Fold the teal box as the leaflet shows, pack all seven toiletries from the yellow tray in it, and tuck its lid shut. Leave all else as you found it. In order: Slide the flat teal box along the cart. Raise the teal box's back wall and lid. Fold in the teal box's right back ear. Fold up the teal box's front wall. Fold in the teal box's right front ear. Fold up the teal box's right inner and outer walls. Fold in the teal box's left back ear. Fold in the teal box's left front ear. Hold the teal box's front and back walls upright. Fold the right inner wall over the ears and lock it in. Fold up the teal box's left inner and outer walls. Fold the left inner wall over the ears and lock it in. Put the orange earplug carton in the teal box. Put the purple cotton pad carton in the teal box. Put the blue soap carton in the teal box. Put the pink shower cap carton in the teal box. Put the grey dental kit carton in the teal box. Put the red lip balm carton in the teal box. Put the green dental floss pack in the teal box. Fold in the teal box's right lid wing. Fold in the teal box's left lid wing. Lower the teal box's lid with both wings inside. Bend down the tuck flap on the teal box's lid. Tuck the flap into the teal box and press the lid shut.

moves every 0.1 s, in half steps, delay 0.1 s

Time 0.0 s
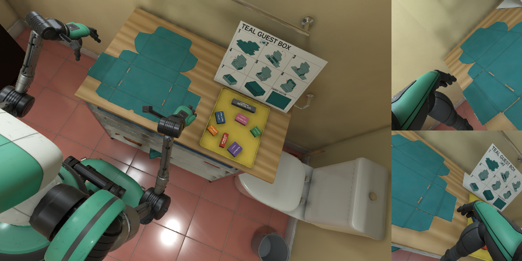C571 R523709317499600500554501584096t515488623i521606624m504606625r487607622l472604602e502719238 L429699389500600500445500416096t515512623i521394624m504394625r487393622l472396602e369711331

hold
Lt507496501i500497499m500499500
Lt537473501i501491496m500491499r500496499
Lt557443487i503475486m500478495r499487495l497496497
Lt549419466i505470479m500462483r497472485l494491493
Lt509414453i504473478m500465480r496470480l490484486
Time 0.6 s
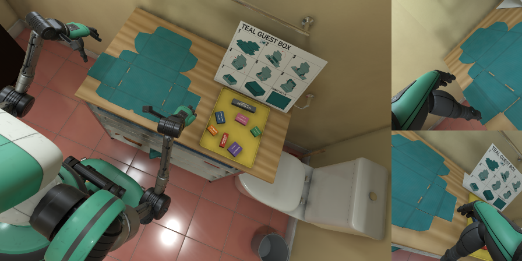C571 R523709317499600500554501584096t515488623i521606624m504606625r487607622l472604602e502719238 L429699389500600500445500416080t565473619i523378616m504377622r487384618l470394602e369711331

Lt485441465m500479484l491484485
Lt479471483m501492492r498490491l494490489
Lt486489494m501497497r499495495
Ll499497496
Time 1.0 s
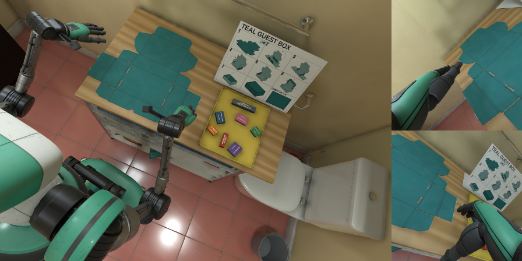C571 R523709317499600500554501584096t515488623i521606624m504606625r487607622l472604602e502719238 L429699389501600500445500416031t562401577i526360602m504350606r483357600l461380589e369711331

Rt507504501i500503499m500501500 Lm500497496l499497497
Rt537527501i501509496m500509499r500504499
Rt557557487i503525486m500522495r499513495l497504497 Li501497496m500501500l499498497
Rt549581466i505530479m500538483r497528485l494509493 Ll500498497
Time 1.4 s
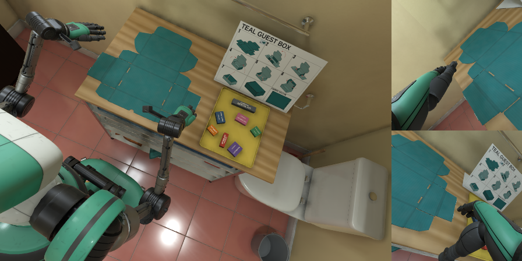C571 R523709317499600500554501584094t540503625i522611622m504613625r487609621l472605602e502719238 L429699389501600500445500416028t556396574i526360601m505346601r483355597l460378586e369711331

Rt509586453i504527478m500535479r496530480l490516486 Ll500500499
Rt485559464i503515485l491516485
Rt480530483m501508492r498510491l494510489
Rt487511494m501503497r499505495
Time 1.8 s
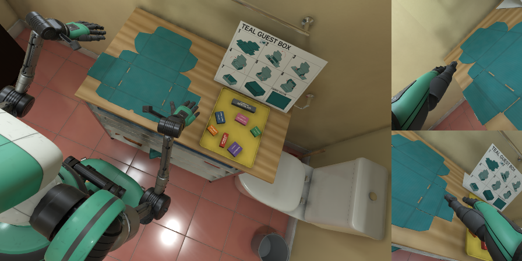C571 R523709317499600500554501584037t570593580i526638603m504651605r484640602l463618592e502719238 L429699389501600500445500416028t556396574i526360601m505347602r483355597l460377585e369711331

Rt493505498l499503496
Rl499503497 B502496506
B507488521
Rt501500500l499502497 B513478540
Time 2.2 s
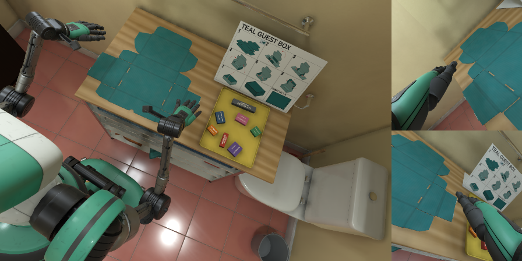C571 R522709318499600500554501584028t556604574i526640601m505654602r483645597l461621588e502719238 L428699389501600500446500416028t556396574i526360601m505347602r483355597l460378585e370711330

Rt501500500l499502497 L506500501 B517471552
Rl500500499 B517469554
Rt498500500 B514474545
Rt499500500 B508485528
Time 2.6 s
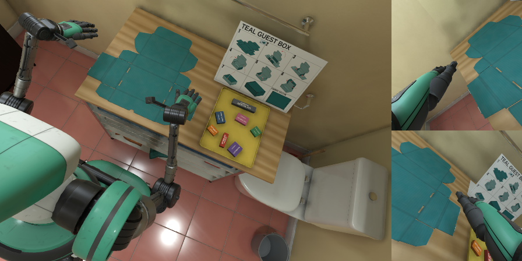C571 R524709331499600499543501590028t557604574i526640601m505654602r483645597l460623585e513719249 L422699389500600500457500410028t556396574i526360601m505347602r483355597l460378585e370711324

hold
hold
hold
hold
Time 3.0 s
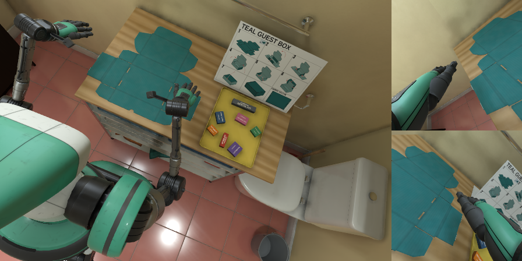C571 R523709336499600499539501592028t556604574i527640601m505654602r483645597l460622585e517719254 L418699389501600500461500408028t556396574i526360601m505347602r483355597l460378585e370711321

hold
hold
hold
hold
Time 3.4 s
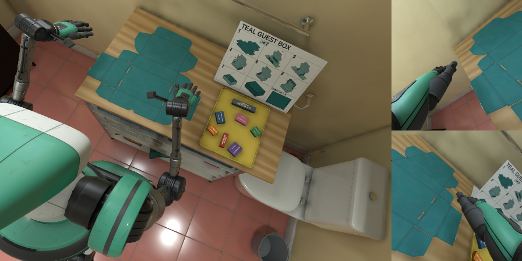C571 R524709335499600499539501592028t556604574i527640601m505654602r483645597l460622585e517719254 L419699389500600500461500408028t556396574i526360601m505347602r483355597l460378585e370711321

Le483492504
Le457480508
Li500497496e439466511
Le433460510
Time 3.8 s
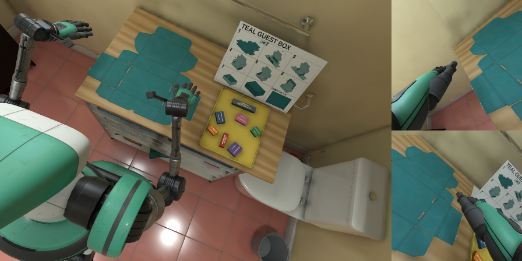C571 R524709335499600499539501592028t556604574i527640601m505654602r483645597l460622585e517719254 L419699389500600500461500408028t556396574i526360601m505347602r483355597l460378585e367709322

Le434454511
Le437452510
Ri500503496 Le447454508
hold
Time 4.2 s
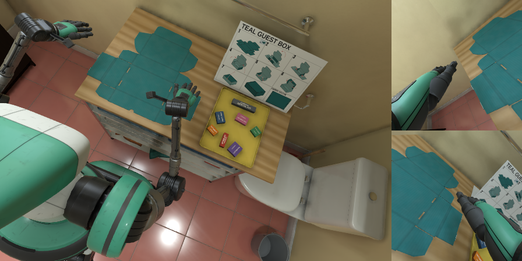C571 R523709335499600499539501592028t556604574i527640601m505654602r483645597l460622585e517719254 L418699389500600500461500408028t556396574i526360601m505347602r483355597l460378585e354700324

hold
hold
R506516511504490500500 L538522483503510497500
R512532523507480499500 L575544467507520494500
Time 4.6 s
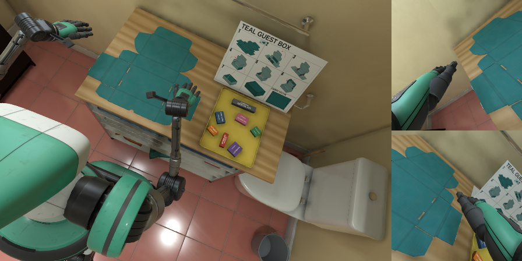C571 R523709335499600499539501592028t556604574i526640601m505654602r483645597l460622585e517719254 L418699389500600500461500408028t556396574i526360601m505347602r483355597l460378585e350697325

R518542529507474499500 L598558455509526493500
R518542529509472499500 L597556456510524491500
R515542530509472499500 L597558456509524493500
R515542530511474500500 L596556458508526492500
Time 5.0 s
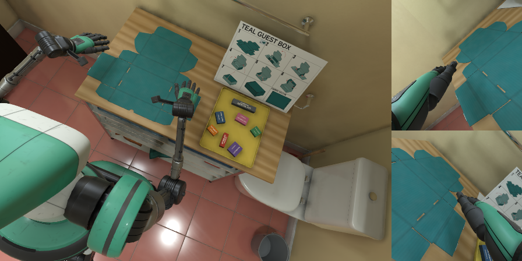C571 R527717341499600505521495598028t556604574i526640601m505654602r483645597l460622585e518720249 L437710381506600506446508416028t556396574i526360601m505347602r483355597l460378585e356705321

R517540531512474498500 L596556458508526491500
R518542529510474498500 L594556457508526491500
R516542529509472499500 L595558456510524491500
R516542529509472499500 L594556457510524491500
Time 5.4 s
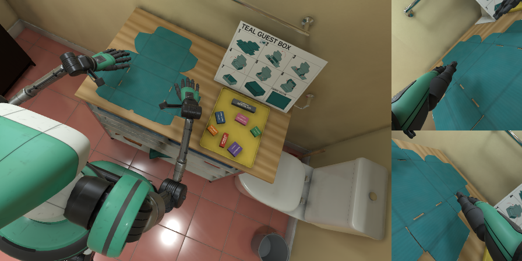C571 R530725348499599511503489599028t556604574i526640601m505654602r483645597l460622585e519720247 L457721372512599510433515428028t556396574i526360601m505347602r483355597l460378585e363711318

R516540529511474500500 L594558457510526491500
R517540531511474500500 L593558459509526493500
R517540531509474499500 L594558457508524492500
R516538529510474498500 L588554461508522492500
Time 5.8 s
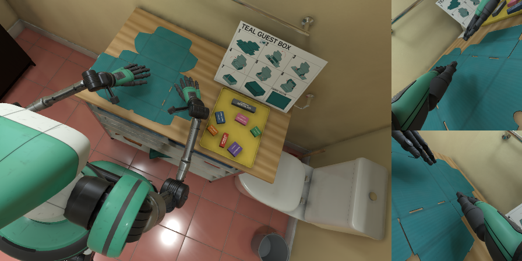C571 R533732353496599516487483598028t556604574i526640601m505654602r483645597l460622585e520719248 L474731365518597513423522440028t556396574i526360601m505347602r483355597l460378585e370715316

R510524517507484499500 L557536474505516493500
L522514490
hold
L497500501
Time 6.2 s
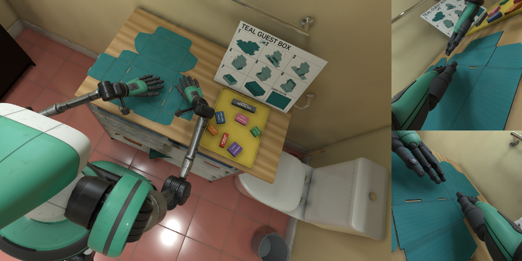C571 R535738357495598520475479595028t556604574i526640601m505654602r483645597l460622585e522718250 L486739359523596514418527450028t556396574i526360601m505347602r483355597l460378585e376717314

hold
R500514500 L502512501
R502534501 L502532501
R502546501 L501546498
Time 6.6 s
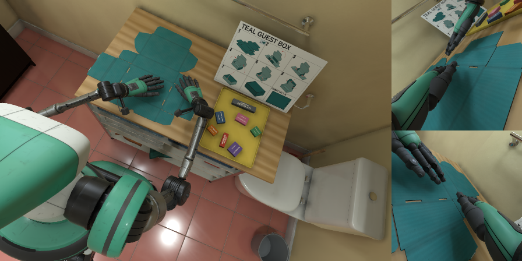C571 R535738357495598521475479595028t556604574i526640601m505654602r483645597l460622585e522718249 L486739360524596514418528449028t556396574i526360601m505347602r483355597l460378585e376718314

R502542501500498500500 L501542498e497504492
R500536500 L501536498e498502495
R501532498 L500532500e498502495
R501526498 L498532499i501498498m500501502
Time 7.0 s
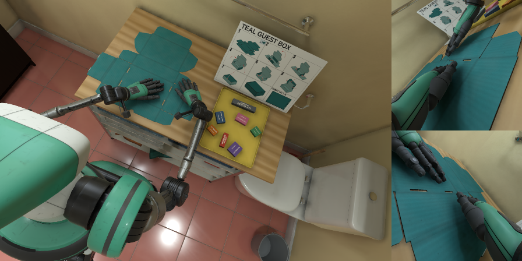C571 R535747357495598521474478594029t556604574i526642599m505654601r483645597l460622585e520719248 L487747360525596515419529450030t556396574i526357598m505346600r483355597l460378585e375719311

R500520500i501502498m500499501 Li501499499m500501502
Ri501500500 Lm500502502
Ri501500499 Li502501501m500504505r500503504
Ri502500499m500496504 Li502501501r500504505
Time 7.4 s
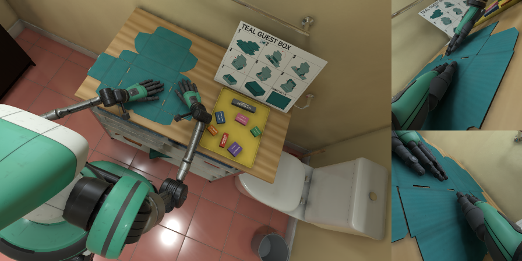C571 R535748357494597523475476594032t556604574i526645596m504656598r483646596l460622585e519719248 L487749359527595516419531450033t556396574i526354594m504343597r482352594l460378585e375719310

R499510497i502499500m500496505r500498502 L498514499i502502501m500506508r500505505
R495510485494498499500i502499500m500495505 L492512483i502503502m500505506r500505505
R490510467492494499500i502500499m500496505 L484510465i502503502m500506508
R486510451492492499500i502499500m500495506r500498502 L477510451i502503501m500507508
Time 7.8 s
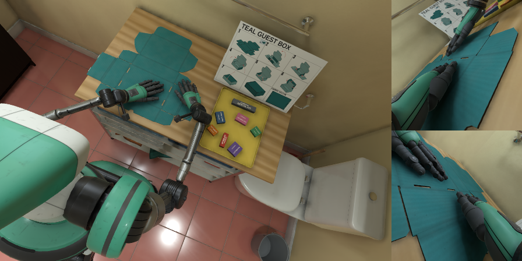C571 R535748356494597523474476594031t556604574i526645596m504656599r482646596l460622585e519720247 L486749358527595517419532450032t556396574i526355595m504343598r482353595l460377585e374719310

R485510444494490499500i502500498r500498503e498510460 L475510446i502502501m501506508
R485512444494490499500i502500498m502494507 L474512443i502501499m501506507r501504505
R484512445494490499500i501501496m502493508 L474512443i501500498
R484512445492490499500 L474512443i500501499m502508509
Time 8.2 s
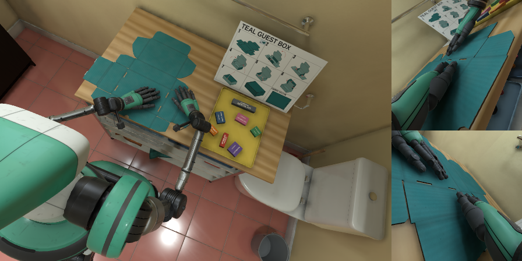C571 R532748346493597523469476592032t556604574i528645595m503656599r481646597l460622585e518722238 L481749348526595516419531450032t556396574i528355594m503344599r482354595l460377585e369721305

R482512445492488499500i501501496m503492509r501498502 L474512443i499503503m503508509r501505506
R482510445492488499500i500499501 L474514443i498502504m503507507
R484512445492488499500i499498503m503491510r502497503 L474514443i499501503m504508508
R483512447492490499500i499498504m504490511r502496504 L475514442m504506506r502504505
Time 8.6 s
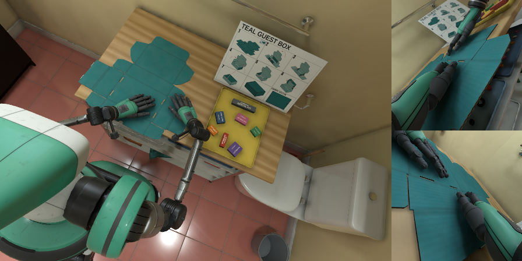C571 R528748334492597522463476590032t556604574i528645593m503656599r481646596l460622585e518722226 L476748336527595517420532449030t556396574i527357596m503346601r482355598l460377585e361723296

R483512447494490499500 L475516442i499501502m504508507
R482512445491490501500i499499502m504489512 L475516442m504506506
R485512448492488499500i499499502m504489512r502496505 L477516447m504507506r501505505
R489512465m504488512e498498480 L483516462m505505504
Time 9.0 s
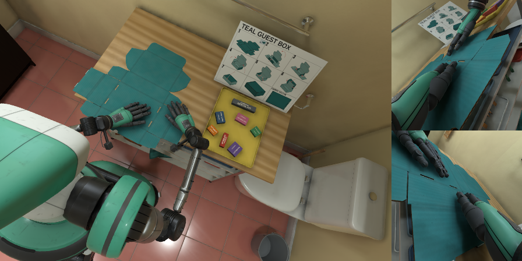C571 R525748326491597522459476588031t556604574i527645595m503655599r482645597l460622585e517722219 L472748327527595517420532449030t556396574i527357597m503346602r482355598l460377585e357723291

Ri499498503m504488512e498500495 Lm505505504
Ri499498503m505488512r502497504 Lm505503502r501503503
R500514496i499498503m505488512 Lm505504502
R500514496i499499502m505488512r502497503 Lm505502500r501503503
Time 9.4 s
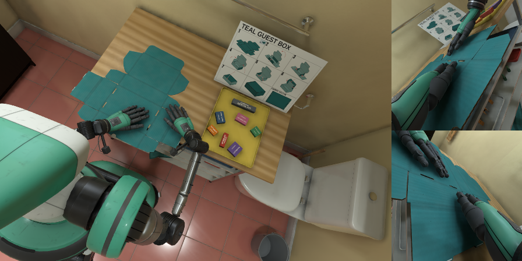C571 R525748323490597523457475587031t556604574i527644596m504655600r482645598l460622585e516722216 L471748324527595517420531449031t556396574i527356596m505345600r483355597l460377585e355722288

R498514495490494498500 L498512490495498507500m504502500
R496514494490488498500i499498502m504487513 L496512479495492507500i500501503m502502500e507506483
R495514491490486498500 L496510474495490507500m501503502e507508479
Ri500498502m505487513r502498502 L495510481i501503504m500503503r501506506
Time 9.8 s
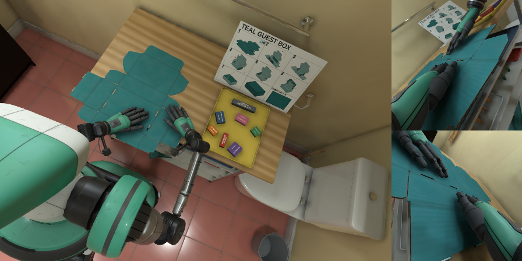C571 R524748323489597523454475585030t556604574i526643597m504654601r483644598l460622585e517722216 L470749321526595517421531446032t556396574i526355595m508345597r482354595l460377585e355723287

Ri500499500 L497510492i501502503m499503504
Lm498504505r501506507
Ri501500500 Li502502503m498504505
R500512496i501500499 L498512499498502504500i502503504m498504506
R511498494i501500499r500499501 L498516506504508495500i502504505m497504506r502507507
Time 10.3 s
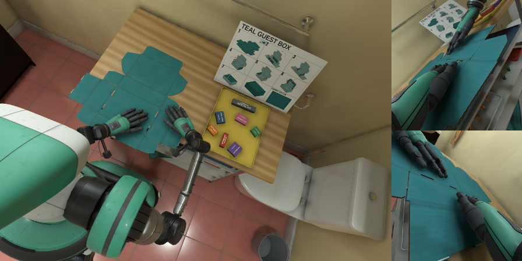C571 R524748322488597522453475584029t556604574i526643598m504653602r483644598l460622585e517721216 L470749320525595518422531445031t556396574i526355595m507345598r482354596l460377585e355723285

R525480498491496496500i501500499m506488512 L496520514510514487500i502503504r502507507
R544478519494496498500i501500498r499500500 L497520516518514484500m498505506
R559484549500496500500i500503496m501490509r499502498 L498518514521510485500i501503503m498504505r502506506
R573494574504494502500m499493506 L502514512524506489500i500502502m498505505r501504504
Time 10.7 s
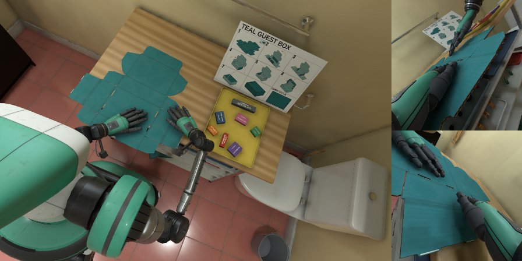C571 R528744323488597521451476584025t556604574i527641601m510646610r483643599l460622585e521720219 L470750322535591523422542454029t556396574i528357597m505347602r483357599l460377585e350721285

R576498587506494502500m498496503 L503512512526502489500t499500500m499503504
R568500590507496505500m498500500 L504512510527500492500m500498498r500500501
R552500587508496506500m495508493 L502512510525500491500t501500500m501496497r500499499
R511502576509496504500m496510491 L501510507518500494500t503501500i500499498m501496496r500499499
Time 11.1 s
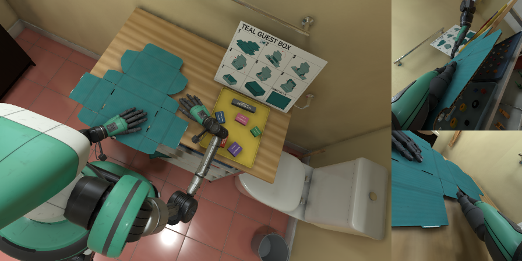C571 R543744339485596523449472581022t556604574i526641600m509640614r483645598l460622585e528716237 L471751325544582538425556465026t555396574i527359601m503350606r484360602l460377585e350722277

R469506563508496501500m497508492 L500508504510500498500t502500500i500499497r499496496
R433508554507496503500m499506493 Lt499500501i500499497r499496496
R422506550507496503500 L497506501501498503500i500499497
R425508544507496503500 L497504501493498506500i501498496
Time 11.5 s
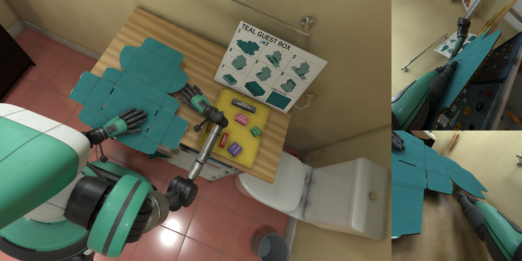C571 R540745353481594528447466578027t556604574i526641600m505651604r482645597l460622585e527715249 L472751326547576544428562470028t557396574i526359600m504347602r483356599l460377585e351722271

R436508538507494503500 L496502498485500509500i501498495
R453508530508492506500 L495500496475500513500t499500500i501497494
R463510521508490506500t501500500 L495498491467498516500i501497494
R471510512507488505500 L494494489464498519500i501499497
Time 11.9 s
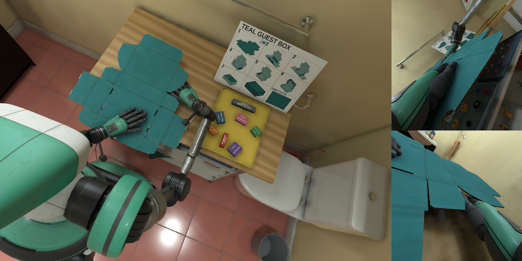C571 R527747361477592531445461574028t555604574i526641600m504653602r482645597l460622585e521716254 L471752325543582538425556464031t555396575i527356595m504345600r483354597l460377585e350722277

R473512502507488505500t499500500i501502497m500500501 L492494488464500524500i500502503l500501501
R477510499508488506500t499500500m500501500 L489496491467500532500t501500500i499504506l500501501
R477510497507490505500i501503496 L490498493472500536500m501505505r500504505e528498562
R486506498505494504500t499501500 L492502494482500527500i499501502m501506507
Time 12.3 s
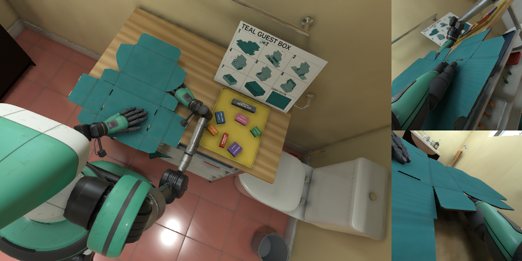C571 R521749362471589534441455567028t554604574i526640601m504654602r482645597l460622585e519717256 L469749322531593519419537454032t555396575i527355594m504343597r482352593l460377584e350720289

R494502499502496501500t501500500i501504495m500499500 L494510498488500517500m501506507r500505506l500501502
R498500499i501504494 Lm501508509r500506507l500499500
Ri501504494 L498516499i500502503m501509510
Rt502500499i501504494 Lm502509511r500507508
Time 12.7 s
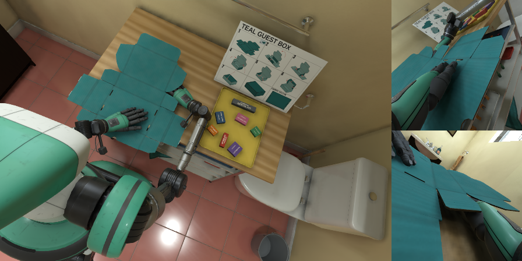C571 R519750362468588535440453565028t554604575i526641600m504653602r482645597l460622585e518717257 L468748322523596514417527452033t556396575i527354593m504342596r482352593l460377585e352720293

Ri501504493 Li500503504m502509511r501508509
Ri501504492 Li500504506m502510512r501508509l500500499
Rt502499499i501505492 Lm502509510r501509509
Rt502499500i501505491 Lm502510511r501509509l500501500
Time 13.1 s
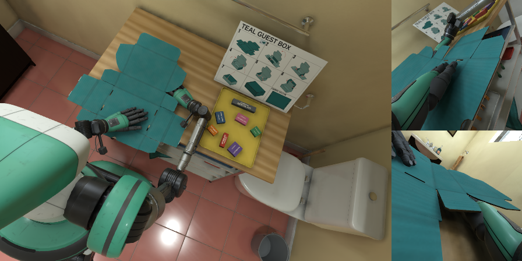C571 R519750362468588534440453564030t556604574i527645595m504653602r482645597l460622585e518717257 L468748322524596514417528452032t556396575i527355595m504343598r482353595l460377585e352720293

Rt501500500i500501496 Li499505506m502510512r501509509l500500501
Ri500498499 Li499506506m502510511
Rt499500500i500500499 Li499506507m502511512r501508509
Rt500500501i500502499 Li499505505m502512512r501509509l500500499
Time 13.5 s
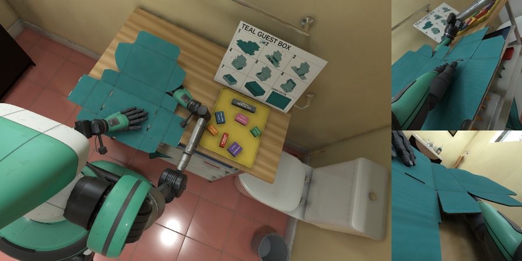C571 R519750362468588535440453564030t557604574i527644592m504653602r482645597l460622585e518717257 L469747322524596514417528452031t556396575i527356597m504345600r482355597l460377585e352720293

Rt499500501i500502500 Li499504504m502511511r501508509l500499498
Li499503503m502511511
R500496500t501500500i499500501 Ll500498498
R491490501501492503500i499499501 Li500502501r501506506
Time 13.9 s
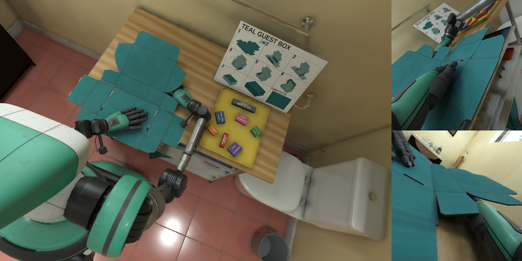C571 R519750362468588535440453564031t556604575i527646592m504653602r482645597l460622585e518717257 L469747322524596514417528452029t556396575i527358599m504347602r482356599l461378587e352720293

R477480503503476503500i499499502 Li500502501
R468468499503464503500 Li500502500m503510510l499499498
R466462488501460503500t500501499i500499502 Lr501505505
R466462473500462500500
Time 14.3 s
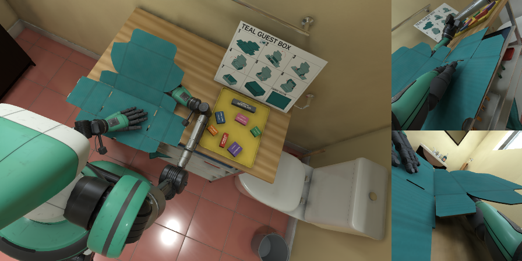C571 R515746362461587530431450553031t555603576i526645594m504653602r482645597l460622585e520713263 L468747322524596515417528452029t556396575i527357598m504347602r482357599l460377585e352720293

R468468458501466498500i501499502 Li499502500r500504504l500499499
R472476453508472492500t504500497 Li499500499
R479484458514480487500t507499497i500499501 Li500498498
R485490468522486479500t506499497 Li500498498m502511511l500499498
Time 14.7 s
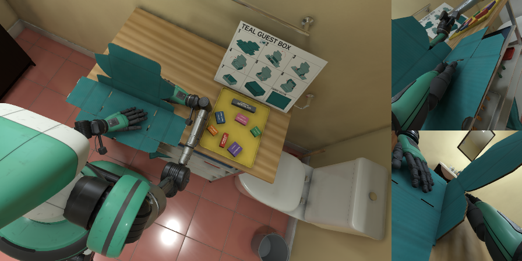C571 R509740355457587524421451537028t550605575i527644596m504653602r482645597l460622585e521713262 L468748322524596515417528452029t556396575i526358596m505346601r483356598l460377585e352720293

R489498474525488476500t508498498 Li500501502r500504505
R492502477525488476500t508498499 Li500501502
R494506482522488479500t507498499 Lm502512512r500504505l500499499
R496506490515492485500t508497500 Li500499500r500506505
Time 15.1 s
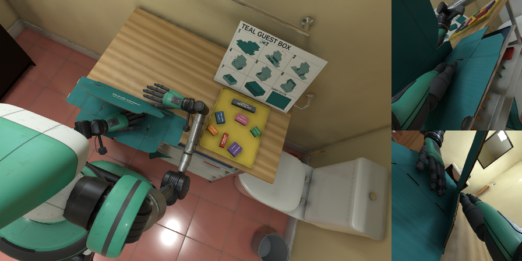C571 R507739350468588534412459523027t551606573i527643597m504653602r482645597l460622585e521716254 L468748322524596515417528452030t556396575i526357596m504346601r483355598l460378587e352720293

R500506496t510496500 Li500500502r500507506l499498498
R502504501497500503500t510496501 Li501500500m502513513r500505505l499498498
R505504509489504511500t511496501 Li500501502r500504504
R507502514482508516500 Li500504504
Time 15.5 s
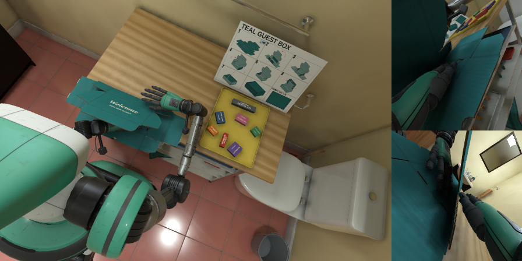C571 R506739349472588538409463519027t550606573i527643597m504653602r482645597l460622585e521717252 L468748322524596515417528452031t556396575i527355596m504346601r482356598l460377585e352720293

R511502520478510521500t511495500 Li500504504l500501500
R513504525475512522500t508496501 Li500502502l501501501
R515506530476512520500t506497501 Li500501500m502513513r500504505
R524510536478514510500t503498501
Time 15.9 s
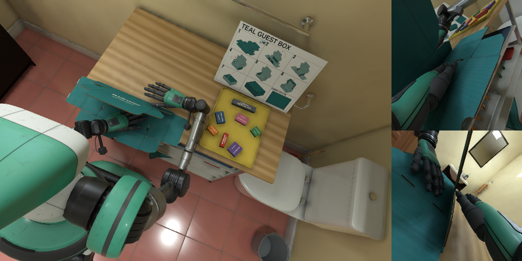C571 R508740352460588526418453532032t561602574i527643597m504653602r482645597l460622585e521714260 L468747322524596515417528452030t556396575i527356597m504346601r482356598l460377584e352720293

R536514543484516496500t502499501 Li500501500m503514513r500504504
R551514533488516486500t499500500 Li500501501r500504504
R564512512493512486500t497501500
R577506493494508489500t495502500 Lm502514514
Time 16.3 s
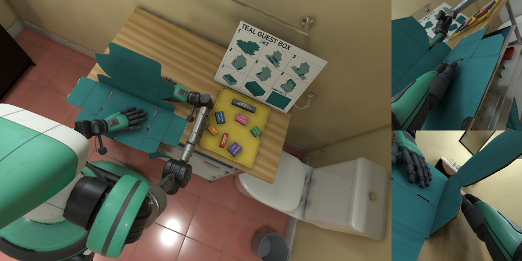C571 R514742359462590520421457544033t562601575i527643597m504653602r482645597l460622585e523709266 L468748322524596515417528452030t556396575i527357596m504346601r482356598l460377585e352720293

R580504482496504490500t495503500 Li500501502r500503504
R578502470496500490500t496502500
R568506457495494491500 Lm503515514
R557506442495488491500 Li500501501r500503503
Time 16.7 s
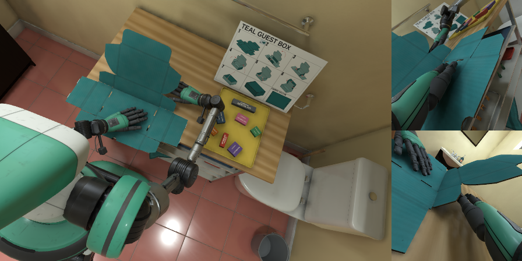C571 R529743355470594518419465548030t557603574i527643597m504653602r482645597l460622585e528705265 L468748322524596515417528452030t556396575i527356596m504346601r482355598l460377585e352720293

R548508429494484489500
R534506441495486491500
R517504470 Lm502515514
R505502493498498499500
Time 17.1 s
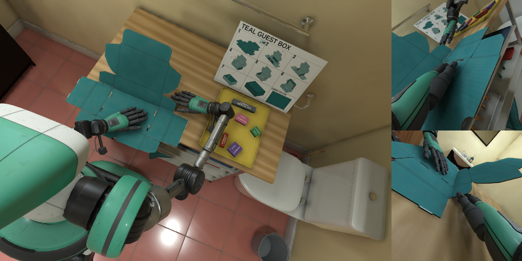C571 R539744342475596512413472541030t556604575i526643597m504653602r482645597l460622585e533705259 L468748322524596515417528452030t556396575i527356596m504346601r482355598l460377585e352720293

Li500501502
Lm503516515
hold
Li501500500
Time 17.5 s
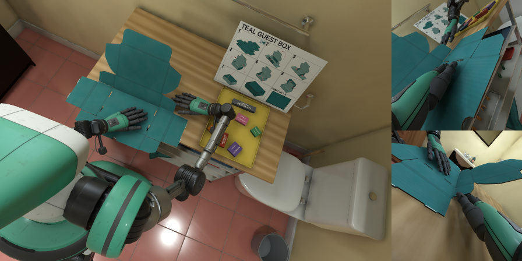C571 R539744341475596512413473541030t556604575i526643597m504653602r482645597l460622585e534705259 L468747322524596515417528452030t556396575i527356597m504346601r482356598l460377585e352720293

Li501500500r500502502
R501502503 Li500500499
hold
Li500501501
Li500502502m502517515
Li500501501
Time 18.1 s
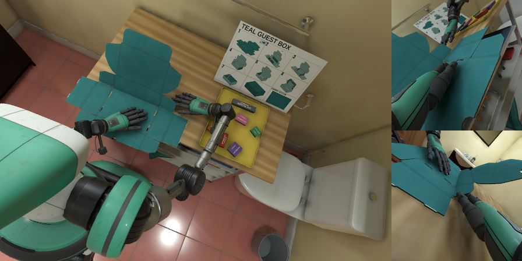C571 R539744342475596512413473541030t556604575i526643597m504653602r482645597l460622585e533705259 L468748322524596515417528452030t556396575i527356596m504346601r482355598l460377585e352720293

R499496497
R487486479500496500500 Li499501502
R473474462500494500500 Lm503517516
R461468453
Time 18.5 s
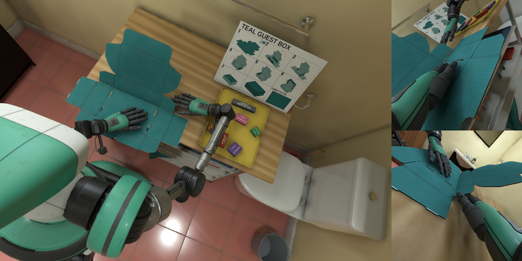C571 R538743339475596511412473539030t556604575i526643597m504653602r482645597l460622585e534705257 L468747322524596515417528452030t556396575i527356596m504346601r482356598l460377585e352720293

R459468454i501500500 Li500501501
R453478456499504502500
R448486458499508502500i502501499
R445492461499512502500i503501499 Lr500501502
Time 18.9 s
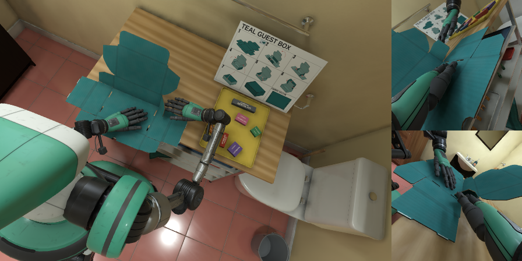C571 R529737330476596512413473540029t556604575i526643597m504653602r482645597l460622585e533711246 L468747322524596514417528452030t556396575i527356597m504346601r482356598l460377585e352720293

R441494470501514503500i501500500m501500501
R434502481501516503500m502500501
R432510491500518500500i499500500m502501499 Lm502518516r500504504
R434516502500522500500
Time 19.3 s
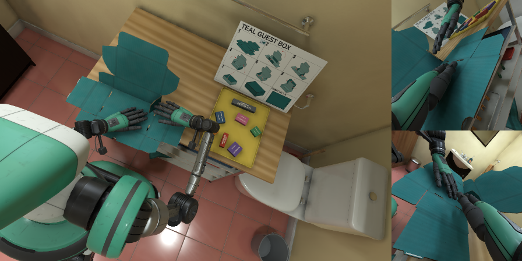C571 R517736325477596515418472549029t556604575i527643597m504652603r482645597l460622585e528716234 L468748322524596514417528452030t556396575i527356596m504346601r482355598l460377585e352720293

R437518510500528500500 Lr500503503
R443520517499532502500m500501499e453528473 Lr500501500
R453518519502532501500 Li500501501m503518516
R470512515502524501500m499500500
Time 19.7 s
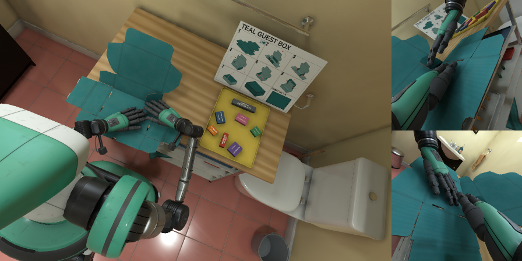C571 R505740327480596518429473565030t556604575i527643597m505654601r482645597l460622585e520721228 L468747322524596515417528452030t556396575i527356597m504346602r482355597l460377585e352720293

R483506510500514500500
hold
hold
hold
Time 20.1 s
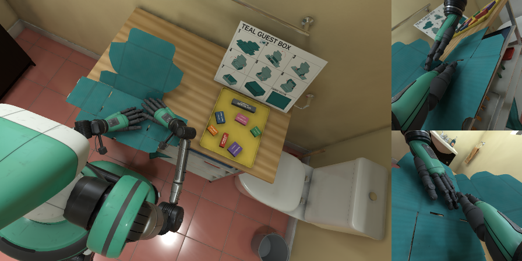C571 R501741329481596520435472571030t556604575i527643597m504654602r483645597l460622585e516723226 L468747322524596514417528452030t556396575i527356597m504346602r482356597l460377585e352720293

R525492487500484500500
R548482475500470500500 L499516497
R568474472500464500500 L500506496493498512500
R576474480498468499500 L501494494491494511500m502518517
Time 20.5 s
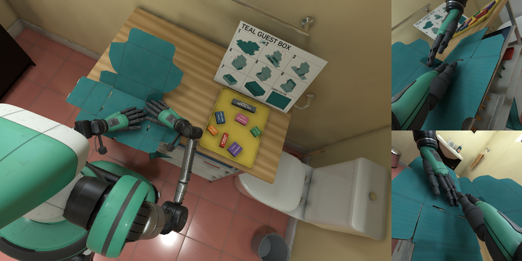C571 R507738325479596518427472562030t556604575i527643597m504654602r482645597l460622585e520722226 L468747322524596514417528452030t556396575i527357597m504347602r482356597l460377585e352720293

R582484485499474502500 L503482493491492511500r500500501
R583498483501482503500 L504474491493490512500m502516514r500499500
R576514476502488505500 L505468489493488512500i500499499
R563520468502492505500 L504464491490486513500m501509507
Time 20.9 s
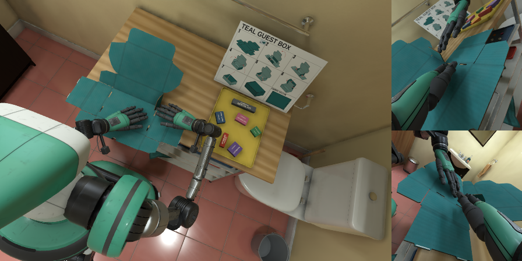C571 R523736321475596516418471549030t556604575i527643597m504654602r482645597l460622585e528716230 L469743320518597512419522446025t556396575i527357598m506356612r482355598l461377585e356722293

R538520457501496507500 L502464494484486517500m500505503
R514518447503498508500 L501464498478484521500m499495496
R500516439503500508500e478510449 L500464500473482523500m498487489
R496514438503500508500 L501464498473482523500m498487488
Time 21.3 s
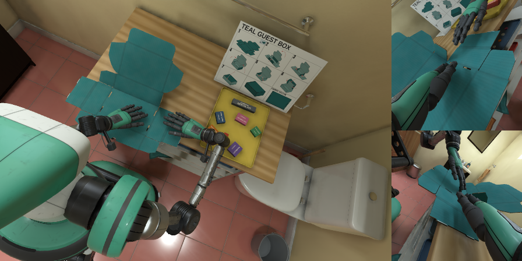C571 R529740312470594517418465546030t556604575i527643597m504654602r482645597l460622585e529715225 L469736319506600502423506436023t556396575i527356597m506359614r482355598l461377585e368725294

R492514438503500508500 L501466498472482525500m499492492e583496531
R492514438505500509500 L499466497472482525500m500495495e574484551
R494514439505498509500 L498466499473482523500e562474563
R493514440503498508500 L501468498475484524500e537448603
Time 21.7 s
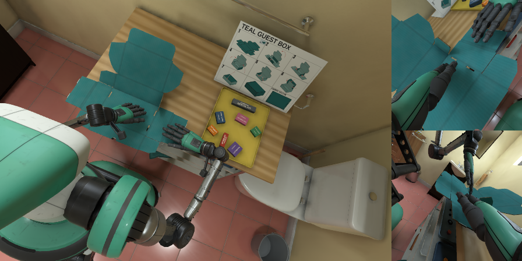C571 R527742300465591521421459545030t556604575i527643597m504654602r482645597l460622585e524717214 L468729317491598482433481428030t556396575i527356597m505347603r482355598l461377585e384725300

R493514440502500510500 L500468500475484524500e514410641
R494514439502500510500 L497468503475482524500e503390642
R494514439502500510500 L495470502472480525500e506398609
R492514438505498509500 L496470500470480524500e511412576
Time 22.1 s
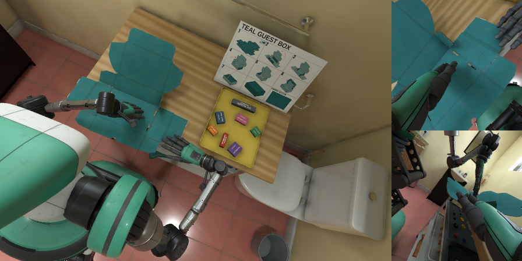C571 R526745288459588523423453543030t556604575i527643597m504654602r482645597l460622585e518717205 L467722316478591465447458426030t556396575i527356597m505346602r482355598l461377585e389710323

R492516438505500509500 L491476507469482522500e506432553
R493520440505500509500e479488458 L483482514468484519500e493450536
R488528451504500510500e490482461 L478494521470488515500e485464524
R489540460504498510500e493486475 L475502522475490513500e480470517
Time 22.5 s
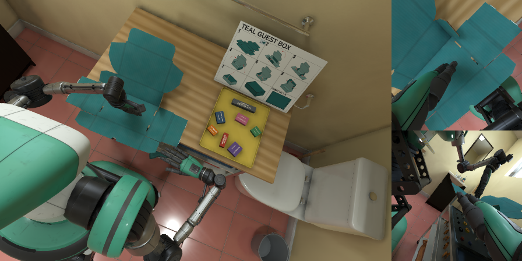C571 R524749275454584527427446541030t556604575i527643597m504654602r482645597l460622585e512715194 L464717318470575442465434433030t556396575i527356597m505346602r482355598l461377585e389694336

R485552468503498512500 L482514516483494508500e480482511
R485556470505500513500 L492522508e484490506
R484556471506500511500 L499528502497500501500e490494504
R486552472506500511500e494502499 L498530499m500499498e490494502
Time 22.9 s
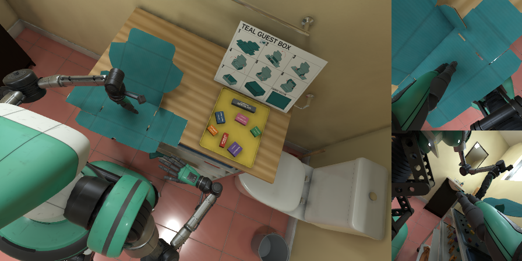C571 R520759268447579531431439539030t556604575i527643597m504654602r482645597l460622585e509715193 L462719320469571437468429437029t556396575i527356597m504347603r482355598l461377585e386690338

R492538483e503498497 L497532501m500499498
Lm500499498
hold
Lm501497497
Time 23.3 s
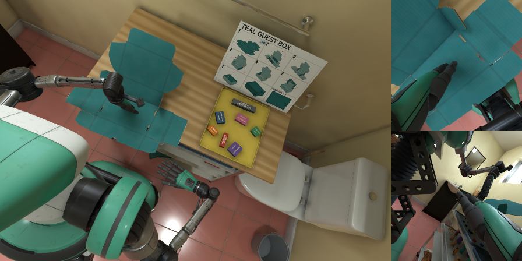C571 R519764266444577532433436538030t556604575i527643597m504654602r482645597l460622585e509715193 L462721320471575440467434433028t556396575i527356597m504350605r482355598l461377585e385689339

Lm501496496
Lm501495495
Lm501495494
R502500505 Lm501494494
Lm501494493
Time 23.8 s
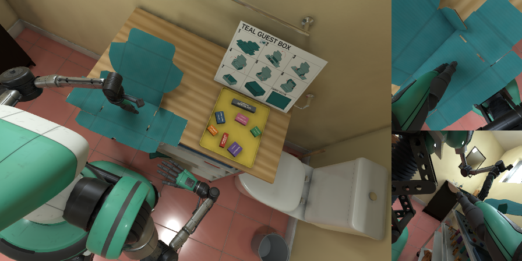C571 R519764266444577532433436538030t556604575i527643597m504654602r482645597l460622585e509715193 L462721320471575441467434433028t556396575i527356597m504350605r482355598l461377585e385689339

R502500505
R502500505 Lm501494493
hold
Lm501494493
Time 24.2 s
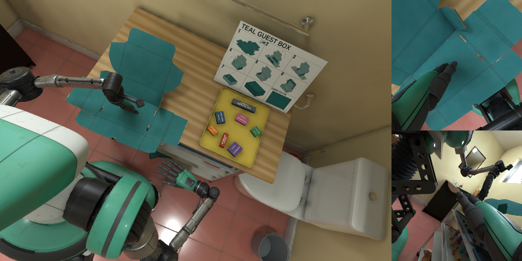C571 R519764266444577532433436538030t556604575i527643597m504654602r482645597l460622585e509715193 L462721319471575441467434433028t556396575i527356597m504349605r482355598l461377585e385689339

R485500511 Lm501493492
R446502525501500503500 Lm501493491
R410504538 Lm501492490
R397504543501500503500 Lm501490487
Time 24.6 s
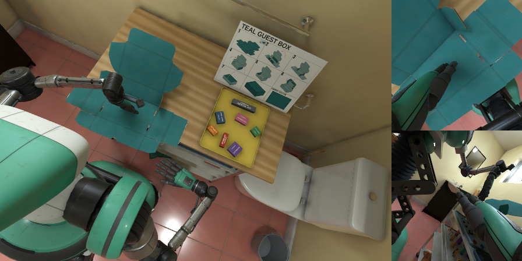C571 R515764268444577532433436538030t556604575i527643597m504654602r482645597l460622585e507716192 L462721319471575440467434433029t556396575i527356597m504349605r482355598l461377585e385689339

R399502544501500503500 Lm501492489
R399502544
R397502543501500503500 Lm500492489
R399500544
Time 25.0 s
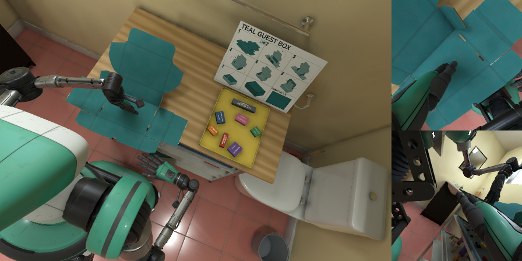C571 R492765277443576532434435537030t556604575i527643597m504654602r482645597l460622585e494718192 L462721319470574440467433433029t556396575i527356597m504348604r482355598l461377585e385690339

R404492542 Lm501492488
R411478540499502497500 Lm501492488
R430466531498502495500 L499522506m501492487
R460458518496500494500 Lm501492487
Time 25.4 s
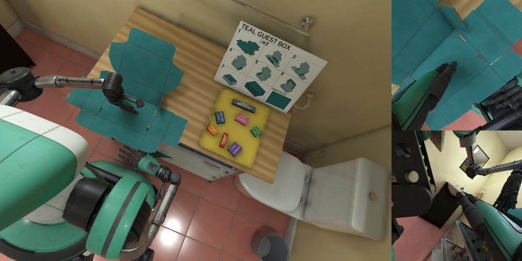C571 R472762285444576532434435538030t556604575i527643597m504654602r482645597l460622585e487719191 L461721319470574440467433433029t556396575i527356597m504348604r482355598l461377585e385690339

R486456507496500494500 Lm501492487
R500456504495500491500 Lm500492486e500500500
R507458505495500491500l500501499 L498522504
R511458509496500490500 L497520501m501496490e498492504
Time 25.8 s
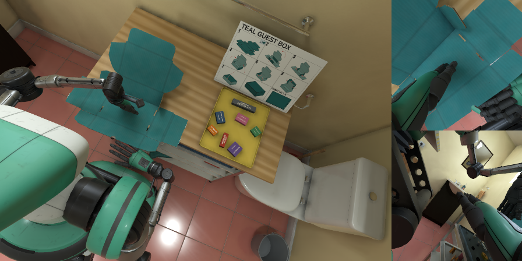C571 R469754286448580529430440540030t556604575i527643597m504654602r482645597l460621587e487717189 L462721319470574440468433433032t556396575i527356597m504343597r482355598l461377585e385688340

R513458514496500490500l500502498 L496518498m500497494e498492504
R516456520495500487500 L496514494m500502502e498490504
R518456525495500487500l499504496 Lm500504507e499492502
R521458533493500486500 L495512491m500506511
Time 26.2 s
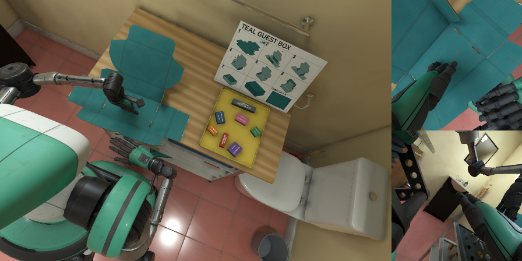C571 R472747288453585526427447542030t556604575i527643597m504654602r482645597l462620588e490717190 L461722319470574439468432434035t556396575i527356597m505336583r482355598l461377585e384686341

R519466532494502489500l497504495 Lm500508514e499496502
Lm500509515
Rl496503496 Lm500511518
Rl496504495 L496512494m500513520
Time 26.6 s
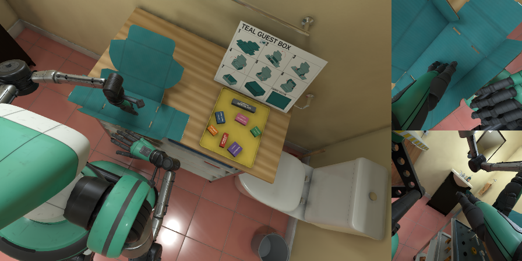C571 R475741292460589523423454544030t556604575i527643597m504654602r482645597l462622587e496720195 L461722319470573439468432434035t556396575i527356597m505335583r482355598l461377585e383684342

Rl496504495 Lm500514521
Rl496503495 Lm500514521
R505498509500500500500l496501498 Lm500515521
R521492528497498497500l496500499 Lm500517522
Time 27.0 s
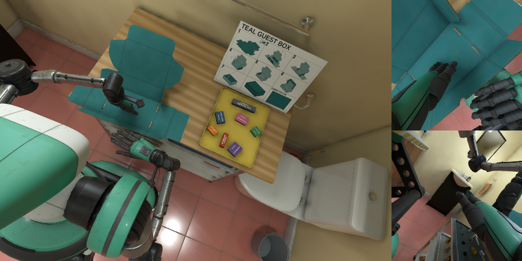C571 R475741292460589523423454544030t556604575i527643597m504654602r482645597l461624585e496720195 L461722319470574439468432434035t556396575i527356597m505336586r482355598l461377585e383684342

R535490550495496491500l496499500 Lm500517522
R542490566492496488500l495502495 Lm500518524
R540496569491496485500 Lm500520525
R535510565489500485500 Lm500520524
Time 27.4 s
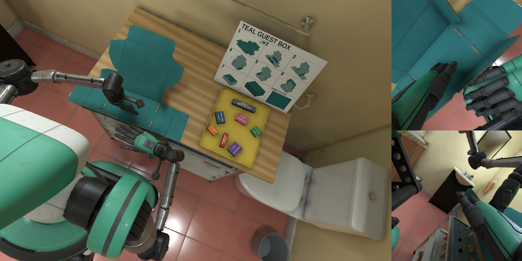C571 R480739300464591520419459542030t556604575i527643597m504654602r482645597l462622586e504723205 L461722319470574440468433433034t556396575i527356597m505337589r482355598l461377585e383684342

R528518557492502488500l495502495 Lm500521524
R520520541l494502495 Lm500522525
R510514522l493499499 Lm499523525
R500502500497504501500l492500496 L493516486m499523524e503504499
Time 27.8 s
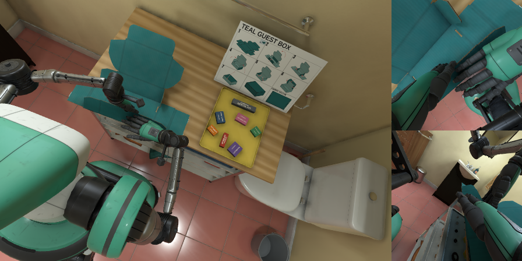C571 R486741310471595516415467541030t556604575i527643597m504654602r482645597l464625583e511724217 L462722320471575440468434433031t554394572i527356597m505340593r482355598l461377585e383683342

R493490482498504504500l492498499 L492516488m499525524e502498501
R483486458501504509500l493500496e475498457 L494516493t501502502m499525524e503494503
R479488443503502514500l498500499e466494438 L496518494m499525523e504496502
R482500434505502515500l503498503e462488425 L495518496m500525522
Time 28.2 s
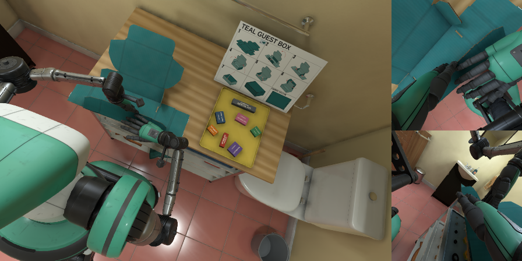C571 R484740307469594517416465542030t556604575i527643597m504654602r482645597l456624582e509724213 L462721320471575441467434433031t556396574i527356597m504344598r482355598l461377585e383681343

R500510433502504510500l505498505e467480423
R534516434498508499500l504498504e480474429 L494518493t500499499m500525520
R567512439493512491500l502499503e494470439 Lt500499499m500525520
R590512451492518488500l501501500 Lt499499499
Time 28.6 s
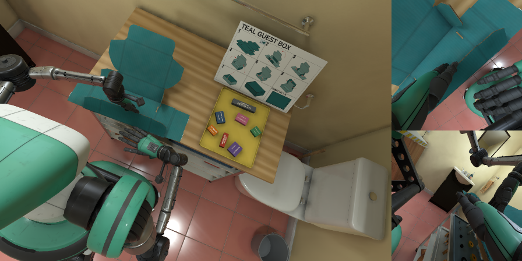C571 R484740293464591520420459544030t556604575i527643597m504654602r482645597l460622585e502720198 L462721321471576441467434432031t557397575i527356597m504347602r482355598l461377585e383680343

R602512461491524490500
R608514466492526492500
R601512471494524493500
R565508484 Lm499521517
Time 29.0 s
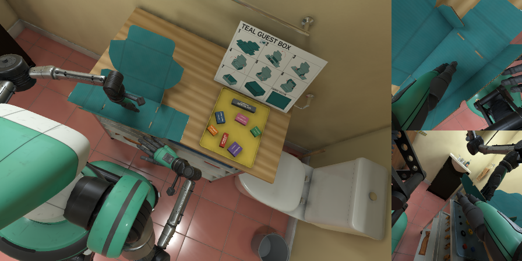C571 R506743283474594521426467559030t556604575i527643597m504654602r482645597l461623585e502715189 L463721322471576441467435432029t556397575i527356597m505349604r482355598l461377585e383679343

hold
R504500502
R499500502498502499500 Lm500520516
hold
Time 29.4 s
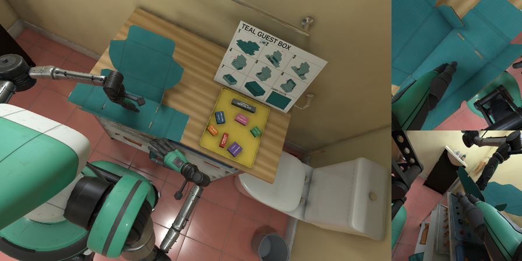C571 R512744282476595521428469562030t556604575i527643597m504654602r482645597l461623585e503714189 L463721321471576441467435432029t556397575i527356597m504348604r482355598l461377585e383679343

R500500500 Lm499519516
hold
R505490515499502497500 Lm499518516
R512474538495506496500 L492520488m500518515
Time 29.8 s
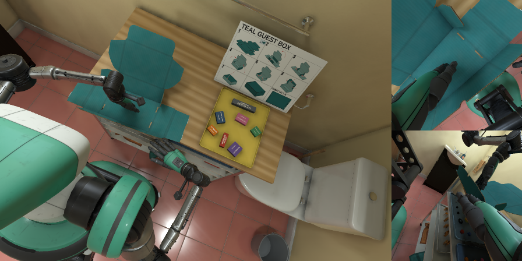C571 R512743282477595520429470563030t556604575i527643597m504654602r482645597l461623585e503714189 L462721321471576441467434432029t556397575i527356597m504348603r482355598l461377585e383679343

R521466559495506496500
R528470568497502497500
R522476570499492497500r498501499 Lm499518515
R510478574500482500500e561510580
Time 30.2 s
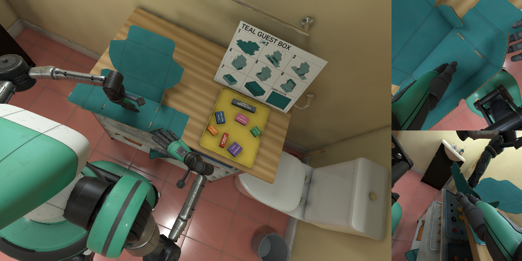C571 R516738293480596518429473565030t556604575i527643597m505653602r484644598l461623585e511716196 L462721321471576441467435432029t556397575i527356597m504348603r482355598l461377585e383679343

R495482574500476500500 Lm499517515
R479486574500470500500
R466496566500466500500
R456504557502464501500 Lm500516514
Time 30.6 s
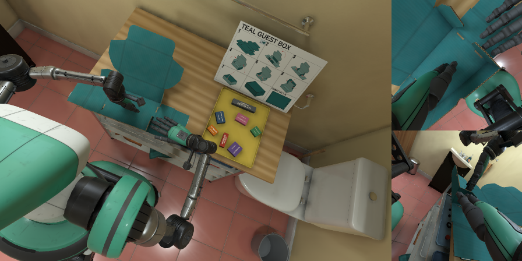C571 R515735307477596514418473551029t556604575i527643597m505653603r482645597l461623585e523717213 L462721321471576441467435432029t556397575i527356597m504348603r482355598l461377585e383679343

R452512542502462501500
R450514525501462498500
R460512511501470498500
R478508506500482500500
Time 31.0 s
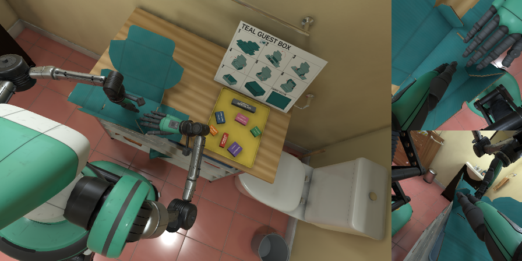C571 R505737314474596508408473528030t556604575i526643597m504653602r482645597l461623585e527717228 L462721321471576441467434432029t556397575i527356597m504348603r482355598l461377585e383679343

R507498503499500502500 Lm500515514
R540490502501518503500
R568492488502526505500i501500500 Lm499515513
R586506467504526510500
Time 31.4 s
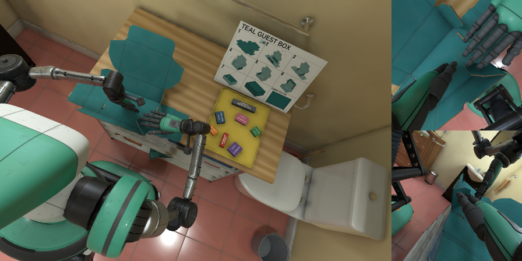C571 R508736315473596509409471531030t556604575i526644597m504653602r482645597l461623585e528717230 L462721321471575441467434432030t556397575i527356597m505347603r482355598l461377585e383679343

R587526448506516518500e493500445 Lm499515513
R577544437508504523500
R554552423511494526500
R529552406510490528500e489492439
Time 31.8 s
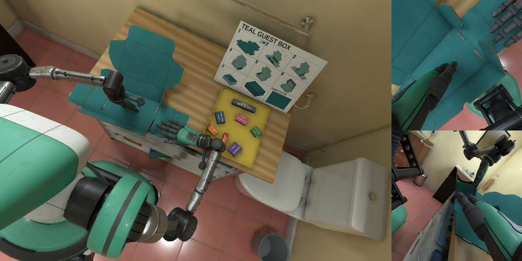C571 R525743302460590518417456535030t556604575i527644597m504653602r482645597l461623585e526717218 L462721321471575441467434432030t556397575i527356597m504347602r482355598l461377585e383680343

R509538421508492521500e496486444 Lm500514513
R501520457504496510500e503488468
hold
hold
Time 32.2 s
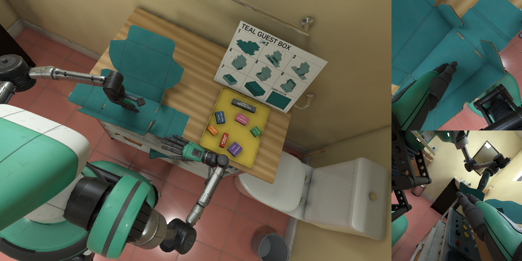C571 R526747291451585521421447531030t556604575i527644597m504653602r482645597l461623585e525715210 L462721321471575441467434432030t556397575i527356597m504347602r482355598l461377585e383679343

hold
hold
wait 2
R498502499
hold
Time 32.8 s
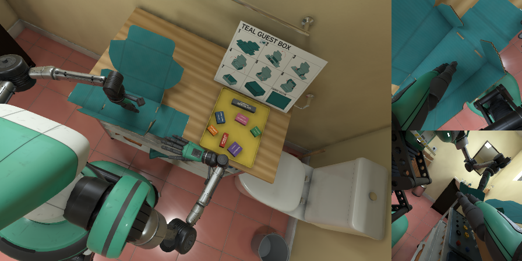C571 R525747291451585520421447531030t556604575i527644597m504653602r482645597l461623585e525715210 L462721321471575441467434432030t556397575i527356597m504347602r482355598l461377585e383679343

hold
hold
R494514473501500507500 L491520485
R488528447503500512500 L488520477
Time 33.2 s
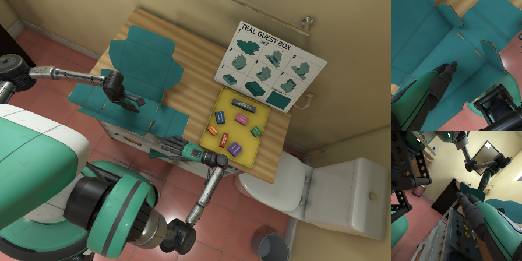C571 R525747291451585520421447531030t556604575i527644597m504653602r482645597l461623585e525715210 L462721321471575441467434432030t556397575i527356597m504347602r482355598l461377585e383679343

R484540436505500515500e474500459 L486520472m499514513
R486542451505500513500e493490466 L485518470
R490550472502500510500e502492486 L485518470m500517517
R496552490501500507500 L486518472m500518518
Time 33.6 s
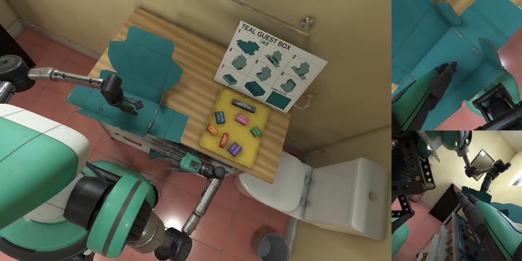C571 R522755280443579523427439529030t556604575i527644597m504653602r482645597l461623585e521714203 L461721318471575441467434432031t556397575i527356597m504344598r482355598l461377585e382680343

R498536499 Lm500519519
L491516485m500521520
Lm500523521
Lm500523522
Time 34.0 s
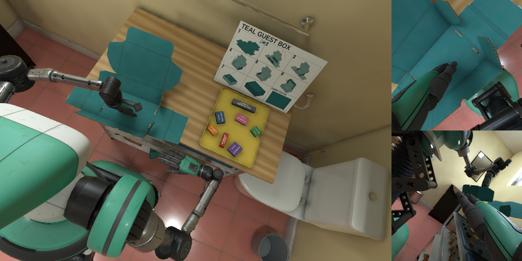C571 R522761279441577524428437529030t556604575i527644597m504653602r482645597l461623585e521715204 L460721316471575441467434432031t556397575i527356597m504344599r482355598l461377585e382680343

Lm500523520
Lm500522519
R506500518 L495520491
R512498538 L496522494m500522519
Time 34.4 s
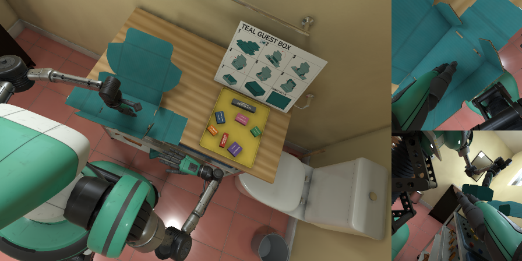C571 R522761280441578524428437529030t556604575i527644597m504653602r482645597l461623585e522715204 L460721316471576441467434432030t556397575i527356597m504346601r482355598l461377585e382680343

R516496544 L495522496
R514492534 L493524495m501521518
R507474518499500497500
R503450508499500493500
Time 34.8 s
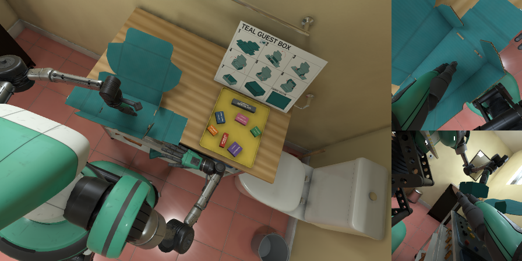C571 R524760286441578523428437529030t556604575i527644597m504653602r482645597l461623585e524716210 L461721317472576442467435431029t556397575i527356597m504349604r482355598l461377585e382680343

R498428506496500490500
R492418508496500490500l499500499 Lm501518515
R484414513496500490500 Lm501517515
R472416514496500490500l499501499 Lm501517514
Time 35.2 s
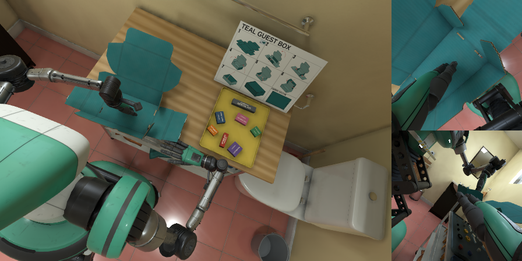C571 R524746287447582521424443530030t556604575i527644597m504653602r482645597l460622586e525713206 L460721317472576442467436431029t556397575i527356597m504349604r482355598l461377585e382680343

R460422518495500487500l500501499 Lm500516514
R451428518495500487500l500501499e512486488
R440438522497500488500e511488494 Lm500515513
R433446526497500488500
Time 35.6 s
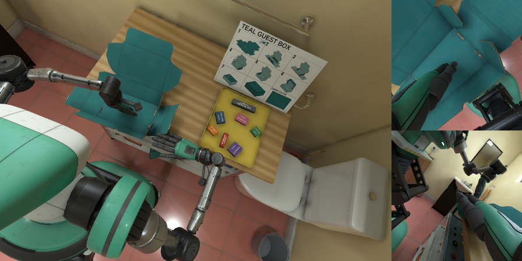C571 R514729291456588517418453532030t556604575i527644597m504653602r482645597l460622586e528710203 L460721317472576442467436431029t556397575i527356597m504348604r482355598l461377585e382680343

R425458529497500488500l500502498 Lm500515513
R422470530495500487500 Lm501514512
R427484528496500490500
R438494524498500490500l500501498 Lm500513512
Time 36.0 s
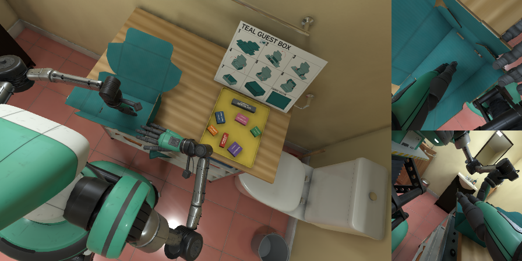C571 R499723296464592514414462534030t556604575i527644597m504653602r482645597l460624584e531709206 L460721317472576442467435431029t556397575i527356597m505348604r482355598l461377585e382680343

R469500513 Lm500513512
R504502502502500501500l500500499 Lm500513511
R541506489503500508500 Lm500512511
R566510478503500512500
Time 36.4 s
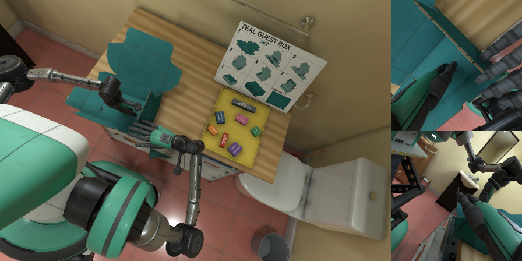C571 R498723297465592514414462534030t556604575i527644597m504653602r482645597l460624583e531709206 L460721317472576442467435431029t556397575i527356597m504348603r482355598l461377585e382680343

R575520467505500515500l500499501
R573532461503500512500l500499502 Lm500512511
R566542456502500512500
R561546454502498510500
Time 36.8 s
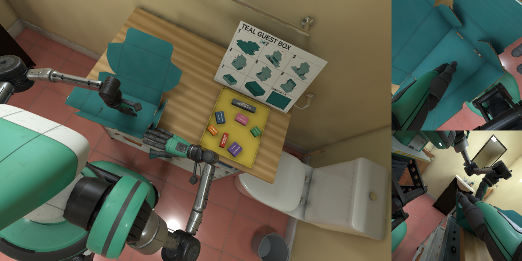C571 R512728289457588518418453533030t556604575i527644597m504653602r482645597l460623585e527709200 L460721317472576442467435431029t556397575i527356597m504348603r482355598l461377585e382680343

R557540459501498507500 Lm500511511
R554528471500498504500
R553490499 Lm500511510
R553450529498500499500
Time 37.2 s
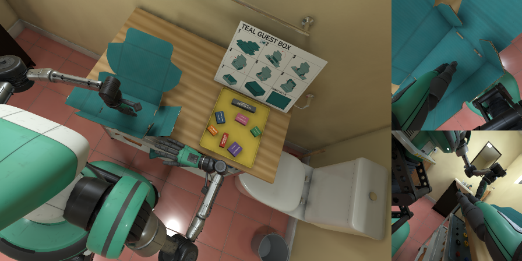C571 R521733283453586519420449531030t556604575i527644597m504653602r482645597l460623585e526709198 L460721316472576442467435432030t556397575i527356597m504347603r482355598l461377585e382680343

R552418551
R551410559
R538432544 Lm501511510
R519468521
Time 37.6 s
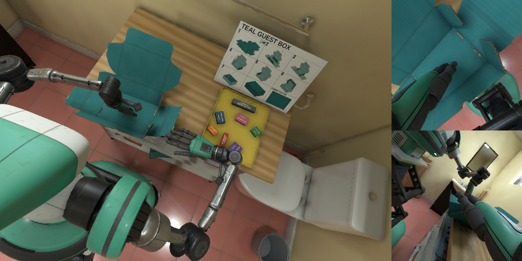C571 R531717292453586518420450532030t556604575i527644597m504653602r482645597l460623585e535705207 L460721317472576442467435431030t556397575i527356597m504347603r482355598l461377585e382680343

R504496506 Lm501511511
hold
hold
Lm500510510
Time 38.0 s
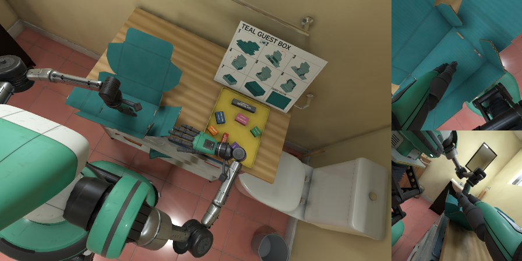C571 R532716293453586518420450532030t556604575i527644597m504653602r482645597l460623585e538703210 L460721317471576442467435431030t556397575i527356597m505347603r482355598l461377585e382680343

hold
R502502505
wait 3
Rt501500500i499499501
Rt514488507i498494508m500496504r501499501
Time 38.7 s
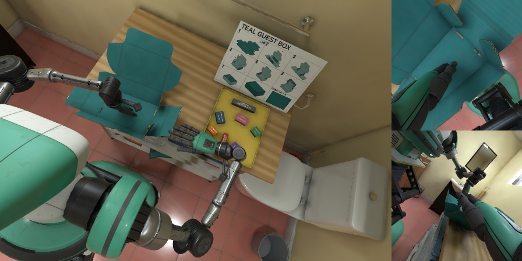C571 R532716293453586519420450532030t556604575i527643597m504653602r482645597l460623585e538704210 L460721316471576442467435432030t556397575i527356597m504347602r482355598l461377585e382680343

Rt522462524i496482517m500487512r502492508l501498502
Rt508432541i496474521m500471520r503481516l505493508
Rt470413543i496475517m500465516r504474518l509487513
Rt441420526m500471511r504471515l509486513 Lm500510509
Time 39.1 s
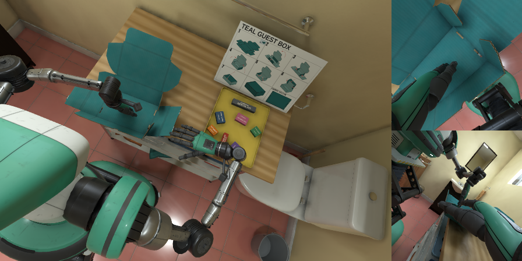C571 R532716293453586519420450532058t575554607i523622616m504631619r484631610l463618590e538704210 L460721316471576442467435432030t556397575i527356597m504347602r482355598l461377585e382680343

Rt450452508i499488506m500484504r502481509l506491508
Rt473477498m500491502r501490504l503497503 Lm500509509
Rt490492498l502497502 Lm500510510
hold
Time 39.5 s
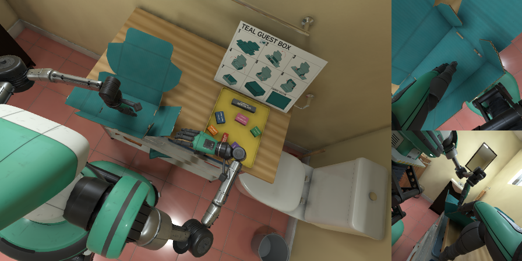C571 R532716293453586519420450532096t517489624i521606624m504607626r488607622l471606601e538704210 L460721316471576442467435432030t556397575i527356597m504347602r482355598l461377585e382680343

hold
L495508496
L495492496e505490504
R498500504 L495478496482504507500m500510510e503474508
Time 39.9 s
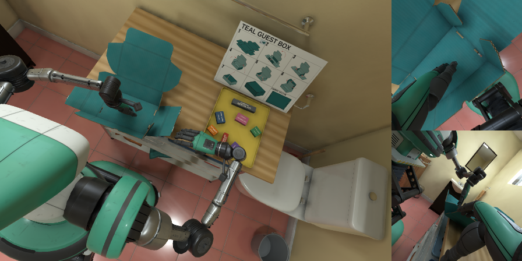C571 R532716293453586518420450532096t515488623i521606624m504606626r488607622l472605602e538704210 L460721316471575441467434433030t556397575i527356597m505347602r482355598l461377585e382680343

R495498502 L491472501488506503500m500507507e497472507
R486492503499502497500 L480474511497516497500m500495496
R478488506499504497500 L469482522505524489500m500491492
R472482510499506497500 L461488529509532484500
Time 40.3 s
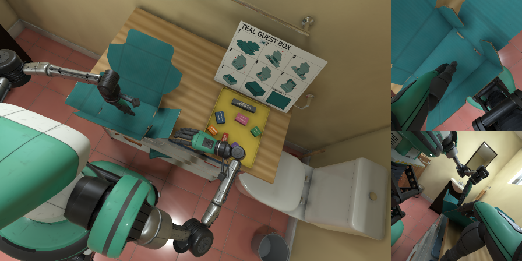C571 R531715294454587518419451533096t515488623i521606624m504606626r488607622l472605602e538704210 L457716317466573440462431438027t556397575i527356597m505353609r482355598l461377585e381675344

R469482513499506497500 L456490531509536484500m500496495
R467482512499504497500e501496494 L456490531512538483500m500497496
R467482510499504497500 L454492532512536483500m500498497
R469480511499506497500 L455492533512536483500
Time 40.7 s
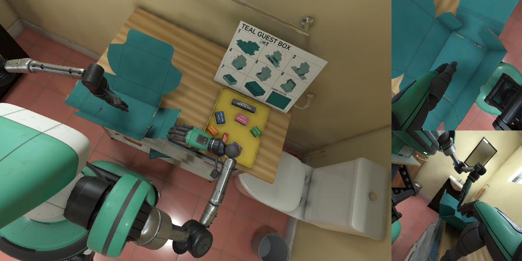C571 R525711297456588519420452536096t515488623i521606624m504606626r488607622l472605602e538704209 L449714324462581455440441445029t556397575i527356597m505348604r482355598l461377585e369673343

R469480511499506497500 L454492532512536483500
R469480511499506497500 L454492531512536483500m500498497
R469482511499504497500 L454492532513536484500
R469482511499504497500 L454492532513536484500
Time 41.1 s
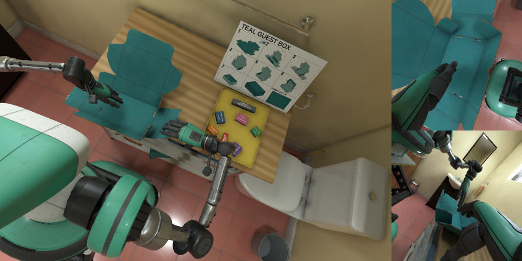C571 R518707299459589520420455540096t515488623i521606624m504606626r488607622l472605602e538703209 L438713333463589473420455460029t556397575i527356597m505349605r482355598l461377585e352671338

R469482511501506498500 L454492532512536483500
R467480510501506498500 L452492532512536483500
R467480510499506497500 L452492532512536483500
R469482513497506497500 L454494532512534483500
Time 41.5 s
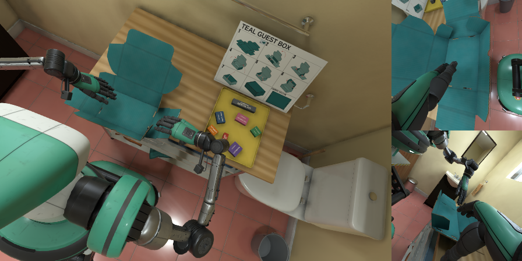C571 R512704301461590521421456542096t515488623i521606624m504606626r488607622l472605602e538703209 L431711339469594488409467477029t556397575i527356597m505349606r482355598l461377585e342669332

R468484515496510494500 L456498531509532484500
R465486522491518490500 L461504529506524485500
R463488526485524485500 L465512526501516487500
R461490529481530483500e542452518 L469516526498512488500
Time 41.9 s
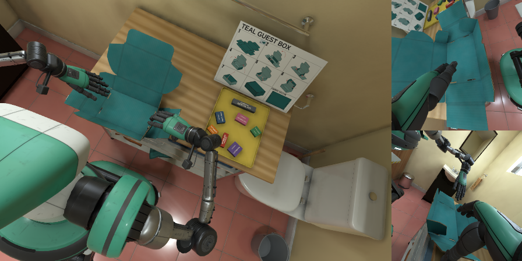C571 R506701305468593519423463552096t515488623i521606624m504606626r488607622l472605602e541701211 L423711345478598498403478494029t556397575i527356597m505349606r482355598l461377585e331665323

R461492531482532481500 L471518527498510488500
R459492530480532481500 L471518527501510487500
R460490533482532481500 L469518526501510487500
R460492533482532481500 L469518526498510488500
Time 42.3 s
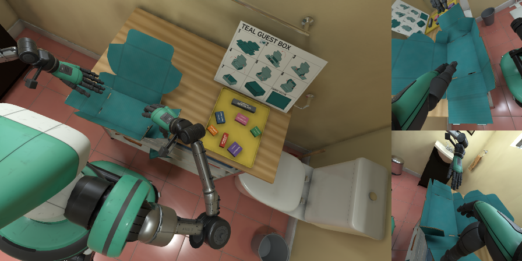C571 R498699311486599508433485573096t515488623i521606624m504606626r488607622l472605602e551688220 L417715352488599500401488502029t556397575i527356597m505349606r482355598l461377585e324663316

R460494533482532481500 L472518525498508488500
R460492533480532481500 L472520525498508488500
R458492532480532481500 L472520525498510488500
R457494530481532483500 L469518526498510488500
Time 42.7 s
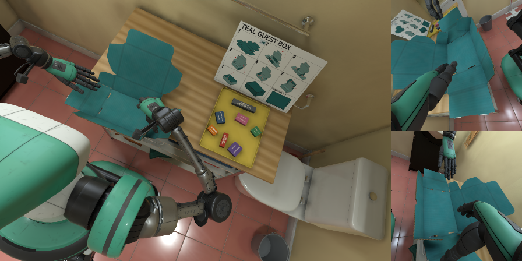C571 R490698317499600495450504587096t515488623i521606624m504606626r488607622l472605602e550690243 L411719357496600499400496509029t556397575i527356597m505349606r482355598l461377585e322662313

R456500522482534486500 L471518527498510488500
R450508509483536488500 L470518524498510488500
R444516498482536492500e469494574 L472518525500510489500
R442522493483538495500e478480562 L470518524500508489500
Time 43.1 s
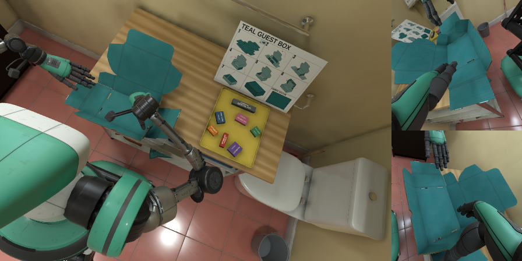C571 R482699320505598483470517594096t515488623i521606624m504606626r488607622l472605602e545690258 L407722361503600498401503515029t556397575i527356597m505349606r482355598l461377585e322662313

R443524491484538497500e483468556 L472520525498508488500
R442526488484538497500e481466555 L472520525498510488500
R444530489484536497500e480466552 L473520528498510488500
R454546491487530499500e486472538 L482524538498510488500
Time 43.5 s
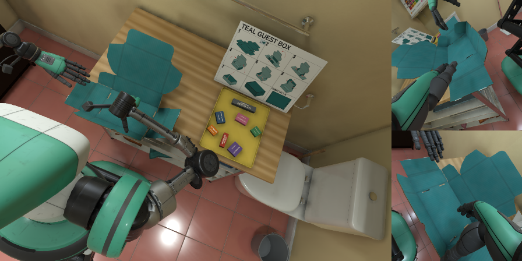C571 R470704317501595470496530595096t515488623i521606624m504606626r488607622l472605602e541685270 L401726367511599497403512521029t556397575i527356597m505349606r482355598l461377585e322663313

R467564495491522501500e494482519 L496528550498508488500
R487584501494514499500e502504496 L513534566497508488500
R498592506e503522484 L524538576497508488500
R504584510 L530546572497506488500
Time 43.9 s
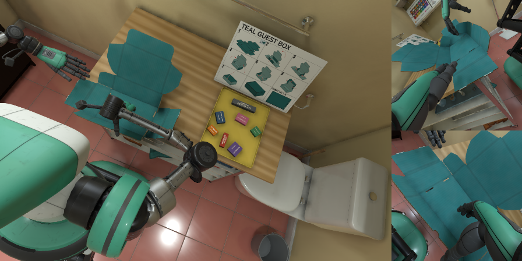C571 R464718316497593464509536593096t515488623i521606624m504606626r488607622l472605602e539681275 L401732378520598494406521527029t556397575i527356597m505349606r482355598l461377585e328669319

R505562513 L531550559498504488500
R505544513 L532552546498502488500
R503536508 L530548537499500491500
R504524502 L521532522
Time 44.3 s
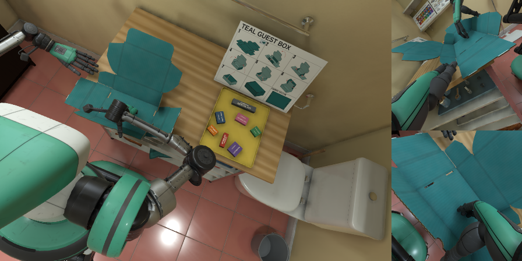C571 R465730319497594465509535593096t515483621i521606624m504603625r488607622l472605602e539686272 L409743389529595491409531529029t556397575i527356597m505349606r482355598l461377585e346682331

Rt500505502m500505500
Rt500508503 L503504503500500500500
Rt500509503m499507500
Rt500511504m499508501
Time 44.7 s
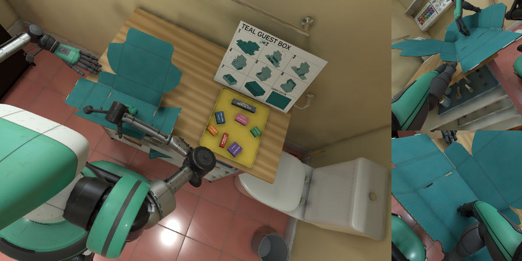C571 R465730319497594467510533594096t516482621i521606624m504602624r488607622l472605602e539686272 L410744390530595491409531529029t556397575i527356597m505349606r482355598l461377585e348683331

R503518499t499512504m500509501
R503518499t499512504
Rt499514504m500510500 L500500504
Rt499515504m500511500 L501502507
Rt499515504m500511500 L501502507
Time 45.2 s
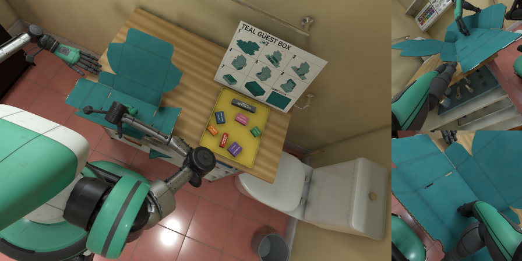C571 R465730319497594467510533594096t515486622i521606624m504603625r488607622l472605602e539686272 L410744391530595491409531529029t556397575i527356597m505349606r482355598l461377585e348683332

Rt500513504m500512500
Rm500513499
Rt500512503
Rm500514498
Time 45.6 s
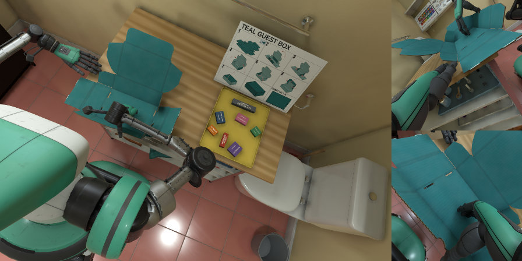C571 R465730319497594467510533594096t515487623i521606624m504603626r488607622l472605602e539686272 L410744391530595491409531529029t556397575i527356597m505349606r482355598l461377585e348683332

hold
Rm500515498
hold
Rm500516498
hold
Rm500517498
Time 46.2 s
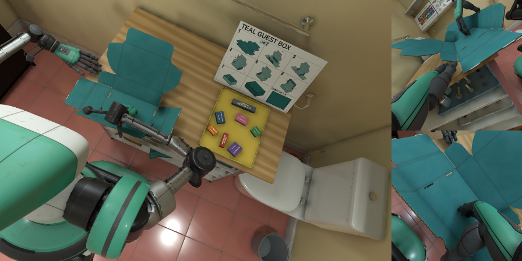C571 R465730319497594467510533594096t515489623i521606624m504604626r488607622l472605602e539686272 L410744391530595491409531529029t556397575i527356597m505349606r482355598l461377585e348683332

Rm500517497
Rt500511503m500518497
hold
Rm501519496
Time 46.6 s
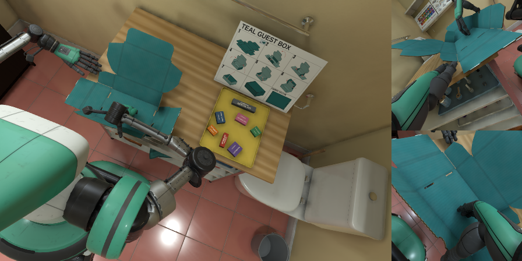C571 R465730319497594467510533594096t515489623i521606624m504604626r488607622l472605602e539686272 L410744391530595491409531529029t556397575i527356597m505349606r482355598l461377585e348683332

hold
Rt500506501
Rt501511501
hold
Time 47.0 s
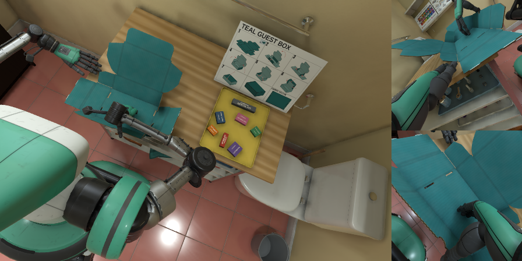C571 R465730319497594467510533594096t515489623i521606624m504604626r488607622l472605602e539686272 L410744391530595491409531529029t556397575i527356597m505349606r482355598l461377585e348683332

hold
Rt500507500
hold
hold
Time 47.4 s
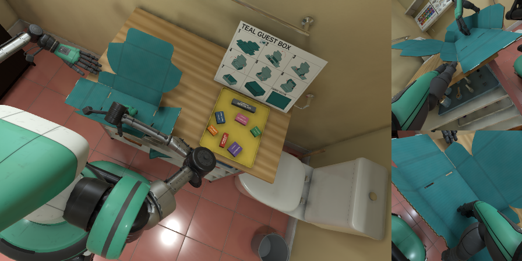C571 R465730319497594467510533594094t516497624i521606624m504605626r488607622l472605602e539686272 L410744391530595491409531529029t556397575i527356597m505349605r482355598l461377585e348683332

hold
hold
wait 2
Rt500504500 Le502512496
Rt500507500 Le504524491
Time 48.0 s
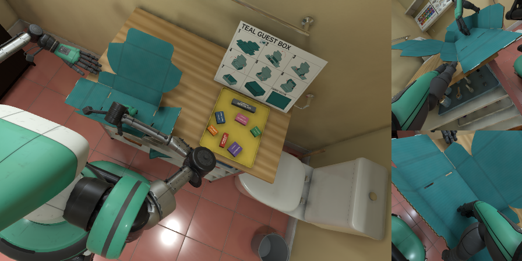C571 R465730319497595468510533594093t516497623i521606624m504604626r488607622l472605602e539686272 L410744391530595491409531529029t556397575i527356597m505349605r482355598l461377585e348683332

Rt501509499 Le507532488
Rt501510499 Le510532487
Rt501510499 Le514534488
Rt501509498 Le515534489
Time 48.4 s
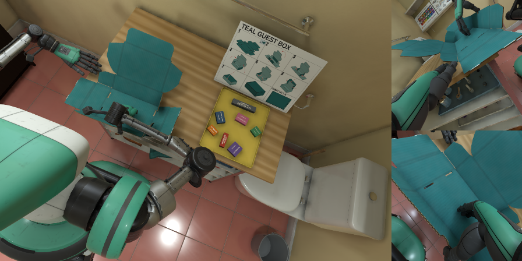C571 R465730319497595468510532594085t517505621i521606624m504604626r488607622l472605602e539686272 L410744391530595491409531529029t556397575i527356597m505349605r482355598l461377585e350690329

Le517534490
L503502503e520532489
Le524532490
Le521526492
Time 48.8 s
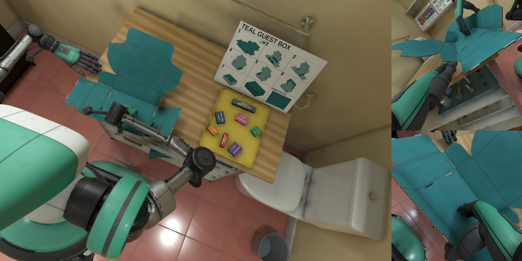C571 R465730319498595468510532594080t518510620i521606624m504604626r488607622l472605602e539686272 L410744391530595491409531529029t556397575i527356597m505349605r482355598l461377585e353695328

L500504504
hold
hold
hold
L528502490501500503500
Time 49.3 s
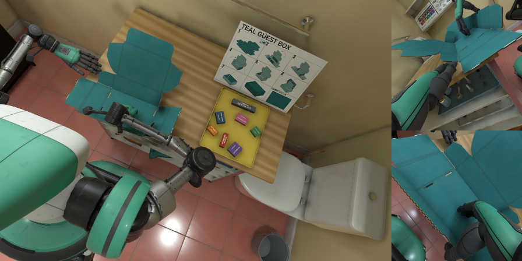C571 R465730319498595468510532594080t518510620i521606624m504604626r488607622l472605602e539686272 L410744391530595491409531529029t556397575i527356597m505349605r482355598l461377585e356699327

L551498478500502504500
L546486463500502504500
L521470457500502504500
L506460450
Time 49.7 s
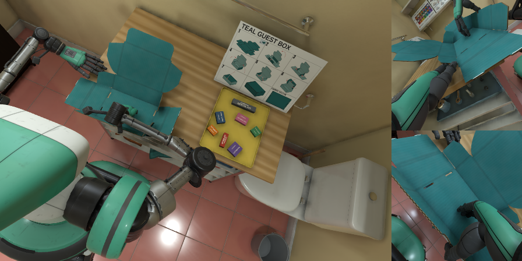C571 R465730319497595468510532594080t518510620i521606624m504604626r488607622l472605602e539686272 L417743386527596491409529530029t556397575i527356597m505349605r482355598l461377585e354701324

L507460447500500500500
L512468442498496499500
L514480436498492499500
L520490437498488499500
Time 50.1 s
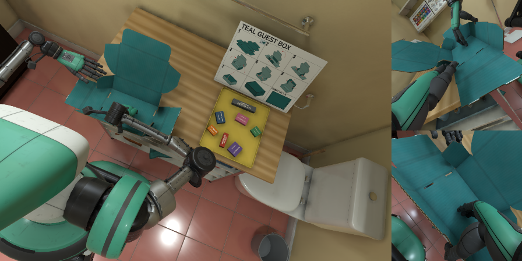C571 R465730319497595468510532594080t518510620i521606624m504603626r488607622l472605602e539686272 L418735374526596492408527528028t556397575i526357598m505349605r482355598l461377585e342700315

L530494439499484497500i501499499m500499498
L541504446499482497500m501497496
L547516450500480500500m501496495
L554526460500474500500m501495493
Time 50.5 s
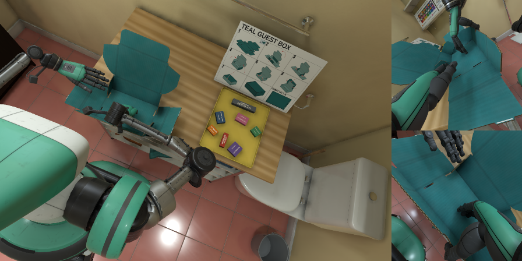C571 R465730319498595468510532594080t518510620i521606624m504604626r488607622l472605602e539686272 L423733362527596495406528519028t556397575i527356596m504351607r482355598l461377585e337701309

L555526467500468500500m501496493
L553524477498468499500m500496494
L546520485500472500500m500499498r500499499
L525514493500484500500
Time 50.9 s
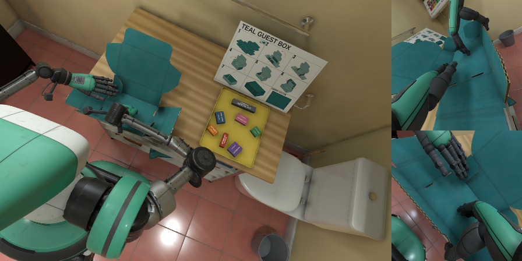C571 R465730319498595468510532594080t518510620i521606624m504604626r488607622l472605602e539686272 L434738355527596500404527499029t556397575i527356596m505348604r482355598l461377585e335703303

L502502501501498498500m500500499r500500499
L473488512500516500500m500499499r500501500
L450478520499528502500m499498497
L432472536500532500500m499496494
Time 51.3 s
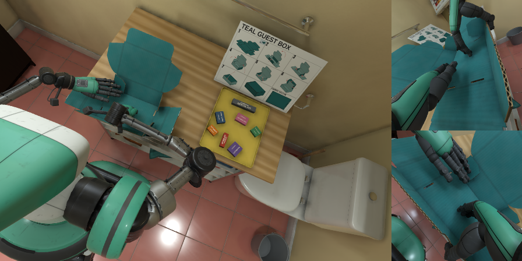C571 R465730319497595468510532594080t518510620i521606624m504604626r488607622l472605602e539686272 L435738354528596501404528496028t556397575i527356596m505350607r483355597l461377585e335703302

L421474547498532499500m499496494
L411494547497526497500m500496495
L401516534498518495500
L392530513497508492500m500500499r500500501
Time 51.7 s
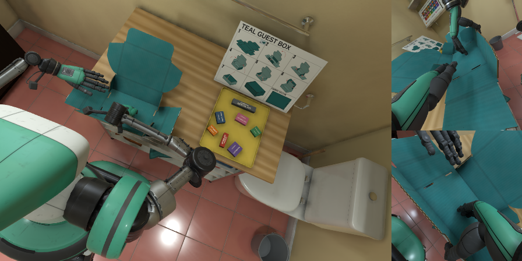C571 R465730319497595468510532594080t518510620i521606624m504603626r488607622l472605602e539686272 L420734361529596496406529516029t556397575i527356596m504349605r482355597l461377585e333699305

L392530493496500490500
L404524466495494491500m500500499
L418516441498492495500m500495494
L438510417498492499500m500495494
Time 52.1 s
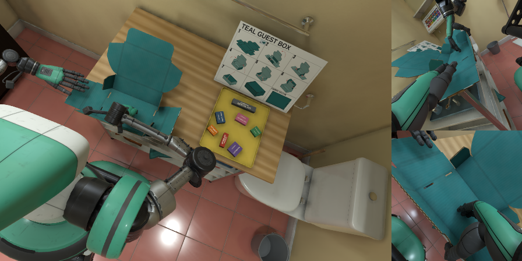C571 R465730319497595468510532594080t518510620i521606624m504603626r488607622l472605602e539686272 L400739360535593494408536517027t556397575i527356596m504352609r482355598l461377585e326696296

L451508401498492504500
L463506393499490506500
L468506391499488508500
L476508388499486508500e513480358
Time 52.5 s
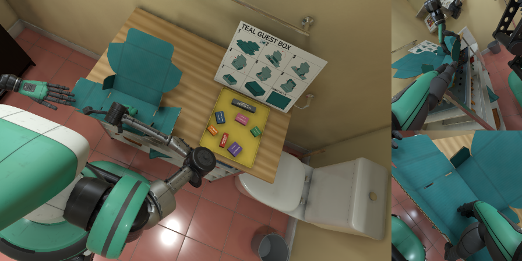C571 R465730319497595468510532594080t518510620i521606624m504604626r488607622l472605602e539686272 L389740341535594497407535511028t556397575i527356596m504350607r482355598l461377585e321694272

L484510393497484507500e521472363
L493506430498488506500e519476410
Rt500503499 L498504473
Rt500504498
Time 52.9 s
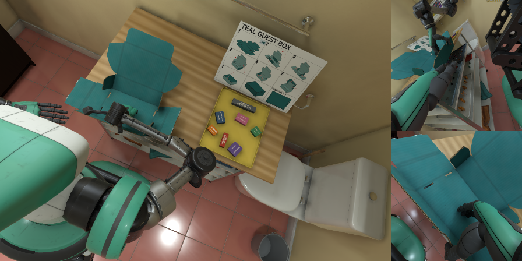C571 R465730319497595468510532594080t518510620i521606624m504604625r488607622l472605602e539686272 L385741321531595500405531501028t556397575i527356596m504350607r482355598l461377585e324690247

Rt501505497
Rt501505497
Rt501505496
Rt501505496
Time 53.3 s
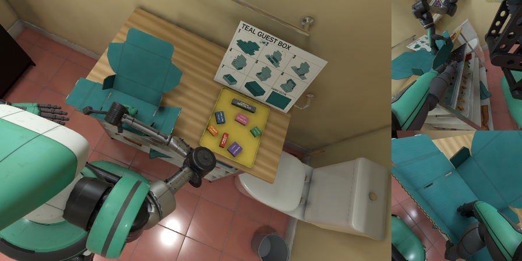C571 R465730319498595468510532594076t519514617i521606624m504604626r488607622l472605602e539686272 L385742321531595500405531501028t556397575i527356596m504350607r482355598l461377585e324690247

hold
hold
hold
Rt500502502
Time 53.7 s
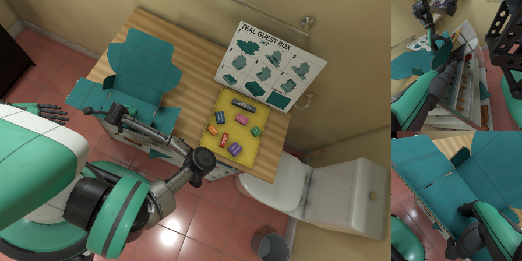C571 R465730319498595468510532594072t520518613i521606624m505604626r488607622l472605602e539686271 L385742321531595500405531501028t556397575i527356596m504350607r482355598l461377585e324690247

Rt501511500
Rt501510500
hold
hold
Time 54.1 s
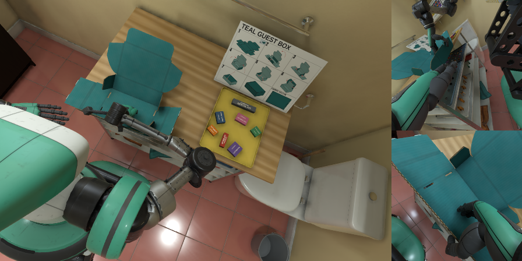C571 R465730319498595468510532594066t520524614i521606624m504604626r488607622l472605602e539686271 L385742321531595500405531501028t556397575i527356596m504350607r482355598l461377585e324690247

hold
hold
hold
hold
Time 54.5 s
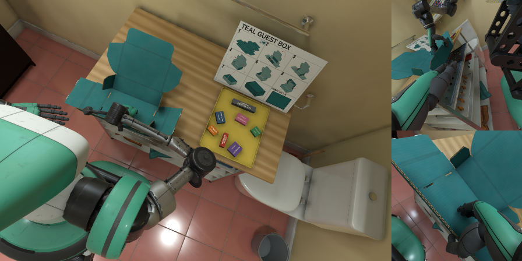C571 R465730319498595468510532594064t520526615i521606624m504604626r488607622l472605602e539686271 L385742321531595500405531501028t556397575i527356596m504350607r482355598l461377585e324690247

L544496499500496500500
L583492498500492500500
L587484515501490503500
L562482539500490504500
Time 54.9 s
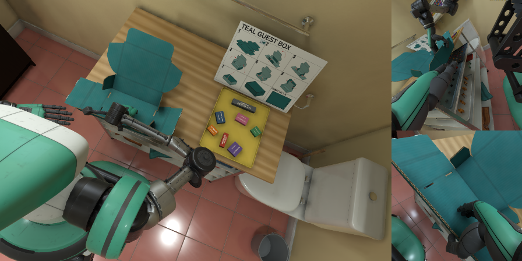C571 R465730319498595468510532594064t521526615i521606624m504604625r488607622l472605602e539686271 L395741320530595501405530498028t556397575i527356596m504350607r482355598l461377585e324691249

L537484561500494504500e481512575
L528490573499498502500r500499499e481510590
L529494575500506500500
Rt500504500 L539494571500516500500r498499498
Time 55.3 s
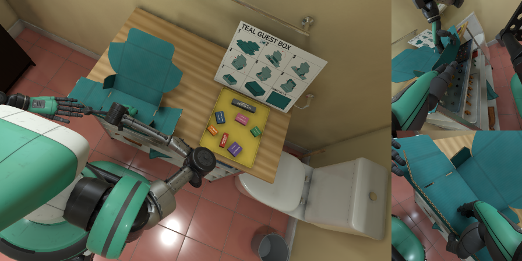C571 R465730319498595468510532594063t521527614i521606624m504605625r488607622l472605602e539686272 L402738330527596502404527495028t556397575i527356596m504350607r484355598l461377585e321693261

L551496559500524500500r498499498
L560498547500528500500m500496495r498500499
Rt501504499 L568500535501532498500r500500501
Rt501504499 L569500523501536498500m499495494
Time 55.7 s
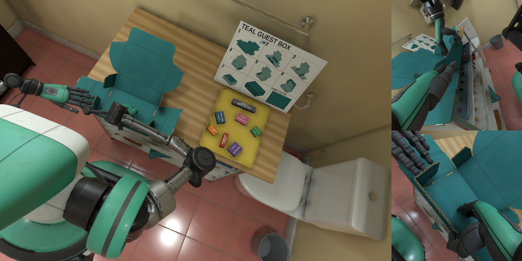C571 R465730319498595468510532594061t521530615i521606624m504606625r488607622l472605602e539686272 L413737342527596497404527512028t556397575i527356597m505350607r482355596l461377585e323694290

L565500506500538500500
L557500489500538500500i501499499m500500499
L541502485500530500500m500500499
L524504490501520498500i501499498m500500499
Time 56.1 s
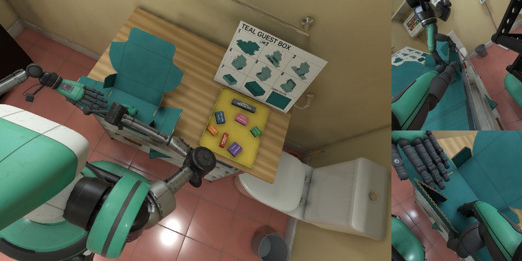C571 R465730319498595469510532594060t522531615i521606624m504607625r488607622l472605602e539686272 L423737342525596491410527533029t556397575i526356597m504349605r482355597l461377585e330697301

L501502509499502497500m500496495
L476502525499488497500i503499498
L443506532498476495500i503500500
L415512527497474492500i502501501
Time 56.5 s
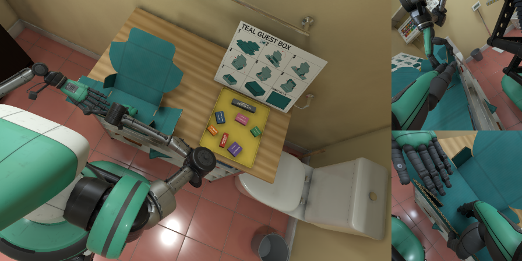C571 R465730319498595469510531594061t522530615i521606624m504607625r488607622l472605602e539686271 L424737342526596489411528537029t556397575i526355595m504350607r482355598l461377585e332699303

L393520511495482485500
L394522498493494480500i500501501
L428518495495502485500i499500501
hold
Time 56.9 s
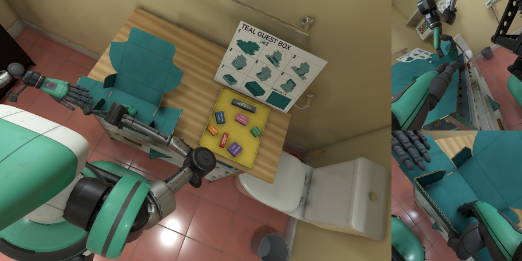C571 R465730319498595469510532594061t522531615i521606624m504607625r488607622l472605602e539686271 L406739345537592490411538525028t556397575i528356596m504350606r482355598l461377585e323694290

L498504504
L501502503
hold
hold
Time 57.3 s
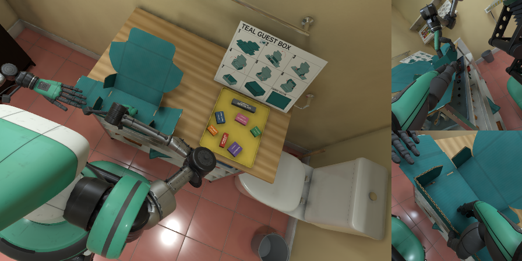C571 R465730319498595469510531594060t522531615i521606624m505607625r488607622l472605602e539686271 L402740344539591490412541526028t556397575i527356597m504350606r482355598l461377585e323695288

L507468529496504494500
L513434551492508488500
L521418559488508486500
L531432546483508493500
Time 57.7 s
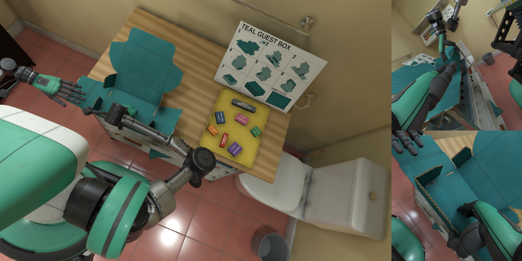C571 R465730319498595469510531594060t522531615i521606624m504607625r488607622l472605602e539686271 L404732350543589485416546527028t556397575i527356597m504350606r482355598l461377585e325695296

L545448528475506502500
L557460515470502509500
L563468505466500514500
L566470504466500514500
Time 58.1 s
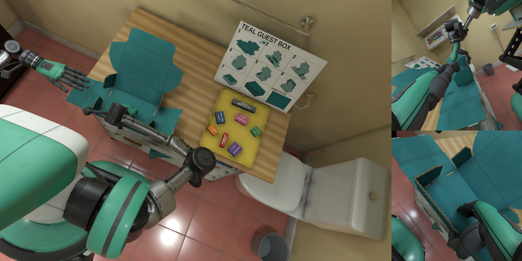C571 R465730319498595469510531594060t522531615i521606624m504607625r488607622l472605602e539686271 L411722354542586471416549523028t556397575i527356597m504350606r482355598l461377585e330695306

L566472504464502513500
L565472506464502513500
L564472503463502515500
L564472503465500516500
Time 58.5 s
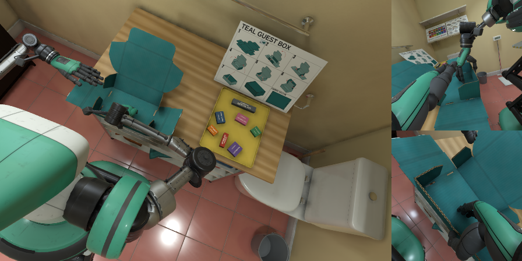C571 R465730319498595469510531594060t522531615i521606624m504607625r488607622l472605602e539686272 L425715353531579447411543512028t556397575i527356597m504350606r482355598l461377585e343698318

L564472503466500514500
L564472503466500514500
L564472503464502513500
L562476502467502512500
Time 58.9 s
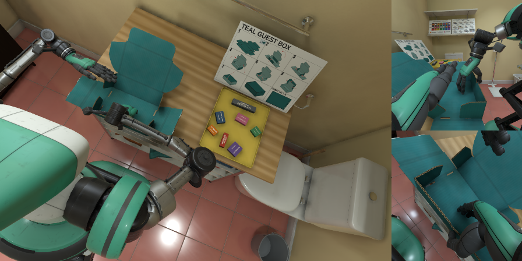C571 R465730319498595469510531594060t522531615i521606624m504607625r488607622l472605602e539686271 L436709352524569431407537505028t556397575i527356597m504350606r482355598l461377585e352699324

L540484504479500508500
L516496503
hold
hold
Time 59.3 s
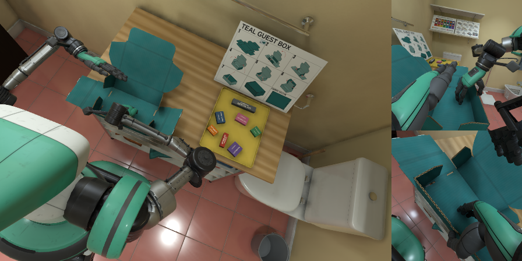C571 R465730319498595469510531594060t522531615i521606624m505607625r488607622l472605602e539686272 L444705351519559421405531500028t556397575i527356597m504350606r482355598l461377585e360700328

hold
L502502505
Lt504502499i499506507r501502502l501504505
Lt504504497i497509509m500504504r503511511l503503504
Lt513507498i496507507m499512511r503512511l505503504
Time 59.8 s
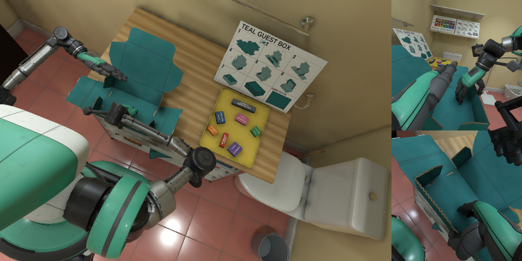C571 R465730319498595469510531594060t522531615i521606624m504607625r488607622l472605602e539686271 L444705351519559422405531500027t558397574i526360601m504350606r483357600l461379587e360700328

Lt532519496i497512510m499513511r502513511l501504504
Lt533520495i498513509m499510508r501513509l500504504
Lt529523493i499513509m500504503r501514509l499504504
Lt523525490i499513507r501514508l500504504
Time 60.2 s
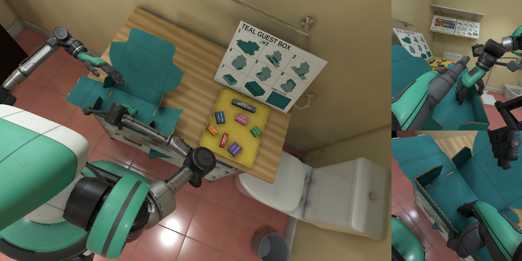C571 R465730319498595469510531594060t522531615i521606624m504607625r488607622l472605602e539686271 L444705351519559422405531500032t593419568i522377614m503367621r486377616l464384593e360700328

Lt519526490i499511506m500501501r501514506l500504504
Lt516526490i499511505r500510504l501506505
Lt513526489i500510504m500502501r500507502l501507505
Lt510527488i500510504m500502501r500506501l502508505
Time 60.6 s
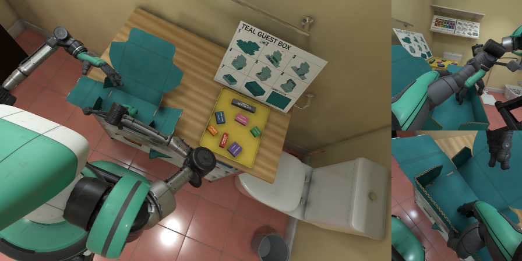C571 R465730319498595469510531594060t522531615i521606624m504607625r488607622l472605602e539686271 L444705351519559422405531500053t614448557i521389621m503369622r487390622l464389598e360700328

Lt507527487i500509503m500503501l501507504
Lt504528486i499507503m500504502r500505500l501505503
Lt501528486m500505502r500505500l501505503
Lt500521489i500502501m500505502r500505500l501505503
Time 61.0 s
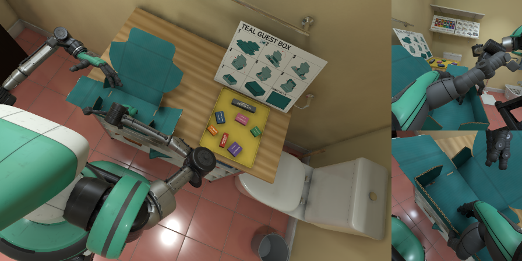C571 R465730319498595469510531594060t522531615i521606624m504607625r488607622l472605602e539686271 L444705351519559422405531500084t623486538i521400625m503374625r487398623l466399604e360700328

Lm500505502r501505500l501505503
Lm500505501r501505500l501505502
L502502505m500504501r500505499l501506503
Lt499506497m500504501r500504499
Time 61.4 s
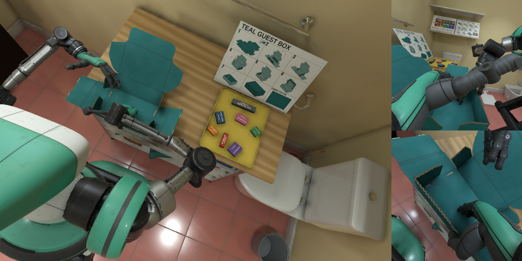C571 R465730319498595469510531594060t522531615i521606624m504607625r488607622l472605602e539686271 L444705351519559422405531500086t623492535i521401626m503381627r488405622l467406607e360700328

Lm500505501l500503501
Ll500501500
Lm500504500
L504518506m500504500l500501501
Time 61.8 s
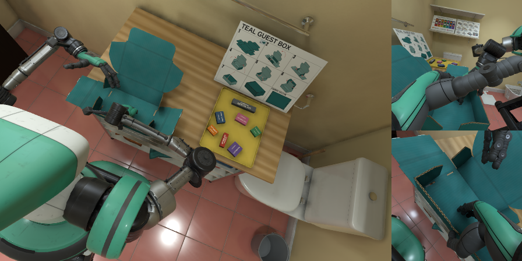C571 R465730319498595469510531594060t522531615i521606624m504607625r488607622l472605602e539686271 L444705351519559422405531500089t622498533i521401626m504386628r487407622l468408608e360700328

L512542512m500505500l500502501
L518562514m500505500l500501501e523508503
L520566515500502500500m500505500l500498500e524508504
L514558508m500505500
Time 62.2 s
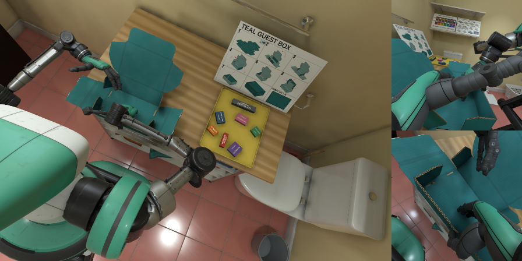C571 R465730319498595469510531594060t522531615i521606624m504607625r488607622l472605602e539686271 L446715353519559421405531500085t622498533i521401626m504393628r488407622l468409608e364701328

L506548496503500499500m500505499
L498536488510500496500m500505499
L496528483521500492500m500504499
L496522483531500489500m500505499l500501500
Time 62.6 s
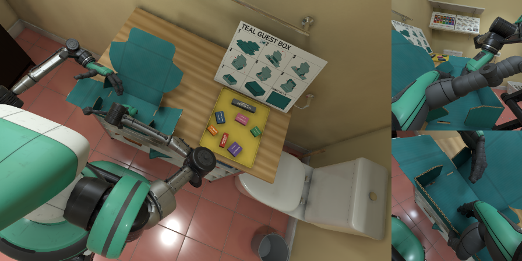C571 R465730319498595469510531594060t522531615i521606624m504607625r488607622l472605602e539686272 L447722351521563426406534503082t622498533i521401626m504399627r488407622l468407608e363704326

L496524483536500487500m500505499
L495526485537500485500l500501501
L497528486537500485500l500502501
L499528487537500485500l500501501
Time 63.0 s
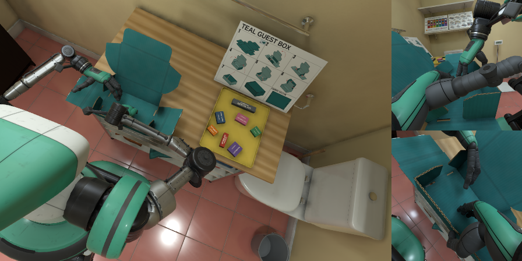C571 R465730319498595469510531594060t522531615i521606624m504607625r488607622l472605602e539686272 L446727348528578444410541512080t622498533i521401626m504404626r488407622l468409608e355705320

L500530489535502484500l500499500
L499530491535502484500
L501532494537500485500
L502532494536500487500
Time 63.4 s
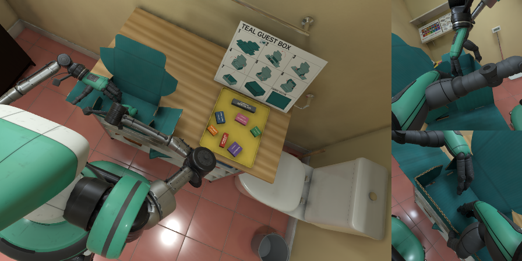C571 R465730319498595469510531594060t522531615i521606624m504607625r488607622l472605602e539686272 L446732346536586463414546523080t622498533i521401626m504404626r488407622l468408608e351707316

L503532497536500487500e475504472
L503526499527500488500
L502516501514500493500
hold
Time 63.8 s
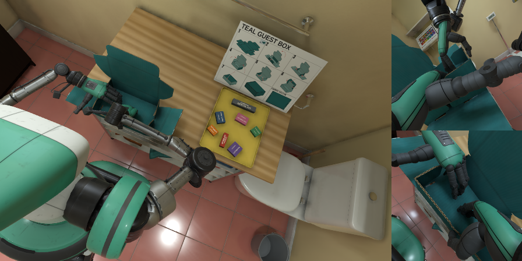C571 R465730319498595469510531594060t522532614i521606624m504607625r488607622l472605602e539686272 L447737346544588483418547533080t622498533i521401626m504404626r488407622l468408608e346708310

hold
hold
L499506493500500500500
L494506482505500498500
L493510480508500497500
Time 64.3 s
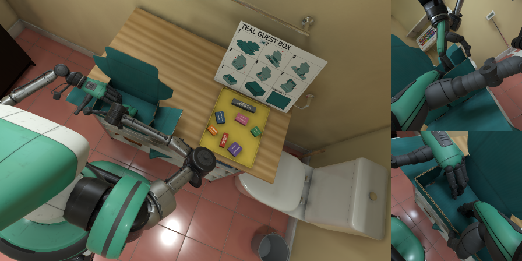C571 R465730319498595469510531594060t522531614i521606624m504607625r488607622l472605602e539686272 L447738345544588484418547534080t622498533i521401626m504404626r488407622l468408608e344708308

L497512488506500496500
L499520493505500498500
L500528496
hold
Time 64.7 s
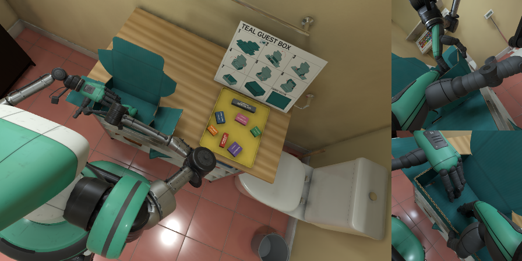C571 R465730319498595469510531594060t522531615i521606624m504607625r488607622l472605602e539686272 L446738343546588488419547535080t622498533i521401626m504404626r488407622l468408608e343708307

L500528496
hold
hold
hold
L501518494494500499500
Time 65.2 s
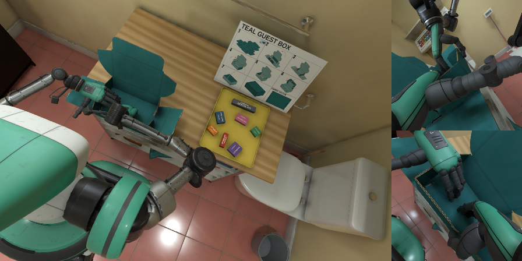C571 R465730319498595469510531594060t522532614i521606624m505607625r488607622l472605602e539686272 L446738343544589488418546536080t622498533i521401626m504404626r488407622l468408608e343707307

L499508491484498502500
L499502491479498504500
L501496494476498505500
L500496496478500506500
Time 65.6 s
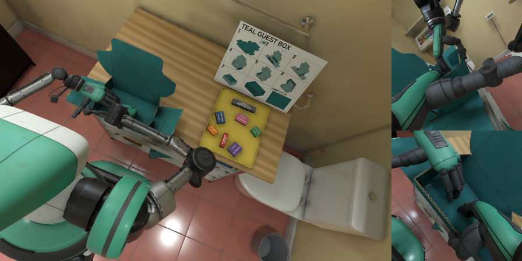C571 R465730319498595469510531594061t522531615i521606624m504608625r488607622l472605602e539686272 L445737341541589480417546531080t622498533i521401626m504404626r488407622l468408608e343707308

L498498495481500505500
L497502492482500506500
L497504492482500506500
L497504492482500506500
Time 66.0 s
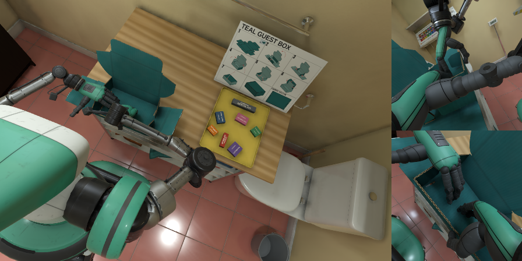C571 R465730319498595469510531594061t522531615i521606624m504608625r488607622l472605602e539686272 L444736339539588471415546526080t622498533i521401626m504404626r488407622l468408608e343707309

L498504495482500506500
L497504492482500506500
L498504495483500504500
L499506497488500503500
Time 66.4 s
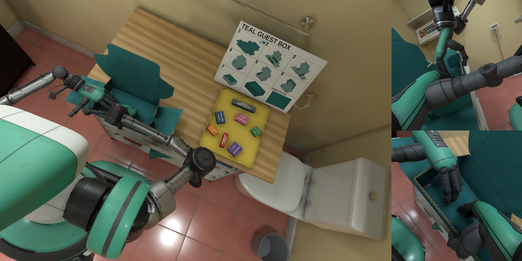C571 R465730319498595469510531594060t522531615i521606624m504608625r488607622l472605602e539686272 L443736336535586463413545522080t622498533i521401626m504404626r488407622l468408608e343707309

hold
hold
hold
Rt499503507
Rt500504507
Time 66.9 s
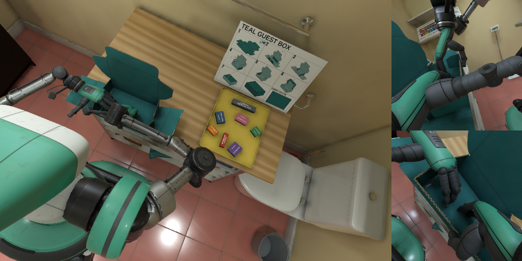C571 R465730319498595469510531594060t522531615i521606624m504608625r488607622l472605602e539686272 L443736335535585461413545520080t622498533i521401626m504404626r488407622l468408608e343707309

hold
hold
hold
Rt500501500
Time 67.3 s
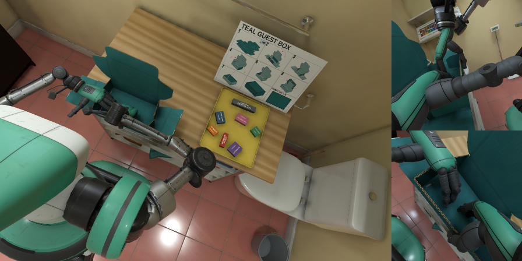C571 R465730319498595469510532594058t522534622i521606624m504608625r488607622l472605602e539686272 L443736335535585461413545521080t622498533i521401626m504404626r488407622l468408608e343707309

hold
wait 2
Rt498505503
hold
Rt499505502
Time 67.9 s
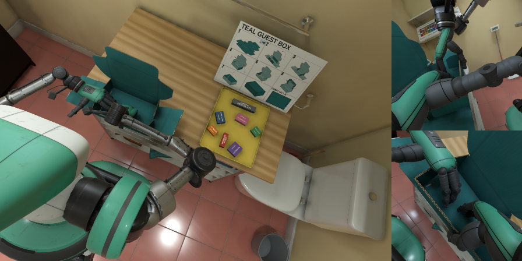C571 R465730319498595469510531594057t521534624i521606624m504608625r488607622l472605602e539686272 L443736335535585461413545520080t622498533i521401626m504404626r488407622l468408608e343707309

hold
hold
hold
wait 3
L503508508501500498500
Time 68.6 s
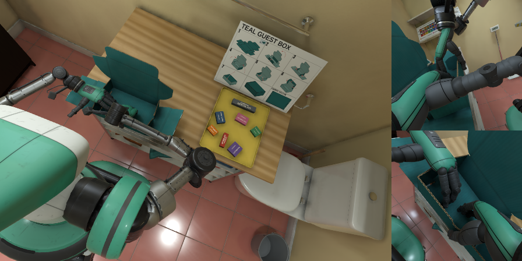C571 R465730319498595469510531594055t521537626i521606624m504608625r488607622l472605602e539686272 L443736335535585461413545520080t622498533i521401626m504404626r488407622l468408608e343707309

L504512510508500497500
L504514510510500496500
L504514510508502497500
L502514510503502497500
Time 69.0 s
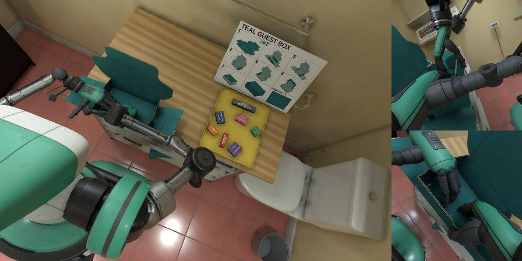C571 R465730319498595469510531594055t521537625i521606624m504608625r488607622l472605602e539686272 L444738336537587468414546524080t622498533i521401626m504404626r488407622l468408608e343707308

L502512510501500498500
L503512508498500499500
hold
hold
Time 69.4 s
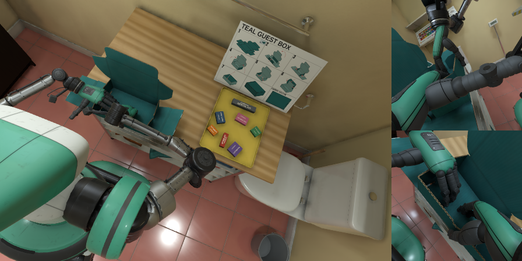C571 R465730319498595469510531594054t521537625i521606624m504608625r488607622l472605602e539686272 L444738337539587471415546526080t622498533i521401626m504404626r488407622l468408608e343707307

hold
Re494518493
Re485542485
R502520501e474562478
R501520503490498502500e466570477
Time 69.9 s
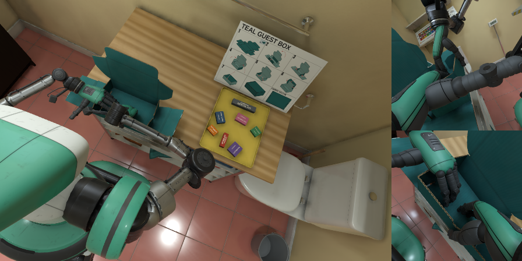C571 R465730319497595469510531594054t521538625i521606624m505608625r488607622l472605602e537692269 L444738337539587471415546526080t622498533i521401626m504404626r488407622l468408608e343707307

Re463570475
R501518503e456568475
R500518500488500502500e452566475
Re458552480
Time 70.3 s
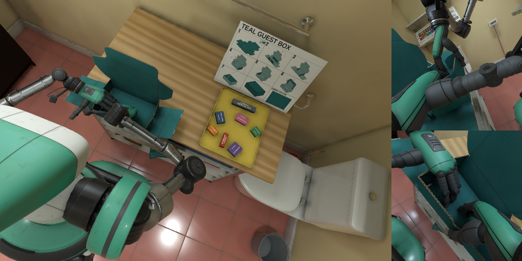C571 R465730319497595469509531595054t521538625i521606624m504608625r488607622l472605602e532702266 L444738337539587471415546526080t622498533i521401626m504404626r488407622l468408608e343707307

hold
hold
Rt499498500i500496501m501508499r500495501l500496502
R502512501t495475500i500480502m500475500r500480501l499486506
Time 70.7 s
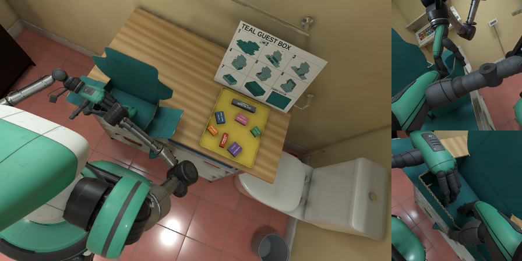C571 R465730319497595469510531594054t521538625i521606624m504608625r488607622l472605602e527708264 L444738337539588471415546526080t622498533i521401626m504404626r488407622l468408608e343707307

R501506498t494464498i500487501m500473499r500487500l500491505e504492506
R499498493t496466499i500497500m500477500r500497499l500499501e509486508 L500510504
R499486493t498475499i500511500m500505501r500510499l501506497e510480513 L501510503
R499476491t500482498i500511499m500518500r500514499l500508496e513476514
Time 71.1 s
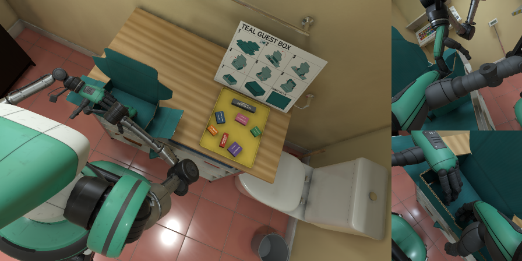C571 R465730319497594466509534593067t515506625i521592626m504584624r488593622l472596607e528707264 L444738338539588471415546526080t622498533i521401626m504404626r488407622l468408608e343707307

R501466492i500508498m500519500e520466519 L502512501
R506444492i500504499m500512500e528450527
R512426492e532436531
R523420497504494502500t500499500e543426522 Lm501500499
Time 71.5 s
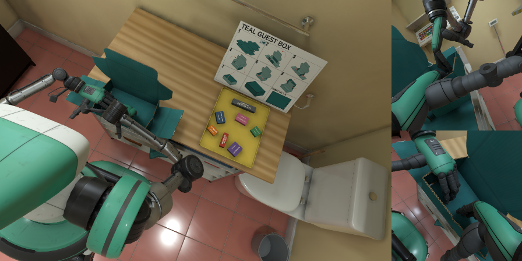C571 R465723316497594465509535593096t515489623i521602626m504605625r488606621l472604603e531700268 L444738338539587471415546526080t622498533i521401626m504404625r488407622l468408608e343707307

R533426505508488501500e546434504
R544440514515478500500
R550452521522472500500
R556462522523470501500 Lm499500501
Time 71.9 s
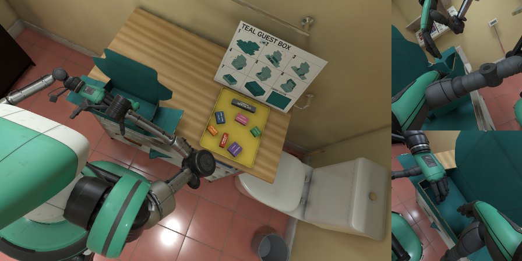C571 R471708317499596471501529596096t515488623i521606624m504606626r488606621l472604602e540687270 L444738338538588471415546526080t622498533i521401626m505404625r488407622l468408608e343707307

R557466520523470503500
R557476513521468507500
R557486505520468509500
R558490496519468510500
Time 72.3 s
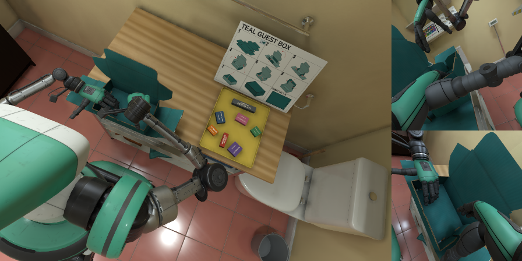C571 R483701321501599489477511597096t515488623i521606624m504606626r488606621l472604602e551683252 L444738338539587471415546526080t622498533i521401626m504404625r488407622l468408608e343707307

R560492493517466512500
R560494493517466512500
R560496493517466512500 Lm500501499
R560494493517468512500
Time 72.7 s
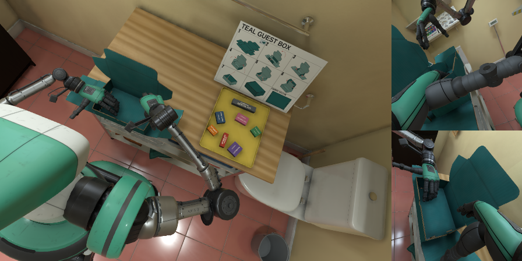C571 R493699320496600500458498591096t515488623i521606624m504606626r488606621l472604602e555679236 L444738338539587471415546526080t622498533i521401626m504404625r488407622l468408608e343707307

R560494493517466512500
R559494495517466512500
R559496495517466512500 Lm500499501
R559496495517468512500
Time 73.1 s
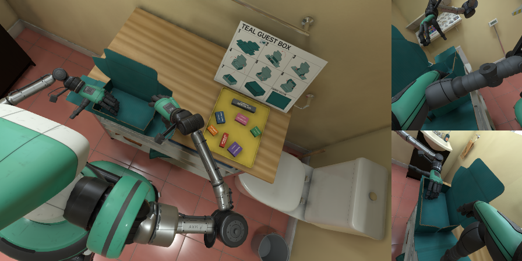C571 R505698318487599511439484577096t515488623i521606624m504606626r488606621l472604602e557670220 L444738338539587471415546526079t622498533i521401626m504405624r488407622l468408608e343707307

R556496496517468512500
R536496498512478507500
hold
R502500501 Lm500501500
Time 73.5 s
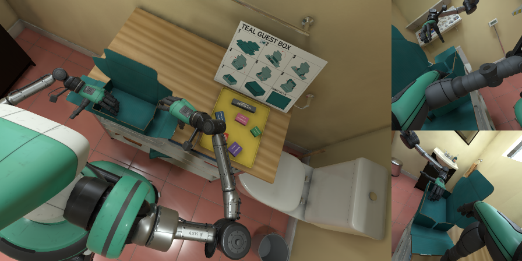C571 R515696318477595519426470561096t515488623i521606624m504606626r488606621l472604602e557666214 L444738338539587471415546526080t622498533i521401626m504404625r488407622l468408608e343707307

hold
hold
Lm501502499
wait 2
R500500500 Lm499500501
Lm499499501
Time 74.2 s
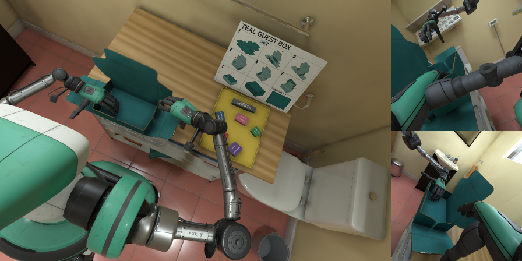C571 R515696317478596519426471561096t515488623i521606624m504606626r488606621l472604602e557666214 L444738338539587471415546526079t622498533i521401626m505405624r488407622l468408608e343707307

Lm498498502
R499502502
hold
Lm500501500
Rm501500500r500492502l500499501 Lm501503499
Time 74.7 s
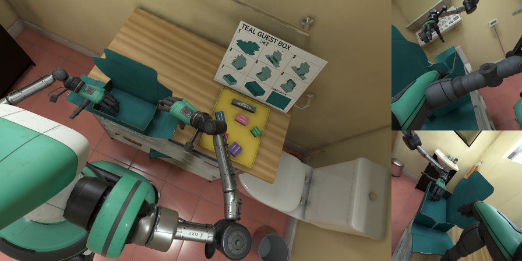C571 R514696317478596519426471561096t515488623i521606624m504606626r488606621l472604602e557665214 L444738338539587471415546526081t622498533i521401626m503403626r488407622l468408608e343707307

Ri501500500r500468498l502480507 Lm501503498
Ri502500500m502500500r501441474l506449498 Lm502502498
Rr502446449l508439471 Lm502502498
Rr500471454l504461452 Lm501500500
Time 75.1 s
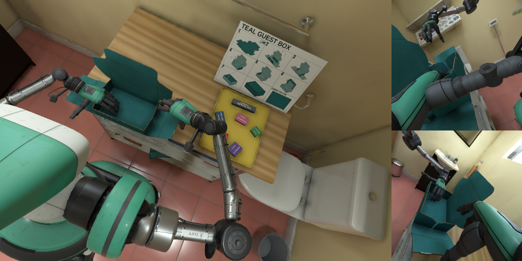C571 R515696317478596519426471561096t515488623i523606624m505606626r490555607l476564606e557665214 L444738338539587471415546526079t622498533i521401626m505405624r488407622l468408608e343707307

Rm501500500r501494472l501488462 Lm499499501
Rr501499495l500500486
Rr501500498l501500498 Lr500501500
R511510500502496505500t500505501i500491501m500495499r500501497l501501497
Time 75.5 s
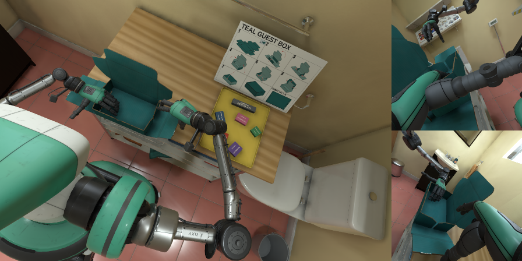C571 R515696317478596519426471561096t515488623i523606624m506606626r490539569l478538562e557665214 L444738338538588471415546526080t622498533i521401626m504404625r488407622l468408608e343707307

R528524497505486513500t500511501i500485501m500489499l500501497 Lr500502500
R540536493509480519500t500511501i500486501m500488500
R544542493510478522500t500513500i500489500m500487500
R546542494510478522500t500511500i500495500m500489501
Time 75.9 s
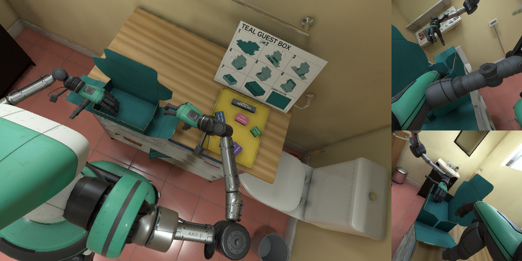C571 R520701316467592521424461552078t515499624i523590626m506594625r490540566l478539560e556667214 L444738338539587471415546526080t622498533i521401626m504404625r488408621l468408608e343707307

R544542495510476522500t500505500i500497500m500495500
R544542495510476522500t500503500i500498500e491558531
R544542495510476522500t500510500i500494500m500496500r500500498l501500498
R542540494510476522500t500502500i501500500m500498500r501500500l501500500
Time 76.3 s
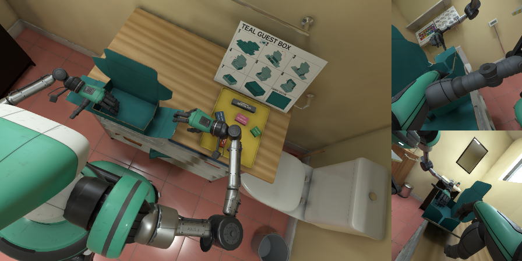C571 R528709314450584522424445536064t515507624i523585626m506587625r490540566l478539560e555677217 L444738338539587471415546526080t622498533i521401626m504404625r488408621l468408608e343707307

R536542496508478521500t500499500m500499500r500500501 Lr499501501
R524544499506482518500r500500501l500500501
R507546503503488512500i500501500
R492548508503494508500
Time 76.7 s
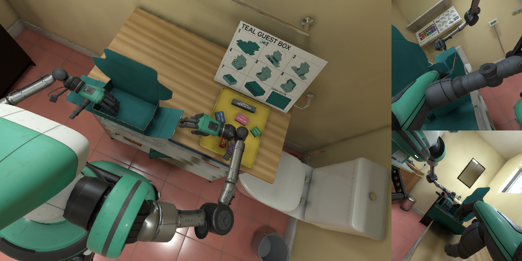C571 R534718313435574520430432521061t515509624i524585626m506585625r490540566l479539560e551689228 L444738338539587471415546526080t622498533i521401626m504404625r487407622l468408608e343707307

R483548508501498507500 Lr500501500
R486538507502500505500 Lr500501499
R491520505
Lr500501499
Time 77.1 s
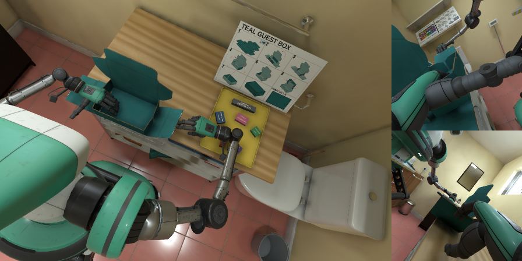C571 R532725314432571521432429520062t515509624i524585626m506585625r490540566l479539560e549693230 L444738338539587471415546526080t622498533i521401626m504404625r487408621l468408608e343707307

R499500502498500499500
hold
Lr500500501
Lr500499501
hold
R489490506499500497500t500502500m500499500 L500510500r501499501
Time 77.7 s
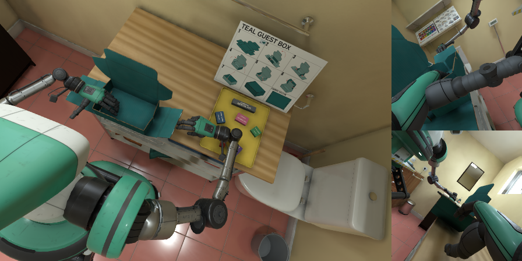C571 R531725314432571520432430520062t515509624i524585626m506585625r490540566l479539560e549694230 L444738338539587471415546526080t622498533i521401626m504404625r487407622l468408608e343707307

R469470511498502490500t500507500i499497500m500497500r500500499l500500499 Lr501500501
R452454516497502488500t500502500i500499500m500499500r500499500l500499500e516472478 Lr500501500
R445446518497502488500t500507500i500496500m500496500r500500499l500500499
R443450521498502490500t500497500i500499500m500501500r500500501l500500501 Lr499502499
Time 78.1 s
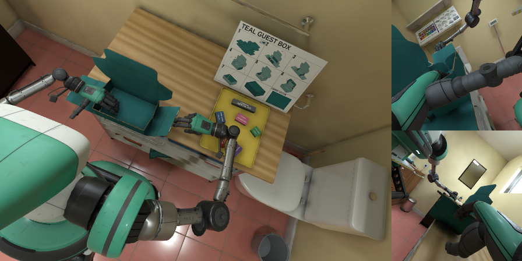C571 R525719316437575519428434522056t515513624i524584626m506583625r490540566l479539559e551690227 L444738338539587470415546526080t622498533i521401626m504404625r488407622l468408608e343707307

R442454525498502490500m500501500 Lr499503498
R436462527498500490500i500501500
R434470528497500488500
R434480528498500490500m500501500 Lr500500501
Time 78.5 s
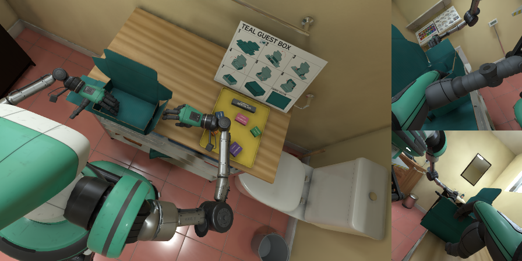C571 R514711320442580518424440524057t515511625i524583626m506583625r490540566l478539560e552688228 L444738338538587470415546526080t622498533i521401626m504404625r487409620l468408608e343707307

R439488526499500493500 Lr501500502
R444502524500500496500m500502500e494508524 Lr501502503
R449512522500500496500e495508522 Lr502502502
R455526520500502496500 Lr501502502
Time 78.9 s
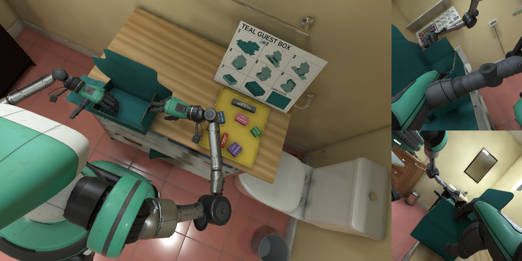C571 R502709325447583516420445524058t515510624i524583626m506583625r490540567l478539560e551690233 L444738338539587470415546526080t622498533i521401626m504404625r488408622l468408608e343707307

R460536518498502495500 Lr501501501
R468544515 Lr499501500
R476550511499500497500m500501501 Lr498500498
R484544506499500497500 Lr497498497
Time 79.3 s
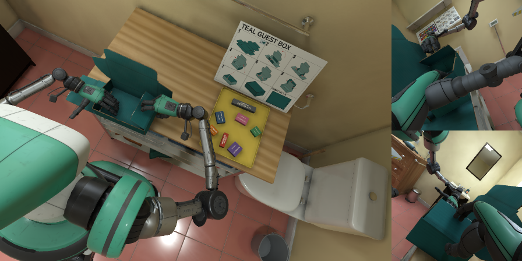C571 R494715329450585516419447525058t515510624i524583626m506584625r490540567l478539560e549693237 L444738338539587470415547525080t622498533i521401626m504404625r489407623l468408608e343707307

R494526504 Lr497497497
Lr500499499
Lr501501501
Rm500499500 Lr502502502
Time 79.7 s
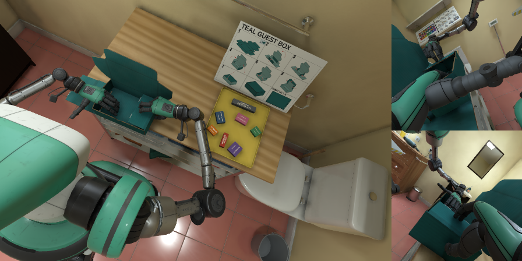C571 R492721329450585516418448525059t515510624i524583626m506585626r490540567l478539560e548695238 L444738338538587470415546526080t622498533i521401626m504404625r486405620l468408608e343707307

R499502502499500497500t500503500i500498500m500497500
R494504499497500488500t500505500i500495500m500495500 Lm500499501
R488506497494500478500m500495500
R490508498492500473500t500504500i500501500m500500499 Lm499500501r500501500
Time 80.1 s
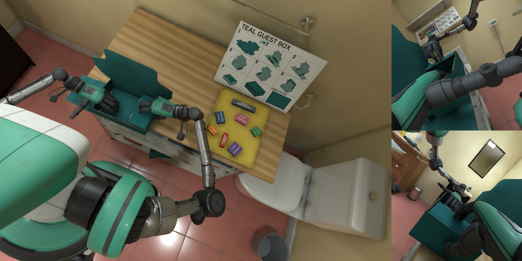C571 R492721329453587515417451526055t515512625i524581626m506583626r490540567l478539560e548695238 L444738338538587470415546526080t622498533i521401626m504404625r487407622l468408608e343707307

R496510500490500472500t500504500m500502500
R497510501491500470500t500506499i500496499m500496499r500500499l501500499 Lm500502500
R497510501492500468500t500505499r500500498l501500498 Lm500503499r500501500
R499508502490500467500t500504500i500494500m500494500r500500497 Lm500503498r500502500
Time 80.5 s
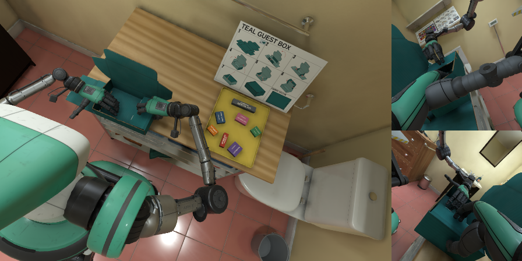C571 R491723328470595509409469528049t515517624i524581625m506582625r490540566l479539560e550692241 L444738338538587470415546526080t622498533i521401626m504403626r487407622l468408608e343707307

R501508503490500467500t500504500i500495500l500500498e502480531 Lm500503498r500501500
R501508503492502468500t500504500i500495500m500496500r500501498
R503508503492502468500t500504499i500495499m500496499 Lm501500501
R504508502493500471500t500504499i499494499m500495499 Lm501498502
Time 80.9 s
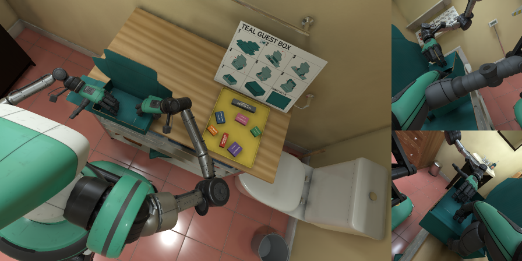C571 R491725328494600502405494530040t515522624i524577625m506577625r490540563l479539557e550688249 L444738338539587470415546526079t622498533i521401626m504406624r487407622l468408608e343707307

R504506502492500473500i499494500
R504506502492500477500m500496500 Lm500498502
R504504502494500482500t500502500i500495500 Lm499498502r501502500
R506504501497500488500t500502500i500495499m500497500 Lm498499501
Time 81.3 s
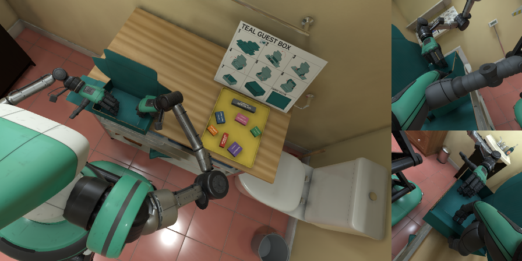C571 R492726328510599497405511529034t515525623i524574625m506574625r490541563l479539557e549687253 L444738338539587470415546526080t622498533i521401626m505404626r487407622l468408608e343707307

R504502500497500492500t500502500m500497499 Lm498501499
R504502502t500502500i499495499 Lm498501498r500501501
Rt500502500m500497500 Lm499500498r499501501
R502500501i500495500 L502500501500500500500m501501498r498501501
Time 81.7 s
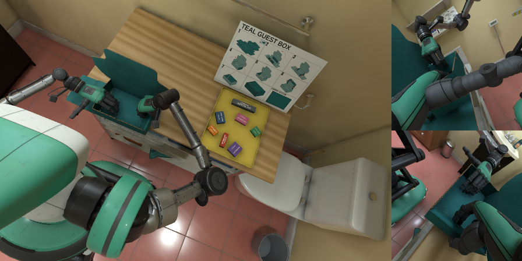C571 R493726328516599495406517529030t516527623i524572625m506572624r490541563l479539557e548686255 L444738338539587470415546525080t622498533i521401626m503403626r488408622l468408608e343707307

Ri500495500m500497500 Lm502501500
R500500500t500502500i500495500 Lr498501500
Rt500503500m500498500 Lr500500499
Rt500504499i499496499m500497499 L500502500r501499498
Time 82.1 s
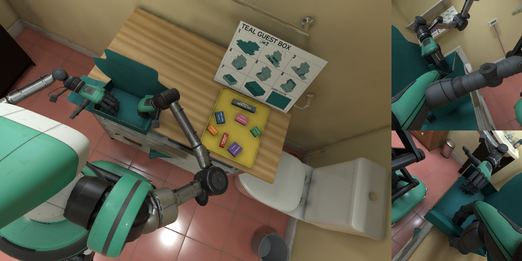C571 R493726328516599495406517529027t516527624i524569625m506569625r490541563l479539557e549686255 L444738338539587471415546526080t622498533i521401626m504404625r486408622l468408608e343707307

Rt500506499i499495499 Lr502499498
R503502499t500507498i500494499m500496499r500500499l500501499 L500506500496500500500r501499500
Rt501509498i500494499 L501510498493500501500r500500501
R503502499t501509498i500494499m500496500 L502512496
Rt501510498i499494499r500500499l500500499
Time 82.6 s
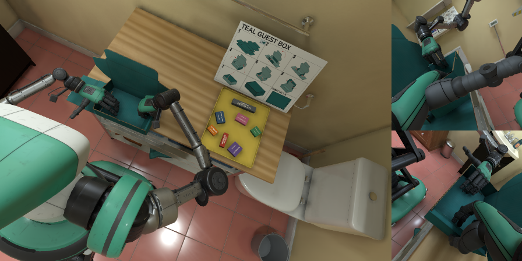C571 R493726328516599495406517529022t515530623i524567625m506566624r490541562l479540556e549686255 L444738337538587469415546525080t622498533i521401626m504404625r488407621l468408608e343707307

Rt501511497i499493498m500496499
Rt501512497i499492498m500495498 Lr500501501
Rt502513496i499492498m499495498r500501499l501500499 Lr500502501
Rt502514496 Lm499500501
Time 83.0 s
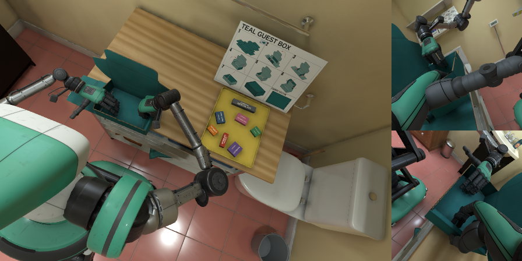C571 R493726328516599495406517529018t515531623i523564625m506564624r490541561l479540555e549686255 L444738337539587470415546525080t622498533i521401626m504404625r488407622l468408608e343707307

Rt502516495i499492498m500495499 Lr500503500
Rt502517495m500495499r499500499
Rt502518494i499491498m500494498l500500499 Lm501501499r500504500
Rt502520494i499490498m500493498
R502502501503500503500t502521492i499490497m500492497r500500499l500501499 Lm501502498
R502502501505500509500t503523492i499489497 Lm500501500r499504500
R504500500506500516500 Lm500499501
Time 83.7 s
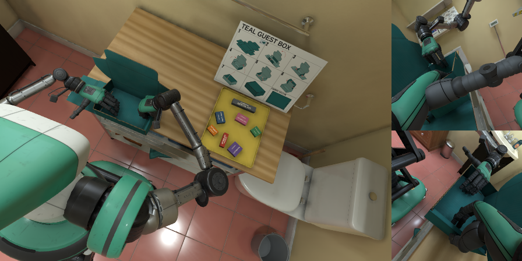C571 R494726328514599496406515530017t515531623i524563625m506563624r490541559l478541554e549686253 L444738337539587470415546525079t622498533i521401626m505405624r488407622l468408608e343707307

R505500498507498520500t503524491i498488496m499491497r500501499l500500499
R505500498510498524500t503525490i498487495m499491496 Lm499499501
R505500498509500525500t503526490i498485495m499489496r500501499 Lr500504500
R505500498509500525500t503526489i498484495
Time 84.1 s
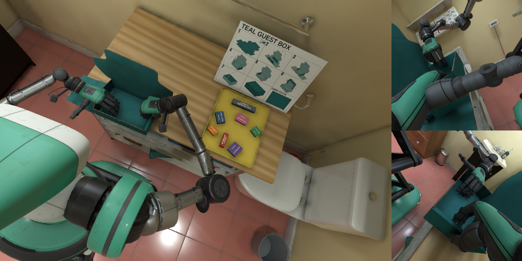C571 R494726327501600502404500530014t516533623i524563625m506562624r490542558l478541553e551687246 L444738337539587469415547525080t622498533i521401626m504404626r487407621l468408608e343707307

R507500499509500525500t503527489m500489496r500500499 Lm500501499
R505502498509498525500t503528488i497484494m500489495l501501499 Lr501504501
R505502498510498524500 Lm501502499
R505502498510500524500t503528487i497482493m499487494r500501499 Lm501500500
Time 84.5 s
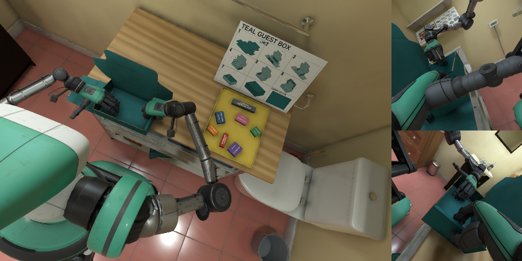C571 R495726327485599508406484529012t516535623i524563626m506562625r490542558l478541552e551688242 L444738337539587469415547525080t622498533i521401626m504404625r488407621l468408608e343707307

R505502498509500525500 Lm500499500r500504501
R504502500509500525500t504529486i497480492m499486493l500500499 Lr499504501
R504502500508498521500
R502500501505500513500
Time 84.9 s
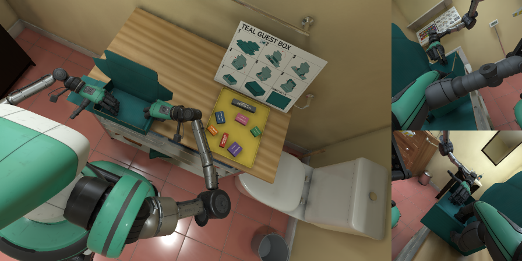C571 R495725327470594514410467528011t516537622i524563626m506562625r490543557l479542552e551690236 L444738337539587470415547525080t622498533i521401626m504404625r488407622l468408608e343707307

Rt504527487m500484492r500500499 Lr498504500
hold
Lr498504499
hold
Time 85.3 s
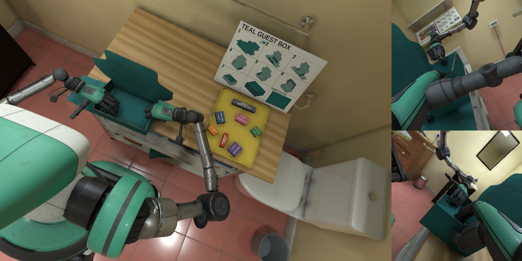C571 R496725327465592516412462527011t516537622i524564626m507562625r490543556l478542551e550691235 L444738337539587469415547525080t622498533i521401626m504404625r487407622l468408608e343707307

Lr499504499
Rt503524490i497481493m499486493 Lr500504500
R497500503496498494500t501511496i499491497m499493497 L497512501r501504501
R492500503489498485500t500499500i500501500m500501500 L497514501r502503502
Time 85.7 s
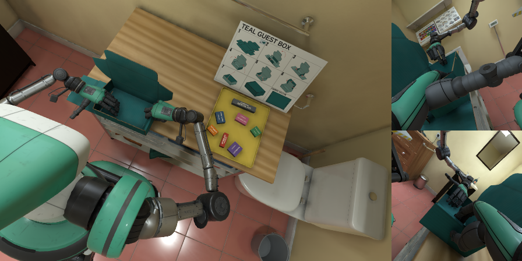C571 R496725327466593516411463527012t516537622i524564626m506562625r490543556l478542551e550691236 L444738337539587469415546525080t622498533i521401626m504404625r487408621l468408608e343707307

R489502506485500479500i500501500 L498516499r503503503
R489506506485500474500t500499500i500502500m500502500
R489512506486500472500i500502500m500502500
R490518504488500471500t500499500i500503500m500503500 Lr500506500
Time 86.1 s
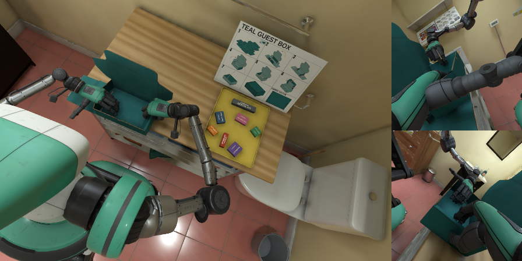C571 R494726327482598506406481529020t516531623i524567626m506565626r490543556l478542551e550689242 L444739338539587470415547525080t622498533i521401626m504404625r489406623l468408608e343707307

R490518504491500470500t500495500i499505499m500506499r500498503l500499504 Lr498505499
R490518504492500468500t499494500m500505499r500497504l500499503e495490537 Lr497503499
R489518506490500467500t499494501m500504500r500498506l501498506 Lr496503499
R491518505490500467500t499495501i500502500m500502500r500499507l501498505 Lr496504499
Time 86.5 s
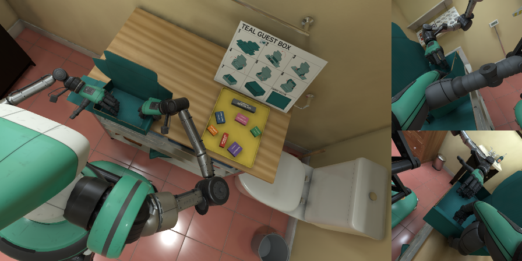C571 R493729328500600500405500530032t515525623i523572625m506571625r490541559l478541554e550688247 L444739337539587470415547525080t622498533i521401626m504404625r487406622l468408608e343707307

R496516505492500477500t500503500i500498500m500498500 Lm500500501r497505499
R498506504498500488500t501509499i500495500m500496499r500501501l500500501 Lm500501501r500506500
Rr500501498l500501498 Lr502507501
Rt500508498i500496499m500497499r500500497 Lm500502501r505507502
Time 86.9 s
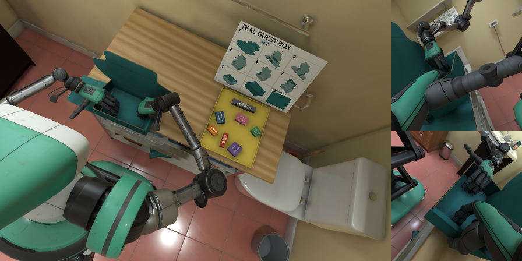C571 R492731328514599496405514529031t515525624i524571625m506570625r490540565l479539558e548688253 L444739337539587469415547525080t622498533i521401626m504403625r485407620l468408608e343707307

Rt500509498i500495499m500497499r500500497l500500498 Lm500502501r506507503
Rt500510498m500497499r500500497l500500498 L499516497m499503501r506507503
Rt500508499m500498500r500500497l501501498 Lm499503500
R499500502t500512497i499496499m500497499r500501498l501501498 Lm498503499r500506500
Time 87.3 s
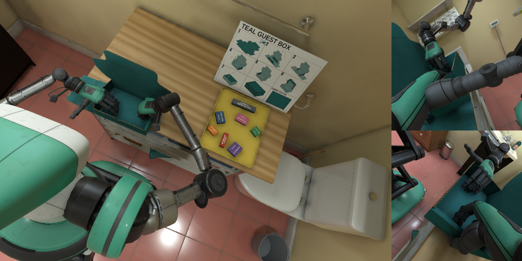C571 R492731328514599496406514530027t515526624i524569625m506567624r490541561l478540555e548688253 L444738338540587470415547525080t622498533i521401626m504404626r491407623l468408608e343707307

R500500500t501513497l500501499
R502500501t501515496i499495499m500496499
R502498501t501515496i499494499m499495499
Rt501516496
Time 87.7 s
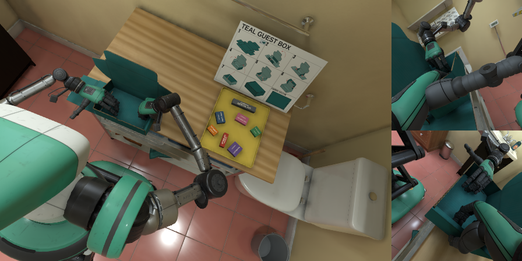C571 R493731328513599496405514529024t515528624i523568625m507566624r490541559l479541554e548688253 L444739337540587470415547525080t622498533i521401626m503404625r491408622l468408608e343707307

R502500501t501517495i500493498m500493498
Rt501518495i500492498m500492498
Rt501520494i499491498m500491497
Rt501521494i499491498
Rt501522493i499490498m499490497
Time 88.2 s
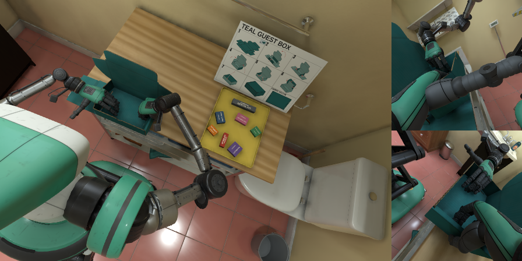C571 R493731328513599496405514529023t515529624i524567625m506566624r490542559l478541554e548688253 L444739337539587470415547525080t622498533i521401626m503404625r491407622l468408608e343707307

hold
Rt502524492i499489497m500489496r499500499l500500499
Rt502525491
Rt502526490m500488495
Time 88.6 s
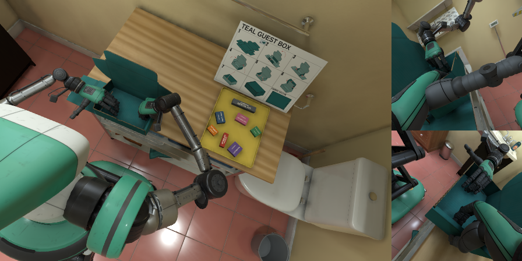C571 R493731328513599496405514529022t515529624i524566625m506565625r490542559l478541554e548688253 L444739337539587469415547525080t622498533i521401626m503404625r491407622l468408608e343707307

hold
Rt502527489i498489496r500500499
Rt502528489m499488495l500500499
Rt502529488i498489496r500500499
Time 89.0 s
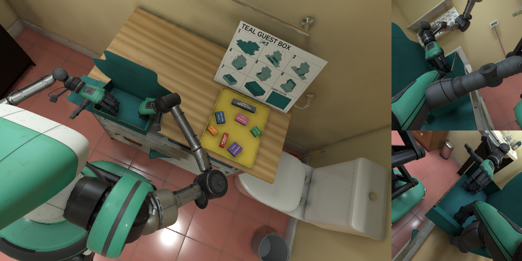C571 R493731328514599496405514529019t515530624i524565625m507564624r490543558l478541553e548687253 L444739337539587469415547525080t622498533i521401626m503404625r491407622l468408608e343707307

hold
Rt503531487i499490497m499489495r500500499l501501499
Rt503532486i499490497m499489494
Ri499490497m500489494r500499499
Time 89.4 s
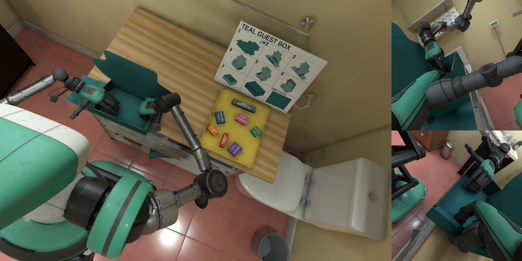C571 R493731328514599496405515529016t515531624i523562624m506561623r489544557l478541552e548687253 L444739337539587470415547525080t622498533i521401626m503404625r491408622l468408608e343707307

Rt503533485
Rm500491496r500499499
hold
Rl500500499
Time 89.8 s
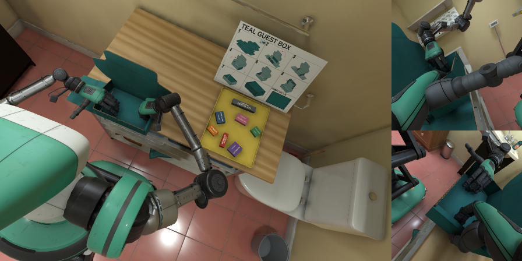C571 R493731328514599496405515529014t515531624i523561623m506560622r489544557l479542551e548687253 L444739337539587470415547525080t622498533i521401626m503404625r491408622l468408608e343707307

hold
hold
hold
R499498502502502510500
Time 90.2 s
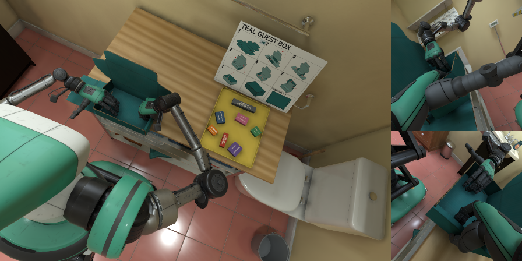C571 R493731328514599496405515529013t515531624i523560623m506559622r489544557l478542551e548687253 L444739337539587470415547525080t622498533i521401626m503404625r491408622l468408608e343707307

R502498501506502518500
R504496500508502521500i499493498
R506498501510502524500t502533485i500495499m500495498r500499499
R509498499510502524500r500499499
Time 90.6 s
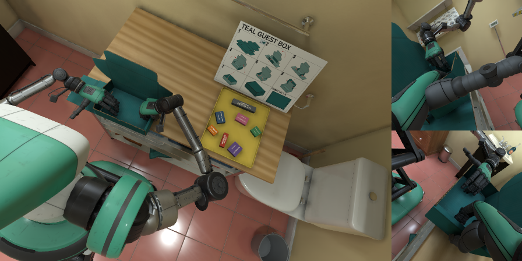C571 R493731327506600499404506528012t515530624i522558623m506556621r489545558l478542551e549688249 L444739337539587469415547525080t622498533i521401626m503404625r491407622l468408608e343707307

R512500498509504525500m500498499r500499499
R512502498508504527500t502536484i500498499r500499499
R513502499508506527500r500498499
R513504499508506527500t501537483m499500500r500498499
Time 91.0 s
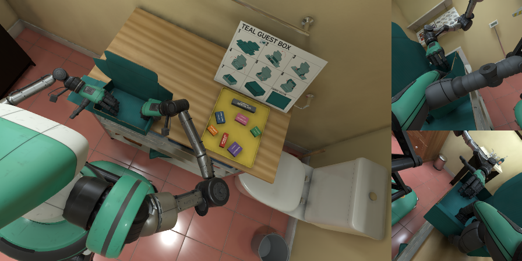C571 R493730327496600504404495527013t516528624i523556623m506554620r489547561l478542551e550689246 L444739337539587469415547525080t622498533i521401626m503404625r491407622l468408608e343707307

R516506498507506529500i499500500m500497499r500498499
R516508498506506531500i500501500
R516510498505506528500t501539482m500499499
R516512498505506528500i499494497
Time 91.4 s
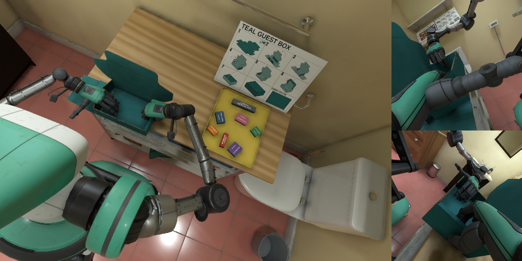C571 R493729327483598510405481526013t516527625i522557623m506553620r488550564l478542550e550689241 L444739337539587469415547525080t622498533i521401626m503404625r491407622l468408608e343707307

R516514498504506526500t504537484m500498499
R513514499502506520500i499495498
hold
hold
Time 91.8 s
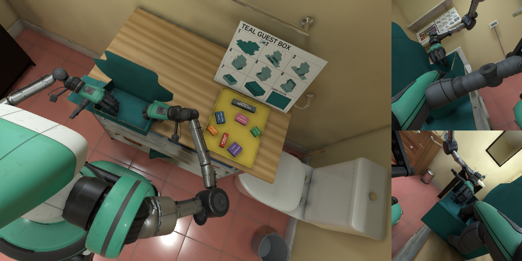C571 R494728327474595514408471525013t516526625i522555622m506553620r488551566l478542550e550691238 L444739337539587469415547525080t622498533i521401626m503404625r490407622l468408608e343707307

R515512500490510504500t502529490i500497499m500499499r501498498
R515510500484512497500t500510498i500499500r500499499
R515508500480512491500t500499500i500501500m500501500r499500500
R514508502481510488500r500499500
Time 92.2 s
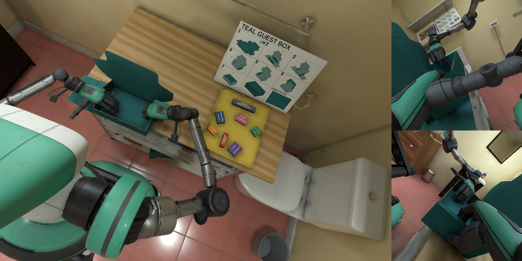C571 R494728327477597511407475528013t516527625i522556622m506554620r488552566l478542550e550690239 L444739337539587469415547525080t622498533i521401626m503404625r490407622l468408608e343708307

R510510502482508481500i500499499
R507512503484504476500t499505500i502508503m500507504r502491500l501497508e502486527
R506512502486502472500t500511498i501505502m500504503r502489499
R504510502487502470500t500516496i500500501m500500501r501492498l500499504
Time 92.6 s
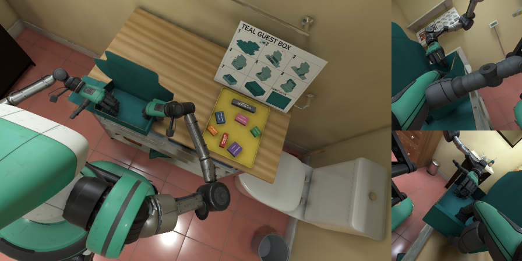C571 R495729327493600500406493533017t516529625i523562624m506560623r489548566l479539555e551687246 L444739337539587469415547525080t622498533i521401626m503404625r491407622l468408608e343707307

R506512502487502469500t499501500i500499501m500502501r501493500l500500503
R506510502488502471500r501494500l500500502
R506508501493502482500r501495502 L500516500497500503500
R506508501i501500500r500497501
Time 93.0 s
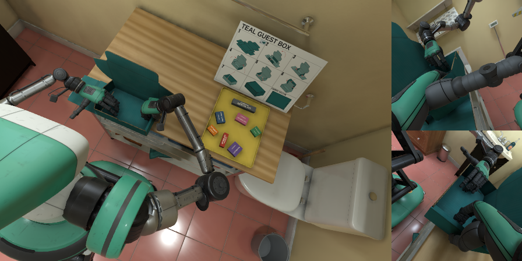C571 R495729327512599493406513532017t515531625i523563626m506562625r490542565l479539559e549686252 L444739337539587469415547525080t622498533i521401626m503404625r491407622l468408608e343707307

Rr500498501
Rr500498501
hold
Rt500504500i499498500m500496501r500500501
R510506498t500502500
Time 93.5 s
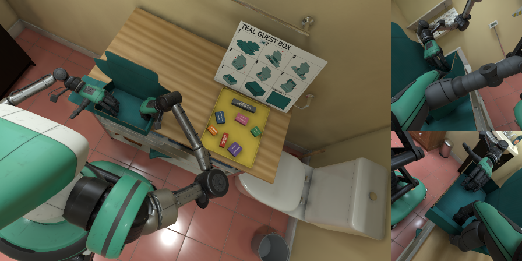C571 R495730327515599492407517532018t515530625i524563626m506563625r490539566l479539559e549686253 L444739337539587469415547525080t622498533i521401626m503404625r491407622l468408608e343708307

Rm500495500r500501501
Rt501509497i499494498m500496497r500501500
R509508499t502522492i498487496m499490494r500500498l500501498
Rt504533485i497482493m499484491r500500497l501500497
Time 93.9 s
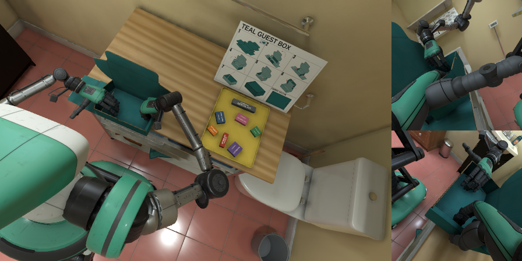C571 R495730327515599492407516532014t515533624i524562626m506561626r490541565l479539559e549686253 L444739337539587469415547525080t622498533i521401626m503404625r491407622l468408608e343708307

Rt504535483i497481492m499482491r500500497l501500497
R509506499m499484492r500500497l501500498
Ri499490496m499492497r500500498l500500498
R509504499t504534483r500500497l500500498
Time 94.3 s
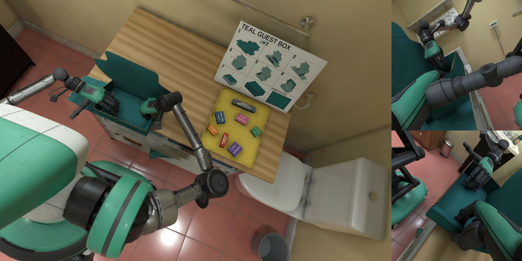C571 R495730327515598492407517531004t515535623i522555623m506554622r490544563l479539556e549686253 L444739337539587469416547525080t622498533i521401626m503404625r491407622l468408608e343708307

Rm500492496r500500497l500500498
hold
R506504501t504532484r500500497l500501498
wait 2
R506506501504502506500t501517494i499494498m500495498r500500499
R506510501507500509500t499500500i500499500m500499500r500499500l500499501
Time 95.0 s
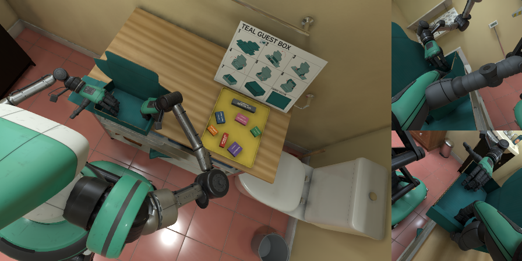C571 R495730327515599492407517532004t515536623i522556624m506555623r489546562l479540553e549686252 L444739337539587469416547525080t622498533i521401626m503404625r491407622l468408608e343708307

R505512498508498512500t500499500i500501500m500501500
R505510498507498514500t500499500i500502500m500502500r500499500
R507500499506498516500t500500499i500503500m500503500
R507488499506500516500t500499499i500503500m500503500
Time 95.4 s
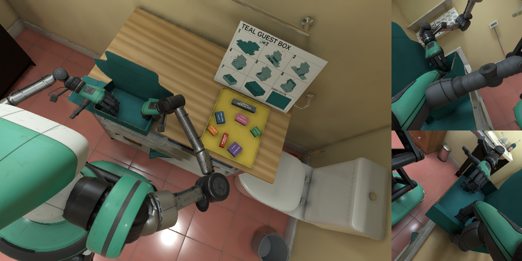C571 R495730327507600497405508531009t515532624i522557624m506556623r489547562l478539554e550687249 L444739337539587469416547525080t622498533i521401626m503404625r491407622l468408608e343708307

R507480499506500516500t500495500i500506501m500507501r501496501l501500502
R506474501505502515500t500495500i501506501m500507502l501499502
R504484500t500496501i501505501m500506502r501494503l500500502
Rt500499500r500496502l500500502
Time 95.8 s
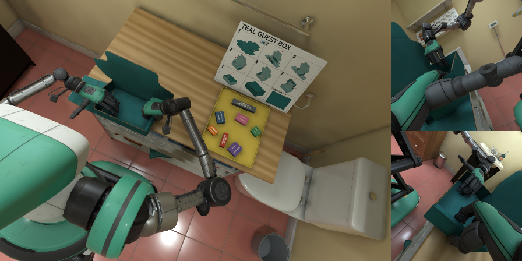C571 R495727327499600501405499530020t515528624i523563625m506562624r490544564l479539555e551686246 L444739337539587469416547525080t622498533i521401626m503404625r491407622l468408608e343708307

R499500502501500503500i500502500m500502500l500500502 L498516499
Rt500501500i500501500m500501500
Rl500500502
hold
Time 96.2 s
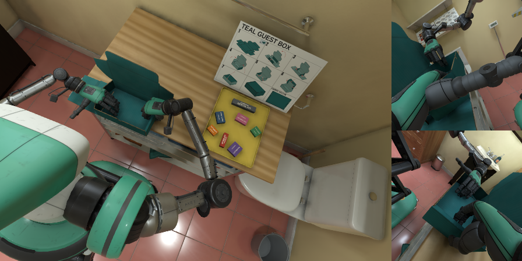C571 R495726327496600501405496531024t515527624i523566625m506566625r490540566l479538557e551686245 L444739337539587469416547525080t622498533i521401626m503404625r491407622l468408608e343708307

R502488501 L498504499
R502462501499500502500l500500501 L498484499
R496444505502502505500 L497462501m501500500r497500499
R484442506503506508500 L492440503r495497498
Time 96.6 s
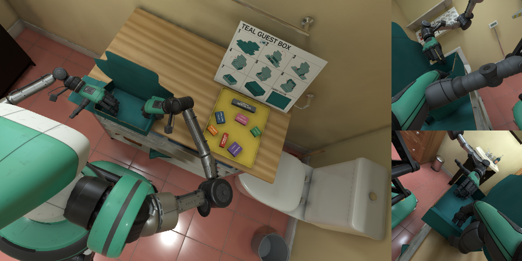C571 R496721327496600502405495531024t515527624i523566625m506566625r490540566l478539559e552685245 L444737337538587468415546525079t622498533i521401626m503406625r490412623l468408608e343707307

R465460511503514508500 L481424505m501498500r497496499
R443480521504522510500 L466412509
R428512530504524510500e488516523 L444422515r501500500
R424544531503518508500 L421446523r501500500
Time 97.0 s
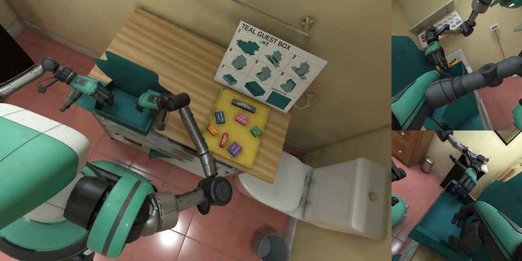C571 R487714330490599505409488541024t515527624i523566625m506566625r490540566l478539559e551685247 L439721339538587468415546525080t622498533i521401626m504404625r487407621l468408608e339702309

R434568526 L403474528
R448578519 L393488533e453452478
R467574512 L402492537504502502500e461456484
R482560506 L424490540513504505500
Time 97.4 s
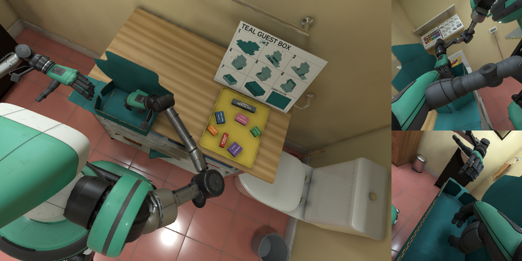C571 R475727336488599506412486546023t515527624i523566625m506566625r490540566l478539559e547691253 L420716345538587468415547524080t622498533i521401626m504404625r488407621l468408608e330694306

R495546502 L455486544522504509500
R500534500 L482482547530506511500
R501528498 L497484538528506510500
L501494522
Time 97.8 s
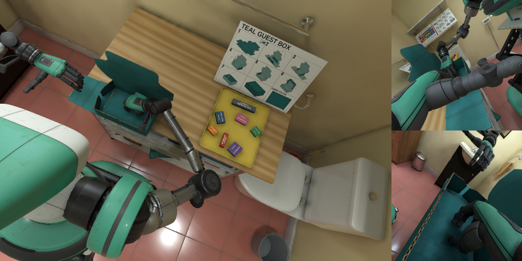C571 R474733336488599507412486546022t515528623i523566625m506566625r490540566l478539559e545694253 L412713353533593482414537534080t622498533i521401626m504404625r488407621l468408608e327688308

Rt500498501 L500500511
Rt500497502 L498502504500500500500
R497526501499500502500
Rt499496502
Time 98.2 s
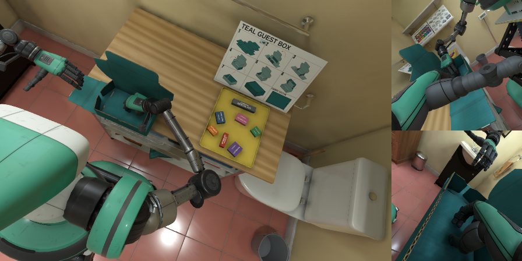C571 R474734336489599507412487546022t515529623i523566625m506566625r490540566l478539559e545694253 L412712355531594486413534537080t622498533i521401626m504404625r488407621l468408608e328687309

R498528499
Rt499496502 L502502505
Lt498465518i504466482m500450484r495448476l495478486
Lt480432532i506455471m500447481l493471479
Rt499495502 Lt450414536l494475480
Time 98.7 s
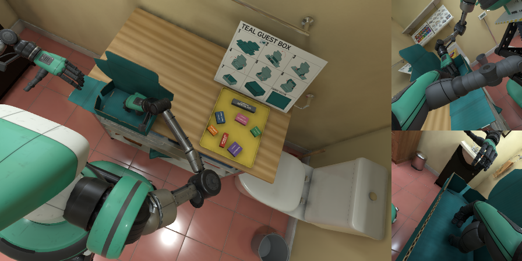C571 R474733336489599507412487546022t515529624i523566625m506566625r490540566l478539559e545694254 L412712355531594486413534537084t623490537i522392623m504390625r487392620l467403606e328687309

Lt441434524m500486488l497488488
Lt454464511m500493494l499495495
Ll499497496
Rt499494501 Lt492496501l500499499
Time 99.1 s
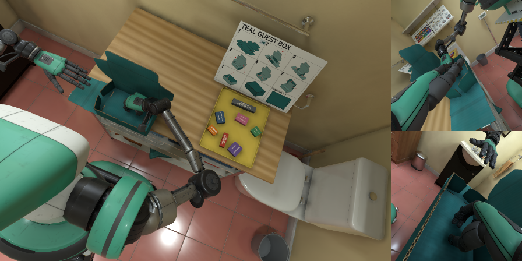C571 R474733336489599507412487546022t515529625i523566625m506566625r490540566l478539559e545694254 L412712355531594486413534536035t568402574i527357597m504348603r483356598l461380590e328687309

Lt493497501m500499499
Lm500498498l499497496
Rt499494501 L494524508t496498499
L486562518
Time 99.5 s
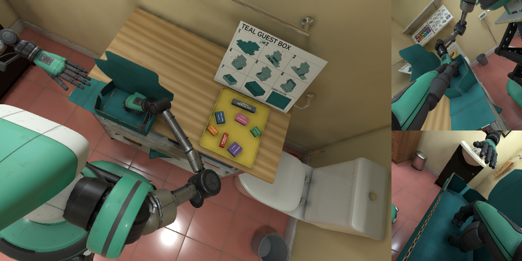C571 R474733336489599507412487546023t515528624i523566625m506566625r490540566l478539559e544694254 L412712355531594486413534537031t556397575i527356597m504345601r483356597l461379588e328688309

R500528500 L486562518l500501501
Rt499493501
Ll499497497
L501500503l499496495
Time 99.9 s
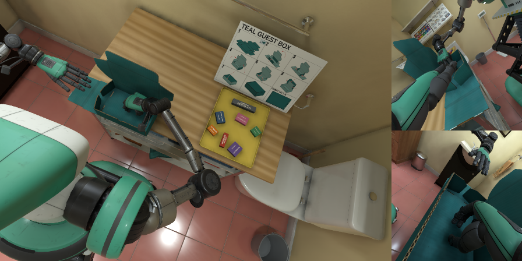C571 R474733336489599506412487546023t515528624i523566625m506566625r490540566l478539559e544694254 L410721357532594486414535536030t555396574i527356597m504346601r483355597l461381590e329690308

R501500503500500500500
hold
Ll500501501
Rt500501500 Ll500498497
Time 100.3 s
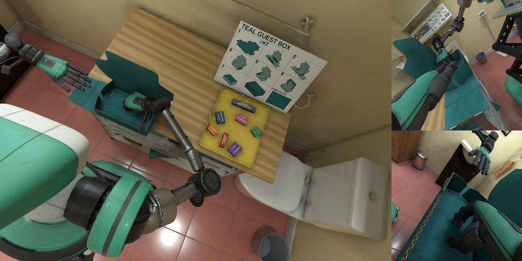C571 R474733337489599506412488546028t515523625i523566625m506566625r490540566l478539559e544694254 L410721358531594486413534536030t555396574i527356597m504346601r483355597l460379588e329690308

Rt500503500
R501508498t500503500 L500504500
R502520496500500504500t501504499 L498510499
R502530494 L497528501501500498500
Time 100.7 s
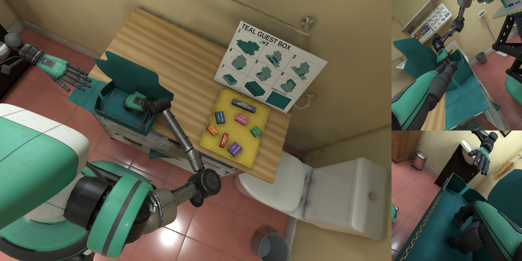C571 R474733336489599507412487546027t514524625i523566625m506566625r490540566l478539559e544694254 L410721358531594486413534536030t555396574i527356597m504346601r483355597l461380589e329690308

R500532496t501504499 L498560506
Rt502503500 L508586508500500500500
R496528500t503502501 L531582498
R496526498 L551560487
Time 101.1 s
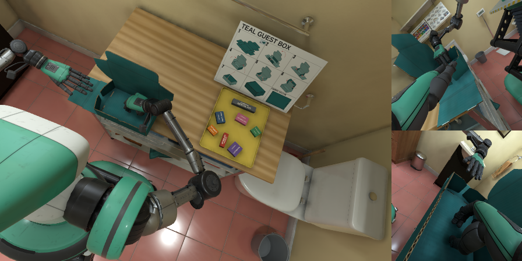C571 R475733336489599507413487547024t513527623i523566625m506566625r490540566l478539559e545694253 L411733358532594486414535537030t555396574i527356597m504346601r483355597l461380588e332696307

L561532478
Rt503503501 L561514478r500500501
R496526498 L556502480r500499500
Rt504503501 L549502482
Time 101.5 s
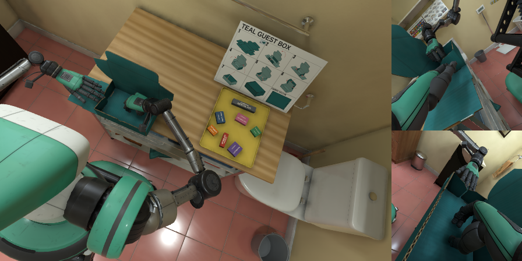C571 R475733336489599507412487546024t513527624i523566625m506566625r490540566l478539559e545694253 L421739354532594486414534537030t555396574i527356597m504346601r483355597l461380588e336700307

L544500484r500499499
R496524498t505503501 L536500487r500500499
L515500495
L489502506
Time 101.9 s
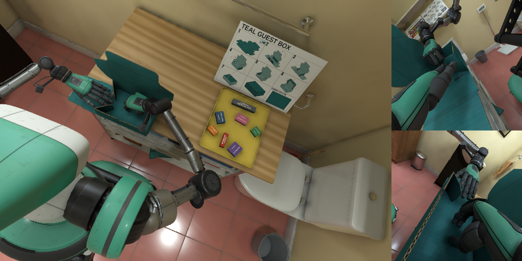C571 R475733336489599507412487546024t514527625i523566625m506566625r490540566l478539559e545694253 L430739350531594486413534537030t555396574i527356597m504346601r483355597l461380588e339703308

L456502522r499500500e479482498
L430502531
Rt505503500 L413504530499500497500
L407508515498500495500
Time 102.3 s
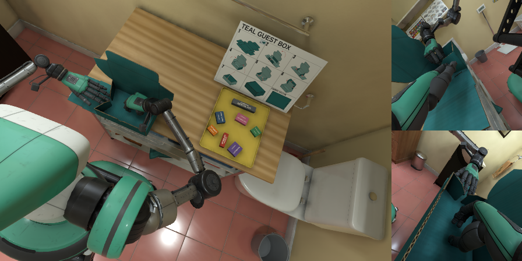C571 R475733336489599507412487546024t514527625i523566625m506566625r490540566l478539559e545694253 L421739354532594487414535537030t555396574i527356597m504346601r482355597l461379588e334699307

L411516480496498490500
L419524444492496483500
Rt505503499 L425532420490496478500
L430538414489498476500
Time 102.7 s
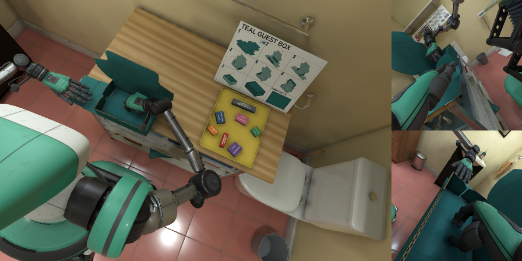C571 R475733336489599507412487546024t515527625i523566625m506566625r490540566l478539559e545694253 L404742348541590484417544533030t555396574i527356597m504346601r482355597l461379588e325695294

L438550417487498475500
L450560429489500476500
L468574452491500481500e516528468
L487572475494500489500e520530493
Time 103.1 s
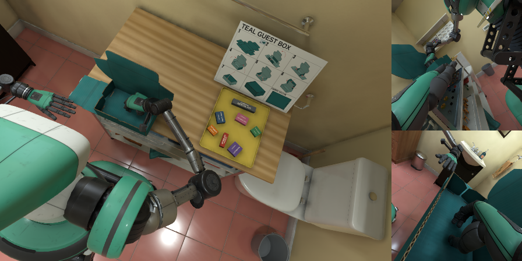C571 R475733336489599507412487546024t515527624i523566625m506566625r490540566l478539559e545694253 L392752333556580479425560529030t555396574i527356597m504346601r482355597l461379588e324699281

L498546490496502494500
hold
Rt506503500
L500500500499500502500
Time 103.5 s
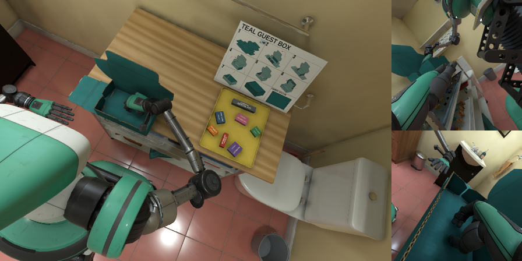C571 R475733336489599507412487546024t515527624i523566625m506566625r490540566l478539559e545694253 L392760330559577477428564528030t555396574i527356597m504346601r482355597l461379588e326701281

hold
L501502503
R494526498 L507500520
R497528497t506503501 L513500540
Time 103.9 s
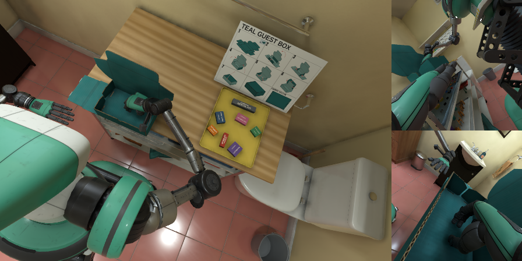C571 R475733336489599507412487546024t515527624i523566625m506566625r490540566l478539559e545694253 L392760330559578477428563528030t555396574i527356597m504346601r482355597l461379588e326702282

R499530497 L515498547
R499532497 L512498538
L508480523501500503500
L502456512502500505500
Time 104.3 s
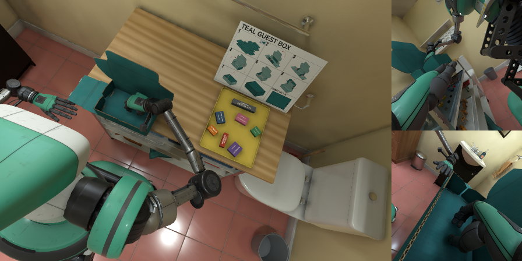C571 R476733336489599507412487546022t516529624i523566625m506566625r490540566l478539559e545694253 L395759338559578477428563528030t555396574i527356597m504346601r482355597l461379588e329704287

Rt504500501 L502432505503498508500e466458492
L506420501502498510500e463450491
L517414496504500510500l499497496e465450491
Rt503499501 L527416492503500512500l499497495
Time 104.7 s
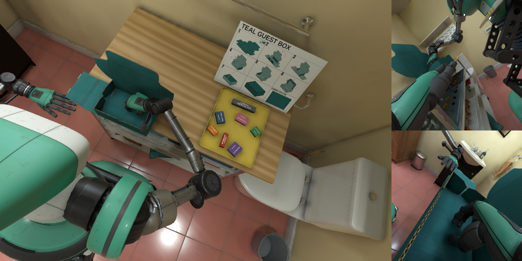C571 R476733336489599507412487546022t516529624i523566625m506566625r490540566l478539559e545694253 L395747338555581479424559529030t555396574i527356597m504346601r482355597l461380589e324697286

L540422487503500512500l499496494
Rt503499501 L548426484504500510500l499496494
Rt503498501 L556436480506500511500l499496494
L564444477505500513500l499497494e490472518
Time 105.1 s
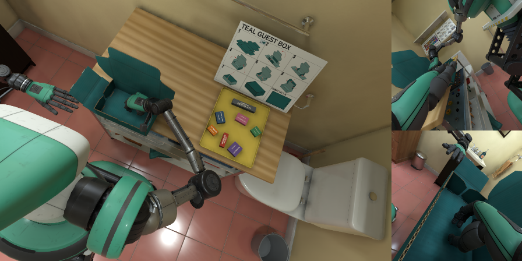C571 R475733336489599507412487546022t516529624i523566625m506566625r490540566l478539559e545694253 L402731335547586482419551530030t555396574i527356597m504346601r482355597l461379588e319690285

Rt502498501 L572456474503500512500l499497494e491468531
Rt502498501 L574468475504502510500l499497494
Rt502497501 L558482481503500508500l499497494
L533492490503500503500l500500497
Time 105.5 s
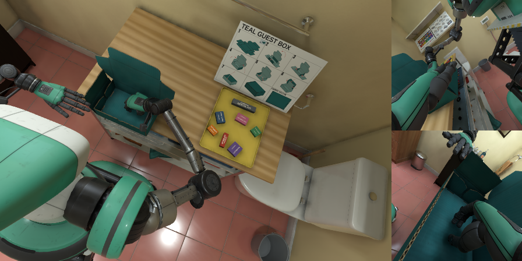C571 R475733336489599507412487546022t515529624i523566625m506566625r490540566l478539559e545694253 L416722329538591485415541533030t555396574i527356597m504346601r482355597l460377586e318682293

L496504505501500498500l500497493
L464516517497500492500l500497493
L441526527494500489500l500498495
Rt502496501 L427534528495500487500l500498497e504524460
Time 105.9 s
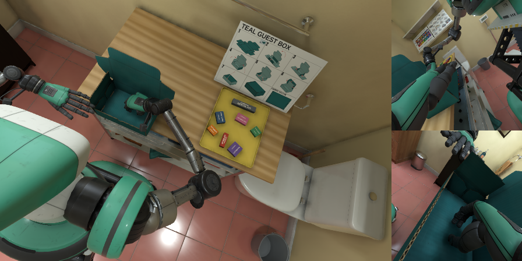C571 R475733336489599507412487546023t515528624i523566625m506566625r490540566l478539559e545694253 L414723330540590485415543532030t555396574i527356597m504346601r482355597l459374579e318686288

L424544524496500490500l500499499
L428554517496500490500l500499500
L436560518495502491500l500501503
L443558526l500502505
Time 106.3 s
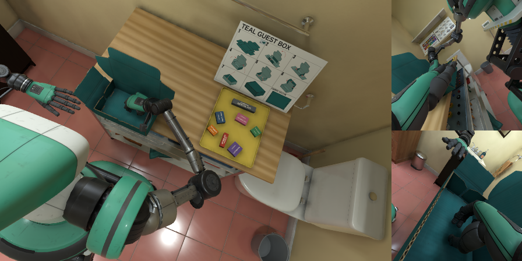C571 R475733336489599507412487546023t515528624i523566625m506566625r490540566l478539559e545694253 L402730333547587483419550531030t555396574i527356597m504346601r482355597l459373577e319689283

L458528543498502499500
Rt502496502 L474486561498504499500l500502504e503488554
L491448579500506500500l501503504e504476573
Rt502496502 L498428586500506500500e509470582
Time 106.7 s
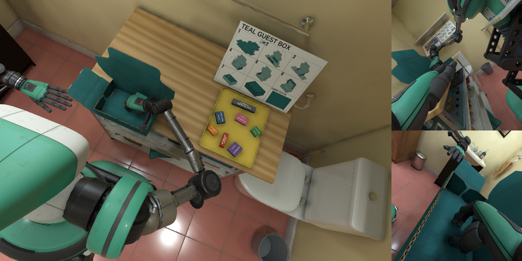C571 R475733336489599507412487546023t515528624i523566625m506566625r490540566l478539559e545694253 L393735341549585481421553531030t555396574i527356597m504346601r482355597l459375582e320691287

L503416590500506500500
Rt504492502 L503414590498506499500
Rt504492502 L502438566
Rt505491502 L503470534
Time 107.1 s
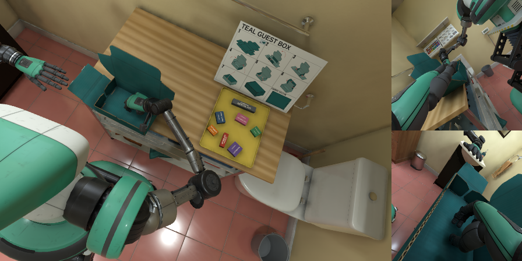C571 R475733336489599508412486546020t513531624i523566625m506566625r490540566l478539559e545694253 L393719357548585478423553536030t555396574i527356597m504346601r482355597l460378585e324686303

Rt505490502
hold
Rt506489502
Rt506489503 Lt501501501i500501501
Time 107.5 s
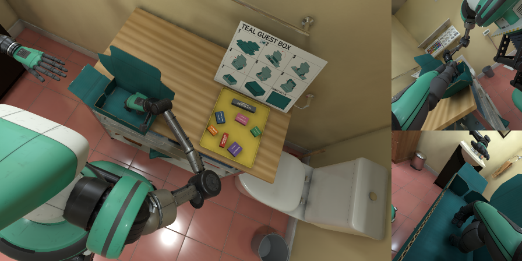C571 R475734337488599508412486546021t513530623i523566625m506566625r490540566l478539559e545694253 L393715361549585478423553536030t555396574i527356597m504346601r482355597l460378585e325686307

Lt514511506i498507507m500504503r501501501
Rt507488503 Lt523537524i497514514m500517514r502508508l501501502
Lt510566540i495529523m500533520r503514513l503504505
Rt507487503 Lt472586544i496531520m500536517r504530520l507510511
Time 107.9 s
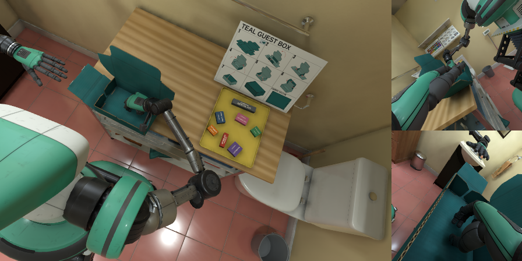C571 R475733337488599508412486546021t514530624i523566625m506566625r490540566l478539559e545694253 L393715361549585478423553536041t575418588i525367608m504358613r483360603l461378586e325686307

Lt440580527i497521512m500529508r503524514l510516514
Lt449551508i499510504r502514507
Rt507486502 Lt475521499r501510504
Lt490509497l501503502
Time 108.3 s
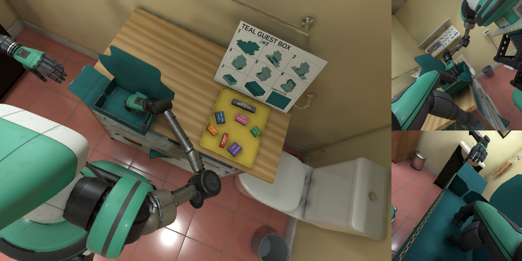C571 R475733337488599508412486546022t514529624i523566625m506566625r490540566l478539559e545694253 L393715361549585478423553536096t521507625i521394624m504393625r487386619l471394601e325686307

Ll501501501
Rt508485502 Lt496499500i500501501r500502500
L504500506498502499500t499491501i500511501m500506500r500507500l501504503
L510502513497504497500t499486501i500516501m500512500r500512500l501509505
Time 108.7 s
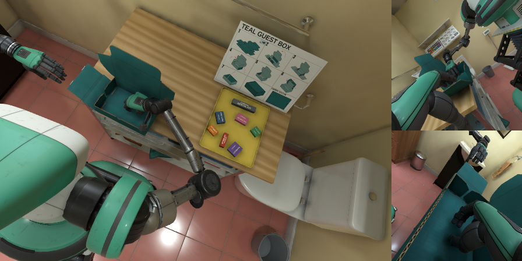C571 R475733337488599508412486546022t514529624i523566625m506566625r490540566l478539559e545694253 L393715361549584478423553536096t515510623i521395624m504394625r487394622l472396602e325686307

Rt508485502 L516502520497504497500t500488500i500513500m500512500r500512500
L517502520498504495500t500493500i500511500m500512500r500511500l500507503
Rt508485502 L517500520498504495500i500506500m500512500r500512500l500509503
Rt509484502 L516500520496504494500i500506500m500512500r500512500l500508502
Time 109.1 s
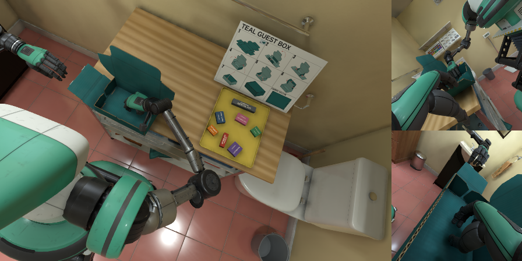C571 R475733337488599508412486546022t515528624i523566625m506566625r490540566l478539559e545694253 L396715364551582475426557537068t515495627i521414625m504410625r488409622l472406607e329689310

L516500520498504495500t500498498i500505500m500505500r500505500l500509501
L516502520498506495500t500492500m500504500r500503500
Rt509484503 L517500520498506495500t500494500i500503500
L517500520496504494500t501483499i500509499m500506499
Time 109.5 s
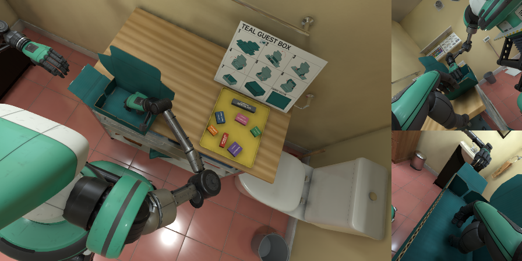C571 R475733337488599508412486546023t515528624i523566625m506566625r490540566l478539559e545694253 L399715368553580471430560539057t515491624i521420625m504419625r488418622l472417609e335692315

L516500520495504496500t500497500i500499500m500501500r500501500
L516502520497504497500t500491499i500503500m500502500
L518506514498504495500t499505500i500495500m500498500
Rt509483502 L521512507498504495500m500498500
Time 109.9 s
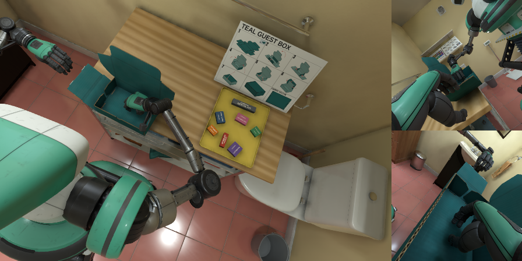C571 R475733337488599508412486546023t515528624i523566625m506566625r490540566l478539559e545694253 L402715371555577468434564539044t515482624i521423625m504422625r488419622l472417609e342694320

L525520498498502495500i500497500
L527526494497500497500
L528530490497500497500
L527530488497500497500
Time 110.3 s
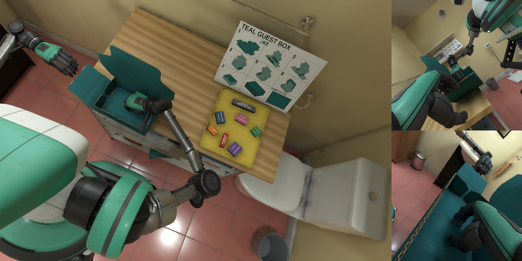C571 R475733337488599508412486546023t515528624i523566625m506566625r490540566l478539559e545694253 L407719370557575466436566539052t515487624i521420625m504420625r488419622l472417609e345697321

L521524492497500497500
L512512497
Le496498500
hold
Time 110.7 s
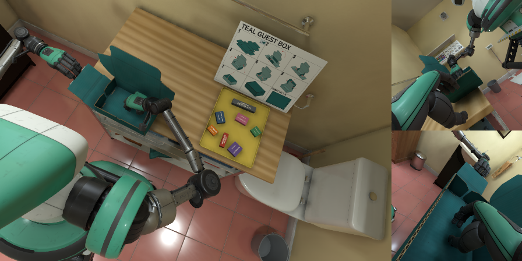C571 R474733337488599508412486546024t515527624i523566625m506566625r490540566l478539559e544694253 L409722369559572465438569538052t515487624i521420625m504420625r488419622l472417609e346699320

L507506499501500503500
Lm499500501
L512506497502500505500
Rt509485501 L533502490503502512500
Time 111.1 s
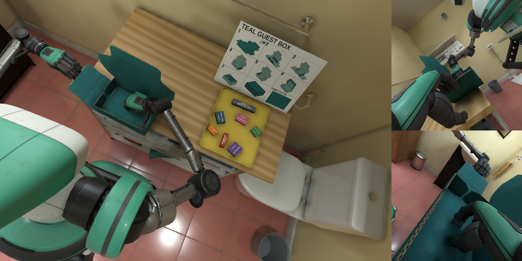C571 R474733337489599508412486546024t515527624i523566625m506566625r490540566l478539559e545694253 L409721369560572465439569538052t514487624i521420625m504420625r488419622l472417609e345699320

L555496482507502518500m499499501
L570484473507502518500
Rt507492501 L577480467504502517500m500499502
Rt507493501 L570460473506500511500
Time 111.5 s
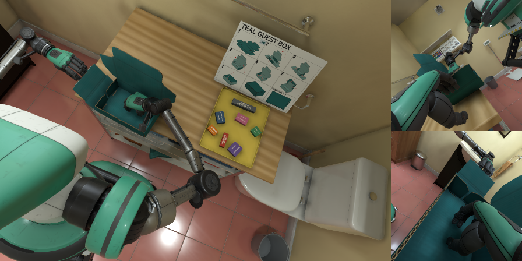C571 R475733337489599507412487546028t517523624i523566625m506566625r490540566l478539559e545694253 L421718364553579467433562541052t515487624i521420625m503419626r488419622l472417609e345699319

Rt506493502 L566458472507500509500
Rt505493502 L565466469505500509500
Rt504494502 L567476470503500508500e511498509
Rt504496502 L566490472504500506500e514502508
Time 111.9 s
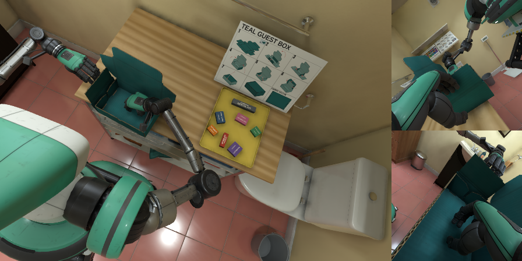C571 R475733337489599507412487546027t517523624i523566625m506566625r490540566l478539559e545694253 L432712359548583470430556543052t515487624i521420625m504420626r488419622l472417609e346699320

L561502474503500503500m500499499e515506506
Rt503497502 L553520477503500503500
Rt503498502 L547532481503500503500
L540548482502500505500m500497500
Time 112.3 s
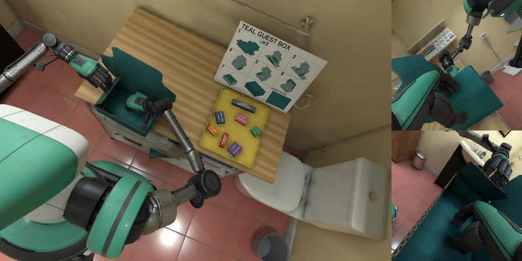C571 R475733336489599507412487546027t517524625i523566625m506566625r490540566l478539559e545694253 L443713353545585472428553545051t515487624i521421625m504422625r488419622l472417609e349700322

Rt503499501 L531552487502498505500i500498501m500496501
Rt503500501 L518538493i500499500m500495501
Rt502500501
Rt502500501
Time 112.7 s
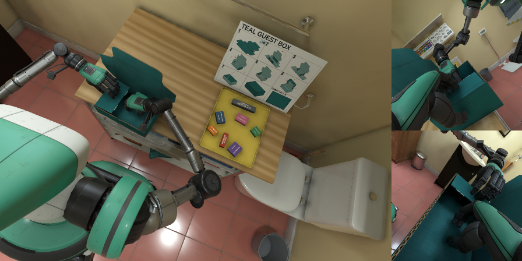C571 R475733336489599507412487546026t517525625i523566625m506566625r490540566l478539559e545694253 L448720350543586474426550545053t515487624i521419625m504418625r488419622l472417609e352703321

Rt502500501
Rt501501501 Li500501500m500501500
L502504501503502508500
L503504497511502520500m500502500
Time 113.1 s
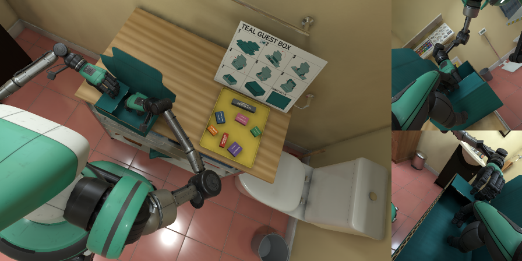C571 R475733336489599507412487546025t516526625i523566625m506566625r490540566l478539559e545694253 L448720350543586474426550545054t515487624i521419625m504417625r488419622l472417609e352703321

Rt501501500 L508504492517502527500m500503501
Rt501502500 L507506490518502529500
L508508492518502529500
L506510496518500529500
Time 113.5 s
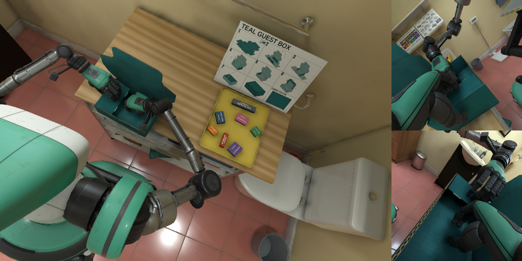C571 R475733336489599507412487547025t516526625i523566625m506566625r490540566l478539559e545694253 L448721348526595484419531551052t515487624i521420625m504419626r488419622l472417609e352700324

Rt501503499 L507512499520500530500m500501500
L507514499520500530500
L506512501514500523500
Rt500503500
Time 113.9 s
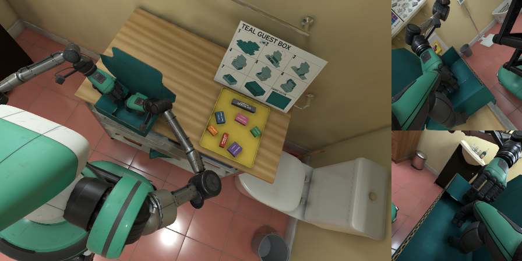C571 R475733336489599507412487547025t516526624i523566625m506566625r490540566l478539559e545694253 L449723348506600497416507553052t515487624i521420625m504420626r488419622l472417609e355697328

hold
Rt500503501 Lm500501499
hold
Rt500504501 L500506504501500503500t500496500i500503500r500504500l500504500
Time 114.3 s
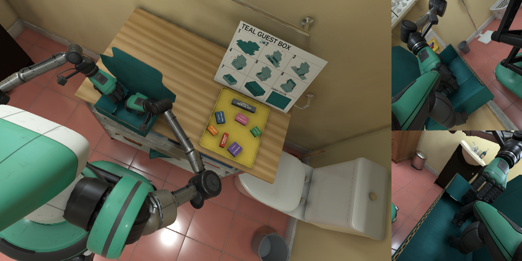C571 R475733336489599507412487547025t515526624i523566625m506566625r490540566l478539559e545694253 L449724348504600499415504553052t515487624i521420625m504419625r488419622l472417609e356696329

L500514504504500510500t500495500i500500501m500501500r500505500l500506500
L500520504508500517500m500500501r500505500l500506500
L500524504511500520500t500496500i500499500r500505500l500506500
L498522506512500518500t500501500i500501499r500502500l500501500
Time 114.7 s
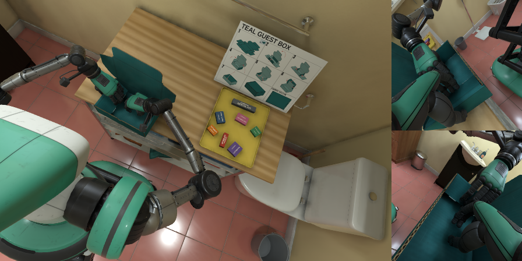C571 R475733336489599507412487547025t515526625i523566625m506566625r490540566l478539559e545694253 L449726348496600503415496553049t515483624i521420626m504419625r488424622l472423609e357696330

Rt500505499 L497518507510500517500t501494499i500505499m500503499
L495516507507500514500r500501500
L495514507506500511500t501494499i500505500m500503499l501500500
L495512507505500509500t500496500i500504500m500502500l500502500
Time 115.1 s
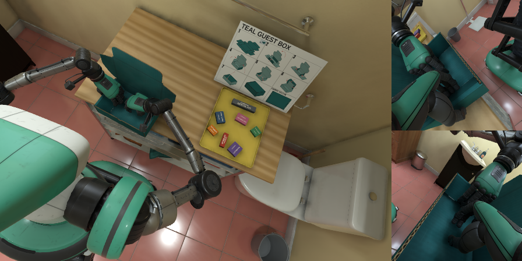C571 R475733336489599507412487547024t515527624i523566625m506566625r490540566l478539559e545694253 L448729348485598510417482552040t515478623i521424625m504422625r488427622l472424609e360695331

L496508509t500497500i500504500m500502500r500501500
L494506508t500497500m500502500r500501500l500502500
Lt500497500i500503500m500502500r500501500l500502500
L497504507i500504500m500502500r500501500l500502500
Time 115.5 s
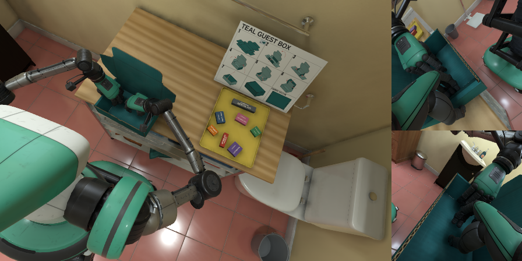C571 R476733336489599507412487547024t515527624i523566625m506566625r490540566l478539559e545694253 L447730349483598511417479552035t516475623i521425625m504424625r488427622l472426609e360695331

Rt500505500 Lt500498500m500502500r500501500l500502500
Lt500498500i500505500m500502500r500501500l500502500
Lt500498500m500502500r500501500l500502500
Lt500498500i499505499m500502500l500502500
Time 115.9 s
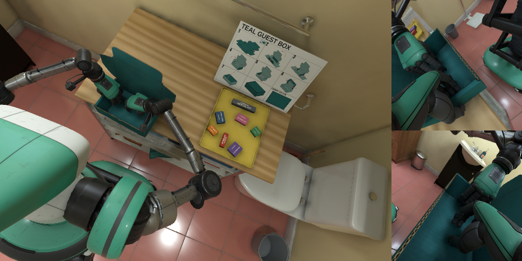C571 R475733336489599507412487547024t515527624i523566625m506566625r490540566l478539559e545694253 L447730349483598511417479552031t516472623i521427626m504427625r488429622l472429609e360695331

Lt500497500m500502500r500501500l501502500
Lt500496499i500505499m500502500r500501500
Lt500495499i500505500m500502500r500501500l500502500
Rt500506500 Lt500494499i500506500m500503500r500502500
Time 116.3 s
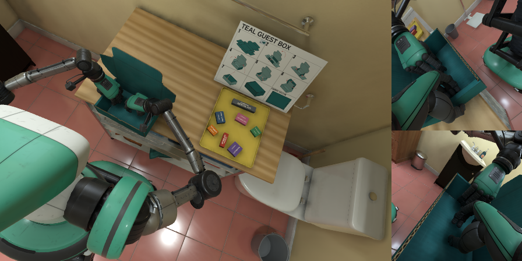C571 R475733336489599507412487547024t515527624i523566625m506566625r490540566l478539559e545694253 L447730349483598511417479552028t516471623i521428625m504429625r488430622l473431609e360695331

L498502504t500493498i500507499
L498504504t500491497i500508498m500504499l500502500
Lt500489497i500509498r500502499
L498504506t500488497m500504499
Lt501487497i500509498
Lt501486496i499510498m500504499
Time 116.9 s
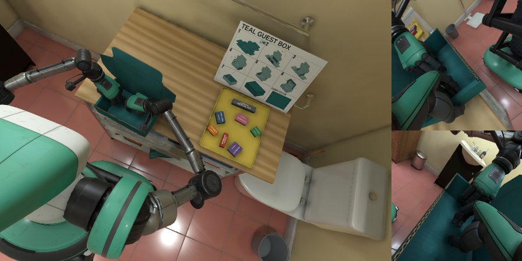C571 R475733336489599507412487547024t515527625i523566625m506566625r490540566l478539559e545694253 L446730349483598511417480552025t516470623i521430625m504430625r488433621l472433609e360695331

Lt501486496i499511498m500505499
Rt500506499 Lt501485495
Lt501483494i500512497m501506498r500501500l500501500
L498502506498500495500
L495500507494500489500t501481494i500513497m500507498
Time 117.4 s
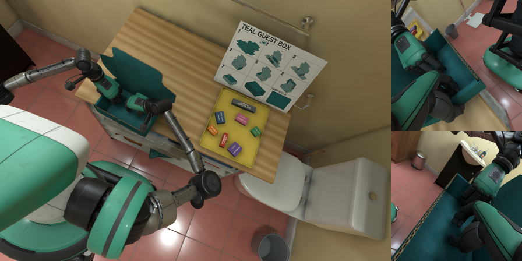C571 R476733336489599507412487547024t515527625i523566625m506566625r490540566l478539559e545694253 L446730349483598511417480552024t516469623i521430626m504431625r488433621l472434609e360695331

L493500506492502483500t501480493r500501500
L492500508490502483500t502480493i499514496
L492500508490500483500t502479493i499516496m501508498r500502500l500501500
L492500508490500483500t502479492i499517495
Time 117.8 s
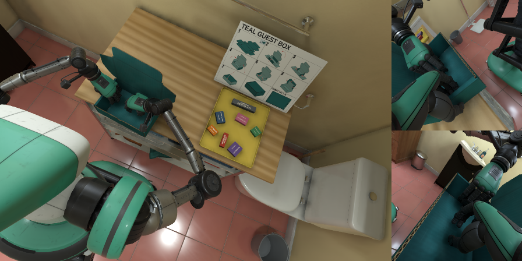C571 R476733336489599507412487547024t515527624i523566625m506566625r490540566l478539559e545694253 L446730350493600506416491553021t515467623i521431626m503432625r488434621l472434609e356695329

L492500508490500483500t502478492i500518495m501509497r500503499
L494500508491500481500t503476491r500503499l501501500
Rt500500501 L495500507491500481500t503475490i500517495m500508497
Rt500499501 L495500507490500483500t503475489i499517494m500508497l500502500
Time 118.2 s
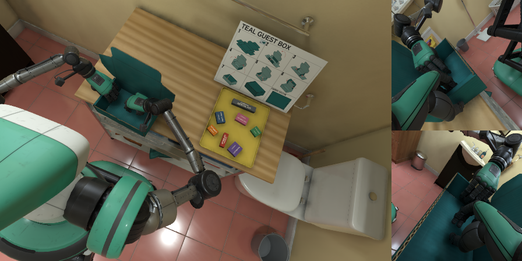C571 R475734336489599507412487546019t515532623i523566625m506566625r490540566l478539559e545694253 L445729350505600500415505553016t516465623i521434625m505434625r488436621l472435609e352696326

Rt500497501 L496500505490500483500t502475489i499518494m500508498r500502500
L498498506490500483500t503475489m500508498l500502500
Rt500495502 L498498506491500481500t503475488i499517494r500502500
Rt500494502 L501498503490500483500t503474487i499514495m500505498r500502500l500502500
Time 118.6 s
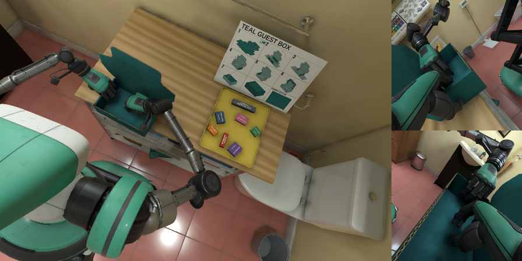C571 R475734336488599507412486546019t515532623i523566625m506566625r490540566l478539559e545694253 L443729351517598493417518552004t516460622i521441624m504440623r488438620l472438609e349698323

L501498503494500489500i499515495m500506498r500502500l500502500e493500495
Rt500493502 Lt503474487i499516494r500502500l500502500
Rt500492503 Lr500502500
Rt500491503 Lt504473486i500517493m500507497l501502499
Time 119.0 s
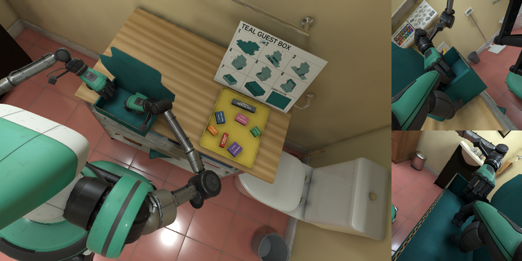C571 R475734336488599507412486546019t515532623i523566625m506566625r490540566l478539559e545694253 L443729351525596489419527551004t516459622i521440625m504440624r488439621l472439609e348698322

Rt500490503 Lr500502499l501503499
hold
Rt500489502 Lm501507497r500502499l500501500
Rt500488502 L504498500501500503500
Rt500487502 L506500501503500512500
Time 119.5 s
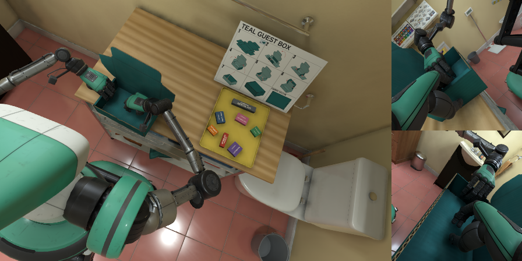C571 R475733336488599507413486546020t515531624i523566625m506566625r490540566l478539559e545694253 L443729351525596489419527552003t516459622i523441625m504441624r487440620l472439609e348698322

Rt501487503 L508500501508500521500
Rt501487503 L508502501511502526500
Rt501486503 L508504501511502526500
L506504501507500520500t502473487m500507497l500502500
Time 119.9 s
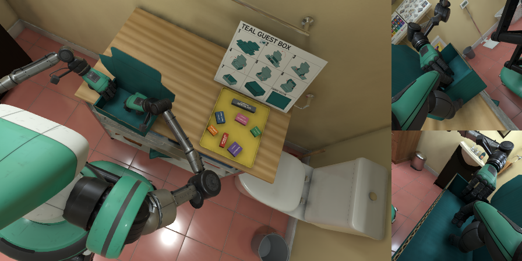C571 R475733336488599507412486546021t515530624i523566625m506566625r490540566l478539559e545694253 L444729351514599494416515553003t517459622i523441625m505441624r487441620l473440609e350697325

Rt501485502 L506504502505500513500
L504504502501500507500
Rt501484502
hold
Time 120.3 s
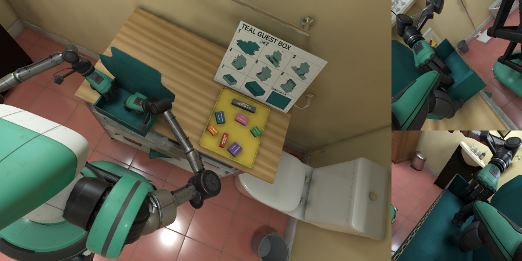C571 R474733336488599508412486546021t515530624i523566625m506566625r490540566l478539559e545694253 L444729351504600498416504554003t517459623i523441625m505441624r487441620l473442609e353696327

Rt502484503
R503530497
R506510496497506501500t502483503
R509484495497512503500
R516450494499512502500
R521420492501508503500t500496500
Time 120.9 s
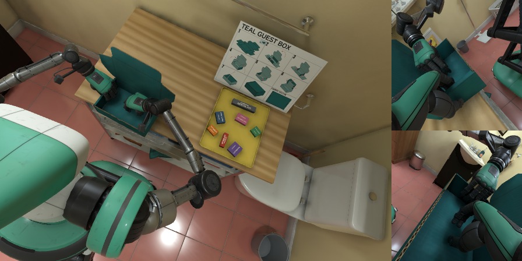C571 R475733336489599506414487550031t516520626i523566625m506566625r490540566l478539559e545694252 L444729351504600498416505553003t517459623i523441625m505441624r487441620l473442609e353696327

R532408485502506501500t499510498 L506506501
R545414482t499512498 L515506500i497516494m500507497l500501500
R566434478t499510498 L536506502501498503500
R586458478 L558504503501496503500
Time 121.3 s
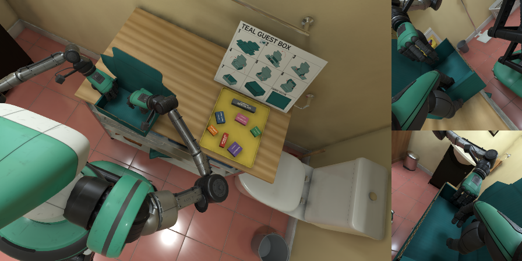C571 R482714333488599508417486554027t515524625i523566625m506566625r490540566l478539559e551686247 L446729352504600498416504553003t516459623i521441625m504441624r487441620l472442609e355696328

R600474475 L575504503
R607480474497500501500e524460438 L579504503500496500500
R607480474 L579504503500496500500
R605480473 L579504503500494500500
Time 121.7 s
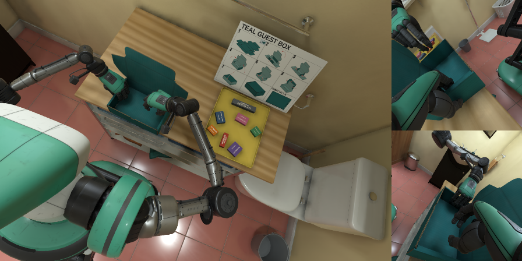C571 R499709328488599508417486553024t515527624i523566625m506566625r490540566l478539559e555680237 L458729352503600498415504552003t516459623i520440625m504441624r487441620l473442609e365698331

R605480473 L579504503502494501500
R605480473 L579504503
R605480473 L579504503502496501500
R602482474 L576502504500496500500
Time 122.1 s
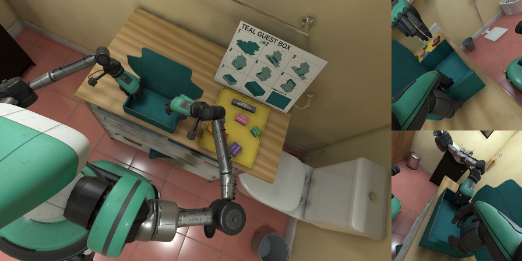C571 R520704323488599508417485554024t515527624i523566625m506566625r490540566l478539559e557673227 L474729353503600498413504549003t516459623i520440625m504441624r487441620l473442609e379698334

R572486483 L555502504500496500500
R532494492497502501500 L525504502t502474486m500508496l500501500
hold
hold
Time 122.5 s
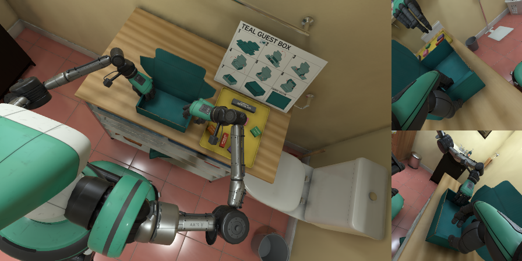C571 R535701319487599508417485554024t515527624i523566625m506566625r490540566l478539559e558670223 L485729353503600498412504547003t516459622i520440625m504441623r487441620l473443609e389697334

hold
hold
L499504502t502478490i500514495m501507497
L501504503500498500500t500490496i500506498m500503499
L501506503t500501500i500499500m500499500r500499500l500499500
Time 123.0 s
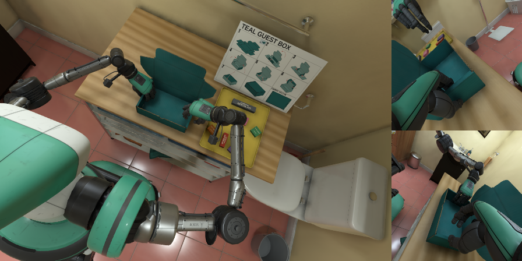C571 R535701319488599507417486554024t515527624i523566625m506566625r490540566l478539559e558670223 L485729353503600498412504547003t516459623i520440625m504441623r487441620l472443609e389697334

L501506503500496500500
L501498503t500501500i500498500m500498500r500498500l500498500
L501486503501498498500t500501500i500498500m500498500r500497500l500497500
L501468503500500496500t500504500i500495500m500495500r500495500l500494500
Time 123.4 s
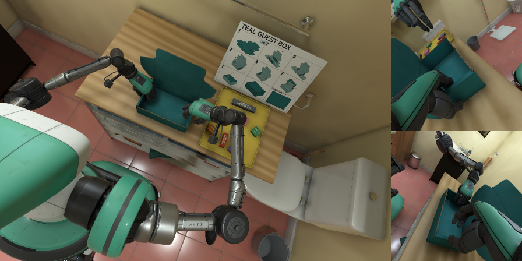C571 R535702319487599507417486554024t515527624i523566625m506566625r490540566l478539559e558670223 L485729354504600498411504545009t516462623i520438625m503439624r487439620l472441609e389697334

L499460502498500495500t500515501i500490500m500489501r500489501l500489500e494486508
L498470499i500492500
Lm500495501r500494501l500491500
hold
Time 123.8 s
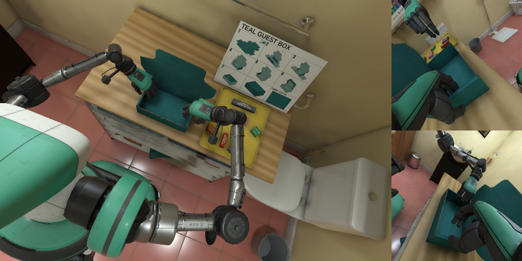C571 R535702319488599507417486554024t515527624i523566625m506566625r490540566l478539559e558670223 L485723354506600497411507545032t515476624i520429625m503428625r487429621l473429609e388695335

L500500500i501500500
hold
L500498500
hold
L501496498
L500496496
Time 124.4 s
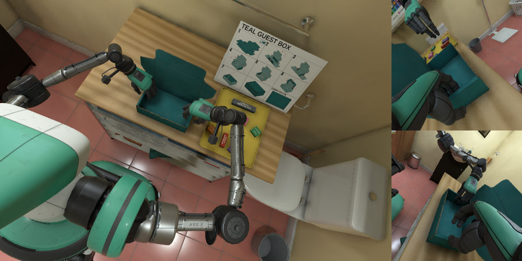C571 R535702319488599507417486554024t515527624i523566625m506566625r490540566l478539559e558670223 L485723354506600497411507545033t515477624i521429625m503429625r487428621l472426609e388695336

hold
hold
hold
L499468502
L497440503
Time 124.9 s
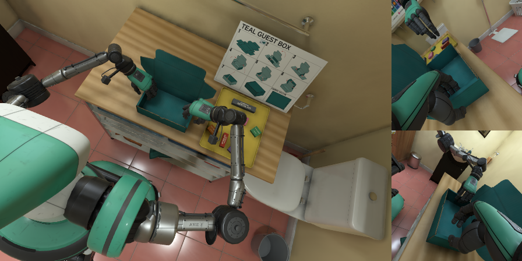C571 R535702319488599507417486554024t515527624i523566625m506566625r490540566l478539559e558670223 L485723353506600497411507545033t515477624i521429625m503429625r487428621l472426609e388695336

L481428503499498497500
L460442502498496495500
L429456504497494492500
L405470503496492490500
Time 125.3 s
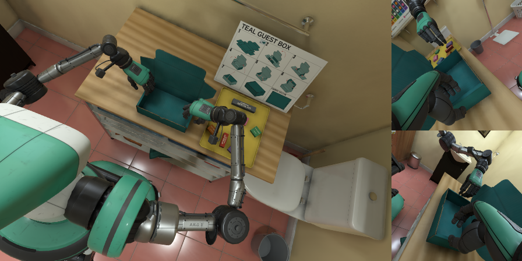C571 R535702319487599507417485554024t515527624i523566625m506566625r490540566l478539559e558670223 L480710354509600496411509544033t515477624i521429625m503429625r487428621l472426609e382693337

L393478502495490487500
L390480503493490486500
L390480503493490486500
L390480503494490489500
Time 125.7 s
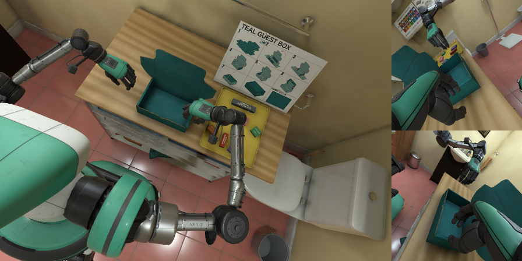C571 R535702319487599507417485554024t515527624i523566625m506566625r490540566l478539559e558670223 L462705355517598495409518538033t515477624i521429625m503429625r487428621l472426609e365695333

L390480503494492489500e394480453
L390480503494492489500e398472448
L388480502494490489500
R500500500 L388480502493490486500
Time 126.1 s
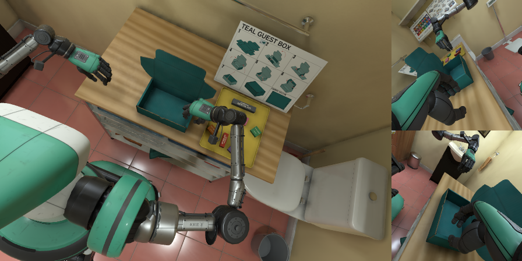C571 R535702319487599507417485554024t515527624i523566625m506566625r490540566l478539559e558670223 L441701355526596493409527531033t515477624i521429625m503429625r487428621l472426609e344692324

L390480503493490486500
L397480502494492489500
L434488502
L471496501498498499500
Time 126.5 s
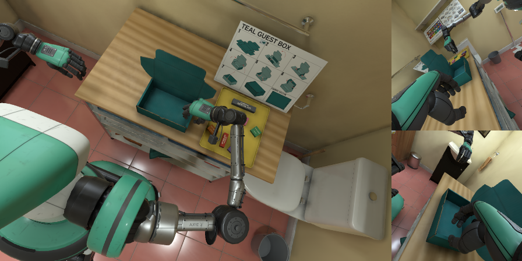C571 R535702319487599507417485554024t515527624i523566625m506566625r490540566l478539559e558670223 L419697356536593491410537524033t515477624i521429625m503429625r487428621l472426609e327684311

hold
hold
hold
hold
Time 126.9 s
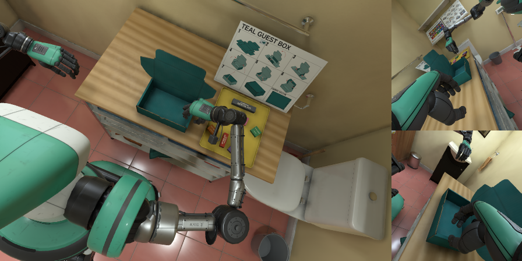C571 R535702319487599507417486554024t515527624i523566625m506566625r490540566l478539559e558670223 L416696356536593491410537523033t515477624i521429625m503429625r487428621l472426609e325682309

hold
L498502499
hold
hold
hold
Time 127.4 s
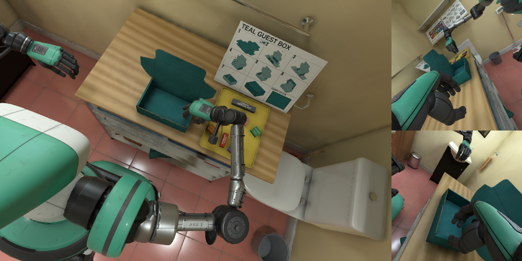C571 R535702319488599507417486554024t515527624i523566625m506566625r490540566l478539559e558670223 L416697356536593491410537522033t515477624i521429625m503429625r487428621l472426609e325682308

hold
B500493500
B500482499
L504498500500500500500 B500468499
R510502496502500501500 L510496496 B499457498
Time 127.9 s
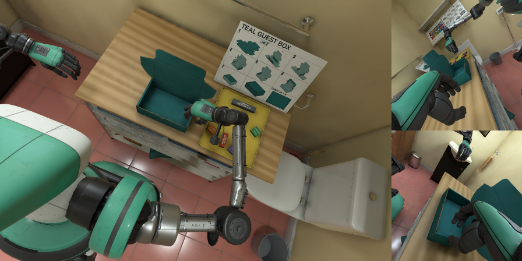C571 R538701317488599507417486554024t515527624i523566625m506566625r490540566l478539559e560670222 L419697355537593491410538522033t515477624i521429625m503429625r487428621l472426609e327682307

B499448498
B499444498
R501500498 B500444498
B500447498
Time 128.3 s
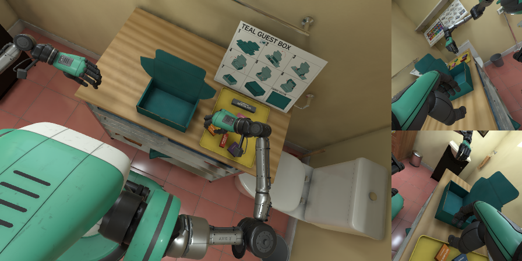C571 R561702307488599508418485555024t515527624i523566625m506566625r490540566l478539559e583670211 L442697345536593491410537523033t515477624i521429625m503429625r487428621l472426609e351683298

B500453498
B499463499
B499476499
hold
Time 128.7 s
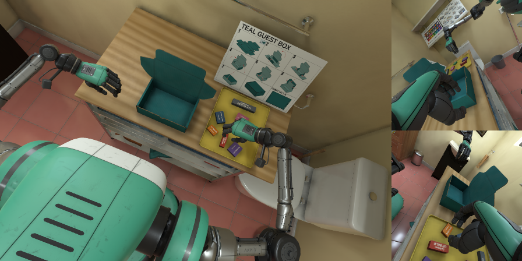C571 R576702300487599508418485555024t515527624i523566625m506566625r490540566l478539559e595670205 L457697339536593491410537523033t515477624i521429625m503429625r487428621l472426609e363683293

hold
hold
hold
hold
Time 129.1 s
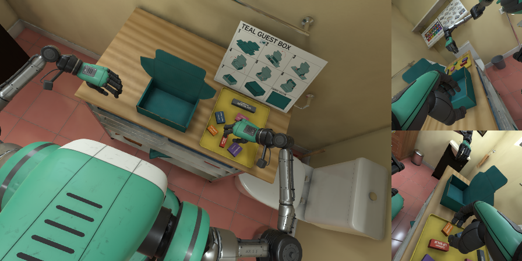C571 R575701300488599508418486555024t515527624i523566625m506566625r490540566l478539559e597670204 L456697339536593490410538523033t515477624i521429625m503429625r487428621l472426609e365683292

hold
hold
hold
hold
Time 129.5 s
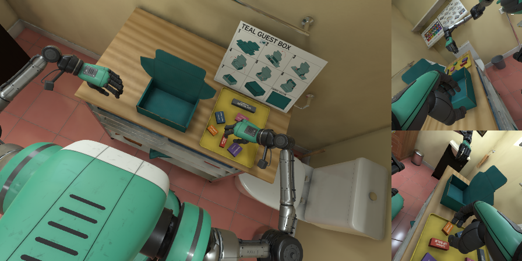C571 R576702300488599508418486555024t515527624i523566625m506566625r490540566l478539559e597670204 L457697339536593490410537523033t515477624i521429625m503429625r487428621l472426609e366683292

Re497516503
Re493534506
Re491546511
Re487552514
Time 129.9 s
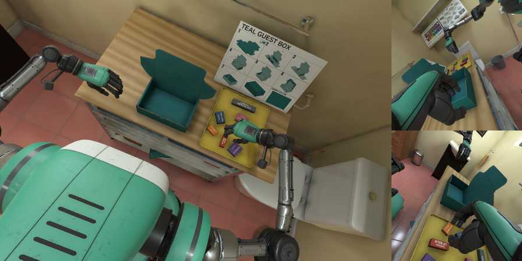C571 R576702300488599508418485555024t515527624i523566625m506566625r490540566l478539559e596675205 L457697339536593490410537523033t515477624i521429625m503429625r487428621l472426609e365683292

R499498502e483556519
Re479560524
Re475564528
Re478552526
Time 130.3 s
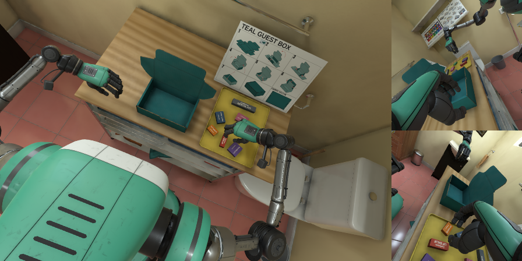C571 R576702300488599508418485555024t515527624i523566625m506566625r490540566l478539559e594684208 L457697339536593490410537523033t515477624i521429625m503429625r487428621l472426609e365682292

hold
hold
hold
R496506505498516499500t500495500i500505500m500506500
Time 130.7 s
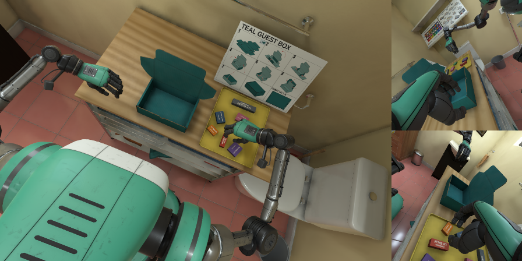C571 R576702300488599508418485555024t515527624i523566625m506566625r490540566l478539559e591690211 L457697339536593490410537523033t515477624i521429625m503429625r487428621l472426609e365683292

R491512511498532499500t500491500i500509500m500510500
R490514513496540498500
R490512513497542497500
R492514514497542497500
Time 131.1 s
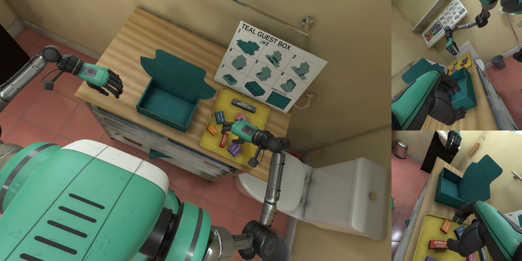C571 R575704302490599508431488571041t515519624i523574625m506575625r490540566l478539559e591690208 L457697339536593490410537523033t515477624i521429625m503429625r487428621l472426609e365683292

R489514515499542497500
R489514515498540499500
R489514515498540499500
R492514514497542497500
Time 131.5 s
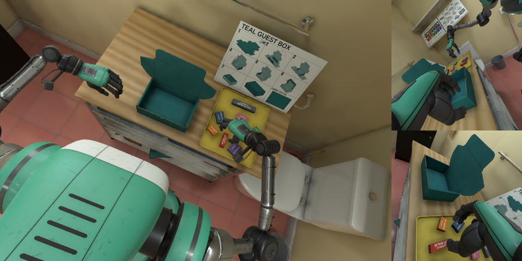C571 R573707306494600508457491590042t515518624i523575625m506576625r490540566l478539559e590690203 L457697339536593490410537523033t515477624i521429625m503429625r487428621l472426609e365683292

R490514513497542497500
R489512515499542497500
R489514515498540499500
R491512516496540498500
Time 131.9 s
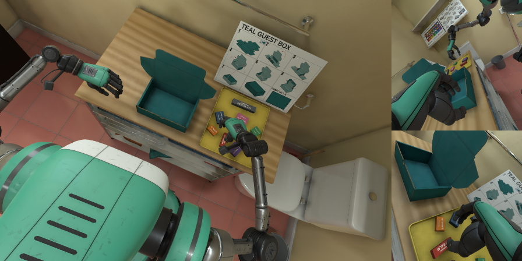C571 R571710308498600507481493598042t515518624i523575625m506576625r490540566l478539559e590690203 L457697339536593490410537523033t515477624i521429625m503429625r487428621l472426609e365683292

R491514516496542498500
R489514515497542497500
R489514515497542497500
R489512515497540497500
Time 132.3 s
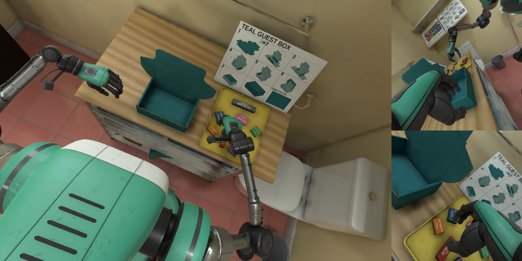C571 R569713311501600504509496599042t515518624i523575625m506576625r490540566l478539559e589694207 L457697339536593490410537523033t515477624i521429625m503429625r487428621l472426609e365683292

R489514515497540497500
R489514515497540497500
R491514516496542498500
R491512516496542498500
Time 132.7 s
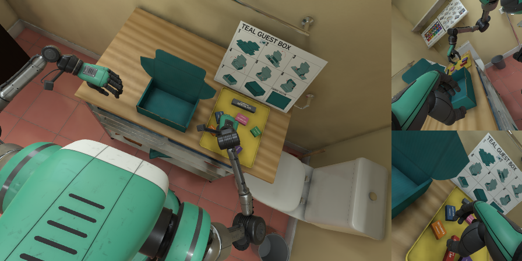C571 R568716314503600501537498593042t515518624i523575625m506576625r490540566l478539559e586699216 L457697339536593490410537523033t515477624i521429625m503429625r487428621l472426609e365683292

R489514515497540497500
R489514515497540497500
R491514516497540497500
R491514516496542498500
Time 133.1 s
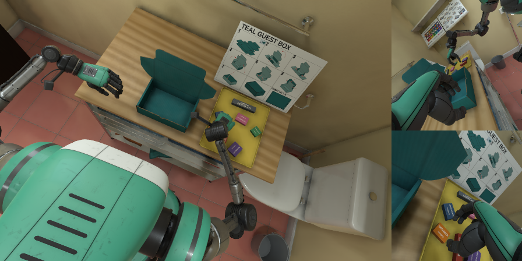C571 R566719317504600497562499579042t515518624i523575625m506576625r490540566l478539559e581703226 L457697339536593490410537523033t515477624i521429625m503429625r487428621l472426609e365683292

R490512513496538498500
R494508508499526497500
hold
R500500500
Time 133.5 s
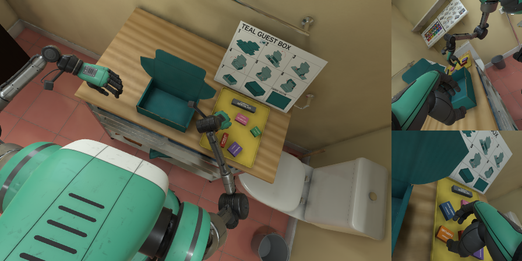C571 R565721319505600495578500563042t515518624i523575625m506576625r490540566l478539559e575706234 L457697339536593490410537523033t515477624i521429625m503429625r487428621l472426609e365683292

hold
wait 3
R501498498
R502498496
hold
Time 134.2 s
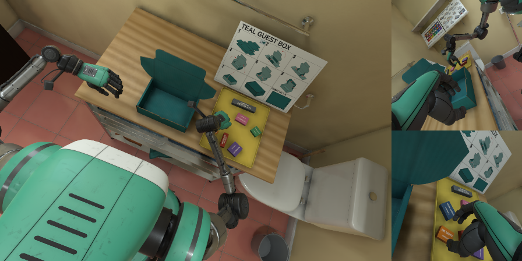C571 R565721319505600495578499563042t515518624i523575625m506576625r490540566l478539559e575706235 L457697339536593490410537523033t515477624i521429625m503429625r487428621l472426609e365683292

hold
hold
R502522496
R505542493499498502500
R506552492
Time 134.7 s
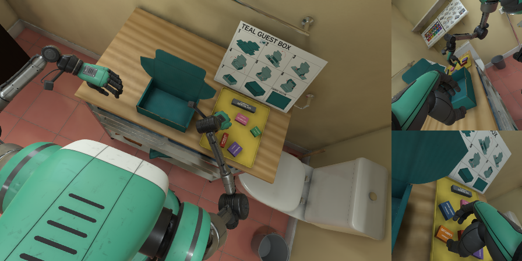C571 R565722319505600495578499563042t515518624i523575625m506576625r490540566l478539559e575706234 L457697339536593490410538523033t515477624i521429625m503429625r487428621l472426609e365683292

R505544493
R502538494
R501530498
R500518500
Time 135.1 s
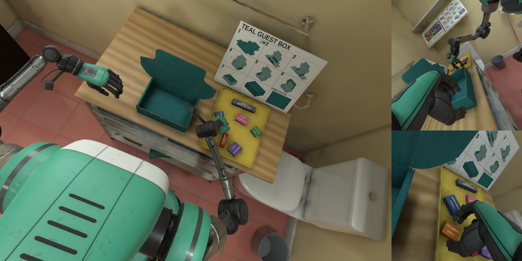C571 R566732317504600494577500564042t515518624i523575625m506576625r490540566l478539559e575709229 L457697339536593490410537523033t515477624i521429625m503429625r487428621l472426609e365683292

hold
hold
hold
Rt500505500i500496500m500496500
hold
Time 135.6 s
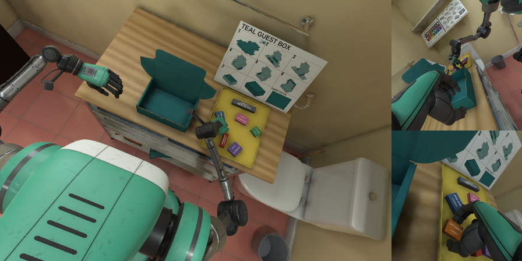C571 R566734317504600495577500564042t515518624i523575625m506576625r490540566l478539559e575709228 L457697339536593490410537523033t515477624i521429625m503429625r487428621l472426609e365683292

Rt500505500i500496500m500496500
Rt500504500i500496500m500496500
Rt500503500i500496500m500496500
Rt500503500i500496500m500496500
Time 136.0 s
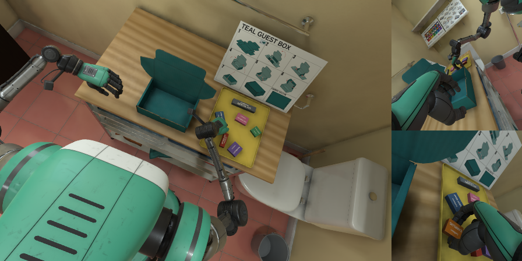C571 R566734317504600495577500564030t515524624i523569625m506569625r490540566l478539559e575709228 L457697339536593490410537523033t515477624i521429625m503429625r487428621l472426609e365683292

Rt500499500i501500500m501500500
Rt500507498i500498499m500498499r500500499
Rt501514497i499495499m500495499r500500497l501501498
Rt502517496i499492498m499493498l501501497
Rr500500497
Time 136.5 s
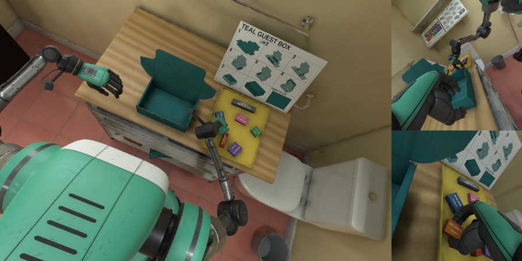C571 R566734317504600495577500564028t515526624i524568625m506569625r490540565l479539559e575709228 L457697339536593490410537523033t515477624i521429625m503429625r487428621l472426609e365683292

Rt501515496i499490498m500491497r500500497l501500498
Rr500500497l501500498
Rt501516496i499491498r500500497l500500498
Rr500501497l500500498
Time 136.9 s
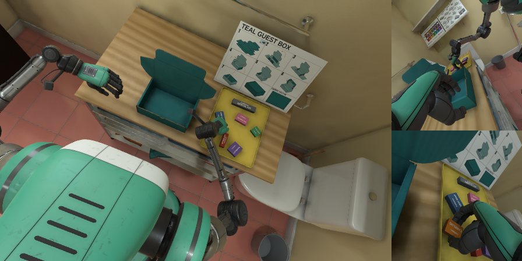C571 R566734317504600495577500564027t515526624i524568625m506568625r490540561l479539555e575709228 L457697339536593490410537523033t515477624i521429625m503429625r487428621l472426609e365683292

R500494500
R501464498500498500500r500501497l500501498
R502432496501496498500
R507424490501486498500e524472506
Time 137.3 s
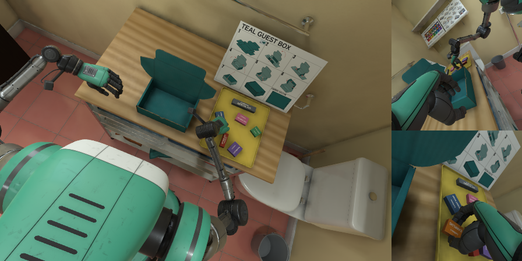C571 R566730317504600495576500564027t515526624i524568625m507568625r490541558l479540553e575709228 L457697339536593490410537523033t515477624i521429625m503429625r487428621l472426609e365683292

R512436481498476499500t502516496r500501499l500501499
R520448474497466501500
R521456470499462502500
R522460468500460500500r499502499
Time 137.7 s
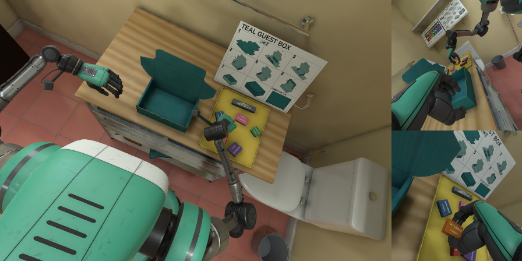C571 R569716313506600496561500579027t515526624i524568625m507568625r490542556l478541551e582702224 L457697339536593490410538523033t515477624i521429625m503429625r487428621l472426609e365683292

R521460472500460500500
R509466480500460500500
R493474491499460502500
R474486504500460500500
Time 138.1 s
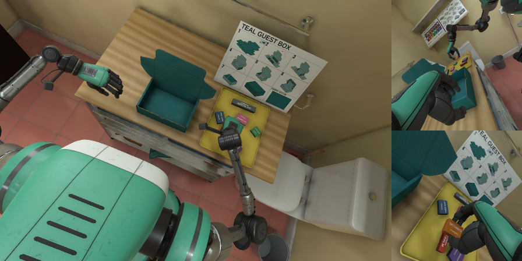C571 R571709309507600498537500593027t516526624i524568625m507568625r489543556l478541551e587697215 L457697339536593490410538523033t515477624i521429625m503429625r487428621l472426609e365683292

R459494515498458499500
R450500520498458499500
R449500522499460502500
R448500521499460502500
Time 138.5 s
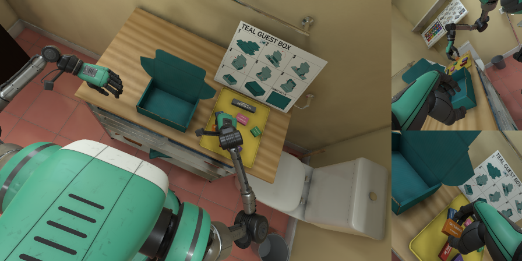C571 R563709312508600499512500599027t516526624i524568625m507568625r489543556l478541551e587697217 L457697339536593490410537523033t515477624i521429625m503429625r487428621l472426609e365683292

R448500519500460500500
R448500519500460500500
R450500520500460500500
R449498522502458501500
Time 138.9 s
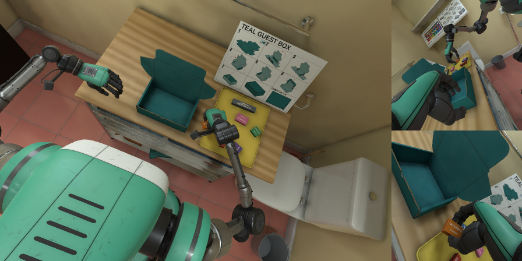C571 R553709316507600500484501599027t516526624i524568625m507568625r489543556l478541551e585698223 L457697339536593490410537524033t515477624i521429625m503429625r487428621l472426609e365683292

R450500520500458500500
R450500520500460500500
R449500522499460502500
R448500521499460502500
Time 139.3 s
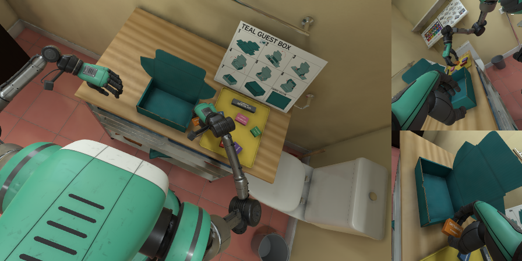C571 R542709321507600503454501589027t516526624i524568625m507568625r489543556l478541551e582699232 L457697339536593490410537524033t515477624i521429625m503429625r487428621l472426609e365683292

R450498520500460500500
R450498520500460500500
R450500520500458500500
R450506520500458500500
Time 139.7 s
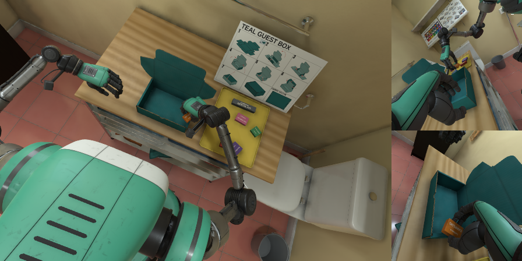C571 R533709325506600504434501575027t516526624i524568625m507568625r489543556l478541551e580699239 L457697339536593490410537523033t515477624i521429625m503429625r487428621l472426609e365683292

R451512518500460500500
R453518519500460500500
R455524518500460500500
R461536514500466500500
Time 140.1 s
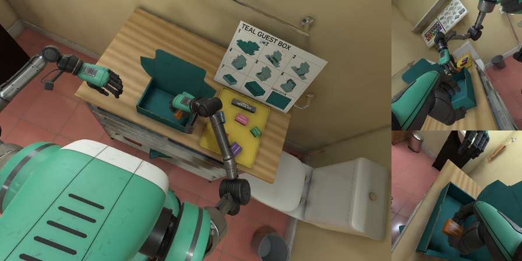C571 R523712329504600506415501553027t516526624i524568625m507568625r489543556l478541551e575699247 L457697339536593490410537523033t515477624i521429625m503429625r487428621l472426609e365683292

R471552512500474500500
R482576506499484502500
R492590503
R500580500502498501500
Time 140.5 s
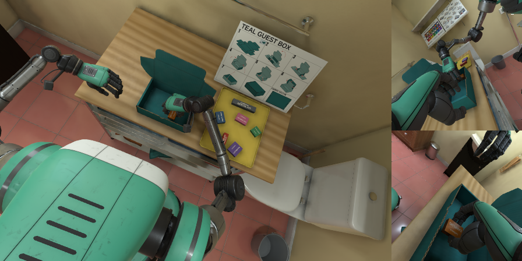C571 R518724331503600506408501538027t516526624i524568625m507568625r489543556l478541551e570701251 L457697339536593490410537523033t515477624i521429625m503429625r487428621l472426609e365683292

R501558498
R503530499
R500510500
hold
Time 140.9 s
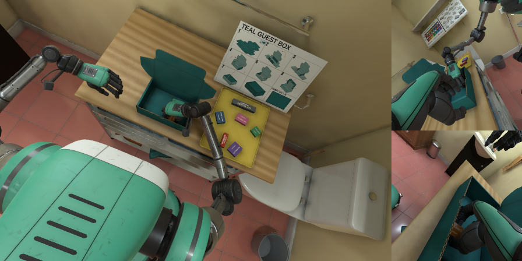C571 R518734331503600507407500538027t516526624i524567625m507568625r489543556l478541551e569705247 L457697339536593490410537523033t515477624i521429625m503429625r487428621l472426609e365683292

hold
Rt501512497i499494498m499494498
Rt500504499i500498499m500498499
Rt500499500i500501500m500501500
Rt500499500i500501500
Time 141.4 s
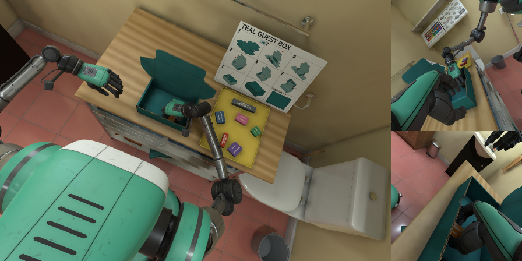C571 R518734331503600507408500538029t515524624i524568625m506568625r489543556l478541551e569705247 L457697339536593490410537523033t515477624i521429625m503429625r487428621l472426609e365683292

Rt500499500i500502500m500502500
Rt500498500i500503500m500503500
Rt500495500i500507500m500506500r500499501l500499501
Rt500489500i500514500m500511500l500499504
Rt500485500i499520500m500514500r500498506l500499503
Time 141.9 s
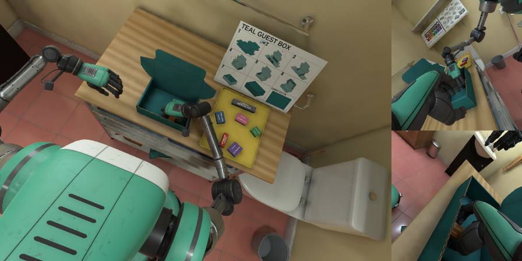C571 R518734331503600507408500538038t515520624i524573625m506574625r490543556l478541552e569705247 L457697339536593490410537523033t515477624i521429625m503429625r487428621l472426609e365683292

Ri499519499m500511500r500499504l501499506
Ri499513499r500499506
Ri500501500r500499505l501499504
Ri501494501
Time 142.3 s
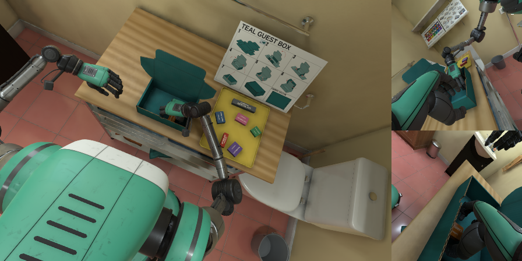C571 R518734331503600507408500538068t515507624i523594624m507586625r490541563l478539558e569705247 L457697339536593490410537523033t515477624i521429625m503429625r487428621l472426609e365683292

R500490500i501493501
R500474500r500500501
R500446500
R501424498
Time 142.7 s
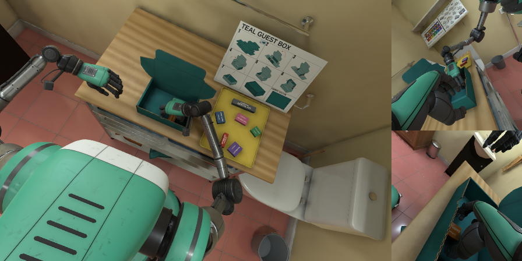C571 R518729331503600507408500538065t515507624i524587625m507587625r490540566l478539559e569703248 L457697339536593490410537523033t515477624i521429625m503429625r487428621l472426609e365683292

R511410494500502500500
R527410488498506499500
R558428477498510499500
R582450465500514500500
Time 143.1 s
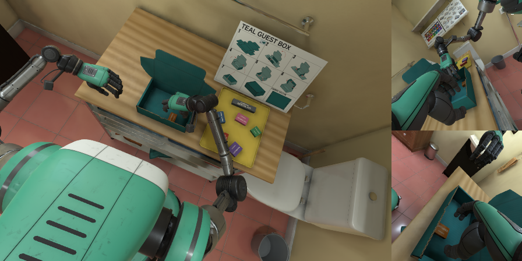C571 R521714330503600507408500540065t515507624i524587625m506587625r490540566l478539559e572699250 L457697339536593490410538523033t515477624i521429625m503429625r487428621l472426609e365683292

R599476457499516502500
R603492452499516502500
R603506452498516499500
R601514452498516499500
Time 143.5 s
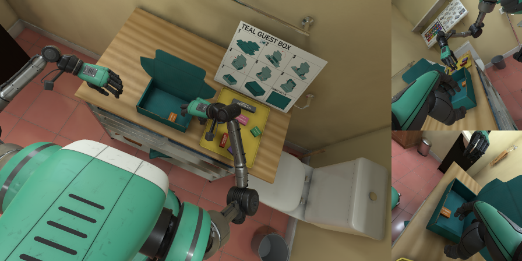C571 R541709321503600507413499550065t515507624i524587625m506587625r490540566l478539559e581697239 L457697339536593490410538523033t515477624i521429625m503429625r487428621l472426609e365683292

R601522452498516499500
R601524452500516500500
R601526452500516500500
R599526451500516500500
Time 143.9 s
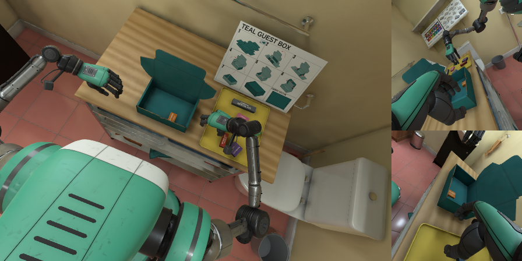C571 R561713311504600506419500559065t515507624i524587625m506587625r490540566l478539559e588695222 L457697339536593490410538523033t515477624i521429625m503429625r487428621l472426609e365683292

R600526449498516499500
R600526449498516499500
R601526452498516499500
R593526455500514500500
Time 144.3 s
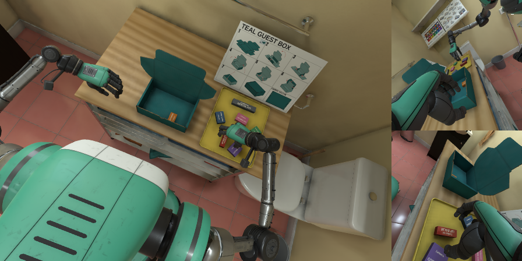C571 R581718301505600505427500568065t515507624i524587625m506587625r490540566l478539559e591690206 L457697339536593490410538523033t515477624i521429625m503429625r487428621l472426609e365683292

R561516469500510500500
R525506487
hold
hold
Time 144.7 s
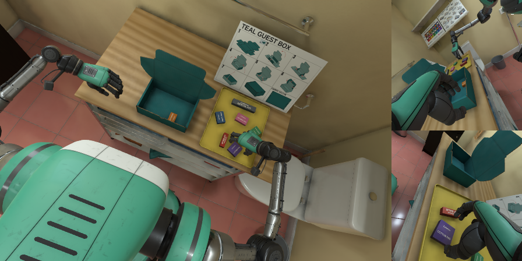C571 R591721296505600505431500572065t515507624i524587625m506587625r490540566l478539559e591686198 L457697339536593490410538523033t515477624i521429625m503429625r487428621l472426609e365683292

hold
R500528500
R500554500
R498566499
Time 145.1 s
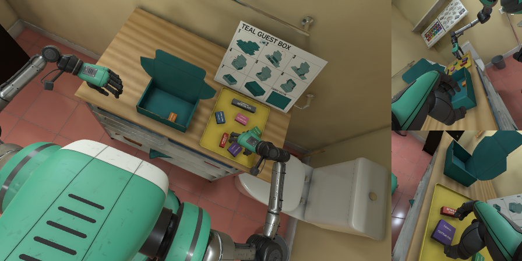C571 R591724296505600505431500572065t515507624i524587625m506587625r490540566l478539559e591686198 L457697339536593490410537524033t515477624i521429625m503429625r487428621l472426609e365683292

R500552500
R498530499
R500510500
hold
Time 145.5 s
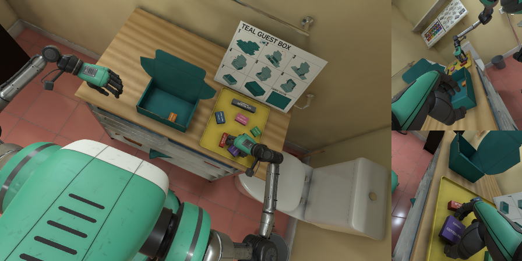C571 R591733296505600505431500572065t515507624i524587625m506587625r490540566l478539559e589690198 L457697339536593490410537523033t515477624i521429625m503429625r487428621l472426609e365683292

R500500500
hold
Rt500506500i500495500m500495500
hold
Ri500495500m500495500
Rt500504500i500495500m500495500
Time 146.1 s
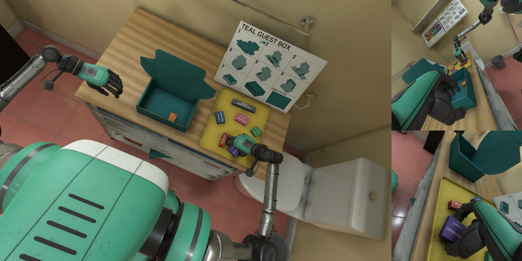C571 R591733296505600505431500572056t515511624i524583625m506582625r490540566l478539559e589690198 L457697339536593490410537523033t515477624i521429625m503429625r487428621l472426609e365683292

Rt500504500i500495500m500495500
Rt500504500i500495500m500495500
Rt500504500i500495500m500495500
Rt500499500i500495500m500501500
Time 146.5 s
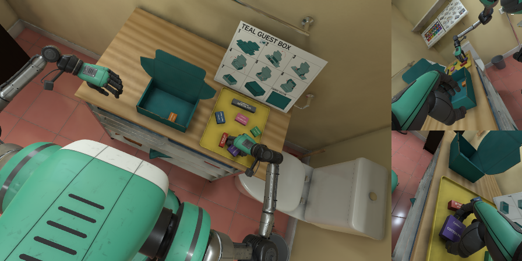C571 R591733296505600505431500572048t515514624i524578625m506577625r490540566l478539559e589690198 L457697339536593490410537523033t515477624i521429625m503429625r487428621l472426609e365683292

Rt500503500i500499500m500499500
Rt500510499i499497499m500496499r500500498l500501499
Rt501518497i499494499m500492498r500500497l501500497
Rt501518497i499492499l501501497
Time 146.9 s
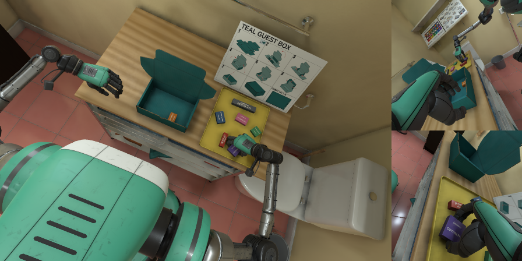C571 R591733296505600505431500572046t515515624i524576625m506577625r490540565l478539559e589690198 L457697339536593490410537523033t515477624i521429625m503429625r487428621l472426609e365683292

Rt501518497i499491499m499491498r500500497
Ri499490499m499490498r500500497l501501498
Rl500500498
Rm500491498r500500497l500500498
hold
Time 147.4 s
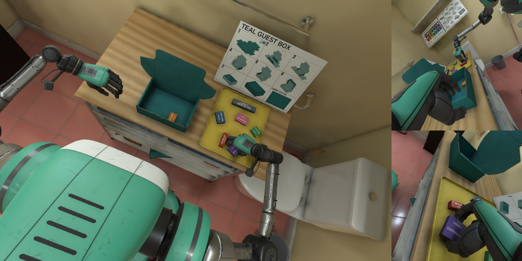C571 R591733296505600505431500572044t515516624i523576626m506576625r490540560l479540555e589690198 L457697339536593490410537523033t515477624i521429625m503429625r487428621l472426609e365683292

R500494500r500501497l500501498
R499464502
R494432504500498500500
R476418516500496500500r500501499l500501498
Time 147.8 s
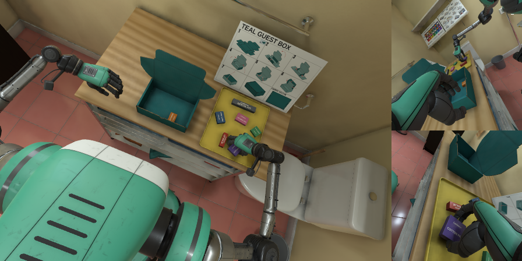C571 R591727296505600505430500572044t515516624i523576626m506576625r490541557l478541553e590688198 L457697339536593490410537523033t515477624i521429625m503429625r487428621l472426609e365683292

R451426529500492500500
R432434543500490500500
R421440549500488500500r500501499
R413450550500488500500
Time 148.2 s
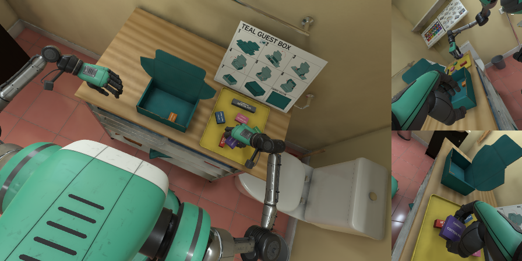C571 R581715302505600505427500568044t515516624i523576626m506576625r490542557l478542551e591688205 L457697339536593490410537523033t515477624i521429625m503429625r487428621l472426609e365683292

R408466548500488500500
R402482545500486500500
R398494546500486500500
R396498545502488501500
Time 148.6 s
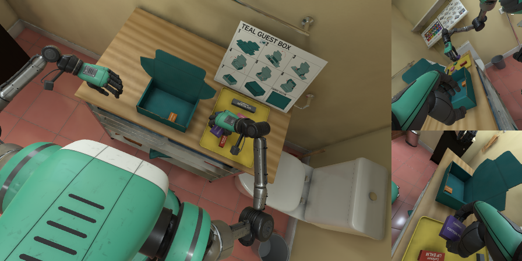C571 R562709312505600505421501561044t515516624i523576626m506576625r490542556l478542551e589692220 L457697339536593490410537524033t515477624i521429625m503429625r487428621l472426609e365683292

R396498545502488501500
R397498543502488501500
R396500545502488501500
R396502545502488501500
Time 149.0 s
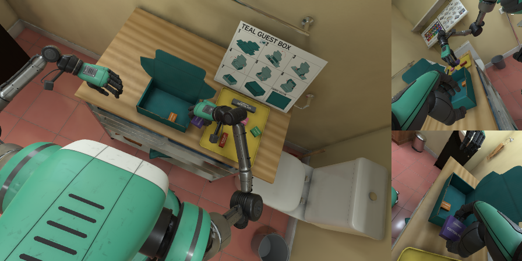C571 R541709321504600505416501554044t515516624i523576626m506576625r490542556l478542551e584695235 L457697339536593490410537524033t515477624i521429625m503429625r487428621l472426609e365683292

R397504543500486500500
R396510540500486500500
R396514540502488501500
R396518540502488501500
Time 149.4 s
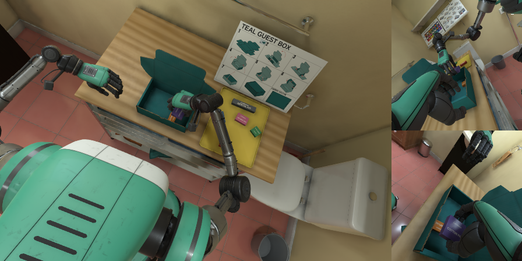C571 R521711330504600505411501546044t515516624i523576626m506576625r490542556l478542551e574697250 L457697339536593490410537523033t515477624i521429625m503429625r487428621l472426609e365683292

R400520540502488501500
R416536534502490501500
R437554525502492501500
R469576513
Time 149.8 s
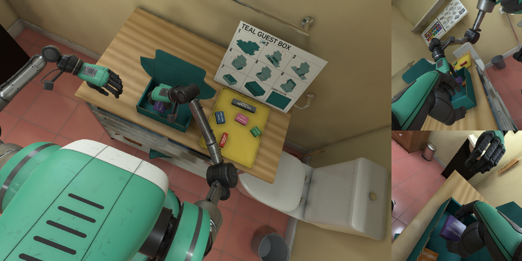C571 R502716338503600506408501539044t515516624i523576626m506576625r490542556l478542551e563697261 L457697339536593490410537523033t515477624i521429625m503429625r487428621l472426609e365683292

R490586504
R502578501
R503556499502500501500
R500528500
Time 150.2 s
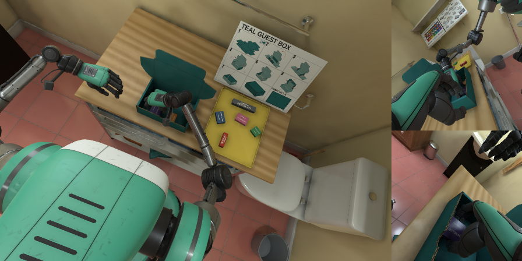C571 R499732339503600506408500538044t515516624i523576626m506576625r490542556l478542551e559702259 L457697339536593490410537523033t515477624i521429625m503429625r487428621l472426609e365683292

hold
R500502500
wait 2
Rt500509499i500496499m500496499
Rt500499500i500499500m500499500
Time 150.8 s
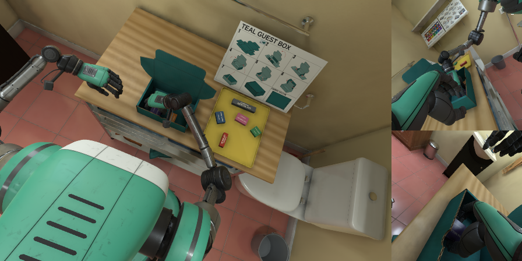C571 R499734339502600507408500538044t515516624i523575625m506576625r490542556l478542551e559704258 L457697339536593490410537523033t515477624i521429625m503429625r487428621l472426609e365683292

Ri500501500m500501500
Rt500499500i500502500m500502500
Rt500499500i500503500m500503500
Rt500499500i500504500m500503500
R500500500t500493500i500511500m500508500r500500503l500499503
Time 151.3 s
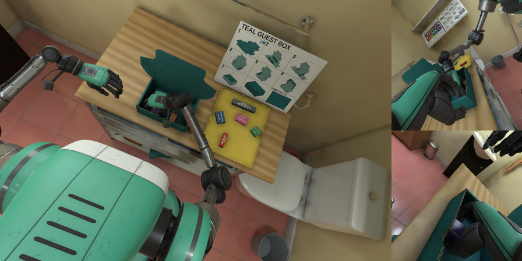C571 R499734339502600507408500538050t515513624i523576625m506578625r490542556l478542551e559704258 L457697339536593490410537523033t515477624i521429625m503429625r487428621l472426609e365683292

Rt500491500i500516500m500509500r500499504
Rt500494500i500515500r500497504l501498506
Ri500510499r500499505l501499503
Rr500499504l500500503
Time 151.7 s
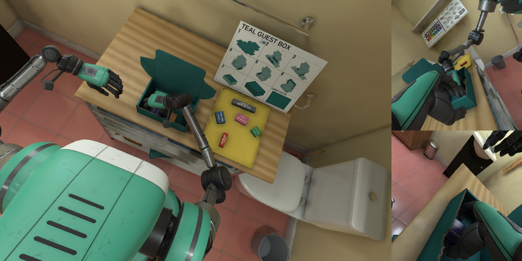C571 R499734339502600506408500538069t515505624i523591625m506587625r490541560l478540554e559704258 L457697339536593490410537523033t515477624i521429625m503429625r487428621l472426609e365683292

Ri500498500m500501500r500500504l500500502
R500492500i500494501
R500482500r500500502
R500458500l500500501
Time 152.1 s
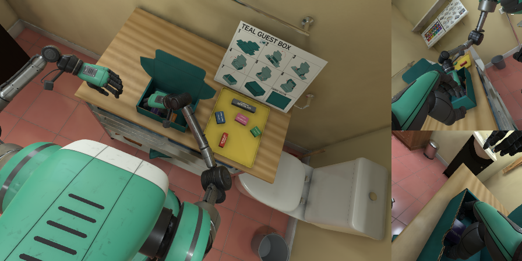C571 R499734339503600506408500538070t515505624i523592625m506588625r490540565l478540558e559704258 L457697339536593490410537523033t515477624i521429625m503429625r487428621l472426609e365683292

R498432499
R509414495501504498500i500499500
R524414489501510498500l501499501
R551432478502518496500
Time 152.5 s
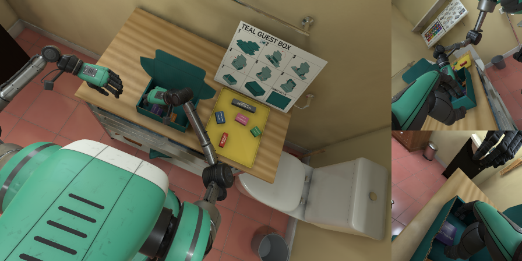C571 R500722339503600507408500539069t515505624i523589626m506588625r490540566l478540559e560700261 L457697339536593490410537523033t515477624i521429625m503429625r487428621l472426609e365683292

R579456468503530497500
R597472461504536495500
R603480457505540493500
R604482455505540493500
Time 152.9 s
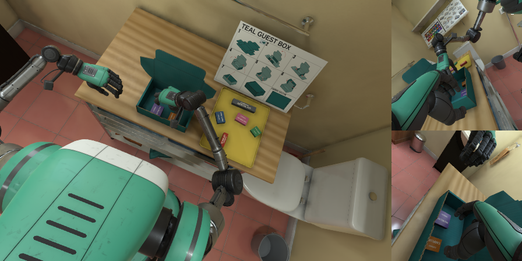C571 R514712333507599508416501555068t515505624i523588625m506588625r490540566l479539560e570698254 L457697339536593490410538523033t515477624i521429625m503429625r487428621l472426609e365683292

R605488453505540493500
R603496457505538493500
R602504465503538493500
R601514487503540493500
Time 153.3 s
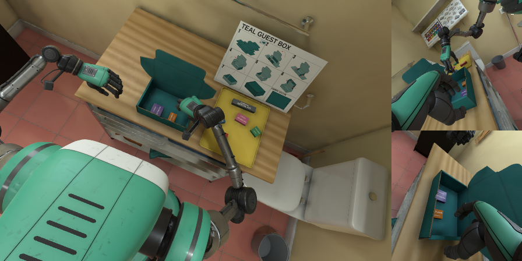C571 R535709324514599510434502576068t515505624i523588626m506588625r490540566l479539560e581698238 L457697339536593490410538523033t515477624i521429625m503429625r487428621l472426609e365683292

R600524516505540493500
R597534537505540493500
R596538545505540493500
R597538548506540492500
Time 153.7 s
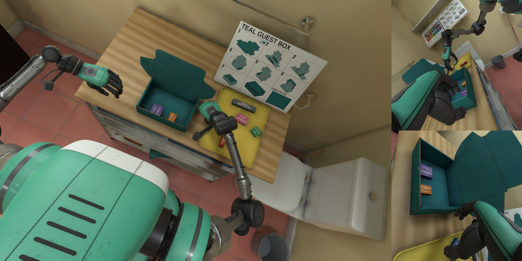C571 R557714326521597507461502592068t515505624i523588626m506588625r490540566l479539560e585697229 L457697339536593490410538523033t515477624i521429625m503429625r487428621l472426609e365683292

R597536548506538492500
R577528539505530493500
R539516521504516495500
hold
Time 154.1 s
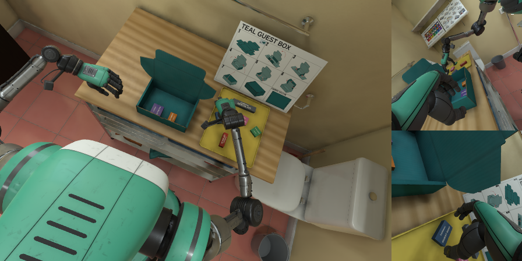C571 R574720334526596504482501598068t515505624i523588626m506588625r490540566l479539560e584697230 L457697339536593490410537523033t515477624i521429625m503429625r487428621l472426609e365683292

R498500499
R500498500500500500500
R500500500
R500504500
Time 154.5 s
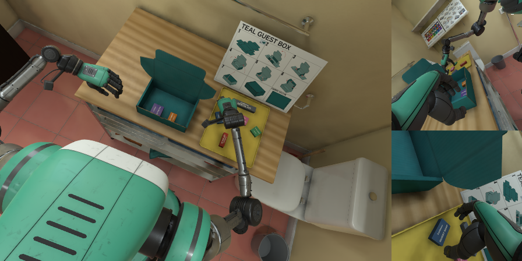C571 R575721334527596504484500599068t515505624i523588626m506588625r490540566l479539560e584698230 L457697339536593490410537524033t515477624i521429625m503429625r487428621l472426609e365683292

R500530500
R500556500
R500566500
R500552500
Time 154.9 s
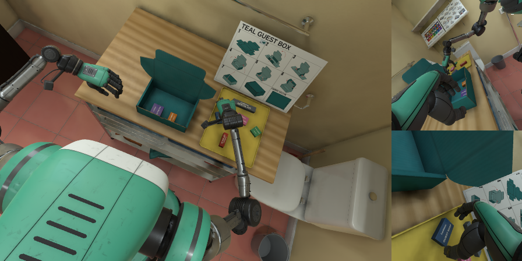C571 R575727334527596504484500599068t515505624i523588626m506588625r490540566l479539560e583699229 L457697339536593490410537523033t515477624i521429625m503429625r487428621l472426609e365683292

R501530498
hold
hold
R500500500i501500500
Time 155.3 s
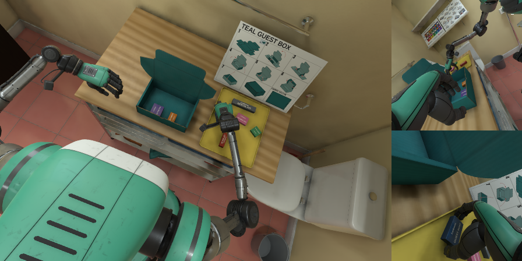C571 R575734334527596504484500599068t515505624i523589625m506588625r490540566l479539560e582701228 L457697339536593490410537523033t515477624i521429625m503429625r487428621l472426609e365683292

hold
Rt500505500i501495500m500495500
Ri500495500
Rt500505500i500495500m500495500
Rt500504500i500495500m500495500
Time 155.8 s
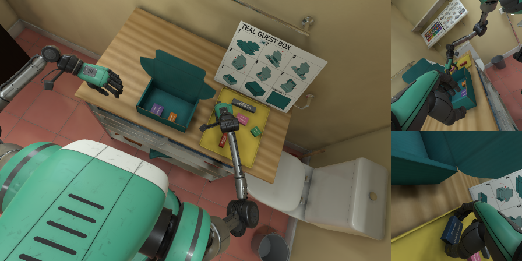C571 R575734334527596505484500599061t515509624i524585625m506584625r490540566l479539560e582701228 L457697339536593490410537523033t515477624i521429625m503429625r487428621l472426609e365683292

Rt500504500i500495500m500495500
Rt500504500i500495500m500499500
Rt500499500i500495500
Ri500499500
Rt500506500i500498500m500496499r500500499l500500499
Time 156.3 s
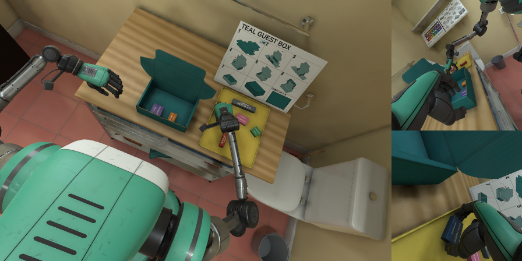C571 R575734334527596505484500599056t515511624i523582625m506582626r490540566l479539560e582701228 L457697339536593490410537523033t515477624i521429625m503429625r487428621l472426609e365683292

Rt501515499i500495500m500493499r500500497l500500498
Rt501520497i500492499m500491498l501500497
Rt501517498r500500497
Rt501517498i499490499m500489498r500500497l501501497
Rr500500497
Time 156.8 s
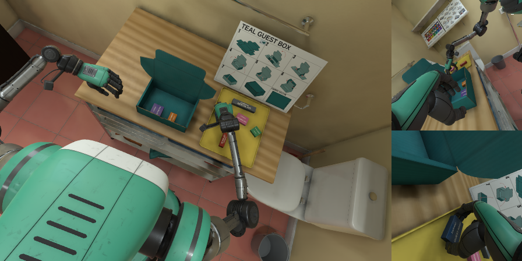C571 R575734334527596505484500599053t515513624i524581625m506581625r490540563l479539557e582701228 L457697339536593490410537523033t515477624i521429625m503429625r487428621l472426609e365683292

Rr500500497l500500498
Rr500500497l500500498
hold
R500496500
R498466499r499501498l500501498
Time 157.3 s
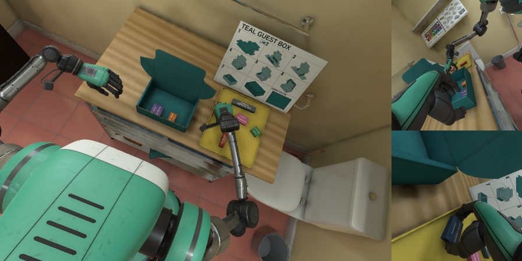C571 R575734334527596504484500599053t515512624i523581625m507580625r491540558l479540553e582701228 L457697339536593490410537523033t515477624i521429625m503429625r487428621l472426609e365683292

R493432497500496500500
R475412487500486500500
R454418474500476500500t500518497i500491499m499491498r500502499l500501499
R434426466500468500500
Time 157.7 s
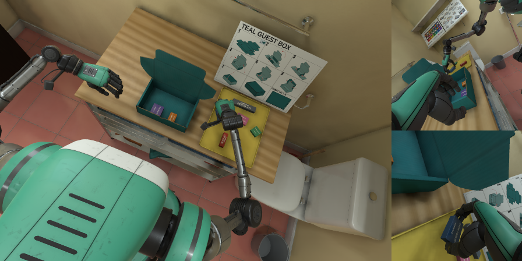C571 R570719332527596507476500597053t515512624i523580625m506580625r490541557l478541551e584697229 L457697339536593490410537523033t515477624i521429625m503429625r487428621l472426609e365683292

R423436467500464500500
R413452489498460499500
R407472515497460501500
R402488537497460501500
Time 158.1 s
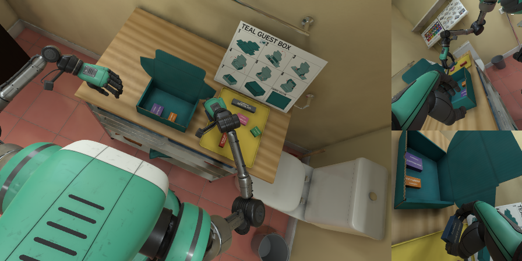C571 R554709330525596513452500588053t515512624i524580625m506580625r490542556l478541551e584696233 L457697338536593490410537524033t515477624i521429625m503429625r487428621l472426609e365683292

R399496544500460500500
R399502548500460500500
R399504548500460500500
R399510548500460500500
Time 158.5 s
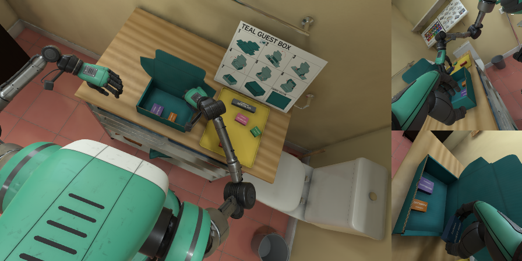C571 R536709338521596518432501573053t515512624i524580625m506580625r490542556l478541551e578697244 L457697339536593490410537523033t515477624i521429625m503429625r487428621l472426609e365683292

R400514547502460501500
R400518547502460501500
R403522544500460500500
R418534539500466500500
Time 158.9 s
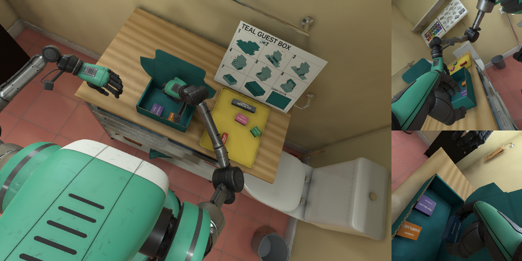C571 R516712348515596523415501552053t515512624i524580625m506580625r490542556l478541551e568696258 L457697339536593490410537524033t515477624i521429625m503429625r487428621l472426609e365683292

R437552530500474500500
R465574516501486503500
R487588505
R502580501502500501500
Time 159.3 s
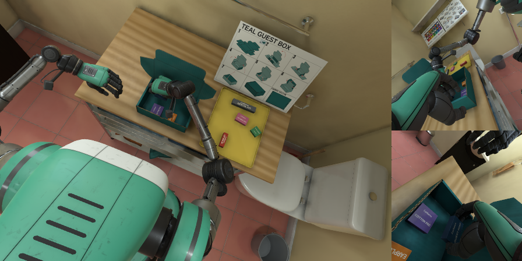C571 R505726354511596525408500538053t515512624i524580625m506580625r490542556l478541551e558698263 L457697339536593490410537523033t515477624i521429625m503429625r487428621l472426609e365683292

R503558499
R501530498
hold
hold
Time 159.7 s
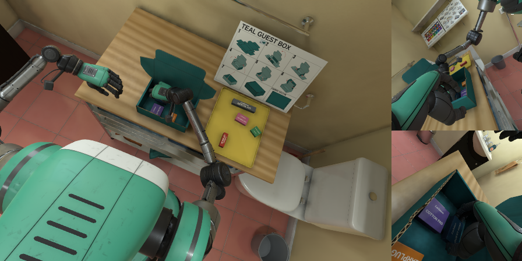C571 R505734354511596526408500538053t515512624i524580625m506580625r490542556l478541551e558701261 L457697339536593490410537524033t515477624i521429625m503429625r487428621l472426609e365683292

hold
Rt501514499i499494500m500493499r500501500
Rt500505500i500498500m500498500
Rt500499500i500501500m500501500r500499500
Rt500499500i500502500r500499500
Rt500499500i500503500m500502500
Rt500499500i500504500m500503500
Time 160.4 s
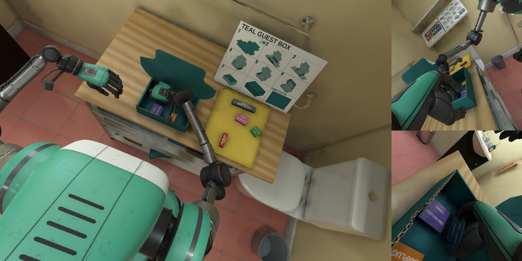C571 R505734354510596526408500538056t514509624i523580625m506581625r490542556l478541551e558701261 L457697339536593490410537523033t515477624i521429625m503429625r487428621l472426609e365683292

Rt500496500i500508500m500506500r500500501l500499501
Rt501490500i501515500m500511500r500498503l501497503
Ri501516500m500513500r500499506l500498505
Ri501514499m500510500
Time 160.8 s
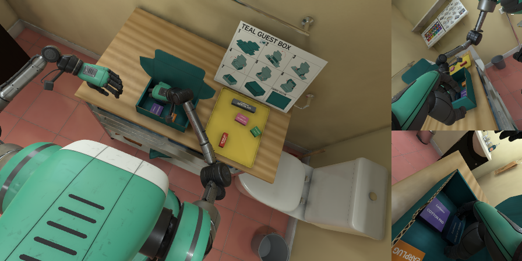C571 R505734354510596526408500538073t515502624i523591625m506590625r490540558l479539553e558701261 L457697339536593490410537523033t515477624i521429625m503429625r487428621l472426609e365683292

Ri501508499m500507499r500500503l500500502
Rr500500502l500501503
R500498500i501500500r500500502
R500490500t500501500i501497501m501500500r500500502l501500502
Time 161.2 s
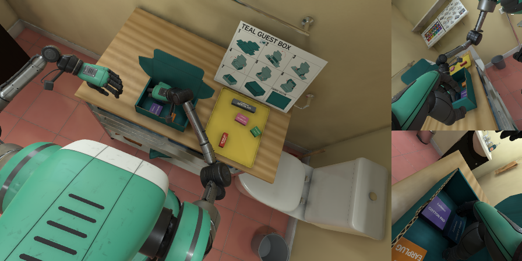C571 R505734354511596526408500538086t515499624i524602624m506598625r490540563l478540558e558701261 L457697339536593490410537523033t515477624i521429625m503429625r487428621l472426609e365683292

R500476500i500496501m501499500r500500502l501500501
R500448500i499495501m500498500r500500502
R503424499i499496500m500498500l500500501
R511412494i500497500m500498500
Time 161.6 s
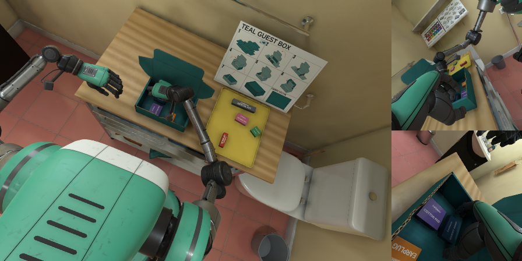C571 R505727354511596526408500538082t515500624i524597625m507597625r490540566l479540559e558700262 L457697339536593490410537523033t515477624i521429625m503429625r487428621l472426609e365683292

R528418486m500498501
R557440472500502500500
R584464462500504500500e560490462
R598480453497504501500
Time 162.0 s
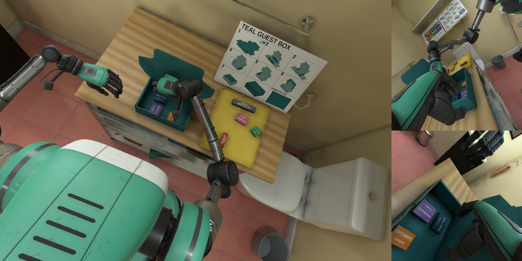C571 R515713349511596526408500539080t515500624i524595625m507595626r490540566l479539559e566695260 L457697339536593490410538523033t515477624i521429625m503429625r487428621l472426609e365683292

R601480452497504501500
R600484449
R600490449498504499500
R600496449498504499500
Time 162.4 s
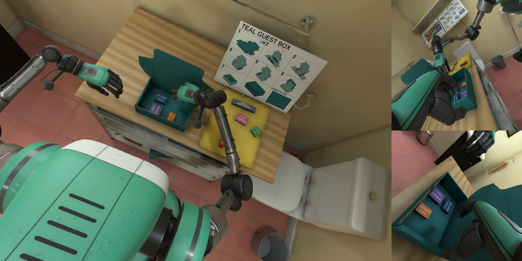C571 R532709340511596526409500541080t515500624i524595625m507594626r490540566l479539559e575694251 L457697339536593490410538523033t515477624i521429625m503429625r487428621l472426609e365683292

R601502452497504501500
R605510468497504501500
R607518484
R609522499500504500500
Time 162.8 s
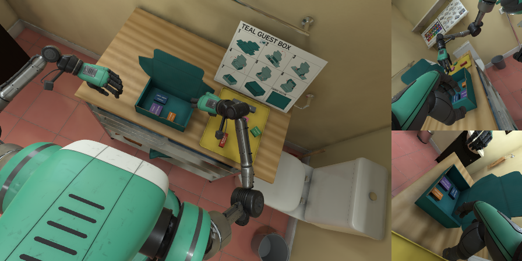C571 R555711332512596525410500544080t515500624i524595625m507594626r490540566l479539559e585693236 L457697339536593490410538523033t515477624i521429625m503429625r487428621l472426609e365683292

R611524506
R610524508498504499500
R610524508498504499500
R611524506
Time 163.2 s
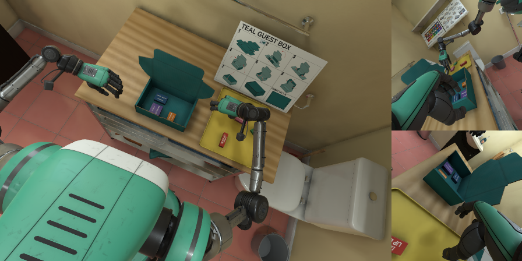C571 R575715333512596524411500546080t515500624i524595625m507594626r490540566l479539559e586692234 L457697339536593490410537523033t515477624i521429625m503429625r487428621l472426609e365683292

R611524506501504498500
R610522508501504498500
R602520506501504498500
R566512504
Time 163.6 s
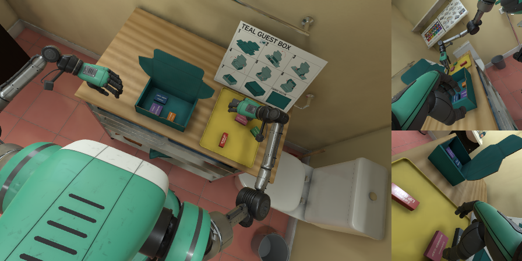C571 R597720334513596524412499548080t515500624i524595625m507594626r490540566l479539559e587689237 L457697339536593490410537523033t515477624i521429625m503429625r487428621l472426609e365683292

R526506500
hold
hold
hold
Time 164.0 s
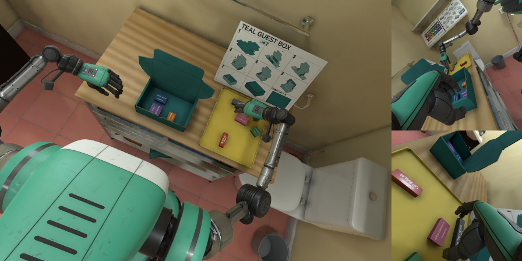C571 R603721334513596524412500548080t515500624i524595625m507594626r490540566l479539559e587687239 L457697339536593490410537523033t515477624i521429625m503429625r487428621l472426609e365683292

R500526500
R501554498
R501564498
R500552500
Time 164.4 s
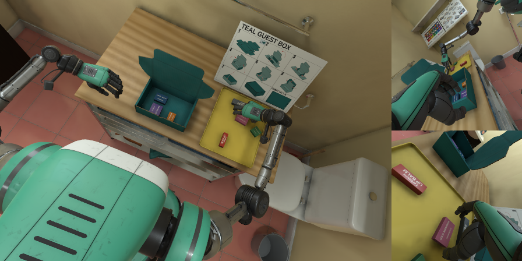C571 R603728334514596524413500549080t515500624i524595625m507594626r490540566l479539559e586689239 L457697339536593490410537523033t515477624i521429625m503429625r487428621l472426609e365683292

R500530500500500500500
hold
hold
hold
Rt500505500i500494500m500496500
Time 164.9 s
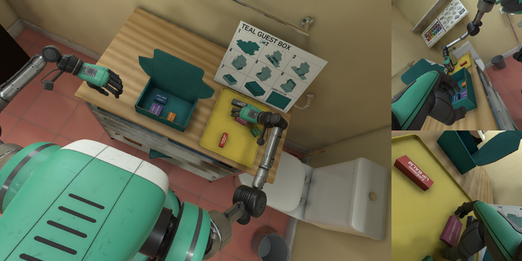C571 R603733334513596524413500549080t515500624i524595625m507594626r490540566l479539559e585691239 L457697339536593490410537523033t515477624i521429625m503429625r487428621l472426609e365683292

hold
Rt500505500i500494500m500495500
Rt500505500i500494500m500495500
Rt500505500i500494500m500495499
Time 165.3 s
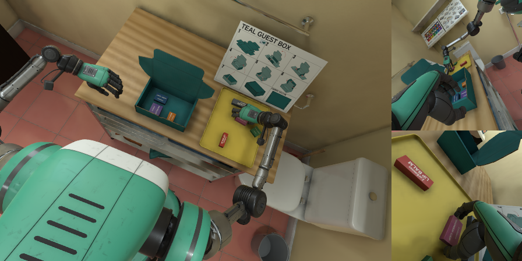C571 R603733334513596524413500549069t515505624i524588625m507590626r490540566l479539559e585691239 L457697339536593490410537523033t515477624i521429625m503429625r487428621l472426609e365683292

Rt500505500i500494500m500495500
Rt500505500i500494500m500495500
Rt500505500i500495500m500495500
Rt500499500i499500500m500495500
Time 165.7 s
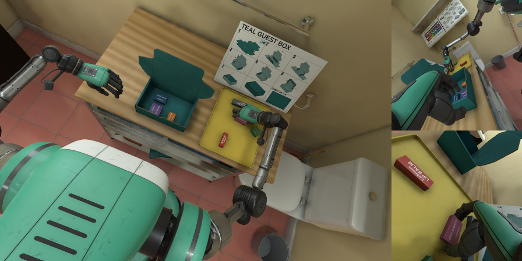C571 R603733334513596524413500549058t515510624i524582625m507583625r490540566l479539559e585691239 L457697339536593490410537523033t515477624i521429625m503429625r487428621l472426609e365683292

Rt500501500i499500500m500499500
Rt500508500i500497500m500498500r500500499
Rt500515499i500493500m500495499r500500497l500500497
Rt501519498i500491499m500492498l501500497
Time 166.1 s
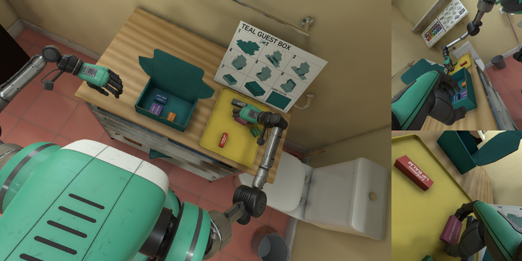C571 R603733334513596524413500549057t515510624i524582625m507582626r490540565l479539559e585691239 L457697339536593490410537523033t515477624i521429625m503429625r487428621l472426609e365683292

Ri499491499r500500497
Rt501518498i499489499m499490498r500500497l501501498
Rl500500498
Rr500500497l500500498
Rm500491498l500500498
Rr499500497l500501498
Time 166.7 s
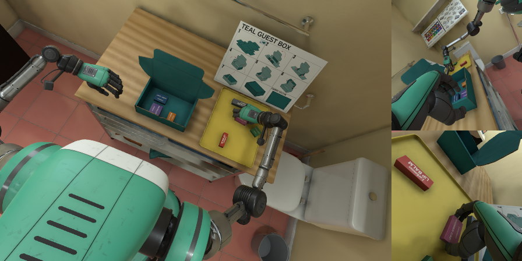C571 R603733334513596524413500549054t515511624i524580625m506581625r491540560l479540554e585691239 L457697339536593490410537523033t515477624i521429625m503429625r487428621l472426609e365683292

R500494500
R498464499r500501498l500501498
R497428497
R493406486
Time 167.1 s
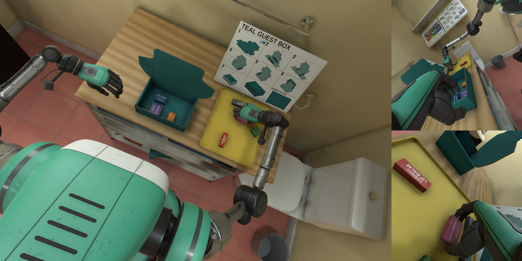C571 R603729334514596524413500549054t515511624i524580625m506580625r490541557l478541552e585690239 L457697339536593490410537523033t515477624i521429625m503429625r487428621l472426609e365683292

R484406476500498500500r499501499l500501499e523474477
R459426474
R431450477499496502500
R405476483499496502500t502519498m500492499r500502499
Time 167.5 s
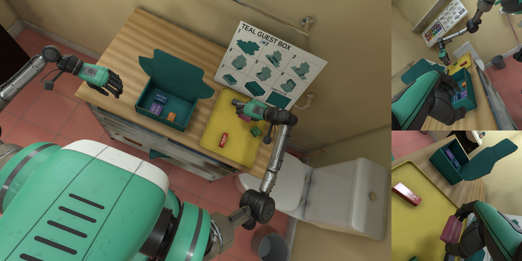C571 R597712330514596525412500548054t515511624i524580625m506580625r490542556l478542551e589686235 L457697339536593490410537523033t515477624i521429625m503429625r487428621l472426609e365683292

R394488490500496500500
R387494491500496500500
R387494491499494502500
R387494495
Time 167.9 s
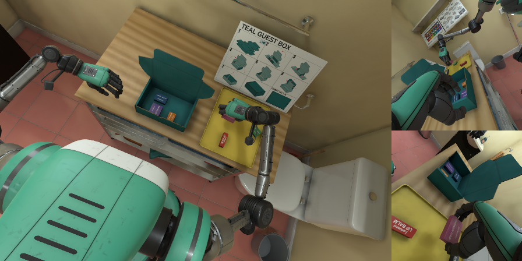C571 R573710327513596525410501545054t515511624i524580625m507581625r490543556l478542551e589690230 L457697339536593490410537523033t515477624i521429625m503429625r487428621l472426609e365683292

R388496502499496502500
R392496519502496501500
R396498536502496501500
R397498548500496500500
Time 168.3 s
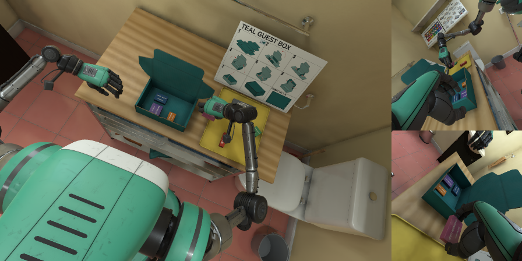C571 R554709329512596525409500542054t515511624i524580625m507581625r490543556l478542551e586692234 L457697339536593490410537524033t515477624i521429625m503429625r487428621l472426609e365683292

R400500551500496500500
R403508550500496500500
R408522548502496501500
R424546541502496501500
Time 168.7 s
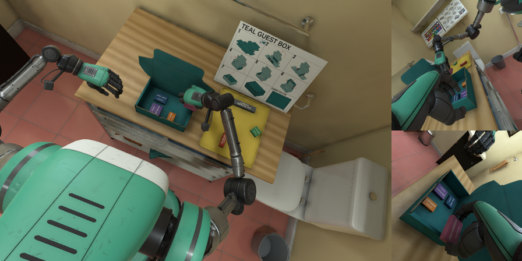C571 R532711341511596525408501540054t515511624i524580625m507581625r490543556l478542551e576695251 L457697339536593490410537524033t515477624i521429625m503429625r487428621l472426609e365683292

R445568533502496501500
R471586518
R491592507
R503580499
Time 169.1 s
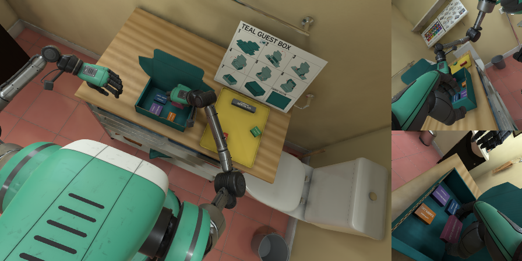C571 R524724346511596525408500538054t515511624i524580625m507581625r490543556l478542551e570698253 L457697339536593490410537523033t515477624i521429625m503429625r487428621l472426609e365683292

R503558499
R501528498
R500510500
hold
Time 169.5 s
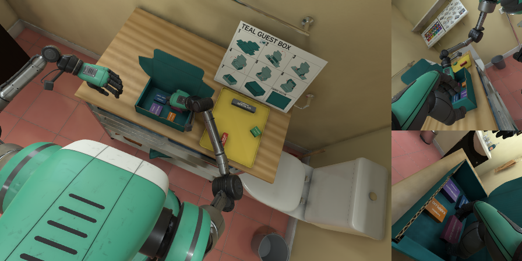C571 R524734346510596526408500538054t515511624i523580625m507580625r490543556l478542551e569702250 L457697339536593490410537523033t515477624i521429625m503429625r487428621l472426609e365683292

hold
Rt500510499i500495499m500496499
R500502500t501500500i500499500m500499500
R498490499t500499500i500501500m500501500
R498472499t500499500i500502500m500502500
R500438500t500499500i500502500m500503500
R503412499500502500500t500498500i500503500m500503500
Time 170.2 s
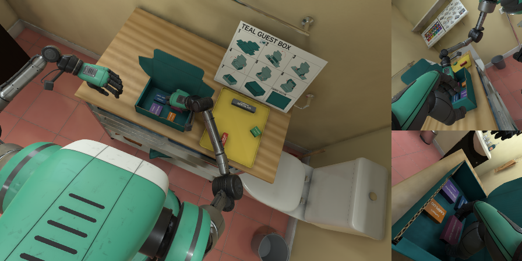C571 R524732346510596525408500538058t515508624i524582625m507582626r490543556l478542551e569702251 L457697339536593490410538523033t515477624i521429625m503429625r487428621l472426609e365683292

R515404491500510500500t500495500i500506500m500506500r500498504l500498503
R530414480499518502500t500497500l500499503
R553438468498528504500r500498507l501498505e540480472
R569458460498536504500r500500504
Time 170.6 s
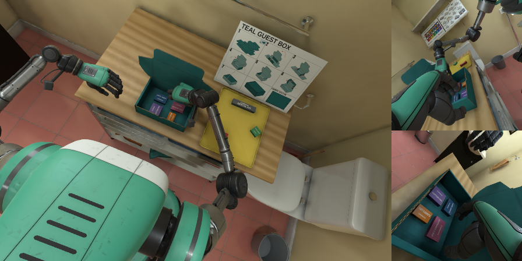C571 R527715344512596525410500544068t515505624i524588625m507588626r490542559l478541553e572697252 L457697339536593490410538523033t515477624i521429625m503429625r487428621l472426609e365683292

R580480456498542504500r500500504l500500503
R583492457498542504500r500500502l500500503
R585500458498542506500r500500502l500500502
R586500461498542506500r500500502
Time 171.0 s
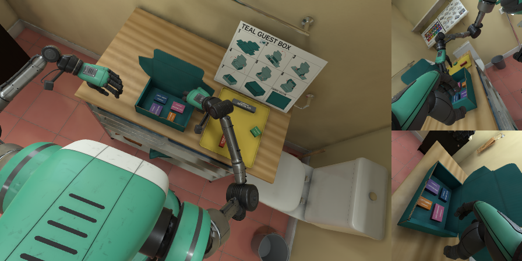C571 R542709335515597521425498566069t515505624i524588625m507589625r490541564l478540557e581695241 L457697339536593490410538523033t515477624i521429625m503429625r487428621l472426609e365683292

R587500470497542503500l501500501
R588500483497542503500r500499501
R590502503498542504500
R591504521498542504500l500499501
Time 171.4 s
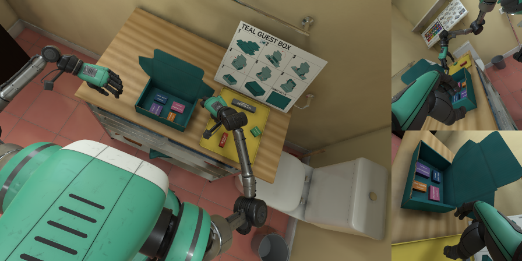C571 R559709329517597514447497585069t515505624i524588625m507589625r490541566l479540559e587694229 L457697339536593490410538523033t515477624i521429625m503429625r487428621l472426609e365683292

R591504530498542504500
R591504532498542504500
R591502532499542502500
R591502530499540502500
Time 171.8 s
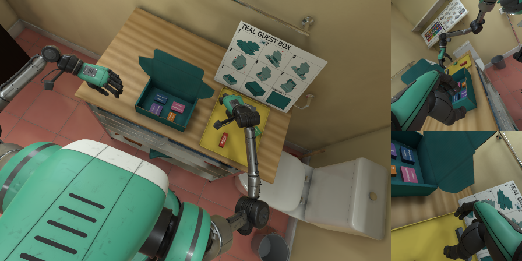C571 R577710333517598508474497597069t515505624i524588625m507589625r490540566l479539560e587693230 L457697339536593490410537523033t515477624i521429625m503429625r487428621l472426609e365683292

R591502532499540502500
R590506534499542502500
R576516541499542502500
R561530550499542502500
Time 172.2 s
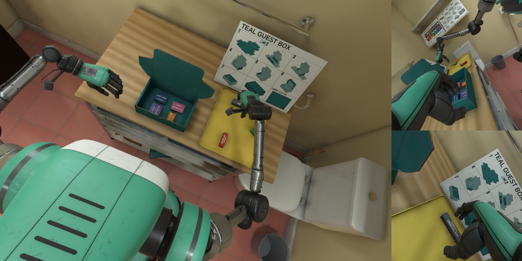C571 R596711339516599501503498600069t515505624i524588625m507589625r490540566l479539560e586691236 L457697339536593490410537523033t515477624i521429625m503429625r487428621l472426609e365683292

R543544562499542502500
R531550565499538502500
R514536545500524500500
R505514519
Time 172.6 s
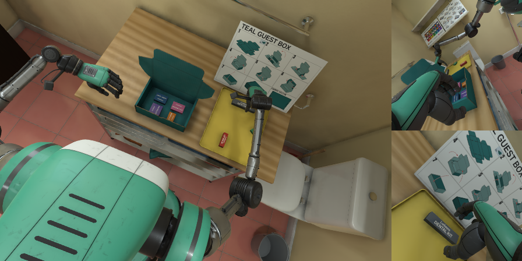C571 R606719350512599495531501595069t515505624i524588625m507589625r490540566l479539560e581690248 L457697339536593490410537523033t515477624i521429625m503429625r487428621l472426609e365683292

R499500502502502496500
hold
R498500499
R500506500t500506500i500494500m500494500
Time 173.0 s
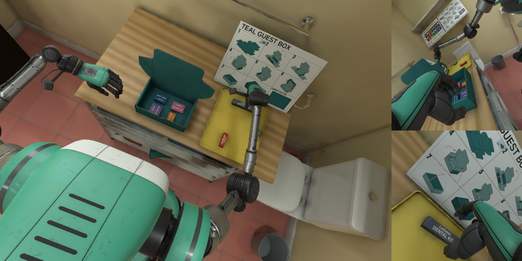C571 R607721352513599495535500594069t515505624i524588625m507589625r490540566l479539560e579690250 L457697339536593490410537524033t515477624i521429625m503429625r487428621l472426609e365683292

R500514500t500511500m500490500
R501520498t500505500i500494500m500495500
R501520498t500504500i500495500m500495500
R501520498t500501500i500499500m500498500
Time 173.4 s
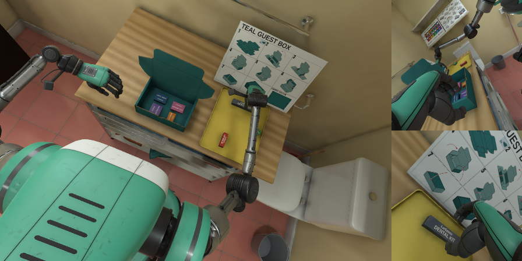C571 R607723352513599495535500594054t515513624i524582625m507581626r490540566l479539560e579690250 L457697339536593490410537523033t515477624i521429625m503429625r487428621l472426609e365683292

R501520498t500507499i500497500m500496499r500500499l500501498
R501522498t500502500m500499500r500500501l500500499
R501524498t500505500i500496500m500497500r500500499
R501528498t500499500i500499500m500501500r500500501l501500501
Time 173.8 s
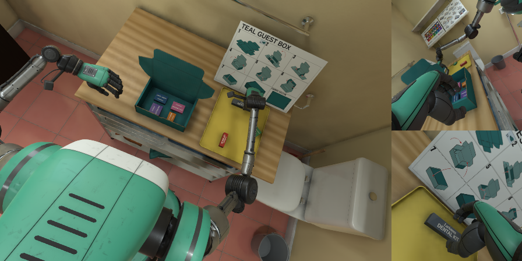C571 R607728352513599495535500594047t515516624i524578625m507578625r490540566l478539559e578692249 L457697339536593490410537523033t515477624i521429625m503429625r487428621l472426609e365683292

R500532500
R500526500i500501500
R500514500
hold
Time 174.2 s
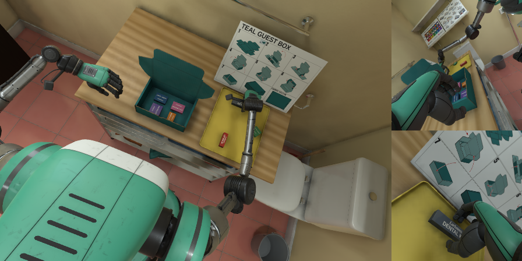C571 R607734352513599495535500594047t515516624i524578625m507579625r490540567l479539560e578694249 L457697339536593490410537523033t515477624i521429625m503429625r487428621l472426609e365683292

hold
hold
Rt500505500i500495500m500495500
hold
Ri500495500m500495500
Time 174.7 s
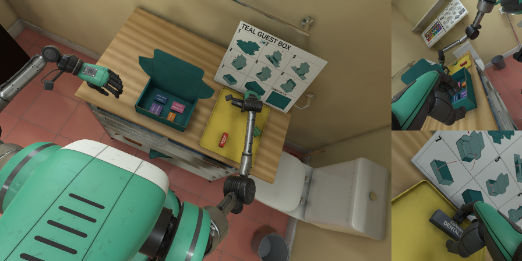C571 R607734352513599495535500594043t515518624i524575625m507576625r490540567l479539560e578694249 L457697339536593490410537523033t515477624i521429625m503429625r487428621l472426609e365683292

Rt500503500i500496500m500495500
Rt500503500i500496500m500495500
Rt500503500i500496500m500495500
Rt500503500i500496500m500495500
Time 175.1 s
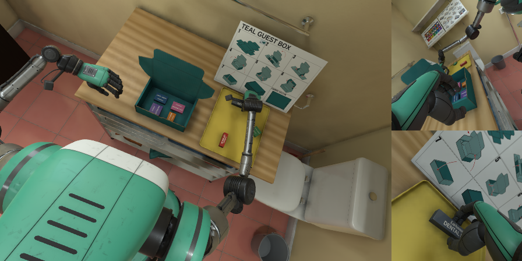C571 R607734352513599495535500594032t515523624i524569625m507569625r490540567l479539560e578694249 L457697339536593490410537523033t515477624i521429625m503429625r487428621l472426609e365683292

Rt500503500i500496500m500495500
Rt499503500i500496500m500495500
Rt499504500i500496500m500495500
Rt500499500i500495500m500501500
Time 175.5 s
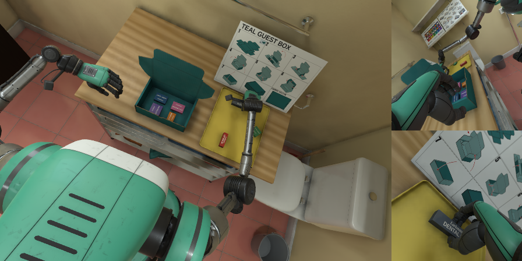C571 R607734352513599495535500594025t515524624i524565625m507564626r490540567l479539560e578694249 L457697339536593490410537523033t515477624i521429625m503429625r487428621l472426609e365683292

Rt500504499i500499500m500498499r500500499
Rt501511498i499497499m499495498r500500497l500500498
Rt502518496i499494498m499492497
Rt502518496m499492497r500500497l500500497
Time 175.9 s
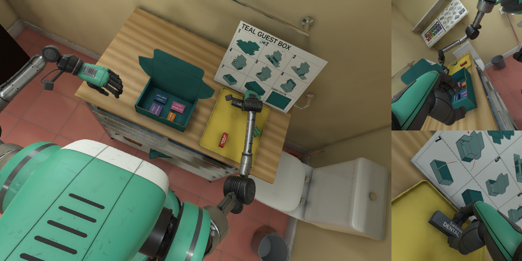C571 R607734352513599495535500594023t515526624i523564625m506564625r490540564l479539558e578694249 L457697339536593490410537523033t515477624i521429625m503429625r487428621l472426609e365683292

Rt501518495i499491497m500490496r500500497
Rr500500497l501501498
Rr500500497l501501498
Rm499491497r500500497l500501498
R498494499
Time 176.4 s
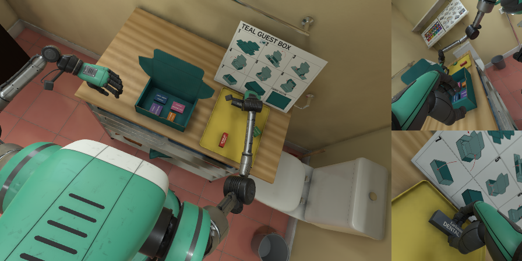C571 R607734352513599495535500594023t515526624i524564625m507564625r490540561l479540555e578694249 L457697339536593490410537523033t515477624i521429625m503429625r487428621l472426609e365683292

R499464497500498500500r500501497l500500498
R497430492500496500500
R492412477500486500500l500501498
R484420461500476500500
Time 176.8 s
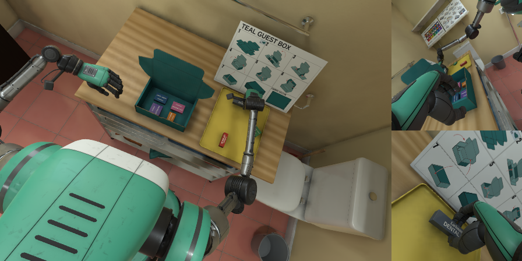C571 R607725351514599496533500594023t515526624i524564625m506564625r490541557l479541553e580692247 L457697339536593490410537523033t515477624i521429625m503429625r487428621l472426609e365683292

R474432450499466502500r499501499l500501499e534486451
R463444445497462501500
R442462452497460501500
R423482461497458501500r500502499l500500499
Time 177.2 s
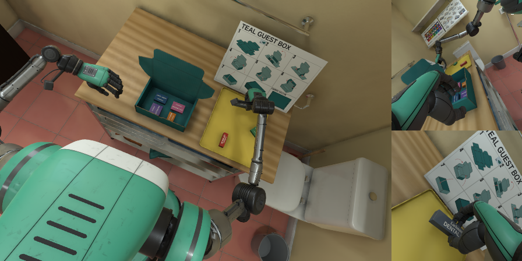C571 R601712341515599499511500599023t515526624i524564625m506564625r490542556l478542551e586690238 L457697339536593490410537524033t515477624i521429625m503429625r487428621l472426609e365682292

R412494467499458502500
R409496468499458502500
R407496469499458502500
R407496469497458501500
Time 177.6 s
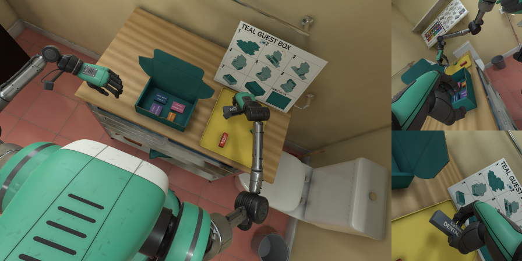C571 R586710336515599503486499599023t515526624i524564625m506564625r490543556l478542551e587692233 L457697339536593490410538523033t515477624i521429625m503429625r487428621l472426609e365683292

R407498469497460501500
R406498471497460501500
R406498475499458502500
R407498484499458502500
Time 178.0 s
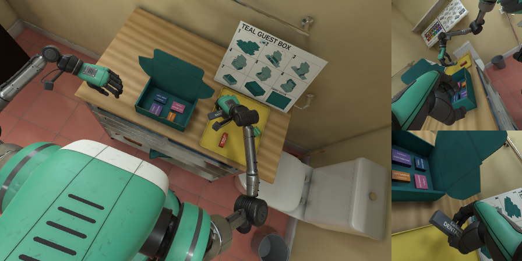C571 R567709330514599506459500591023t515526624i524564625m506564625r490543556l478542551e586693231 L457697339536593490410537523033t515477624i521429625m503429625r487428621l472426609e365682292

R408498502499458502500
R408498517497458501500
R408500526497460501500
R408502528500460500500
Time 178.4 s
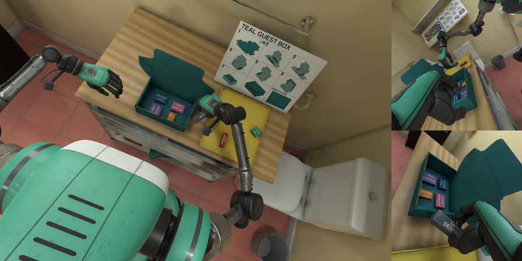C571 R549709330511599509434500575023t515526624i524564625m506564625r490543556l478542551e583695237 L457697339536593490410537524033t515477624i521429625m503429625r487428621l472426609e365682292

R409504529500460500500
R412510528500460500500
R419526526500462500500
R431546525500464500500
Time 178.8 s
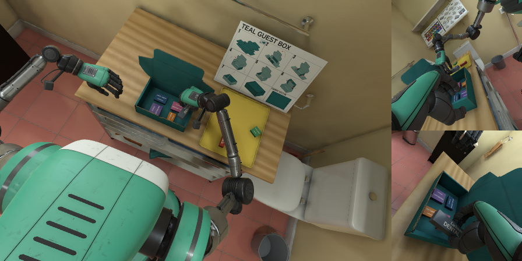C571 R530710336508599511416501554023t515526624i524564625m506564625r490543556l478542551e575695250 L457697339536593490410537524033t515477624i521429625m503429625r487428621l472426609e365682292

R455568518500476500500
R476582510502488501500
R493576501
R500556500
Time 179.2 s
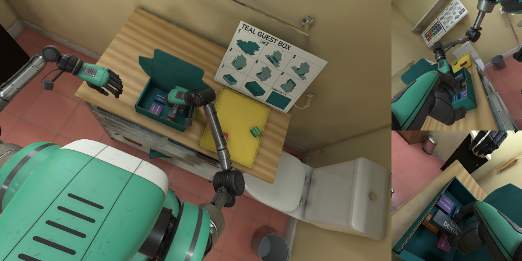C571 R520725340506599513408501538023t515526624i524564625m506564625r490543556l478542551e568700253 L457697339536593490410537523033t515477624i521429625m503429625r487428621l472426609e365682292

R503530499500500500500
hold
hold
Rt500513497i499494499m500493498
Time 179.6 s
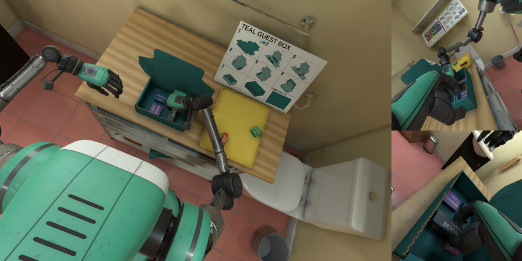C571 R520730340506599513408500538023t515525624i523564625m506563625r490543556l478542551e568701252 L457697339536593490410537523033t515477624i521429625m503429625r487428621l472426609e365682292

Rt500505499i500498499m500498499
Rt500499500i500501500m500501500
Rt500499500i500501500m500501500
Rt500499500i500502500m500502500
Rt500498500i500502500m500502500
Rt500495500i500507500m500508500r500499501l500499501
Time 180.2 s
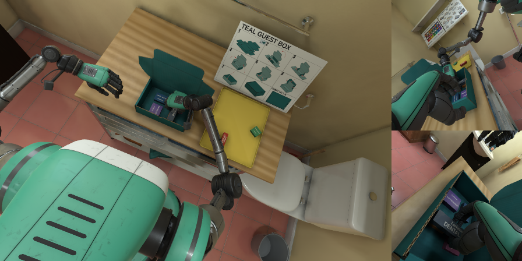C571 R520730340506599513408500538028t515523624i524566625m506566625r490543556l478542551e568701252 L457697339536593490410538523033t515477624i521429625m503429625r487428621l472426609e365683292

Rt500493500i500509500m500509500r500499502
Rt500496500r500498506l500499504
Rr500499504l501498505
Rr500499507l501499506
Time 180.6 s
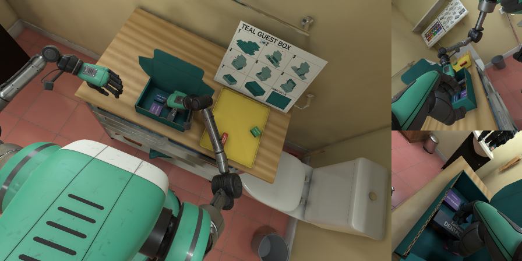C571 R520730340506599513408500538042t515518624i524575625m506575625r490541561l478540554e568701252 L457697339536593490410537523033t515477624i521429625m503429625r487428621l472426609e365682292

Rr500499505
R500498500r500499503l501499502
R500486500r500500502l500500502
R500470500r500500501l500500501
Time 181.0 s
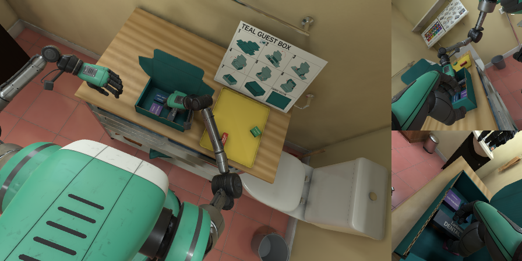C571 R520729340506599513408501538042t515518624i524575625m506575625r490540565l479539559e568701252 L457697339536593490410537523033t515477624i521429625m503429625r487428621l472426609e365682292

R501440498
R507420494
R532416481502500501500
R558430466503500499500
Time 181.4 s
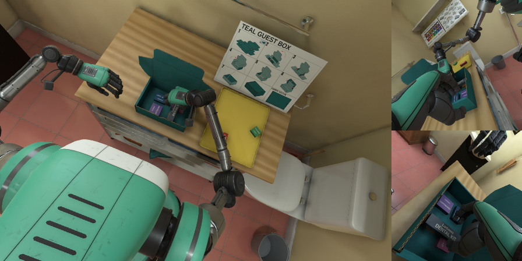C571 R521718339506599513408500538042t515518624i524575625m506575625r490540566l478539559e569698254 L457697339536593490410538523033t515477624i521429625m503429625r487428621l472426609e365682292

R583452453505500498500
R596474443505500498500
R602498439505500498500
R602512439505500498500
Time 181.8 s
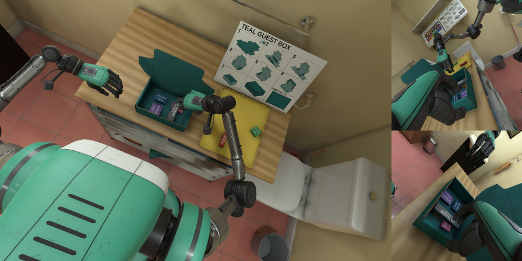C571 R538709330507598517408500538042t515518624i524575625m506575625r490540566l478539559e578695246 L457697339536593490410538523033t515477624i521429625m503429625r487428621l472426609e365683292

R601526441505500498500
R603534442503500497500
R601538441503500497500
R601536441505500498500
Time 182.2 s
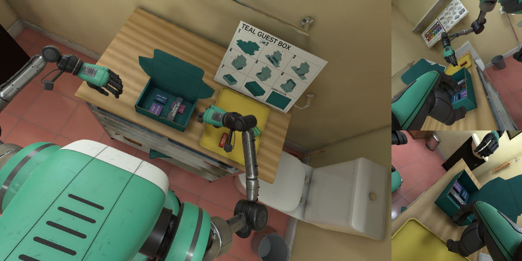C571 R560715316509597522408500538042t515518624i524575625m506575625r490540566l478539559e588694222 L457697339536593490410538523033t515477624i521429625m503429625r487428621l472426609e365683292

R599536440505500498500
R593534444505500498500
R561522465
R525508487
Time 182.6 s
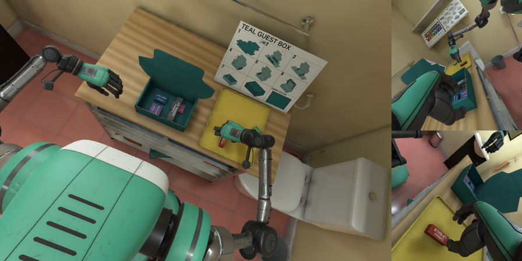C571 R577721306510596526408500538042t515518624i524575625m506575625r490540566l478539559e590691209 L457697339536593490410538523033t515477624i521429625m503429625r487428621l472426609e365683292

hold
hold
hold
R497530501
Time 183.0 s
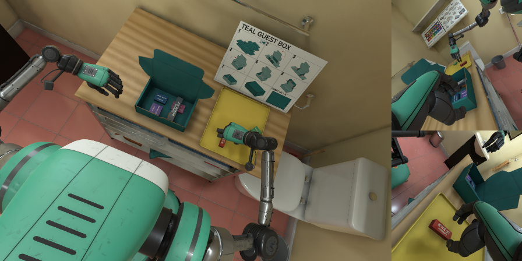C571 R578721306511596526408500538042t515518624i524575625m506575625r490540566l478539559e591690207 L457697339536593490410538523033t515477624i521429625m503429625r487428621l472426609e365682292

R496558505
R494568504
R497552503
R500530500
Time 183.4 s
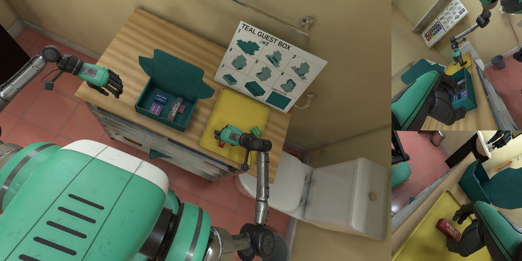C571 R577732307510596525408500539042t515518624i524575625m506575625r490540566l478539559e589693207 L457697339536593490410537523033t515477624i521429625m503429625r487428621l472426609e365682292

R500510500
hold
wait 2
Rt500505500i500496501m500495500
hold
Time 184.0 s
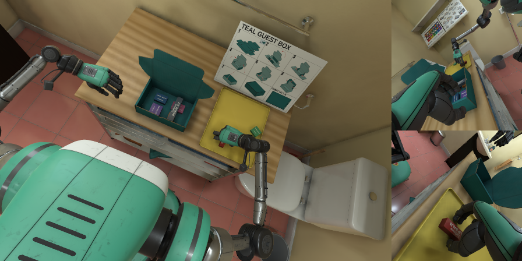C571 R577733307510596526408499538042t515518624i523575625m506575625r490540566l478539559e588694207 L457697339536593490410537523033t515477624i521429625m503429625r487428621l472426609e365682292

Rt500505500i500496500m500495500
R503506499t500505500i500494500m500495500
Rt500504500i500494500m500495500
Rt500504500i501494500m500495500
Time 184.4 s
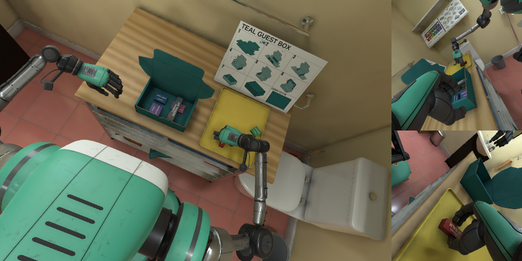C571 R577733307510596526408499538032t515524625i523572626m506569625r490540566l478539559e588694207 L457697339536593490410538523033t515477624i521429625m503429625r487428621l472426609e365682292

Rt500505500i501493499m500495500
Rt500505500i500492499m500495500
Rt500505500m500495500
Rt500499500i500495500m500500499
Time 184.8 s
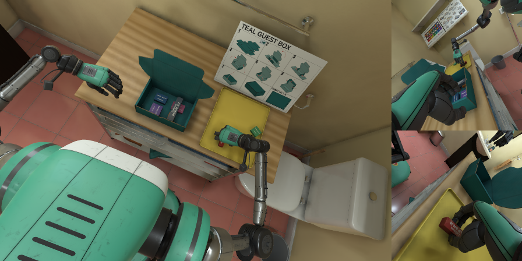C571 R577733307510596526408499539020t515529625i524565625m506563626r490540566l478539559e588694207 L457697339536593490410538523033t515477624i521429625m503429625r487428621l472426609e365682292

Ri500495500m500500499
hold
Ri500494500
Rt501507498i500498499m500498499
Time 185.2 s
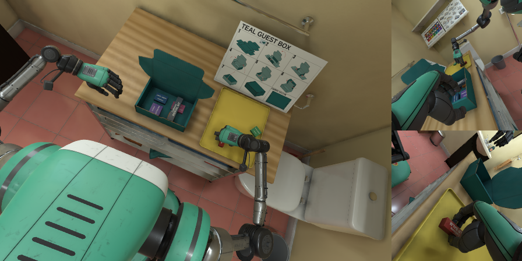C571 R577733307510596526408499539021t515527625i524562626m506563625r490540566l478539559e588694207 L457697339536593490410538523033t515477624i521429625m503429625r487428621l472426609e365682292

Rt501514496i499496498m500495498r500500498l501500498
Rt502519495i499493497m500493497r500500497
Ri499491497m500492497r500500497l501501497
Ri499490497r500500497
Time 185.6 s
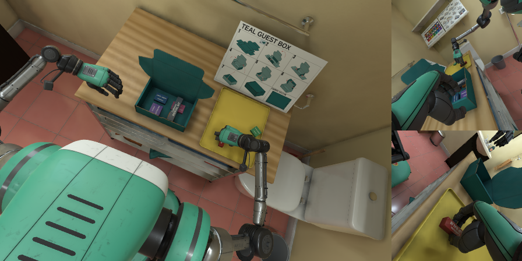C571 R577733307510596526408499539017t515530624i523562625m506562625r490540564l479539557e588694207 L457697339536593490410538523033t515477624i521429625m503429625r487428621l472426609e365682292

Rr500500497l501500498
Rt501516495r500500497l500500498
Rr500500497l500500498
R501500498
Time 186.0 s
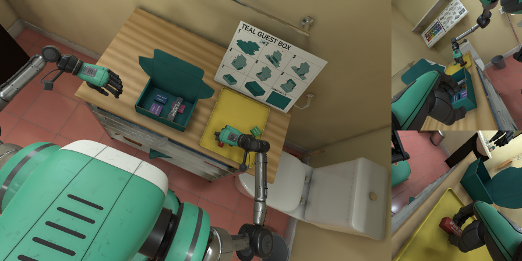C571 R577733307510596526408499539017t515530624i524562625m507562625r490540560l479540555e588694207 L457697339536593490410538523033t515477624i521429625m503429625r487428621l472426609e365682292

R500468500r500501497l500501498
R495432507
R476410520t501515496i499492498l500501498
R455414535t501511497i499494498m499495498r500501499
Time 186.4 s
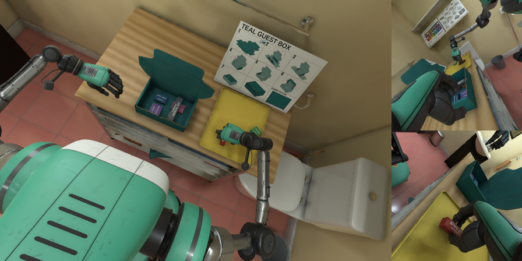C571 R576723308511596526408500539017t515530624i524562625m507562625r490541557l478541552e590692209 L457697339536593490410537524033t515477624i521429625m503429625r487428621l472426609e365682292

R436424549l500501499
R425434555r499501499
R413456556r499501499
R404476553
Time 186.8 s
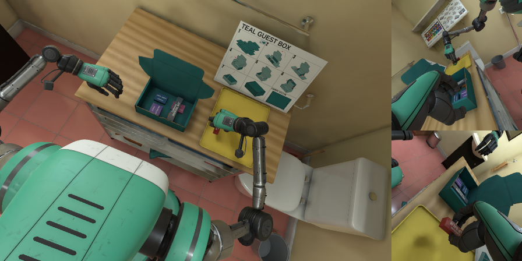C571 R564711317511596525408500538017t515530624i524562625m506562625r490542556l478542551e589692220 L457697339536593490410537523033t515477624i521429625m503429625r487428621l472426609e365682292

R396492551
R392496550503500499500t501513497i499493498m500494498r500501500
R391500552t501515495i499492497m500493497
R393500552t502517495i498491497m500492497
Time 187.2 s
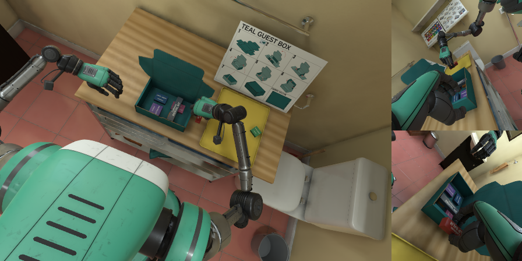C571 R543709328511596525408501538017t515530624i524562625m506562625r490543556l478542551e583695236 L457697339536593490410537524033t515477624i521429625m503429625r487428621l472426609e365682292

R398506556
R401510560
R404516563
R405518566
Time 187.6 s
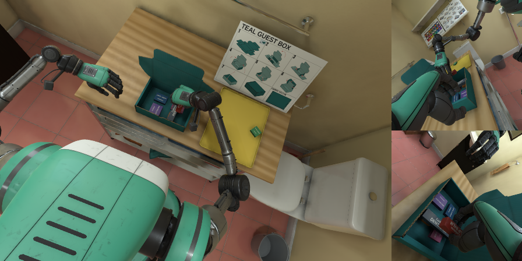C571 R520711341511596525408500538017t515530624i523562625m507562625r490543556l478542551e570696255 L457697339536593490410537524033t515477624i521429625m503429625r487428621l472426609e365682292

R410524564
R417532558
R443554541
R471572522
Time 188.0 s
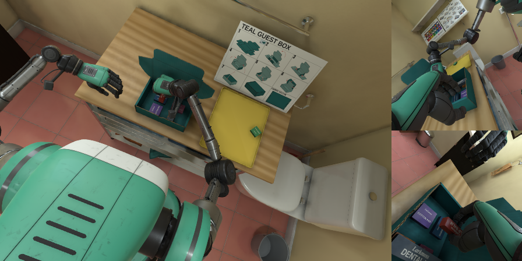C571 R505716352511596525408501538017t515530624i523562625m507562625r490543556l478542551e561696264 L457697339536593490410537523033t515477624i521429625m503429625r487428621l472426609e365682292

R492574508
R499558502
R503532499t501514496i499492498m499493497
R501514498t501511497i500494498m499495498
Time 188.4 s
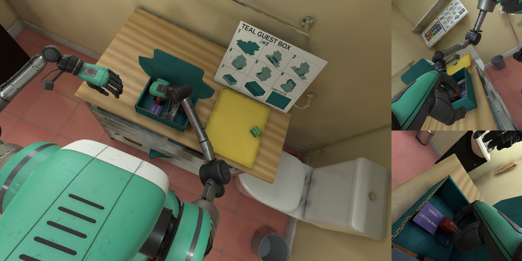C571 R503729354511596525408500539017t515530624i523562625m507562625r490543556l478542551e556699263 L457697339536593490410537523033t515477624i521429625m503429625r487428621l472426609e365682292

hold
Rt501513496i499493498m500494497
Rt501516496m500493497
Rt501508498i499496499m500497499
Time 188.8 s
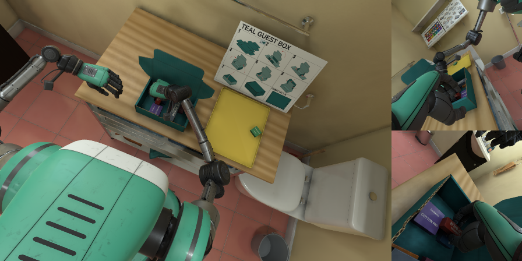C571 R503729354510596526408500539017t515529624i524561625m506562624r490543556l478542551e556700263 L457697339536593490410537523033t515477624i521429625m503429625r487428621l472426609e365682292

Rt501500500i501500500m500500501
Rt500499500i500501500m500501500
Rt500499500i500502500m500502500
Rt500499500i500503500m500503500
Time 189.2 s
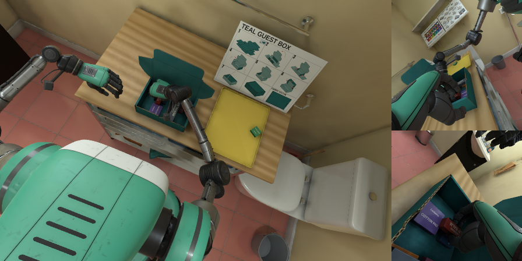C571 R503729354510596526408500539020t515527625i524562625m506563625r490543556l478542551e556700263 L457697339536593490410537523033t515477624i521429625m503429625r487428621l472426609e365682292

Rt500498500i500504500m500503500
Rt500492499i501512500m500509500r500498503l501498502
Rt500488499i500520500m500513500r500497504l500499503
Rt500489500i500523500m500513500r500498507l500498506
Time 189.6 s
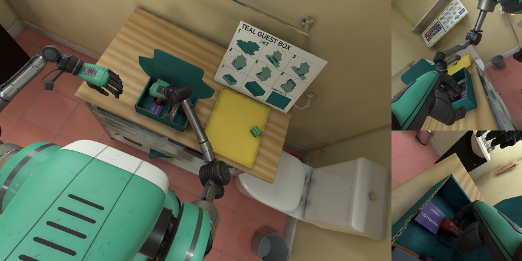C571 R503730354510596525408500539037t515520624i523571624m506572625r490541559l478540553e556700263 L457697339536593490410537523033t515477624i521429625m503429625r487428621l472426609e365682292

Ri500520500l500499504
Ri500504500r500500504
Ri500495501r500500502l501500502
R500492500i500493501r500500502
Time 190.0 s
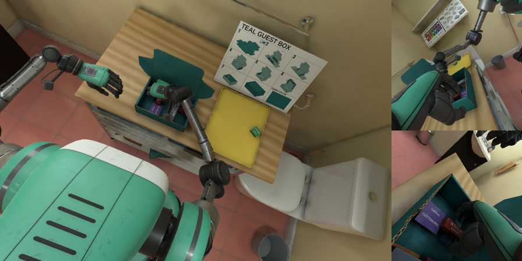C571 R503730354510596525408500539054t515513624i523585625m506580625r490540564l478539557e556700263 L457697339536593490410537523033t515477624i521429625m503429625r487428621l472426609e365682292

R500482500
R500462500i500498500l500500501
R503436499
R517424492500502500500l500500501
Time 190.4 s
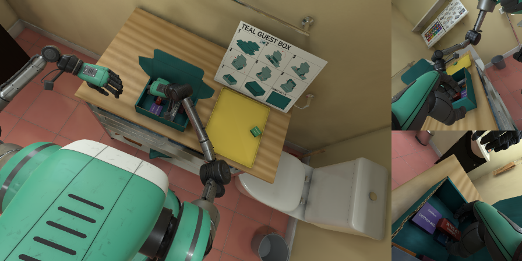C571 R503723354510596525408500538052t515513624i523581625m506580625r490540566l478539559e557698264 L457697339536593490410537523033t515477624i521429625m503429625r487428621l472426609e365682292

R544432479497506501500
R571454467497510503500e552488474
R591468460497514503500
R601478456494516504500
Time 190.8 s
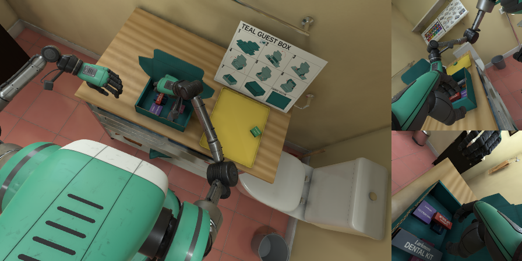C571 R515712348511597524410499544052t515513624i523581625m506580625r490540566l478539559e566695260 L457697339536593490410538523033t515477624i521429625m503429625r487428621l472426609e365683292

R603480452494516504500
R602486450494516504500
R601492447494516504500
R603500448494514504500
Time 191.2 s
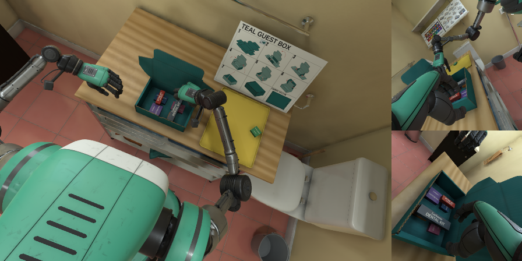C571 R535709338510598519416498554052t515513624i523581625m506580625r490540566l478539559e577695247 L457697339536593490410538523033t515477624i521429625m503429625r487428621l472426609e365683292

R605504453494514504500
R607510463494516504500
R609514473494516504500
R613518479495516502500
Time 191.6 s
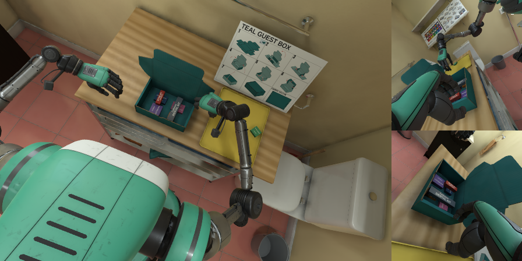C571 R554710330510598516421498561052t515513624i523581625m506580625r490540566l478539559e583695237 L457697339536593490410538523033t515477624i521429625m503429625r487428621l472426609e365683292

R613518480495516502500
R612518482495516502500
R612518482494514504500
R613518480494514504500
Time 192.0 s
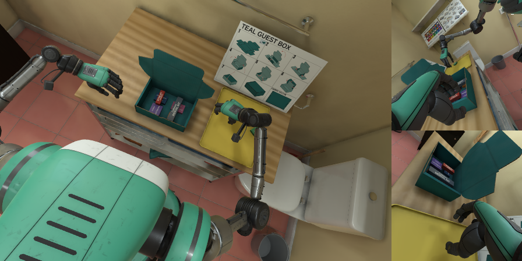C571 R579714326509599511429499570052t515513624i523581625m506580625r490540566l478539559e588692228 L457697339536593490410538523033t515477624i521429625m503429625r487428621l472426609e365683292

R613518480495516502500
R611520480495516502500
R610518482497516503500
R611518480497514503500
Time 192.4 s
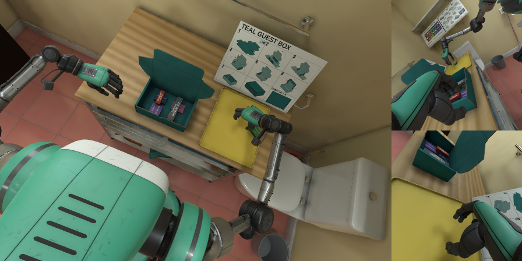C571 R601718322507600507437499577052t515513624i523581625m506580625r490540566l478539559e590689226 L457697339536593490410537523033t515477624i521429625m503429625r487428621l472426609e365683292

R613516480495516502500
R589514486496512500500
R545506491
R510502498
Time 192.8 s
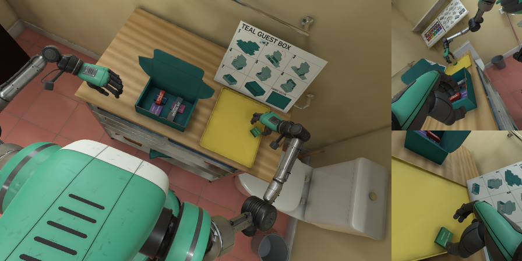C571 R618721318505600504443500582052t515513624i523580625m506580625r490540566l478539559e590687229 L457697339536593490410537523033t515477624i521429625m503429625r487428621l472426609e365683292

hold
hold
R500528500
R501556498
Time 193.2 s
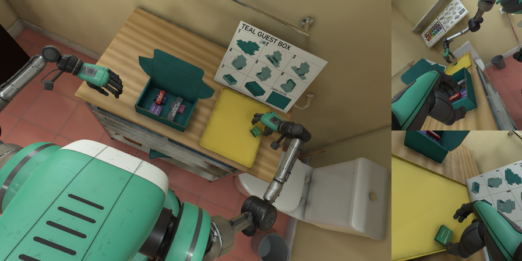C571 R618721318506600504443500582052t515513624i523580625m506580625r490540566l478539559e591687229 L457697339536593490410537523033t515477624i521429625m503429625r487428621l472426609e365683292

R499568497
R500552500
R500530500
hold
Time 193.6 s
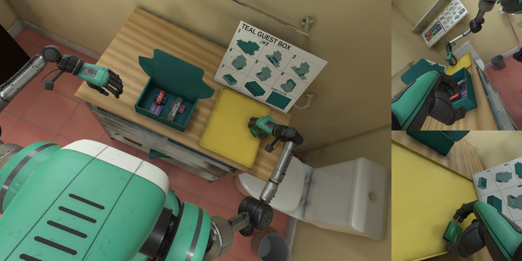C571 R618733318506600504443500582052t515513624i523580625m506580625r490540566l478539559e589690228 L457697339536593490410537523033t515477624i521429625m503429625r487428621l472426609e365683292

hold
hold
R500500500t500505500i500495500m500495500
hold
Rt500505500i500495500
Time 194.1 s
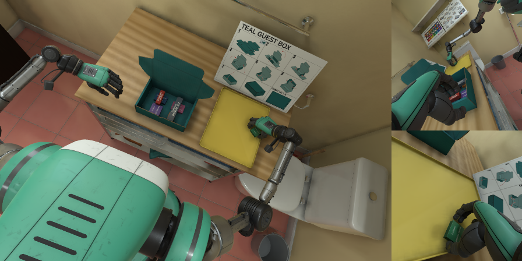C571 R619734318506600504443500582047t515515624i523578625m506578625r490540566l478539559e589690228 L457697339536593490410537523033t515477624i521429625m503429625r487428621l472426609e365683292

Rt500504500i500495500m500496500
Rt500504500i500495500m500496500
Rt500501500i500499500m500496500
Rm500501500
Rt501508498i500497499m500498499r500500499l500500499
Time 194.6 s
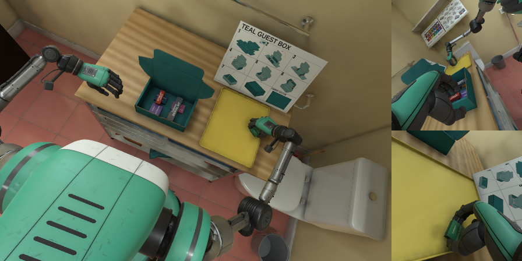C571 R618734318506600504443500582040t515518625i523574625m506573625r490540566l478539559e589690229 L457697339536593490410537523033t515477624i521429625m503429625r487428621l472426609e365683292

Rt501515497i500493499m500495498r500500497l501500497
Rt501518497i499491499m500492498
Rt501516497r500500497l501501497
Rt501516497i499490498m500491498r500500497
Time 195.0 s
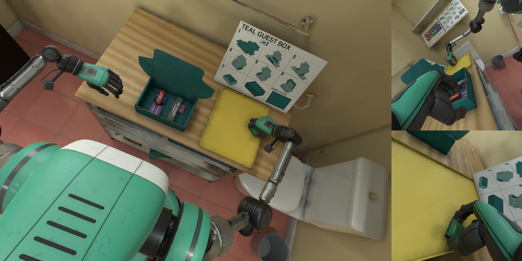C571 R618734318506600504443500582037t515521624i524573625m506573625r490540563l479539557e589690229 L457697339536593490410537523033t515477624i521429625m503429625r487428621l472426609e365683292

Rl500500498
Rr500500497l500500498
hold
R498494499t502517496m499492498r500501497l500501498
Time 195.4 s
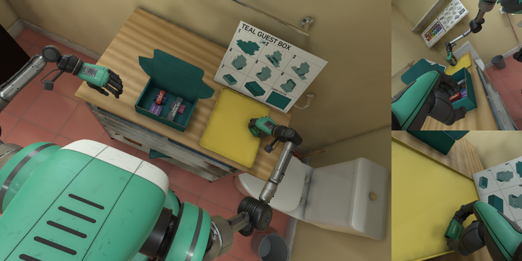C571 R618734318506600504443500582037t515521624i524572625m507572625r490540560l479540554e589690229 L457697339536593490410537523033t515477624i521429625m503429625r487428621l472426609e365683292

R496464498
R489432500
R465424500500496500500r500501498l500501498
R432440502499490502500
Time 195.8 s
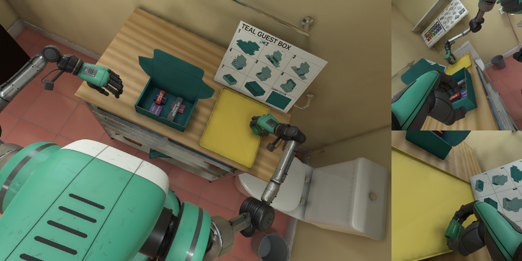C571 R616723318507600504442500582037t515521624i524572625m506572625r490541557l478541552e590688227 L457697339536593490410537523033t515477624i521429625m503429625r487428621l472426609e365683292

R408456502499488502500e504500480
R397460502500486500500r499502499
R391464501500484500500
R388466502499484502500
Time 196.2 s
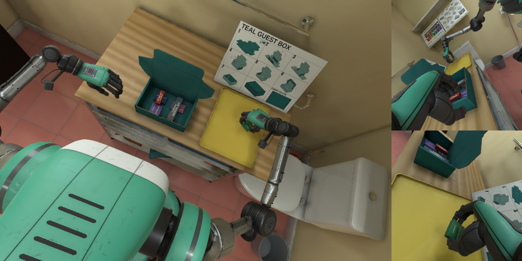C571 R599716319506600505436501577037t515521624i524572625m506572625r490543556l478542551e591688224 L457697339536593490410537523033t515477624i521429625m503429625r487428621l472426609e365683292

R387466504499486502500
R387470504499486502500
R386478508500484500500
R386488512502484501500
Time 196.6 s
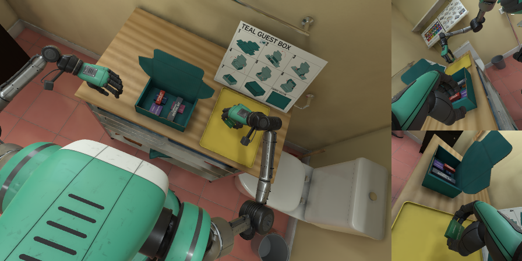C571 R576710320506600505428501570037t515521624i524572625m506572625r489543555l478542551e589690225 L457697339536593490410537523033t515477624i521429625m503429625r487428621l472426609e365683292

R385496514501484503500
R385500514499484502500
R383500515500484500500
R384498516500486500500
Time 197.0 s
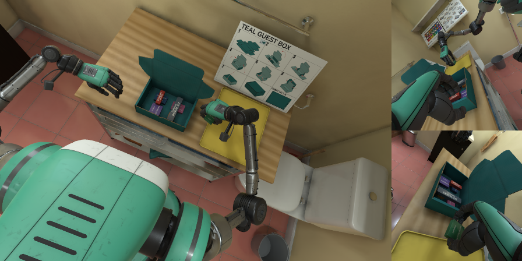C571 R550709323505600505420501560037t515521624i524572625m506572625r489543555l478542551e584694235 L457697339536593490410537523033t515477624i521429625m503429625r487428621l472426609e365683292

R385500514500486500500
R384500516500484500500
R387506521502484501500
R389510531502484501500
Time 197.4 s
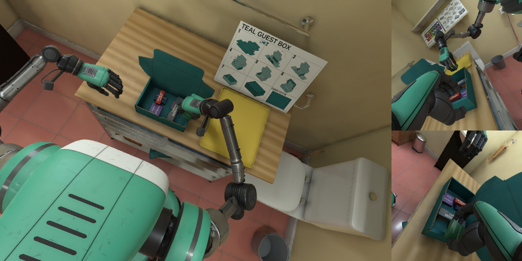C571 R530709326505600505415501552037t515521624i524572625m506572625r489543555l478542551e579696243 L457697339536593490410537524033t515477624i521429625m503429625r487428621l472426609e365682292

R393516537502486501500
R394516540500486500500
R399524538500486500500
R411532536502486501500
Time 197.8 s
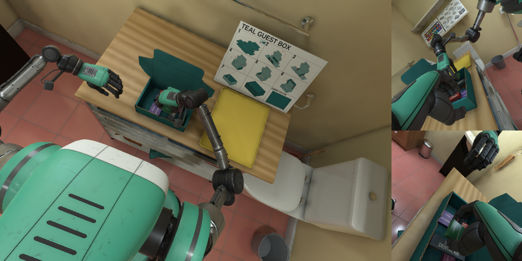C571 R508712334504600505410501544037t515521624i524572625m506572625r489543555l478542551e568697256 L457697339536593490410537523033t515477624i521429625m503429625r487428621l472426609e365682292

R439556526502490501500
R469574513
R492574503
R500554500
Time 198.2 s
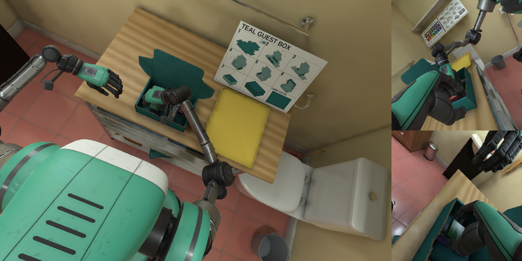C571 R497724339503600506408501538037t515521624i524572625m506572625r489543555l478542551e559699262 L457697339536593490410537523033t515477624i521429625m503429625r487428621l472426609e365682292

R502530501
hold
hold
hold
Rt501509499i499496499m500496499
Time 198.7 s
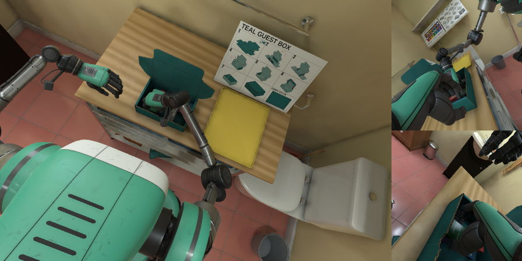C571 R497730339503600506408500539037t515520624i524573625m506572625r489543555l478542551e559702260 L457697339536593490410537523033t515477624i521429625m503429625r487428621l472426609e365683292

R502498501t500499500i500499500m500499500
R502492501i500501500m500501500
R502478501t500499500i500502500m500502500
R500450500t500499500i500503500m500503500
R501426498t500498500i500503500m500503500
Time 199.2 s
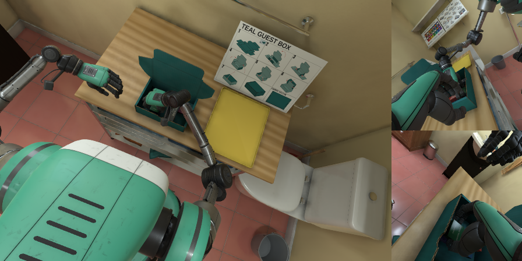C571 R498727339503600506408500539041t515518625i524574625m506574625r489543555l478542551e559702260 L457697339536593490410538523033t515477624i521429625m503429625r487428621l472426609e365683292

R517418492500500504500t500494500i500506500m500506500r500498504l500499503
R538424483502500510500m500506500
R566442472503500514500m500504500r500498507l501498506
R587458463506500518500r500500504l501499503
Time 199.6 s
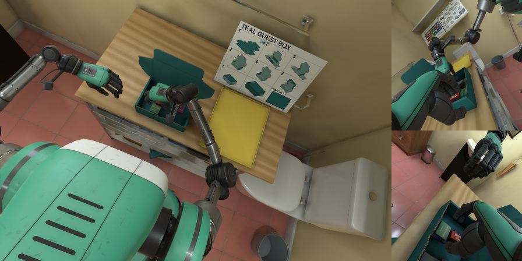C571 R502712337499600508408496538053t515513625i524580625m506581625r490541559l478541553e562698261 L457697339536593490410538523033t515477624i521429625m503429625r487428621l472426609e365683292

R602468459504500521500r500500504l500500503
R605472458504500521500l500500502
R603472457504500521500r500500502
R603472457506500522500r500500502
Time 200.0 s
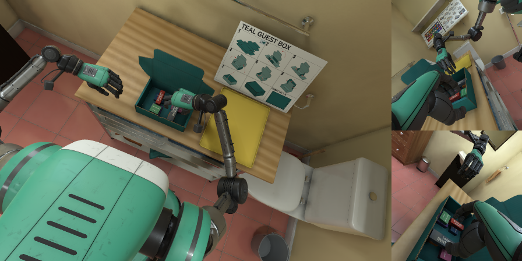C571 R521705329486598512409482538054t515512625i524581625m506581625r490541564l478540558e573699249 L457697339536593490410538523033t515477624i521429625m503429625r487428621l472426609e365683292

R603472457505500524500l501500501
R605472458503500523500r500499501
R605472458504500521500
R602472459504500521500l500499501
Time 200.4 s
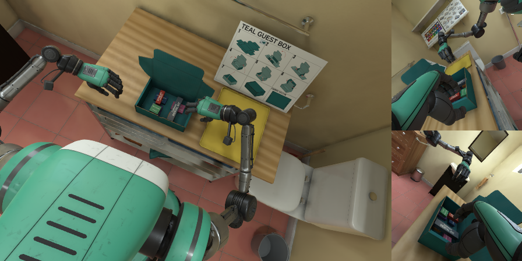C571 R541698320471594517414466538054t515512625i524581625m506581625r490540566l479540559e580700235 L457697339536593490410538523033t515477624i521429625m503429625r487428621l472426609e365683292

R602472459504500521500
R603472457504500521500
R605474458506500522500
R597476461504500521500
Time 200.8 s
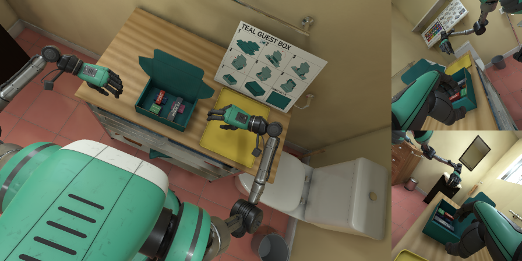C571 R561692311458588521420453536054t515512625i524581625m506581625r490540566l478539560e584699226 L457697339536593490410538523033t515477624i521429625m503429625r487428621l472426609e365683292

R563484475503500514500
R526494489
hold
hold
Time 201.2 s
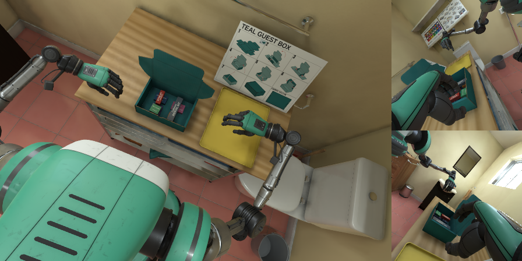C571 R572689307451584523424445535054t515512625i524581625m506581625r490540566l478539560e586697223 L457697339536593490410537523033t515477624i521429625m503429625r487428621l472426609e365683292

hold
B502503500
B509511502
B516521504
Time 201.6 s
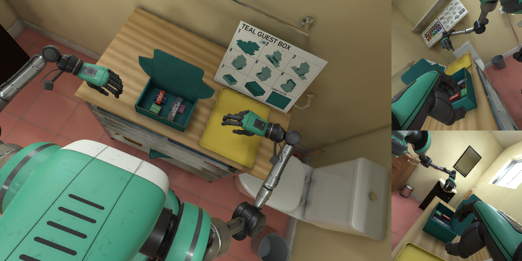C571 R571689308450584523424445535054t515512625i524581625m506581625r490540566l478539560e585697225 L456696339536593491410537524033t515477624i521429625m503429625r487428621l472426609e364683294

B519525504
B513518503
R500498500
Re506494496
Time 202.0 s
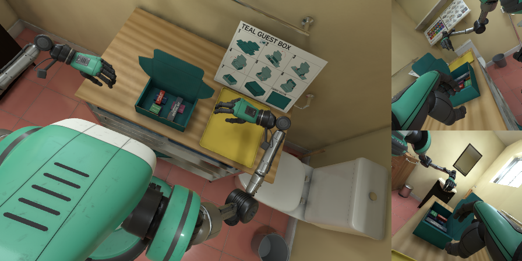C571 R564690320451584522423446535054t515512625i524581625m506581625r490540566l478539560e580697233 L449698350537592490410538522033t515477624i521429625m503429625r487428621l472426609e360683300

hold
hold
hold
hold
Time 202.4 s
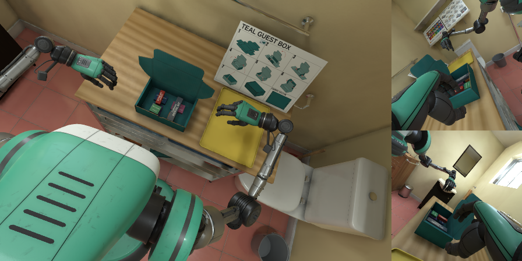C571 R566689318451584522423446534054t515512625i524581625m506581625r490540566l478539560e581697233 L450697348536593491410537523033t515477624i521429625m503429625r487428621l472426609e359683300

hold
R502498494
hold
hold
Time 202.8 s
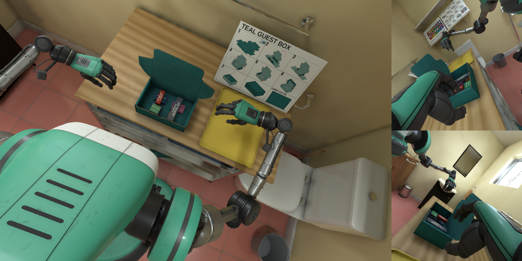C571 R566689317450584522423446534054t515512625i524581625m506581625r490540566l478539560e581697233 L451697348536593491410537523033t515477624i521429625m503429625r487428621l472426609e359683300

hold
Lt515496501i500488501m500495502r500499501
Lt540475493i502467497m500474504r499486502l499496500
Lt550455477i504444484m500450499r498461499l494481497
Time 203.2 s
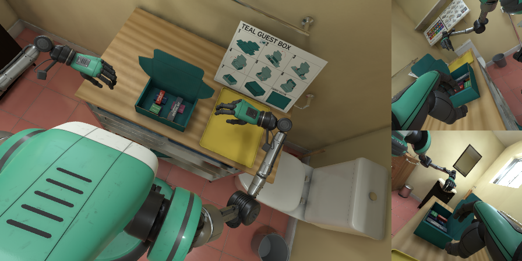C571 R565689318451584522423446534054t515512625i524581625m506581625r490540566l478539560e581697233 L450697348536593491410538523037t525475625i521421626m503425626r487427622l472426609e359683300

Lt534440461i505447476m501438485r496444487l490466489
Lt500440455i503464476m501453479r496447476l491464482
Lt485461471m501475483r498468479l494472481
Lt489484487i501494493m500489491r499486488l497486488
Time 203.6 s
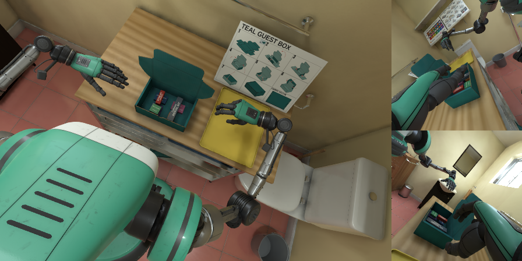C571 R565689317451584522423446534054t515512625i524581625m506581625r490540566l478539560e581697233 L450697348536593491410537523031t567405580i526360601m504358612r483364606l462388596e359683300

Lt494496498m500492493r500495494l498493493
Ri500501500 Lt497499500i500499499m500494494r500498497
Rt516507501i501511500m500505501r500500501
Rt542530493i502532494m500520502r500500517l501499504 Lt499500501
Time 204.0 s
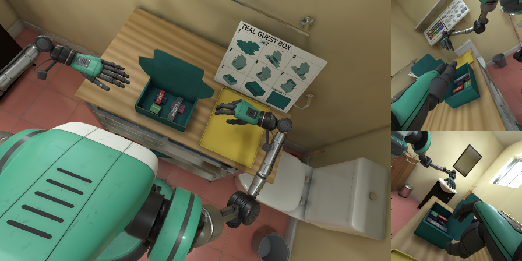C571 R565689317450584522423446534054t516512625i524582625m506581625r490540566l478539560e581697233 L450697348536593491410537523029t556396574i527357597m504347603r483356597l460377586e359683300

Rt553552477i502545485m499545496r497527548l497508529
Rt535567460i501541480m498558481r492579546l488543544
Rt502564455i501529479m498547476r493597514l477575524
Rt485542470r496574482l484570497 Lt500500499
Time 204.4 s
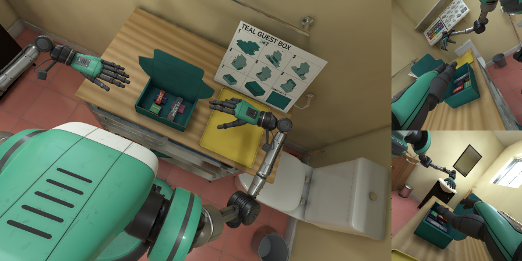C571 R565689317450584522423446534046t574573595i526631609m505637616r484592622l469562602e581697233 L450697348536593491410537523030t555396575i527357597m504346602r483355597l460377585e359683300

Rt488518487i501508492m500510491r500531480l494538485
Rt491506498i500504496r500511490l500514489
R502504501t495502501m500501499l501507493 L505502498499500502500
R517526507498508495500t496501501 L537518485497502507500
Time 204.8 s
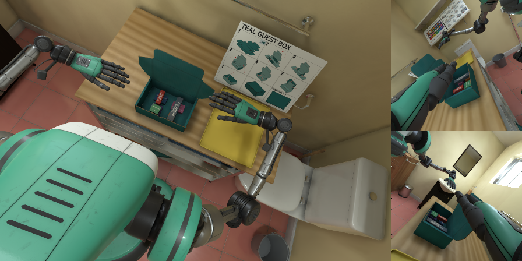C571 R566690318451584522423446534030t558603574i527644597m504654602r482645598l459621587e581697233 L451697348536593491410537522030t555396574i527357597m504346602r483355597l460377585e360683300

R531552515494516489500t498501500l501502498 L573536472494504515500t500499500
R542566520492520488500 L594548464491506520500
R543568521492520488500 L598548463491506520500
R542568520493520486500t501500500 L598546463491508520500
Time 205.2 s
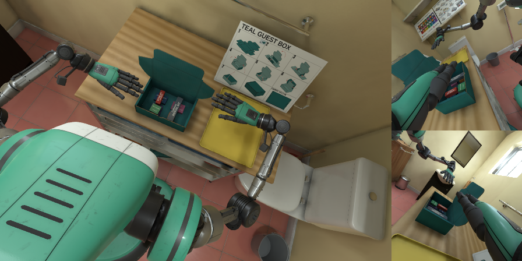C571 R572700320458588523424452544030t556604574i527644597m504653602r482645597l460623585e581697232 L464704342525596485407528524029t556396574i526357597m504346602r483355597l460377585e365686307

R539566521493520486500 L599542466491508520500t501501500
R532560522494518489500 L605532473493508521500
R525550528495516491500t499500500 L611522480496510520500t500500501
R513538536500512496500 L615514486496512520500
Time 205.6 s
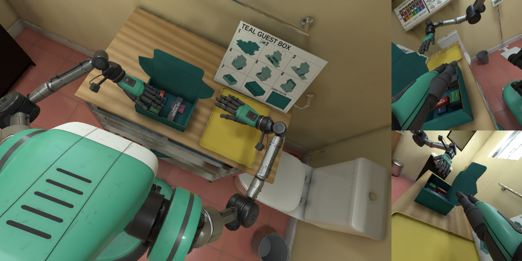C571 R580714326469592523428461557030t557603574i527644597m504653602r482645597l460623585e580698231 L486713335508597478405514529030t556397574i526357597m504346602r483355597l460377585e390696320

R505528544503508499500t498501500 L613512489498512521500
R498522545504506502500 L602514491498510519500
R495520543502506501500 L582518491498508514500
R484516537502504501500t499500500 L548526494499504508500
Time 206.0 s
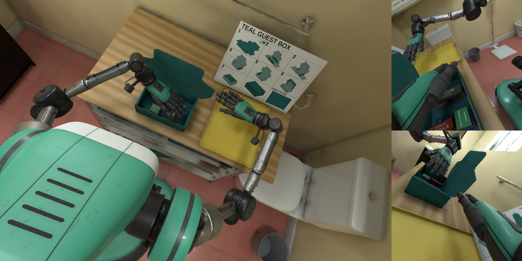C571 R581719333470592526431460560029t556604574i527644597m504653602r482645597l460623585e579699236 L504715333494597476407503536030t556396575i526357597m504346602r483355597l460377585e409696327

R471510531 L519532497
R461502525502498501500 L503534499500500500500
R456498521502496501500t501500500 L498534499
R471498512 L498522499
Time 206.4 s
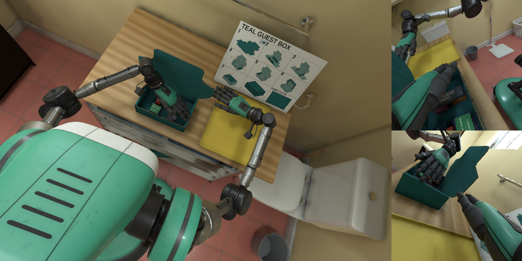C571 R574721340469591526431460560029t555604574i527644597m504653602r482645597l460623585e576701242 L508722333491597476407501537031t556396575i526357597m505344599r483355597l460377585e416697326

L498514499
Lm498504505
Rt501500500 Lm498505506
Lm497505506
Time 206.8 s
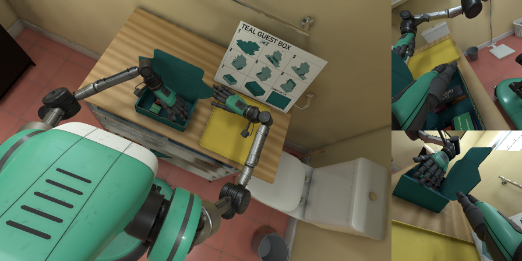C571 R572721341469591527431459559030t556604574i527644597m504653602r482645597l460623585e575701242 L508723333493597476407503537032t556396575i526357597m506342597r483355597l460377585e415698326

R496502490500494500500t499500500 Lm497506507r500501501
R490502472500482500500t497501500
R479504456500476500500t496501500 Lm496506508r500499500
R467504451500482500500t499500500i501500500 Lm496508510
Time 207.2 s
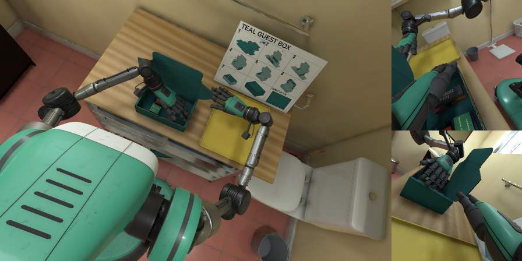C571 R571721337467591524426459554029t555604574i526644597m504653602r482645597l460623585e575702241 L509723333493597475407503537031t556396575i526357597m506343597r483356598l460377585e415698326

R454506450500490500500e504512450 Lm496508509
R447506451 Lm496510511r500501500
R442504458i505500500 Lm495510511r500502501
R437500473500498500500i505500500 Lm495510511r500500499
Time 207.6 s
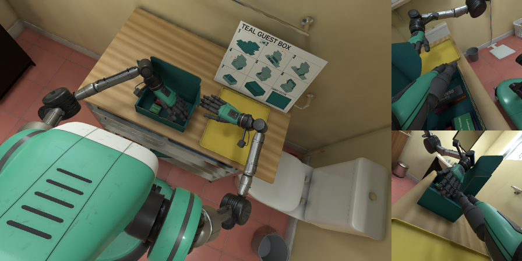C571 R562722328466591522424459550030t555604574i524644597m502653602r482645597l460623585e576704232 L509723333494597475407503537031t556396575i526357597m506344599r483356599l460377585e415698326

R432494491500504500500i503500500m504501498 Lm495510511
R431490503500510500500i501500500m504501498 Lm495511511r500498498
R440490509500514500500m503501498 Lr500498498
R457492514500516500500i499500500m502501499 Lm495512512r500498498
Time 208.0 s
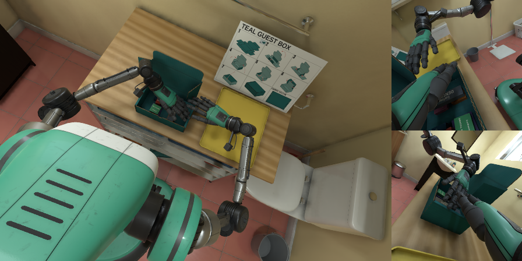C571 R549721326467591524426459554029t555604574i528643597m505653602r482645598l460623585e574707226 L509722333494597475407504537030t556396575i526357597m505345600r482356598l460377585e415698326

R485498509m500501500 Lm495512512r500499499
R520504498500496500500m499500500 Lr500498498
R549508486500486500500m499499501r500501499 Lm495512513
R568506479500482500500r499500499 Lm495513513
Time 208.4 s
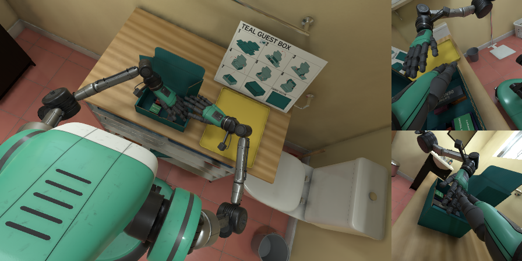C571 R548720326468591525428459556030t555604574i527643597m505654602r483645598l460623585e573707224 L509722332494597475407504537030t556396575i526357597m505345600r482356598l460377585e415698326

R579498468498484499500r499501499 Lr500498497
R590486458r499500500
R576484460498496499500 Lm495514513r500497497
R542490477r500499501 Lr501499499
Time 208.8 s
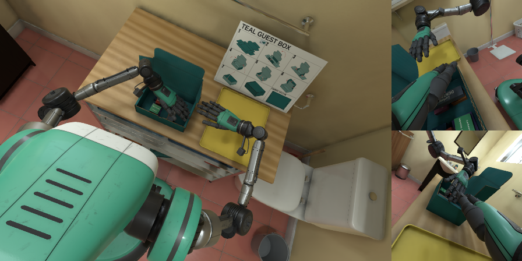C571 R564719319466591522423459550029t555604574i527643597m505653602r482646597l460623585e576704224 L509722333494597475407504537030t556396575i526357597m505346601r482355597l460377585e415698326

Lr501498498
Lm495514513
hold
hold
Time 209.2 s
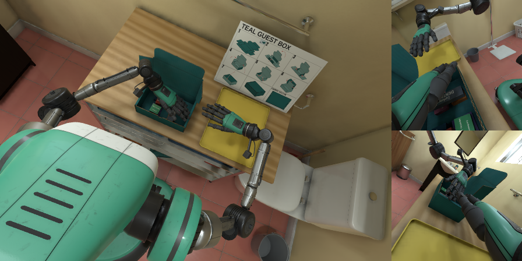C571 R567719317466591522423460549029t555604574i527643597m505653602r482645598l460623585e578702222 L509722333494597475407504537030t556396575i526357597m504346601r482355598l460377585e415698326

R502500501 Lm495514514
R499498497498500499500 L486494503502498505500
R494494489496500498500 L469466506504498502500
R491490481493498497500 L437454515506496496500r500500499
R490488478493498495500 L406462521505492487500m499510508r500501501
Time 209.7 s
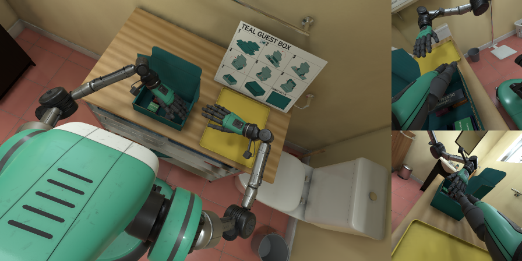C571 R566718316467592520423461550029t555604574i527643597m505653602r482645598l460623585e578702222 L505718333496597477407505536024t556396575i526357597m500357612r483354596l460377585e413697326

R488488477493498495500 L383478524506490481500m503494495r500501502
R488488477493500497500 L376486526505490478500m504490491e364486453
R490488476493498497500 L377492528508490477500m504490491
R490490476493498497500 L381498539508488477500m502494493r499500499
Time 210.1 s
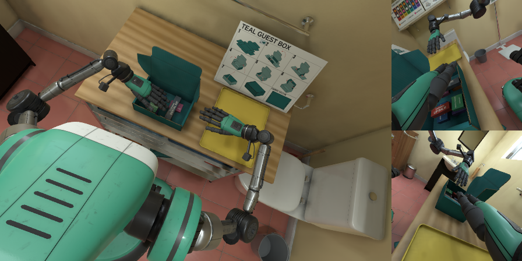C571 R564716311469594515421466551029t555604574i527643597m505653602r482645598l460623585e579700218 L483714339511598481406517530027t556396575i526357597m503352608r483354597l460377585e390696320

R490490478493498497500 L383504546508488477500m501495495r499499498
R490488478491498496500 L387508552506486475500r500500499
R480488485490498493500 L396508556508486477500r500501501
R461490494488498493500 L412506563505488483500
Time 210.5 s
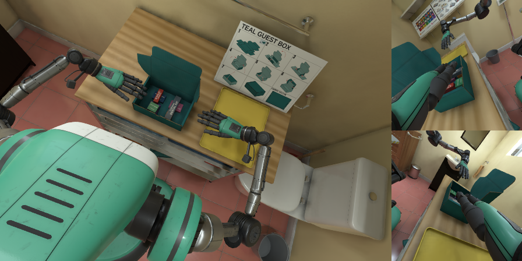C571 R562714307472595510419471551029t555604574i527643597m505653602r482645598l460623585e580698216 L462714348530595488408532523030t556396575i526357597m504346602r482354596l460377585e368690307

R434490511484496491500 L437502571505490489500
R408492526481494490500 L461498581502490496500
R390494538479494489500 L477494586500490500500
R385496545479494489500 L483492586499490502500
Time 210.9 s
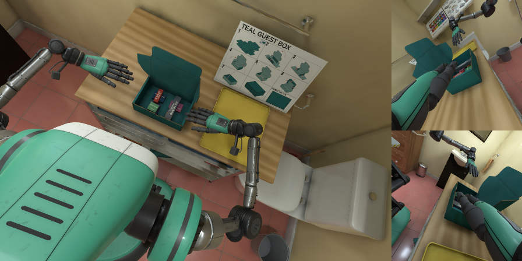C571 R548712309478598497416483551029t555604574i527643597m505653602r482645598l460623585e581697221 L451714363537593493409538517030t556396575i526357597m504346602r482355598l460377585e365688304

R387500552482492490500 L488496580500490500500
R392506560488490493500 L493500573500490500500
R396512566492488494500 L505508559501490498500
R399514568492488494500 L519514547501490498500
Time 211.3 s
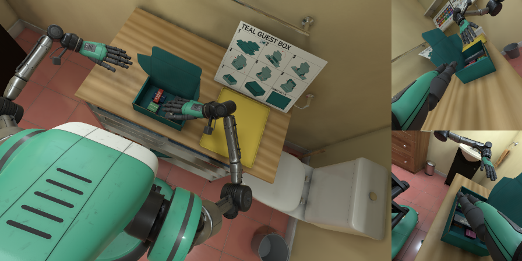C571 R524713321486597483412495546029t555604574i527643597m505653602r482645598l460623585e574700248 L449714380538592495408538510030t556396575i526357597m504346602r482355598l460377585e375691314

R403516565493490495500 L530522537501492498500
R411520562494490498500 L532524531502492496500
R432524547496492498500 L536522524
R462530527 L538514512
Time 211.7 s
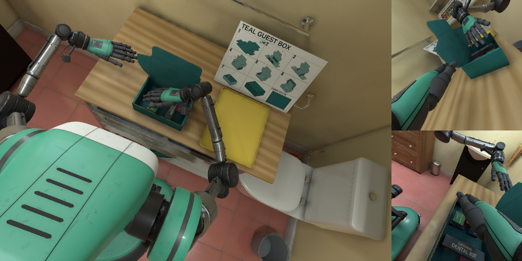C571 R506717333490597476408500540029t555604574i527643597m505653602r482645598l460623585e562699265 L455719387540592497409540505030t556396575i526357597m504346602r482355598l460377585e382694317

R487536510 L544506499
R499540502 L549502488501504498500e513504505
R501532498 L541498485e509502504
R500518500500500500500
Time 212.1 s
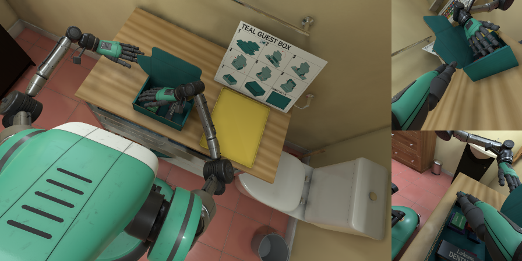C571 R505724335489597477408499540031t555604574i527643597m506655600r482645598l460623585e560701265 L464720386541591496409541507030t556396575i526357597m504346602r482355598l460377585e386695319

hold
Rm497497504 Li501499499
Rm497496505
Li502500499
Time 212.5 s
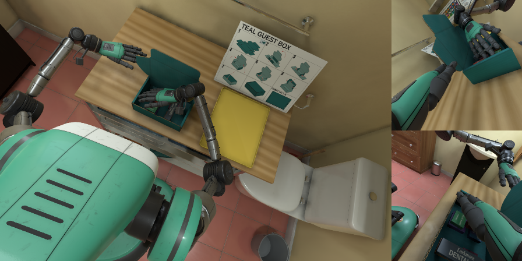C571 R505724335488597478408498540031t555604574i527643597m506656599r482645598l460623585e560702264 L465719385541591496409541507030t556396575i526356596m504346602r482355598l460377585e386695319

R499500497m496496505 Li502500500
R497488497497504497500m496495505 L494500504500502500500
R492478499497506497500 L490500509500504500500i501500500
R488476503m498495505 L487498510500504500500
R483484508499502497500m501501499 L490498509502504501500
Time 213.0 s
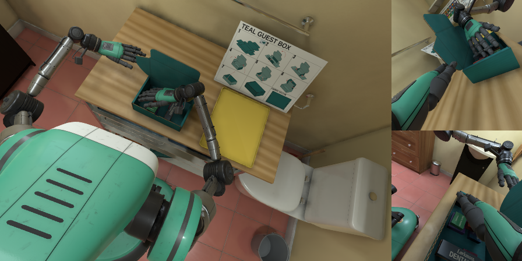C571 R504722334488597477409499542029t555604574i527643597m503651604r482645598l460623585e561701265 L464719386541591496409541508030t556396575i527356596m504346602r482355598l460377585e386695319

R483498510m502502498 L491498507i499500500
R485510511 L494498504500502500500
R491522505m501501499 L497498503
R497526501
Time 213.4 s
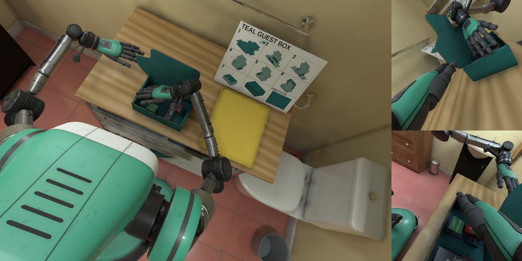C571 R501721336489597477410500543029t555604574i527643597m504653602r482645597l460623585e558701267 L462719388541591496409541510030t556396575i527357597m504346602r482355598l460377585e387694320

R501522498
Rm499498503
R498510499497500497500m498497504r498498502
R498510499m498496505
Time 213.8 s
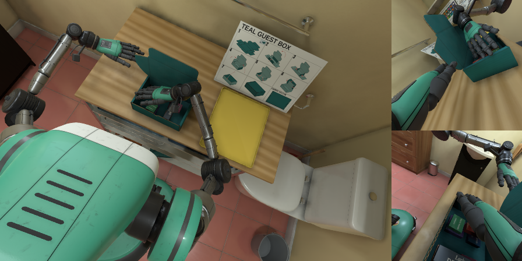C571 R501724337487597479410497543031t555604574i527643597m506657597r484647595l460623585e558702266 L462719388541591495409541510030t556396575i526357597m504346602r482355598l460377585e388694320

Rm497495506r498497503
Rm497494507r498497504 L500500500
Rm497494507r497496504
Rm497493508 L498500499500502500500
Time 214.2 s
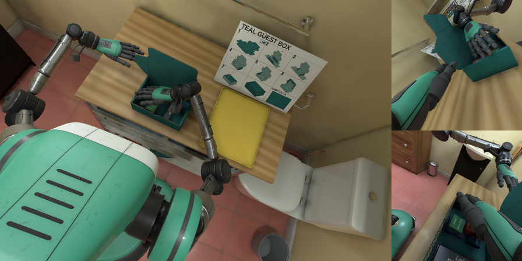C571 R500724337486597480410496543031t555604574i527643597m505656598r483646596l460623585e558702265 L462719388541591495409541510030t556396575i526357597m504346602r482355598l460377585e388694320

Rm497493508r497496504 L494502489500512500500
Rm497493508 L489504474500522500500
Rm497493508r498496504 L491506455500524500500i501500500
Rm497493508 L493506440500516500500
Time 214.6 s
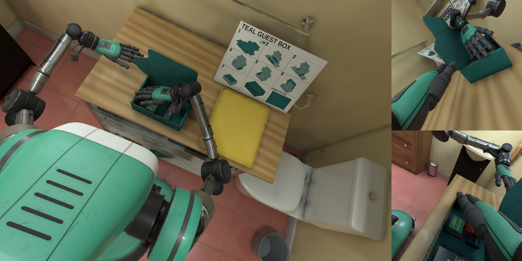C571 R500724337486597480410496543030t555604574i527643597m505655600r483645597l460623585e558702265 L461719385540591493410541517030t556396575i525357597m504346602r482355598l460377585e388694321

Rm497493508r497497504 L497506431500510500500i503500500
Rm497492508r497496505 L502504429
Rm497493508r497497504 L516502433500502500500
Rm497493508r497497503 L528498440500498500500i506500500
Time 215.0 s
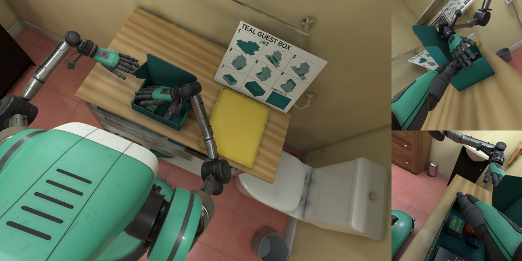C571 R500723337486597480410495543030t555604574i527643597m505654601r483644598l460623585e559702265 L460720371539591490412541523030t556396575i525357597m503346602r482355598l460377585e379696313

Rm497492508r497498502 L542494448500494500500i501500500m503503503e476500479
Rm497494506r497497503 L548490458500488500500i499500500e481498483
Rr497498502 L546490469500484500500m503501500e486498487
Rm497492508r498498501 L533494484500484500500m502498497e491500492
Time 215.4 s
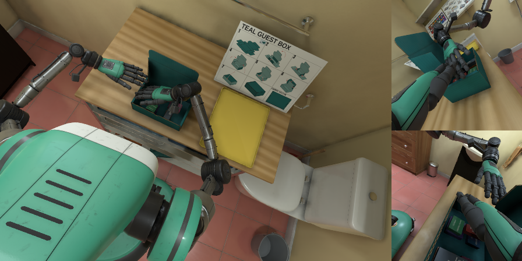C571 R500723337486597480410495543030t555604574i527643597m504654601r482644598l460623585e558702265 L467719361540591492411541519028t556396575i528357597m504350606r482355598l460377585e375696309

L505500504500496500500m500497496e498500499
L474506520500510500500r501498498
Rr498497503 L448506530500518500500
Rr498497504 L431506534500518500500
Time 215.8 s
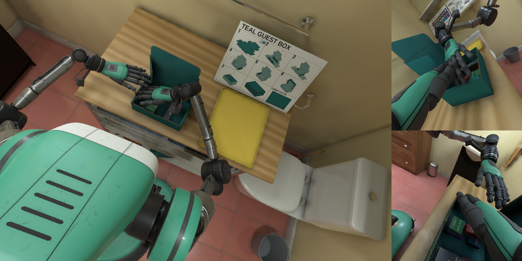C571 R500723337486597480410496543030t555604574i527643597m504654601r482644597l460623585e558702265 L469719361540591493410541515029t556396575i527357597m505347602r483355598l460377585e374696309

Rm498491509 L415494536500512500500m499500500
Rr498498503 L407484534
Rr498498502 L431486525499502502500
Rr498499501
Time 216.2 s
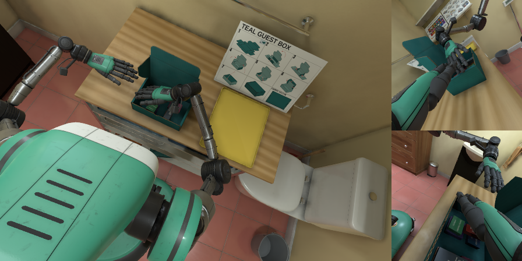C571 R500723337486597480410495543030t555604574i527643597m504654601r482644598l460623585e558702265 L454718367540591490412541523029t556396575i527357597m505347602r483355597l460377585e373693309

L494500504
hold
Rm497491510
Rr498499501
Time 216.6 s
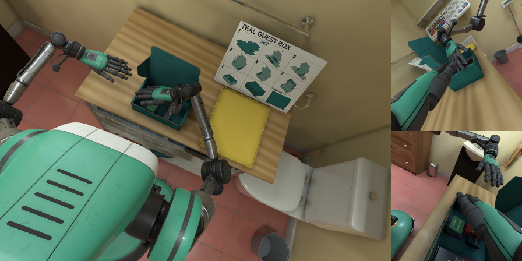C571 R500723337486597480410495543030t555604574i527643597m504654601r482644598l460623585e558702265 L449717368539591490412541524029t556396575i527357597m504347602r483355597l460377585e372692310

hold
L501502503
hold
Rr498499500
Rm498490510 L501500503
hold
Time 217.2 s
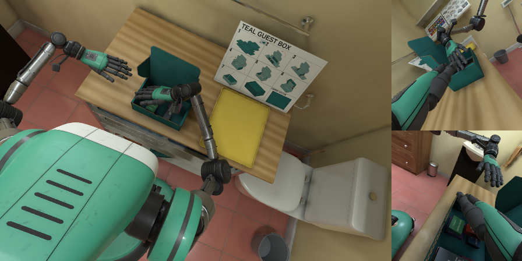C571 R500723337486597480410495543030t555604574i527643597m504654601r482644598l460623585e558702265 L450717368539591490412540524029t556396575i527357597m504347602r483355597l460377585e372692310

Rr499500501
R503504499
R503488499m497490510r499499501
R506474496r499500499 L499500502
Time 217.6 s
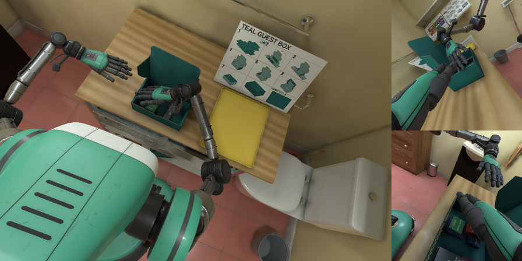C571 R500723337486597480410496543030t555604574i527643597m504654601r482644598l460623585e558702266 L450717369539591490412540524029t555396575i527357597m504347602r483355597l460377585e372692310

R517468486500500496500m498491508r499500499 L500498504499500497500
R537470468506504501500m499494505r501501499 L505494509500502496500
R565474445512506507500m502505495r501501499 L510490513498502495500
R584480429515508511500m502509492 L511486515499504493500
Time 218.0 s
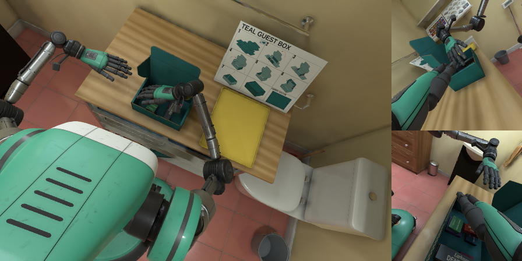C571 R503718334487597481410497544025t555604574i527643597m502643611r481644598l460623585e562701264 L450717370541591489412542524029t556396575i527357597m504347602r483355597l460377585e373693310

R591484424517510512500 L509486519497502492500
R590490427519514512500m501504496 L511486520498502490500
R586498435521518513500 L511488520497502492500
R586504441523522512500 L511488520497504492500
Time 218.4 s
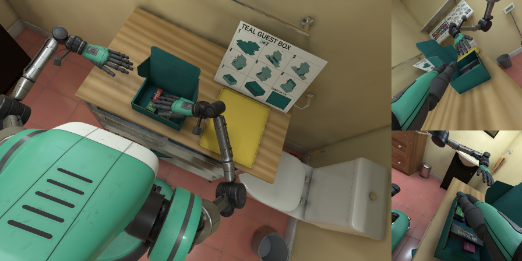C571 R520714320479598494414485549029t555604574i527643597m504652603r482645597l460623585e574704241 L452714373545588487415547524029t556396575i527357597m504347602r483355597l460377585e378694314

R586510445525524513500 L511488520499504493500
R585512449524526515500 L511486520499504491500
R581514452524526515500 L511488520497502492500
R574512460525526508500 L511488520497502492500
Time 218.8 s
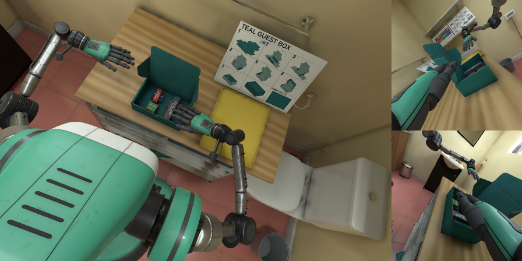C571 R537715310471595515425468558030t555604574i527643597m504653602r482645597l460623585e578701212 L455712377550585484419552526029t556396575i527357597m504347602r483355597l460377585e384694318

R560510478524528499500 L516492520496502494500
R542506494522528490500 L517494520496502498500
R528504510520528483500 L522496520496502500500
R521502518518528477500 L524496521496502500500
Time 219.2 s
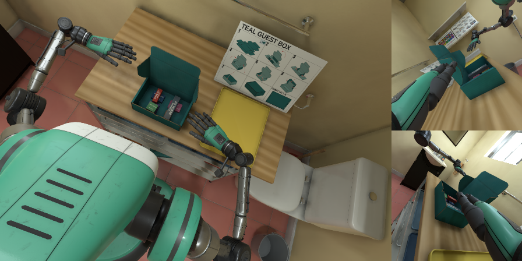C571 R549717305476590536437457565030t555604574i527643597m504653602r482645597l460623585e570703194 L458710381553583481422556526029t556396575i527357597m504347602r483355597l460377585e390693322

R517500522518528477500 L524498519494504499500
R515500521518528477500 L524498519494504499500
R515502521520526478500 L524498519493502501500
R515502521521526476500 L524498519495502502500
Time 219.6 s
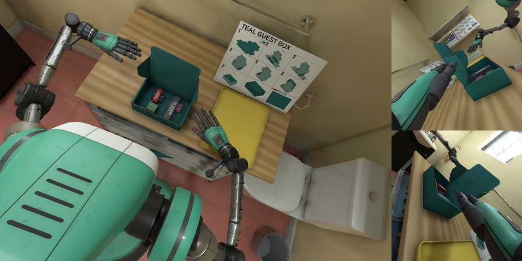C571 R554717310497587550444458571030t555604574i527643597m504653602r482645597l460623585e565704190 L463709385553581476422558525029t556396575i527357597m504347602r483355597l460377585e398691327

R515502521521528476500 L524496519496502500500
R513500521520528478500 L526496515496504500500
R513500521520528478500 L525496506496502500500
R514500523521528476500 L527498498
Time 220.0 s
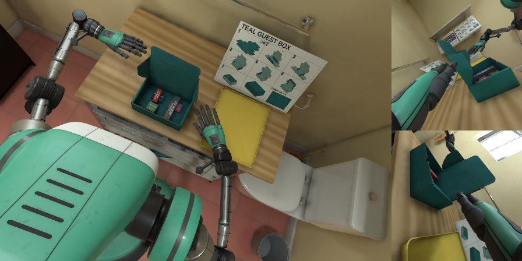C571 R558717314521578559451456575030t555604574i527643597m504653602r482645597l460623585e557710188 L468709388552581471423558524029t556396575i527357597m504347602r483355597l460377585e406686331

R514502523519528476500 L527500492
R512502523518526477500 L527500488
R510506524518524477500 L528500486
R496514524514520482500 L528500486e495508496
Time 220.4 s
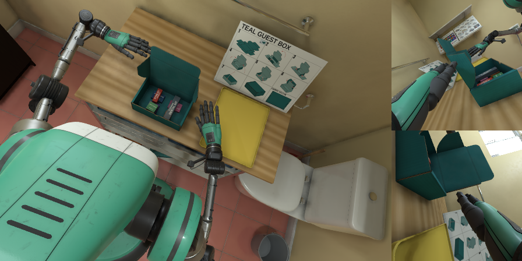C571 R561717319544565562458453578030t555604574i527643597m504653602r482645597l460623585e542720191 L473708387551581470422558524029t556396575i527357597m504347602r483355597l460377585e408687331

R474528526509512489500 L527500488
R465530522505506493500 L522498490
R476520511
R492506503
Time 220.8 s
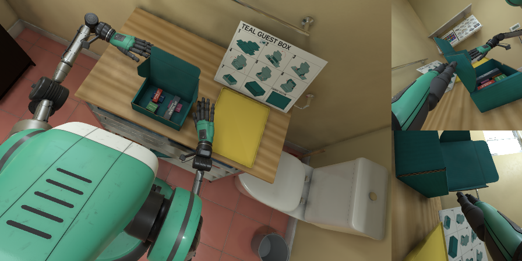C571 R559722324555556562462451578030t555604574i527643597m504653602r482645597l460623585e526725196 L478708384551581471422558524029t556396575i527357597m504347602r483355597l460377585e408689330

hold
hold
L500500500
hold
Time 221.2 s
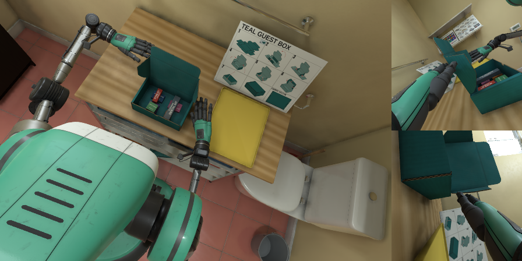C571 R558723324556556562462451578030t555604574i527643597m504653602r482645597l460623585e525725197 L479708384552580471422558524029t556396575i527357597m504347602r483355597l460377585e408689330

R495500502e504500502 L503500497
R483502508e500502504 L509500493
R474504511e495504507 L515500489
R471506512e491504507 L518498488
R476510510e491502505 L520498489
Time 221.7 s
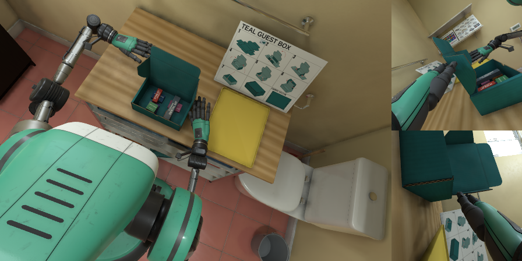C571 R554723326556556562462451579030t555604574i526643597m504653602r482645597l460623585e524726198 L481709383551581470422558524029t556396575i527357597m504347602r483355597l460377585e408690330

R486518507e498500499 L520498489
R495524502e502498494 L519500486
R498530499t502499500i502500499e502498494 L519500486
R500528500498500499500t504499501e498498495 L517500490t499499499
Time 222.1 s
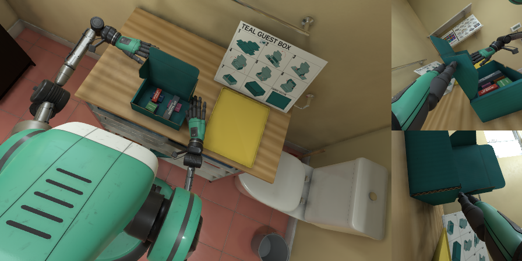C571 R552726327555556562462450578028t552605573i525643597m504653602r482645597l460623585e524726198 L484708381551580470422558524030t556396575i527357597m504347602r483355597l460377585e408691329

Rt506497503i503501499e498500499
Rt511496503
R504514502t511495503
Rt514494504 Lt498500501
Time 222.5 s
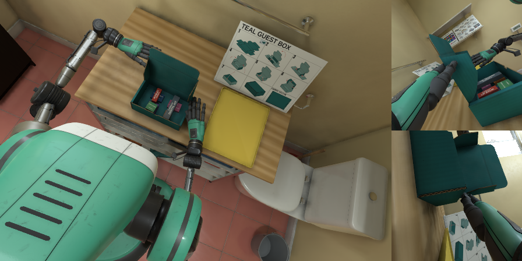C571 R551728327554556563463449577025t546609572i527643597m504653602r482645597l460623585e524725197 L486708379552580470423559524029t557396574i527357597m504347602r483355597l460377585e408692329

Rt515492504 Lt497500501
Rt516492504 L501502498502500501500
Rt514493504 L495502487507500499500t497499501
Rt517491505i501501498 L488504471514502497500
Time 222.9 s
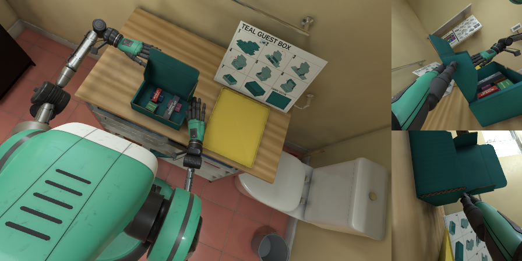C571 R551728327554556563463448577025t547608572i528643597m504653602r482645597l460623585e524725197 L486708379552580471423559525030t556396574i526357597m504347602r483355597l460377585e407693328

L486506466523504492500
Rt518490505i500502498 L489508474531504489500i501500501
Rt519490505i500501499 L494510482536506487500t499500500
Rt520489505i500501498 L495512485536506487500
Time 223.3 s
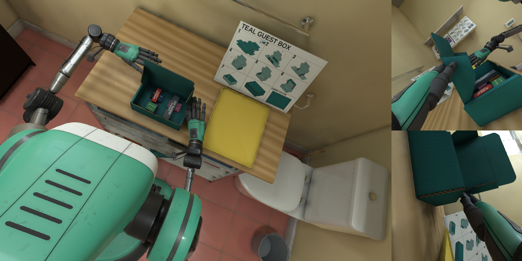C571 R551727327553556563463448577026t547608572i528643597m504653602r482645597l460623585e524725197 L483709374556581481427559534030t555396575i526355596m504347602r483355597l460377585e400697324

Rt521488505 L490518483534506491500i502503503
Rt522488504i500501498 L483522480529504497500i503504504
Rt523487505i500501500 L473526477517502507500t498499500i504503503
Rt523486504i500501499 L468526478503500512500i504501501
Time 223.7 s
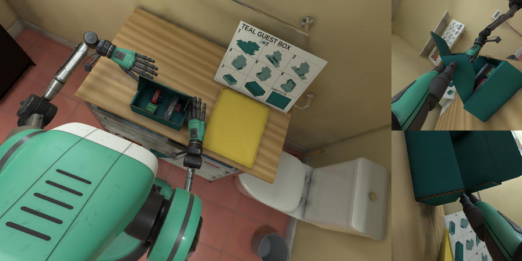C571 R551727327553556563464448577026t548607573i527642597m504653602r482645597l460623585e524725197 L481711371561579497432555549029t556396574i525357597m504347602r483355597l460377585e394701318

Rt524485505i500501500 L476520485497500512500
Rt524485505i500501499 L488512493t501500500i506502502
Rt526484503i500500501 L498506499501502503500
Rt526484503i500499500 Li507504505
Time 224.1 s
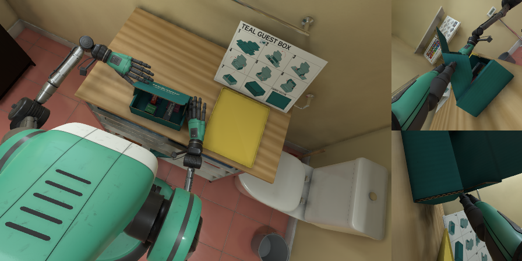C571 R551727327553556563464447577028t551606574i527644596m504653602r482645597l460623585e523725197 L477715368557582498429550548030t554396575i524354594m504347602r483355597l460377585e389701316

Rt526483504 Lt499500500i507505506
R502524501495502496500t526483503 L494504493502498501500t501500500i508506506e483496493
R500530500498502504500t527482503i500499500 L485506479504490502500t501500500i508505506
R498534499502504512500i500499500 L475512466502486505500i509506506
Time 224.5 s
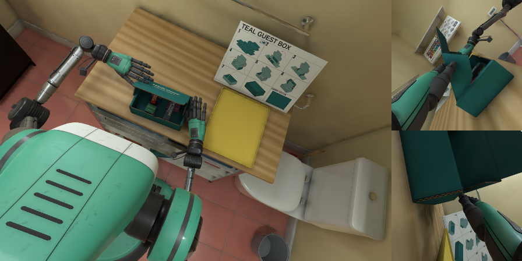C571 R551727327553556564465446577027t553605574i526641600m504653602r482645597l460623585e523725197 L477715367557582498428551547030t555396574i524355594m504347602r483355597l460377585e388701315

R494530498503504514500t525483501i500503496 L471518466496490509500i505505505
R494504499505504513500t518488498 L476526470489494515500t497499500
R499482497502502510500 L480534474485494515500t495498501i502503504
R503464497499498508500t508496496 L487536475484494513500
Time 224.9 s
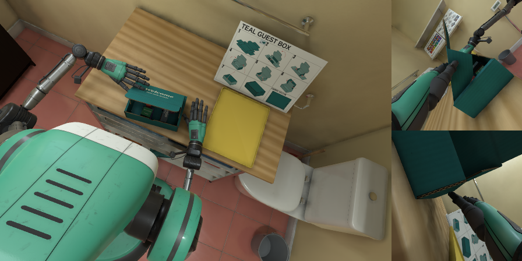C571 R551731327547561564474440576041t573591579i526640601m504653602r482645597l460623585e520725197 L471718361552585499422548540031t560398574i530357597m504347602r483355597l460377585e379700309

R506452496493490510500t503500497 L492534479485496509500t494498500i501505505
R506450496487482514500t499504497 L494528484488496508500t494498500i500504505
R505452493481476518500t494507497 L496524490491496507500t492497499i500505505
R505456493478474521500t486510499 L497520492493496506500t489496499i500506506
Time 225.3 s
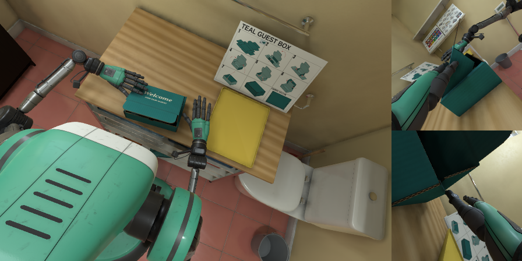C571 R551723326539566564474441577043t579589576i526640601m504653602r482645597l460623585e529725197 L468723357548587492419548533032t558398575i530354594m504347602r483355597l460377585e377701306

R504456495477474523500t485509500 L499520493493498506500t494498499i500507507
R505458498479474524500t488507500 L498518495493498506500t495499499i500508508
R505458498479472524500t490505500 L500518496493496506500t497499499i500507507
R503460497478472526500t492504500e583460535 L500516496493496506500i499507508
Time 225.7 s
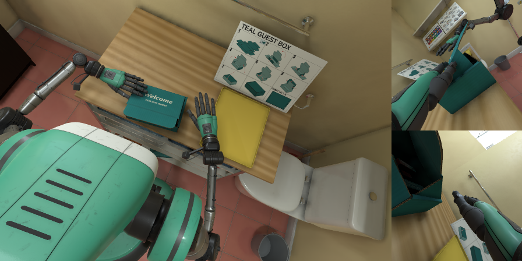C571 R551714325513581557468449580031t562600575i526640601m504653602r482645597l460623585e558716202 L468727355547588487417548529030t554396574i528355594m504347602r483355597l460377585e376701305

R503458497478472526500e568464540 L500516496493496506500i499507508
R503460497478472526500t497501499e555468545 L497518497493496506500t499499500
R503458499479472524500t499501499 L497518497493496506500t497498500i498508509
R503466499483478519500 L499516497493498506500t498498500i498508509
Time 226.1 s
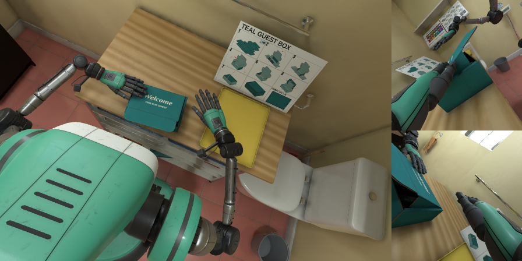C571 R550707324492588547461454580028t556604575i526641601m504653602r482645597l460623585e567711208 L467729353546587484416548526030t554396574i529355595m504347602r483355597l460377585e376702305

R502480501491488511500 L500510500t497498500i497508509
R500496500496496505500 Lt501500500
Li497505505
L499502502501498503500i497505505
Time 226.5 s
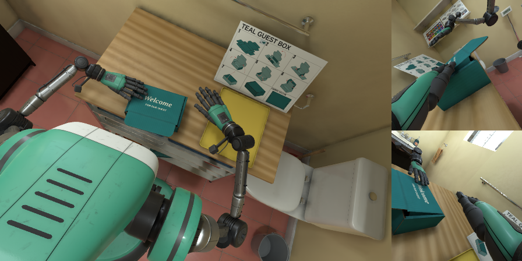C571 R550702324479590538457456579028t556604574i526641601m504653602r482645597l460623585e572708214 L467730353545588482416548524026t553395574i528360601m504347602r483355597l460377585e376702305

Lt499500500i497502502
Rt501500500 Lt499500500i497503503
Lt502501500i498501501
Rt501499500 Li498501501
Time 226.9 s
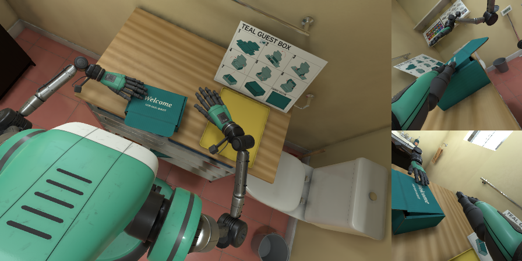C571 R550702324479590538457456579028t556604574i526641601m504653602r482645597l460623585e572708214 L467730353544588482415548524026t553395574i526360601m504347602r483355597l460377585e376702304

Rt499500500 Li499500500
R499500502t498501500 Li499502502
Li499502502
Rt498501500 Li499501501
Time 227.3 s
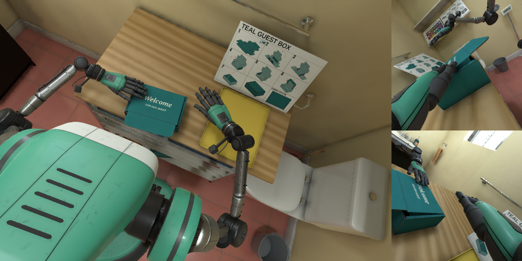C571 R550702324479590538457456579028t556604574i526641601m504653602r482645597l460623585e572708214 L467731353544588482415547524028t555396574i526359600m504347602r483355597l460377585e376702305

hold
Rt501499500 Li500501500
Ri500499500 Li500501500
Rt510493504i500496504m500498502 Li500499499
Rt522470519i498487512m500489510r501495505l500499501 Li500501501
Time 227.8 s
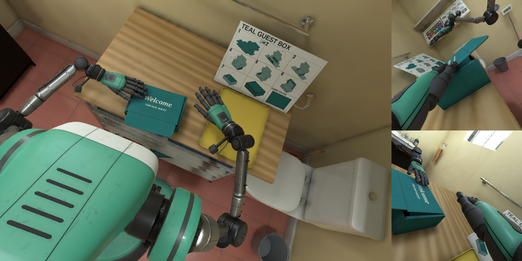C571 R550702324479590538457456579027t556603574i526639603m504653602r482645597l460623585e572708214 L467731353544588482415547524028t555396574i526359598m504347602r483355597l460377585e376702305

Rt515441537i496478516m500472519r503485514l503495506 Li500501501
Rt483418544i496476514m500468517r504477518l507491510 Li501500500
Rt446415531i497481510m500470512r504472517l510485514 L500502500i500499500
Rt446443513m500482505r502483509l507490509 Li500500501
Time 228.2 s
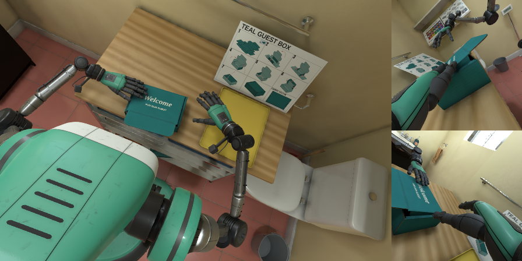C571 R550702324479590538457456579070t564532619i522613621m504622622r486625614l465616593e572708214 L467731353544588482415547523029t555396574i526357597m504347602r483355597l460377585e376702305

Rt468469499m500489502r501486505 Li500501501
Rl502496503 Li500502502
Rt493495498
Re515484491 Li501501501
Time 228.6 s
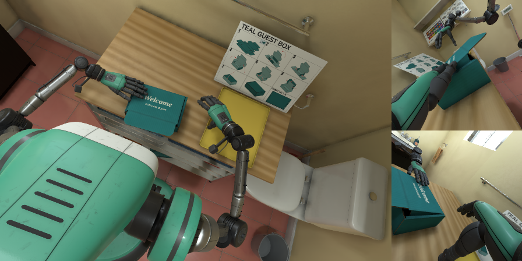C571 R550702324479590538457456579096t519488623i521606624m505607625r487607621l471605602e572708214 L467731353544588482415547523029t555396574i526356596m504347602r483355597l460377585e376702305

Rt496500500e529466482
Rt499500500e537452479 Li501502501
Re533454479
R501500498 Li500502502
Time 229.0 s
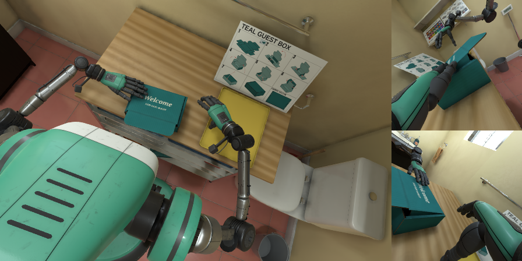C571 R550702324480590538457457579096t515488623i521606624m505607625r487607621l472605602e578700211 L467731353544588482415547523029t555396574i527356596m504347602r483355597l460377585e376702305

Li500500501
L500500500
Li500502503
hold
hold
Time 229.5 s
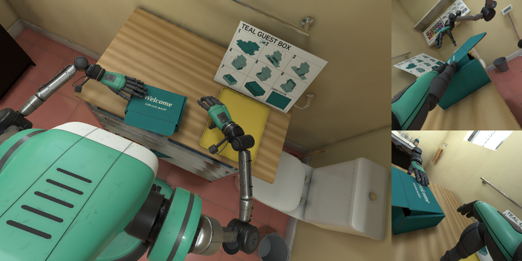C571 R550702324479590538457456579096t515488623i521606624m505607625r487607621l472605602e579699210 L467731353544588482415547523029t555396574i527356596m504347602r483355597l460377585e376702305

R455496505494514499500
R407494508487526499500
R380490512486534498500
R379488514486536496500
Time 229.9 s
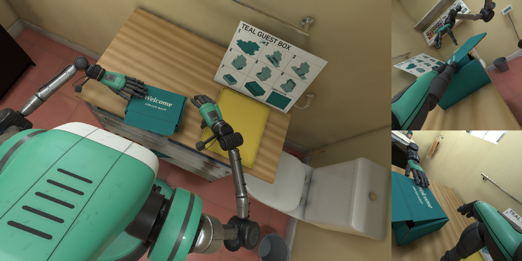C571 R539702325484592535466462586096t515488623i521606624m504607625r487607621l472605602e580699213 L467731353544588482415547523029t555396574i527356597m504347602r483355597l460377585e376702305

R381488515486538496500 Li501502502
R382488513486538498500
R382488513487536499500
R382488513486536498500
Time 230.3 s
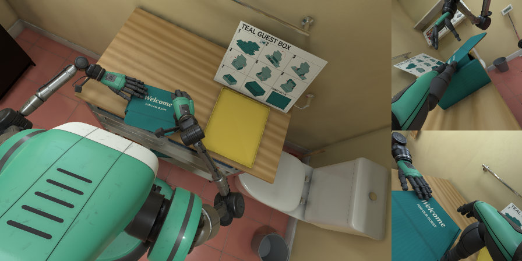C571 R516701328493596527489472595096t515488623i521606624m504607625r487607621l472605602e572708236 L467731353544588482415547523029t555396574i527356596m504347602r483355597l460377585e376702305

R384490512486536496500
R384492512486534496500e395482629 Li500503502
R389498510488532497500e417456614
R401510508491530496500e441440597 Li500503503
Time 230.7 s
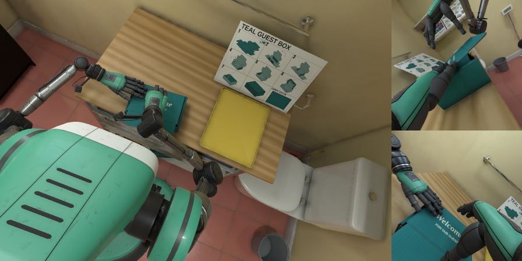C571 R490699330501598518515483597096t515488623i521606624m504607625r487607621l472605602e548706269 L467731353544588482415547523029t555396574i527357596m504347602r483355597l460377585e376702305

R435536505502520496500e478458552
R466560499510510496500e505492504
R490562493516502498500e520514478 L496500500i500503504
R497544492516500498500 L488498502
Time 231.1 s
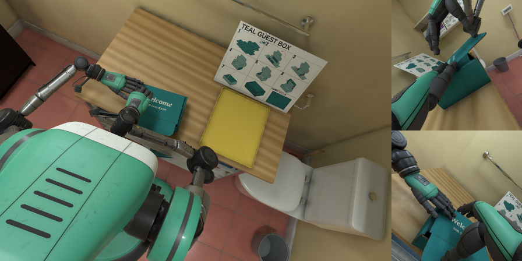C571 R481709331506597522524477594096t515488623i521606624m504607625r487607621l472605602e546702274 L467731353544588482415547523029t555396574i527358598m504347602r483355597l460377585e376702305

R500526496512500498500 L469498506
R498512499507500499500 L453494515i500498498
R500504500500500500500 L445488522497496503500e478474501
R502502501497500501500 L451480529494492508500
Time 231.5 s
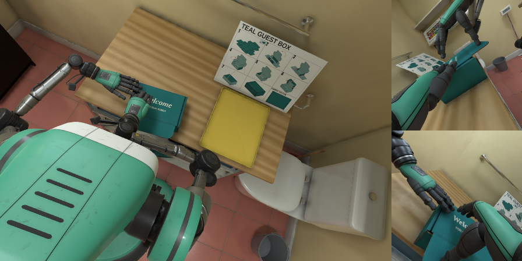C571 R481712330507596527524472593096t515487623i521606624m504607625r487607621l472605602e548703272 L460730355544588482415547523028t555396574i527358599m504347602r483355597l460377585e374700304

R501504503493500501500 L468468539488484517500i500499499
R501506503490500502500 L486466544485480524500
R501506503488500503500t500501500 L506474542482480527500
R501504503488500503500 L521490533481482529500
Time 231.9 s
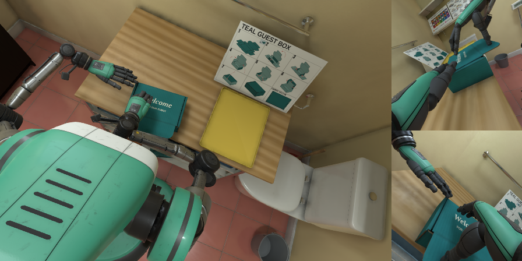C571 R481713330506597522524477594096t515488623i521606624m504607625r487607621l472605602e547704272 L454725363535592479408537510029t555396574i527357597m504347602r483355597l460377585e372695307

R501504503488500503500 L533504525480484531500
R501504503488500503500 L535510519483484530500
R501506503488500503500t501500500 L532520511485488526500
R500504504488500502500t501501500 L522528505487490521500
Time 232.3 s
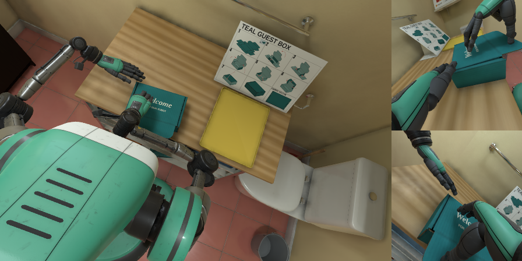C571 R481714331503599512525488596096t515488623i521606624m504607625r487607621l472605602e546704272 L461726367517593469401516495029t555396574i527357597m504347602r483355597l460377585e381693316

R500504504488500502500 L510536496
R501504503488500503500t501502500 L502538490498498504500
R501506503488500503500t500502500e499494506 L499538487
R501506503488500502500t500503501 L498530490
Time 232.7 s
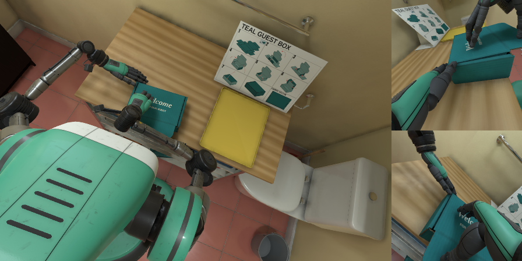C571 R481715331501600504525496597096t516490623i521606624m504607625r487607621l472605602e544704273 L462733366512593466401510492029t556396574i527357597m504347602r483355597l460377585e383694317

R501502503493500501500e505490509 L499524493
L499518493
Lt497502506
hold
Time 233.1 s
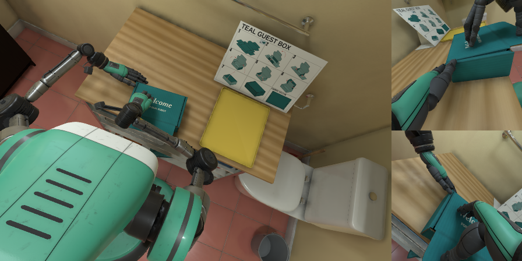C571 R481716331500600500525500597096t516491623i521606624m504607625r487607621l472605602e545703274 L462735366515592465401513491028t558395570i526356596m504347602r483355597l460377585e382696316

Lt496502507
Lt496502507
Lt495503508i501501501
Rt499501500 Lt497503508
Lt496503508
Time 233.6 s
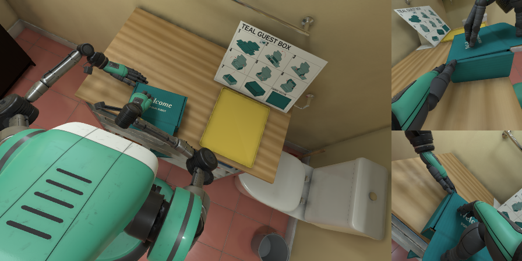C571 R481716331500600500525500597096t516492624i521606624m504607625r487607621l472605602e545703274 L462734366516592465401513491028t557395571i526357597m504347602r483355597l460377585e382696316

Lt495503508i502500500
Lt494503509
hold
Lt494503508
Li502500499
Lt494503508
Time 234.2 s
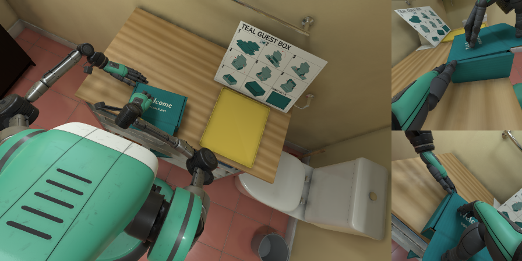C571 R481716331500600500525500597096t515492623i521606624m504607625r487607621l472605602e545703274 L462734366516592465401513491028t557395572i526357597m504347602r483355597l460377585e382696316

Lt493503509
Lt493504510i501501501
hold
Lt492504510
R500506500507500499500t501500500 Lt492504510
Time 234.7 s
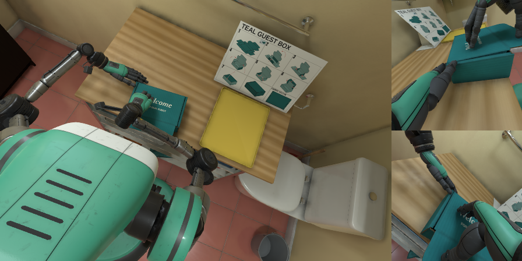C571 R481716331500600500525500597096t515492623i521606624m504607625r487607621l472605602e545703274 L462734366516592465401514491028t557396573i527358597m504347602r483355597l460377585e382696316

R499516497519500495500
R500524496532500492500 Li500500501
R500524496536500491500 Lt491503510
R500526500536500491500 Li500499500
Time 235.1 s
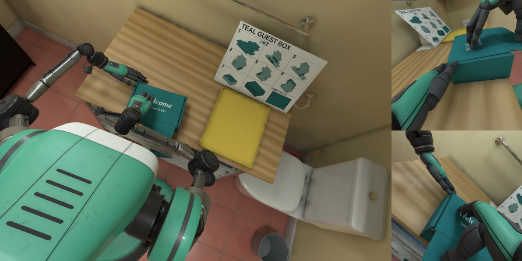C571 R481718331504599515525485596096t516492623i521606624m504607625r487607621l472605602e548704271 L462734366516592465401514490029t556396574i527357598m504347602r483355597l460377585e382696316

R501526507534500491500 Li501499499
R503524508529500493500 Lt493503508i502498498
R501520503519500495500 Lt493502507
R501520494512500497500 Lt494503507
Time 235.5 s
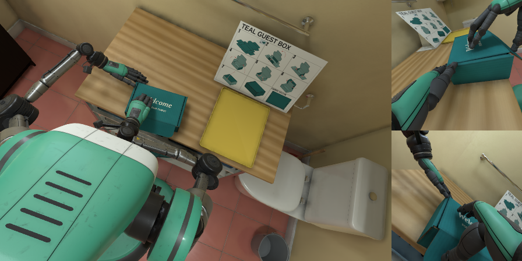C571 R481720331508594534523465591096t514491623i521606624m504607625r487607621l472605602e551705269 L462733366517592465401514490030t556397575i525355596m504347602r483355597l460377585e382696316

R497518481510500496500 Lt493503508i503501501
R494520469515502495500e504506491 Lt493503508
R492520462520502493500 Lt492503508i502502501
R493518466522500494500t502500500 Li502500499
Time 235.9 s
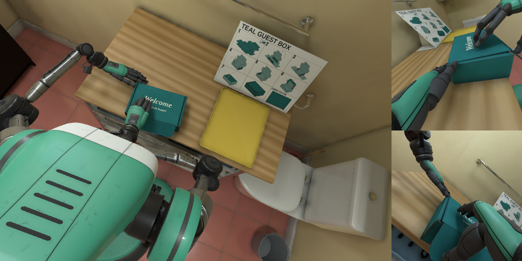C571 R480722328510591539523459589096t515492623i521606624m504607625r487607621l472605602e551706267 L462734366516592465401514491031t557397575i527356597m504347602r483355597l460377585e382696316

R496512479 Li502501500
Lt490501507i502499498
Rt499497500 Lt490501506i502499498
Rt498496500m499498500 Lt489500506i502499497
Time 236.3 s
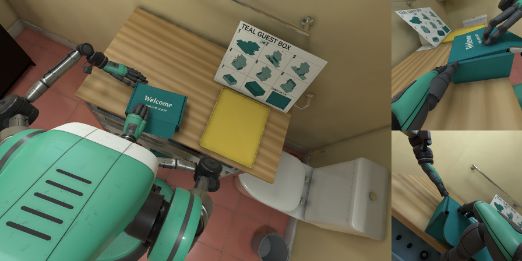C571 R479724323512587548522450584096t517492623i521606624m504608625r487607621l472605602e551707266 L462734366516592465401514491031t558398576i527358599m504347602r483355597l460377585e382696316

Lt488500506i502499496
Lt488500506i502498496
R503498503497500501500i501499500 Lt488500506i502498495
R505492509488500503500m500498501 Lt488500506i501500497
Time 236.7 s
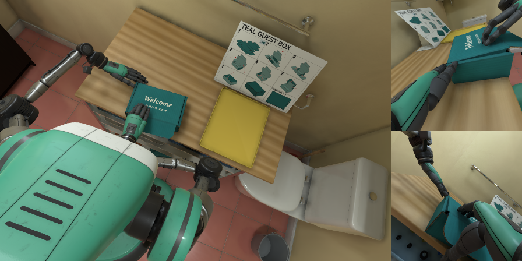C571 R479724323513587548521450584096t515487623i521607624m504607625r487607621l472605602e551707266 L462734366516592465401514491030t557397575i528356595m504347602r483355597l460377585e382696315

R508486517481498505500i500499501 Lt488500505i500500499
R508488521488498503500m500498501 Li499501502
R509492525500500500500t500503501 Li499500503
R509494530507500499500 Li500501504
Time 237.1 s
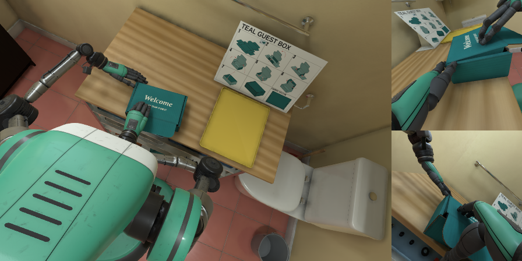C571 R480721325510591541521458588096t515484622i521606624m504606625r487607621l472605602e552706266 L462734365516592465401514491030t556396575i527355593m504347602r483355597l460377585e382696315

R510490533507500499500t500507502 Lt488500505
R509486534t501509503 Lt487499505
R509484536498502499500t502512504m501499500e500484515 Li503505506
R508484538493502501500t502511504e499484517 Li504506507
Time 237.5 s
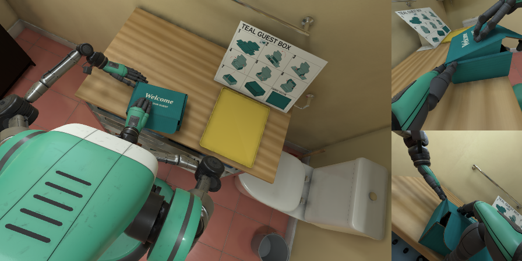C571 R481718329511588546521453586096t513483621i521605624m504607625r487607621l472605602e553704268 L462734366516592465401514490032t556397575i523353592m504347602r483355597l460377585e382696315

R509484536490502502500t503511504 Lt487499504
R508482532490502502500t503512504 Lt487498504i505504505
R507482529t503512504m500496501 Li506503504
R507482529493500501500t503510503 Li507503503
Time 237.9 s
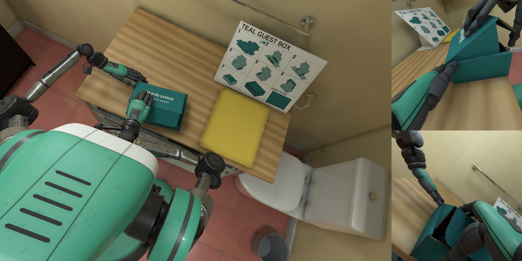C571 R482714334511590543521456587096t514487622i521607624m505608625r487607621l472605602e552702270 L462734366516592465401514491030t556397575i523357597m504347602r483355597l460377585e382696315

R507484529493500501500 Lt486498504i507502502
R506490531493502501500
R507498534490502502500t502502501i501501500m499500500 Lt488499505i506502502
R507506534490500502500t501500500m499502500
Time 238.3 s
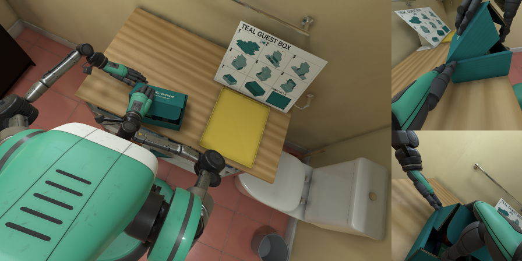C571 R483711339510591539522460589095t516494625i521604625m505604626r487607621l472605602e552701272 L462734366516592465401514491029t556396574i527356597m504347602r483355597l460377585e382696315

R508508532490500502500t501500500i500502500 Lt488500506
R506508522t501500500 Lt487500506
R503506512t500501500
Rt499501500
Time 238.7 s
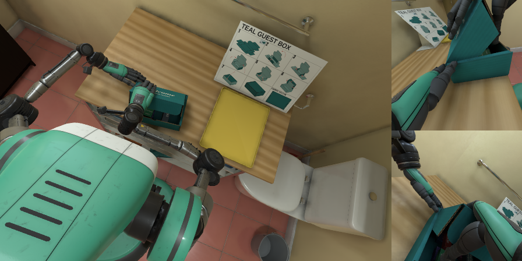C571 R484712343509594534522465591096t517490624i521605624m504606626r487607621l472605602e551700273 L462734366516592465401514491029t557396574i527357597m504347602r483355597l460377585e382696315

Lt485500505i504503502
Rt499500500
Rt499501500
Rt499501500 Li503503503
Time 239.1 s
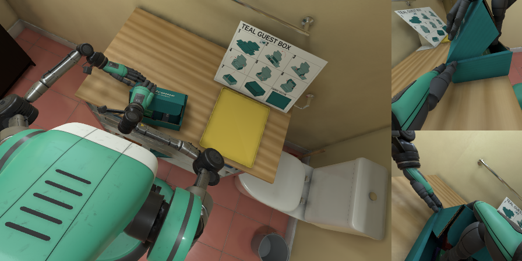C571 R484712344509594534522465591096t516489623i521604625m504606626r487607621l472605602e551700273 L462734366516592465401514491029t557397574i527358597m504347602r483355597l460377585e382696315

Lt484499506i503504504
hold
Rt499502500 Lt484499506
Lt483499506
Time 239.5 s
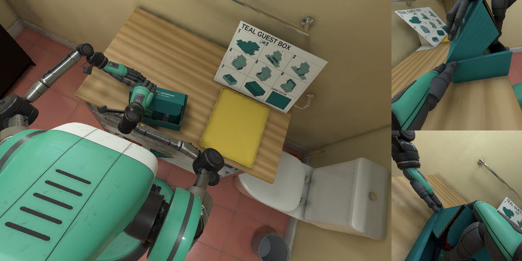C571 R484712344509594534522465591096t515489623i521604625m504606626r487607621l472605602e551700273 L462734366516592465401514491029t556396574i527358598m504347602r483355597l460377585e382696315

Rt500503500 Li504503503
Lt482499506
Rt500503501 Lt483499506i504502503
Rt500502501
Li504502502
Li504501501
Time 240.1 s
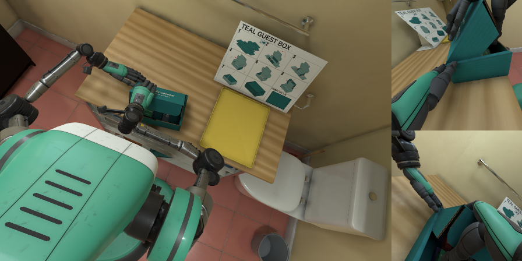C571 R484712344509594534522465591096t515491623i521604625m504606626r487607621l472605602e551700273 L462734366516592465401514491029t556396575i527357598m504347602r483355597l460377585e382696315

hold
Rt504513502i501502499m500489500r500490502 Lt483499505i504500501
Rt506519502i501496501m500484501r500484503
R503502503499500502500m500484500r500484502 Li504501501
Ri501500500m500485499r500489500 Lt483498505i504502502
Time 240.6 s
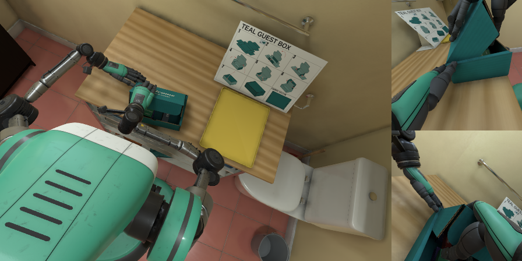C571 R485712344509594534522465591081t519501625i522599626m504596626r487595624l472605602e551700273 L462734366516592465401514491030t556396575i527355595m504347602r483355597l460377585e382696315

R501502503i500504499m500485499r500488500 Lt482498505
Rm501485499r500485500 Li504501501
Ri500502499m501485498r500485500 Lt483499505
Ri500499500m501485498r500485499 Lt484499505i503502502
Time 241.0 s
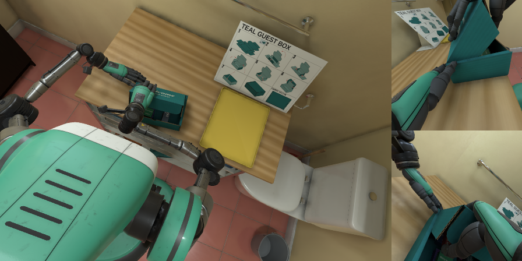C571 R485712344509593535522464591076t521505625i522601626m504590626r487589624l472605602e551700273 L462734366516592465401514491029t556396574i527356596m504347602r483355597l460377585e382696315

Ri500497501m500485498r500485499
Lt490500503
Lt494499500i500501500
Lt497499499i499500500
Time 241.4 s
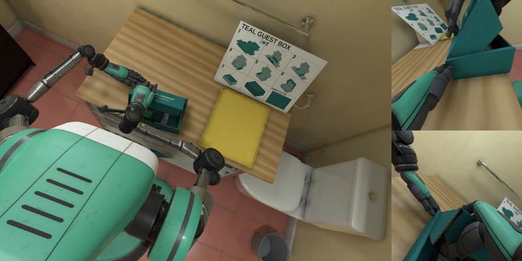C571 R485712345509593535522464591069t522506625i522598627m504581625r487580623l472605602e551700273 L462736365513593465401511492028t541396580i530358598m504347602r483355597l460377585e382696315

Lt499498498i498499499
Lt502499498i497499499
Rt499508500i500502500m501499501r502503498 Lt505499497i498499499
Rt500514499r503506497 Lt507499497
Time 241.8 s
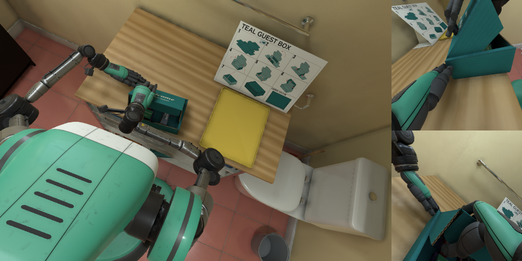C571 R485712344509593535522464591068t522506625i522598627m504581625r487579623l472605602e551700273 L461736365513593466401510492028t541395579i527357597m504347602r483355597l460377585e382696315

Rt500514500r503506497 Lt509500496
R498502499497500501500i500502499m501495501 Lt510501496
R498502499m501492500r499498501 Lt511501496
Ri500503499m501488499 Lt509501496
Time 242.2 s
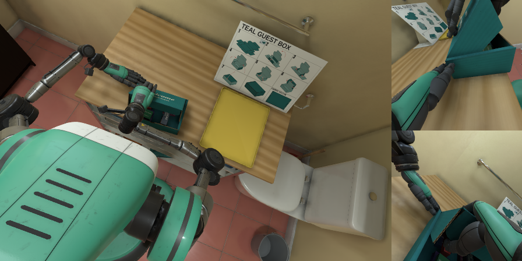C571 R485712344509594534522465591059t521516625i522597627m504584626r490585620l472605602e551700273 L461736365513593466401510492028t550395575i527356597m504347602r483355597l460377585e382696315

Ri500505499m500486497r498496501 Lt506500497
Lt505501497
hold
Lt502500499
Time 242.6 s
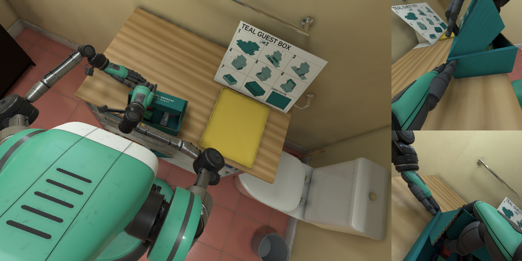C571 R485712344509594534523465591058t521517625i522601626m504580625r487581621l472605602e551700273 L461736365513593466401511492029t558395571i527356597m504347602r483355597l460377585e382696315

Lt502501500
Lt502501501
Lt500500501
Rt499497500i500497501m500501500 Lt500501502
Rt500509499m500502500 Lt497500502
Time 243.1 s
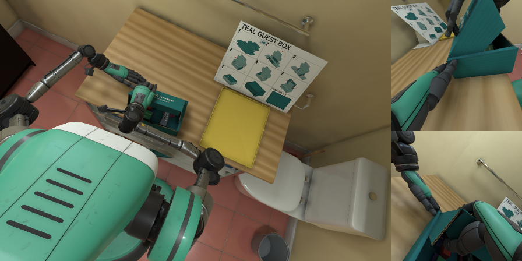C571 R485712344509594534522465591059t521516625i522600626m504580625r487581621l472605602e551700273 L461736365513593466401511492029t560396572i527356597m504347602r483355597l460377585e382696315

Lt497500502
Rt500509500i500500499 Lt496500503
Rm501497501
Ri500503499m501494501r500500501 Lt496499502
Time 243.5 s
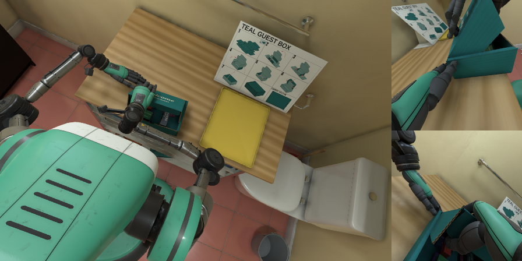C571 R485712344509594533522465591054t521521625i522597627m504583625r487581621l472605602e551700273 L461736365513593466401511492030t557397574i527356597m504347602r483355597l460377585e382696315

Rm501492500
hold
Lt497498499
Lt496498499
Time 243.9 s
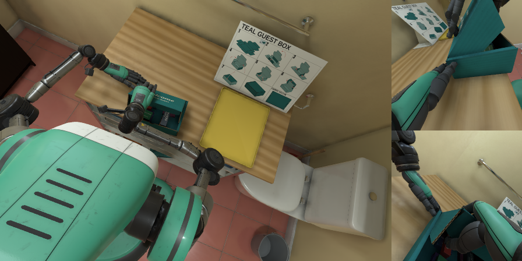C571 R485712344509594534522465591054t521521625i522597627m504582626r487581622l472605602e551700273 L461736365512593466401510492029t555396575i527356597m504347602r483355597l460377585e382696315

hold
Lt499499499
Lt502500499
hold
Rt500502500i500502500m500499500 Lt502501499
Rt500501500i500501500 Lt502501499
Rt500499500m500501500r500501500
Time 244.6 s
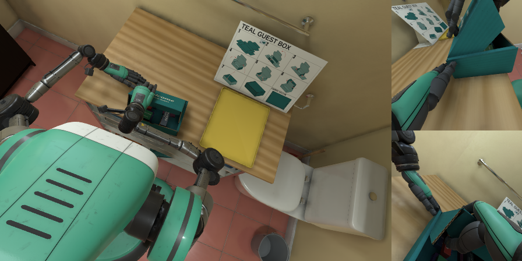C571 R485712344509594534522465591054t521521625i522598627m504582626r487581622l472605602e551700273 L461736365513593466401510492029t554396574i527356597m504347602r483355597l460377585e382696315

Rt500499500i500501500m500501500r500502500 Lt501500500
Rt500498500m500502500r500503500 Lt502500500
Rt500498500m500502500r500503500 Lt501500500
Rt499491500i500502500m500508500r500509500 Lt502500500
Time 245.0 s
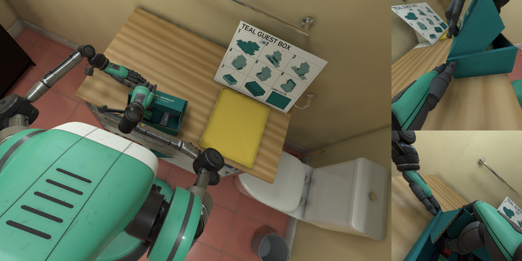C571 R485713344508594533522466591060t521517625i522599626m504585626r487584622l472605602e551700273 L461736365513593466401511492029t556396574i527356597m504347602r483355597l460377585e382696315

Rt497481499i500504499m500511500r500513500
Rt495474498i500505499m500518499r500514499 Lt499500500
Rt495474495i499504499m500516499r500512499
Rt496482494i499502499m500509499
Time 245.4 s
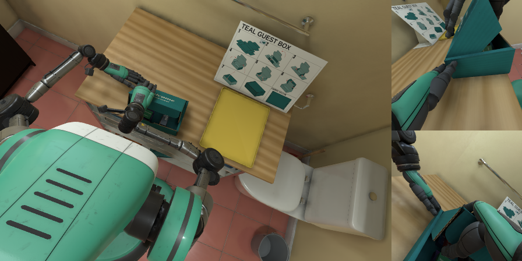C571 R485713344508594533522466591095t517492624i522603625m504601626r487598622l472605602e551700273 L462736365513593466401510492029t556396574i527356597m504347602r483355597l460377585e382696315

Rt496488494i500502499r500505500
Rt498494496r500504500
Rt498500499i500501500
Rt498503501
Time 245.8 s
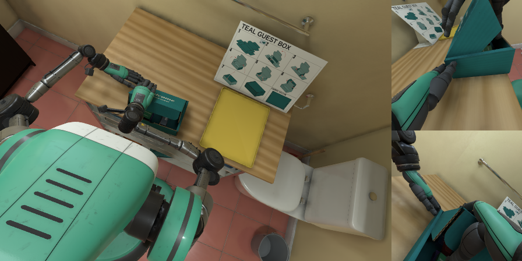C571 R485713344508594533523466591096t514476617i521605624m504607625r487606621l472605602e551700273 L461736365512593466401510492029t555396574i527356597m504347602r483355597l460377585e382696315

Rt500504502
Rt499506503
R500496496500502500500t502505502 L500492500
R499490487500504500500t501508504 L497476501i501501501
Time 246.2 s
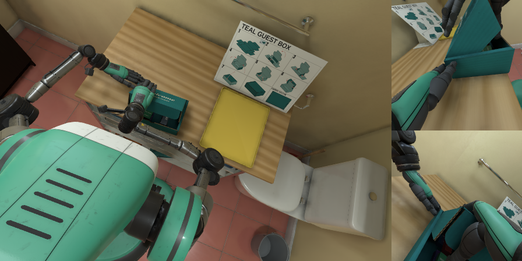C571 R485713344508594533523466591096t513480619i521606624m504607625r487607621l472605602e551700273 L461736365513593466401510492029t555396574i526356596m504347602r483355597l460377585e382696315

R498482480500506500500t503510504e494494508 L501468503500502500500
R497480477500508500500t503511504e492494509 L512472503500506500500
R495478472500508500500t503508502e489496511 L520488500500508500500
R492476468t502505501 L518504499500508500500
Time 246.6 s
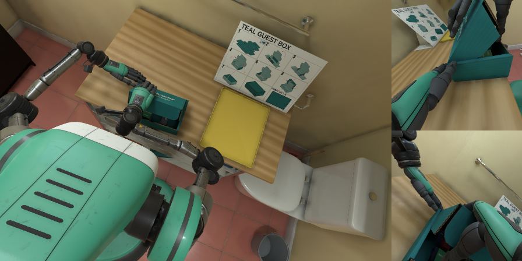C571 R484710341510594533526466590096t515489623i521606624m504607625r487607621l472605602e550699274 L462732366512593465401510493029t555396574i527357597m504347602r483355597l460377585e383695317

R490472463500502500500 L510516496
R488468462t500498500 L502524494
R489468465496500500500t499494499 L499524493t501500500
R490468478488500503500e495464528 L499522493502502501500t499500502
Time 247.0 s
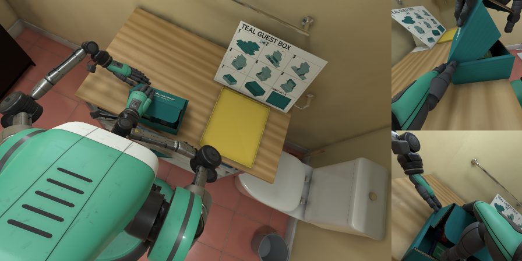C571 R483704334510594533528465589096t517494624i521606624m504607625r487607621l472605602e547699276 L464733365511593465401511497029t556396573i527357597m504347602r483355597l460377585e385696318

R496470490478500506500t499497499e523408549 Lt498501503
R502470501471502507500e525396548 Lt496501505
R508472506466502509500e516418533 L500514496t498502506
R505474513463500510500e507446520 Lt496502506
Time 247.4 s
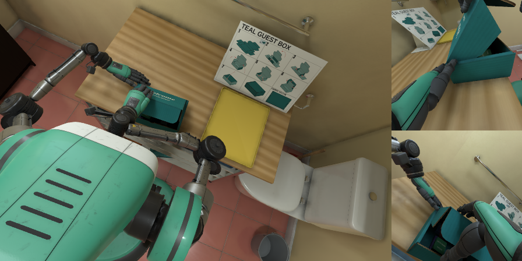C571 R481699330507597521529478593096t516488623i521606624m504607625r487607621l472605602e549686283 L464734365513593465401513497028t559395570i527357597m504347602r483355597l460377585e385696317

R506476516467500510500e503458514 Lt497503507
R503484512480500507500e501476509 Lt494502507i500499500
Re500492504 Lt494502508
R500500500497500501500 Lt495502507
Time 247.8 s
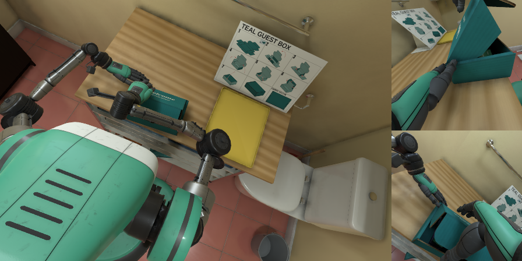C571 R482694332501600500530500595096t515488623i521606624m504607625r487607621l472605602e550677286 L465734365513593465401513497029t559396571i527356597m504347602r483355597l460377585e385696317

Lt494502507i500499499
Lt492501507i501500500
R505500515e506488501 Lt492502508
R510500533497498501500e513472501 Li501501501
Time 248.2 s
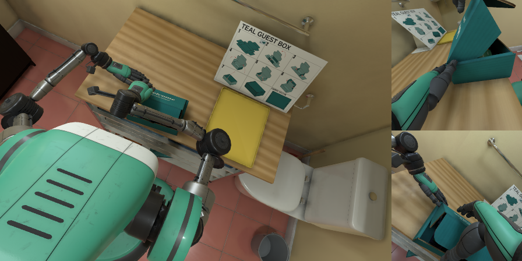C571 R482694332500600499530501595096t515488623i521606624m504607625r487607621l472605602e550677286 L465734365514593465401513497030t559396571i526355595m504347602r483355597l460377585e385697317

R515500546e517462501 Lt491502508
R515504546497498501500e517462501 Lt490502509
R512510538e515470500
R509518525503500499500e512482498 Lt490502509i501501500
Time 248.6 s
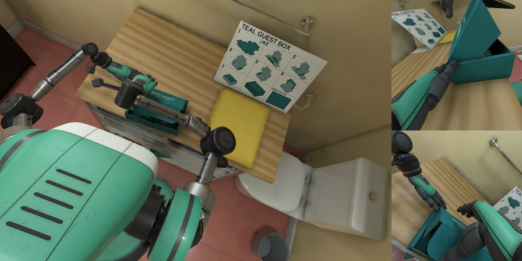C571 R484695340500600497529503596096t515488623i521606624m504607625r487607621l472605602e554670287 L465734365514592465401514497030t558396573i526356596m504347602r483355597l460377585e385696317

R506524516504500500500e510490496 Lt490502509
R505528513505500498500e510492496 Lt489502509i501502501
R505530513504500500500e508498497 Lt490502508i500500501
R503530514504500500500 Lt490502508
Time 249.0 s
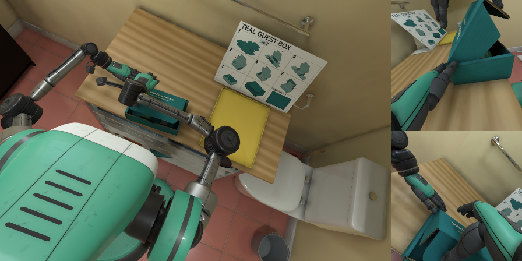C571 R485699342500600499529501596096t515486622i521606624m504607625r487607621l472605602e555668286 L465733365514592465401514497029t556396575i527357597m504347602r483355597l460377585e385696317

R502530510504500500500t499503501 Lt492503508i500501501
R501532503504500500500t499505502 Lt491502508i500501501
R500536496504500500500t500506502
R500538496505500498500t500508503 Lt490502507
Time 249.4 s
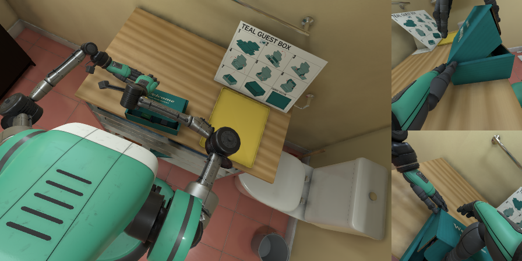C571 R486704344500600502529498596096t515483621i521606624m504607625r487607621l472605602e556670285 L465733365515592465401514497029t556397575i526357597m504347602r483355597l460377585e385696317

R500532500t500511504 Lt492502507
Rt501513504 Lt492502507i504501501
Rt503513505 Lt490502507
Rt503514504 Li505501502
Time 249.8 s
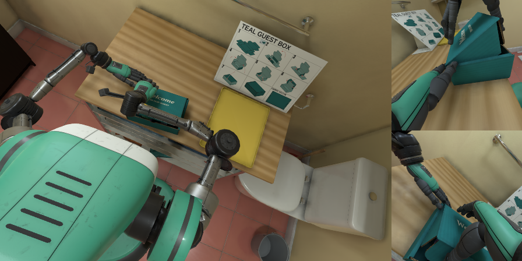C571 R485709342501600504528496596096t513483621i521606624m504607625r487607621l472605602e556673284 L465733365515592464401514496030t557397575i524356596m504347602r483355597l460377585e385696317

R503504508t504513504 Li505501502
R503508508t504514504 Lt489501507i506502503
R500520504t505513504 Li506504504
R499530502503500499500t505513504 Li506505505
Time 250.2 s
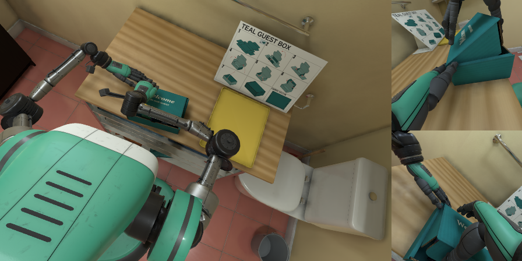C571 R485710342501600504528496596096t513486622i521606624m504607625r487607621l472605602e557673284 L465733365515592465401514496032t557398576i525354594m504347602r483355597l460377585e385696317

R497534497t505514504 Lt488500505
R496528494503500499500t505514504 Li507502502
R495518487t505513504 Lt488500505
R492508477498500499500t505510503e500498500 Li507502501
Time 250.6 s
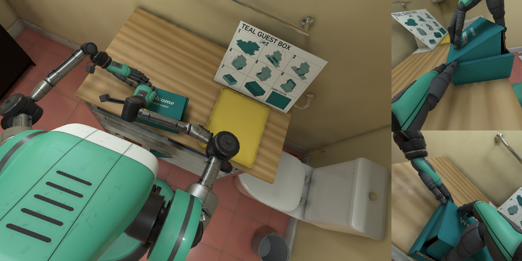C571 R484715339501600506527494596096t514489623i521606624m504607625r487607621l472605602e557676283 L465733365515592464401514495030t557397575i526357597m504347602r483355597l460377585e385696317

R490504467t505508502 Lt487499505
R487504460500502500500t504505501 Li505501501
R485510453t500497499m500497501 Li503500501
R486514451501500498500t497492498m500496501 Li502501501
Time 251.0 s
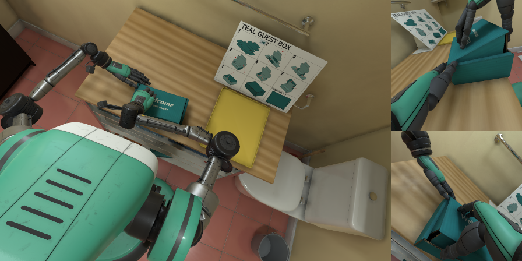C571 R483715334502600507527493596096t519497625i521607624m504609624r487607621l472605602e557676283 L465733365515592465401514496029t557396574i530357597m504347602r483355597l460377585e385696317

R486520455501500498500t496492498m500495501 Lt487500506i501502502
R488522462t497494498m500495501 Lt487500506i501502502
R493524475500500500500t499497499i500498500m500494501 Li500502502
R497520488i500499500 Lt487500506
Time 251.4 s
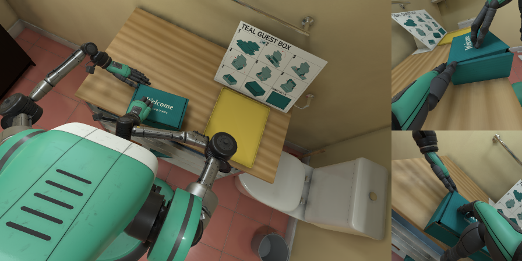C571 R480718325503600509528491596096t515489623i521606624m504609625r487607621l472605602e556678283 L465733365515592465401514497029t556396574i529357597m504347602r483355597l460377585e385696317

R500516496i500501500m500494502 Lt487500506i500502503
R500510500i500501500 Li500502503
R500510500i500501500m500494502 Lt487500506i500501502
Rm500493501
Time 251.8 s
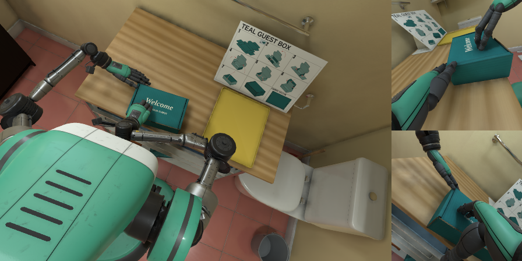C571 R480720323503599510528489596096t515488623i521606624m504608625r487607621l472605602e556680282 L465733365515593465401514497029t555396574i527357597m504347602r483355597l460377585e385696317

hold
Rm500492502
hold
R501508507 L501522503
R506510516495502502500m501491502e502496501 L507522514501504509500t488500506i502502502
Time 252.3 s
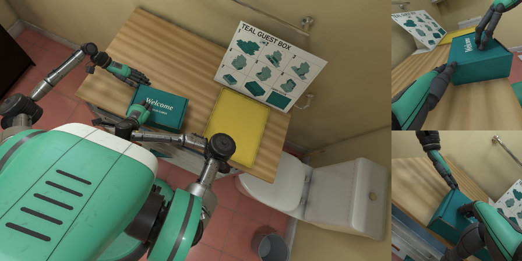C571 R480720323503599511527489595096t515487623i521606624m504608625r487607621l472605602e556680282 L465733365515593465401514497029t555396574i526356596m504347602r483355597l460377585e385696317

R508512523493506501500m501492502 L514520523501506509500i502502502
R510514528493506501500 L516518529501506509500i501501500
R511514531493506501500m500498502 L519518532502506510500t484498506i499499499
R512516529495506502500m500499501 L519518532502506510500i499498498
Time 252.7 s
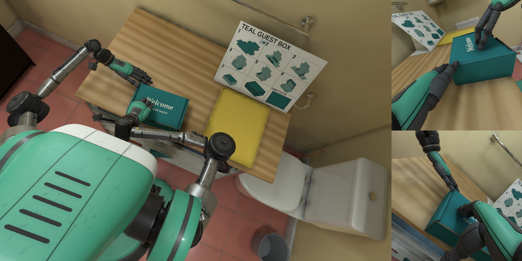C571 R481719327504599511530488595096t515488623i521606624m504601625r487607621l472605602e556678283 L467733369513592464401514501030t560398575i528358599m504347602r483355597l460377585e390697320

R512518529493506501500m500501501 L517518531501504509500i499499499
R512518529492506503500m500503501 L517518531501504509500t481496505
R510516524m500503501 L513518525
Rm500504501 L508518517t481496504
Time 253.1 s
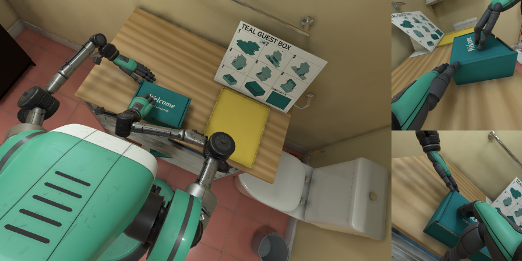C571 R482719332504599511534488593096t515488623i521606624m504602625r487607621l472605602e555678284 L470733374511593464401515506032t560400577i527357597m504347602r483355597l460377585e399695325

R503516508m500503501 Lt480495503
R502516505m500502502 Lt480496503
Rm500501502 Lt481498505
R503516503493500501500
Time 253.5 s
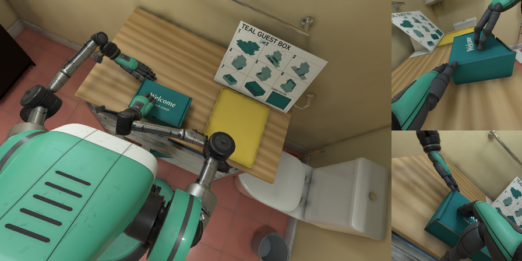C571 R482720332504599511535488593096t515488623i521606624m504606625r487607621l472605602e555679284 L471733375511593464401514506029t556396575i527357597m504347602r483355597l460377585e401694326

R504508506 L502514505
R504486506 L501502507
R506464507e506480502 L501490509t482499504
R514444504497496503500m500500499e516470498 L499478508
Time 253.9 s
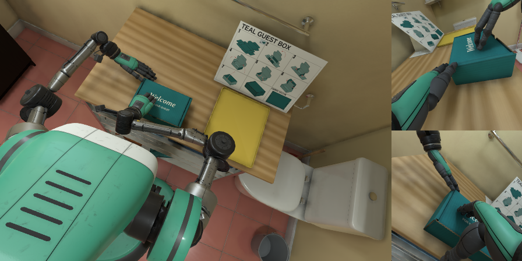C571 R483718333504599509535490593096t515488623i521606624m504607627r487607621l472605602e555678284 L471732375510593464401514506029t552397577i527357597m504347602r483355597l460377585e401694326

R529438499500486500500 L497470503t489500502
R553438499503476499500 L491466501504500502500t498500500
R572440498504466500500 L480464500508500497500t509500497
R583442498504462500500 L459462500512500492500t512500497
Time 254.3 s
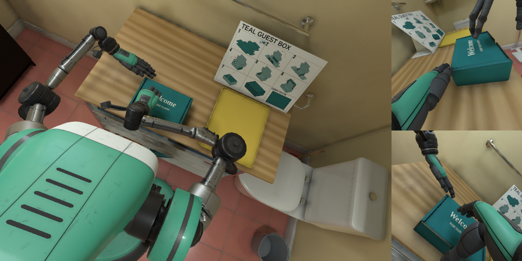C571 R492704333502599511521488597096t515488623i521606624m504607626r487607621l472605602e567671277 L469725376509594467401512506029t541396579i527357597m504347602r483355597l460377585e398692326

R582448496504460500500 L439462496516502487500t511499496e430490477
R577458493504460500500 L427462493520502483500
R573468492506462501500 L423462491521502481500t506501498
R574474490506462501500 L423462491521502481500t502500499
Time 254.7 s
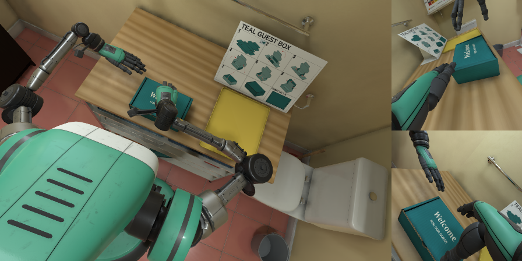C571 R508695332499599516493484599096t515488623i521606624m504607626r487607621l472605602e583667259 L456718376520596479403522509028t553395575i527357597m504347602r483355597l460377585e383690320

R574476490504460500500 L424462494522502483500t502501500
R574478490504460502500e540478400 L424464494522502483500t501500500
R562480492504466502500 L435468494517502486500
R537488494504482502500 L462482497510502491500
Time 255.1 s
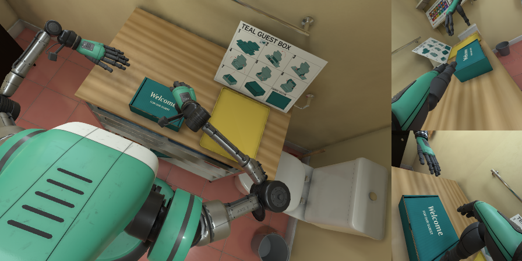C571 R520691330494598519470481593096t515488623i521606624m504607626r487607621l472605602e590664243 L443711375530595493406531514029t555396575i527357597m504347602r483355597l460377585e372687313

hold
hold
L500502500
hold
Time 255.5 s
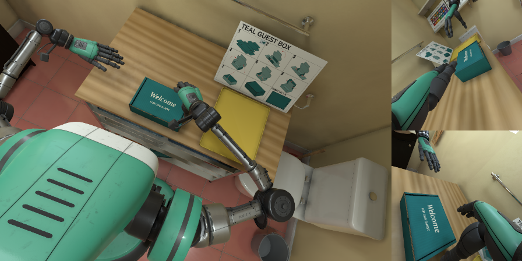C571 R523690330493598519466479592096t515488623i521606624m504607626r487607621l472605602e592663237 L440710375532595495407532516029t556396574i527357597m504347602r483355597l460377585e369686311

hold
hold
hold
hold
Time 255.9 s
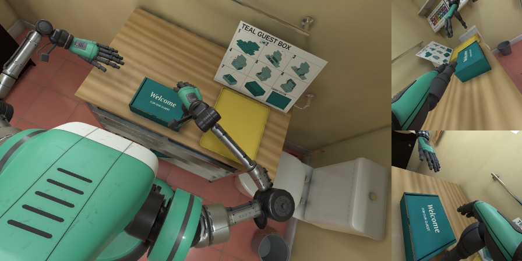C571 R523690330493598519466479592096t515488623i521606624m504607626r487607621l472605602e592663237 L440710375532595495407532515029t556396574i527357597m504347602r483355597l460377585e369686311

hold
hold
hold
hold
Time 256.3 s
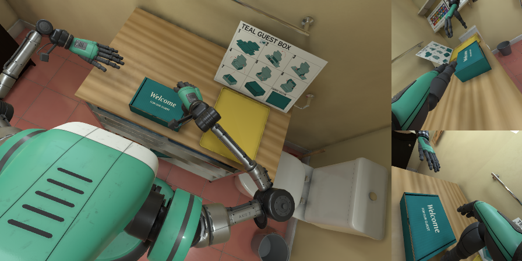C571 R523690330493598519466479592096t515488623i521606624m504607626r487607621l472605602e592663237 L440710375532595495407532515029t556396574i527357597m504347602r483355597l460377585e369686311

hold
hold
hold
hold
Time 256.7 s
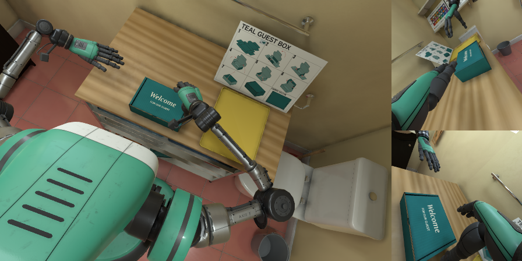C571 R523690330493598519466479592096t515488623i521606624m504607626r487607621l472605602e592663237 L440710375532595495407532515029t556396574i527357597m504347602r483355597l460377585e369686311

done
